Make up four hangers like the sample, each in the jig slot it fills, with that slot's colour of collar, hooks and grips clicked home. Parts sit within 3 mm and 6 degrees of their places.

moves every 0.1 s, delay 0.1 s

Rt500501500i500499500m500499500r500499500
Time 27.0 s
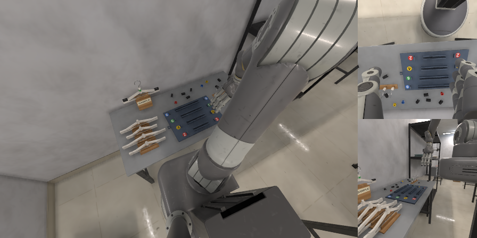C558 R572654377500600500407500464152t500408676i530590678m500590678r470590678e546526303

R496501499500501500500t500509500i500491500m500491500r500491500
R490504497500502500500t500512500i500488500m500488500r500488500
R480507493500504500500t500511499i500489499m500489499r500489499
R470511490500507500500t500508499i500490499m500490499r500490499
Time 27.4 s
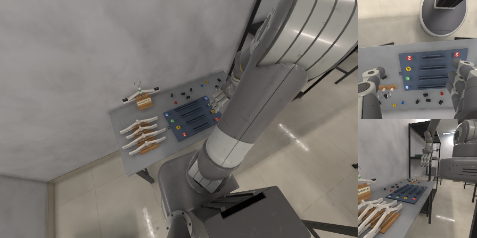C558 R569656376500600500406500466139t500417677i530580679m500580679r470580679e545526303

R460514488500510500500t500507500i500489500m500489500r500489500
R455516486500512500500t500506500i500488500m500488500r500488500
R453517485500514500500t500507500i500488500m500488500r500488500
R452518485500515500500t500507500i500488500m500488500r500488500
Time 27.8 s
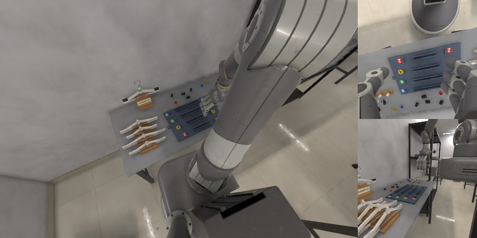C558 R552662371500600500402500482118t500425676i530566678m500566678r470566678e539525301

R452518485500516501500t500508499i500488500m500488500r500488500
R452517485500516501500t500509499i500488500m500488500r500488500
R453517485500517501500t500510499i500488500m500488500r500488500
R453517485500518501500t500510500i500488500m500488500r500488500
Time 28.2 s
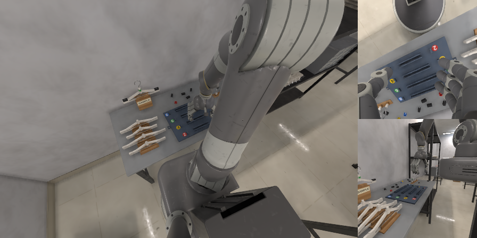C558 R533669365500600500400500503097t500433676i530554678m500554678r470554678e534524301

R453518485500518501500t500511500i500488500m500488500r500488500
R453517486500518500500t500511500i500488500m500488500r500488500
R454517486500518500500t500511500i500488500m500488500r500488500
R454517486500518501500t500512500i500495500m500495500r500495500
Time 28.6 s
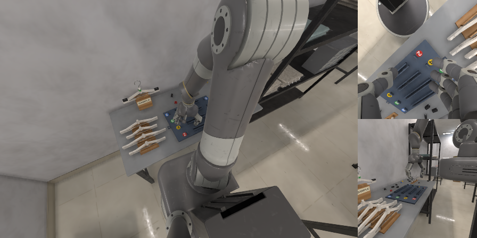C558 R510678357501600500406501533069t500446676i530538678m500538678r470538678e528525306

R453517485501518501500t500512500i500495500m500495500r500495500
R453517485501519501500t500512500i500496500m500496500r500496500
R452517485500519501500t500512500
R452517486500518501500t500501500i500499500m500499500r500499500
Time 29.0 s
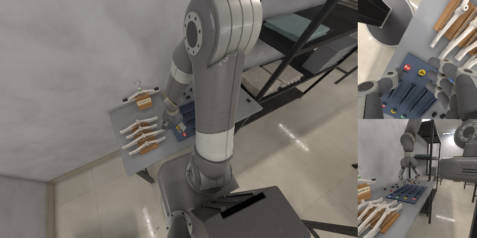C558 R490685351501600500419501558049t500459676i530531678m500531678r470531678e517528312

R453517485500517501500t500510498i500493499m500493499r500493499
R452517485500516501500t500504500i500499500m500499500r500499500
R452517485500515501500t500505500i500501500m500501500r500501500
R452517485500514501500t500505500i500499500m500499500r500499500
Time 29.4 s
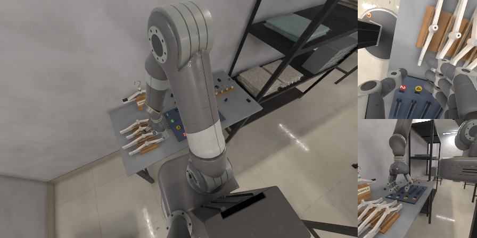C558 R468693344501600500436501577038t500466675i530527678m500527678r470527678e501533317

R455515486500512501500t500501500i500502500m500502500r500502500
R459513487500511501500
R467510490501508501500
R477507493501505501500
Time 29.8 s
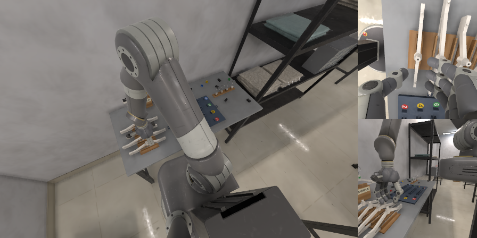C558 R449700338500600500451501587038t500468675i530530678m500530678r470530678e485540316

R488503496
hold
R500500499500500500500
hold
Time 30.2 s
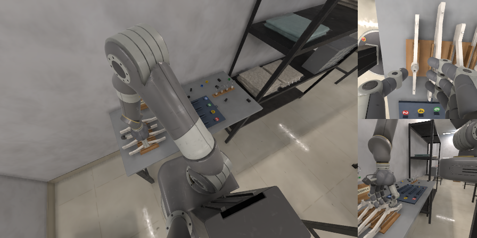C558 R445701336500600500454500589039t500468675i530530678m500530678r470530678e480542314

hold
R501505500t500504500i500495500m500495500r500495500
R502512500
R502518499499500500500
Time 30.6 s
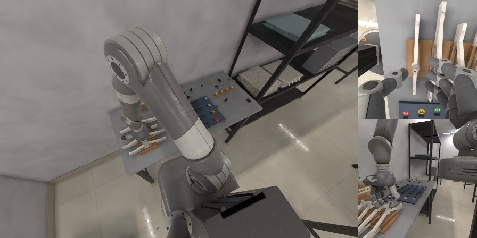C558 R445703336500600500454500589036t500469675i530528678m500528678r470528678e479542315

R502520499t500504500i500495500m500495500r500495500
R502519499t500504500i500496500
R501514499i500495500m500495500r500495500
R501508499t500504500i500495500m500495500r500495500
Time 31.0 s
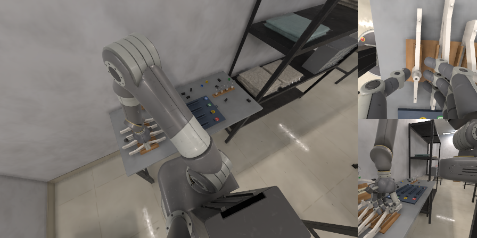C558 R446711336500600499454501589026t500474675i530523678m500523678r470523678e474548318

R501504500t500504500i500495500r500495500
Ri500495500m500495500r500495500
Rt500499500i500495500m500501500r500495500
R500500500i500495500r500495500
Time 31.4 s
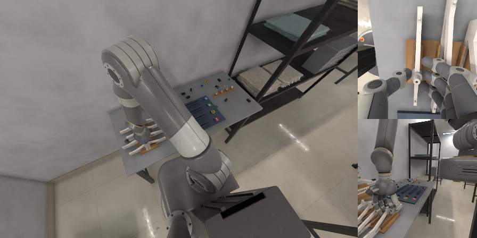C558 R446713336500600500454501589019t500476676i530517678m500519678r470517678e473550319

Ri500495500m500501500r500495500
Ri500495500r500495500
Ri500495500r500495500
Ri500500499m500499500r500500499
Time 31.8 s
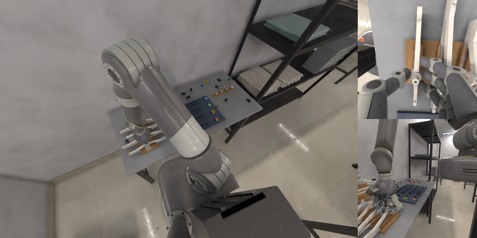C558 R446713336500600500454500589023t500474676i530512678m500520678r470512678e473550319

Rt500510497i500497498m500495498r500497498
Rt500519493i500493496m500490496r500493496
Rt500524490i500489495m500488495r500489495
R500500500t500521491i500488495m500489496r500488495
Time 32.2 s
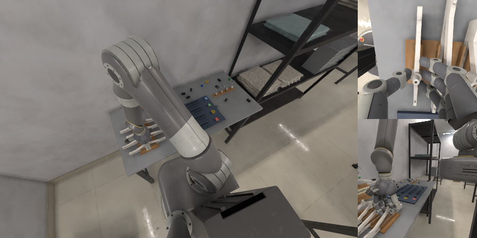C558 R446713336500600500454500589017t500477675i530511677m500518677r470512677e473550319

R500496500
R500490500
R505483503
R513477507
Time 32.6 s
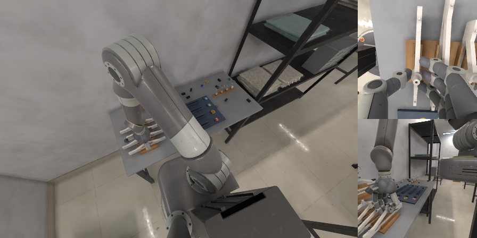C558 R446710336500600500454500589016t500478675i530511677m500517677r470511677e474548319

R524478515
R535486522
R541494526
R542498528
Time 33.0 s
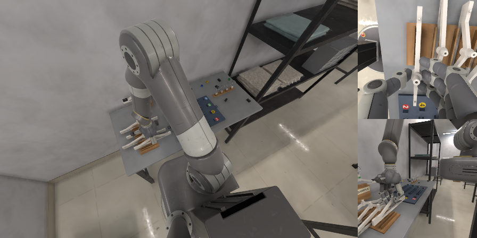C558 R458702343500600500454500589016t500478675i530511677m500517677r470511677e485542320

R543499528
R543500527
R543500527
R543500527
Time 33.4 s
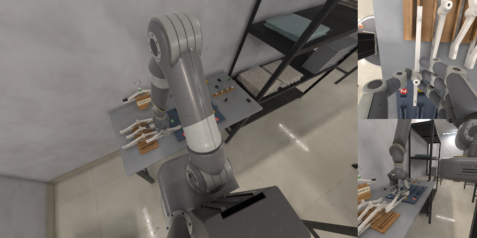C558 R476702356500600499454500589016t500478675i530511677m500517677r470511677e498541327

R542500527
R542500527
R542499527
R543499527
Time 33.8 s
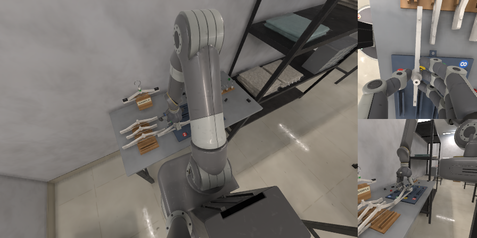C558 R495702368500600499454500589016t500478675i530511677m500517677r470511677e511541334

R543500527
R542500527
R542500528e532507508
R543500527
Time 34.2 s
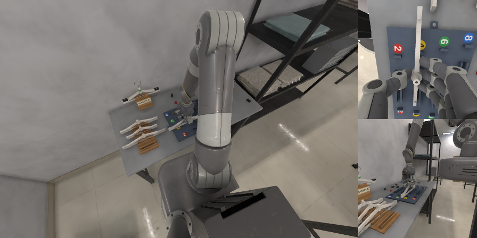C558 R514702380500600499454500589016t500478675i530511677m500517677r470511677e525543338

R540500525
R536499523
R527501518
R519503512
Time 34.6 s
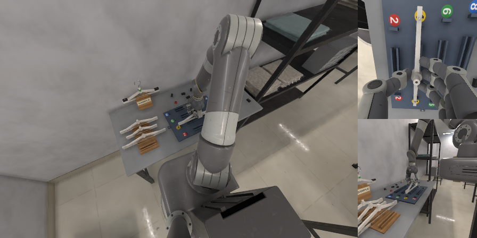C558 R531702391500600499454500589016t500478674i530511677m500517677r470511677e537547342

R510503507
hold
hold
hold
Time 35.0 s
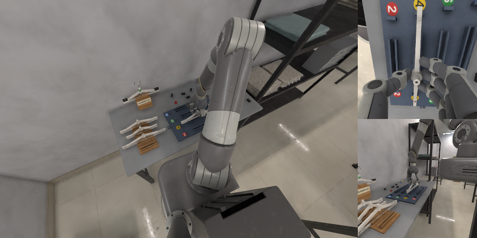C558 R534703393500600499454500589016t500478674i530511677m500517677r470511677e541549343

R500499500
R500500500501500499500
R501504500502500498500
R501507500503500497500
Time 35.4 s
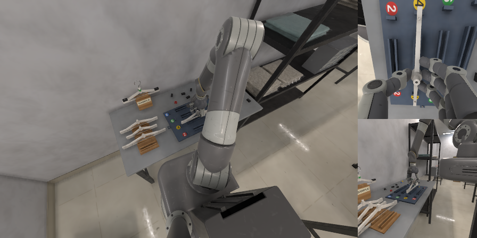C558 R534703393501600501454500589016t500478674i530511677m500517677r470511677e540549343

R501508500502500497500
R500507500
R499507500
R500507499
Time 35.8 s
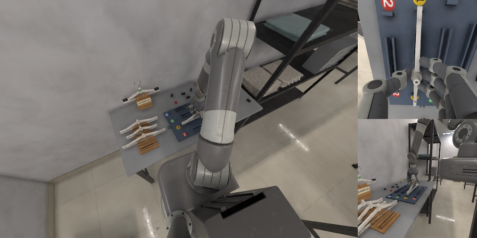C558 R535707394504600503454499589016t500478674i530511677m500517677r470511677e536550345

R499506499
R498504499
R499504500500500501500
R501505500499500502500
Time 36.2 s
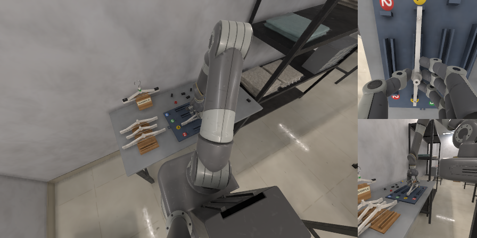C558 R534709393504600503454499589016t500478674i530511677m500518677r470511677e536552347

R502506501499500503500
R502506501499500503500
hold
hold
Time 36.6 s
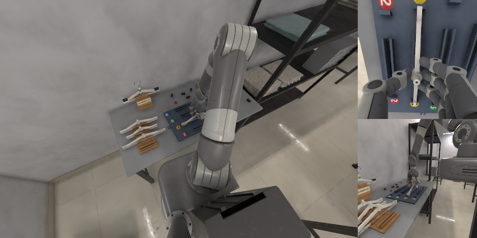C558 R535712393500600501454499589016t500478674i530511677m500518677r470511677e540554348

Rt500519492
R500499500t500509497i500494498m500495498r500494498
Rt500499500i500501500m500501500r500501500
R500498500t500498500i500502500m500502500r500502500
R500497500t500498500i500503500m500503500r500503500
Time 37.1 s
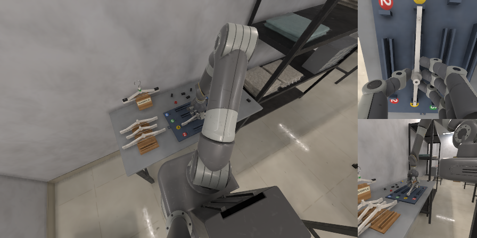C558 R535711394500600501454499589019t500476675i530512678m500519677r470513678e540554348

R500497500t500497500i500504500m500504500r500504500
R500496500t500491500i500513500m500509500r500513500
R500491500t500491500i500515500r500515500
R499485499t500494500m500507500
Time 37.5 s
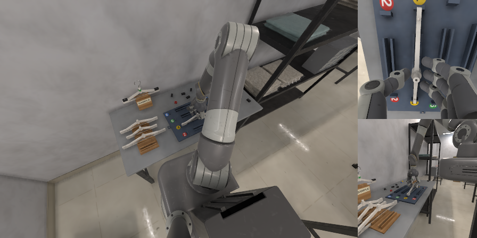C558 R535710394500600501454499589031t500471675i530520678m500525677r470521678e540553347

R492479496t500499501m500503501
R483476493
R470484486499500500500
R458493482
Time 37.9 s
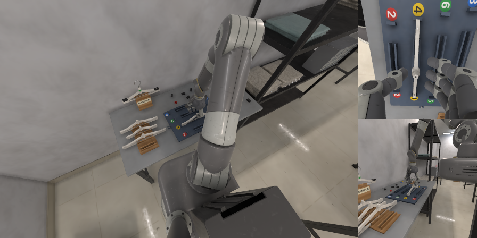C558 R530700392500600502454498589038t500468676i530529678m500530678r470529678e538547342

R453499480
R453500480
R453500479
R453500480
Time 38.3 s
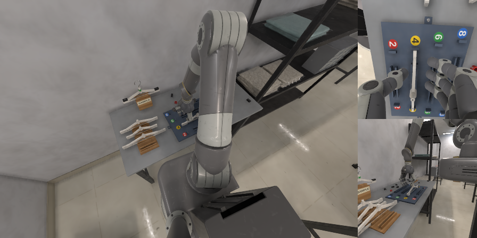C558 R510700382500600501454499589038t500468676i530529678m500530678r470530678e526543338

R453500479
R453500480
R453500479
R453500479
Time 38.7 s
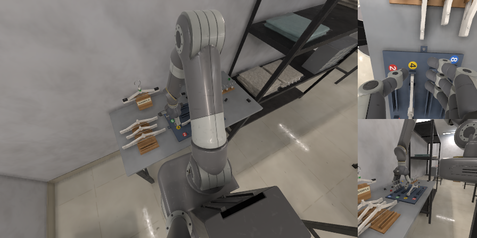C558 R489700373500600501454499589038t500468676i530529678m500530678r470530678e512542335

R453500480
R453500480
R453500480
R453500480
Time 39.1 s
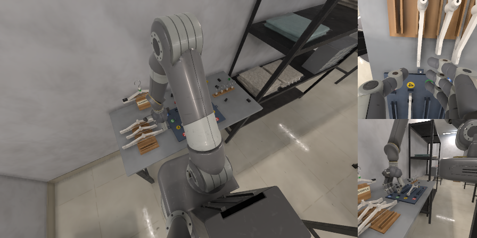C558 R468700364500600501454499589038t500468676i530529678m500530678r470530678e499542330

R453500480
R454500480
R458500481
R464500483e483505495
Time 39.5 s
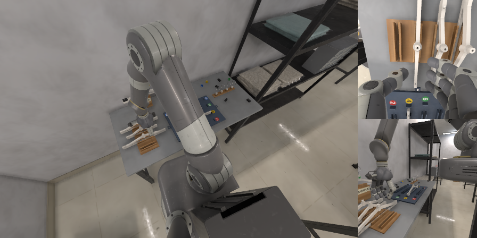C558 R448700355500600501454500589038t500468676i530529678m500530678r470530678e487544325

R473501489e489505499
R483503494e491505499
R492503496e495503499
Re499501500
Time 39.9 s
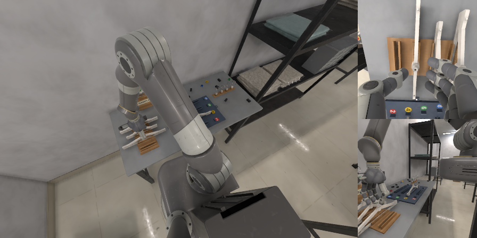C558 R437701350501600501454500589038t500468676i530529678m500530678r470530678e480547323

hold
hold
hold
R501507500499500500500t500504500i500497500m500495500r500497500
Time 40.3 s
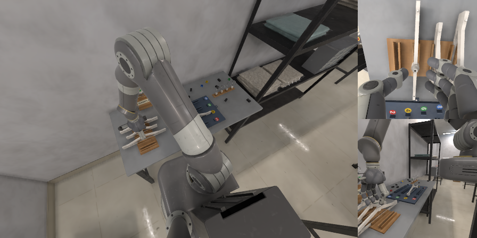C558 R437701350500600501454499589038t500468676i530529678m500530678r470530678e480547323

R502515499t500505500i500496500r500496500
R502521500t500505500i500496500m500494500r500496500
R502521499t500505500i500496500m500494500r500496500
R502517499t500505500i500496500m500494500r500496500
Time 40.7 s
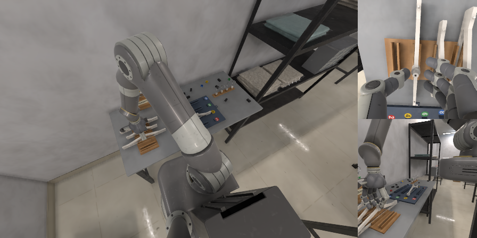C558 R438708350500600500454500589028t500473676i530526678m500524678r470526678e477550325

R501512500500500501500t500505500i500496500m500494500r500496500
R501507500t500505500i500496500m500494500r500496500
Rt500500501i500496500m500499499r500496500
R501501500t500499500i500496500m500500499r500496500
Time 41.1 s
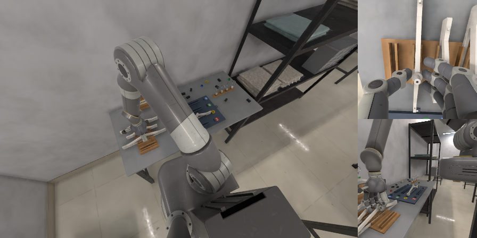C558 R438712350500600499454500589019t500477676i530521678m500519679r470521678e475554328

Ri500496500r500496500
Ri500496500r500496500
Ri500496500r500496500
Ri500496500r500496500
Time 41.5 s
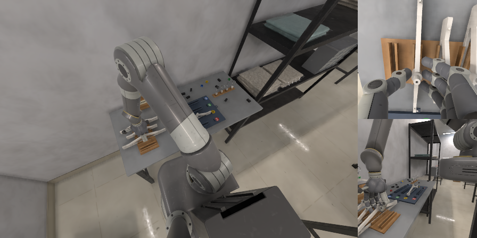C558 R438713350500600500454500589021t500476676i530517678m500520678r470517678e475554328

Ri500496500r500496500
Ri500496500r500496500
Ri500496500r500496500
Ri500495500r500499500
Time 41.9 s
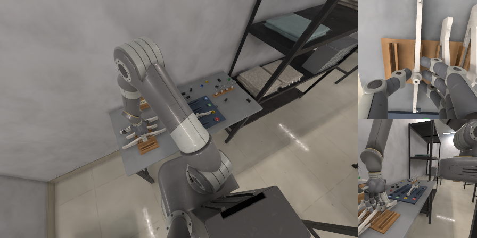C558 R438713350499600500454500589021t500475676i530513678m500519678r470513678e475554328

Rt500509497i500497499m500496499r500497499
Rt500519493i500494497m500492497r500493497
Rt500525489i500490495m500488496r500489495
Rt500523490i500489495
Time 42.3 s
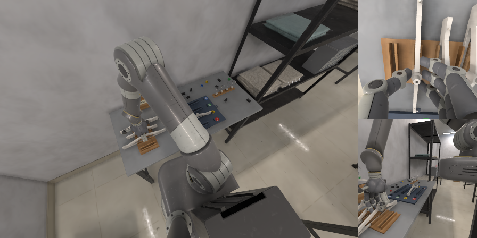C558 R438713350499600500454500589017t500478676i530512678m500518677r470512678e475554328

Ri500487494m500488496r500487494
hold
Rr500488495
hold
R500498500
R500493500
R501486500
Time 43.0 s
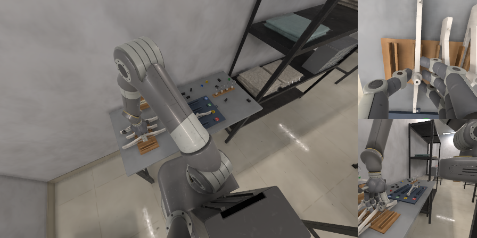C558 R438713350499600500454500589016t500478675i530511678m500518677r470512678e475554328

R509476505
R518471511
R530476519
R540486525
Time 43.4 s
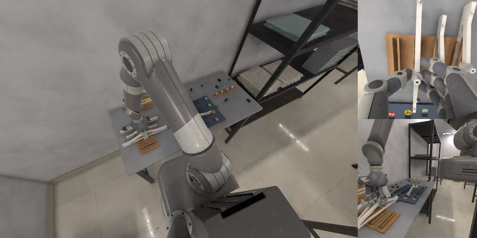C558 R442703352499600500454500589016t500478675i530511678m500518677r470512678e482547326

R544493529
R545497531
R544499531
R543500532
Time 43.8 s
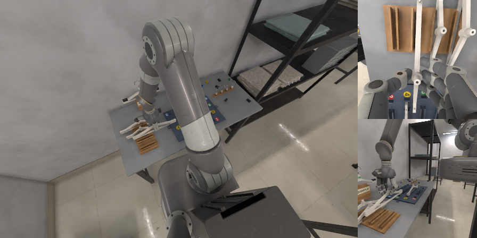C558 R460699365499600500454500589016t500478675i530511678m500518677r470512678e495544331

R542500533
R541500535
R540500536500500499500
R538500538
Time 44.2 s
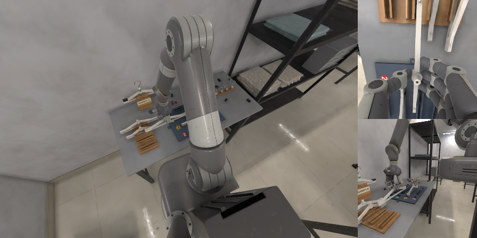C558 R479699379499600499454500589016t500478675i530511678m500518677r470512678e508545338

R537500539
R536500540
R535499541
R534499542
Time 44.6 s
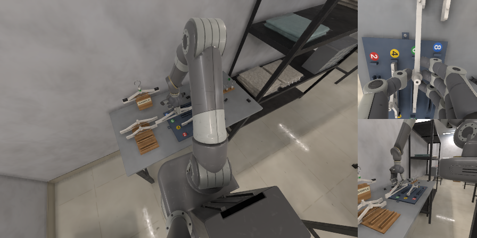C558 R495699396500600499454501589016t500478675i530511678m500518677r470512678e518550345

R533500542
R531501542
R529502540
R525504535
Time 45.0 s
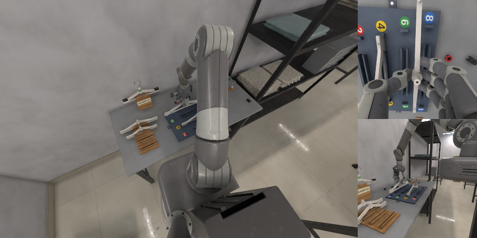C558 R509699415500600499454501589016t500478675i530511678m500518677r470512678e526557352

R517508524
R509509513
R504506505
hold
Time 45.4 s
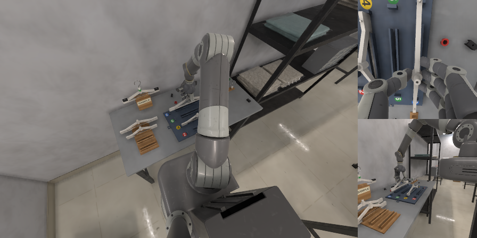C558 R517703426500600499454501589016t500478675i530511678m500518677r470512678e530565357

R500500500
hold
R500500500501500500500
R500503499503500499500
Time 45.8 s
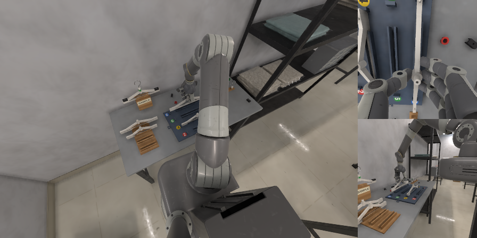C558 R518703427500600499454500589016t500478675i530511678m500518677r470512678e530565357

R499506498505500499500
R498508498
R499508499502500500500
R500508500
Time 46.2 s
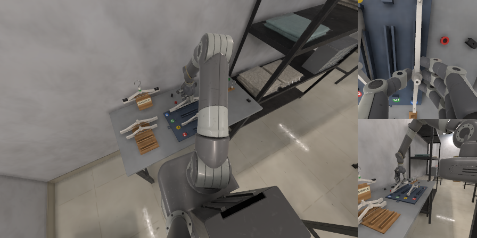C558 R518705427501600504454496589016t500478675i530511678m500518677r470512678e529564357

R500508500
R498506499
R497504499
R499503500
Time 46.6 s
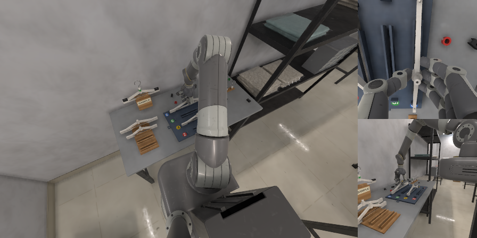C558 R517709426501600505454496589016t500478675i530511678m500518677r470512678e529566358

R500505500499500502500
R501506501
R501506501499500502500
R501503500
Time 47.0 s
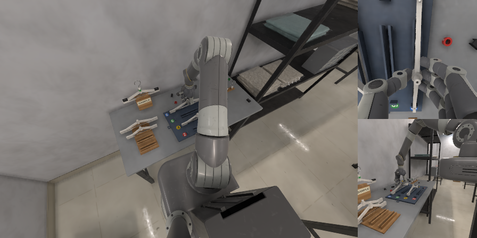C558 R517711427499600504454496589016t500478675i530511678m500518677r470512678e530568359

R500500500500500501500
hold
hold
R500499500t500516494i500490496m500491497r500490496
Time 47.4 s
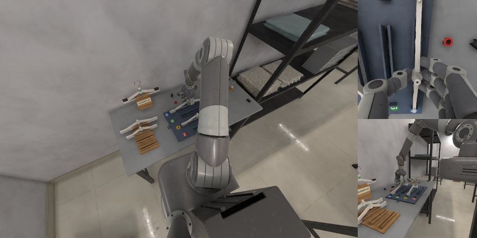C558 R517712427498600503454496589016t500478675i530511678m500518677r470512678e532569360

Rt500506498i500497499m500497499r500497499
R500498500t500499500i500501500m500501500r500501500
R500497500t500498500i500502500m500502500r500502500
R500497500t500497500i500503500m500503500r500503500
R500496500t500496500i500504500m500504500r500504500
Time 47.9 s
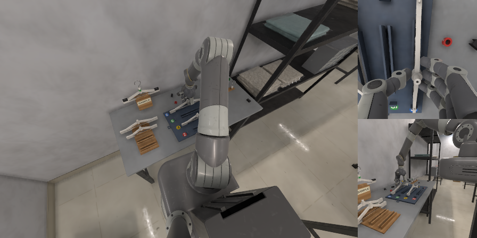C558 R517711427498600504454496589021t500476676i530514678m500520678r470514678e532568359

R501491500t500489500i500516500m500510500r500516500
R499485499t500491500
R493479496t500496500
R484476492
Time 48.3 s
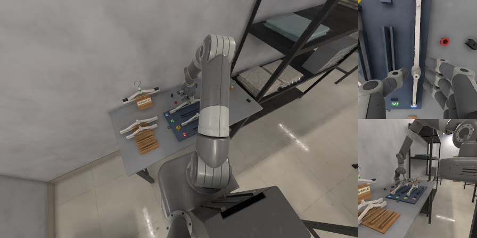C558 R517706426497600504454495589038t500467676i530527678m500528678r470527678e532566358

R470483485
R459493480499500499500
R454499478
R453500477
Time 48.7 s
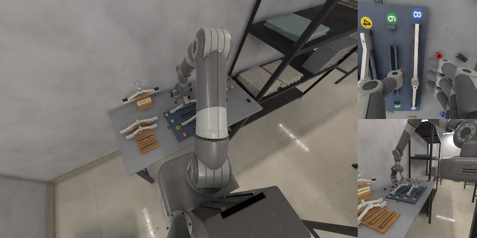C558 R503700419498600503454496589039t500468676i530530678m500530678r470530678e525559353

R455499477499500500500e477494493
R455499477e478496494
R454500478
R454500478
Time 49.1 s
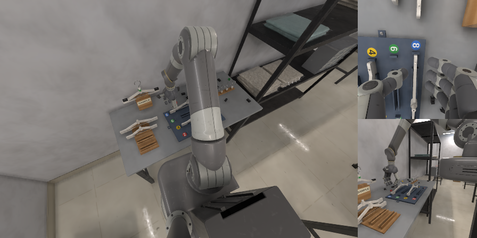C558 R485700410498600502454497589039t500468676i530530678m500530678r470530678e513556350

R454500477499500500500
R454500477
R454500478
R454500477
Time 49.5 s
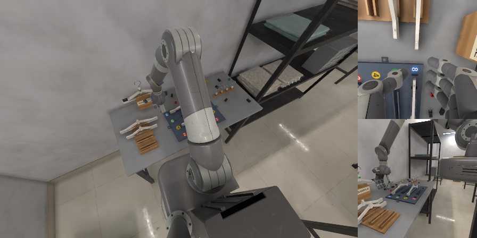C558 R462700399499600502454498589039t500468676i530530678m500530678r470530678e501555346

R454500477499500499500
R455500478
R454500478
R455500478
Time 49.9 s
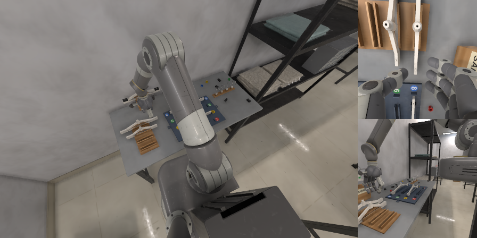C558 R443700389500600501454499589039t500468676i530530678m500530678r470530678e489557341

R459500479
R464500482
R474502487
R484503492
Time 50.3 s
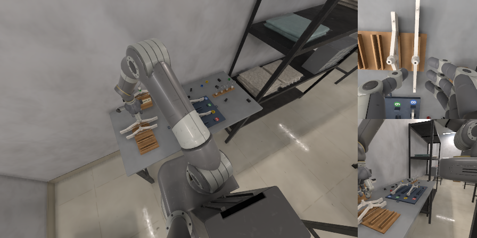C558 R425700380500600501454499589039t500468676i530530678m500530678r470530678e479559336

R493502497
hold
R500500500
hold
R501501500t500504500i500496500m500496500r500496500
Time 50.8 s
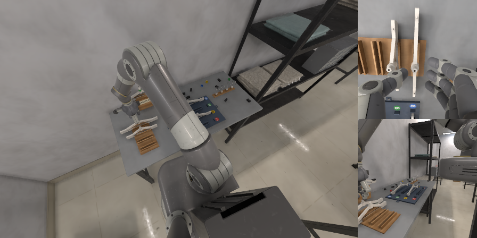C558 R422701379500600501454499589039t500468676i530530678m500530678r470530678e476560336

R502507499499499500500t500505500i500495500r500495500
R502515499i500495500m500496500r500495500
R502520499t500505500i500495500m500496500r500495500
R502521499t500505500i500495500m500496500r500495500
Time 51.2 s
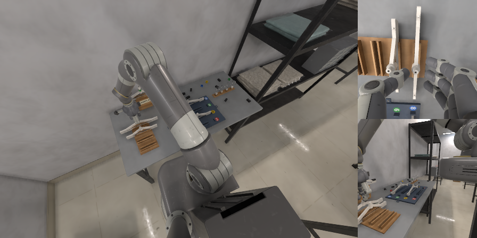C558 R423704378500600500454500589032t500472676i530526678m500526678r470526678e475562337

R502517499i500495500m500496500r500495500
R502512499t500505500i500495500m500496500r500495500
R500507500t500505500i500495500m500496500r500495500
R500503500i500495500m500496500r500495500
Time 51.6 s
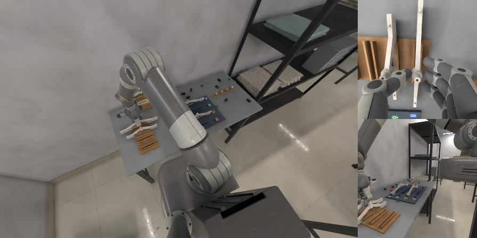C558 R424712378500600500454500589022t500476676i530520678m500522678r470520678e473567339

R500501499t500499500i500495500m500501500r500495500
Ri500495500m500501500r500495500
Ri500495500r500495500
Ri500499500r500495500
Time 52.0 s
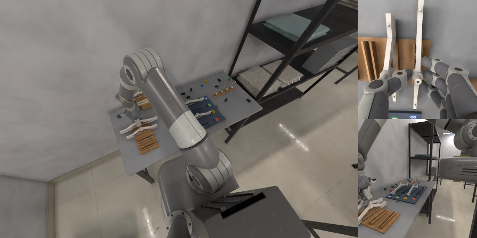C558 R423713378500600500454500589021t500477676i530515678m500521678r470515678e473567339

Rt500506498i500498499m500498499r500498499
Rt500515495i500494497m500493498r500495497
Rt500523490i500489495m500489496r500491495
Rt500523490i500488495m500489497r500488495
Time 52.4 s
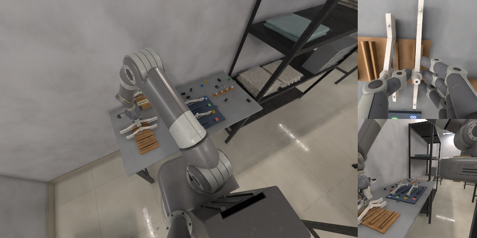C558 R423713378500600500454500589019t500478676i530513678m500520677r470513678e473567339

Ri500487495
hold
R500499500m500489496
R500493500
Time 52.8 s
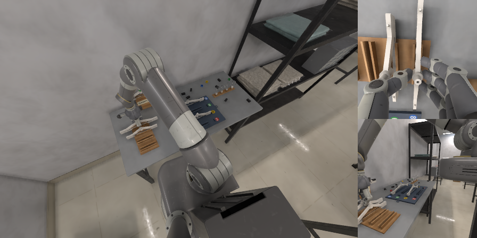C558 R423713378500600500454500589016t500480675i530513678m500519677r470513678e473567339

R502486500
R509477502
R518472506
R532477511
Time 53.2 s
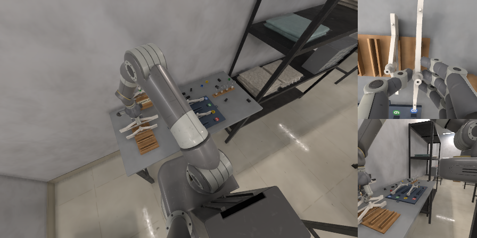C558 R426706379500600500454500589016t500480675i530513678m500519677r470513678e476563338

R544485514
R550492515e533487508
R550496515
R550499515
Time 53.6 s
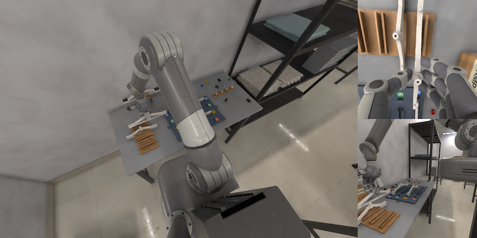C558 R445699385500600500454500589016t500480675i530513678m500519677r470513678e488555339

R550500515
R550500515
R551500515
R550499516
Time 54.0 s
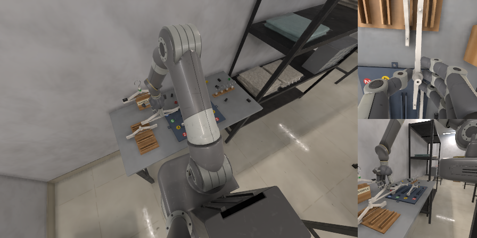C558 R467699391500600500454500589016t500480675i530513678m500519677r470513678e500552342

R550499515
R549500515
R550500515
R550500515
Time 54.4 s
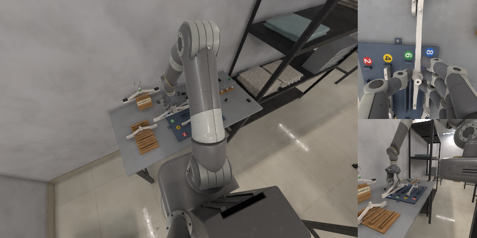C558 R489699398499600500454500589016t500480675i530513678m500519677r470513678e513551345

R550500515
R550500515
R549500515500500499500
R545502514
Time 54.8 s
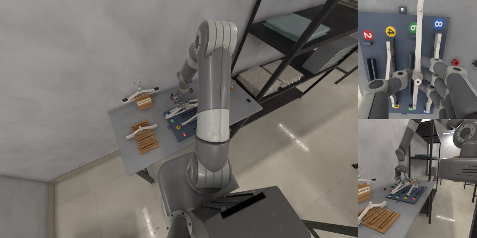C558 R511699405500600500454500589016t500480675i530513678m500519677r470513678e526552347

R539505512
R527508508
R515509505
R505506501
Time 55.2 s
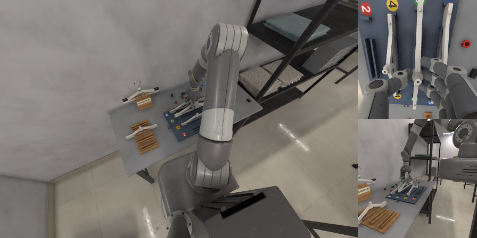C558 R525702410500600500454500589016t500480675i530513678m500519677r470513678e534555349

hold
R500499500
hold
hold
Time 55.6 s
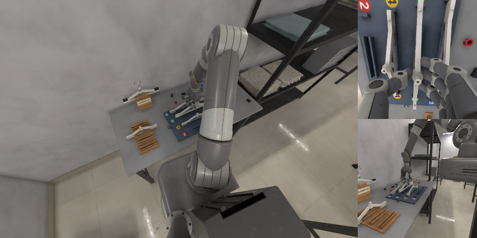C558 R526703410500600500454500589016t500480675i530513678m500519677r470513678e535556350

R500503499503500500500
R500505498505500500500
R500507498504500500500
R500507500
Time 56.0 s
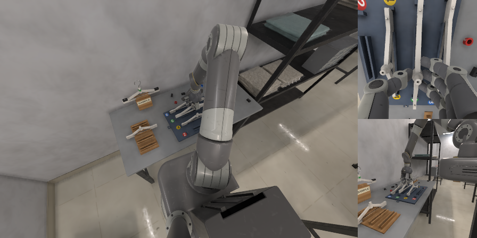C558 R527705410500600504454496588016t500480675i530513678m500519677r470513678e535555350

R500508500
R500508500501500499500
R499506499
R497504499500500500500
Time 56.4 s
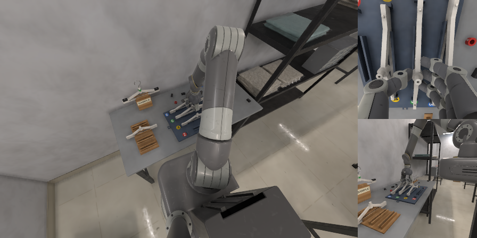C558 R526708410501600506453495588016t500480675i530513678m500519677r470513678e534557351

R498504499499500501500
R501505500499500502500
R501506500499500503500
R502505501499500503500
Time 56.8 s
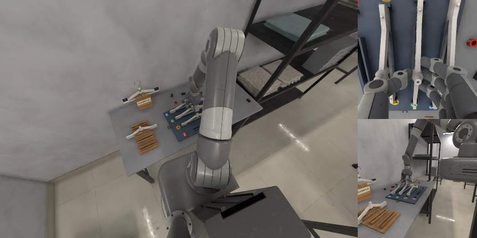C558 R526710410499600504454496588016t500480675i530513678m500519677r470513678e535558352

R501503501t500521492
hold
hold
hold
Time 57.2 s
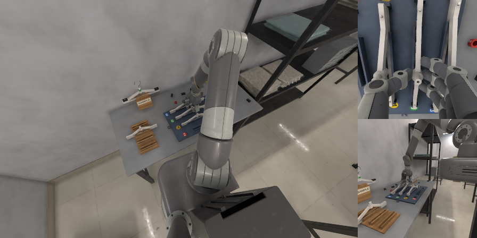C558 R527712410497600504454495589016t500480675i530513678m500519677r470513678e538560353

R500499500t500516494i500490496m500491497r500491496
R500498500t500505498i500497499m500497499r500497499
R500498500t500499500i500501500m500501500r500501500
R500498500t500498500i500502500m500502500r500502500
R500497500t500497500i500503500m500503500r500503500
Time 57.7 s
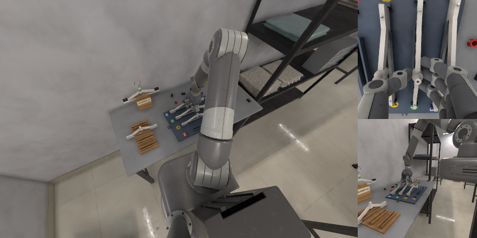C558 R527711410497600504454495588019t500478676i530514678m500520678r470514678e538560353

R500496500t500496500i500504500m500504500r500504500
R500491500t500489500i500515500m500511500r500515500
R499485499t500491500m500508500
R493479496t500495500m500505500
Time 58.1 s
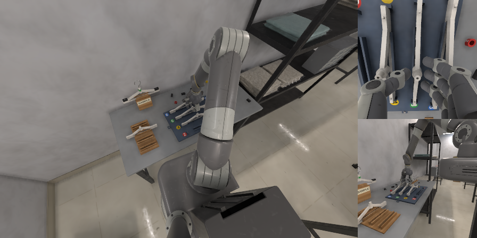C558 R527708410497600504454495588033t500471676i530523678m500527678r470523678e538558352

R483477492499500500500t500498500
R469483486
R458493481
R453499479
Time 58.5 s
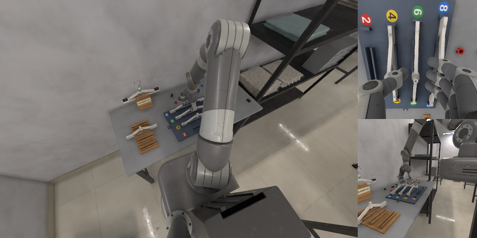C558 R517700405497600503454496589039t500468676i530530678m500530678r470530678e533551347

R453500479499500499500
R454500479
R454499479e474496494
R453500478499500500500
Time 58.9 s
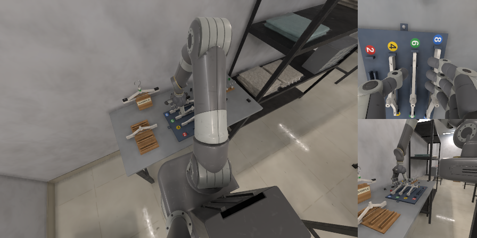C558 R496700396498600503454497589039t500468676i530530678m500530678r470530678e520549344

R454500479
R454500479
R453500478499500500500
R453500478
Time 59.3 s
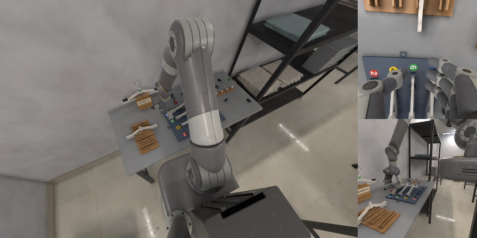C558 R476700386498600502454498589039t500468676i530530678m500530678r470530678e508548340

R454500479
R454500479499500500500
R453500479
R453500479
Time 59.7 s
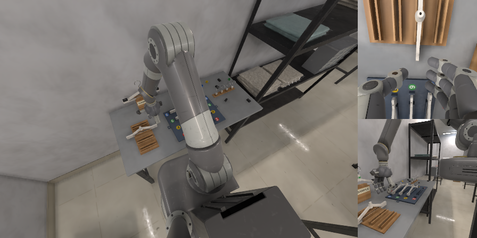C558 R455700377499600501454499589039t500468676i530530678m500530678r470530678e495548336

R455500479500500500500
R458500481
R463500483499500500500
R474502487
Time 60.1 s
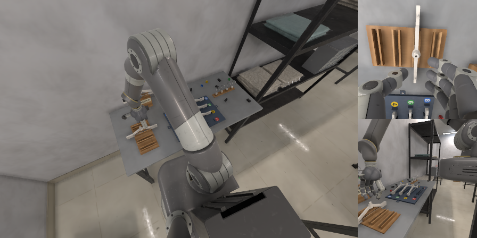C558 R436700368500600500454499589039t500468676i530530678m500530678r470530678e483551331

R483503493
R492502497
hold
hold
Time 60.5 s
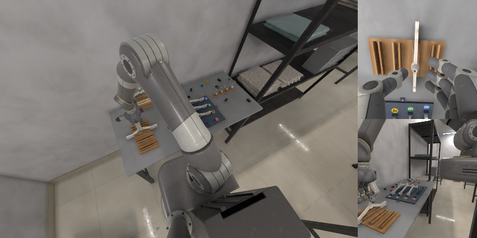C558 R430701364500600500454500589039t500468676i530530678m500530678r470530678e478553330

hold
R502507499t500505500i500494500m500496500r500495500
R502516499
R502521499i500494500m500496500r500495500
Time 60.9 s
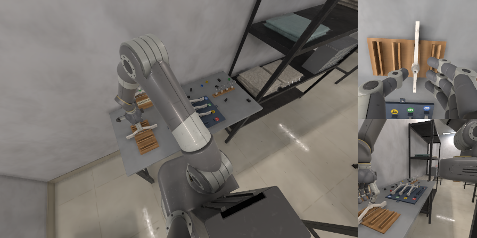C558 R430703364499600500454500589035t500470676i530528678m500528678r470528678e478553330

R502520499501500500500t500505500i500494499m500496500r500495500
R502516499t500505500i500494500m500496500r500495500
R502512499i500494500m500496500r500495500
R501507501t500505500i500495500m500496500r500495500
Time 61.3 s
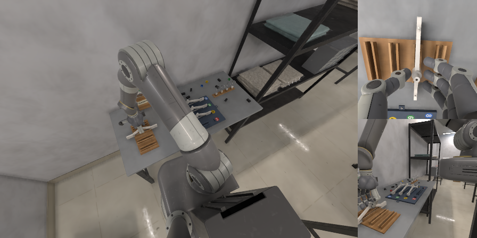C558 R431711364500600500454500589025t500475676i530521678m500524678r470522678e475558332

R501503501t500505500i500494500m500496500r500495500
R500501500i500494500m500496500r500495500
Rt500499500i500495500m500501500r500495500
Ri500499500r500495500
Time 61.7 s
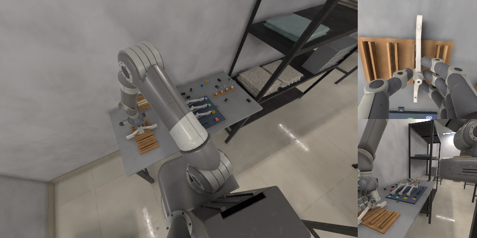C558 R431713364500600500454499589019t500478676i530515679m500521678r470516678e474560333

Rr500495500
Rr500494500
Rt500509497i500494498m500496499r500496498
Rt500519493i500490496m500491497r500493496
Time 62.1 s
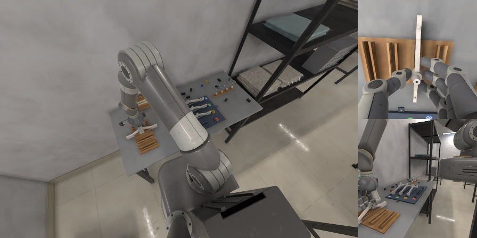C558 R431713364500600500454499589023t500476676i530514678m500522678r470512679e474560333

Rt500525489i500487495m500487496r500490495
Rt500523490m500490497r500488495
Ri500487495m500490497
R500499500
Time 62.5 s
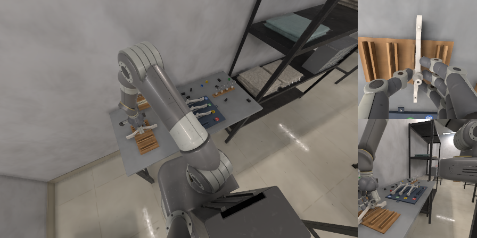C558 R431713364499600500454499589016t500480675i530513678m500519677r470513678e474560333

R500493500
R502486500
R507476500
R514469501
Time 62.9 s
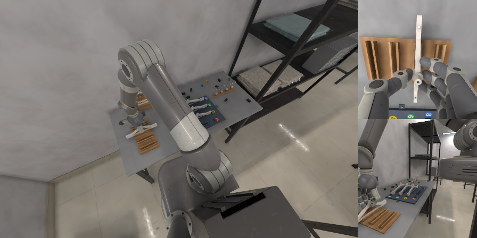C558 R432709364500600500454499589016t500480675i530513678m500519677r470513678e475558332

R528471503
R541478505
R549485506
R551491505
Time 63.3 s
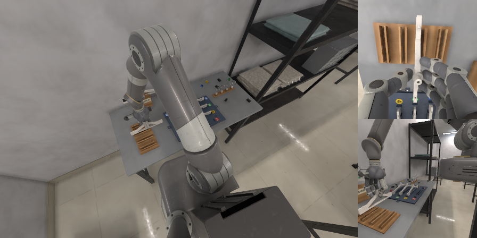C558 R445697366499600501454499589016t500480675i530513678m500519677r470513678e486547329

R550496505
R551498506
R551499506
R551499505
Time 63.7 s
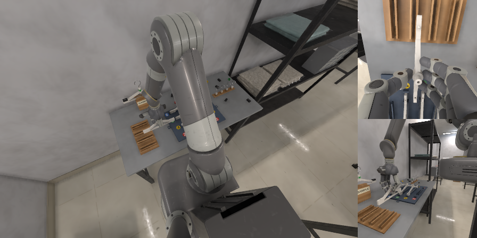C558 R468696368499600501454499589016t500480675i530513678m500519677r470513678e499541329

R551499505500500499500
R551500505e530496504
R551500506e531497504
R552500506
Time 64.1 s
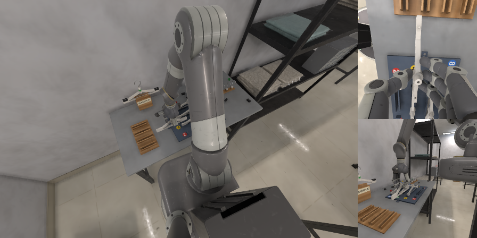C558 R490695371500600501454499589016t500480675i530513678m500519677r470513678e512539331

R551500506
R551500505
R551500506
R551500506
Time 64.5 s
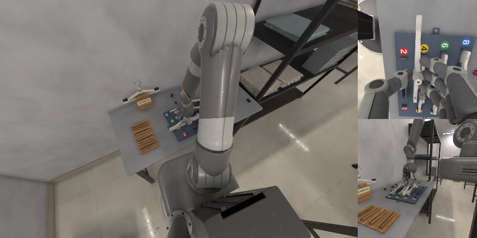C558 R513696373499600501454499589016t500480675i530513678m500519677r470513678e525538331

R551501505
R550504505
R545509505t500521491i500486494m500489496r500487494
R537513504
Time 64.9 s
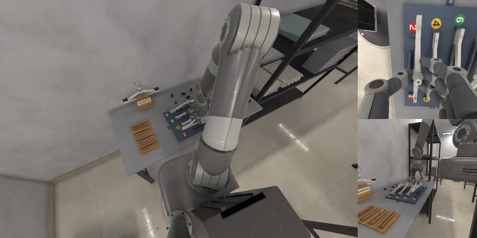C558 R535697376499600501454499589016t500480675i530513678m500519677r470513678e538539332

R523514503
R511513501500500499500
R503508500
R500502500
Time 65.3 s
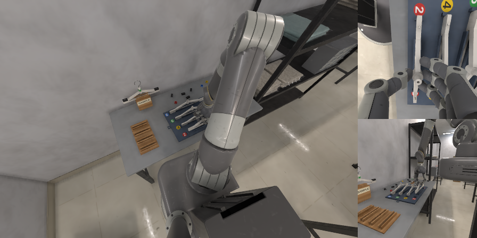C558 R544703377500600500454500589016t500480675i530513678m500519677r470513678e545543336

hold
hold
R500503498503500500500
R500507497506500499500
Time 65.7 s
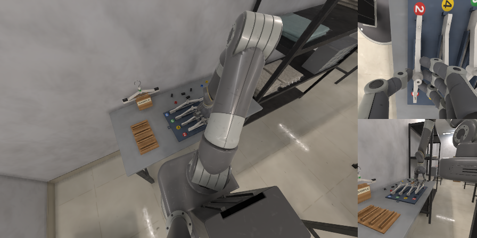C558 R544703377500600501454499589016t500480675i530513678m500519677r470513678e545544336

R499508497505500499500
R498507499
R500508500501500499500
R500508500
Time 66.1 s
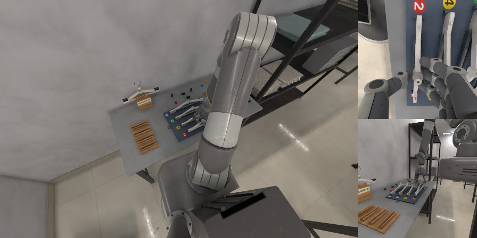C558 R544707376501600507454495588016t500480675i530513678m500519677r470513678e543544338

R498505499
R498503499
R499504500499500502500
R501506501498500503500
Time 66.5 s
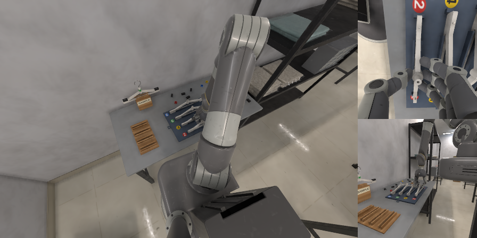C558 R543709376501600507454494588016t500480675i530513678m500519677r470513678e541546340

R502507500498500503500
R502505501499500503500
hold
hold
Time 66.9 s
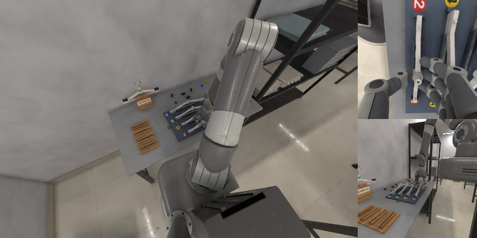C558 R544712376497600505454494589016t500480675i530513678m500519677r470513678e548549341

R500500500
hold
Rt500516494i500489496m500492497r500491497
Rt500505498i500496499m500497499r500497499
R500498499t500499500i500501500m500501500r500501500
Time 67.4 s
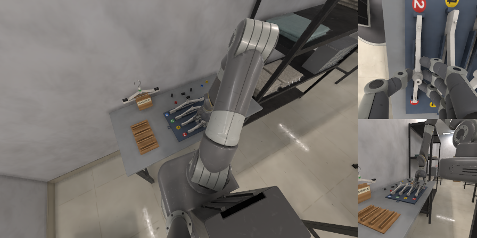C558 R544712376497600505454494589016t500479675i530513678m500519677r470513678e548549341

Rt500498500i500502500m500502500r500502500
R500498500t500497500i500503500m500503500r500503500
R500497500t500496500i500504500m500504500r500504500
R500496500t500494500i500511500m500506500r500510500
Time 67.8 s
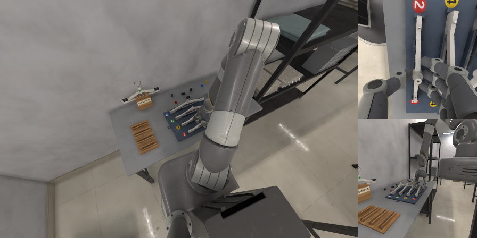C558 R544711376497600505454494589022t500476675i530516678m500522677r470516678e548549341

R500493500t500497500m500504501
R500489500i500507500m500501501
R500482500
R500477500m500499500
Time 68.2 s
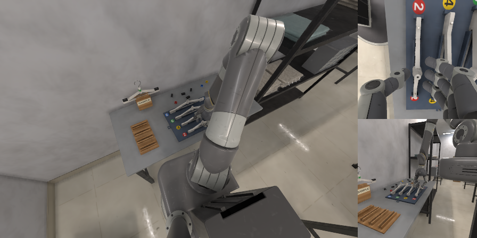C558 R544707376497600505454494589030t500473676i530525679m500526678r470525678e548546338

R500479500
R499486500
R500494500
hold
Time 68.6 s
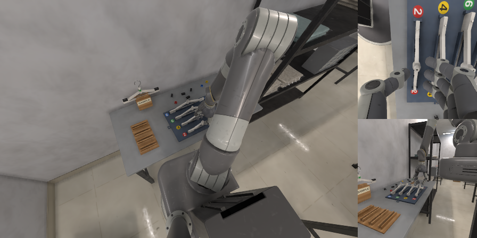C558 R544699376497600505454494589029t500473676i530526679m500525678r470525678e548541331

R500500500
hold
Rt500499500i500501500m500501500r500501500
Rt500490504i500515503m500510503r500514503
Rt500469507i500542505m500530505r500547504
Rt500449504i500574493m500551503r500579491
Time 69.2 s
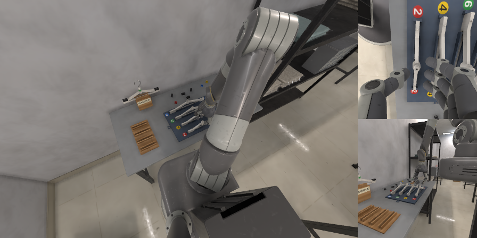C558 R544699376497600505454494589033t500471676i530529679m500527679r470528679e548541331

Rt500446497i500580478m500553497r500581477
Rt500461494i500557474m500537494
Rt500477494m500518495
Rt500489496i500511491r500510492
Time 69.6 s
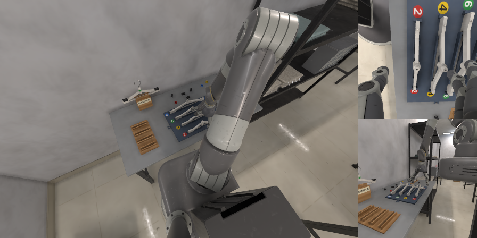C558 R544699376497600505454494589143t500417679i530613666m500584680r470615665e548541331

Rt500495498i500505496
R500499500t500502499m500496500
R498495502t500511500m500489500
R495490506t500511500m500489500
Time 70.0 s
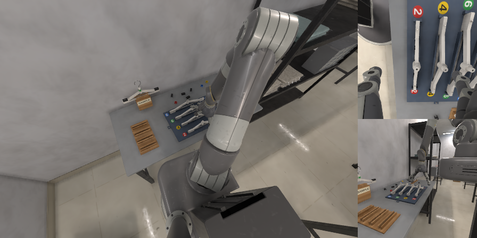C558 R544699376497600505454494589152t500409676i530625657m500589678r470624658e548540331

R488488515499501500500t500510499m500490499
R480489524t500508499m500490499
R473493533499501500500t500507499m500489499
R469496537500501499500t500506500m500488500
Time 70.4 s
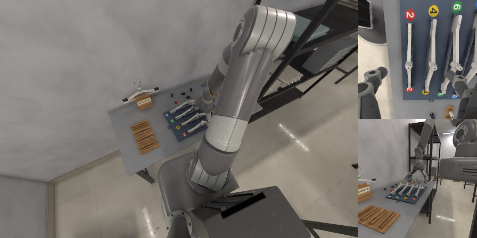C558 R539694383497600504455495589129t500422676i530625657m500574678r470624658e545540331

R467499538500502499500t500507500m500487500
R467500539500502500500t500508500m500487500
R468501539499502500500t500508500m500488500
R468502539499502500500t500508500m500488500
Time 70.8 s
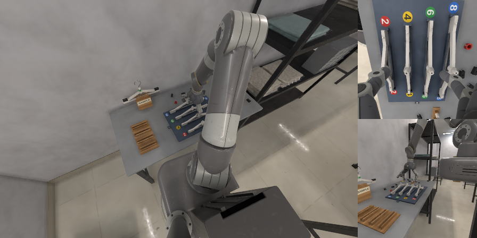C558 R525693399498600503457496590106t500429676i530625657m500559678r470624658e537545339

R467504539500502499500t500509500m500488500
R467506539500502499500t500509500m500488500
R468508538500502500500t500510499m500488500
R469511538500502500500t500510499m500489500
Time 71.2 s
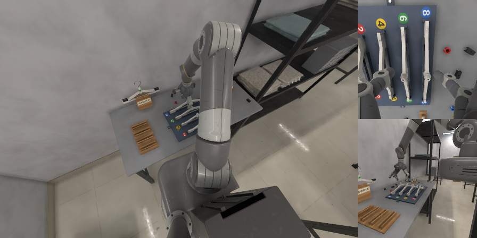C558 R510695416499600501460499592083t500438676i530625657m500545678r470624658e528554350

R470516536t500510500m500495500e484534523
R471522534501501500500t500512500m500495500e484537522
R478527527501502500500t500512500e485536520
R485529519t500512500e488533517
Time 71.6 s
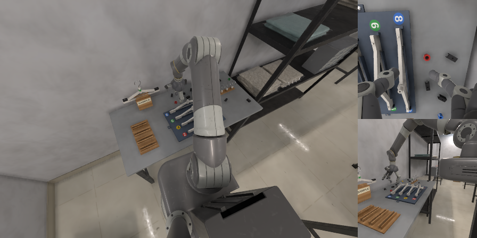C558 R497702432499600500463500593063t500450676i530625657m500535678r470624658e520569360

R492525510501500500500t500507500m500499500r500501499e494524511
R497517503501500500500t500505499i500498502m500490498r500499500
R500508501t500503500i500501500m500500501r500501499
Rt500505500m500502500
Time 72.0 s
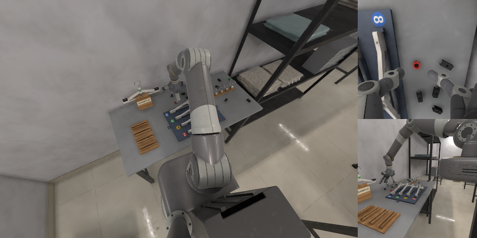C558 R492713437500600500464500593048t500460676i530624657m500531678r470623659e516581365

Rt500503500i500499500m500498500
Rt500503500i500499500m500502500r500504496
R501501499t500503500m500497500r500503497
R501507499t500504500m500496500
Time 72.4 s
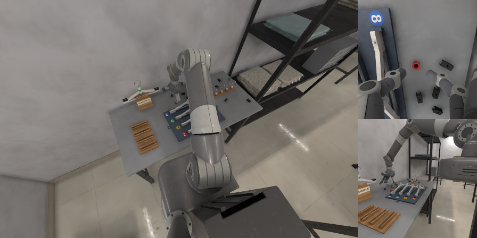C558 R492713437500600500464500593044t500463675i530622659m500530678r470622659e516581365

R501515500t500504500
R501520500t500504500m500496500r500503497
R501520500t500504500m500496500
R501517499t500504500m500496500
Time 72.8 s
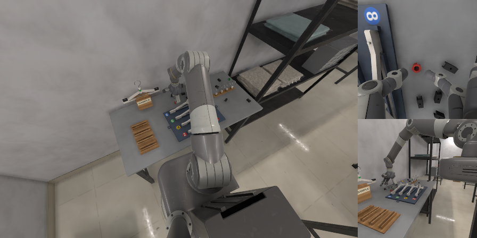C558 R492719437500600500464500593035t500468675i530619662m500526678r470622660e516585366

R501511500500500500500t500504500m500496500
R501507500t500504500m500496500
R500503500t500504500m500496500
R500501500t500504500m500496500
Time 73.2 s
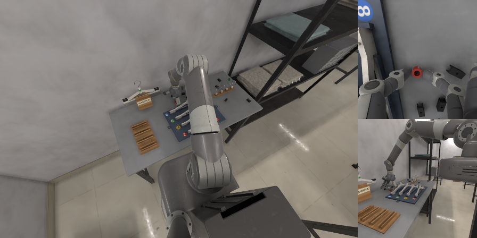C558 R493725437500600500464500593026t500472675i530619662m500522678r470621660e516589368

Rt500504500m500496500
Rm500496500
Rt500499500m500499500
Rt500503499i500504496m500494498r500502498
Rt500507498i500501500m500489496r500499501
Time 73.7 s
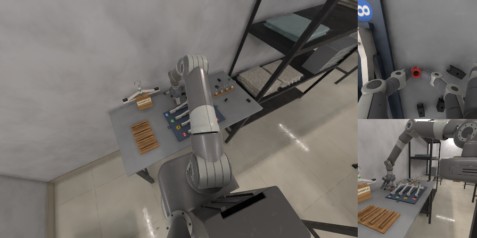C558 R493725437500600500464500593020t500475676i530619662m500518678r470621660e515589368

Rt500510497i500496503m500485494r500495504
Ri500494505r500492506
R500500500t500511497i500492506r500492506
R500494500i500492505r500492506
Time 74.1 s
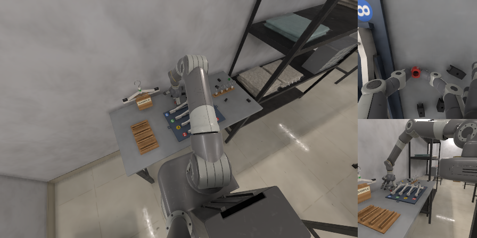C558 R493725437500600500464500593017t500475675i530616664m500516677r470616665e515589368

R501486499i500493504r500492505
R504473496500502500500i500494504m500486495r500495503
R508464491500503500500i500492505r500498501
R515461483500504500500r500496502
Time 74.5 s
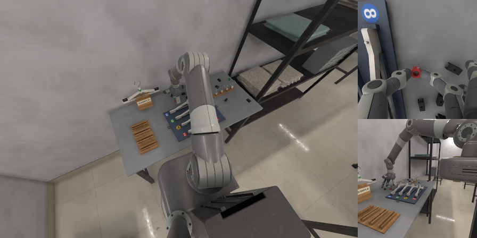C558 R494719436500600500465500594017t500476675i530607670m500516677r470606671e516583366

R522463475499505500500i500497502
R527468469499506500500i500499500r500495503
R530475465499506500500r500496502
R533481462499507500500
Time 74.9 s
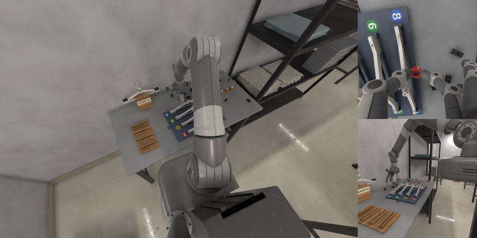C558 R502703426500600501472499596017t500476675i530601674m500516678r470603673e522565357

R534485461499507500500i500497501
R534488461499506500500i500496502r500497501
R534491461499507500500
R535493461499507500500i500496502r500497501
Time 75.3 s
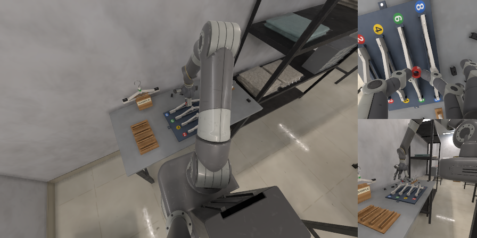C558 R517695410500600501481499598017t500476675i530599675m500516678r470599675e529551346

R535495460499506500500r500497501
R536497460499506500500
R535498461499505500500
R532498464499504499500
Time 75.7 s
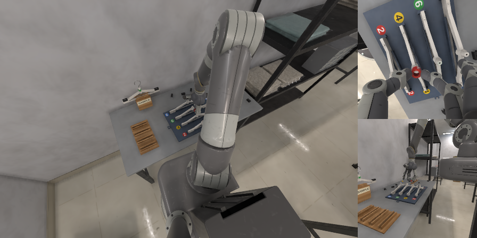C558 R533693392499600500491499600017t500476675i530595676m500516678r470595676e536542336

R527499468499504499500
R520502476499503500500
R514504485
R507503493500501500500
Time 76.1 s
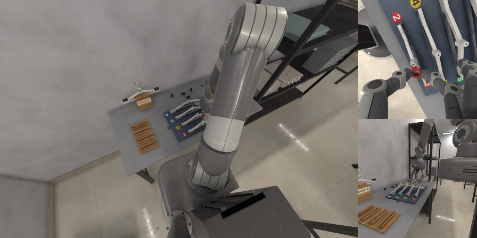C558 R545693379500600500497500600017t500476675i530595677m500516678r470594676e541538330

hold
hold
hold
R497504501499499499500
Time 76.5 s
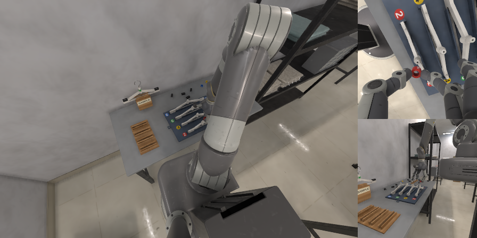C558 R547694377499600500498500600017t500476675i530595677m500516678r470594676e542538329

R494508502498498499500
R493512502498497500500
R495514502498498500500
R497512501
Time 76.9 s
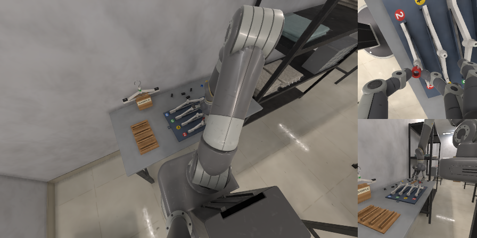C558 R545697377500600498495502600017t500476675i530595677m500516678r470594676e542540332

R498509500
R499506499
R500505500
R501506500
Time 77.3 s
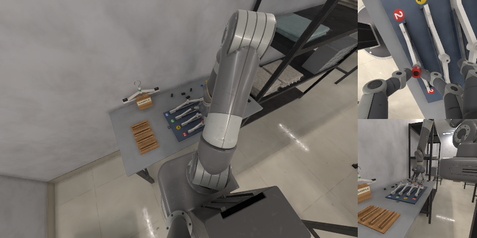C558 R544701377500600497495503600017t500476675i530595677m500516678r470594676e541543336

R500507500
R500506500
R500505500
hold
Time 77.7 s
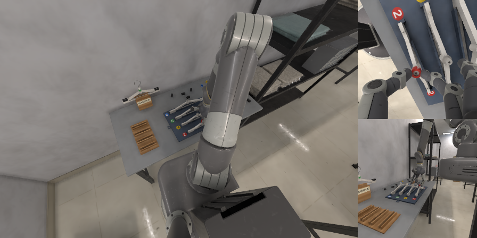C558 R544704377500600497495503600017t500476675i530595677m500516678r470594676e541545338

hold
hold
R500499500t500507498m500489496
R500499500500499500500t500502499m500496499
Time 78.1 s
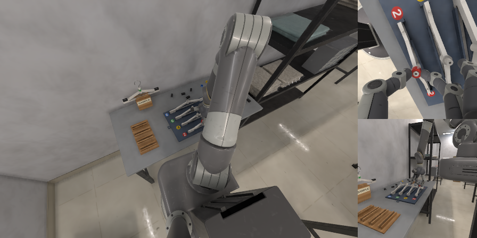C558 R544705377500600497495503600017t500476675i530595677m500516678r470594676e541545339

R500498500t500499500m500501500
R500498500t500498500m500502500
R500497500t500497500m500503500
R500496500t500496500m500504500
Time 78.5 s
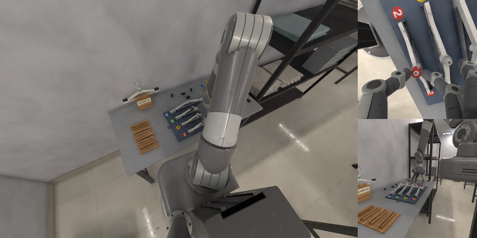C558 R544704377500600497494503600021t500475676i530595677m500519678r470594676e541545338

R500492500t500492500i500514492m500511500r500514492
R499488503t500495500i500517491m500509500r500520489e502493491
R495487514500498500500i500517490m500507500r500520488e501496496
R491490528500496500500i500516489r500517488
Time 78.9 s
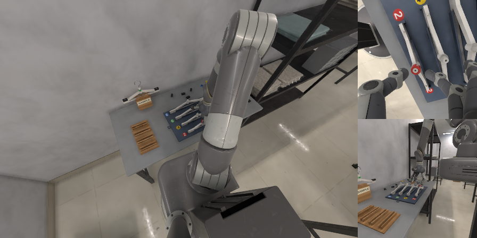C558 R543700379500600497494503600036t500468676i530609669m500528678r470609668e541543336

R488495540500494500500i500511491r500511491
R486499546500492500500i500510492r500508494
R485500547501490500500r500504497
R485500547501490500500
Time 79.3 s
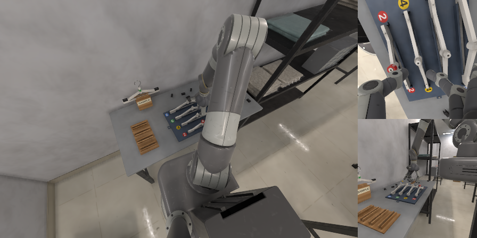C558 R538698396501600497483503599038t500468676i530620661m500530678r470624658e540546341

R485500548501490500500i500503497
R484500548501489500500r500502498
R485501547501489500500
R485502547502489500500i500503497
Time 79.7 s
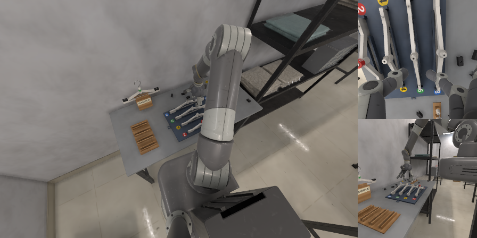C558 R531698417501600498467503594038t500468676i530622660m500530678r470622660e537556350

R485505547502490501500
R486507547501490500500
R486512546501490500500
R486516544501491500500
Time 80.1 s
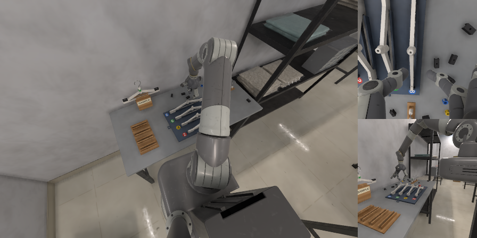C558 R524700438501600498452502588038t500468676i530622660m500530678r470622659e535569360

R489522535501493500500
R492525526502494500500
R496522515502496501500i500504496
R498516506501498501500
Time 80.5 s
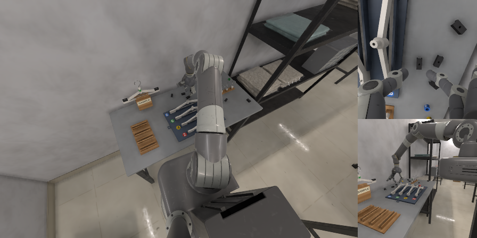C558 R520710452501600499443501582038t500468676i530622660m500530678r470622659e531588368

R501508501501499500500
R500502500i500503497
hold
R500500500
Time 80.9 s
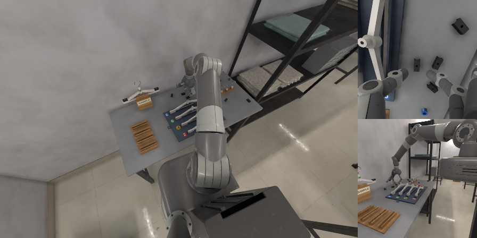C558 R519713453500600499442501582038t500468676i530621660m500530678r470622659e531592370

R501501500t500504500m500496500
R501508500t500505500m500495500
R501515500m500495500
R500520500501501500500t500505500m500495500
R500520501t500505500m500495500
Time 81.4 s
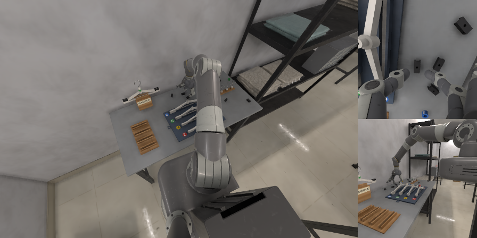C558 R520717453500600499442501582030t500472676i530621661m500525678r470622659e531595370

R501517500m500495500
R501511500t500505500m500495500
R500507500t500505500m500495500
R500503500m500495500
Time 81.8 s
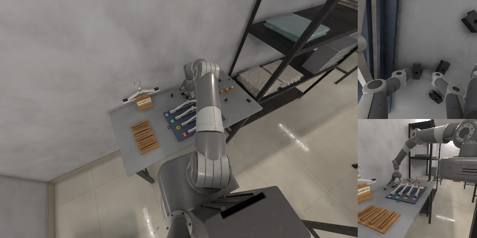C558 R520724453500600500443500582020t500477676i530621661m500520678r470622659e530600371

Rt500504500m500495500r500502498
Rt500506498i500503497m500490496
Rt500520491i500501499m500469484r500499501
Rt500533482i500497502m500452467r500496503
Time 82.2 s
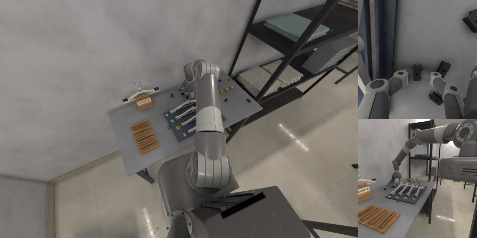C558 R520725453500600500443500582013t500480676i530620661m500517679r470622660e530600371

Rt500536479i500494505m500448462r500493506
Rt500536479i500493505r500491507
R500499500t500535480i500495503r500492506
R500494500i500496502r500493505
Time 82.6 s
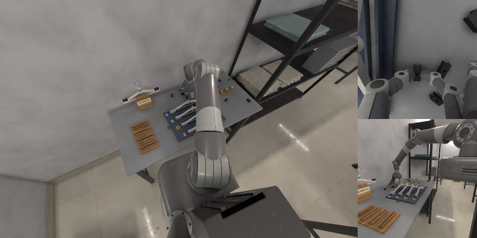C558 R520725453500600500443500582009t500483674i530613667m500515677r470615665e530600371

R501487499i500494504r500495503
R505477494500501501500i500492505r500496503
R510470487i500492505r500496502
R518469478501501501500i500496502r500496502e518458486
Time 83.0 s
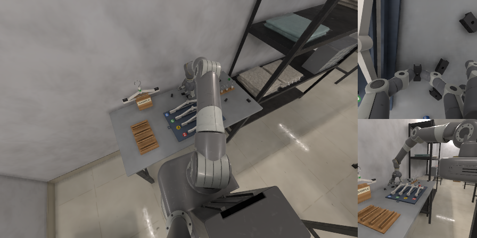C558 R521719452500600501444499583009t500483674i530606671m500515677r470608670e532595370

R524474470501502501500i500498501r500499500e523456481
R529480464501503501500e523458479
R531485462i500498501r500508495e522464479
R532490461500502500500
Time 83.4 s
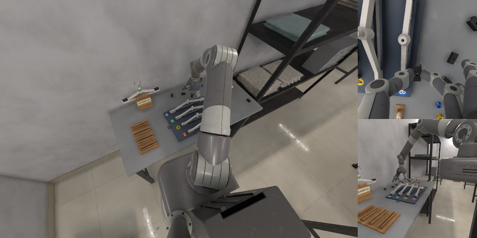C558 R531708440499600503446497584009t500483674i530601674m500515677r470600675e540575362

R531494461500503501500
R532496461500503501500
R532497461500502501500i500498501
R532498461501502501500
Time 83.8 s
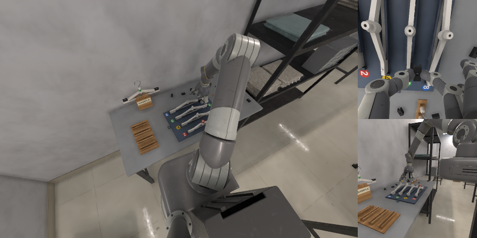C558 R545704423498600505449495586009t500483674i530600675m500515677r470604673e550563353

R532500460501503501500
R532500460
R531500462500502500500
R529500465500502500500
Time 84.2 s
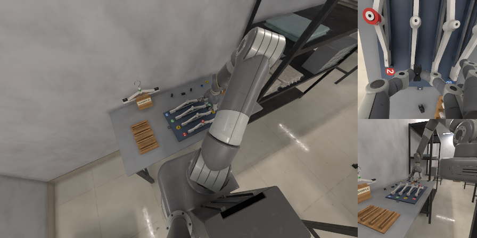C558 R559704405497600506452493587009t500483674i530598675m500515677r470605672e559555343

R525501469
R518502478500501500500
R511503486
R505502494
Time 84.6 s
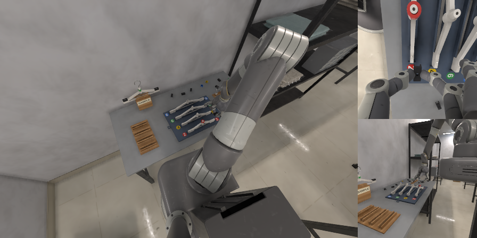C558 R570704392497600507454492588009t500483674i530598675m500515677r470605672e565551336

hold
R500500500
hold
R499501499
R494505497
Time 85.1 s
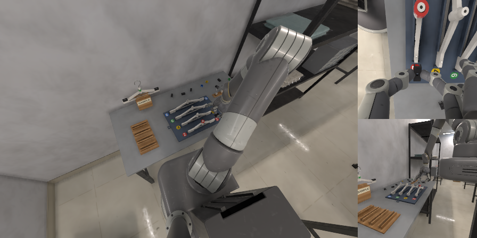C558 R571705391497600507454492589009t500483674i530598675m500515677r470605672e566551335

R489509495
R487515494
R489518495
R493516496
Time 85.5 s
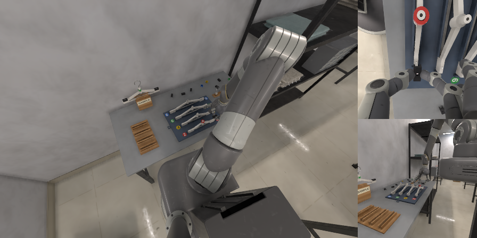C558 R568709389497600507454492589009t500483674i530598675m500515677r470605672e565553338

R496512498
R498508498
R499506500
R500505501
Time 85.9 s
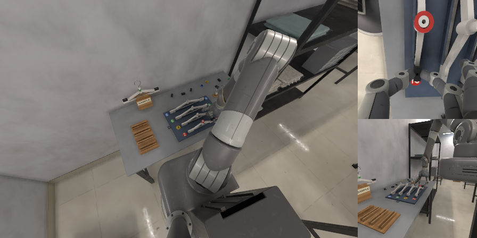C558 R565715388497600507454492589009t500483674i530598675m500515677r470605672e564556341

R500506500
R500507499
R500507500
R500509500
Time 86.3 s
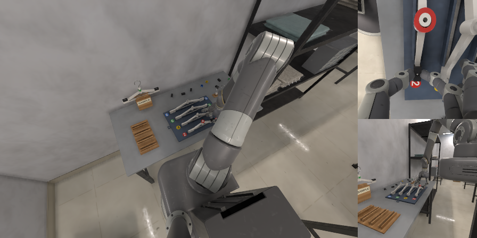C558 R565717388497600507454492589009t500483674i530598675m500515677r470605672e564558343

R500511500
R500513500
R500514500
R500511500
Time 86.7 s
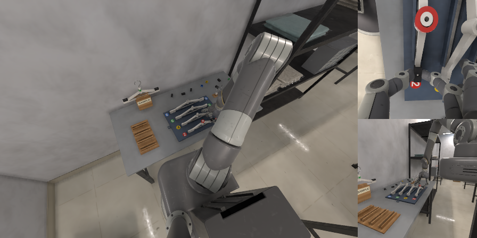C558 R566718388497600508454492588009t500484673i530598675m500516677r470605672e564559344

R500508500
R500505500
R500502500
R500502500
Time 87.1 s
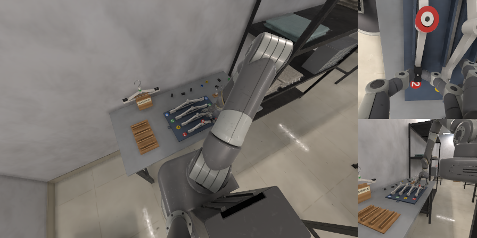C558 R566718388497600508454492588009t500484673i530598675m500516677r470605672e564558343

hold
hold
R500501500t500518492m500470485r500502499
R500500500t500501500m500499500r500501500
R500499500t500499500m500501500
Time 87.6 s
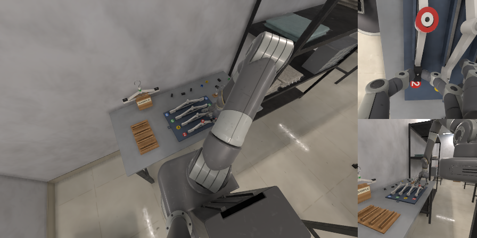C558 R565717388497600507454492589010t500483674i530598675m500516677r470606672e564558343

R500498500t500497500m500501500
R500497500t500497499m500502499
R500495500t500491500i500508496m500508499r500506496
R500490500500501500500t500486501i500515491m500512500r500512491
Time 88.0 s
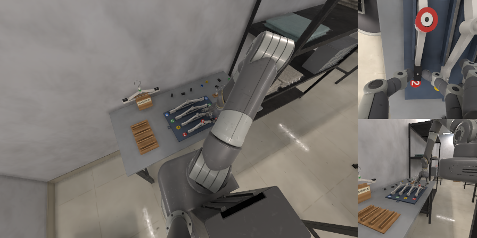C558 R565716388497600507454492589016t500480674i530598675m500520677r470605672e564557342

R498483501500502500500t500489502i500519487m500509501r500509493
R493473505499507500500t500494502i500516488r500513490
R485467510499513501500t500498501i500512490r500512490
R473469519499521501500i500508494r500510492
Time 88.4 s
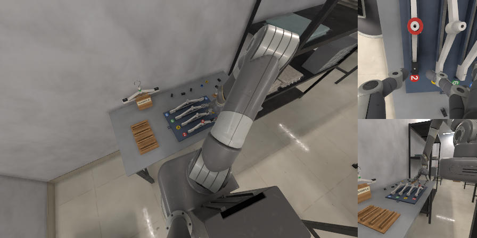C558 R563707389497600507461493592037t500469676i530618662m500529678r470614666e561552339

R463475526498526502500i500505496
R458484531498529502500r500505496
R457491532499531502500r500505496
R458495532499531503500r500505496e468507516
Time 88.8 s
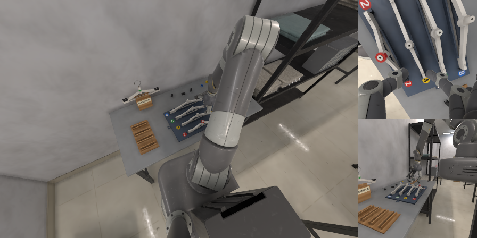C558 R547698400497600506502494600038t500468676i530624657m500529678r470619662e547547339

R459497533499531503500r500504496e470510516
R459500534500531502500r500503497e467512516
R457500535501530502500
R457500536501530503500
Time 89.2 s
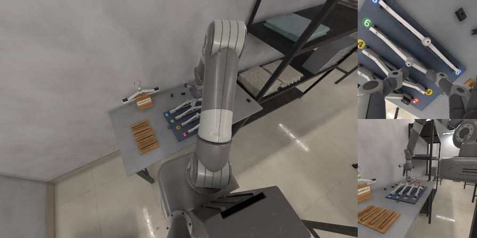C558 R528697415496600506548496588038t500468676i530624657m500529678r470624658e531551346

R458500537501529503500
R459502538502528502500
R459504538502527502500
R459505538502525502500
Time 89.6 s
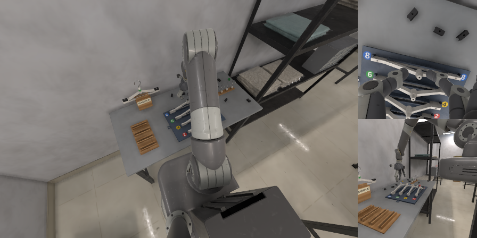C558 R510697432496600509581498558038t500468676i530624657m500529678r470625657e516559353

R460508539502523501500
R461512538502521501500
R462517536502520501500
R469522530503517501500
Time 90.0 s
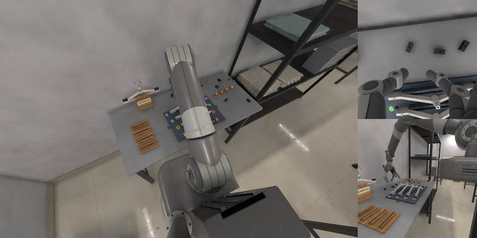C558 R492701448498599511596499527038t500468676i530624657m500529678r470625657e501574359

R477526523503514501500
R487523514502510501500
R495518506501506501500
R500509502
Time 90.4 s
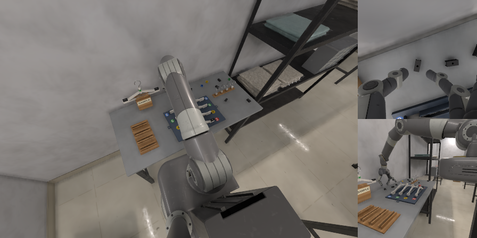C558 R483711457499599513600500508038t500468676i530624657m500529678r470625657e493591363

R501503500501500500500
hold
hold
R501508500t500504500m500496500
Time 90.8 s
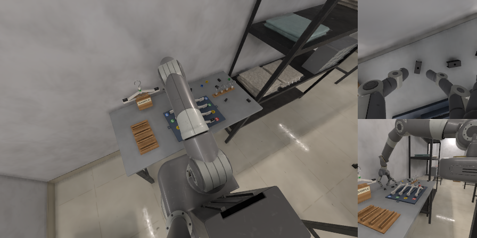C558 R483713457499599514600500507038t500468676i530624657m500529678r470625657e493593363

R502516500m500495500
R502520499t500505500m500495500
R501520499501501500500t500504500m500495500
R501517499t500504500m500495500
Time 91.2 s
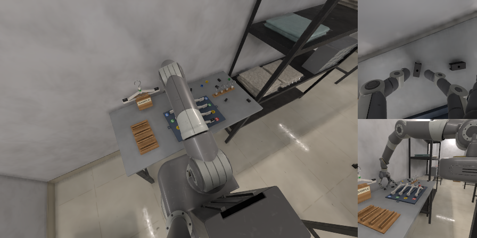C558 R483720457499599514600500507029t500472676i530624657m500525678r470625657e493597364

R501512500t500504500m500495500
R501506500t500504500m500495500
R500503500t500504500m500495500
Rt500504500m500495500
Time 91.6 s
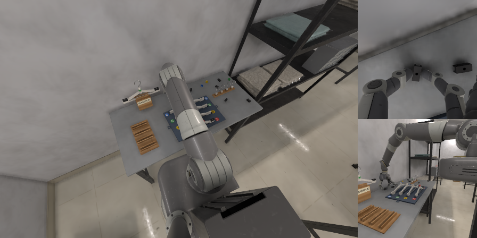C558 R484724457499599515600500506019t500477676i530624657m500519678r470625657e493601365

Rt500504500m500495500
Rt500499500m500499500
Rt500513495i500497503m500479490r500497503
Rt500527487i500493506m500459475r500493506
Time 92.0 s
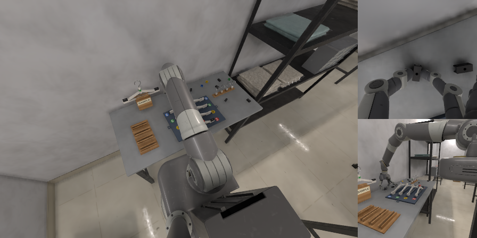C558 R484724457499599515600500506014t500479676i530624657m500516678r470625657e493601365

Rt500537479i500493506m500448462
R500499500i500492506r500492506
R501494499500498500500i500492506r500492506
R501486498500496500500i500492506r500492506
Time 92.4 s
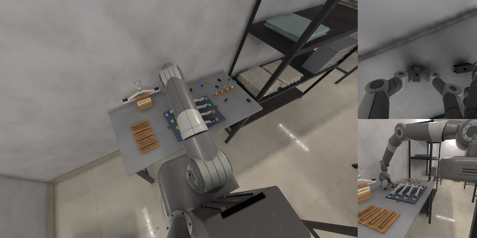C558 R484724457499599515600500506009t500482674i530616664m500514677r470616664e493601365

R503476494500491500500i500492505r500492505
R505469487500484499500i500492505r500492505
R510468475500478499500i500493504r500492505
R514471466500473499500i500493504r500492505
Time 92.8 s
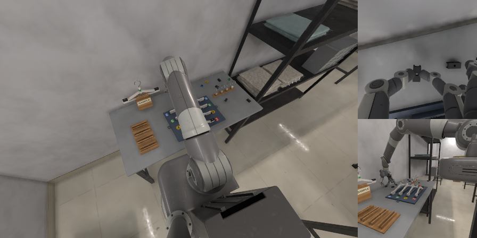C558 R485713453497599515597499525009t500482674i530606671m500514677r470606670e495590363

R516478461500470499500
R516484460499470499500i500495502r500496502
R515489461499470499500
R514492462500470499500i500496501r500498501
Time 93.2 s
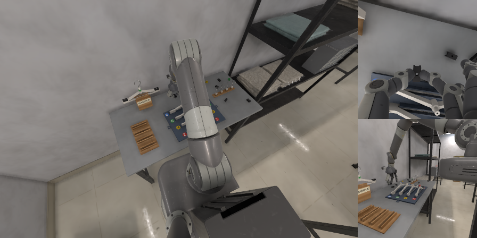C558 R492704436492599514576497565009t500482674i530599674m500514677r470599675e505569357

R515495463500470499500t500534481i500496502r500498501
R515496463500470499500e533481490
R515497463500470499500e534483490
R516497462500470499500
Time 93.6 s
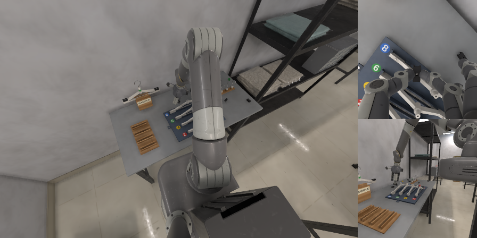C558 R499702419488599511539494592009t500482674i530595676m500514677r470598675e519558352

R516498461500471500500
R516500460500471500500
R517500458500470500500
R517501456500471500500
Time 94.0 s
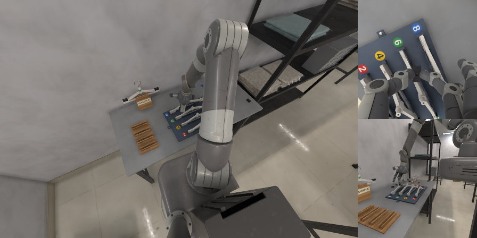C558 R506701402485599507494492600009t500482674i530595676m500514677r470598676e532551346

R516503458500475500500
R514505464500479500500
R510508475499486500500
R505510487499492500500
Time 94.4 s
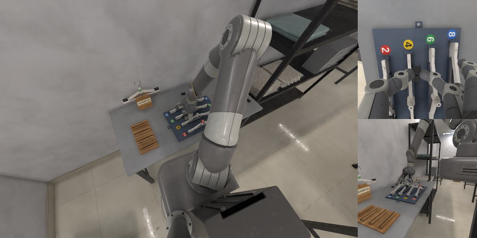C558 R512703385484599502459491591009t500482674i530595676m500514677r470597676e543547341

R502507494
hold
hold
hold
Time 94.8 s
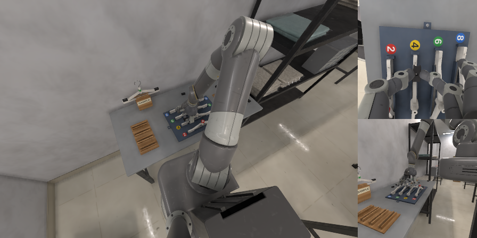C558 R513705382484599501455492589009t500482674i530595676m500514677r470597676e545549342

R497505500499500499500
R495510498498500498500
R494515497498500497500
R495518497498499497500
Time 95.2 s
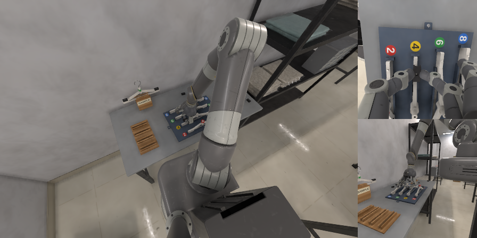C558 R512708382485599499455494589009t500482674i530595676m500514677r470597676e542550344

R497516498
R499511499
R499507499
R499506500
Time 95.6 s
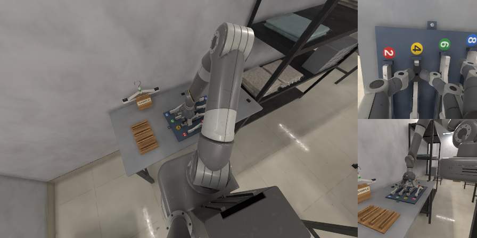C558 R511714381488599497454497589009t500482674i530595676m500514677r470597676e538554349

R500506500
R500506500
R500506500
R500507500
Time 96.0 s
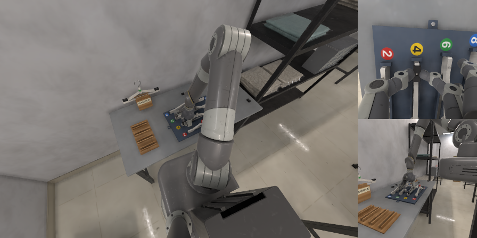C558 R510717381488599497454497589009t500482674i530595676m500514677r470597676e537556351

R500509500
R500512500
R500514500
R500514501
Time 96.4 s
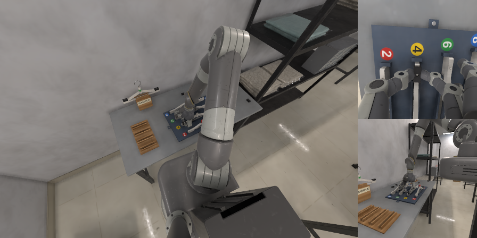C558 R511718381488599498454496589009t500482674i530595676m500514676r470597676e537557352

R500511501
R500508501
R500505501
R500502500
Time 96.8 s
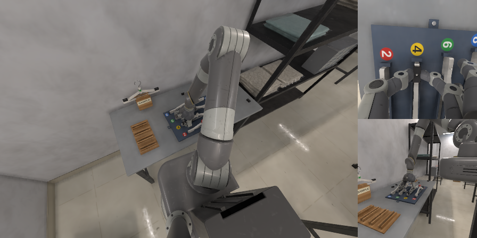C558 R511718381488599498454496589009t500482674i530595676m500514676r470597676e537558352

R500502500
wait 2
R500501500t500518492m500471485
R500500500t500499500m500499500
R500500500t500499500m500501500
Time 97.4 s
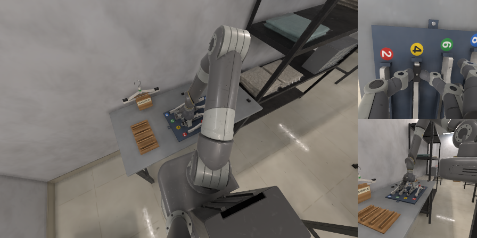C558 R511717381488599498454496589009t500481674i530595676m500514677r470597676e537557351

R500499500t500498500m500502500
R500497500t500497500m500502500
R500495500t500491500i500509496m500510500r500508496
R500489500t500480501i500517491m500520500r500516491
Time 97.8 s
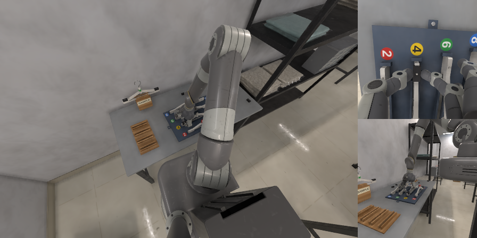C558 R511717381488599497454497589016t500478674i530595676m500517677r470597676e537556350

R500483502500499499500t500480501i500521487m500521500r500516490
R500474509500494499500t500487501i500519487m500515501r500512492
R499468519500488499500t500494501r500506495
R500470531500484499500i500508493r500506495
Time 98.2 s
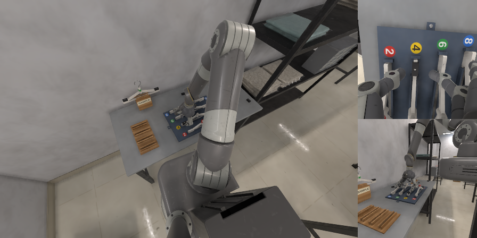C558 R511709383489599497451497587054t500460675i530615665m500538677r470612667e538551346

R500478540500483499500i500504496r500505496
R499486543500482498500t500499500i500503497r500506495
R499491542500482498500i500505496
R499494540501482499500r500505496
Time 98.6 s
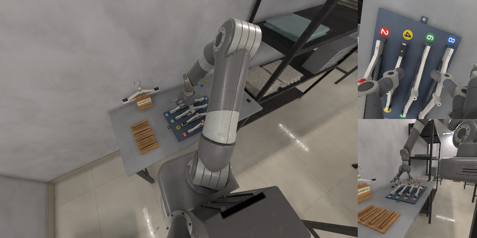C558 R510699398492600495430498571058t500458676i530620661m500540678r470616665e539552346

R499496539501482499500r500505496
R499498538502482499500r500505496
R499499537502482499500r500505495
R499500537502482499500r500504496
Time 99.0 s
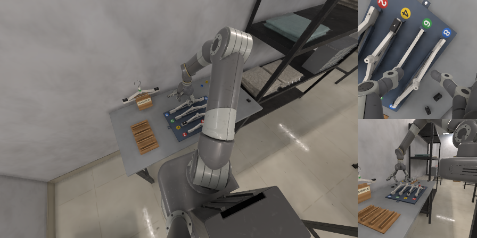C558 R510697414494600494415498552059t500458676i530625657m500540678r470620662e539560353

R499500537502482499500r500504496
R500502537502482499500r500503497
R500503538502482499500
R499504539502482499500
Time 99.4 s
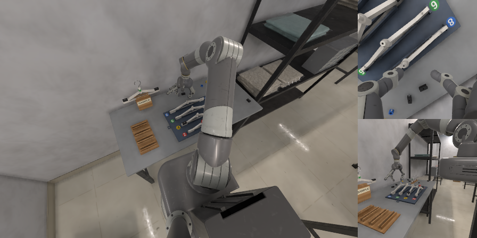C558 R510697432497600495403499523059t500458676i530625657m500540678r470620661e538570360

R499506540502482499500r500503497
R499510541502482499500r500503497
R499515542503482499500r500503497
R499522538503483500500r500503497
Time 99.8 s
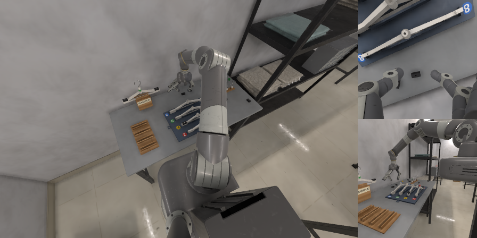C558 R509700450500600496400499495059t500458676i530625657m500540678r470618663e534586367

R500527531502486500500
R500525518502490500500r500505496
R499519508502494500500
R501509503
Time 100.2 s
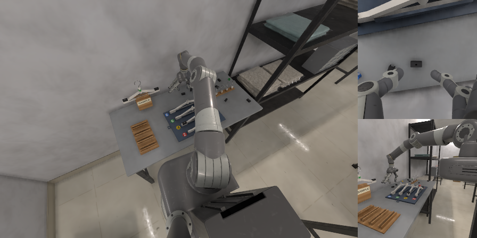C558 R509710462500600498404499473059t500458676i530625657m500540678r470616664e527608372

Rr500505496
Rr500504496
hold
R500501500t500504500m500496500r500503497
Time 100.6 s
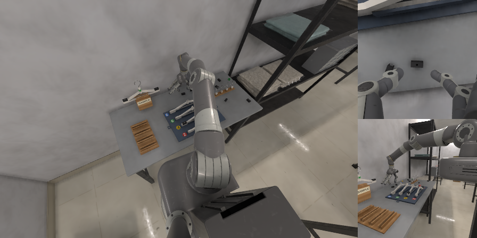C558 R509713463500600499404500471059t500458676i530625657m500540678r470622660e527610373

R500507500t500505500m500495500
R500515499t500505500m500495500
R499520499t500505500m500495500
R499520500501499500500t500505500m500495500
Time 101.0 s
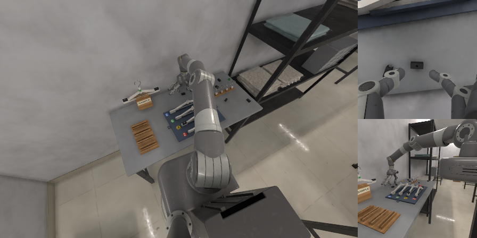C558 R509716463500600499404500472052t500461676i530625657m500536678r470621661e527612373

R500517499t500505500m500495500
R500511499t500505500m500495500
R500507500t500505500m500495500
Rt500505500m500495500
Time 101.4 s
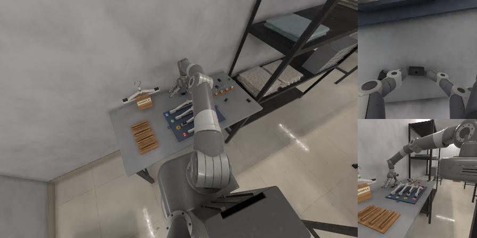C558 R509723463500600500404500471041t500466676i530625657m500530678r470621661e526617373

R500501500t500505500m500495500
Rt500505500m500495500
Rt500502499i500499501m500496498
Rt500505498i500496503m500490496r500501499
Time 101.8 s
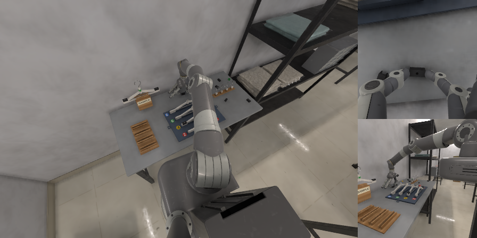C558 R509724463500600500404500471033t500471676i530625657m500527679r470621661e526618373

Rt500509497i500493506m500485495r500496503
Ri500493506r500493506
R500499500t500510497i500492506r500493505
R501494498i500492506r500495503
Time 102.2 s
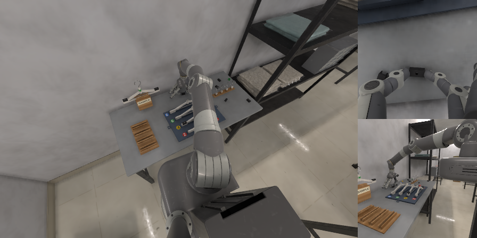C558 R509724463500600500404500471031t500471676i530618662m500525677r470614666e526617373

R503490494i500492506r500496503
R508492485i500492505r500493504e519471498
R513498476i500492505r500493504e526466495
R512504478i500493504r500497502e520476496
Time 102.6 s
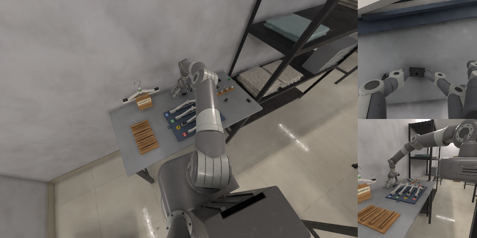C558 R511721458500600500404500471031t500471676i530608670m500525678r470607671e531610372

R507508486i500493504r500495502e512492498
R502508493e504500500
Ri500495502r500497502
Rr500495502
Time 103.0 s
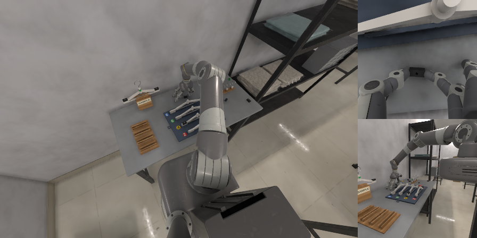C558 R514724453500600500404500471031t500471676i530601674m500525678r470600674e537603371

Ri500497501
Rt500508498i500497501m500488497r500499500
Rt500503499i500499500m500495499r500503499
Rt500499500i500501500m500501500r500504498
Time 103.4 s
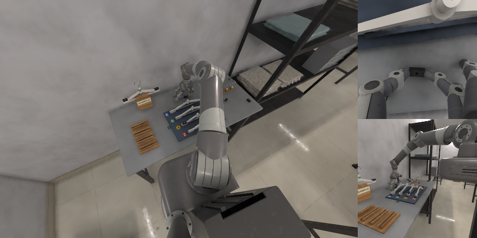C558 R514724453500600500404500471031t500471676i530596675m500525678r470598675e536603371

Rt500498500m500502500
Rt500497500m500503500
Rt500496500m500503500r500501500
Rt500493500i500511494m500508500r500510495
Ri500516490r500517490
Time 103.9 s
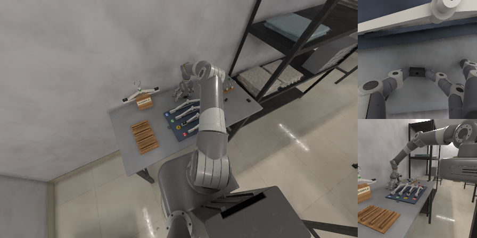C558 R514724453500600500404500471037t500468676i530598675m500528678r470601674e536603371

Ri500516490
Ri500515489r500510492
Ri500512491r500508493
R500499500i500508493r500507493
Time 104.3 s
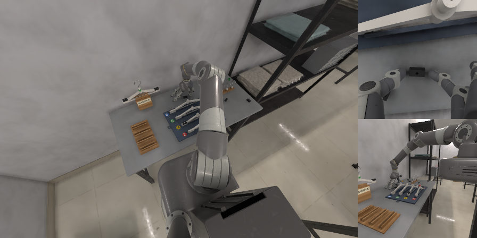C558 R514724453500600500404500471050t500462676i530616664m500535678r470617664e536603371

R500498500i500504496r500506495
R500496500i500501499
R500494500i500505496
R500489500500502500500i500505496
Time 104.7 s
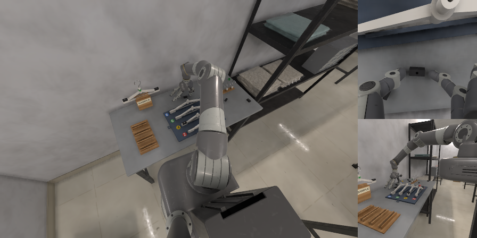C558 R514723453500600500404500471050t500462676i530620661m500535678r470625657e536602371

R500483500500504500500
R501473500500510500500
R501464500500517500500
R500458500500524500500
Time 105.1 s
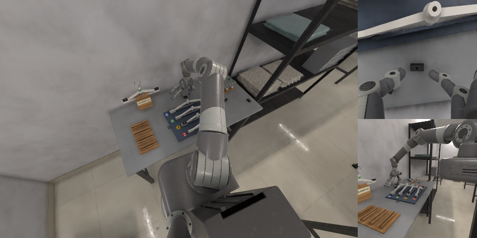C558 R514715453500600500402500479050t500462676i530624658m500535678r470625657e537597370

R499456499500528500500
R499457500499530500500
R500459500499530500500
R500463500500530500500
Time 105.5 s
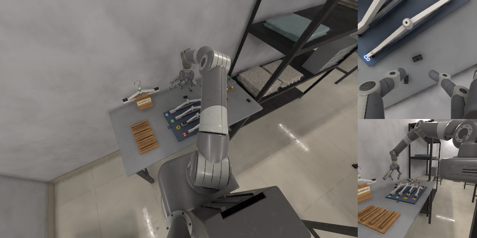C558 R514696453500600501402500519050t500462676i530623658m500535678r470625657e535584366

R500469500500530500500
R500493500499530500500e497498499
R500522501499530500500
R500541501499530500500
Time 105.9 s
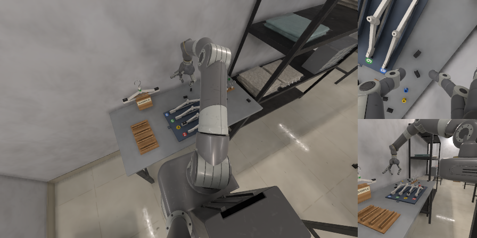C558 R514685453500600501421500561050t500462676i530623658m500535678r470625657e533577364

R500545500500529500500
R500542500501526500500
R500539500501522500500
R500531500501516500500
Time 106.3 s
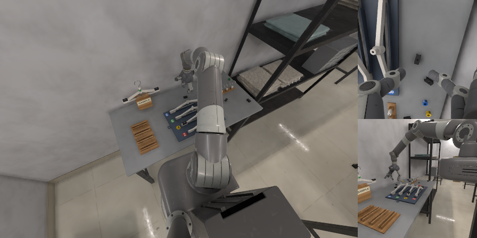C558 R514703453500600499455501589050t500462676i530623658m500535678r470625657e530587368

R500521500501510500500
R500510499
R500503499500501500500
R500500500
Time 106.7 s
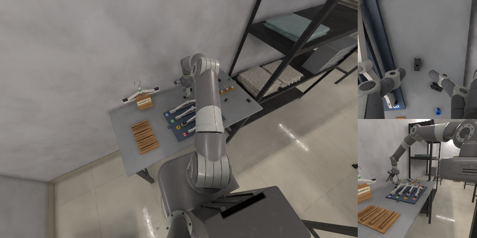C558 R514713453501600500471500596050t500462676i530623658m500536678r470625657e528593370

hold
Rt500502500m500497500
Rt500505500m500495500
Rm500495500
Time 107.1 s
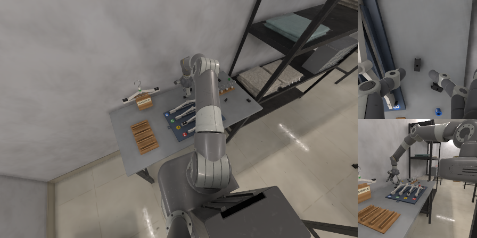C558 R514713453501600500471501596050t500462676i530623658m500535678r470625657e528593370

Rt500501500m500499500
Rt500503500i500500499m500495499r500498501
Rt500501500i500501499m500499500r500500499
Rt500503499m500496499r500499500
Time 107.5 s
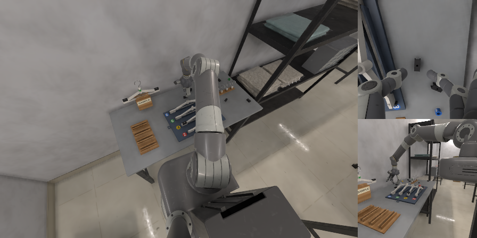C558 R514713453501600500471501596042t500466676i530623659m500531678r470624658e528593370

Rt500501500m500501500r500502499
Ri500504496r500501500
Rr500501500
hold
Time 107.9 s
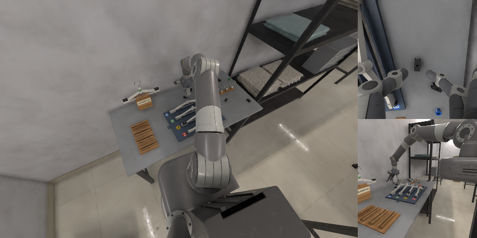C558 R514713453501600500471501596038t500468675i530622660m500529678r470625656e528593370

Rt500502500i500503497m500498500
R500506500t500501500i500503497
R500513501t500504499i500501499m500493499r500498502
R500519501501500501500t500503500i500504496m500497500r500501499
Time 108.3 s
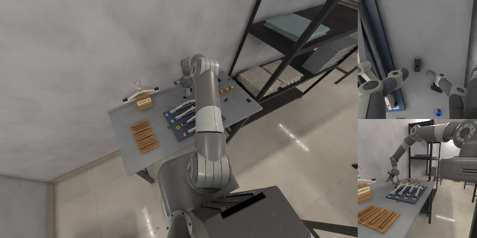C558 R514715453501600500471501596036t500469676i530621661m500528678r470624658e528594370

R500520500i500504497m500496499r500500499
R500517500t500500501i500505496m500501501r500501498
R500512500t500501500m500498500r500501499
R500508500t500501500m500501501r500504496
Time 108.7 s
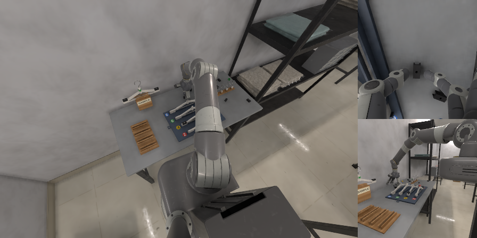C558 R514723453500600500471500596031t500471676i530623658m500525677r470620661e528600371

Rt500503499m500496499r500504496
R500501500t500501500i500502498m500501500r500505496
Rr500503497
Rm500502501
Rr500505496
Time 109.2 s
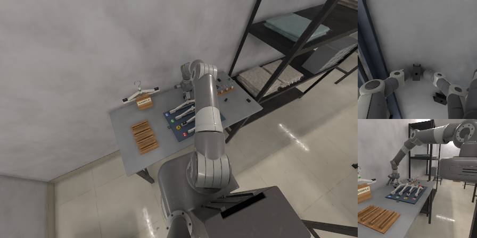C558 R514725453500600500471499596029t500472675i530623659m500525677r470620661e528601371

Rt500502500i500502498m500499500r500505496
Rt500504500m500495500
hold
Rt500504500m500495500
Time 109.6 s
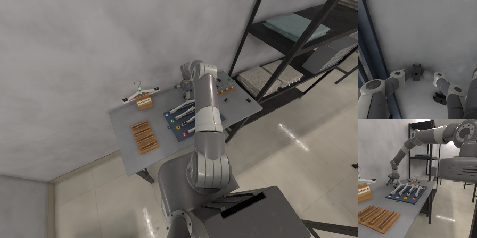C558 R514725453500600500471499596025t500474675i530622659m500523678r470624658e528601372

Rt500504500m500495500
Rt500504500m500495500
Rt500504500m500495500
Rt500504500m500495500
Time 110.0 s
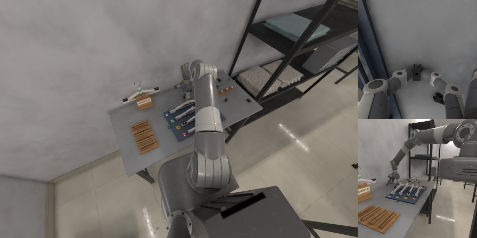C558 R514725453500600500471499596016t500479675i530622659m500517678r470625657e528601372

Rt500503499m500494498
Rt500517493i500499500m500472486r500497503
Rt500530484i500496503m500454470r500493506
Rt500536479i500493506m500448462r500493506
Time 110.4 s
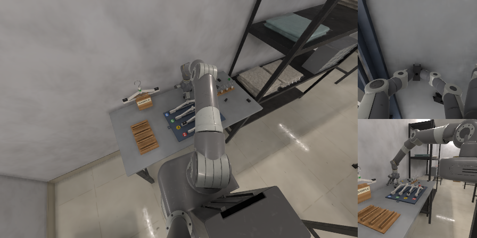C558 R514725453500600500471499596011t500480675i530620661m500514677r470623658e528601371

Ri500494505m500450463r500492506
Rt500535480i500495503m500448463r500492506
Ri500496503m500448462r500492506
Ri500498502r500492505
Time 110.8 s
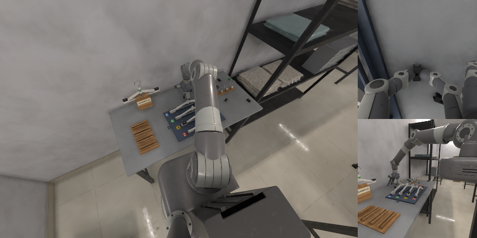C558 R514725453500600500471499596009t500482674i530609670m500514677r470613666e528601371

Rr500492505
hold
R500495500i500498501r500493504
R500487499i500496502
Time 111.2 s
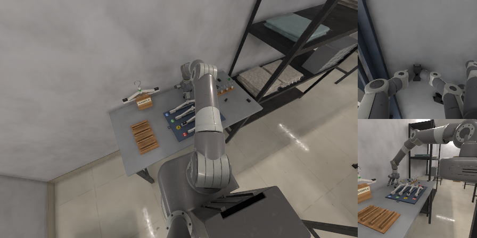C558 R514725453500600500471499596009t500482674i530608670m500514677r470606671e528601372

R500475497500499500500
R501465493i500495502r500497502
R502459484501498500500i500495503r500497501
R503458474501497500500i500494503
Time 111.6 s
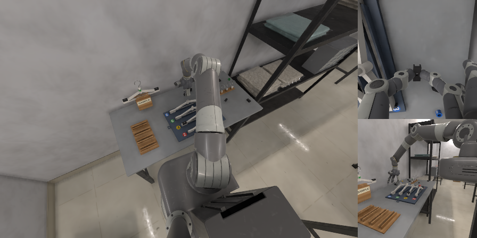C558 R514712451500600501470499595009t500482674i530602673m500514677r470600675e529592369

R505464464500498501500e514448477
R506474456500498501500r500497501e515452475
R507485450500497500500i500497501e512457474
R506492447500497500500
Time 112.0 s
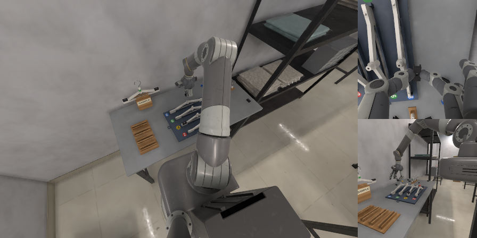C558 R516699435499600504466496594009t500482674i530598675m500514677r470596676e534569359

R505497447500497501500
R506500447500497501500
R507501447500497500500
R507500447500497500500
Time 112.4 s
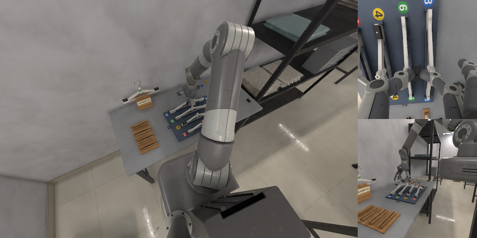C558 R519698411498600505462494592009t500482674i530595676m500514677r470595676e538554348

R506500447500497501500
R506500447500497501500
R506500447500497500500
R506501448500497500500
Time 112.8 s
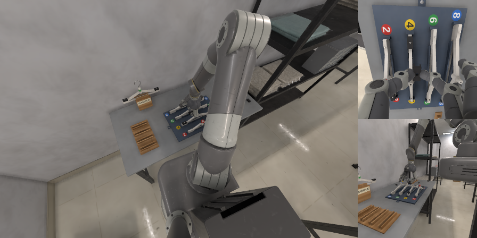C558 R522698388497600507457493590009t500482674i530595676m500514677r470595676e539544338

R505506453500498501500
R505513460500498501500
R504517475
R501517488
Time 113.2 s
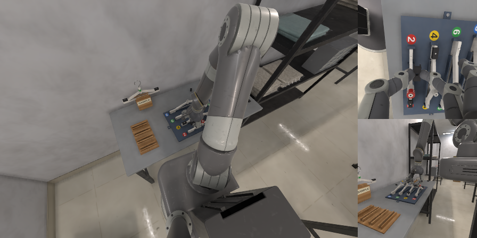C558 R525700370496600508454491589009t500482674i530595676m500514677r470595676e538539332

R500511497
hold
hold
hold
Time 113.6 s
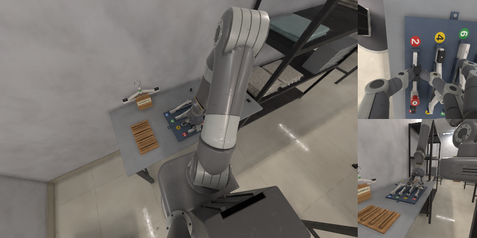C558 R525705367496600507454492588009t500482674i530595676m500514677r470595676e536541335

R497504498
R495510497501499499500
R495515496
R495518496500500499500
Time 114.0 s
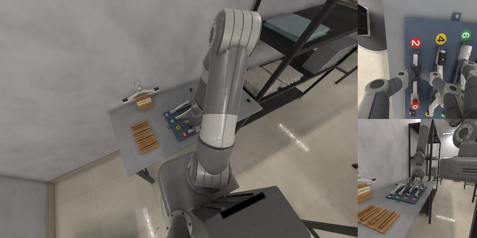C558 R524708366496600508453491588009t500482674i530595676m500514677r470595676e533543337

R497516498
R499512499
R500508500
R500506500
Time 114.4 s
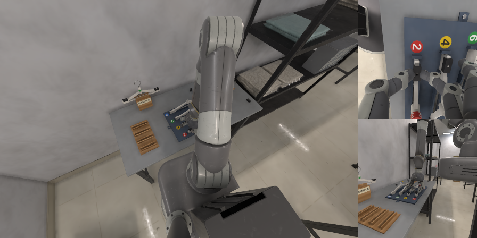C558 R523715365497600507454492588009t500482674i530595676m500514677r470595676e527548343

R500505500
R500505500
R500506500
R500507499
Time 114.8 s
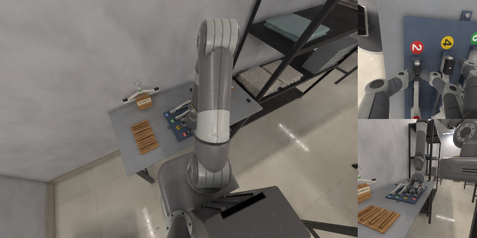C558 R523717365497600508454492588009t500482674i530595676m500514677r470595676e526550345

R500508499
R500511500
R500512500
R499513500
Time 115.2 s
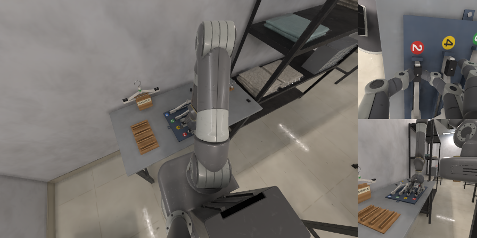C558 R523718366497600508454491588009t500483673i530595676m500515677r470595676e525551347

R499510500
R500507500
R500504500
R499501500
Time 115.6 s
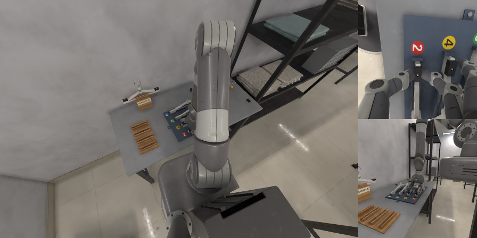C558 R523718366497600508454491588009t500484673i530595676m500515677r470595676e525551347

R499501500
hold
hold
R500500500t500518492m500470485
R500499500t500501500m500499500
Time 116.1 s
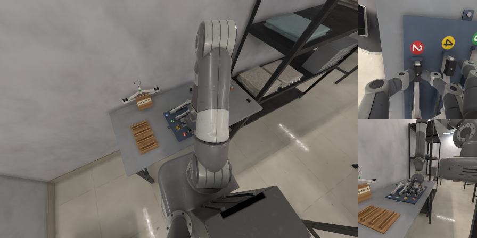C558 R523718365497600508454492588009t500483673i530595676m500515677r470595676e525551346

R500499499t500499500m500501500
R500498499t500497500m500501500
R499497500t500496499m500502499
R500495500t500491500i500508496m500509499r500508496
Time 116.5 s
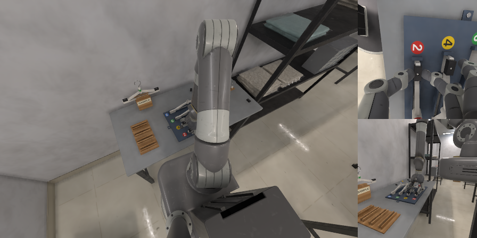C558 R523717365497600508454492588014t500481674i530595676m500519678r470595676e526550346

R500492500t500482502i500517491m500516500r500519490
R500487500t500486502i500517490m500513500r500520488
R500480500t500491502i500516489r500516489
R500473500i500514490m500502500r500511491
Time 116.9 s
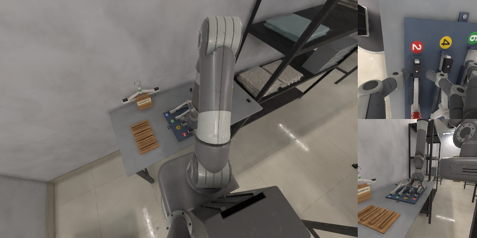C558 R523714365497600508454492588036t500470675i530607671m500529678r470608670e527547343

R501470500i500511491r500512490
R501472500
R500479500i500503497r500505496
R500486500r500503497
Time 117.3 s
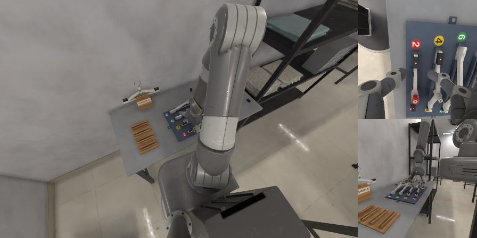C558 R523701365497600508454492588045t500464676i530623658m500533678r470622659e533538331

R500493500i500501499
Rr500501499
hold
hold
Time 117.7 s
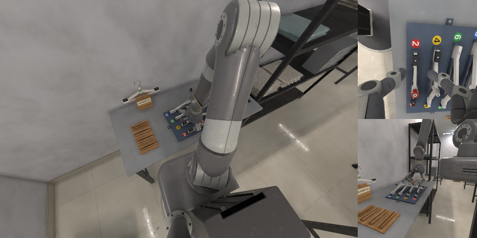C558 R523697365497600508454492588046t500464676i530624657m500533678r470625657e534535327

B500500498
B500500493
B500500485
B500500477
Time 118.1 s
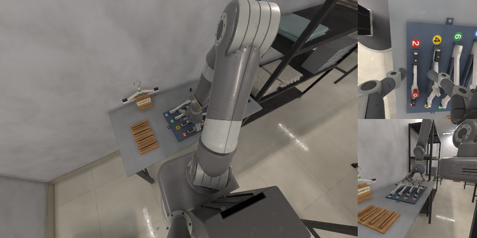C558 R523697365497600508454492588046t500464676i530624657m500533678r470625657e534535327

B500500470
B500500463
R501500500 B500500456
B500500449
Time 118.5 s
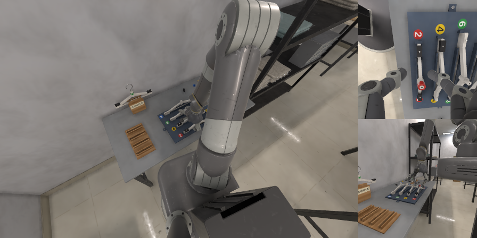C558 R523697365497600508454492588046t500464676i530624657m500533678r470625657e534535327

B500500443
B500500438
B500500434
B500500429
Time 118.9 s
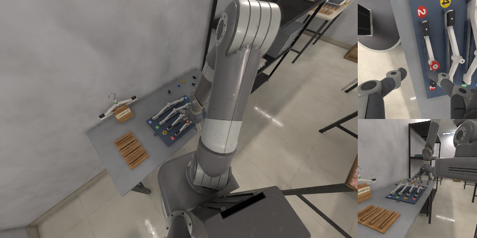C558 R523697365497600508454492588046t500464676i530624657m500533678r470625657e535535327

B500500425
R501500500 B500500422
B500500420
B500500418
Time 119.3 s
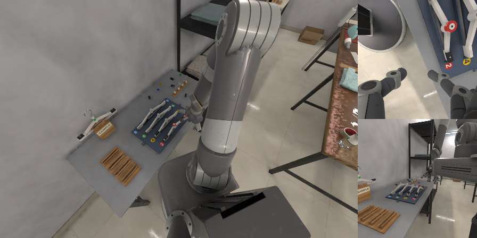C558 R523697365497600508454492588046t500464676i530624657m500533678r470625657e535535327

B500500418
B500500417
B500500418
R500500500 B500500419
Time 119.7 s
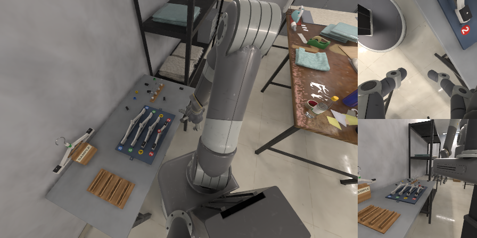C558 R523697365497600508454492588046t500464676i530624657m500533678r470625657e535536327

B500500422
B500500425
B500500428
B500500432
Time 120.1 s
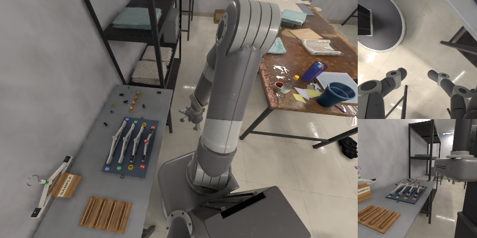C558 R523697365497600508454492588046t500464676i530624657m500533678r470625657e535536327

B500500436
B500500442
R499500500 B500500448
B500500455
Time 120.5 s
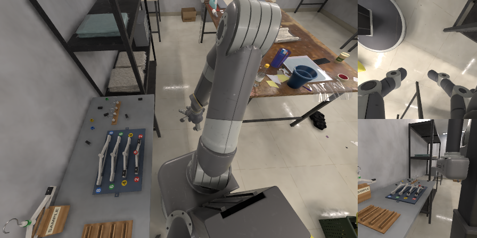C558 R523697365497600508454492588046t500464676i530624657m500533678r470625657e535536327

B500500461
B500500468
B500500475
B500500483
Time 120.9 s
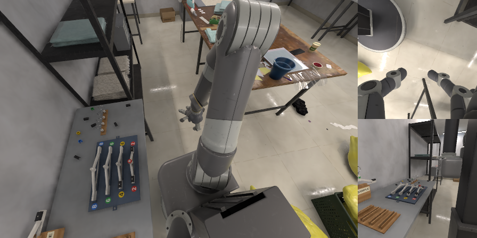C558 R523697365497600508454492588046t500464676i530624657m500533678r470625657e535536327

R499500500 B500500491
hold
hold
hold
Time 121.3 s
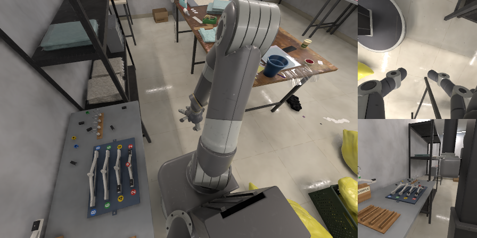C558 R523697365497600508454492588046t500464676i530624657m500533678r470625657e535536327

B502500500
B509500500
B519500501
B530500502
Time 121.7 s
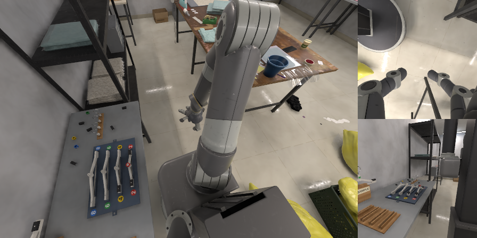C558 R523697366497600508454492588046t500464676i530624657m500533678r470625657e534536328

B540500502
B548500503
B555500503
B560500503
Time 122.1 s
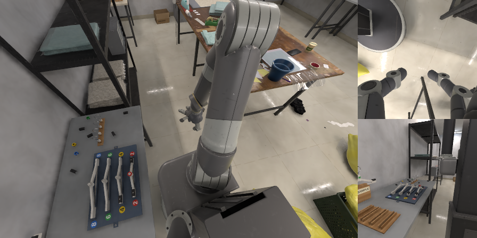C558 R523697365497600508454492588046t500464676i530624657m500533678r470625657e534536328

B564500504
B566500504
B566500504
B564500503
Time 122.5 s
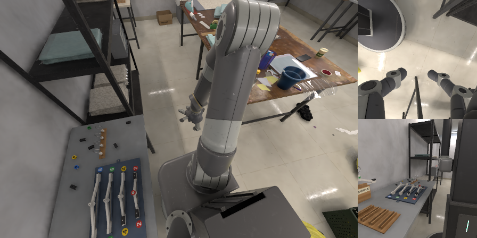C558 R523697365497600508454492588046t500464676i530624657m500533678r470625657e534536327

B560500503
B555500503
B548500503
B539500503
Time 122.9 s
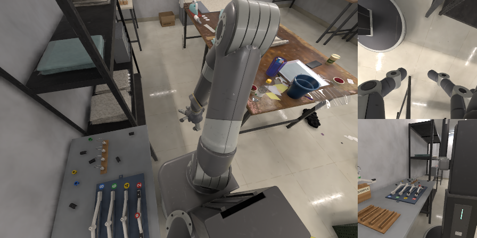C558 R523697365497600507454492588046t500464676i530624657m500533678r470625657e535536327

B530500502
B520500501
hold
B501500504
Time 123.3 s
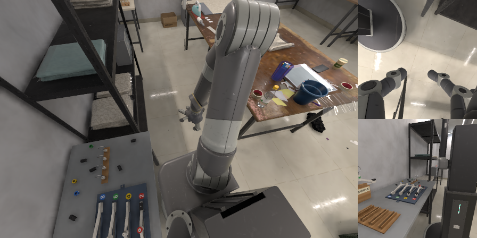C558 R523698365497600507454492588046t500464676i530624657m500533678r470625657e535536327

B499500513
B500500524
B500500535
R499500500 B500500545
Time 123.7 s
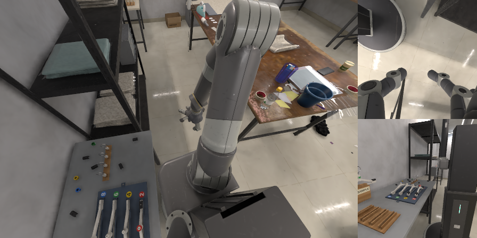C558 R523697365497600508454492588046t500464676i530624657m500533678r470625657e534536327

B500500555
B500500562
R499500500 B500500568
B500500573
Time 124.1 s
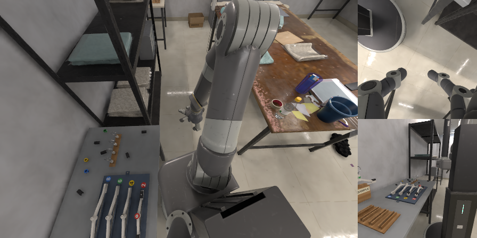C558 R523697365497600508454492588046t500464676i530624657m500533678r470625657e534536327

B500500576
B500500578
R500500500 B501500578
B501500576
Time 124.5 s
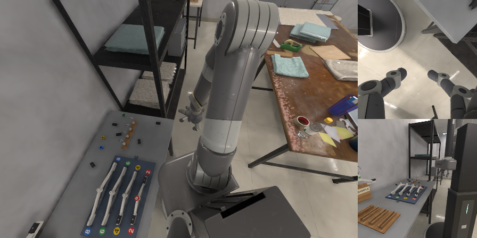C558 R522697365497600508454492588046t500464676i530624657m500533678r470625657e534536327

B500500572
B500500567
B500500560
B500500552
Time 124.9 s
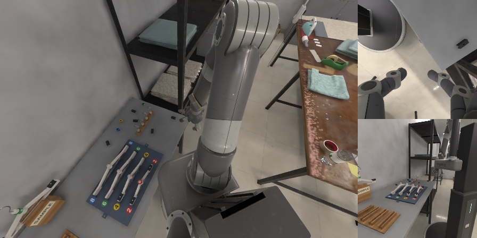C558 R522697365497600508454492588046t500464676i530624657m500533678r470625657e534536327

B500500543
R501500500 B500500533
B500500522
B500500511
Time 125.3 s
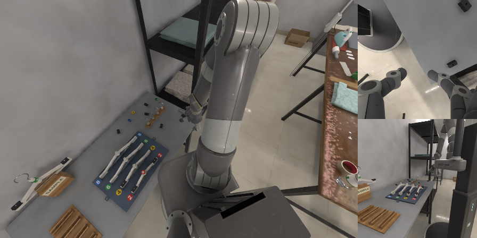C558 R523697365497600508454492588046t500464676i530624657m500533678r470625657e534536327

R501500500
hold
hold
hold
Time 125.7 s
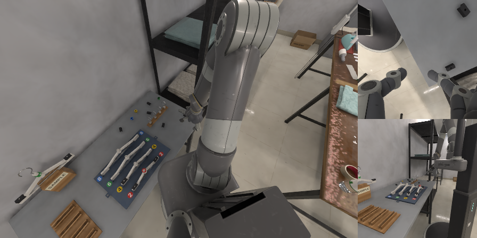C558 R523697365497600508454492588046t500464676i530624657m500533678r470625657e534536327

R495495501500501500500
R489491503
R477491506500503500500
R465493509499504500500
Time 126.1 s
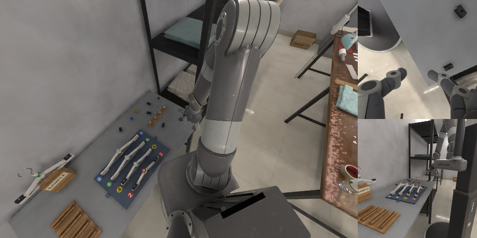C558 R520695366497600508454492589046t500464676i530624657m500533678r470625657e533535326

R455496512499505500500
R449499513499506500500
R448500513499507500500
R448500513499508500500
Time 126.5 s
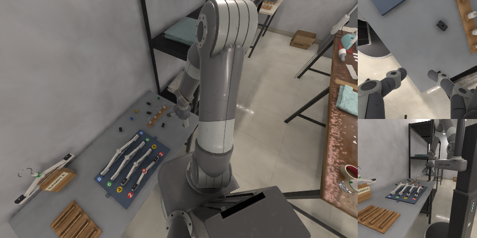C558 R502694370498600507462493592045t500464676i530624657m500533678r470625657e522535327

R448500513499508500500
R449500513500508500500
R448500513500508500500
R447500512499508500500
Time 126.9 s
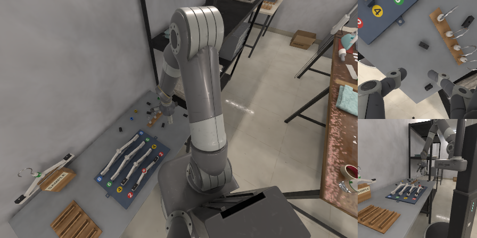C558 R479694376499600505474495596045t500464676i530624657m500533678r470625657e508540330

R448500513499509500500
R449500514499509501500
R449500513500509501500
R449501513500509500500
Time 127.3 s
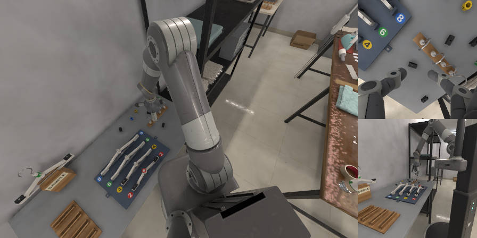C558 R456694381500600503487497599045t500464676i530624657m500533678r470625657e495546333

R449503513499508500500
R449505514499508501500e475525510
R449507514500508501500e475527509
R450510513500507501500
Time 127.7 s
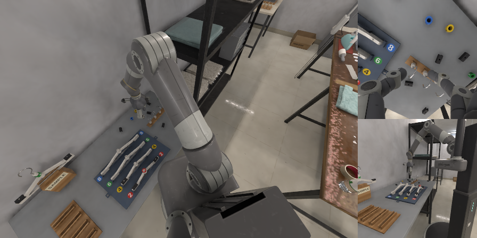C558 R434695387501600501501499600045t500464676i530624657m500533678r470625657e482556336

R451516512500507501500
R454521512500507501500
R463527509500506501500
R474530507500504501500
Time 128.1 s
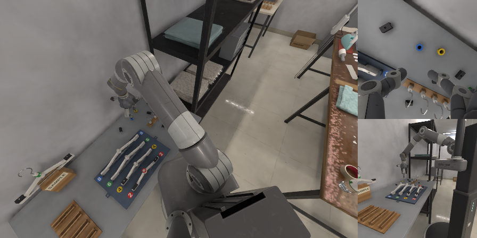C558 R412702392501600500512500599045t500464676i530624657m500533678r470625657e469572340

R486527505501503501500
R494519502501502501500
R499509501
hold
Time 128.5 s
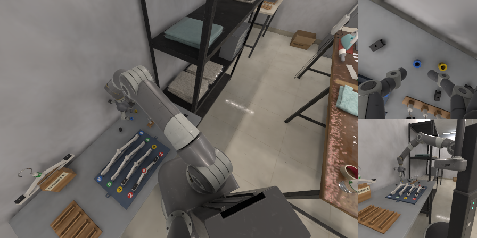C558 R404713394501600500517500599045t500464676i530624657m500533678r470625657e463585341

R501500500
hold
R500501500t500504500m500497500
R500507501t500505500m500496500
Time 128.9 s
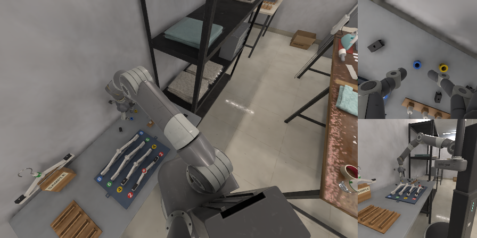C558 R404714394500600500517500599045t500464676i530624657m500533678r470625657e463585341

R501514500t500505500m500496500
R501519500t500505500m500496500
R500521500t500505500m500496500
R500517500t500505500m500496500
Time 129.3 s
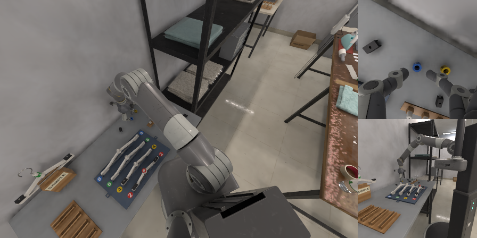C558 R404719394500600500517500599036t500469676i530624657m500529678r470625657e462589342

R500512500t500505500m500496500
R500506500t500505500m500496500
R501504500t500505500m500496500
Rt500505500m500496500
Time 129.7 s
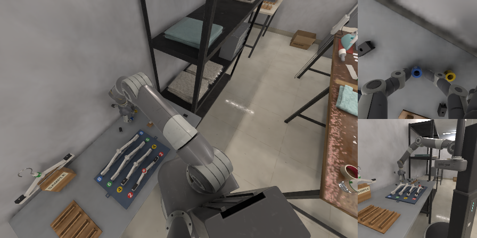C558 R404725394500600500517500599026t500475676i530624657m500524678r470625657e461593343

Rt500505500m500496500
Rt500505500m500496500
Rt500502499i500499501m500497499r500499501
Rt500505498i500497503m500491497r500495504
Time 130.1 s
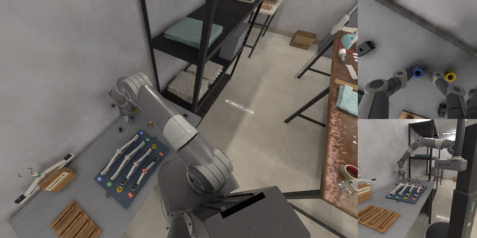C558 R404725394500600500517500599019t500479676i530624657m500521678r470625657e461593343

Rt500509496i500493506m500485494r500493506
Rt500510496i500492506r500493506
Rt500511496i500492506m500485494r500492506
R500500500i500492506m500485495r500492506
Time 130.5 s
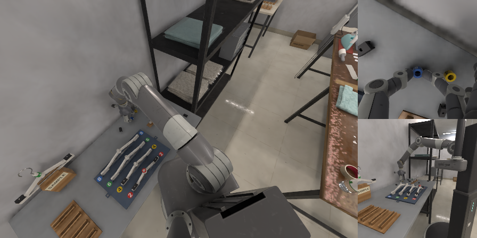C558 R404725394500600500517500599017t500479675i530617663m500520677r470618663e461593343

R500495500t500510497i500492505r500492506
R500488499i500492505r500492505
R501476496i500492505r500492505
R501467491500499500500i500492505
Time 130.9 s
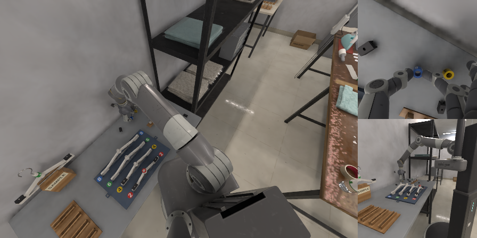C558 R404721394500600500517500599017t500480675i530608669m500520677r470608670e462591343

R499462482500498500500i500492504r500494503
R499463472500498500500i500492504
R499467463500497500500i500493504r500495502
R500472458i500495503r500495502
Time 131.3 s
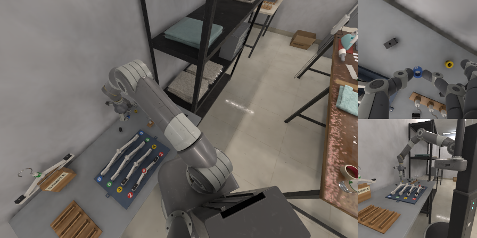C558 R404705385499600501514499599017t500480676i530599674m500520677r470601674e464576337

R501479456499498499500
R501484454499497499500r500496502
R500488452499497500500
R499490451499498500500e503480479
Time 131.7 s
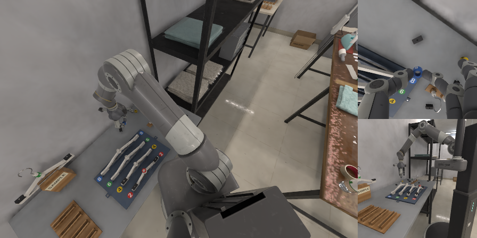C558 R404697365499600501510500599017t500480676i530595676m500520677r470596676e466562326

R500492451500498499500e502483479
R500494451500497499500e500484477
R499496450499497500500
R500498451499498500500
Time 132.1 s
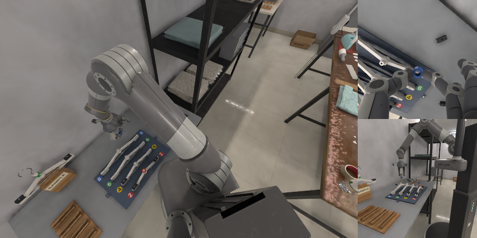C558 R404693343499600501507499600017t500480676i530595676m500520677r470595676e467553316

R501499455499498499500
R500500461
R499501472500499500500
R500503483
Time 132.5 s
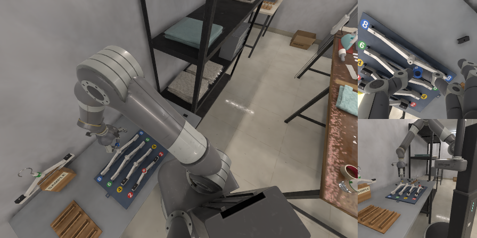C558 R404693326500600500504500600017t500480676i530595676m500520677r470595676e466549307

R501503493
R500501498
R500500500499500500500
hold
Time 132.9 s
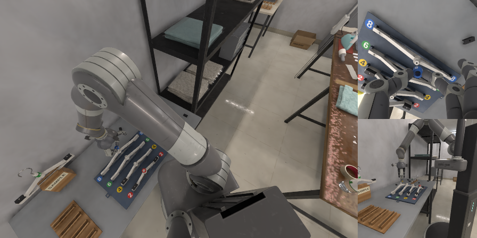C558 R404694321500600500504500600017t500480676i530595676m500520677r470595676e465548304

hold
R498504500500502500500
R496508499500504500500
R495512499499504500500
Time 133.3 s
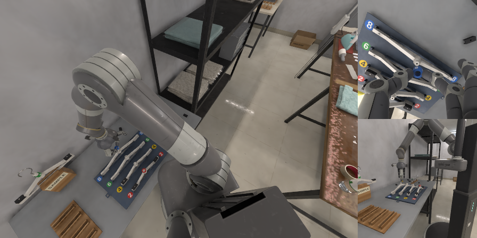C558 R404695321500600500506500600017t500480676i530595676m500520677r470595676e464549305

R496514499499503500500
R498512500
R499508500
R500506499
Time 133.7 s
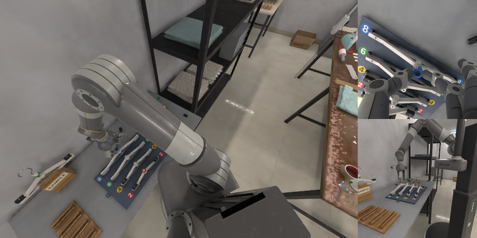C558 R402701321500600499510501600017t500480676i530595676m500520677r470595676e461553306

R500505500
R500505500
R500506500
R501506500
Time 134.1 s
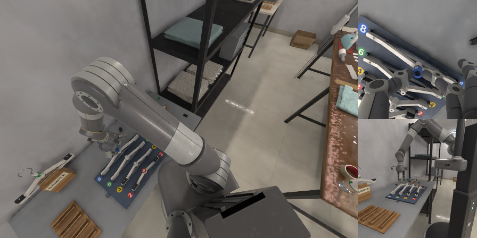C558 R402703321500600499509501600017t500480676i530595676m500520677r470595676e459554306

R501505500
R500503500
hold
hold
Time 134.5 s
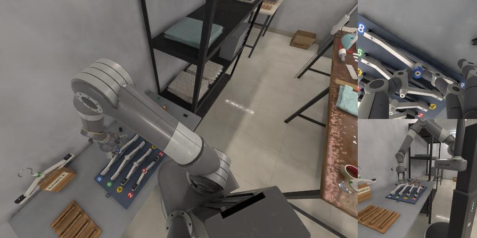C558 R402705321500600499509501600017t500480676i530595676m500520677r470595676e458556306

Rt500507497m500489496
R501499500t500502499m500496499
R501498500t500499500m500501500
R500498500t500498500m500502500
R500497500t500497500m500503500
R500496500500501500500t500496500m500504500
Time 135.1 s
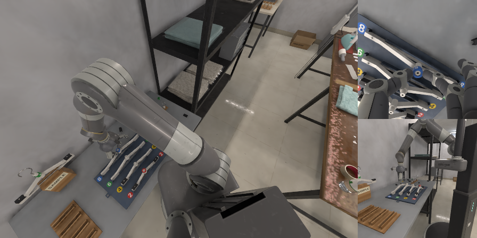C558 R402704321500600499509501600020t500478676i530595676m500522678r470595676e459555306

R500491501t500491500i500514492m500508500r500515492
R499486504500502500500i500517491m500506500r500517491
R495486518500508500500i500517490r500520487
R490491533500516500500i500516489r500516489
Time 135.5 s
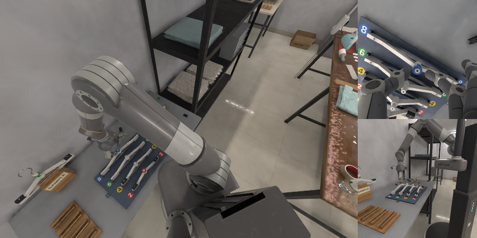C558 R402701321500600499511501599034t500471676i530605671m500528678r470605671e461553306

R487497544500524500500i500513490r500513490
R485501549501529500500i500510492r500508493
R485503549501531500500r500503497
R485506547501531500500i500503498r500505496
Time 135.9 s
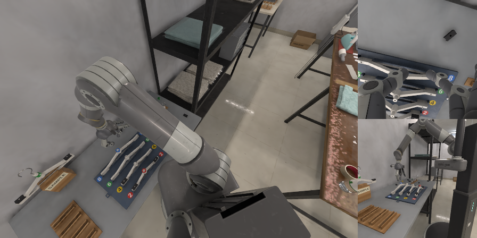C558 R397698339500600499544501590038t500468676i530622659m500529678r470621660e458558310

R485510548501531500500r500503497
R486515546501531500500r500504496
R488521539501527500500e488535517
R491526530501521501500i500502498e489534516
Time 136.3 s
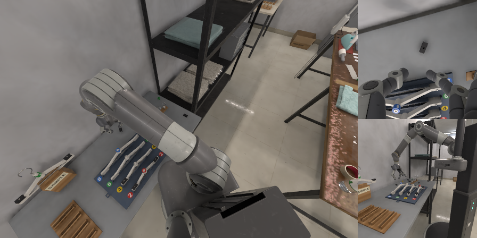C558 R390703360501600500581500559038t500468676i530623658m500529678r470623658e452571315

R495524518501514501500
R498518507501508501500
R499509501
R500502500
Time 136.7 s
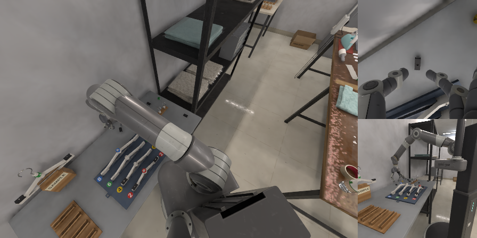C558 R387713368501600500592499538038t500468676i530623659m500529678r470625657e448582320

R500499500500500500500
hold
hold
R501508500t500504500i500502498m500496500
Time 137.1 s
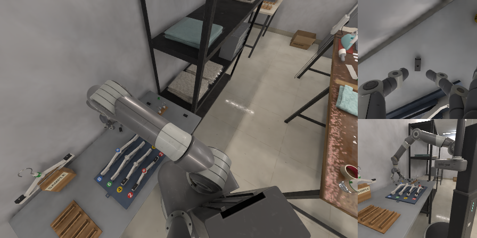C558 R387713369500600500593500538038t500468676i530623659m500529678r470625657e448583320

R502515500t500505500
R502521500m500496500
R501520500500500501500t500505500m500496500
R501517500t500505500m500496500
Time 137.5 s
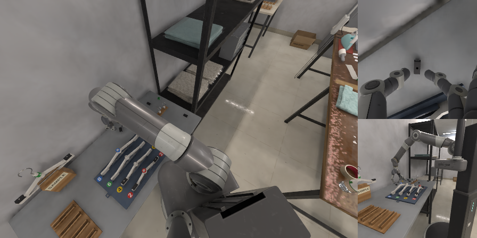C558 R387719369501600500593499538030t500472676i530622659m500526678r470625657e447587321

R501512500t500505500m500496500
R500507500t500505500m500496500
R500503500t500505500m500496500
Rt500505500m500496500
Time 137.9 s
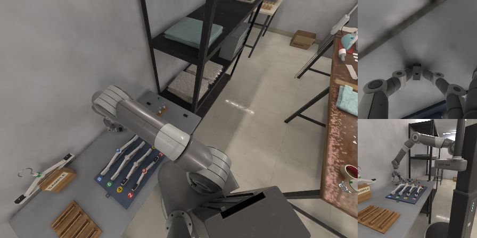C558 R388725368500600500593500538021t500478676i530622659m500521678r470625657e446590322

Rt500504500m500496500
Rt500505500m500495500
Rt500506498i500502498m500489496r500499502
Rt500521490i500499501m500468483r500494505
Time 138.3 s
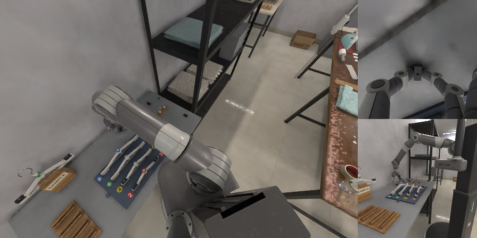C558 R387725369500600500593500538014t500481676i530622659m500518678r470625657e446590322

Rt500533481i500495504m500451467r500493506
R500499500t500536478i500492506m500448463r500490508
R500493500501498500500i500491507m500448463r500493505
R502485499501495500500i500492506r500496503
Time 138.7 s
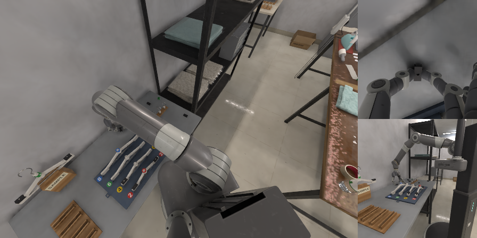C558 R388725369500600500593500538009t500484674i530617663m500517677r470614666e446590322

R508476495500488500500t500534480i500492505m500447463r500498501
R515470491500480499500i500494504
R523470486500474499500i500495503r500501499
R529476481500470498500i500494503
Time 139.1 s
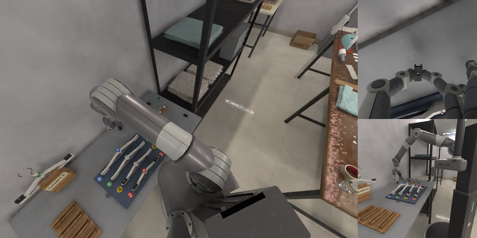C558 R391715367500600501584500554009t500485674i530607670m500517677r470605672e449580321

R533483480501468498500
R533488480501468499500
R532491480500469499500i500495502r500504497
R531493481500469498500
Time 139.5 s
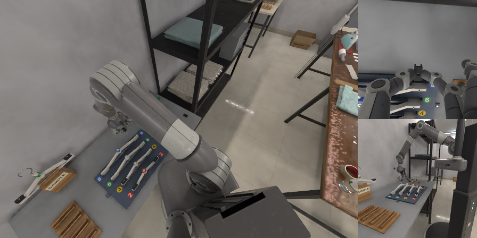C558 R404707358500600503550497587009t500485674i530601673m500517677r470604673e459564319

R530495481501469499500i500495502
R530496480501469499500
R531497480500469499500e521483503
R532498481500469499500e522485504
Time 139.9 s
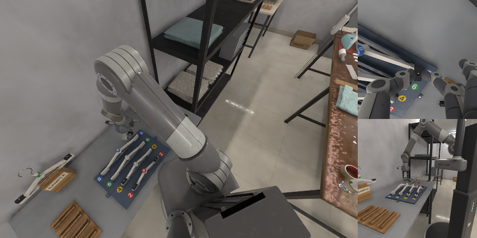C558 R418705350499600505504495600009t500485674i530596675m500517677r470602674e467554318

R532499481500469500500e520485502
R533500480501469500500e518486500
R534500478501469500500
R536500478500469500500
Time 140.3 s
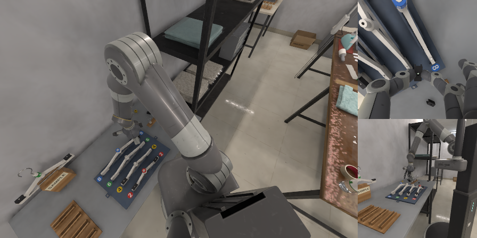C558 R432704341497600505457494590009t500485674i530596676m500517677r470602674e476547319

R536500478500472500500
R534501479500476500500
R526502484500483500500
R517503490500490500500
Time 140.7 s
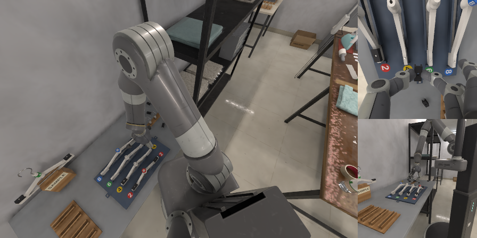C558 R447704332494600504423492563009t500485674i530596676m500517677r470602674e483542317

R508503495
R502501499500499499500
R500500500
hold
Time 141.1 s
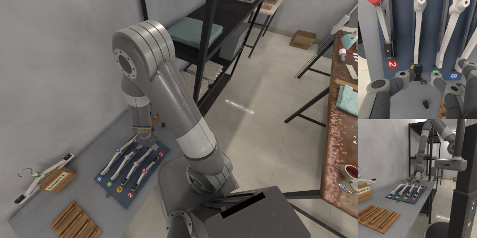C558 R452705329493600504417492555009t500485674i530596676m500517677r470601674e483541316

R500501499
R497505496
R495510492
R494515490500500501500
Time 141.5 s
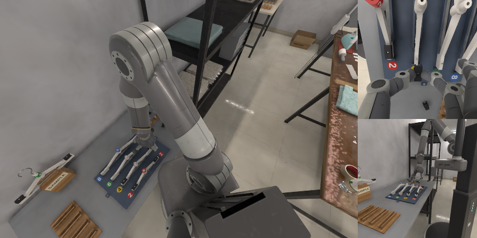C558 R451706328494600504417493555009t500485674i530596676m500517677r470601674e481542316

R495519491
R497517494t500533481i500499501m500447462
R498512497501500500500
R500508499
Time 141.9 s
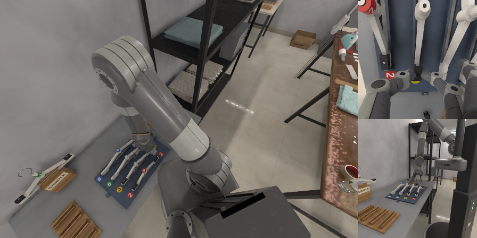C558 R450714324493600504417492555009t500484674i530595676m500517677r470601674e471547313

R500506499
R500505500
R500505500
R500506500
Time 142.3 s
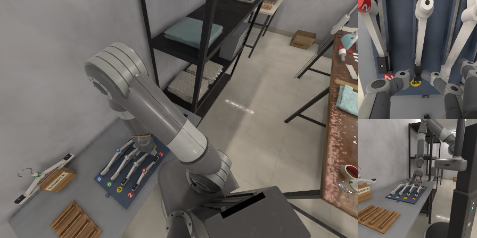C558 R449717324493600504417492555009t500484674i530595676m500517677r470601674e467550311

R500507500
R500509501
R500511501
R500512501t500534480m500447463
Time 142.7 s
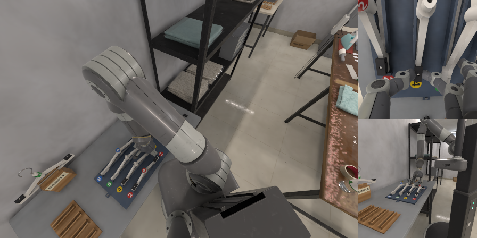C558 R449718324493600505417491555009t500485674i530595677m500517677r470601674e464551311

R500513501
R500511501
R499508501
R499504501
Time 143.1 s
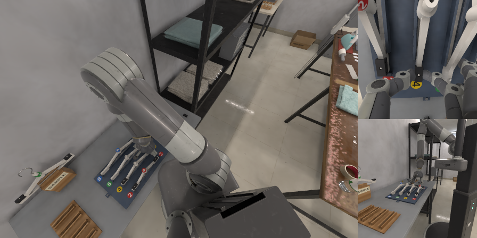C558 R449719324492600505417491555009t500486673i530595677m500518677r470601674e463552311

R500501501
R500502501
hold
hold
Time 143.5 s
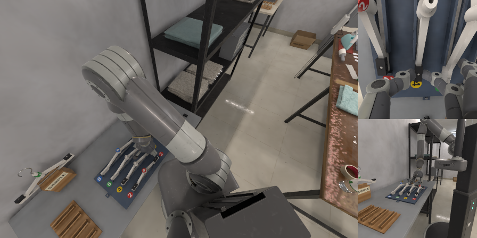C558 R449718324493600505417491555009t500486673i530595677m500518677r470601674e465551311

R500501501t500526487m500457475r500505497
R500500501t500509496m500484494r500502499
R500499501t500499500m500500501r500501500
R500498501t500498500m500501500r500499500
R500497501t500497500m500502500
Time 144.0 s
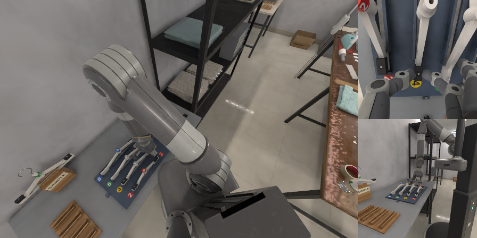C558 R449717324493600505417492555013t500483674i530595677m500519678r470602674e466551311

R500495500t500497500m500503499
R501490500t500488501i500515492m500510500r500512493
R501484501t500487501i500520488m500509500r500516489
R502473504i500521487
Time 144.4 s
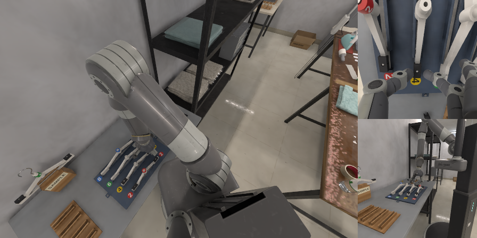C558 R450714324493600505417492555026t500477675i530602673m500526678r470608670e468548311

R504465511t500494501i500515489m500502500r500506496
R508466524i500511491r500513489
R513473535i500507494r500512490e546486519
R516484543e537494522
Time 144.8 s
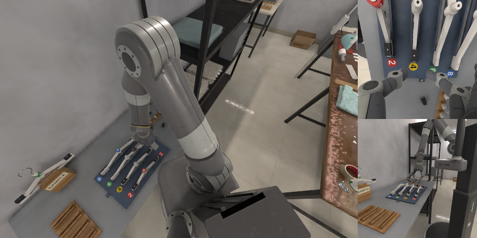C558 R452700332493600505417491555037t500469676i530621660m500529678r470619662e485539315

R517493547e531502526
R518498549499499500500i500501499e528507528
R518500550499497500500e527509528
R518502548500491498500e525512529
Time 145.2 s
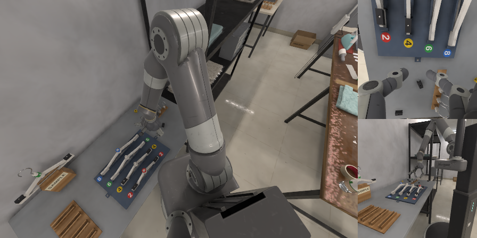C558 R459697352493600504416492554038t500468676i530624657m500529678r470624657e500538325

R517504545500486497500e523515529
R514511540499483497500e517519529
R512518535499483497500
R509525527499484497500
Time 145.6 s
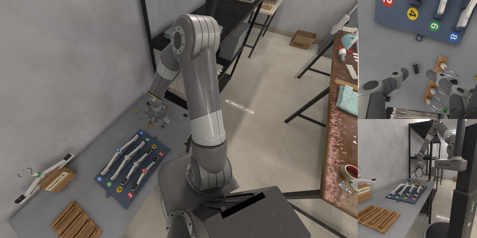C558 R466700371496600501406496535038t500468676i530624657m500529678r470624657e510545339

R506530518500486497500
R504527509501490498500
R501519503501494499500
R499509501
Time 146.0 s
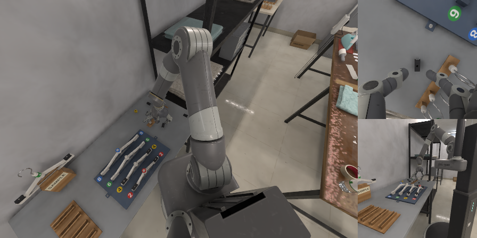C558 R469712378500600499401500517038t500468676i530624657m500529678r470624657e510556349

R500503500500499500500
hold
hold
R501507500t500503500m500497500
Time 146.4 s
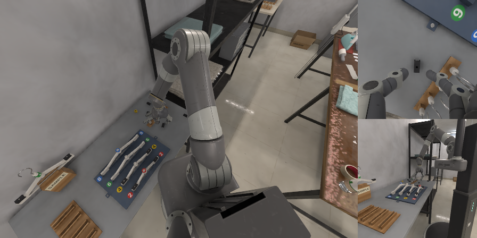C558 R468713378500600499401500515038t500468676i530624657m500529678r470624657e508558350

R501515501t500505500m500495500
R500520502501500500500
R499520502t500504500m500495500
R500516501t500504500m500495500
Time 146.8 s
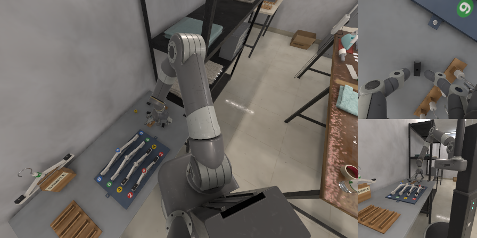C558 R469720379500600500401500515029t500473676i530624657m500525678r470624657e506562352

R500511501t500504500m500495500
R500507500t500504500m500495500
R500503500t500504500m500495500
Rt500504500m500495500
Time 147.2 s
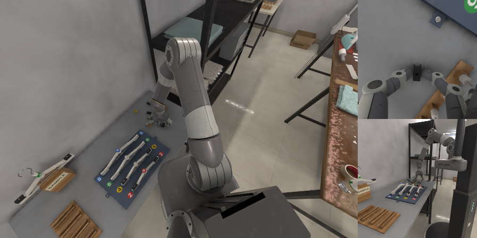C558 R469725379500600500401500515019t500477676i530624657m500519678r470624657e503566355

Rt500504500m500495500
Rt500504500m500495500
Rt500513495i500497503m500480491r500498502
Rt500526487i500494505m500460476r500494505
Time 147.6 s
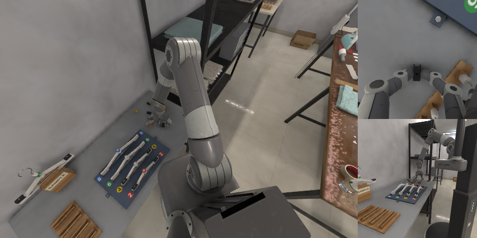C558 R469725379500600500401500515013t500480676i530624657m500516679r470624657e503566355

Rt500536478i500493506m500448460r500493506
R500499500t500535479i500492506m500449462r500492506
R500494500t500535480i500492506m500448462r500492506
R500486500i500492506r500492506
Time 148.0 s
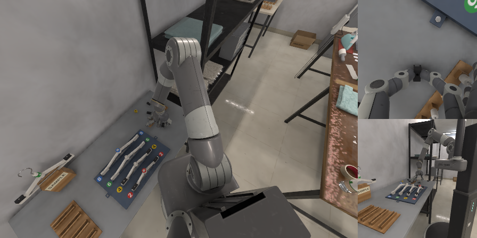C558 R469724379500600500401500515009t500483674i530616664m500515677r470616664e503566354

R499475500i500492505m500447461r500492505
R498465499i500492505r500492505
R494457499i500492505r500492505
R491452499t500534481i500492505r500492505
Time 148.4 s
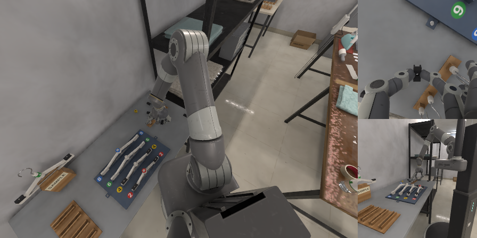C558 R468712379500600501401499515009t500483674i530607670m500515677r470606671e507558350

R486452499i500492504
R481454499499501499500
R474457498499503500500i500496502r500499500
R469460496500505501500i500496502
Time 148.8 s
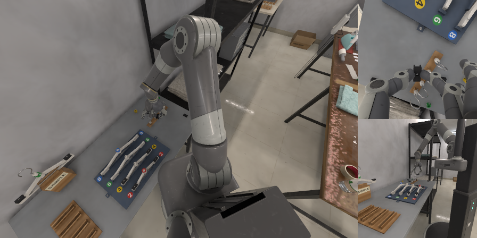C558 R461691379500600501401500516009t500483674i530598675m500515677r470600675e511547341

R464465493500506501500
R461471488500507501500r500497501
R461478480500509501500
R465486470500509502500
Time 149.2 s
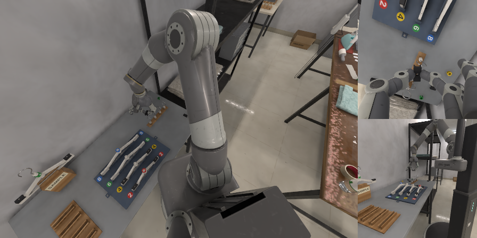C558 R445676374498600501403498526009t500483674i530595676m500515677r470598675e508541333

R477496461500509502500r500497501
R489506454500509502500
R499518455501509502500e492494486
R504528460501509502500
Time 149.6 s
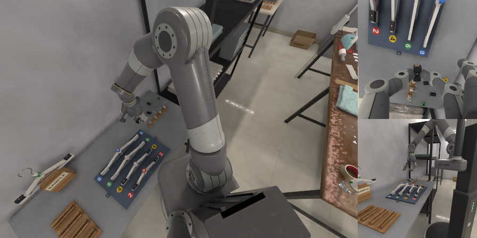C558 R436676356496600502408495539009t500483674i530595677m500515677r470595676e502537325

R506537469500509502500
R505543477500508501500
R503543485500507501500
R502539492500506501500
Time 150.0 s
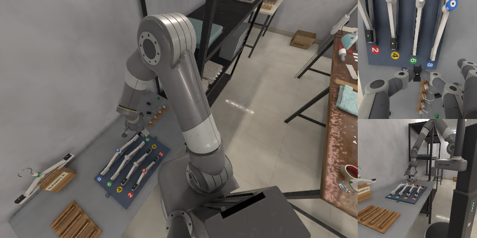C558 R439693344495600504414494551009t500483674i530595677m500515677r470594676e494540323

R501528497501504501500
R501518499501502501500
R501509499
hold
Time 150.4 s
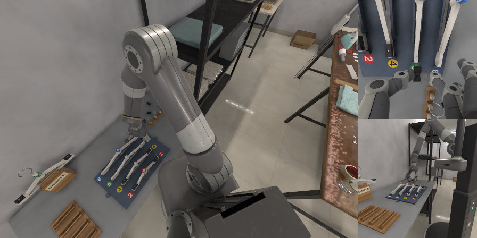C558 R439704342494600505417492556009t500483674i530594677m500515677r470594676e484546325

hold
hold
hold
hold
R496505495501500500500
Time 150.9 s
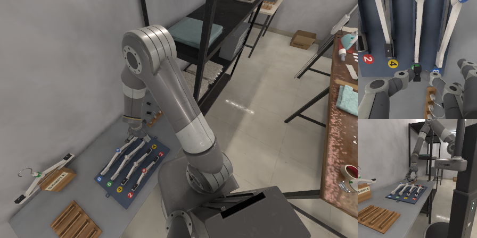C558 R439705342494600505417492556009t500483674i530594677m500515677r470594676e483546325

R492510490502500499500
R490516488503500498500
R491519489503500499500
R495517493
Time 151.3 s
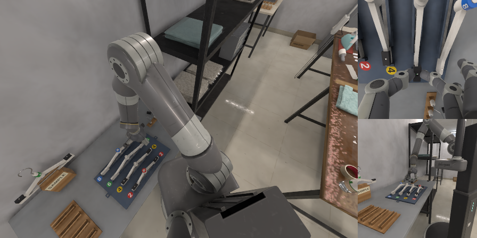C558 R436710338495600508417492555009t500483674i530595677m500515677r470594676e476549321

R498511497502500500500
R500508499
R500506499
R500505500
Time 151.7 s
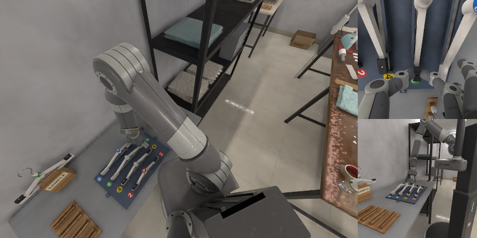C558 R435715337495599510417491555009t500483674i530594677m500515677r470594676e467553317

R500505501
R500507500t500533482m500446460
R500508500
R500508500
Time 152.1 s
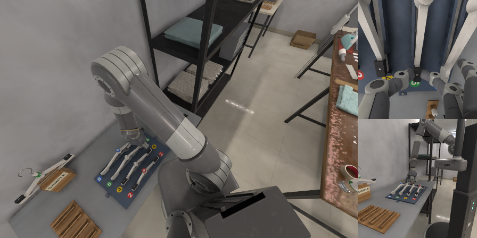C558 R435717337495599510417491555009t500483674i530594677m500515677r470594676e465554317

R500511500
R500513500t500534480m500447462
R500514500
R500512500
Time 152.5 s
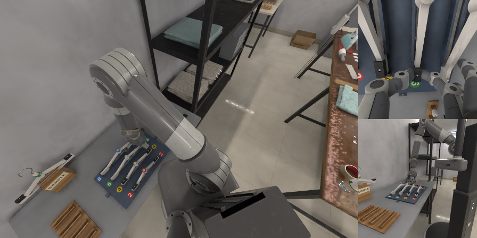C558 R434718337495599510417490555009t500483673i530594677m500515677r470594676e464555317

R499508501
R499505501
R500502500
R500502500
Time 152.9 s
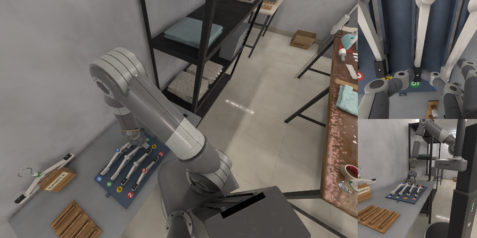C558 R435718337495599510417490555009t500483673i530594677m500515677r470594676e464555316

hold
hold
R500501500t500518493m500469485
R500500500t500499500m500499500
R500499500t500499500m500501500
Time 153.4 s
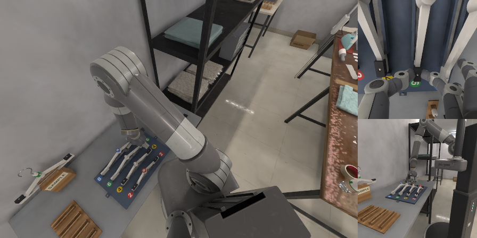C558 R435717337495599510417490555010t500483673i530595677m500516678r470594676e465555316

R500499500t500498499m500502499
R500498500t500497499m500502499
R500495500t500491501i500509496m500509500r500509496
R500489500499499500500t500481502i500517491m500517500r500519490
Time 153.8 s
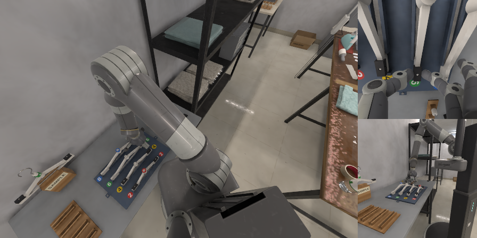C558 R435717337495599510417491555016t500479673i530595677m500519678r470595676e466554316

R499484503499498500500t500485502i500521487m500513500r500520489
R495483516499492500500t500492502i500519487r500516489
R490484530499486499500t500498501i500513490r500511491
R487490543499480499500i500509493r500505496
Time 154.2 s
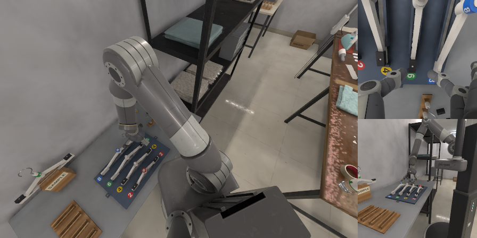C558 R433710342495599509412491548045t500465675i530618663m500533678r470616664e472551321

R485496550499476499500r500505496
R483498552498473499500i500505496
R483499551498471499500r500505496
R483500550499469498500i500502498r500505496
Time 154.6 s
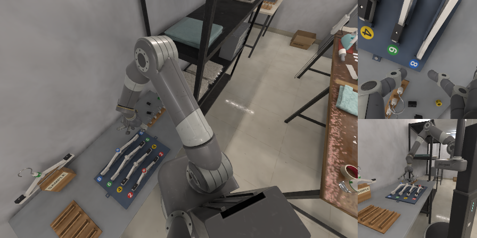C558 R426708363495600504401494512045t500465676i530624658m500533678r470620661e484557339

R483501549500469498500
R482501550500469498500
R483500551500469498500
R483500553500469499500
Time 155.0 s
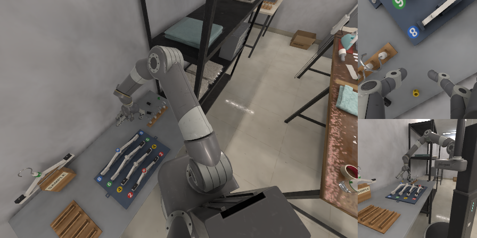C558 R418708385497600500406497466045t500465676i530625657m500533678r470624657e489572353

R481501553500470499500
R482505548501475498500
R485508541502480499500
R490511529502486500500
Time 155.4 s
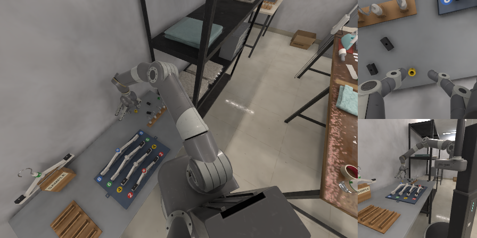C558 R411709406500600498428499431045t500465676i530625657m500533678r470625657e484590359

R495512516501492500500
R498509507501496500500
hold
hold
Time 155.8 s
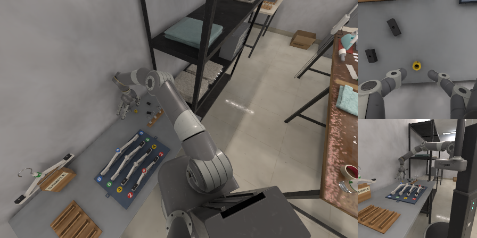C558 R409714412500600499436499423045t500465676i530625657m500533678r470625657e480602359

R499499499
Rt500502500m500498500
R499506500t500505500m500496500
R500513501m500496500
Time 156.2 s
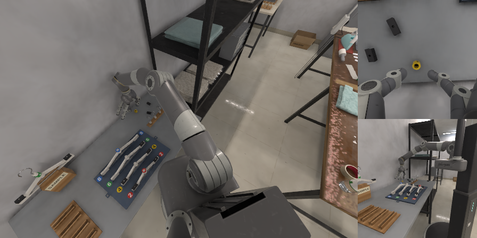C558 R408714412500600500436500423044t500466676i530625657m500533678r470625657e480601359

R500519501t500505500m500496500
R499520500501500500500t500505500m500496500
R499517500t500505500m500496500
R500513500t500505500m500496500
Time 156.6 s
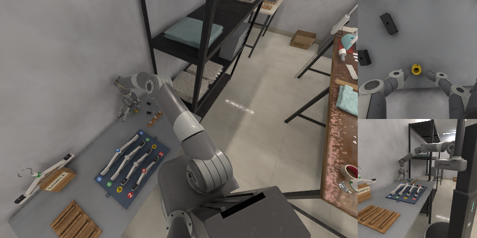C558 R408722412500600500436500423033t500472676i530625657m500528678r470625657e478607359

R500508501t500505500m500496500
R500504500t500504500m500496500
Rt500504500m500496500
Rt500504500m500496500
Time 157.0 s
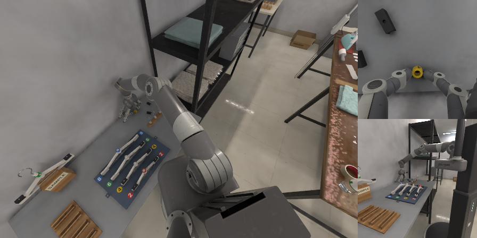C558 R408725413500600500436500423023t500477676i530625657m500523678r470625657e477610359

Rt500504500m500496500
Rt500501500m500498500
Rt500504498i500496503m500492497r500497503
Rt500508497i500493506m500487495r500493506
Rt500510496i500493506m500484494r500493506
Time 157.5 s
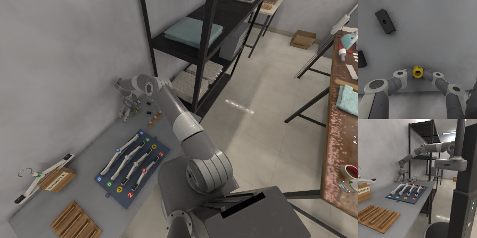C558 R408725413500600501436500423019t500479676i530624658m500521678r470624657e477609359

Ri500492506r500492506
Ri500492506r500492506
R500495500500501500500t500510497i500492506r500492506e502499502
R500488500i500492505r500492505
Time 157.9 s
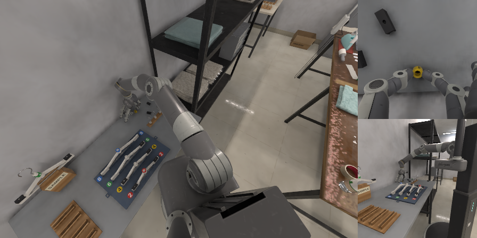C558 R408725413500600501436500423017t500479675i530614665m500520677r470615665e477609359

R502477496500501500500i500492505r500492505
R503468490500502500500i500492505r500493504
R504462481500503500500i500492505r500492504
R506463471500504500500
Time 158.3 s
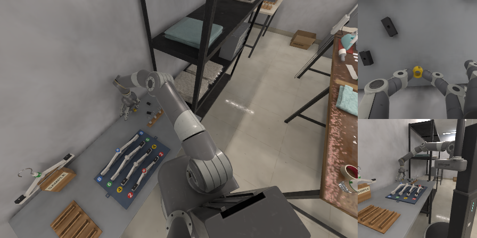C558 R409716411500600501434501425017t500479676i530605671m500520677r470605671e480601359

R508468463499504500500t500510496r500494503
R509473456499505500500r500494503
R510479453499505499500e513462488
R510483452499505499500e511466487
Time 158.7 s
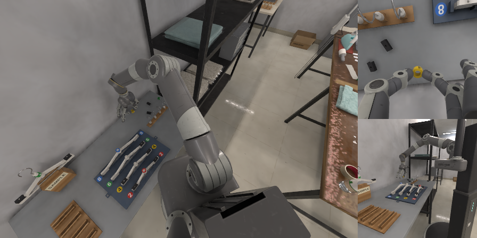C558 R412702395499600501429500429017t500480675i530599675m500520677r470598675e486580356

R510488452499505500500e508469486
R510490451499505500500e506471484
R510492450499506499500e504474483
R510493450499506499500
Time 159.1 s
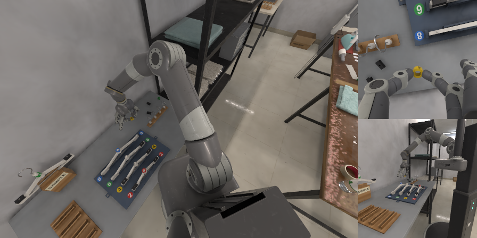C558 R417696374500600501424500435017t500480675i530599675m500520677r470595676e491565349

R511495450499505500500
R511497449499505500500
R511497449499506500500
R510498450499506499500
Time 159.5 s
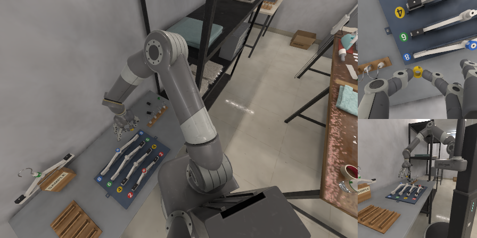C558 R421693352500600501419500442017t500480675i530599675m500520677r470595676e491554340

R510499450499505499500
R510500450500504500500
R511500450500504500500
R511500450499504500500
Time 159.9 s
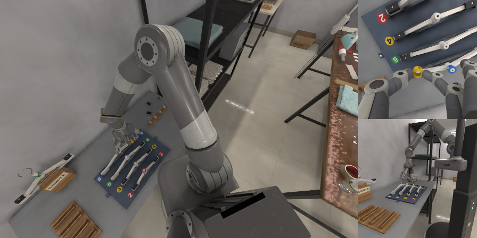C558 R426693329500600501414501448017t500480675i530599675m500520677r470595676e488547330

R510500454499504500500e494491482
R509500459499503500500
R507502468499502500500
R504503479
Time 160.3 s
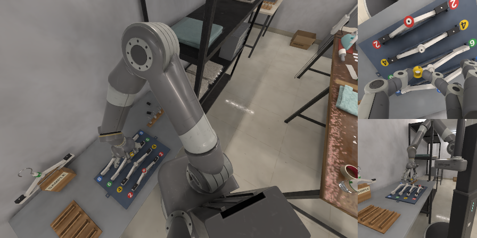C558 R431693309500600501411500454017t500480675i530599675m500520677r470595676e485542321

R502503490500501499500
R501501497
R500500500499500500500
hold
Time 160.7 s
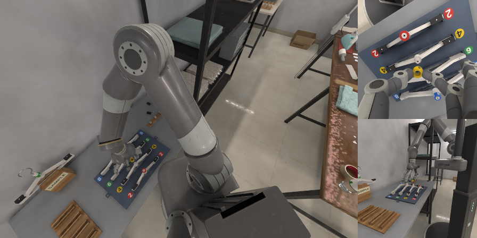C558 R432694303500600501411501455017t500480675i530599675m500520677r470595676e483541317

hold
R501504497501498499500
R503508494501497499500
R503513494501497499500
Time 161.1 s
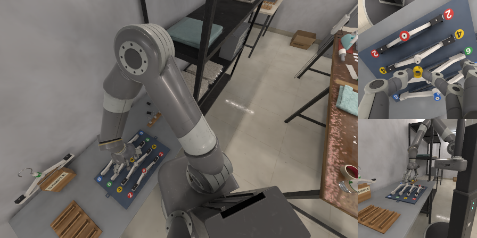C558 R432694303501600501411501454017t500480675i530599675m500520677r470595676e482542318

R502515496501497499500
R502513497
R501508499
R501505499
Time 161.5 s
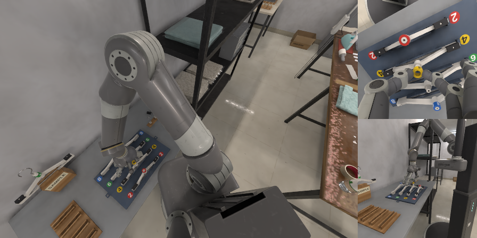C558 R433700301502600502413503451017t500480675i530599675m500520677r470595676e477545317

R500505500
R500506500
R500507500
R500506500
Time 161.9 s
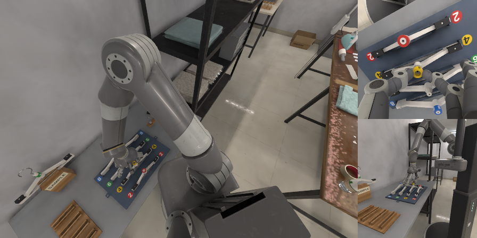C558 R433703301502600502413503451017t500480675i530599675m500520677r470595676e475546317

R500504500
R500502500
hold
hold
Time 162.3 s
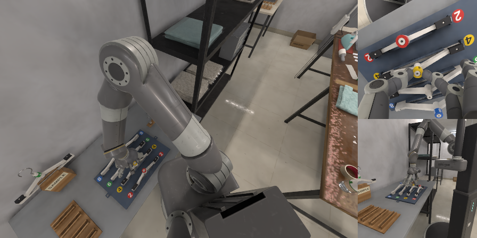C558 R433705301502600502413503451017t500480675i530599675m500520677r470595676e473548317

Rt500505498m500493498
R500499500t500499500m500499500
R501498500t500498500m500501500
R501498500t500497500m500502500
R500498500t500497500m500504500
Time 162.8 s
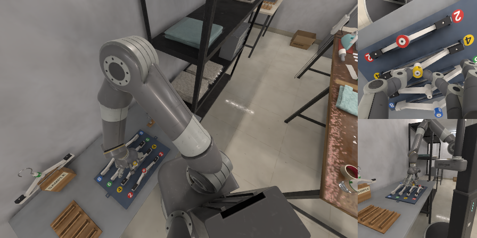C558 R433704301502600502413503451020t500478676i530599675m500521678r470595676e474547317

R500496500t500491500i500507496m500508500r500508496
R500490501t500488500i500514491m500510500r500517491
R501485504t500490500i500519487m500508500r500520488
R503482518500502500500i500517488r500519487
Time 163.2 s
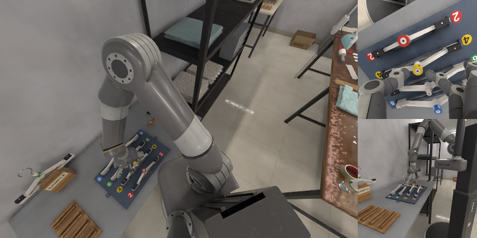C558 R433701301502600502413503450038t500469676i530608670m500530678r470606671e476546317

R505483534500503500500i500512491
R507489546500505500500i500507494m500501500r500509492
R508496552500506500500r500505495
R508499554500506500500i500502498r500504497
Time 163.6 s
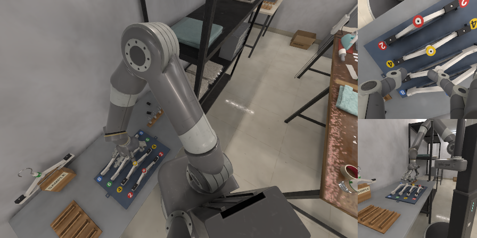C558 R435695317502600502410503456044t500465676i530622659m500533678r470621660e485542321

R508500555500506500500i500504496
R509500555500507500500
R509500555500508500500e518510523
R508500554500508500500e517511523
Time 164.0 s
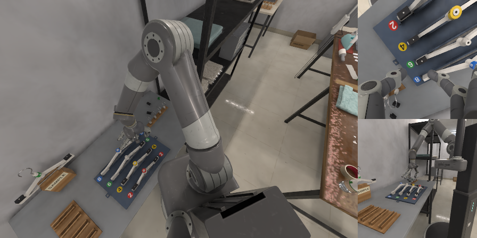C558 R439695341502600501406502465045t500465676i530622660m500533678r470625657e494545331

R509500554500508500500i500503497e515511520
R509500554501508500500e513512518
R508500554501508500500e512513517
R508500554500508501500
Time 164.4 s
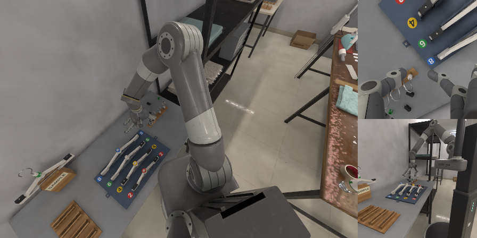C558 R442695365502600501403502476045t500465676i530621660m500533678r470625657e501550341

R508500555500508501500i500503497
R508500554501508500500
R508500554501508500500
R508500554501508500500i500503497
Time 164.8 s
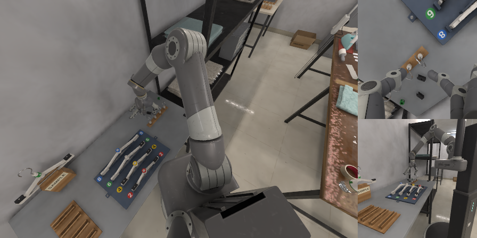C558 R446695389502600500401502489045t500465676i530620661m500533678r470625657e505558349

R509501554501508501500
R509502554501507501500i500503497
R508503554500507500500i500503497
R507506554500507500500i500506495
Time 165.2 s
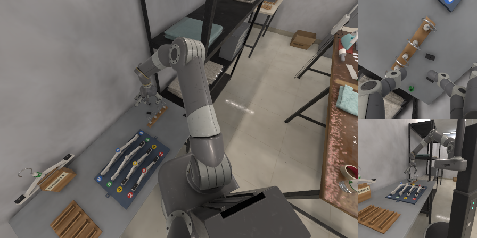C558 R449696413501600500400501500045t500465676i530618663m500533678r470625657e507567357

R508509553501507501500
R508513552502507501500i500508493
R508518550501506500500i500503497
R506526542501505500500
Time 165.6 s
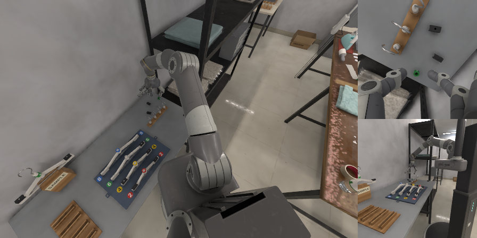C558 R452700436500600499401500511045t500465676i530625657m500533678r470625657e504584364

R503531532501504500500
R502527519502503500500
R501519508
R500509502
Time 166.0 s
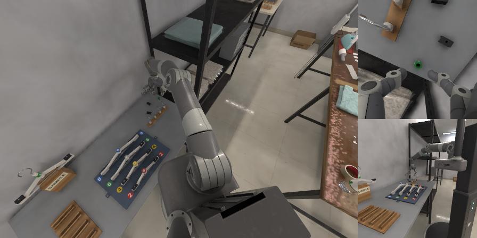C558 R454712448500600499401501517045t500465676i530624657m500533678r470625657e499606368

hold
hold
hold
hold
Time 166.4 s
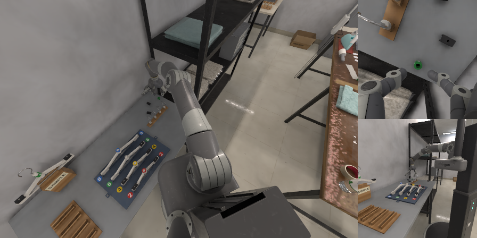C558 R454714448500600500401500517045t500465676i530624657m500533678r470625657e499607368

hold
R499500500
hold
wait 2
R500507500499497500500t500505500m500495500
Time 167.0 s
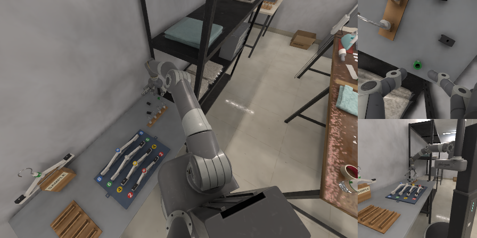C558 R454714448500600501401500517045t500465676i530624657m500533678r470625657e499607368

R499515500499494500500
R498521500500492500500
R499520501500492501500t500505500m500495500
R500516500500495501500t500505500m500495500
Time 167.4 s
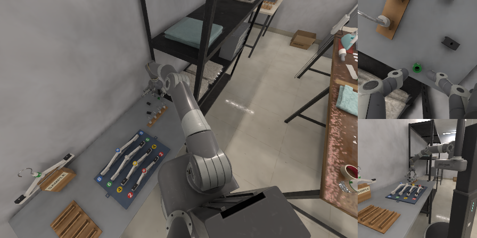C558 R454719448500600500400500509036t500469676i530624657m500529678r470625657e498613368

R500512500500497500500m500495500
R499507500t500505500m500495500
R499503500t500504500m500495500
Rt500504500m500495500
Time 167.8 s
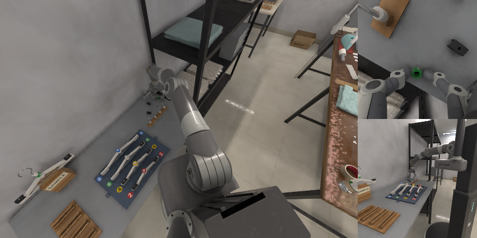C558 R454725448500600499400500503026t500474676i530624657m500523678r470625657e497618368

Rt500504500m500495500
R500501500t500501500m500499500
Rt500503499i500499501m500495498r500499501
Rt500507497i500493506m500489495r500496504
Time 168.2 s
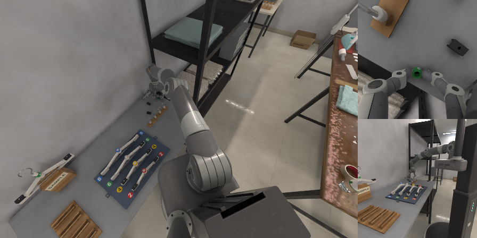C558 R453725449500600499400500503020t500476676i530624657m500520678r470625657e497618368

Rt500510496m500484493r500492507
Ri500492506m500485495r500492507
Ri500492506m500486495r500492507
R500499500i500492506r500491506
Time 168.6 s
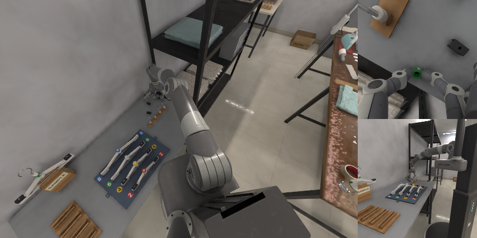C558 R454725448500600499400500503017t500478675i530618663m500518677r470618663e497618368

R500493500i500492505r500493505
R500485499500499500500i500492505r500496503
R498473494500498500500i500492505
R497465487500498500500i500492505e514458500
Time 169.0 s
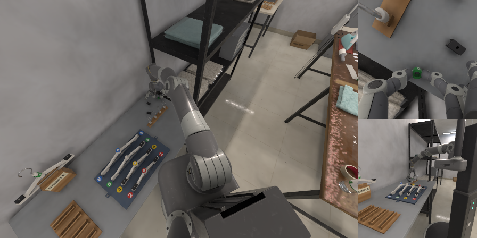C558 R454722448500600499400500503017t500478675i530608669m500518677r470606671e497615368

R494461477500497500500i500492505r500501499e516449497
R491463467500496500500e511445492
R488469459499495500500
R487476454499495500500i500499500r500497502
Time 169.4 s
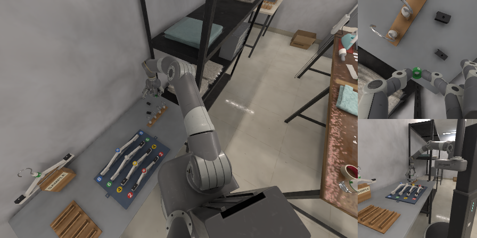C558 R451708441500600500400500499017t500478675i530600675m500518677r470608671e503593366

R487482452499495500500
R487485451499495500500
R486488450499495500500i500498500r500499500
R485490449499495500500
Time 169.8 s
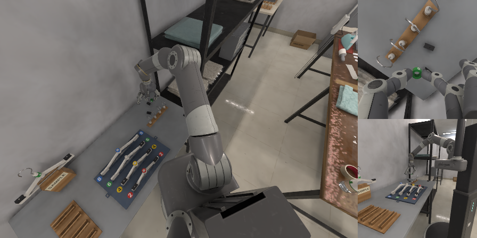C558 R445697418500600500400500490017t500478675i530598675m500518677r470605672e505574360

R485493449499494500500i500497501
R485495449499494500500r500496502
R486496449499494499500
R486497449499494499500r500495503
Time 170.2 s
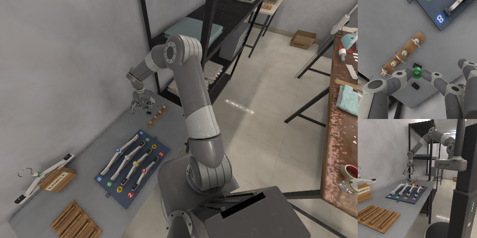C558 R439694395499600500402499482017t500478675i530595676m500518677r470604672e503563352

R485498449499495500500
R485499449499495500500e492488487
R486499449499494500500
R486500449500494500500
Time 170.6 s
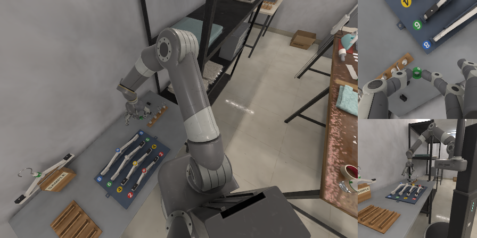C558 R433693373500600500404500473017t500478675i530594676m500518677r470599675e499556345

R485500450500494500500
R485500449499495500500
R485500449499495500500
R486500449499495500500
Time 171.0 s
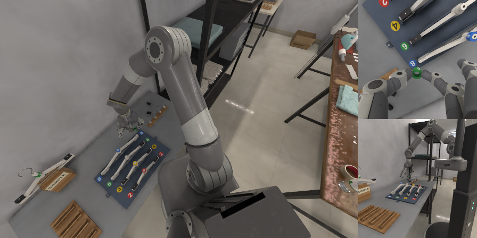C558 R426693350500600500406500465017t500478675i530594676m500518677r470599675e492551338

R486499449500495500500
R486500450500496500500
R487500453499496500500
R488500459499497500500
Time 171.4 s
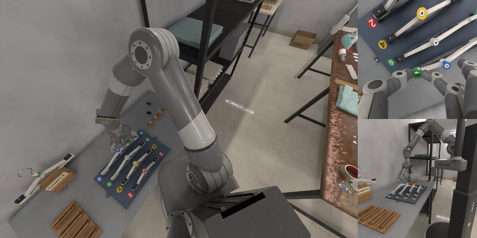C558 R420693328500600500409500459017t500478675i530594676m500518677r470599675e484549329

R491502469500498500500
R494503480
R498502491499499500500
hold
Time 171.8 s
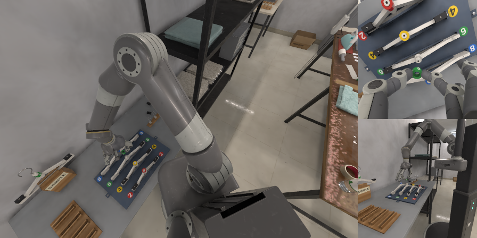C558 R416694314500600500410500455017t500478675i530594676m500518677r470599675e478548324

hold
R500500500500500501500
hold
hold
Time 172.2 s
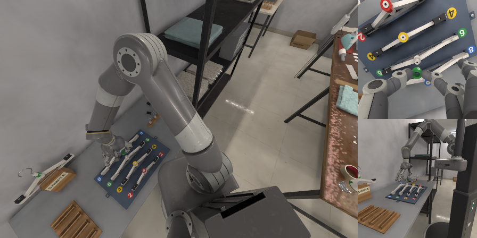C558 R416694313500600499411500455017t500478675i530594676m500518677r470599675e478549324

hold
hold
R501504497501498499500
R502508494501496499500
R503512494501496499500
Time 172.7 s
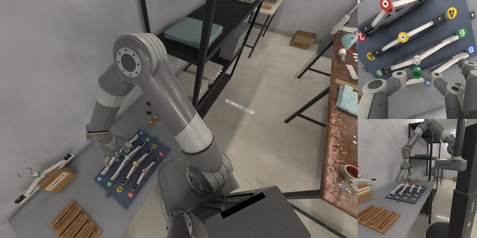C558 R416695312500600500411500454017t500478675i530594676m500518677r470599675e477549323

R503515496501497499500
R502512497500498499500
R501508498
R501506499
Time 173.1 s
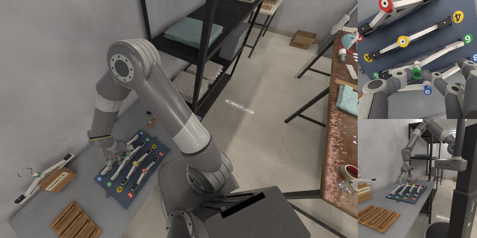C558 R417700310502600501414502450017t500478675i530594676m500518677r470599675e473552323

R500506500
R499506500e497505503
R500506500e497505503
R501505500e497504501
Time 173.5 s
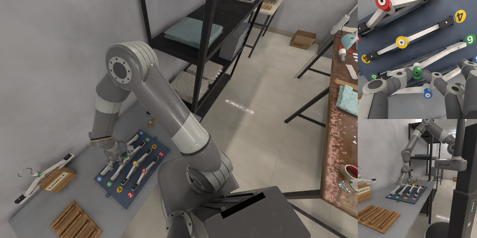C558 R417703310502600501414502450017t500478675i530594676m500518677r470599675e472553324

R500505500e497503500
R500503500e498502500
Re499500500
hold
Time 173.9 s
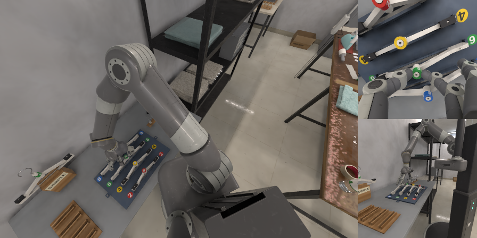C558 R417705310502600501414502450017t500478675i530594676m500518677r470599675e471555324

hold
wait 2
R500499500t500505499m500493498
Rt500501500m500499500
R500498500t500498500m500501500
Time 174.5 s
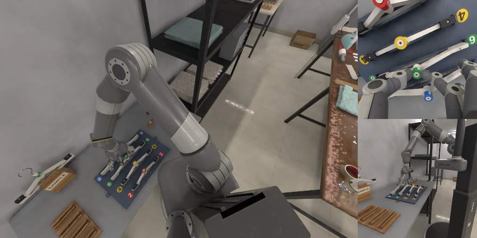C558 R417705310502600501414502450017t500478675i530594676m500518677r470599675e471555324

Rt500497500m500503500
R500497500t500496500m500503500
R500496500t500492500i500509496m500509500r500507496
R501491501t500494500i500519490r500514491
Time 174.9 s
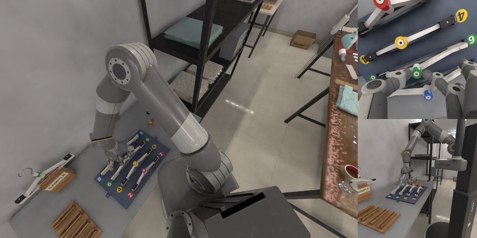C558 R417704310502600501414502450023t500475676i530594676m500521678r470599675e471554324

R501487505500499500500i500520489r500519487
R503487520500498500500i500516489m500503500r500517488
R505490535500497500500i500511491r500512491
R507495546500496500500t500499500i500505496r500507494
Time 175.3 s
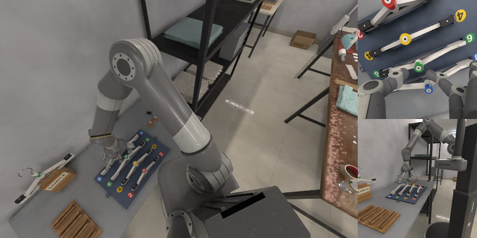C558 R418699314502600501414502448037t500469676i530616665m500529678r470617663e475551325

R507499552500496500500
R508501553500495500500r500502498
R508500553500495500500i500505496r500504496
R508500554500494500500i500505496
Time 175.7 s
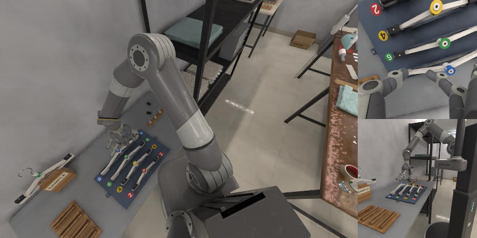C558 R421698336501600501418502443038t500468676i530620661m500529678r470621660e484553335

R508500553500494500500e518513523
R508500553501494500500e517514521
R508500553501494500500
R507500553500494500500
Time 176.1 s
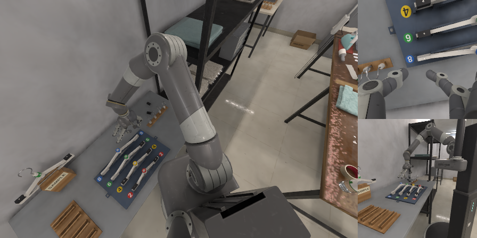C558 R424698359501600501424501435038t500468676i530624658m500529678r470622660e491559344

R507500553500493501500
R507500553501493501500
R507500553501494500500
R507500553500494500500
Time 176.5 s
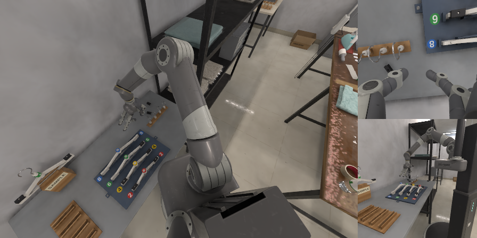C558 R427698383500600500431501428038t500468676i530625657m500529678r470622660e497566352

R508502553500494500500
R508503553501494500500
R507505552501494500500
R507510552501495500500
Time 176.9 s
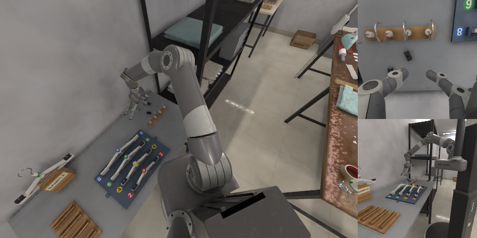C558 R430699406501600500438500421038t500468676i530625657m500529678r470622660e499577359

R507515550501495500500
R506522542501495501500
R504526532501496501500
R502524519
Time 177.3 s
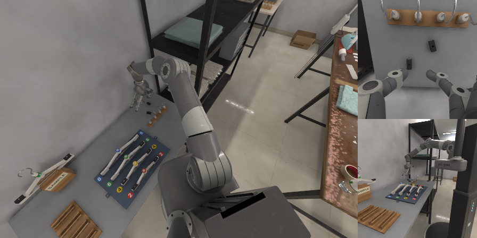C558 R433705427500600499445500417038t500468676i530625657m500529678r470622660e496593365

R501518508501499500500
R500509502
R500502501
hold
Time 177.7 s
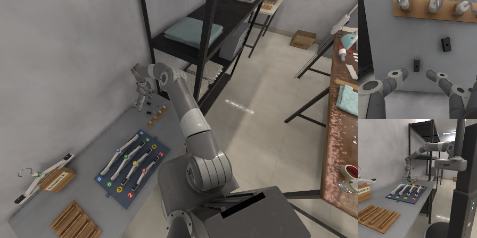C558 R434713433500600500446500416038t500468676i530625657m500529678r470622660e494603366

hold
R499508500t500504500m500496500r500503497
R499515500
R499521500t500504500m500495500
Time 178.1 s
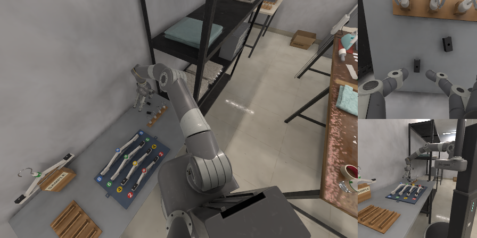C558 R434715433500600500446500416035t500470676i530625657m500528678r470621660e493604366

R499520501t500504500m500495500
R499517500t500504500m500496500
R499511500t500504500m500495500
R500506500t500504500m500495500
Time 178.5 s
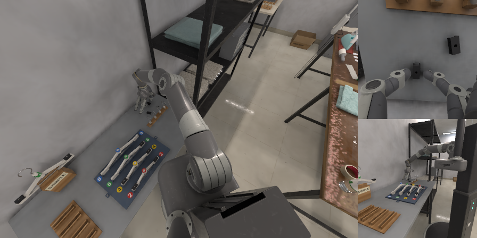C558 R433723433500600500446500416025t500474676i530625657m500522678r470621660e492610366

R501503500t500504500
Rt500504500m500495500
Rt500504500m500495500
R500500500t500504500
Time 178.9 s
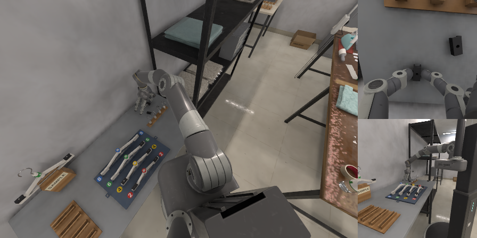C558 R433725433500600500446500416016t500478676i530625657m500517678r470621660e491612366

Rt500505498i500499501m500491496r500503497
Rt500520491i500495504m500469484r500500499
Rt500532483i500493506m500452468r500497503
R500499500t500536480i500493506m500449463r500494505
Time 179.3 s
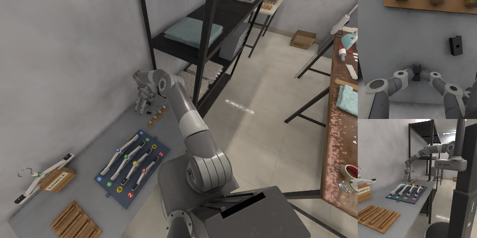C558 R433725433500600500446500416010t500481675i530622659m500515677r470618662e491612366

R500494500500501500500t500536480i500492506m500449463r500494505
R500487499500503500500t500535480i500492506r500493505e505492502
R498477494500508500500i500492506r500494504
R494469487499513501500i500492505r500496503
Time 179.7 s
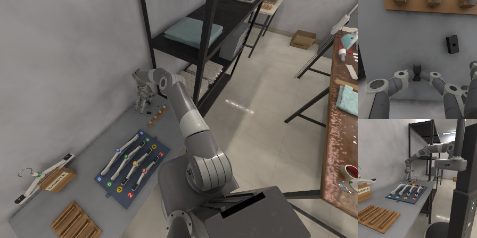C558 R433721432500600500443500418009t500482674i530613667m500514677r470611668e493610366

R489469474499520501500i500492505r500495503
R486473464499526501500
R486480459499529501500i500494503r500498501
R487486458498530501500r500497501
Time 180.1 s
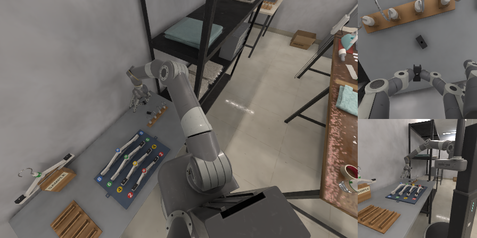C558 R428709420498600500420499441009t500482674i530604672m500515677r470605672e495594364

R489491456498530501500
R490493455499530502500i500495502r500496502
R493495454499530502500r500494503
R497497453499530502500i500495502
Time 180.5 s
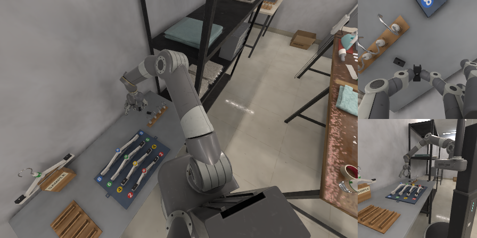C558 R423705401496600500402496483009t500482674i530598675m500515677r470602673e494579358

R498499450499530501500
R500499448499529501500r500497501
R502499446500527501500
R505500447500524501500r500497501
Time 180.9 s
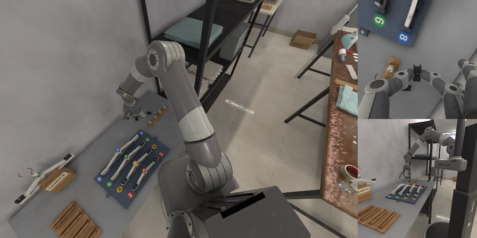C558 R423704379494600502404494527009t500482674i530595676m500515677r470596676e490566349

R505500452500520501500
R504500461500515501500e491484479
R503502472499510500500
R503503482499506500500
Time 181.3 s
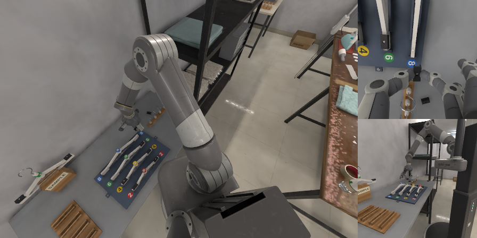C558 R425704359493600505415492552009t500482674i530595676m500515677r470595676e484555337

R501502492
R500501497
hold
R500500500
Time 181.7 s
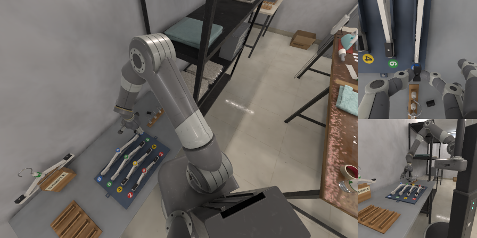C558 R426705356494600504417492555009t500482674i530595676m500515677r470595676e482554335

R499501499
R496505495
R492510490500500499500
R492515489
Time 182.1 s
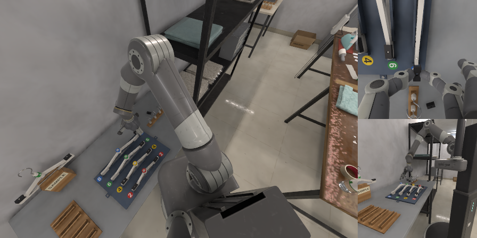C558 R424707354494600504417493555009t500482674i530595676m500515677r470595676e481555335

R493518490
R495516494501501500500
R497512498
R499508499500500500500
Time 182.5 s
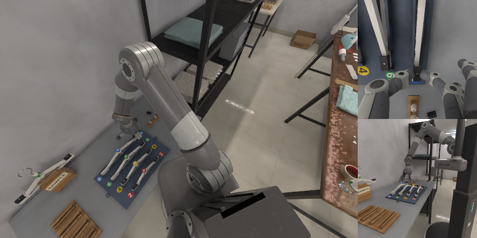C558 R422714351495600505417493556009t500482674i530595676m500515677r470595676e474559333

R500506499
R500505500
R500506500
R500507500
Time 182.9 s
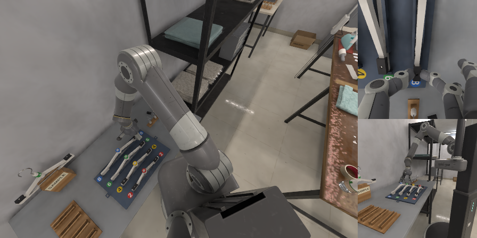C558 R421717351495600504417493555009t500482674i530595676m500515677r470595676e472562334

R501507500
R501509500
R501512500
R501514500
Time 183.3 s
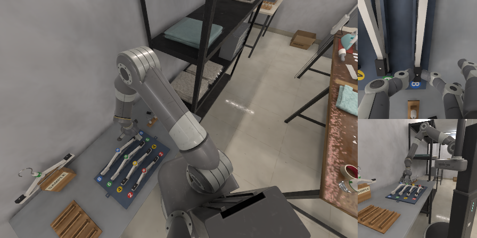C558 R421718351495600505417493555009t500483674i530595676m500515677r470595676e471563334

R500514501
R500512501
R500509501
R500505500
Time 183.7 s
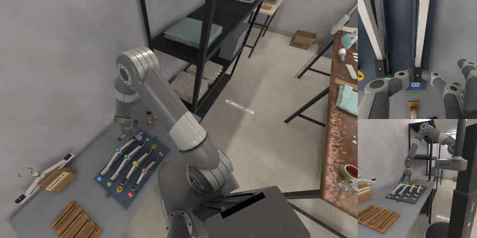C558 R421719351494600505417493555009t500483673i530595676m500515677r470595676e470563334

R501502500
hold
hold
R500502500t500526488m500458475
R500500501t500509497m500484494
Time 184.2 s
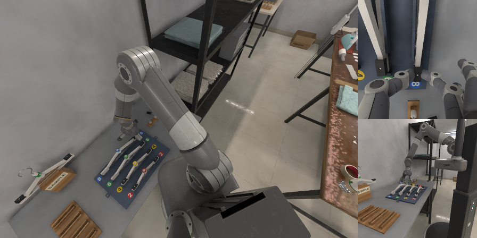C558 R421718351495600505417493555009t500483673i530595676m500515677r470595676e471563334

Rt500499500m500500501
R501499500t500498499m500502500
R501498500t500498499m500502499
R501496500t500497499m500503499
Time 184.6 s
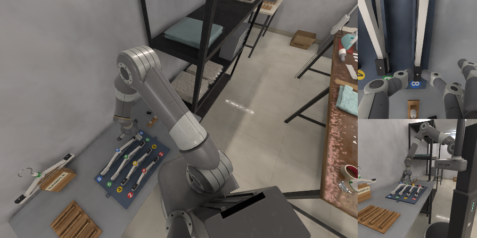C558 R421717351495600504417493555014t500481674i530595676m500518678r470595676e472562334

R500490501t500488501i500514493m500512500r500514492
R500485503500502500500t500487502i500520489r500520489
R500483515500507499500t500491502i500522486r500520488
R499484529499513499500i500515489m500503500r500517488
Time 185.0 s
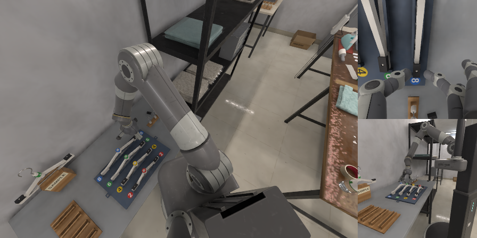C558 R422713351495600505418493556031t500472674i530606671m500527678r470605671e474560333

R499489543499519499500i500511491r500511491
R500495550499524499500r500508494
R503498552499528500500i500504496r500504497
R506499551499530500500r500502498
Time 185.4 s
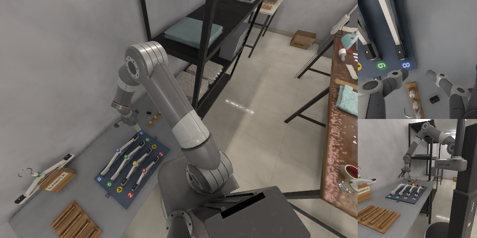C558 R421708368498600504436495577038t500468675i530622659m500530678r470623659e477562338

R511500548499530500500i500502499e506516517
R514500544499529500500r500503497
R520500543499530500500r500503497
R523501541499529500500r500503497
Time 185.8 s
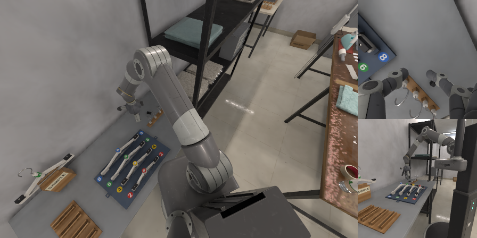C558 R425708389500600502477498597038t500468675i530626656m500530678r470620661e480568345

R524505537499525501500r500503497
R522509530499520501500r500503497
R516511520500513500500r500503497
R508511510500508500500
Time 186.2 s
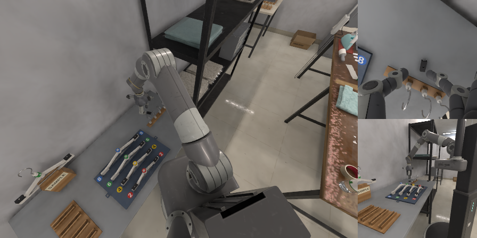C558 R435710405500600500516500599038t500468675i530625657m500530678r470619662e483574351

R502507503r500503497
Rr500503497
Rr500503497
hold
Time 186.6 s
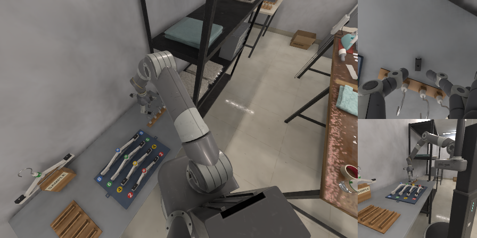C558 R437713408500600499523501597038t500468675i530625657m500530678r470617664e483577352

R500501500t500503500m500497500r500509493
R501507501t500504500m500496500
R501515502501500500500m500496500
R500520502t500504500m500496500
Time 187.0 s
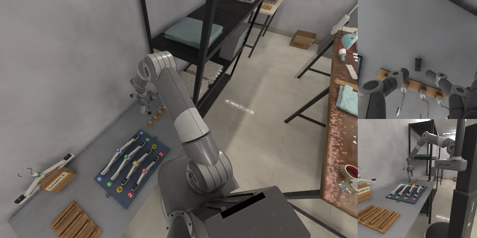C558 R437714408500600500523500597034t500470675i530625657m500528678r470620661e483578353

R499521501t500504500m500496500
R500516501t500504500m500496500
R500511500t500504500m500496500
R500506500t500504500m500496500
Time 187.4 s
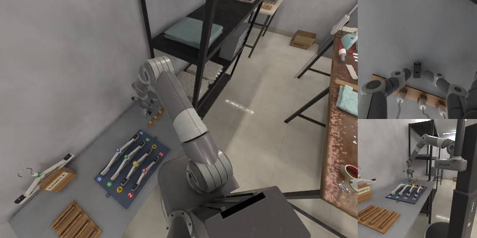C558 R437723409500600500523500597025t500474675i530625657m500523678r470623658e481584355

R500504500t500504500m500496500
Rt500504500m500496500
Rt500504500m500496500
Rm500496500
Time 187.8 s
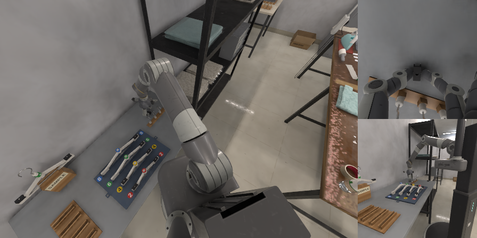C558 R437725409500600500523500597016t500479675i530625657m500518678r470623658e481585355

Rt500505499m500491497r500501499
Rt500519492i500497503m500470485r500498502
Rt500532483i500493506m500453469r500494505
R500499500t500536479i500490508m500449464r500491507
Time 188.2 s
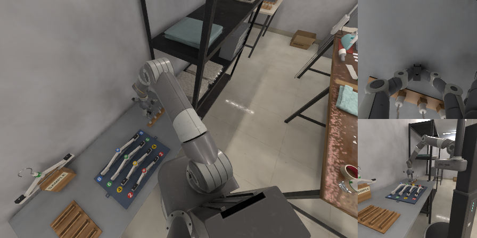C558 R437725409500600500523500597011t500481675i530624658m500515677r470623659e481585355

R500493499t500536479m500449463r500491507
R500485498500499500500i500492506r500494505
R498474493500496500500i500492505m500448463r500497502
R496466486501493500500i500492505
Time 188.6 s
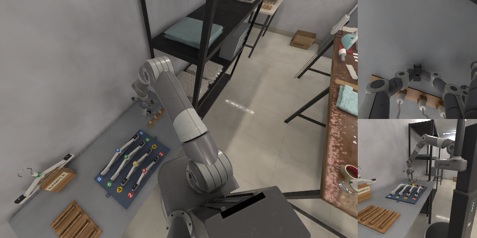C558 R437722409500600501522499598009t500483674i530614666m500515677r470610669e482582354

R492464474501491500500i500492505r500498501
R489467463500490500500i500492505r500497502
R487474457500488499500i500492504r500497502
R486480454500487499500r500496502e498473478
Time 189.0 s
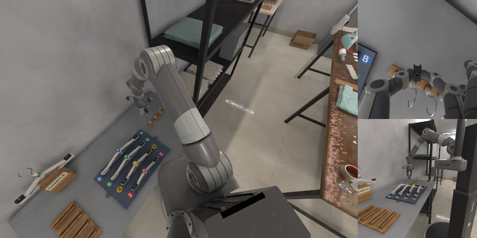C558 R434707398499600502510498600009t500483674i530604672m500515677r470607670e483567346

R485486451500486499500i500496502r500499501e497477478
R485489450500486500500i500495502r500499501e495480478
R484492449500486500500e494483478
R485494450501485500500r500502499
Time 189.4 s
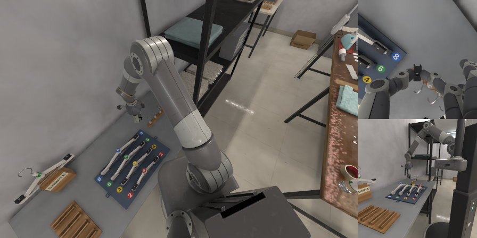C558 R428700377499600503488497599009t500483674i530597675m500515677r470606672e481556336

R485496450501485500500
R484496449500485500500
R484498449500484500500
R485499450500485500500
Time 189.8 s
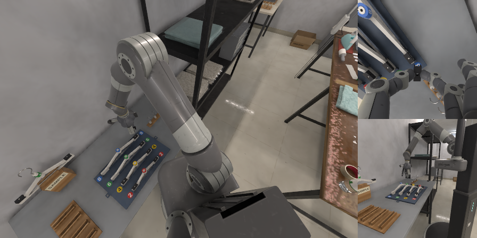C558 R421698354498600504466495594009t500483674i530594676m500515677r470606672e477550326

R485500449500485500500
R485500449500485500500
R485500449500485501500
R485500449501485501500
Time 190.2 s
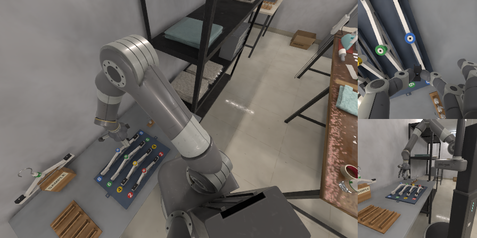C558 R414697332497600505445494583009t500483674i530594676m500515677r470606672e473548316

R485500450501486501500
R485500449500487500500
R484501450500488500500
R485503451500489501500e486504480
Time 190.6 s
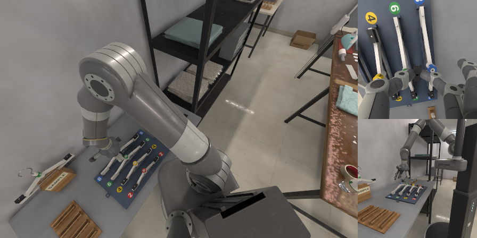C558 R408697309495600505428493569009t500483674i530594676m500515677r470606672e467547306

R487508455500490501500e485507482
R489513462500492501500e483510483
R492516475500494500500e485511488
R496514488500497500500e489510494
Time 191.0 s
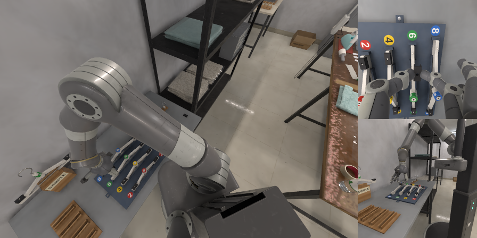C558 R402701290493600505419492558009t500483674i530594676m500515677r470606672e460550297

R499508497
R500502500500499501500
R501500500
hold
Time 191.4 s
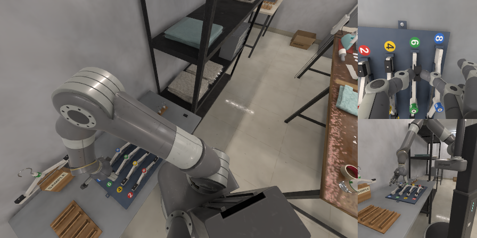C558 R401705286493600505417492555009t500483674i530594676m500515677r470606672e457552295

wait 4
R501500500
hold
hold
hold
R499504498500501498500
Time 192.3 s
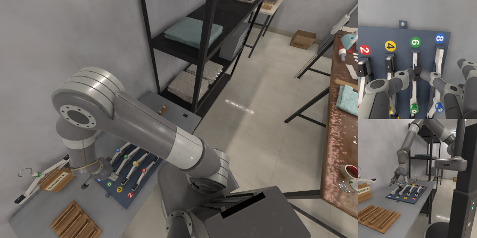C558 R401705286493600505417491555009t500483674i530594676m500515677r470606672e458552295

R498510496499501497500
R498517496499501497500
R498519497500501497500
R499516497500501498500
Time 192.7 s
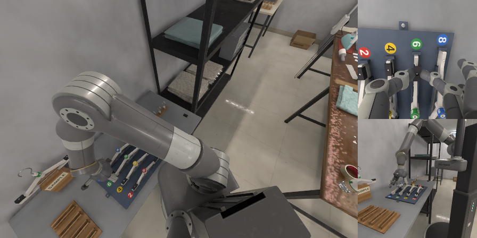C558 R401709285496600504417495556009t500483674i530594676m500515677r470606672e454556295

R500512498
R501508500
R500506501
R500505500
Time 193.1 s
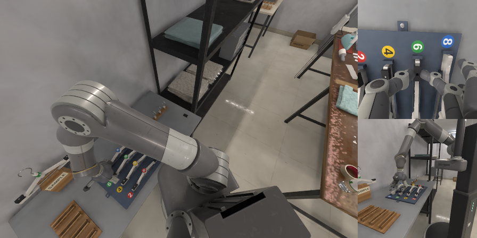C558 R401715284498600504418497557009t500483674i530594676m500515677r470606672e450561294

R500505500
R500506500
R500508500
R501509500t500534481
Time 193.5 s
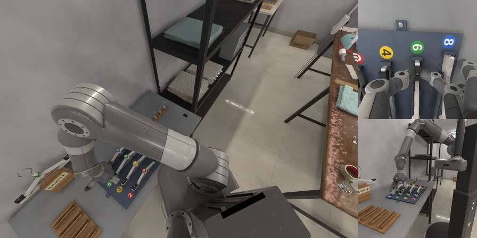C558 R400717285498600504418496557009t500483674i530594676m500515677r470606672e449562294

R501512500
R500514500
R500514501
R500512501
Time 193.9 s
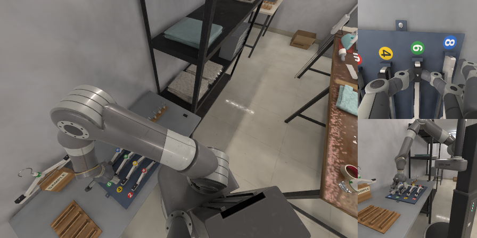C558 R400718284497600504418496557009t500483674i530594676m500515676r470606672e448563294

R500509501
R500505501
R500502501
hold
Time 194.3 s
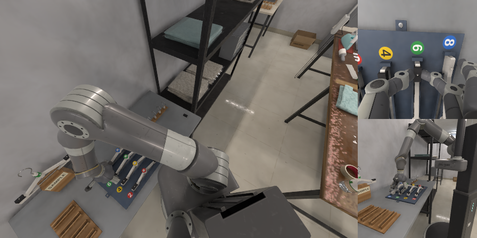C558 R400718284498600504418496557009t500483674i530594676m500515676r470606672e448563294

R501503500
hold
hold
hold
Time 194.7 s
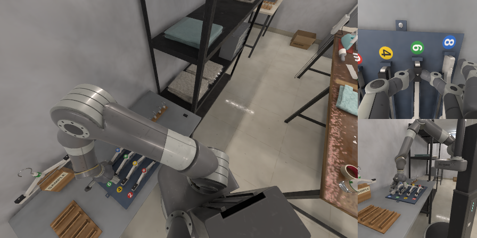C558 R400718284498600504418496557009t500483674i530594676m500515677r470606672e449562294

R501502500t500527486m500458475
R501500500t500509496m500484494r500501500
Rt500499500m500500501
R501499500t500498500m500501500
R500497500t500497500m500502499r500500501
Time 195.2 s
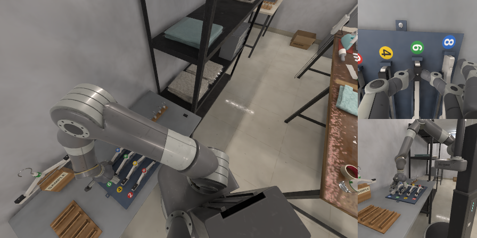C558 R400717284498600504418496557012t500482674i530594676m500517678r470606672e449562294

R500495500t500496500m500503499r500498502
R500490500t500488501i500514493m500511500r500509494
R502483502500499500500t500488501i500520489m500511501
R507474507500496500500t500492501i500522486r500516488
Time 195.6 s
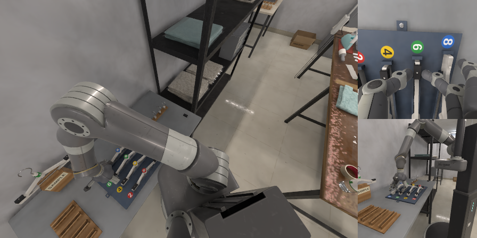C558 R400715284498600504418496557021t500477675i530597675m500521677r470606671e451560294

R514468515500493500500i500516489
R524470524499491499500i500512491r500509492
R532477531499489499500
R535485536500488499500i500503497
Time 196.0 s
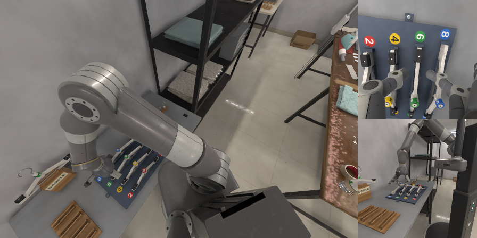C558 R406702291498600504413496549037t500469675i530621660m500529678r470621660e461550300

R536490537500487499500r500505496
R536494537499487499500i500501499e530489528
R537496538499486499500i500504496r500504496e530492528
R538498539500486499500r500501499e529493525
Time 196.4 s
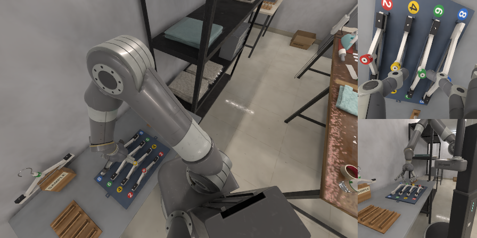C558 R422697307497600503405497530037t500469675i530621660m500529678r470624658e474543310

R537499538500485499500i500504496
R537500537500485499500i500504496
R538501538500484499500
R537500538500484499500
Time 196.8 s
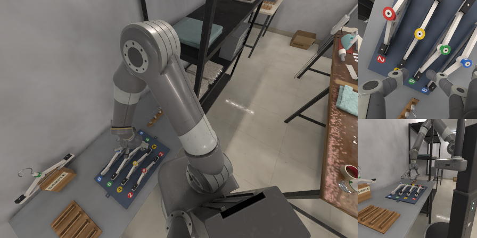C558 R438697324497600502400497507037t500469675i530622660m500529678r470625657e487541321

R537500538500484499500
R537500538500483499500
R537500538500483499500
R537500538500484499500
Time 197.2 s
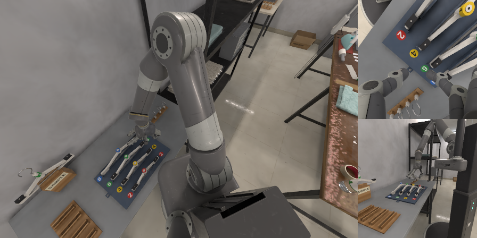C558 R454697340498600501402498482037t500469675i530622660m500529678r470625657e502541330

R537500537500484499500
R537500538500483499500
R537500538500483500500
R537500538500484500500
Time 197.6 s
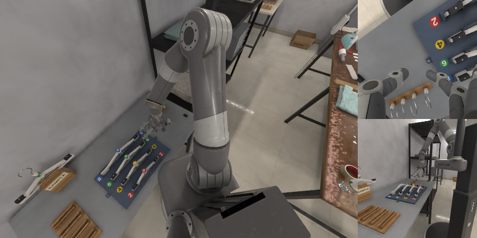C558 R471697357499600500409499458037t500469675i530622660m500529678r470625657e518543337

R538501537501485499500
R537501538501485499500
R536502537500485499500
R537504538500486499500
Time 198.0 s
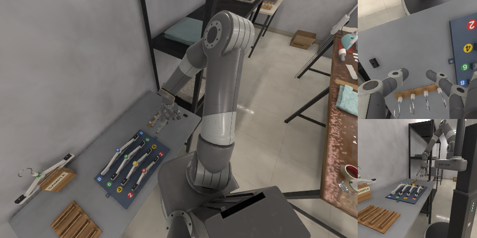C558 R487697374499600500422499437037t500469675i530622660m500529678r470625657e534546342

R537508537501487499500e529517510
R536512536501488499500
R534516535501488500500
R529522530501489500500
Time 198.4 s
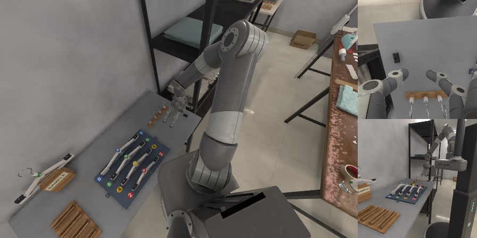C558 R503700390500600499437499423037t500469675i530622660m500529678r470625657e547554347

R522527522501492499500
R512524513501494499500
R504518505
R500510500501499500500
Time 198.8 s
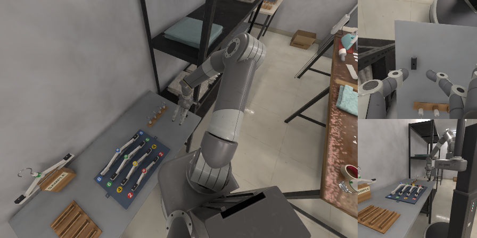C558 R513711401500600500448500415037t500469675i530622660m500529678r470625657e552564353

hold
R500500500500500500500
hold
hold
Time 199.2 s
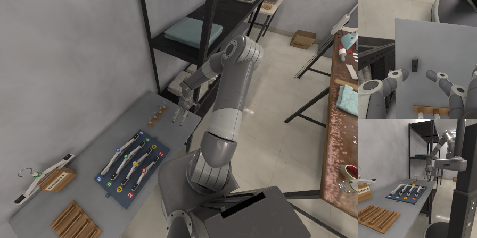C558 R513713401500600500449500414037t500469675i530622660m500529678r470625657e552566354

R500507501t500503500i500503497m500496500
R500515502t500504500m500495500
R500520503
R500520503t500504500m500495500
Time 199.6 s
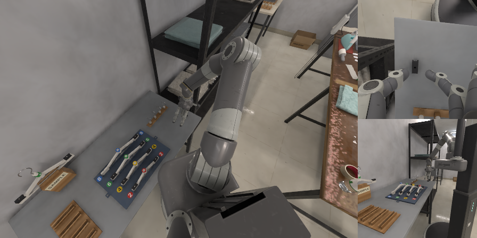C558 R513716402500600500449500414033t500471675i530621660m500527678r470625657e552569356

R500516502t500504500m500495500
R500511501m500495500
R500507501t500504500m500495500
Rm500495500
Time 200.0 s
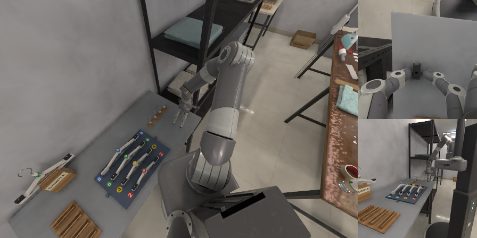C558 R513723402500600500449500414024t500475675i530621660m500522678r470625657e550574359

R500501500t500504500m500495500
Rt500504501m500495500
Rm500495500
Rt500505498i500503497m500489496r500499501
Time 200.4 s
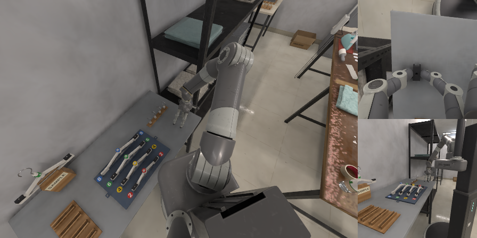C558 R513725403500600500449500414015t500478676i530621660m500516678r470625657e550574360

Rt500520491i500500499m500468483r500495504
Rt500533481i500496503m500452466r500493506
Rt500536479i500494505m500449462r500493506
Rt500536479i500495504m500448462r500492506
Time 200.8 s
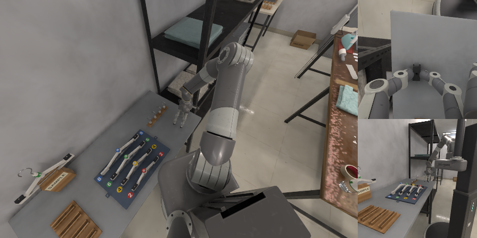C558 R513725403500600500449500414010t500481675i530617664m500514677r470621660e550574360

R500496499t500535480i500496503r500492506
R500489499500501500500t500534481i500496502r500492506
R497479497500503500500i500497502m500447461r500492505
R491468493500506500500i500498501r500492505
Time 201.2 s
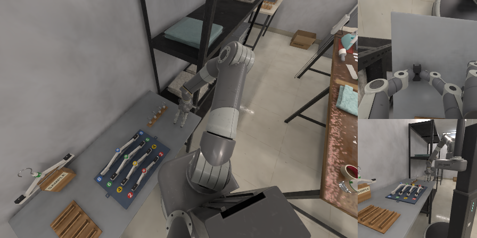C558 R513723402500600500448500415009t500482674i530610669m500514677r470612667e550573359

R482463486499508500500i500495503
R473465477499510500500i500495503r500494504
R465472472499511500500e482474486
R462478469499512500500i500496502r500496502e479478488
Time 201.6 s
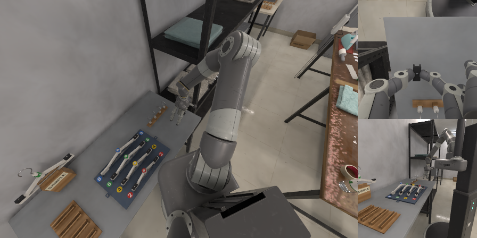C558 R508710398500600500440500420009t500482674i530606671m500514677r470605672e546560352

R460484467499513501500r500500499e475481489
R459488466499514501500e473484490
R458491466499514501500i500497501r500498501e472487492
R458493466499514501500i500497501r500495502e470489492
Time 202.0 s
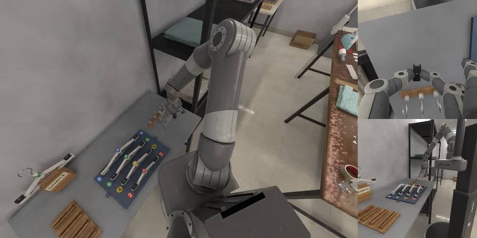C558 R489700382499600499424499435009t500482674i530601674m500514677r470601674e536551346

R458495466499515501500i500497501e469491492
R458497465499516501500i500496502
R458498466499516501500i500496502r500498501
R459499466499516501500
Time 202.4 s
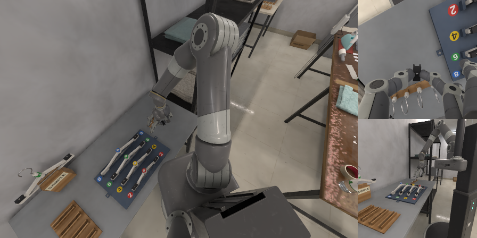C558 R470698367498600499411498454009t500482674i530598675m500514677r470596676e521547342

R458499466499516501500
R458500465500516501500
R458500465500517501500
R458500465500517501500
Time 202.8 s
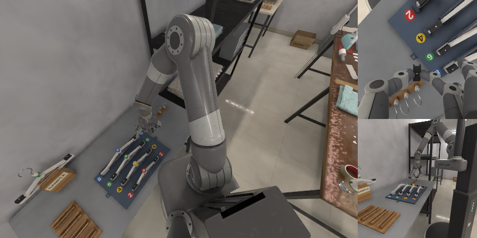C558 R452698351497600499403497478009t500482674i530595677m500514677r470595676e505545337

R459500466499516502500
R459500466500516502500
R458500466500516501500
R458499465500515501500e469505482
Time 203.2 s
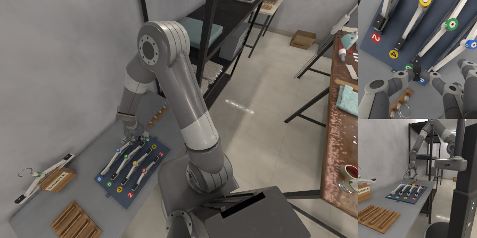C558 R433698336495600500400495503009t500482674i530595677m500514677r470595676e489545328

R458499465500515501500
R458500466500515501500
R458500465500514502500
R458500465500513502500
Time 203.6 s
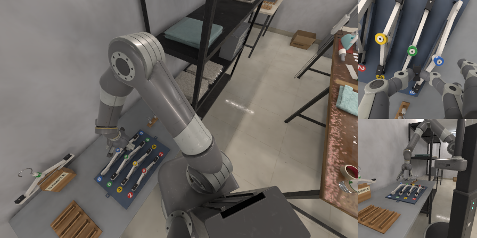C558 R417698322495600501403495524009t500482674i530595677m500514677r470595676e475548319

R459500466500512501500
R458501466500511501500
R460505467501511501500
R464510470501509501500
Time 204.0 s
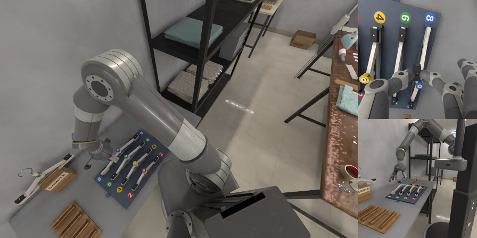C558 R396698305494600503411494545009t500482674i530595677m500514677r470595676e463553309

R473514477500507501500
R485515488500505501500
R494512496
hold
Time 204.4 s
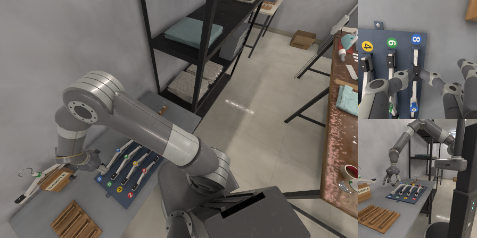C558 R385704295495600504417493555009t500482674i530595677m500514677r470595676e453560301

R500500500500500501500
hold
R500500500
R499503499
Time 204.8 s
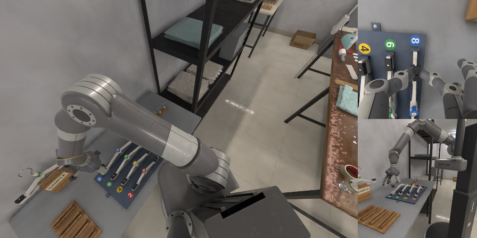C558 R384705295494600504417492555009t500482674i530595677m500514677r470595676e452561301

R498507496
R498512494499501499500
R498517494
R498518496
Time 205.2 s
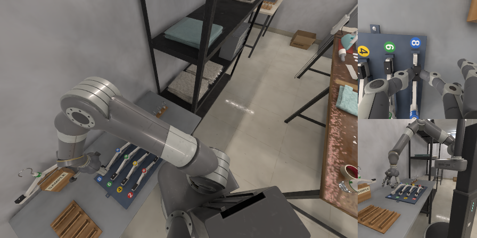C558 R383708293494600504417493556009t500482674i530595677m500514677r470595676e450563301

R499514497
R500509499
R500507500
R500506500
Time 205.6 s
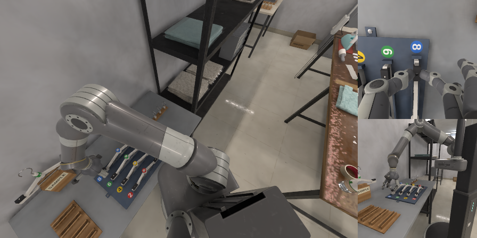C558 R383715292495600503417494556009t500482674i530595677m500514677r470595676e447568300

R500505500
R500505500
R500506500
R500508500
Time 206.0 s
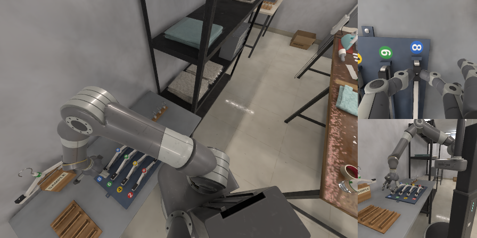C558 R383717292495600503417494556009t500482674i530595677m500514677r470595676e446570300

R501510500
R501512500
R500514500
hold
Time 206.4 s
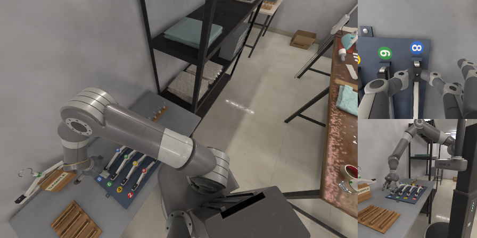C558 R382718292494600503417493556009t500482674i530595677m500514677r470595676e444571299

R500510500
R500507500
R500503500
R500502500
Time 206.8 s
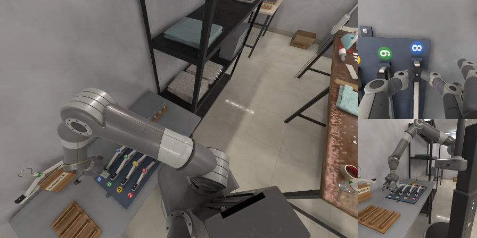C558 R382718292494600504417493556009t500482674i530595677m500514677r470595676e445570299

hold
hold
R500501500t500518492m500470485
R501500500t500500499m500499500
R501500500t500499500m500501500e501501504
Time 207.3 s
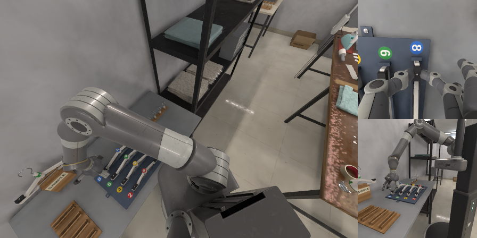C558 R382718292494600503417493556010t500482674i530595677m500515678r470595676e445570299

R501499500t500498500m500502500
R500497500t500497500m500502499
R500495500t500491501i500509496m500510500r500509496
R500490500t500485501i500517491m500515499r500517491
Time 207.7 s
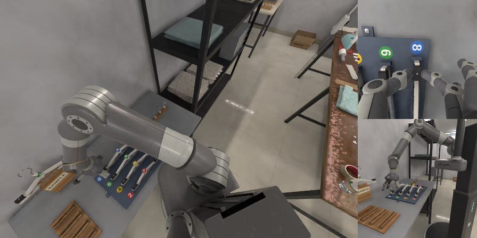C558 R383716292494600503417493556017t500478674i530595677m500518678r470595676e446569300

R502484502t500489501i500518489m500511500r500517490
R506477509t500495501i500514490r500516490
R512472516t500499501i500513491r500514490
R518474527500500499500i500511491r500511491
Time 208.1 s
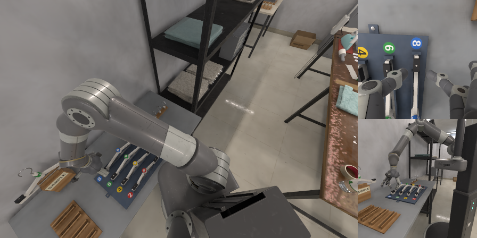C558 R384708295494600504417493556040t500467675i530614665m500530677r470615665e450564301

R524482536i500508493r500507494
R527489541499500499500i500505496
R529493542r500502498
R529496542499501498500
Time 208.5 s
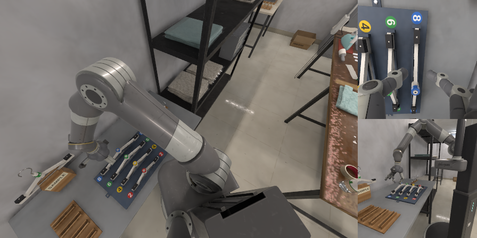C558 R395701310495600503417494556040t500467676i530625657m500530677r470624657e460556309

R528498541
R528500541499500499500
R529500542
R529500543500500499500
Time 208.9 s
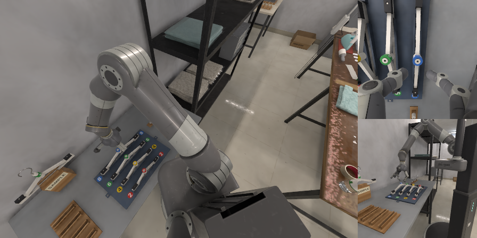C558 R407700328496600502417496556040t500467676i530625657m500530677r470624657e469553319

R529500542500500498500
R529501541
R529501542499501499500e523503524
R529502542e523504524
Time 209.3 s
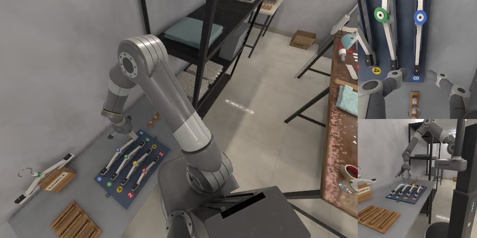C558 R420700347498600501417498556039t500467676i530625657m500530677r470624657e478552329

R528504542500500499500e521506522
R527507541e518508520
R527511539500500499500
R524518533
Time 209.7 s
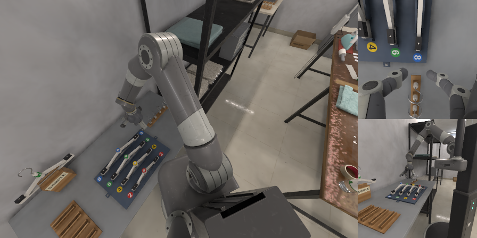C558 R432703366499600500417499556039t500467676i530625657m500530677r470624657e487555339

R518522526
R510520515500500500500
R504515507
R501509502
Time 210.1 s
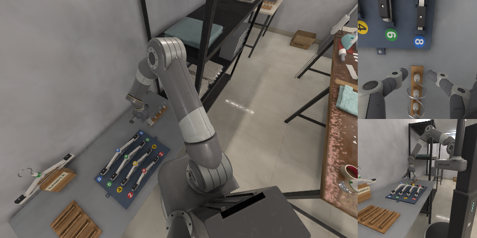C558 R439711375499600500417500556039t500467676i530625657m500530677r470624657e490562346

hold
hold
hold
hold
R503505504t500504500m500497501
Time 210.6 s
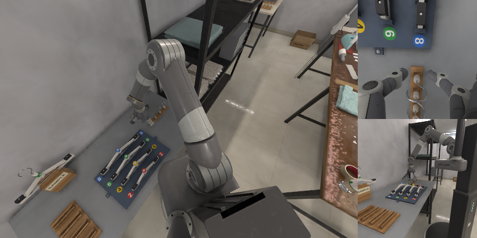C558 R439713375499600500417499556039t500467676i530625657m500530677r470624657e490563347

R506510509t500505500m500496501
R509513514500500499500t500505500m500496500
R509513515500499499500t500505500m500495500
R508511512t500505500m500494500
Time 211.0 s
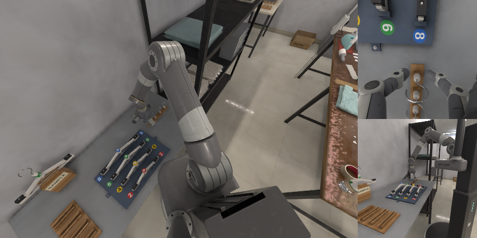C558 R441717379500600500417500556032t500471676i530625657m500527678r470624657e490567350

R507508510t500505500
R504505506t500505500m500495500
R501502502t500505500m500494500
Rt500505500
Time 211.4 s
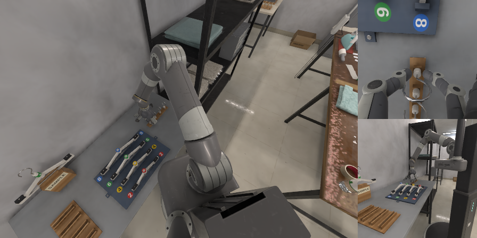C558 R444720383500600500417500556021t500477676i530625657m500521678r470624657e491570353

R500500500t500505500m500494500
Rt500501500m500497499
Rt500504498i500497502m500492496r500497503
R500500500t500507497i500493506m500487495r500493506
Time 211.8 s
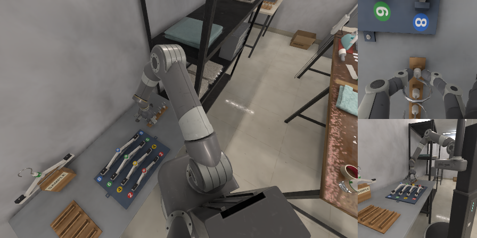C558 R444721383500600500417500556015t500480676i530625657m500518679r470624657e491570353

Rt500508496i500493506m500487494r500493506
R500499500t500509497i500492506m500487495r500492506
R500493500i500492506r500492506
R500486500500501500500i500492506r500492506
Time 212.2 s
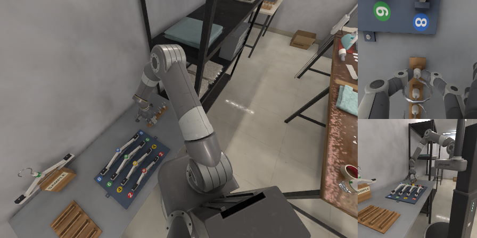C558 R444720383500600500417500556013t500480675i530617663m500517678r470617663e491570353

R501475497500505500500t500508497i500492505r500492505
R501467491500509500500i500492505r500492505
R501462479500514500500i500492505r500492505
R501463466499519500500i500492505r500492505
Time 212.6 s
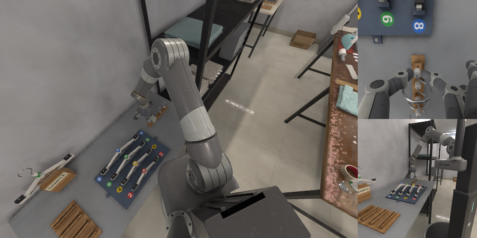C558 R444710382500600500421500562013t500481675i530607670m500517678r470607670e493562348

R502468457499522500500i500493504r500492504
R503476452500524500500
R503483449500525500500
R502487447499526500500r500497501
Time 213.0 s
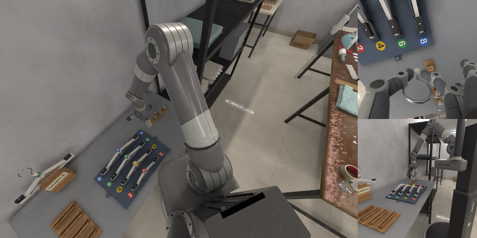C558 R445696364500600501445499584013t500481675i530599675m500517678r470598675e493547333

R503490446499527499500
R503492446499528499500
R502495445499528500500
R502496445499528500500
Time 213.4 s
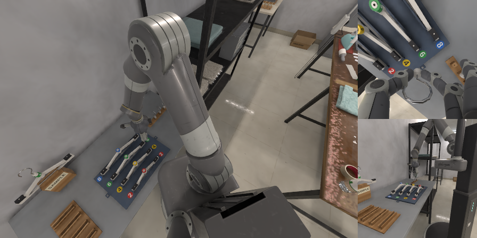C558 R446692341500600500483500599013t500481675i530599675m500517678r470595676e490537316

R503498446499527500500
R503499446499526500500
R503499445500524500500e496493470
R503500446500522500500e497494470
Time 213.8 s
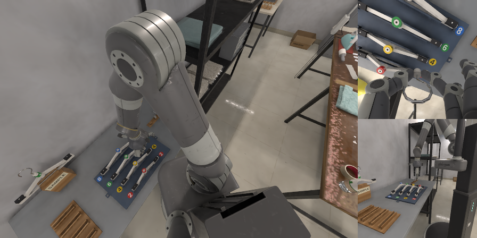C558 R447691320500600500520500598013t500481675i530599675m500517678r470595676e488532301

R503500452499518500500e496496472
R502501460499514500500e497497477
R501502471499510500500
R501503481499506500500
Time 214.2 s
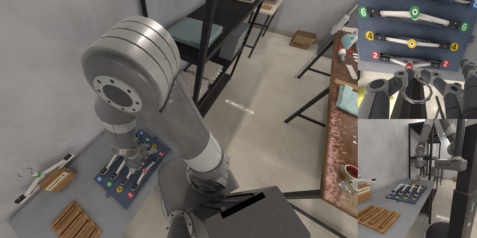C558 R449691296500600500551500586013t500481675i530599675m500517678r470595676e486530288

R500502491
hold
hold
hold
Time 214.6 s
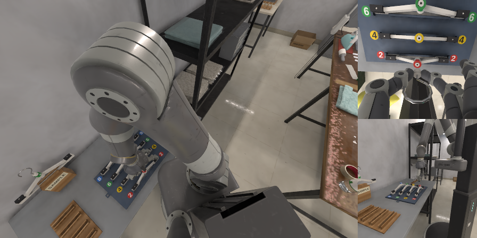C558 R449692290500600500555500583013t500481675i530599675m500517678r470595676e485530286

R500504500
R500508500501500499500
R500511500
R500513500
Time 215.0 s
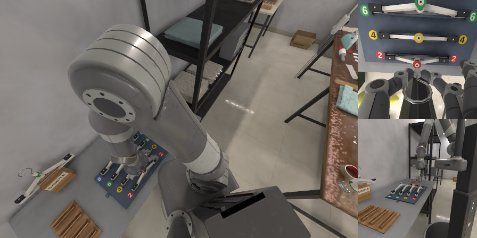C558 R449693290501600500555500583013t500481675i530599675m500517678r470595676e483531285

R500512500
R500509501
R500506500
R500505500
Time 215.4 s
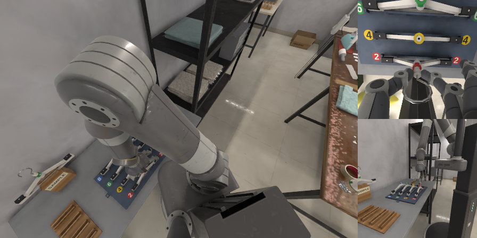C558 R449698290501600500555499583013t500481675i530599675m500517678r470595676e477535286

R500506500
R501506500
hold
R500501500
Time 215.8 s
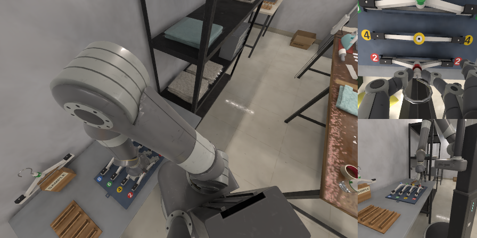C558 R449701290501600500555499583013t500481675i530599675m500517678r470595676e475536286

R500500500
hold
Rt500512496i500500499m500482493r500502499
R500501500t500523489i500502498m500465482r500506497
R500502500t500535480m500449466r500505498
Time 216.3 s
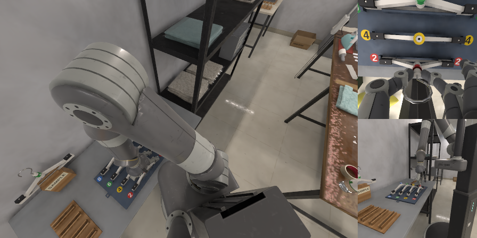C558 R449701290501600500555499583013t500481675i530598675m500517678r470595676e474537286

R500502500t500536479i500499500m500447463r500501500
R501503500t500536479i500497502r500497501
R501505500i500496502r500496502
R501507500500501500500m500447463r500497501
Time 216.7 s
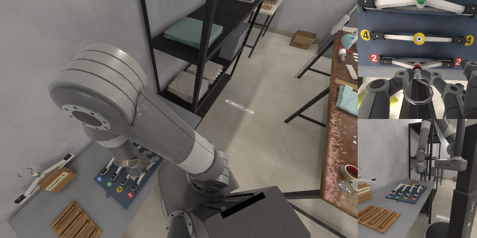C558 R449702290501600501555499583010t500483674i530598674m500516677r470598675e473537286

R501508500i500498501r500498501
R501510501
R501512501
R501512501
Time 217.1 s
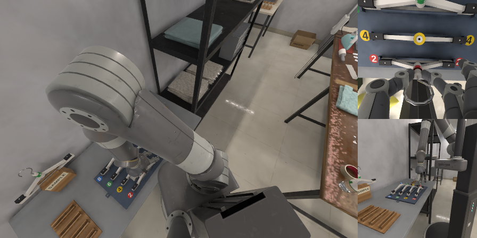C558 R448703290500600501556499583010t500483674i530596676m500516677r470595676e472538286

R501510501
R501507500
R501504500
R501501501
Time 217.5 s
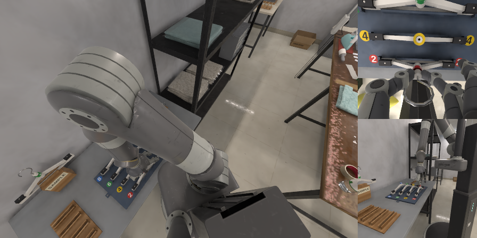C558 R448703290501600501556499583010t500483674i530595676m500516677r470595676e472538286

hold
hold
R501500500t500527486i500499500m500458475
R501499500t500510496i500499500m500484494
R501498500t500499500i500501500m500500501
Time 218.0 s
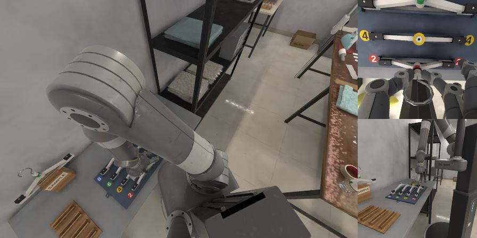C558 R449702290501600501556499583010t500482674i530595676m500516677r470595676e473537286

R500497500t500498500i500501500m500502500
R499497501t500498500m500503500
R498498502t500497499m500503499
R495496503t500488500i500514492m500512500r500514492
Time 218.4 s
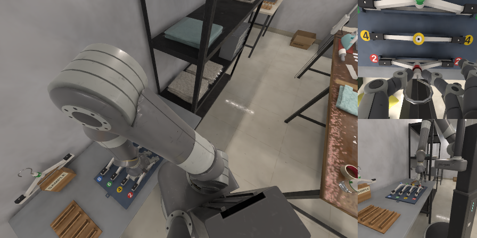C558 R449701291501600501556499583016t500479675i530596676m500519678r470595676e474537286

R493494505t500486500i500517491m500511500r500517491
R491491507t500491501i500520488r500517490
R490490510500499500500i500516489r500515490
R494495518500495500500i500510492r500513490
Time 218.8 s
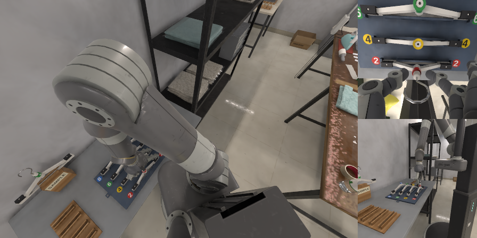C558 R446699293501600501556499583038t500468675i530612667m500529678r470610668e476535287

R499502529500490500500i500507493r500510492
R501507542500484500500i500504496r500506495
R502509551500479500500i500503497
R502510555500476500500
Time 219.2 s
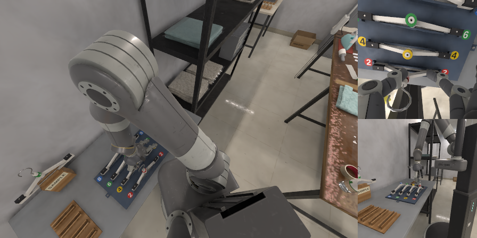C558 R444699305501600501543499590040t500467675i530622659m500530678r470623658e477537296

R503509556500473500500e510513548
R503509556500470500500
R503509556500469501500
R503510556500469500500
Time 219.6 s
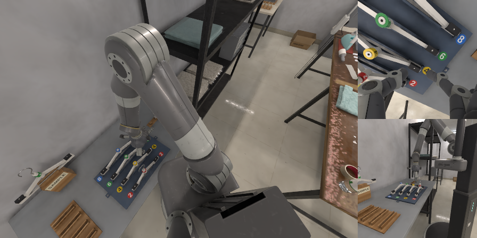C558 R445703329501600500503500600040t500467675i530624657m500530678r470625657e481542316

R502510556500469500500
R502509556500469500500
R503509556501469501500
R503509556501471501500
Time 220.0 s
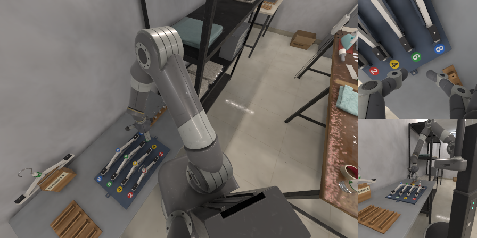C558 R446707354500600500456501590040t500467675i530624657m500530678r470625657e489551335

R502509555500474500500
R501508551500478500500
R502507544501482500500
R502505531501488500500
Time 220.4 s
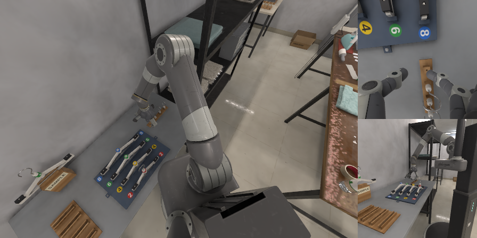C558 R446711378500600499424501566040t500467675i530624657m500530678r470625657e497562350

R500504520501493500500
R500502510
hold
hold
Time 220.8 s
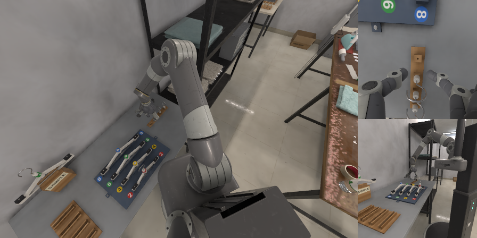C558 R447713388500600500417500555040t500467675i530624657m500530678r470625657e500567354

hold
hold
hold
R503505504t500504500m500496500
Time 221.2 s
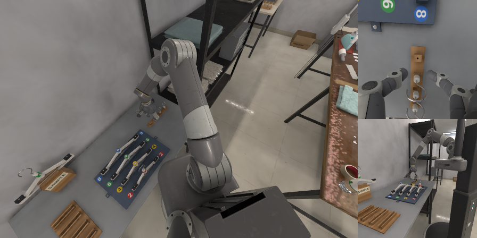C558 R447713388500600500417500556040t500467675i530624657m500530678r470625657e499567354

R506511509
R508514513t500504500
R509514514t500504500m500496500
R508511512500500501500t500504500m500496500
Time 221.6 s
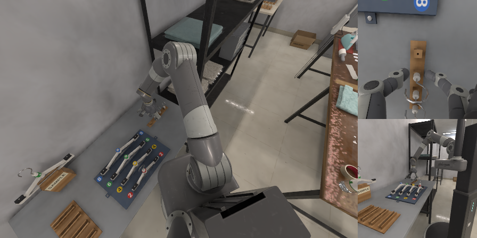C558 R449717391500600500417500556033t500471675i530624657m500527678r470625657e500570356

R506508509t500504500
R503504506t500504500m500496500
R501501503t500504501m500496501
Rt500504501
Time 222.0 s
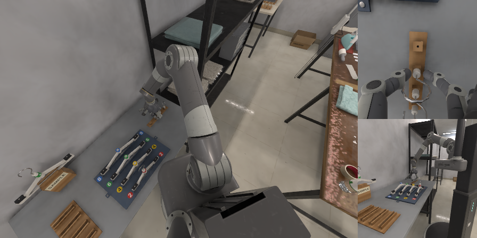C558 R452721396499600500417500556024t500475675i530624657m500522678r470625657e502574359

Rt500504500m500496500
Rt500505500m500494500
R500501500t500506500m500494500
Rt500500499m500498500
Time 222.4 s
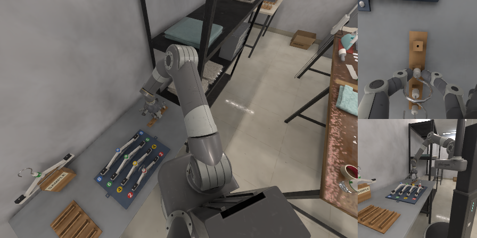C558 R452720396499600500417499556015t500479676i530624657m500518678r470625657e502574359

R500500500t500503499i500499501m500495498r500499501
R500499500t500506497i500495504m500490495r500493506
R500494500t500510496i500493506m500487494
R500486499500501500500i500492506r500492506e506492497
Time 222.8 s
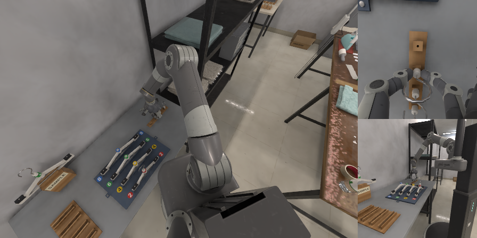C558 R452720396499600500417500556014t500479676i530621659m500516678r470621660e502574359

R499474496500505500500i500492506r500492506
R498464491500509500500t500509497i500492506m500487495r500492506
R496460478500515500500i500492505r500492505
R493463465500519500500i500492505r500492505
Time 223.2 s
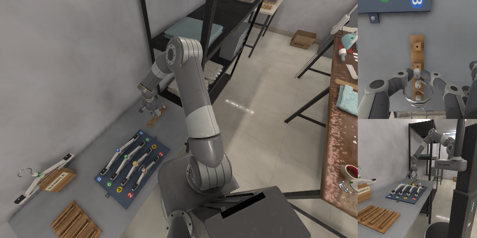C558 R451710394499600500421499562013t500480675i530613666m500516678r470613666e504566355

R491469455499522500500i500492505r500492505
R489476450499524500500i500492505r500492505
R489483448499525500500i500492504r500492504
R489488446499526499500i500492504
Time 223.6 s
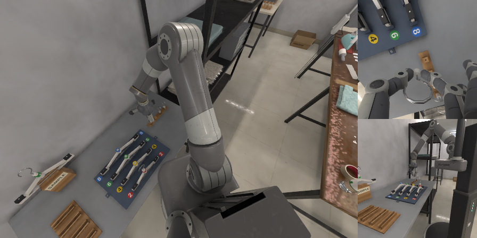C558 R447695373499600501449499586013t500480675i530602673m500516678r470602673e501550341

R489491445499527499500
R488493445499528500500i500496502r500496502
R489495446500528500500e485486470
R489497445500527500500e485488470
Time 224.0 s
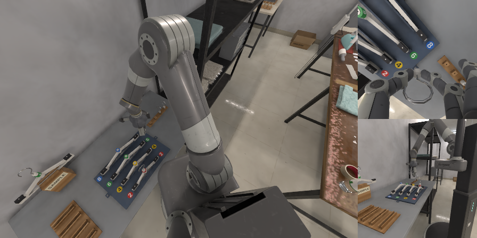C558 R442691349500600501489499599013t500480675i530596676m500516678r470596676e493541326

R489498445499526500500e484490469
R488499445499525500500
R489500445499524500500
R489500446499522500500
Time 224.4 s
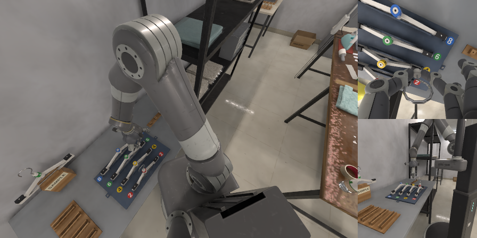C558 R438691324500600501528499596013t500480675i530595676m500516678r470595677e486537311

R490500451500518500500
R491500458500514500500
R494502469499510500500
R497503481499506500500
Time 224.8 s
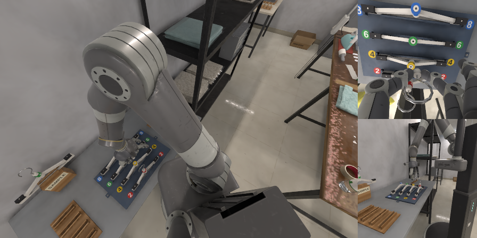C558 R433691304500600501552499586013t500480675i530595676m500516678r470594677e481535298

R499503492
R500501498500501501500
hold
hold
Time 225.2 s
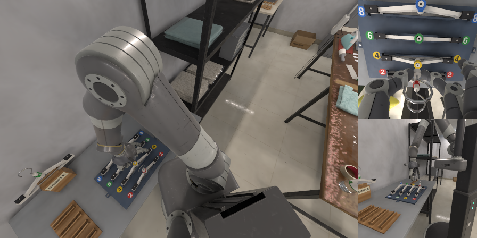C558 R433692300500600500556500583013t500480675i530595676m500516678r470594677e479535295

R500503500501500499500
R500507500
R500511500501500499500
R501513501501500499500
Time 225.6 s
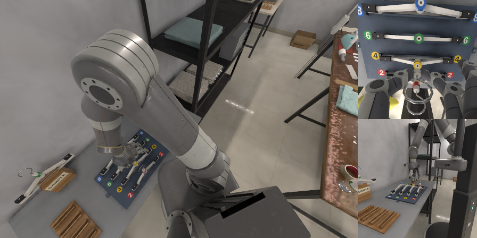C558 R433694301501600501556499583013t500480675i530595676m500516678r470594677e477536295

R501512500501500499500
R500509500
R501507500
R501505500
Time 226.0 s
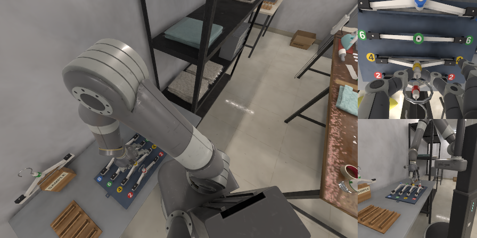C558 R433699301502600502556497583013t500480675i530595676m500516678r470594677e472539294

R500505500
R500506500
R500504500
hold
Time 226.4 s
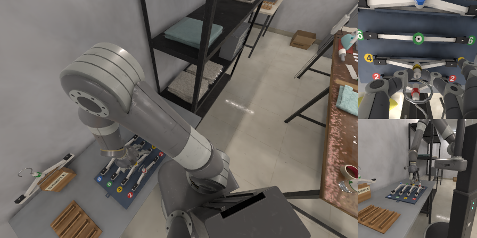C558 R433701301502600502556497583013t500480675i530595676m500516678r470594677e470541294

hold
R500501500t500512496i500502499m500481492r500503498
R500502500t500523490i500506497m500465481r500506497
R500502500t500535481i500505498m500449465
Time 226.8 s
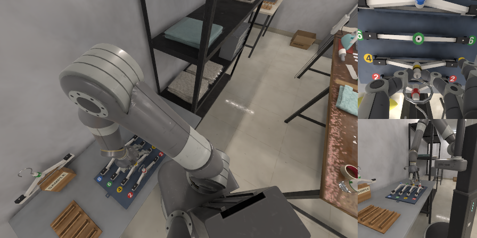C558 R433702301502600502556497583012t500481675i530596676m500516678r470596676e470541294

R500503500t500536479i500501500m500447462r500501500
R500504500t500536479i500497501r500497501
R501506500i500496502r500496502
R501508500t500535480i500497501r500497501
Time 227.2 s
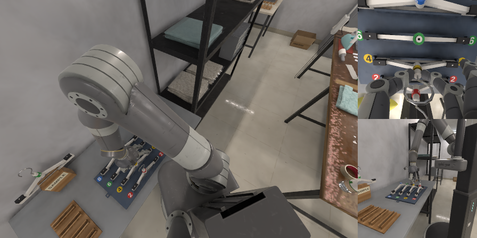C558 R433702301502600503556497583010t500483674i530597675m500516677r470597675e469541294

R501510500i500498501r500498501
R501511500
R501512500
R501510501
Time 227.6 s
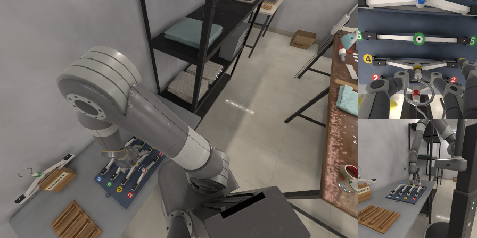C558 R433703301501600503556497583010t500483674i530595676m500516677r470595676e468542294

R501507501
R501504500
R501502500
R501501501
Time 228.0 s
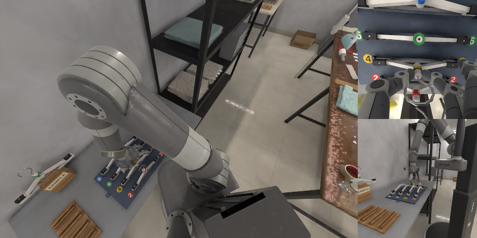C558 R433702300502600503556497583010t500483674i530595676m500516677r470595676e469542294

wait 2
R501500500t500519492m500470486
R501499500t500500499m500499500
R500498500t500499500m500501500
R500498501t500498500m500502500
R499498501t500497499m500502499
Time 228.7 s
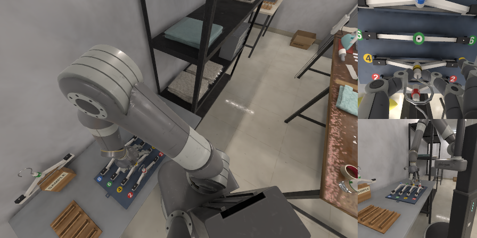C558 R433702300502600503556497583014t500480675i530595676m500518678r470595676e469541294

R498497502t500492500i500509496m500508500r500509496
R495496503t500486500i500519490m500512500r500518490
R493494505t500490501i500519489m500510500r500519489
R491491507i500515490m500505500r500516489e505498506
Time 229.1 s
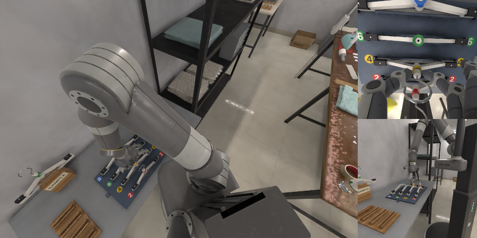C558 R432701301502600503556497583028t500474675i530603672m500525678r470603673e470541294

R490489509t500498501i500511492r500513490e506497507
R497495517500496500500i500510492r500510492e505500512
R505502526500492500500e505503519
R510507537500487500500r500503497
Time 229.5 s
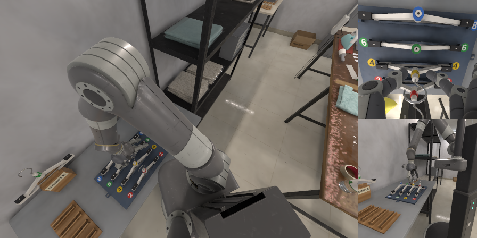C558 R429697305502600503555497584039t500468676i530620661m500530678r470620661e472540298

R513508546500482500500i500502498r500501499
R515508551499478500500
R515508552499476500500
R515509552500474500500i500502498
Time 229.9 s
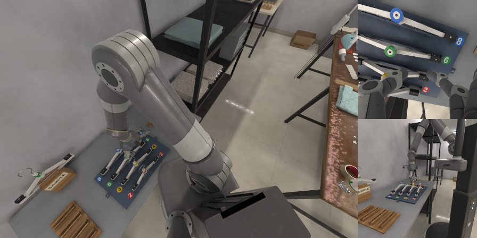C558 R434700325501600502530497595039t500467676i530623659m500530678r470624657e476543312

R514508552500473501500i500503497
R514508551500472501500
R515509552500472500500
R515509552500472500500
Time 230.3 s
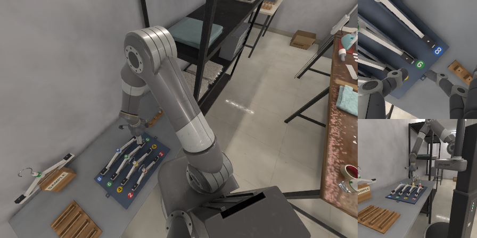C558 R440704348500600502489498599039t500467676i530622659m500530678r470624657e485548329

R514508552500472500500
R515508552500472500500e529521534
R515508551500473500500e528523532
R515508552500475500500e525524528
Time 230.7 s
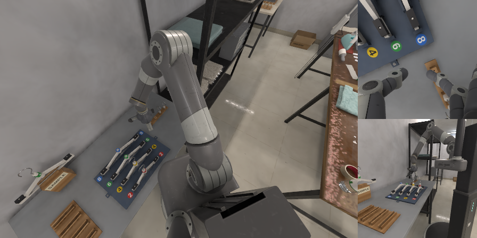C558 R446708371499600501448499586039t500467676i530622659m500530678r470624657e496557345

R514508551500477499500e522525525
R512508545500481499500
R510507538501486500500
R507504528501491500500
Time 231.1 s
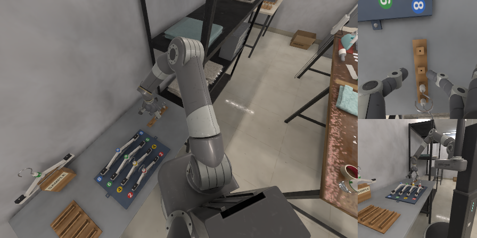C558 R452712392500600499422501563039t500467676i530622659m500530678r470624657e506568357

R505503517501494500500
R503502508
hold
hold
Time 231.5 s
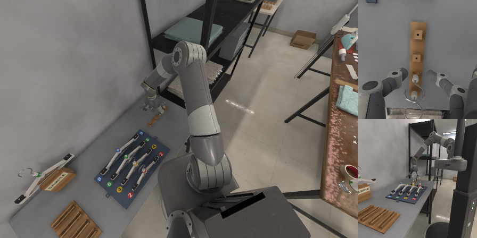C558 R455713401500600500416500555039t500467676i530622659m500530678r470624657e509573360

R499499500500500500500
R500500500
hold
hold
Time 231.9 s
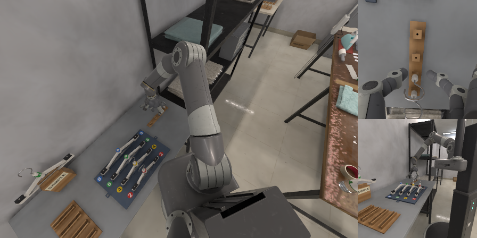C558 R454713401500600500416500555039t500467676i530622659m500530678r470624657e509572360

hold
R503504504t500505500i500503497m500496500
R507509509500501500500
R510513512t500505500
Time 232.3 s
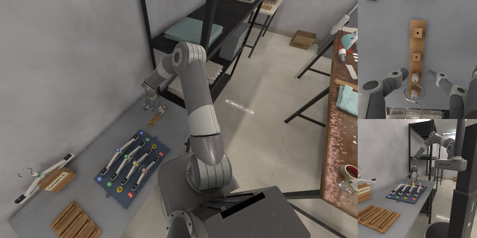C558 R455714403500600500416500555036t500469676i530622660m500528678r470624657e509573360

R510514512500501500500t500505500i500503497m500496500
R508511510500501500500t500505500m500496500
R506507508t500505500
R504504505500501500500t500505500m500496500
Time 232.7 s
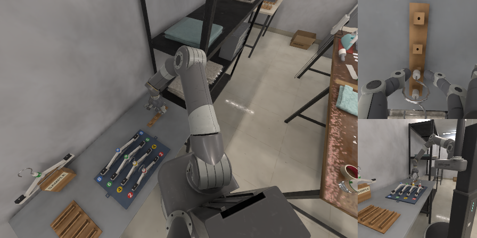C558 R459720407500600500417500556026t500475676i530621660m500524678r470624657e510578363

R502502502t500505500m500496500
Rt500505500
Rt500505500m500496500
Rt500499500m500496501
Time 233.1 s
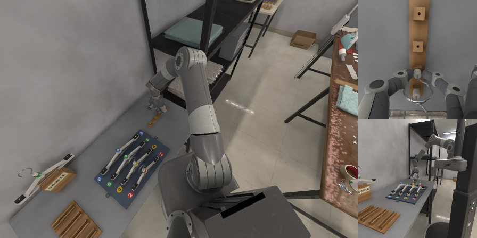C558 R460721408500600500418500557017t500480676i530621660m500520678r470624657e511579364

R500500501
Rt500503499i500503497m500497499r500499501
Rt500508497i500500499m500493496r500494505
Rt500512496i500496503m500490495r500493506
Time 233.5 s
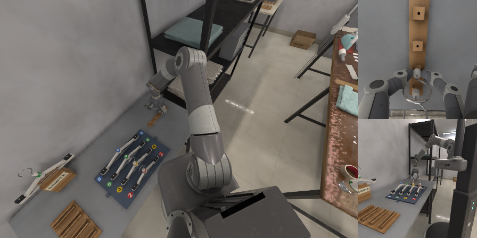C558 R460721408500600500418500557015t500479676i530620661m500518678r470624658e511579364

Rt500510497i500494505r500492506
Ri500494504m500489496r500492506
Ri500496503r500492506
Ri500497502r500492505
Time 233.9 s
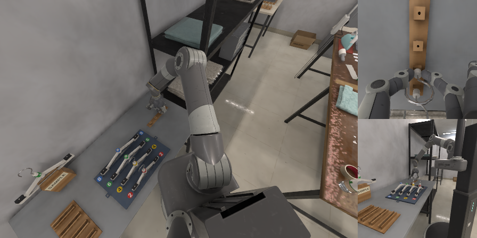C558 R460721408500600500418500557013t500482676i530611668m500518678r470614665e511580364

Ri500495503r500492505
Ri500497502r500492505
R500499500i500497502r500492505
R500493500i500496502m500488495r500492505
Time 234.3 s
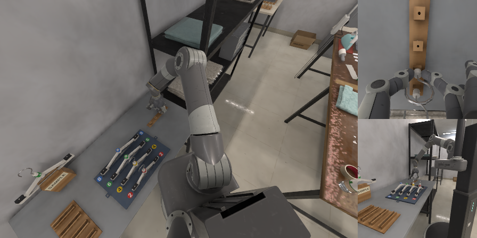C558 R460721408500600500418500557013t500482676i530607671m500518678r470605671e511580364

R499485499500501501500i500498501r500494503
R498474496500504501500i500498501
R497466491500508500500i500497501r500498501
R492463481500512499500r500497501
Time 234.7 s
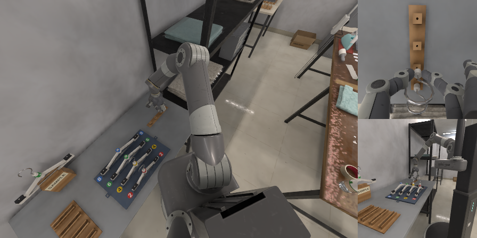C558 R459712407499600500420499560013t500482676i530604672m500518678r470598675e512575361

R487464471500515499500i500497502
R484471465500517500500i500495502e493470478
R483478462499518500500
R484484461499518500500i500498501
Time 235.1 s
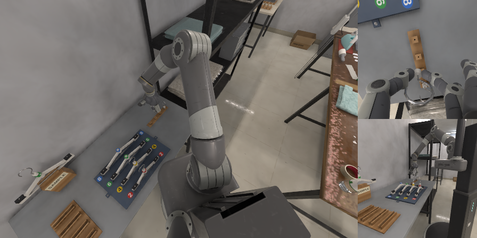C558 R454698394500600501437499577013t500482676i530598675m500518678r470595676e510560352

R483488462499518500500i500497501
R484491463499518500500
R484493464500517500500
R484494464500517500500
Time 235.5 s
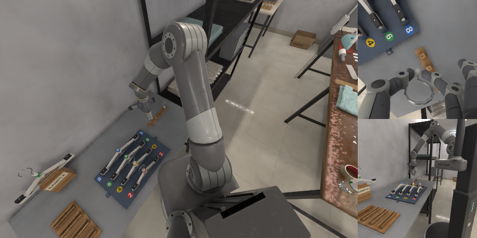C558 R447693378500600501460499592013t500482676i530594676m500518678r470595676e504551343

R484495464499518500500
R484496464499518500500
R484498464499517500500
R484498464500517500500
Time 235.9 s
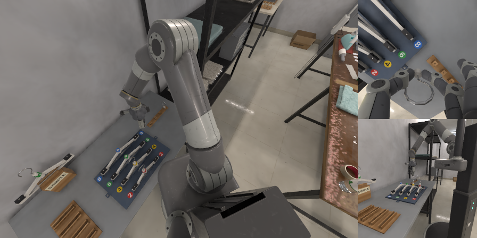C558 R440691362500600500487500599013t500482676i530594676m500518678r470595676e496546334

R484498464500517500500
R484499463500517500500
R483500462499518500500e485496482
R482500461500518500500e485496481
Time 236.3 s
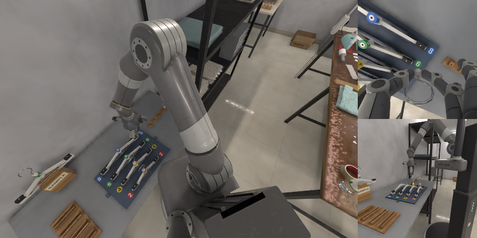C558 R433691345500600500513500599013t500482676i530594676m500518678r470595676e489543325

R482500459500517500500
R481500456500517500500
R480500456500517501500
R481500458500515501500
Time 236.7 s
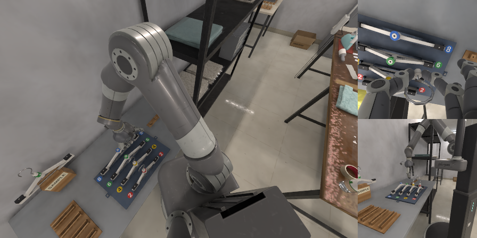C558 R425691327500600500539500592013t500482676i530594676m500518678r470595676e482541315

R484500462499512500500
R488501472499509500500
R492503483500505500500
R496502493500502500500
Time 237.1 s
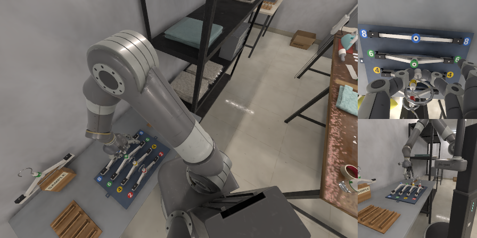C558 R418691312500600500554500584013t500482676i530594676m500518678r470595676e475541306

hold
hold
R501500500
hold
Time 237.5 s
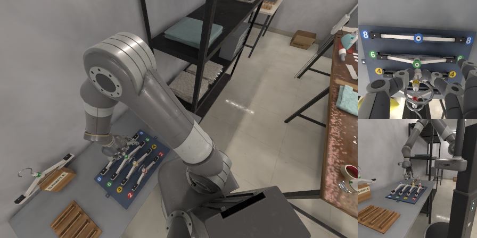C558 R418691311500600500555500583013t500482676i530594676m500518678r470595676e474541305

hold
R499503500501502499500
R499508499501503498500
R499512498501503497500
R499514499501503498500
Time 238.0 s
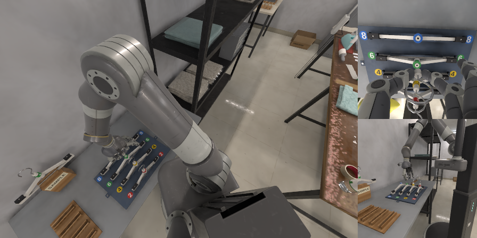C558 R417693311502600501557498582013t500482676i530594676m500518678r470595676e472542304

R499512500
R500509500
R501506500500500500500
R501505500
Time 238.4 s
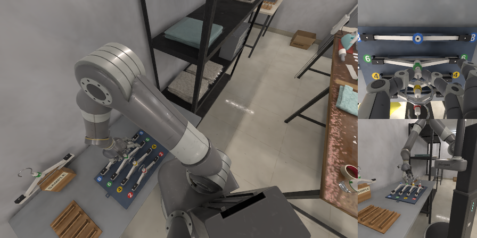C558 R417698311504600502559497581013t500482676i530594676m500518678r470595676e468546304

R500506500
R500506500
R500504500
hold
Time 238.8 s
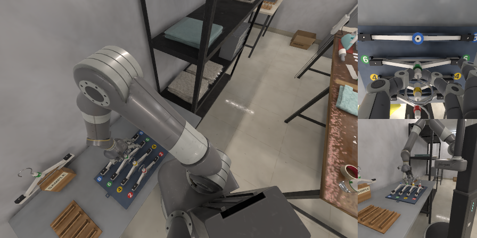C558 R417701311504600501559497581013t500482676i530594676m500518678r470595676e466547304

hold
Rt500511496i500503499m500482493r500503499
R500501500t500522490i500507497m500465482r500506497
R500502500t500534481i500505497m500450466
R500503500t500536479i500501499m500448463r500501499
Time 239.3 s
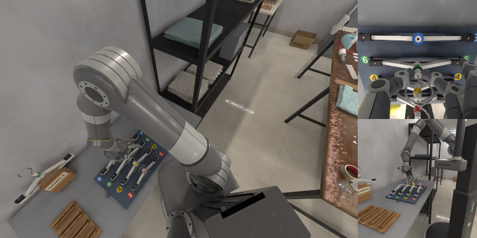C558 R417701311504600502559497581012t500483675i530597675m500518677r470597675e466548304

R501505500t500536479i500497501m500448463r500497501
R501507500r500496502
R501509500t500535480i500497502
R501510500m500447463r500498501
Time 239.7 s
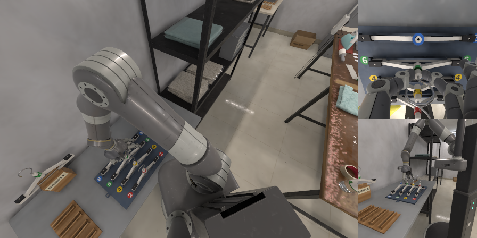C558 R417702311503600502559497581010t500484674i530597675m500517677r470597675e465548304

R501512500t500535480m500448465
R501513500
R502511500
R502507500
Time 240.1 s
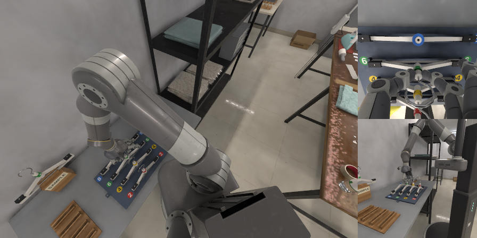C558 R416703311503600502559497581009t500485674i530595676m500517676r470595676e464549305

R502504499
R502501499
hold
R501501500
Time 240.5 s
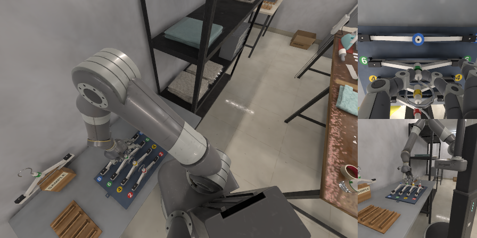C558 R417702311504600502559496581010t500484674i530595676m500517677r470595676e465548304

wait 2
R501500500t500519491m500470486
R501498500t500499500m500499500
R500498500t500499500m500501500
R500498500t500498500m500502500
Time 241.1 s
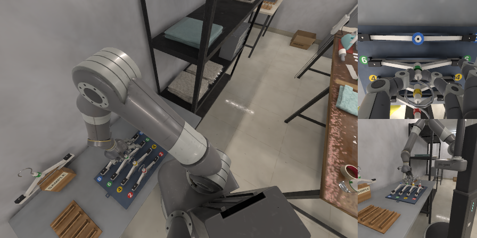C558 R417702311504600502559496581011t500483675i530595676m500518677r470595676e465548304

R499497501t500497499m500502499
R497497502t500491500i500508496m500507500r500508496
R495496503t500486500i500517491m500512500r500516491
R493494505t500489501i500517490m500509501r500517490e502501506
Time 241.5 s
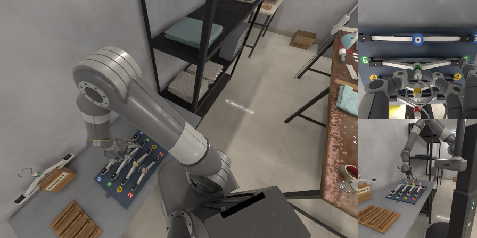C558 R417701311504600502559497581019t500479675i530597676m500522677r470596675e466548304

R491491507t500493501i500516489r500516490
R491489510i500512491r500512491
R499494517i500511491r500510492
R510501526t500499500i500507494r500508494
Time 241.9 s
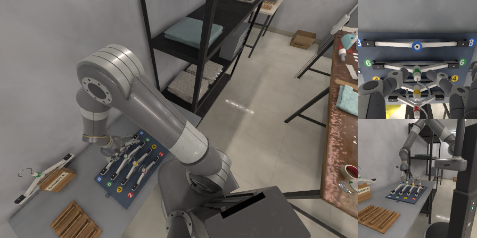C558 R413697314504600502559497581038t500469676i530617663m500530678r470616663e467547306

R520506538t500499500i500504496
R524508546i500502498
R526508549
R526508550500499499500
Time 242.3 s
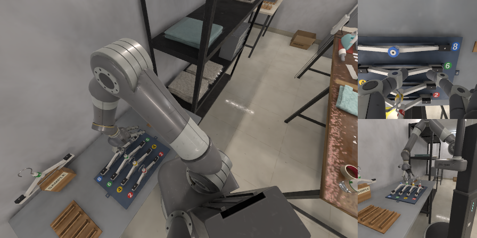C558 R420699329504600501559497581039t500468676i530624657m500530678r470625657e471548314

R526508551500491500500
R526508551500482501500
R527508549500475501500e525510535
R525508547500470500500e527511534
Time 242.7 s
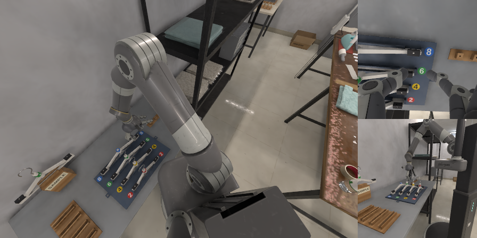C558 R431703352503600501547497588040t500467676i530624657m500530678r470625657e478551327

R524507545500468500500
R522507543500468501500
R522506541500468501500
R521506541500468501500
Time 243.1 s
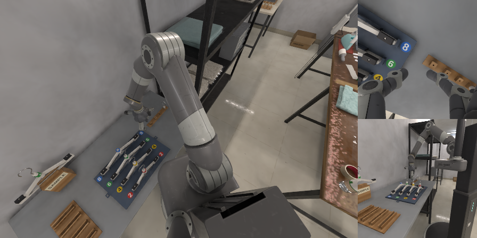C558 R442706372502600502501498600040t500467676i530624657m500530678r470624657e491556342

R521507541499469500500
R521507541499469500500
R522507543499468500500
R524507545500469500500
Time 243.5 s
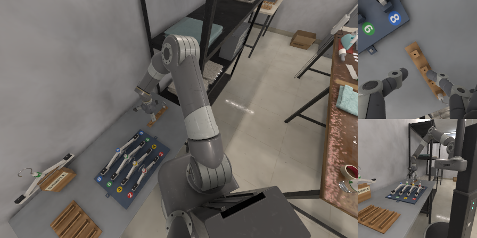C558 R451709390500600501455499589040t500467676i530624657m500530678r470624657e503564353

R523507543500473500500
R520506539500477500500
R514504529500484500500e517518512
R509503518500491500500e511513508
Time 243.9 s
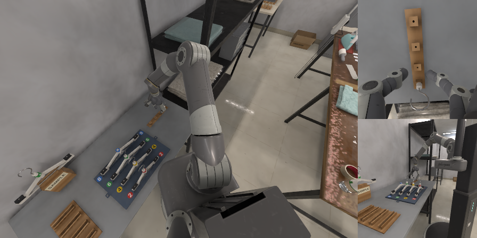C558 R460712409500600500422500563040t500467676i530624657m500530678r470624657e513574362

R505502509
hold
hold
hold
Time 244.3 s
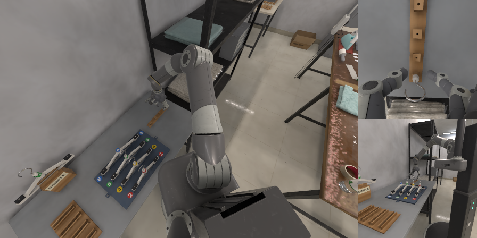C558 R463713414500600499417500556040t500467676i530624657m500530678r470624657e517578364

hold
hold
R499500499
hold
R499500500
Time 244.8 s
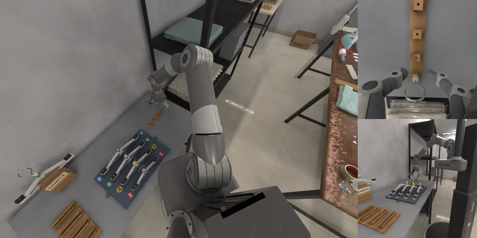C558 R463713414500600500417500556040t500467676i530624657m500530678r470624657e516578364

hold
hold
hold
R504505504500499500500t500505500m500495500
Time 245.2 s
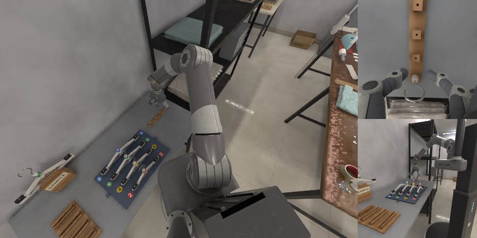C558 R462713414500600500417500556040t500467676i530624657m500530678r470624657e516578364

R507510508
R510513512m500495500
R511513513t500505500m500495500
R509511511t500505500m500495500
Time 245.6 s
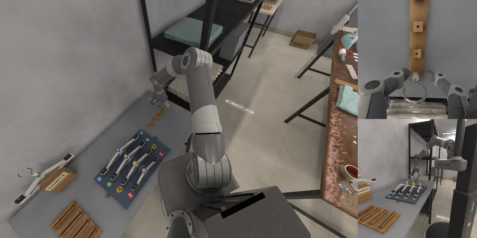C558 R466717418500600499417500556030t500472676i530624657m500525678r470624657e517581365

R507508508m500495500
R504505505t500505500m500495500
R502502503t500505500m500495500
Rm500495500
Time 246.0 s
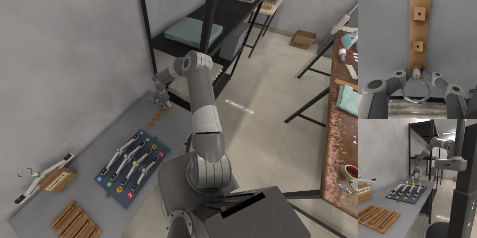C558 R468721421500600500417500556019t500477676i530624657m500520678r470624657e518585367

Rt500501500m500495500
Rm500498499
Rt500504498i500498502m500494497r500498501
Rt500508497i500494505m500489495r500494505
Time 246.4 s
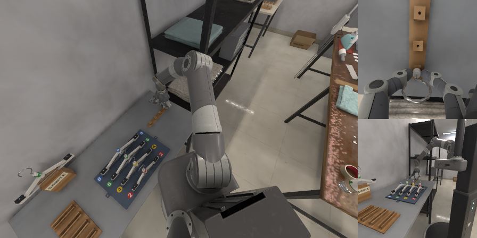C558 R468721421500600500417500556016t500478676i530624657m500517678r470624657e518585367

Rt500509497i500492506m500488495r500493506
R500499500i500492506r500492506
R500493500i500492506r500492506
R500484499i500492505r500492506
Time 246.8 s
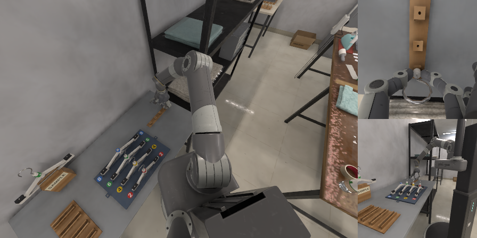C558 R468720421500600500417500556013t500480675i530616664m500516677r470616664e518585367

R498472496500504500500i500492505r500492505
R494463491500508500500i500492505r500492505
R487462481500512500500i500493504r500492505
R480464471500515500500i500493504r500492504
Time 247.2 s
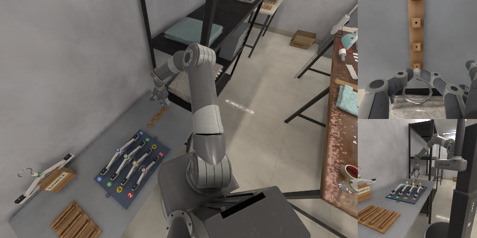C558 R466707418500600500422500562013t500480675i530606670m500516677r470606671e518577363

R476471464500516500500i500493504
R473478460499517500500e487474481
R473484460499518500500i500494503r500495502e485479483
R473488461499518500500
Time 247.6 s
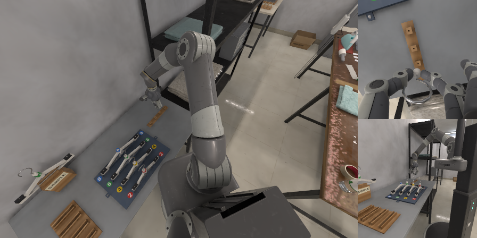C558 R456695402499600501440499580013t500480675i530599674m500516677r470599674e514562355

R474491461499518500500
R474494461500518500500
R475495463500518500500
R475496463499518500500
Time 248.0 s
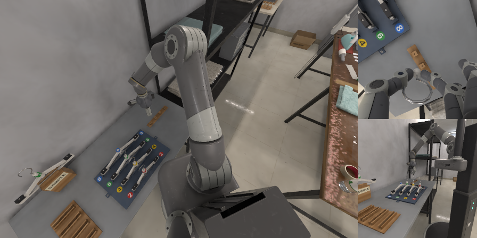C558 R444692385500600501465499594013t500480675i530596675m500516677r470595676e505555346

R475497463499518500500
R475498463500518500500
R475499463500518501500
R475499462500518501500e481495484
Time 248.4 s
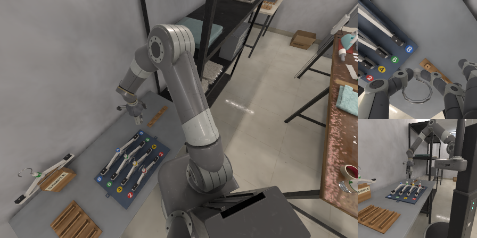C558 R433691368500600501492499600013t500480675i530596675m500516677r470595676e495550338

R474499462500518500500
R474500461499518500500
R472500459499519500500
R471500458500518500500
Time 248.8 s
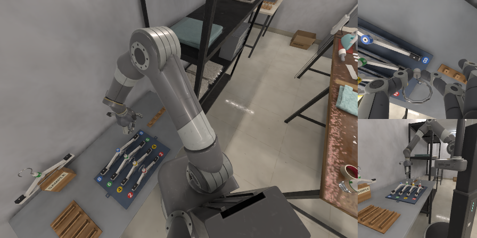C558 R422691351500600500520500598013t500480675i530596675m500516677r470595676e486548330

R471499457500517500500
R471500456500516500500
R472500459500514501500
R476500463500512501500e483503482
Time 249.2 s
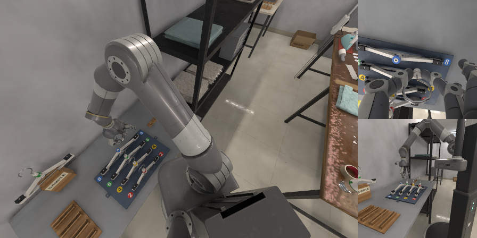C558 R409691332500600500545500589013t500480675i530596675m500516677r470595676e475548320

R483502473500509500500e487504488
R489503484500505500500
R494502493
hold
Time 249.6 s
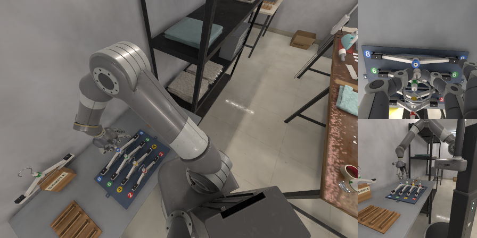C558 R402692322500600501555499584013t500480675i530596675m500516677r470595676e469549313

hold
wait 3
R501500500
hold
hold
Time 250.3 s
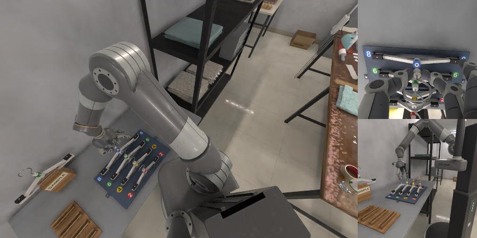C558 R402692321500600500555500584013t500480675i530596675m500516677r470595676e468549313

hold
R501503500500502500500
R500507500500503499500
R500511499501503499500
R499513499501503499500
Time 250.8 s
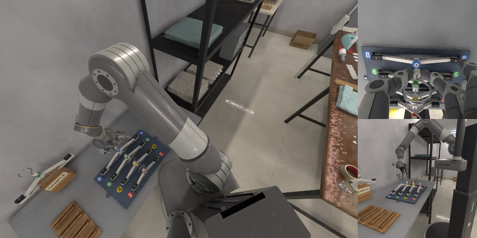C558 R402693322500600500557499582013t500480675i530596675m500516677r470595676e467550313

R500512500
R500509501
R500506500
R500505499
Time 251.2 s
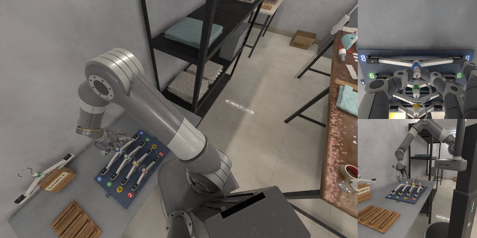C558 R402698321502600501559498581013t500480675i530596675m500516677r470595676e464553313

R500506500
R500506500
hold
R501501500
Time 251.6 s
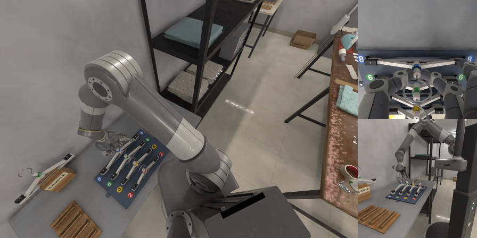C558 R402701321501600501559498581013t500480675i530596675m500516677r470595676e463555313

hold
hold
R500501500t500511496i500502500m500483494r500502499
R500502500t500523490i500505498m500467483r500505498
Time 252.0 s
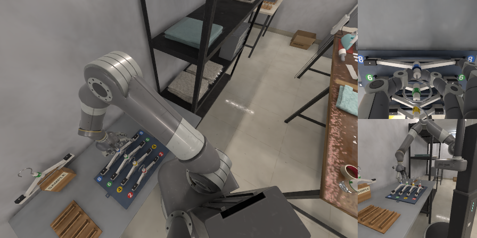C558 R402701321501600501559498581013t500480675i530596675m500516677r470595676e463555313

R500502500t500535481i500504498m500451467
R500503500t500536479i500499500m500449464r500501500
R501505500t500536479i500497501m500448463r500497501
R501507500t500535480i500497502
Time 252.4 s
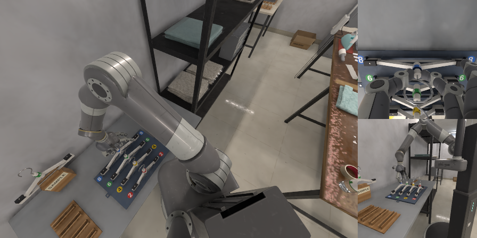C558 R402702321501600501559498581010t500482674i530598674m500516677r470599674e462555313

R501509501i500497502r500497501
R501510501m500448464
R502512501
R502513500
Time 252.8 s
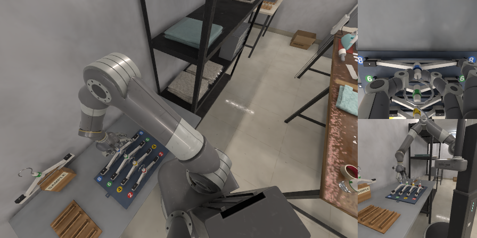C558 R401703322501600502559498581010t500483674i530595676m500516677r470596676e461556313

R502511500
R502508501
R502505501
R502502501
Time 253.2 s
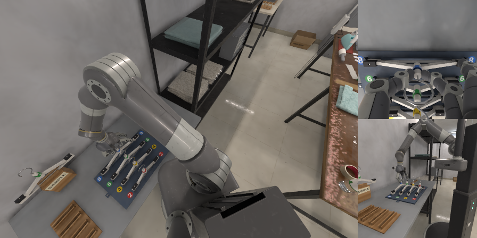C558 R402702321501600502559498581010t500483674i530595676m500516677r470596676e461556313

hold
hold
R502501501t500527486m500458475
R501499501t500510496m500484494
R501499501t500499500m500500501
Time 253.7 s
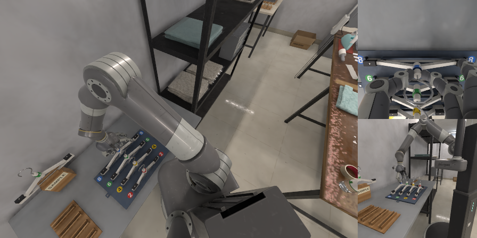C558 R402702321501600501559498581010t500482674i530595676m500516677r470596676e462555313

R501498501t500499500m500502500
R500497501t500498500m500503500
R498497502t500498499m500504499
R495496503t500487500i500514492m500514500r500514493
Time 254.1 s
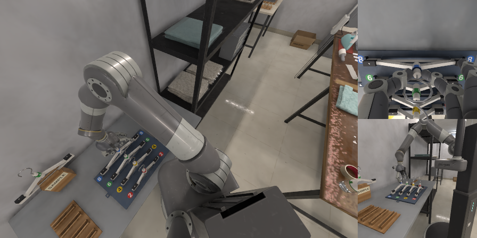C558 R402701322501600501559498581017t500478675i530595676m500519677r470596676e463555313

R493495504t500475500i500519489m500521500r500520488
R490491506t500471501i500520488m500527501r500519488
R489487507t500471501i500517488m500528501r500515489
R493480505t500472500i500512491m500528500r500510493e508493503
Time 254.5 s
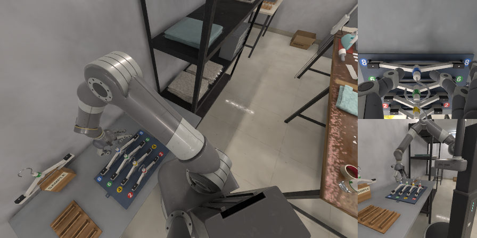C558 R398698324501600501559498581064t500455676i530614665m500542678r470615665e463555313

R498472502t500481500r500507494
R501462500i500504497r500504497
R501455499
R500451499r500504496
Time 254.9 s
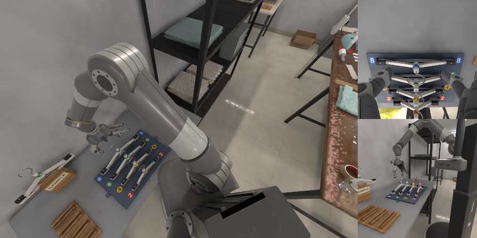C558 R397684325501600501559498581108t500434676i530624658m500565678r470622660e468550313

R500451500i500502498r500502498
R500456501i500502498
R500462501r500503497
R500472500
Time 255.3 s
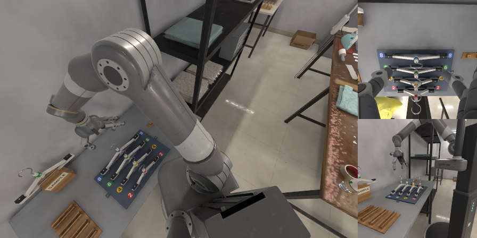C558 R397664325501600501559498581109t500433676i530623659m500565678r470622659e477541308

R500482500i500503497
R500492500
hold
hold
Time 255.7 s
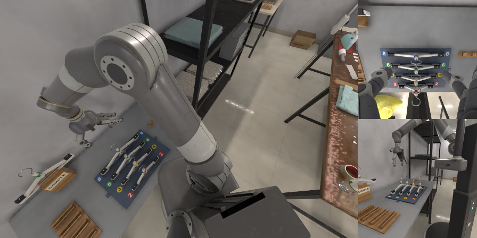C558 R397657325501600501559498581109t500433676i530623659m500565678r470622659e480538306

hold
hold
hold
hold
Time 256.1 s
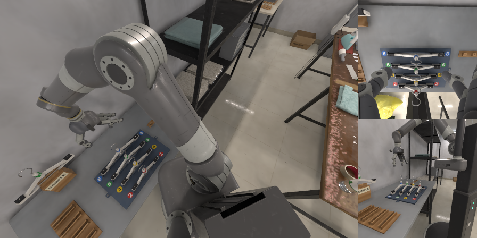C558 R397657325501600501559498581109t500433676i530623659m500565678r470622659e480538306

hold
hold
hold
hold
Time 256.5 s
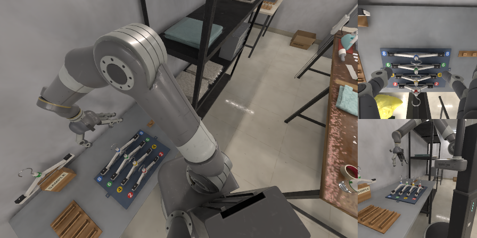C558 R397657325501600501559498581109t500433676i530623659m500565678r470622659e480538306

done
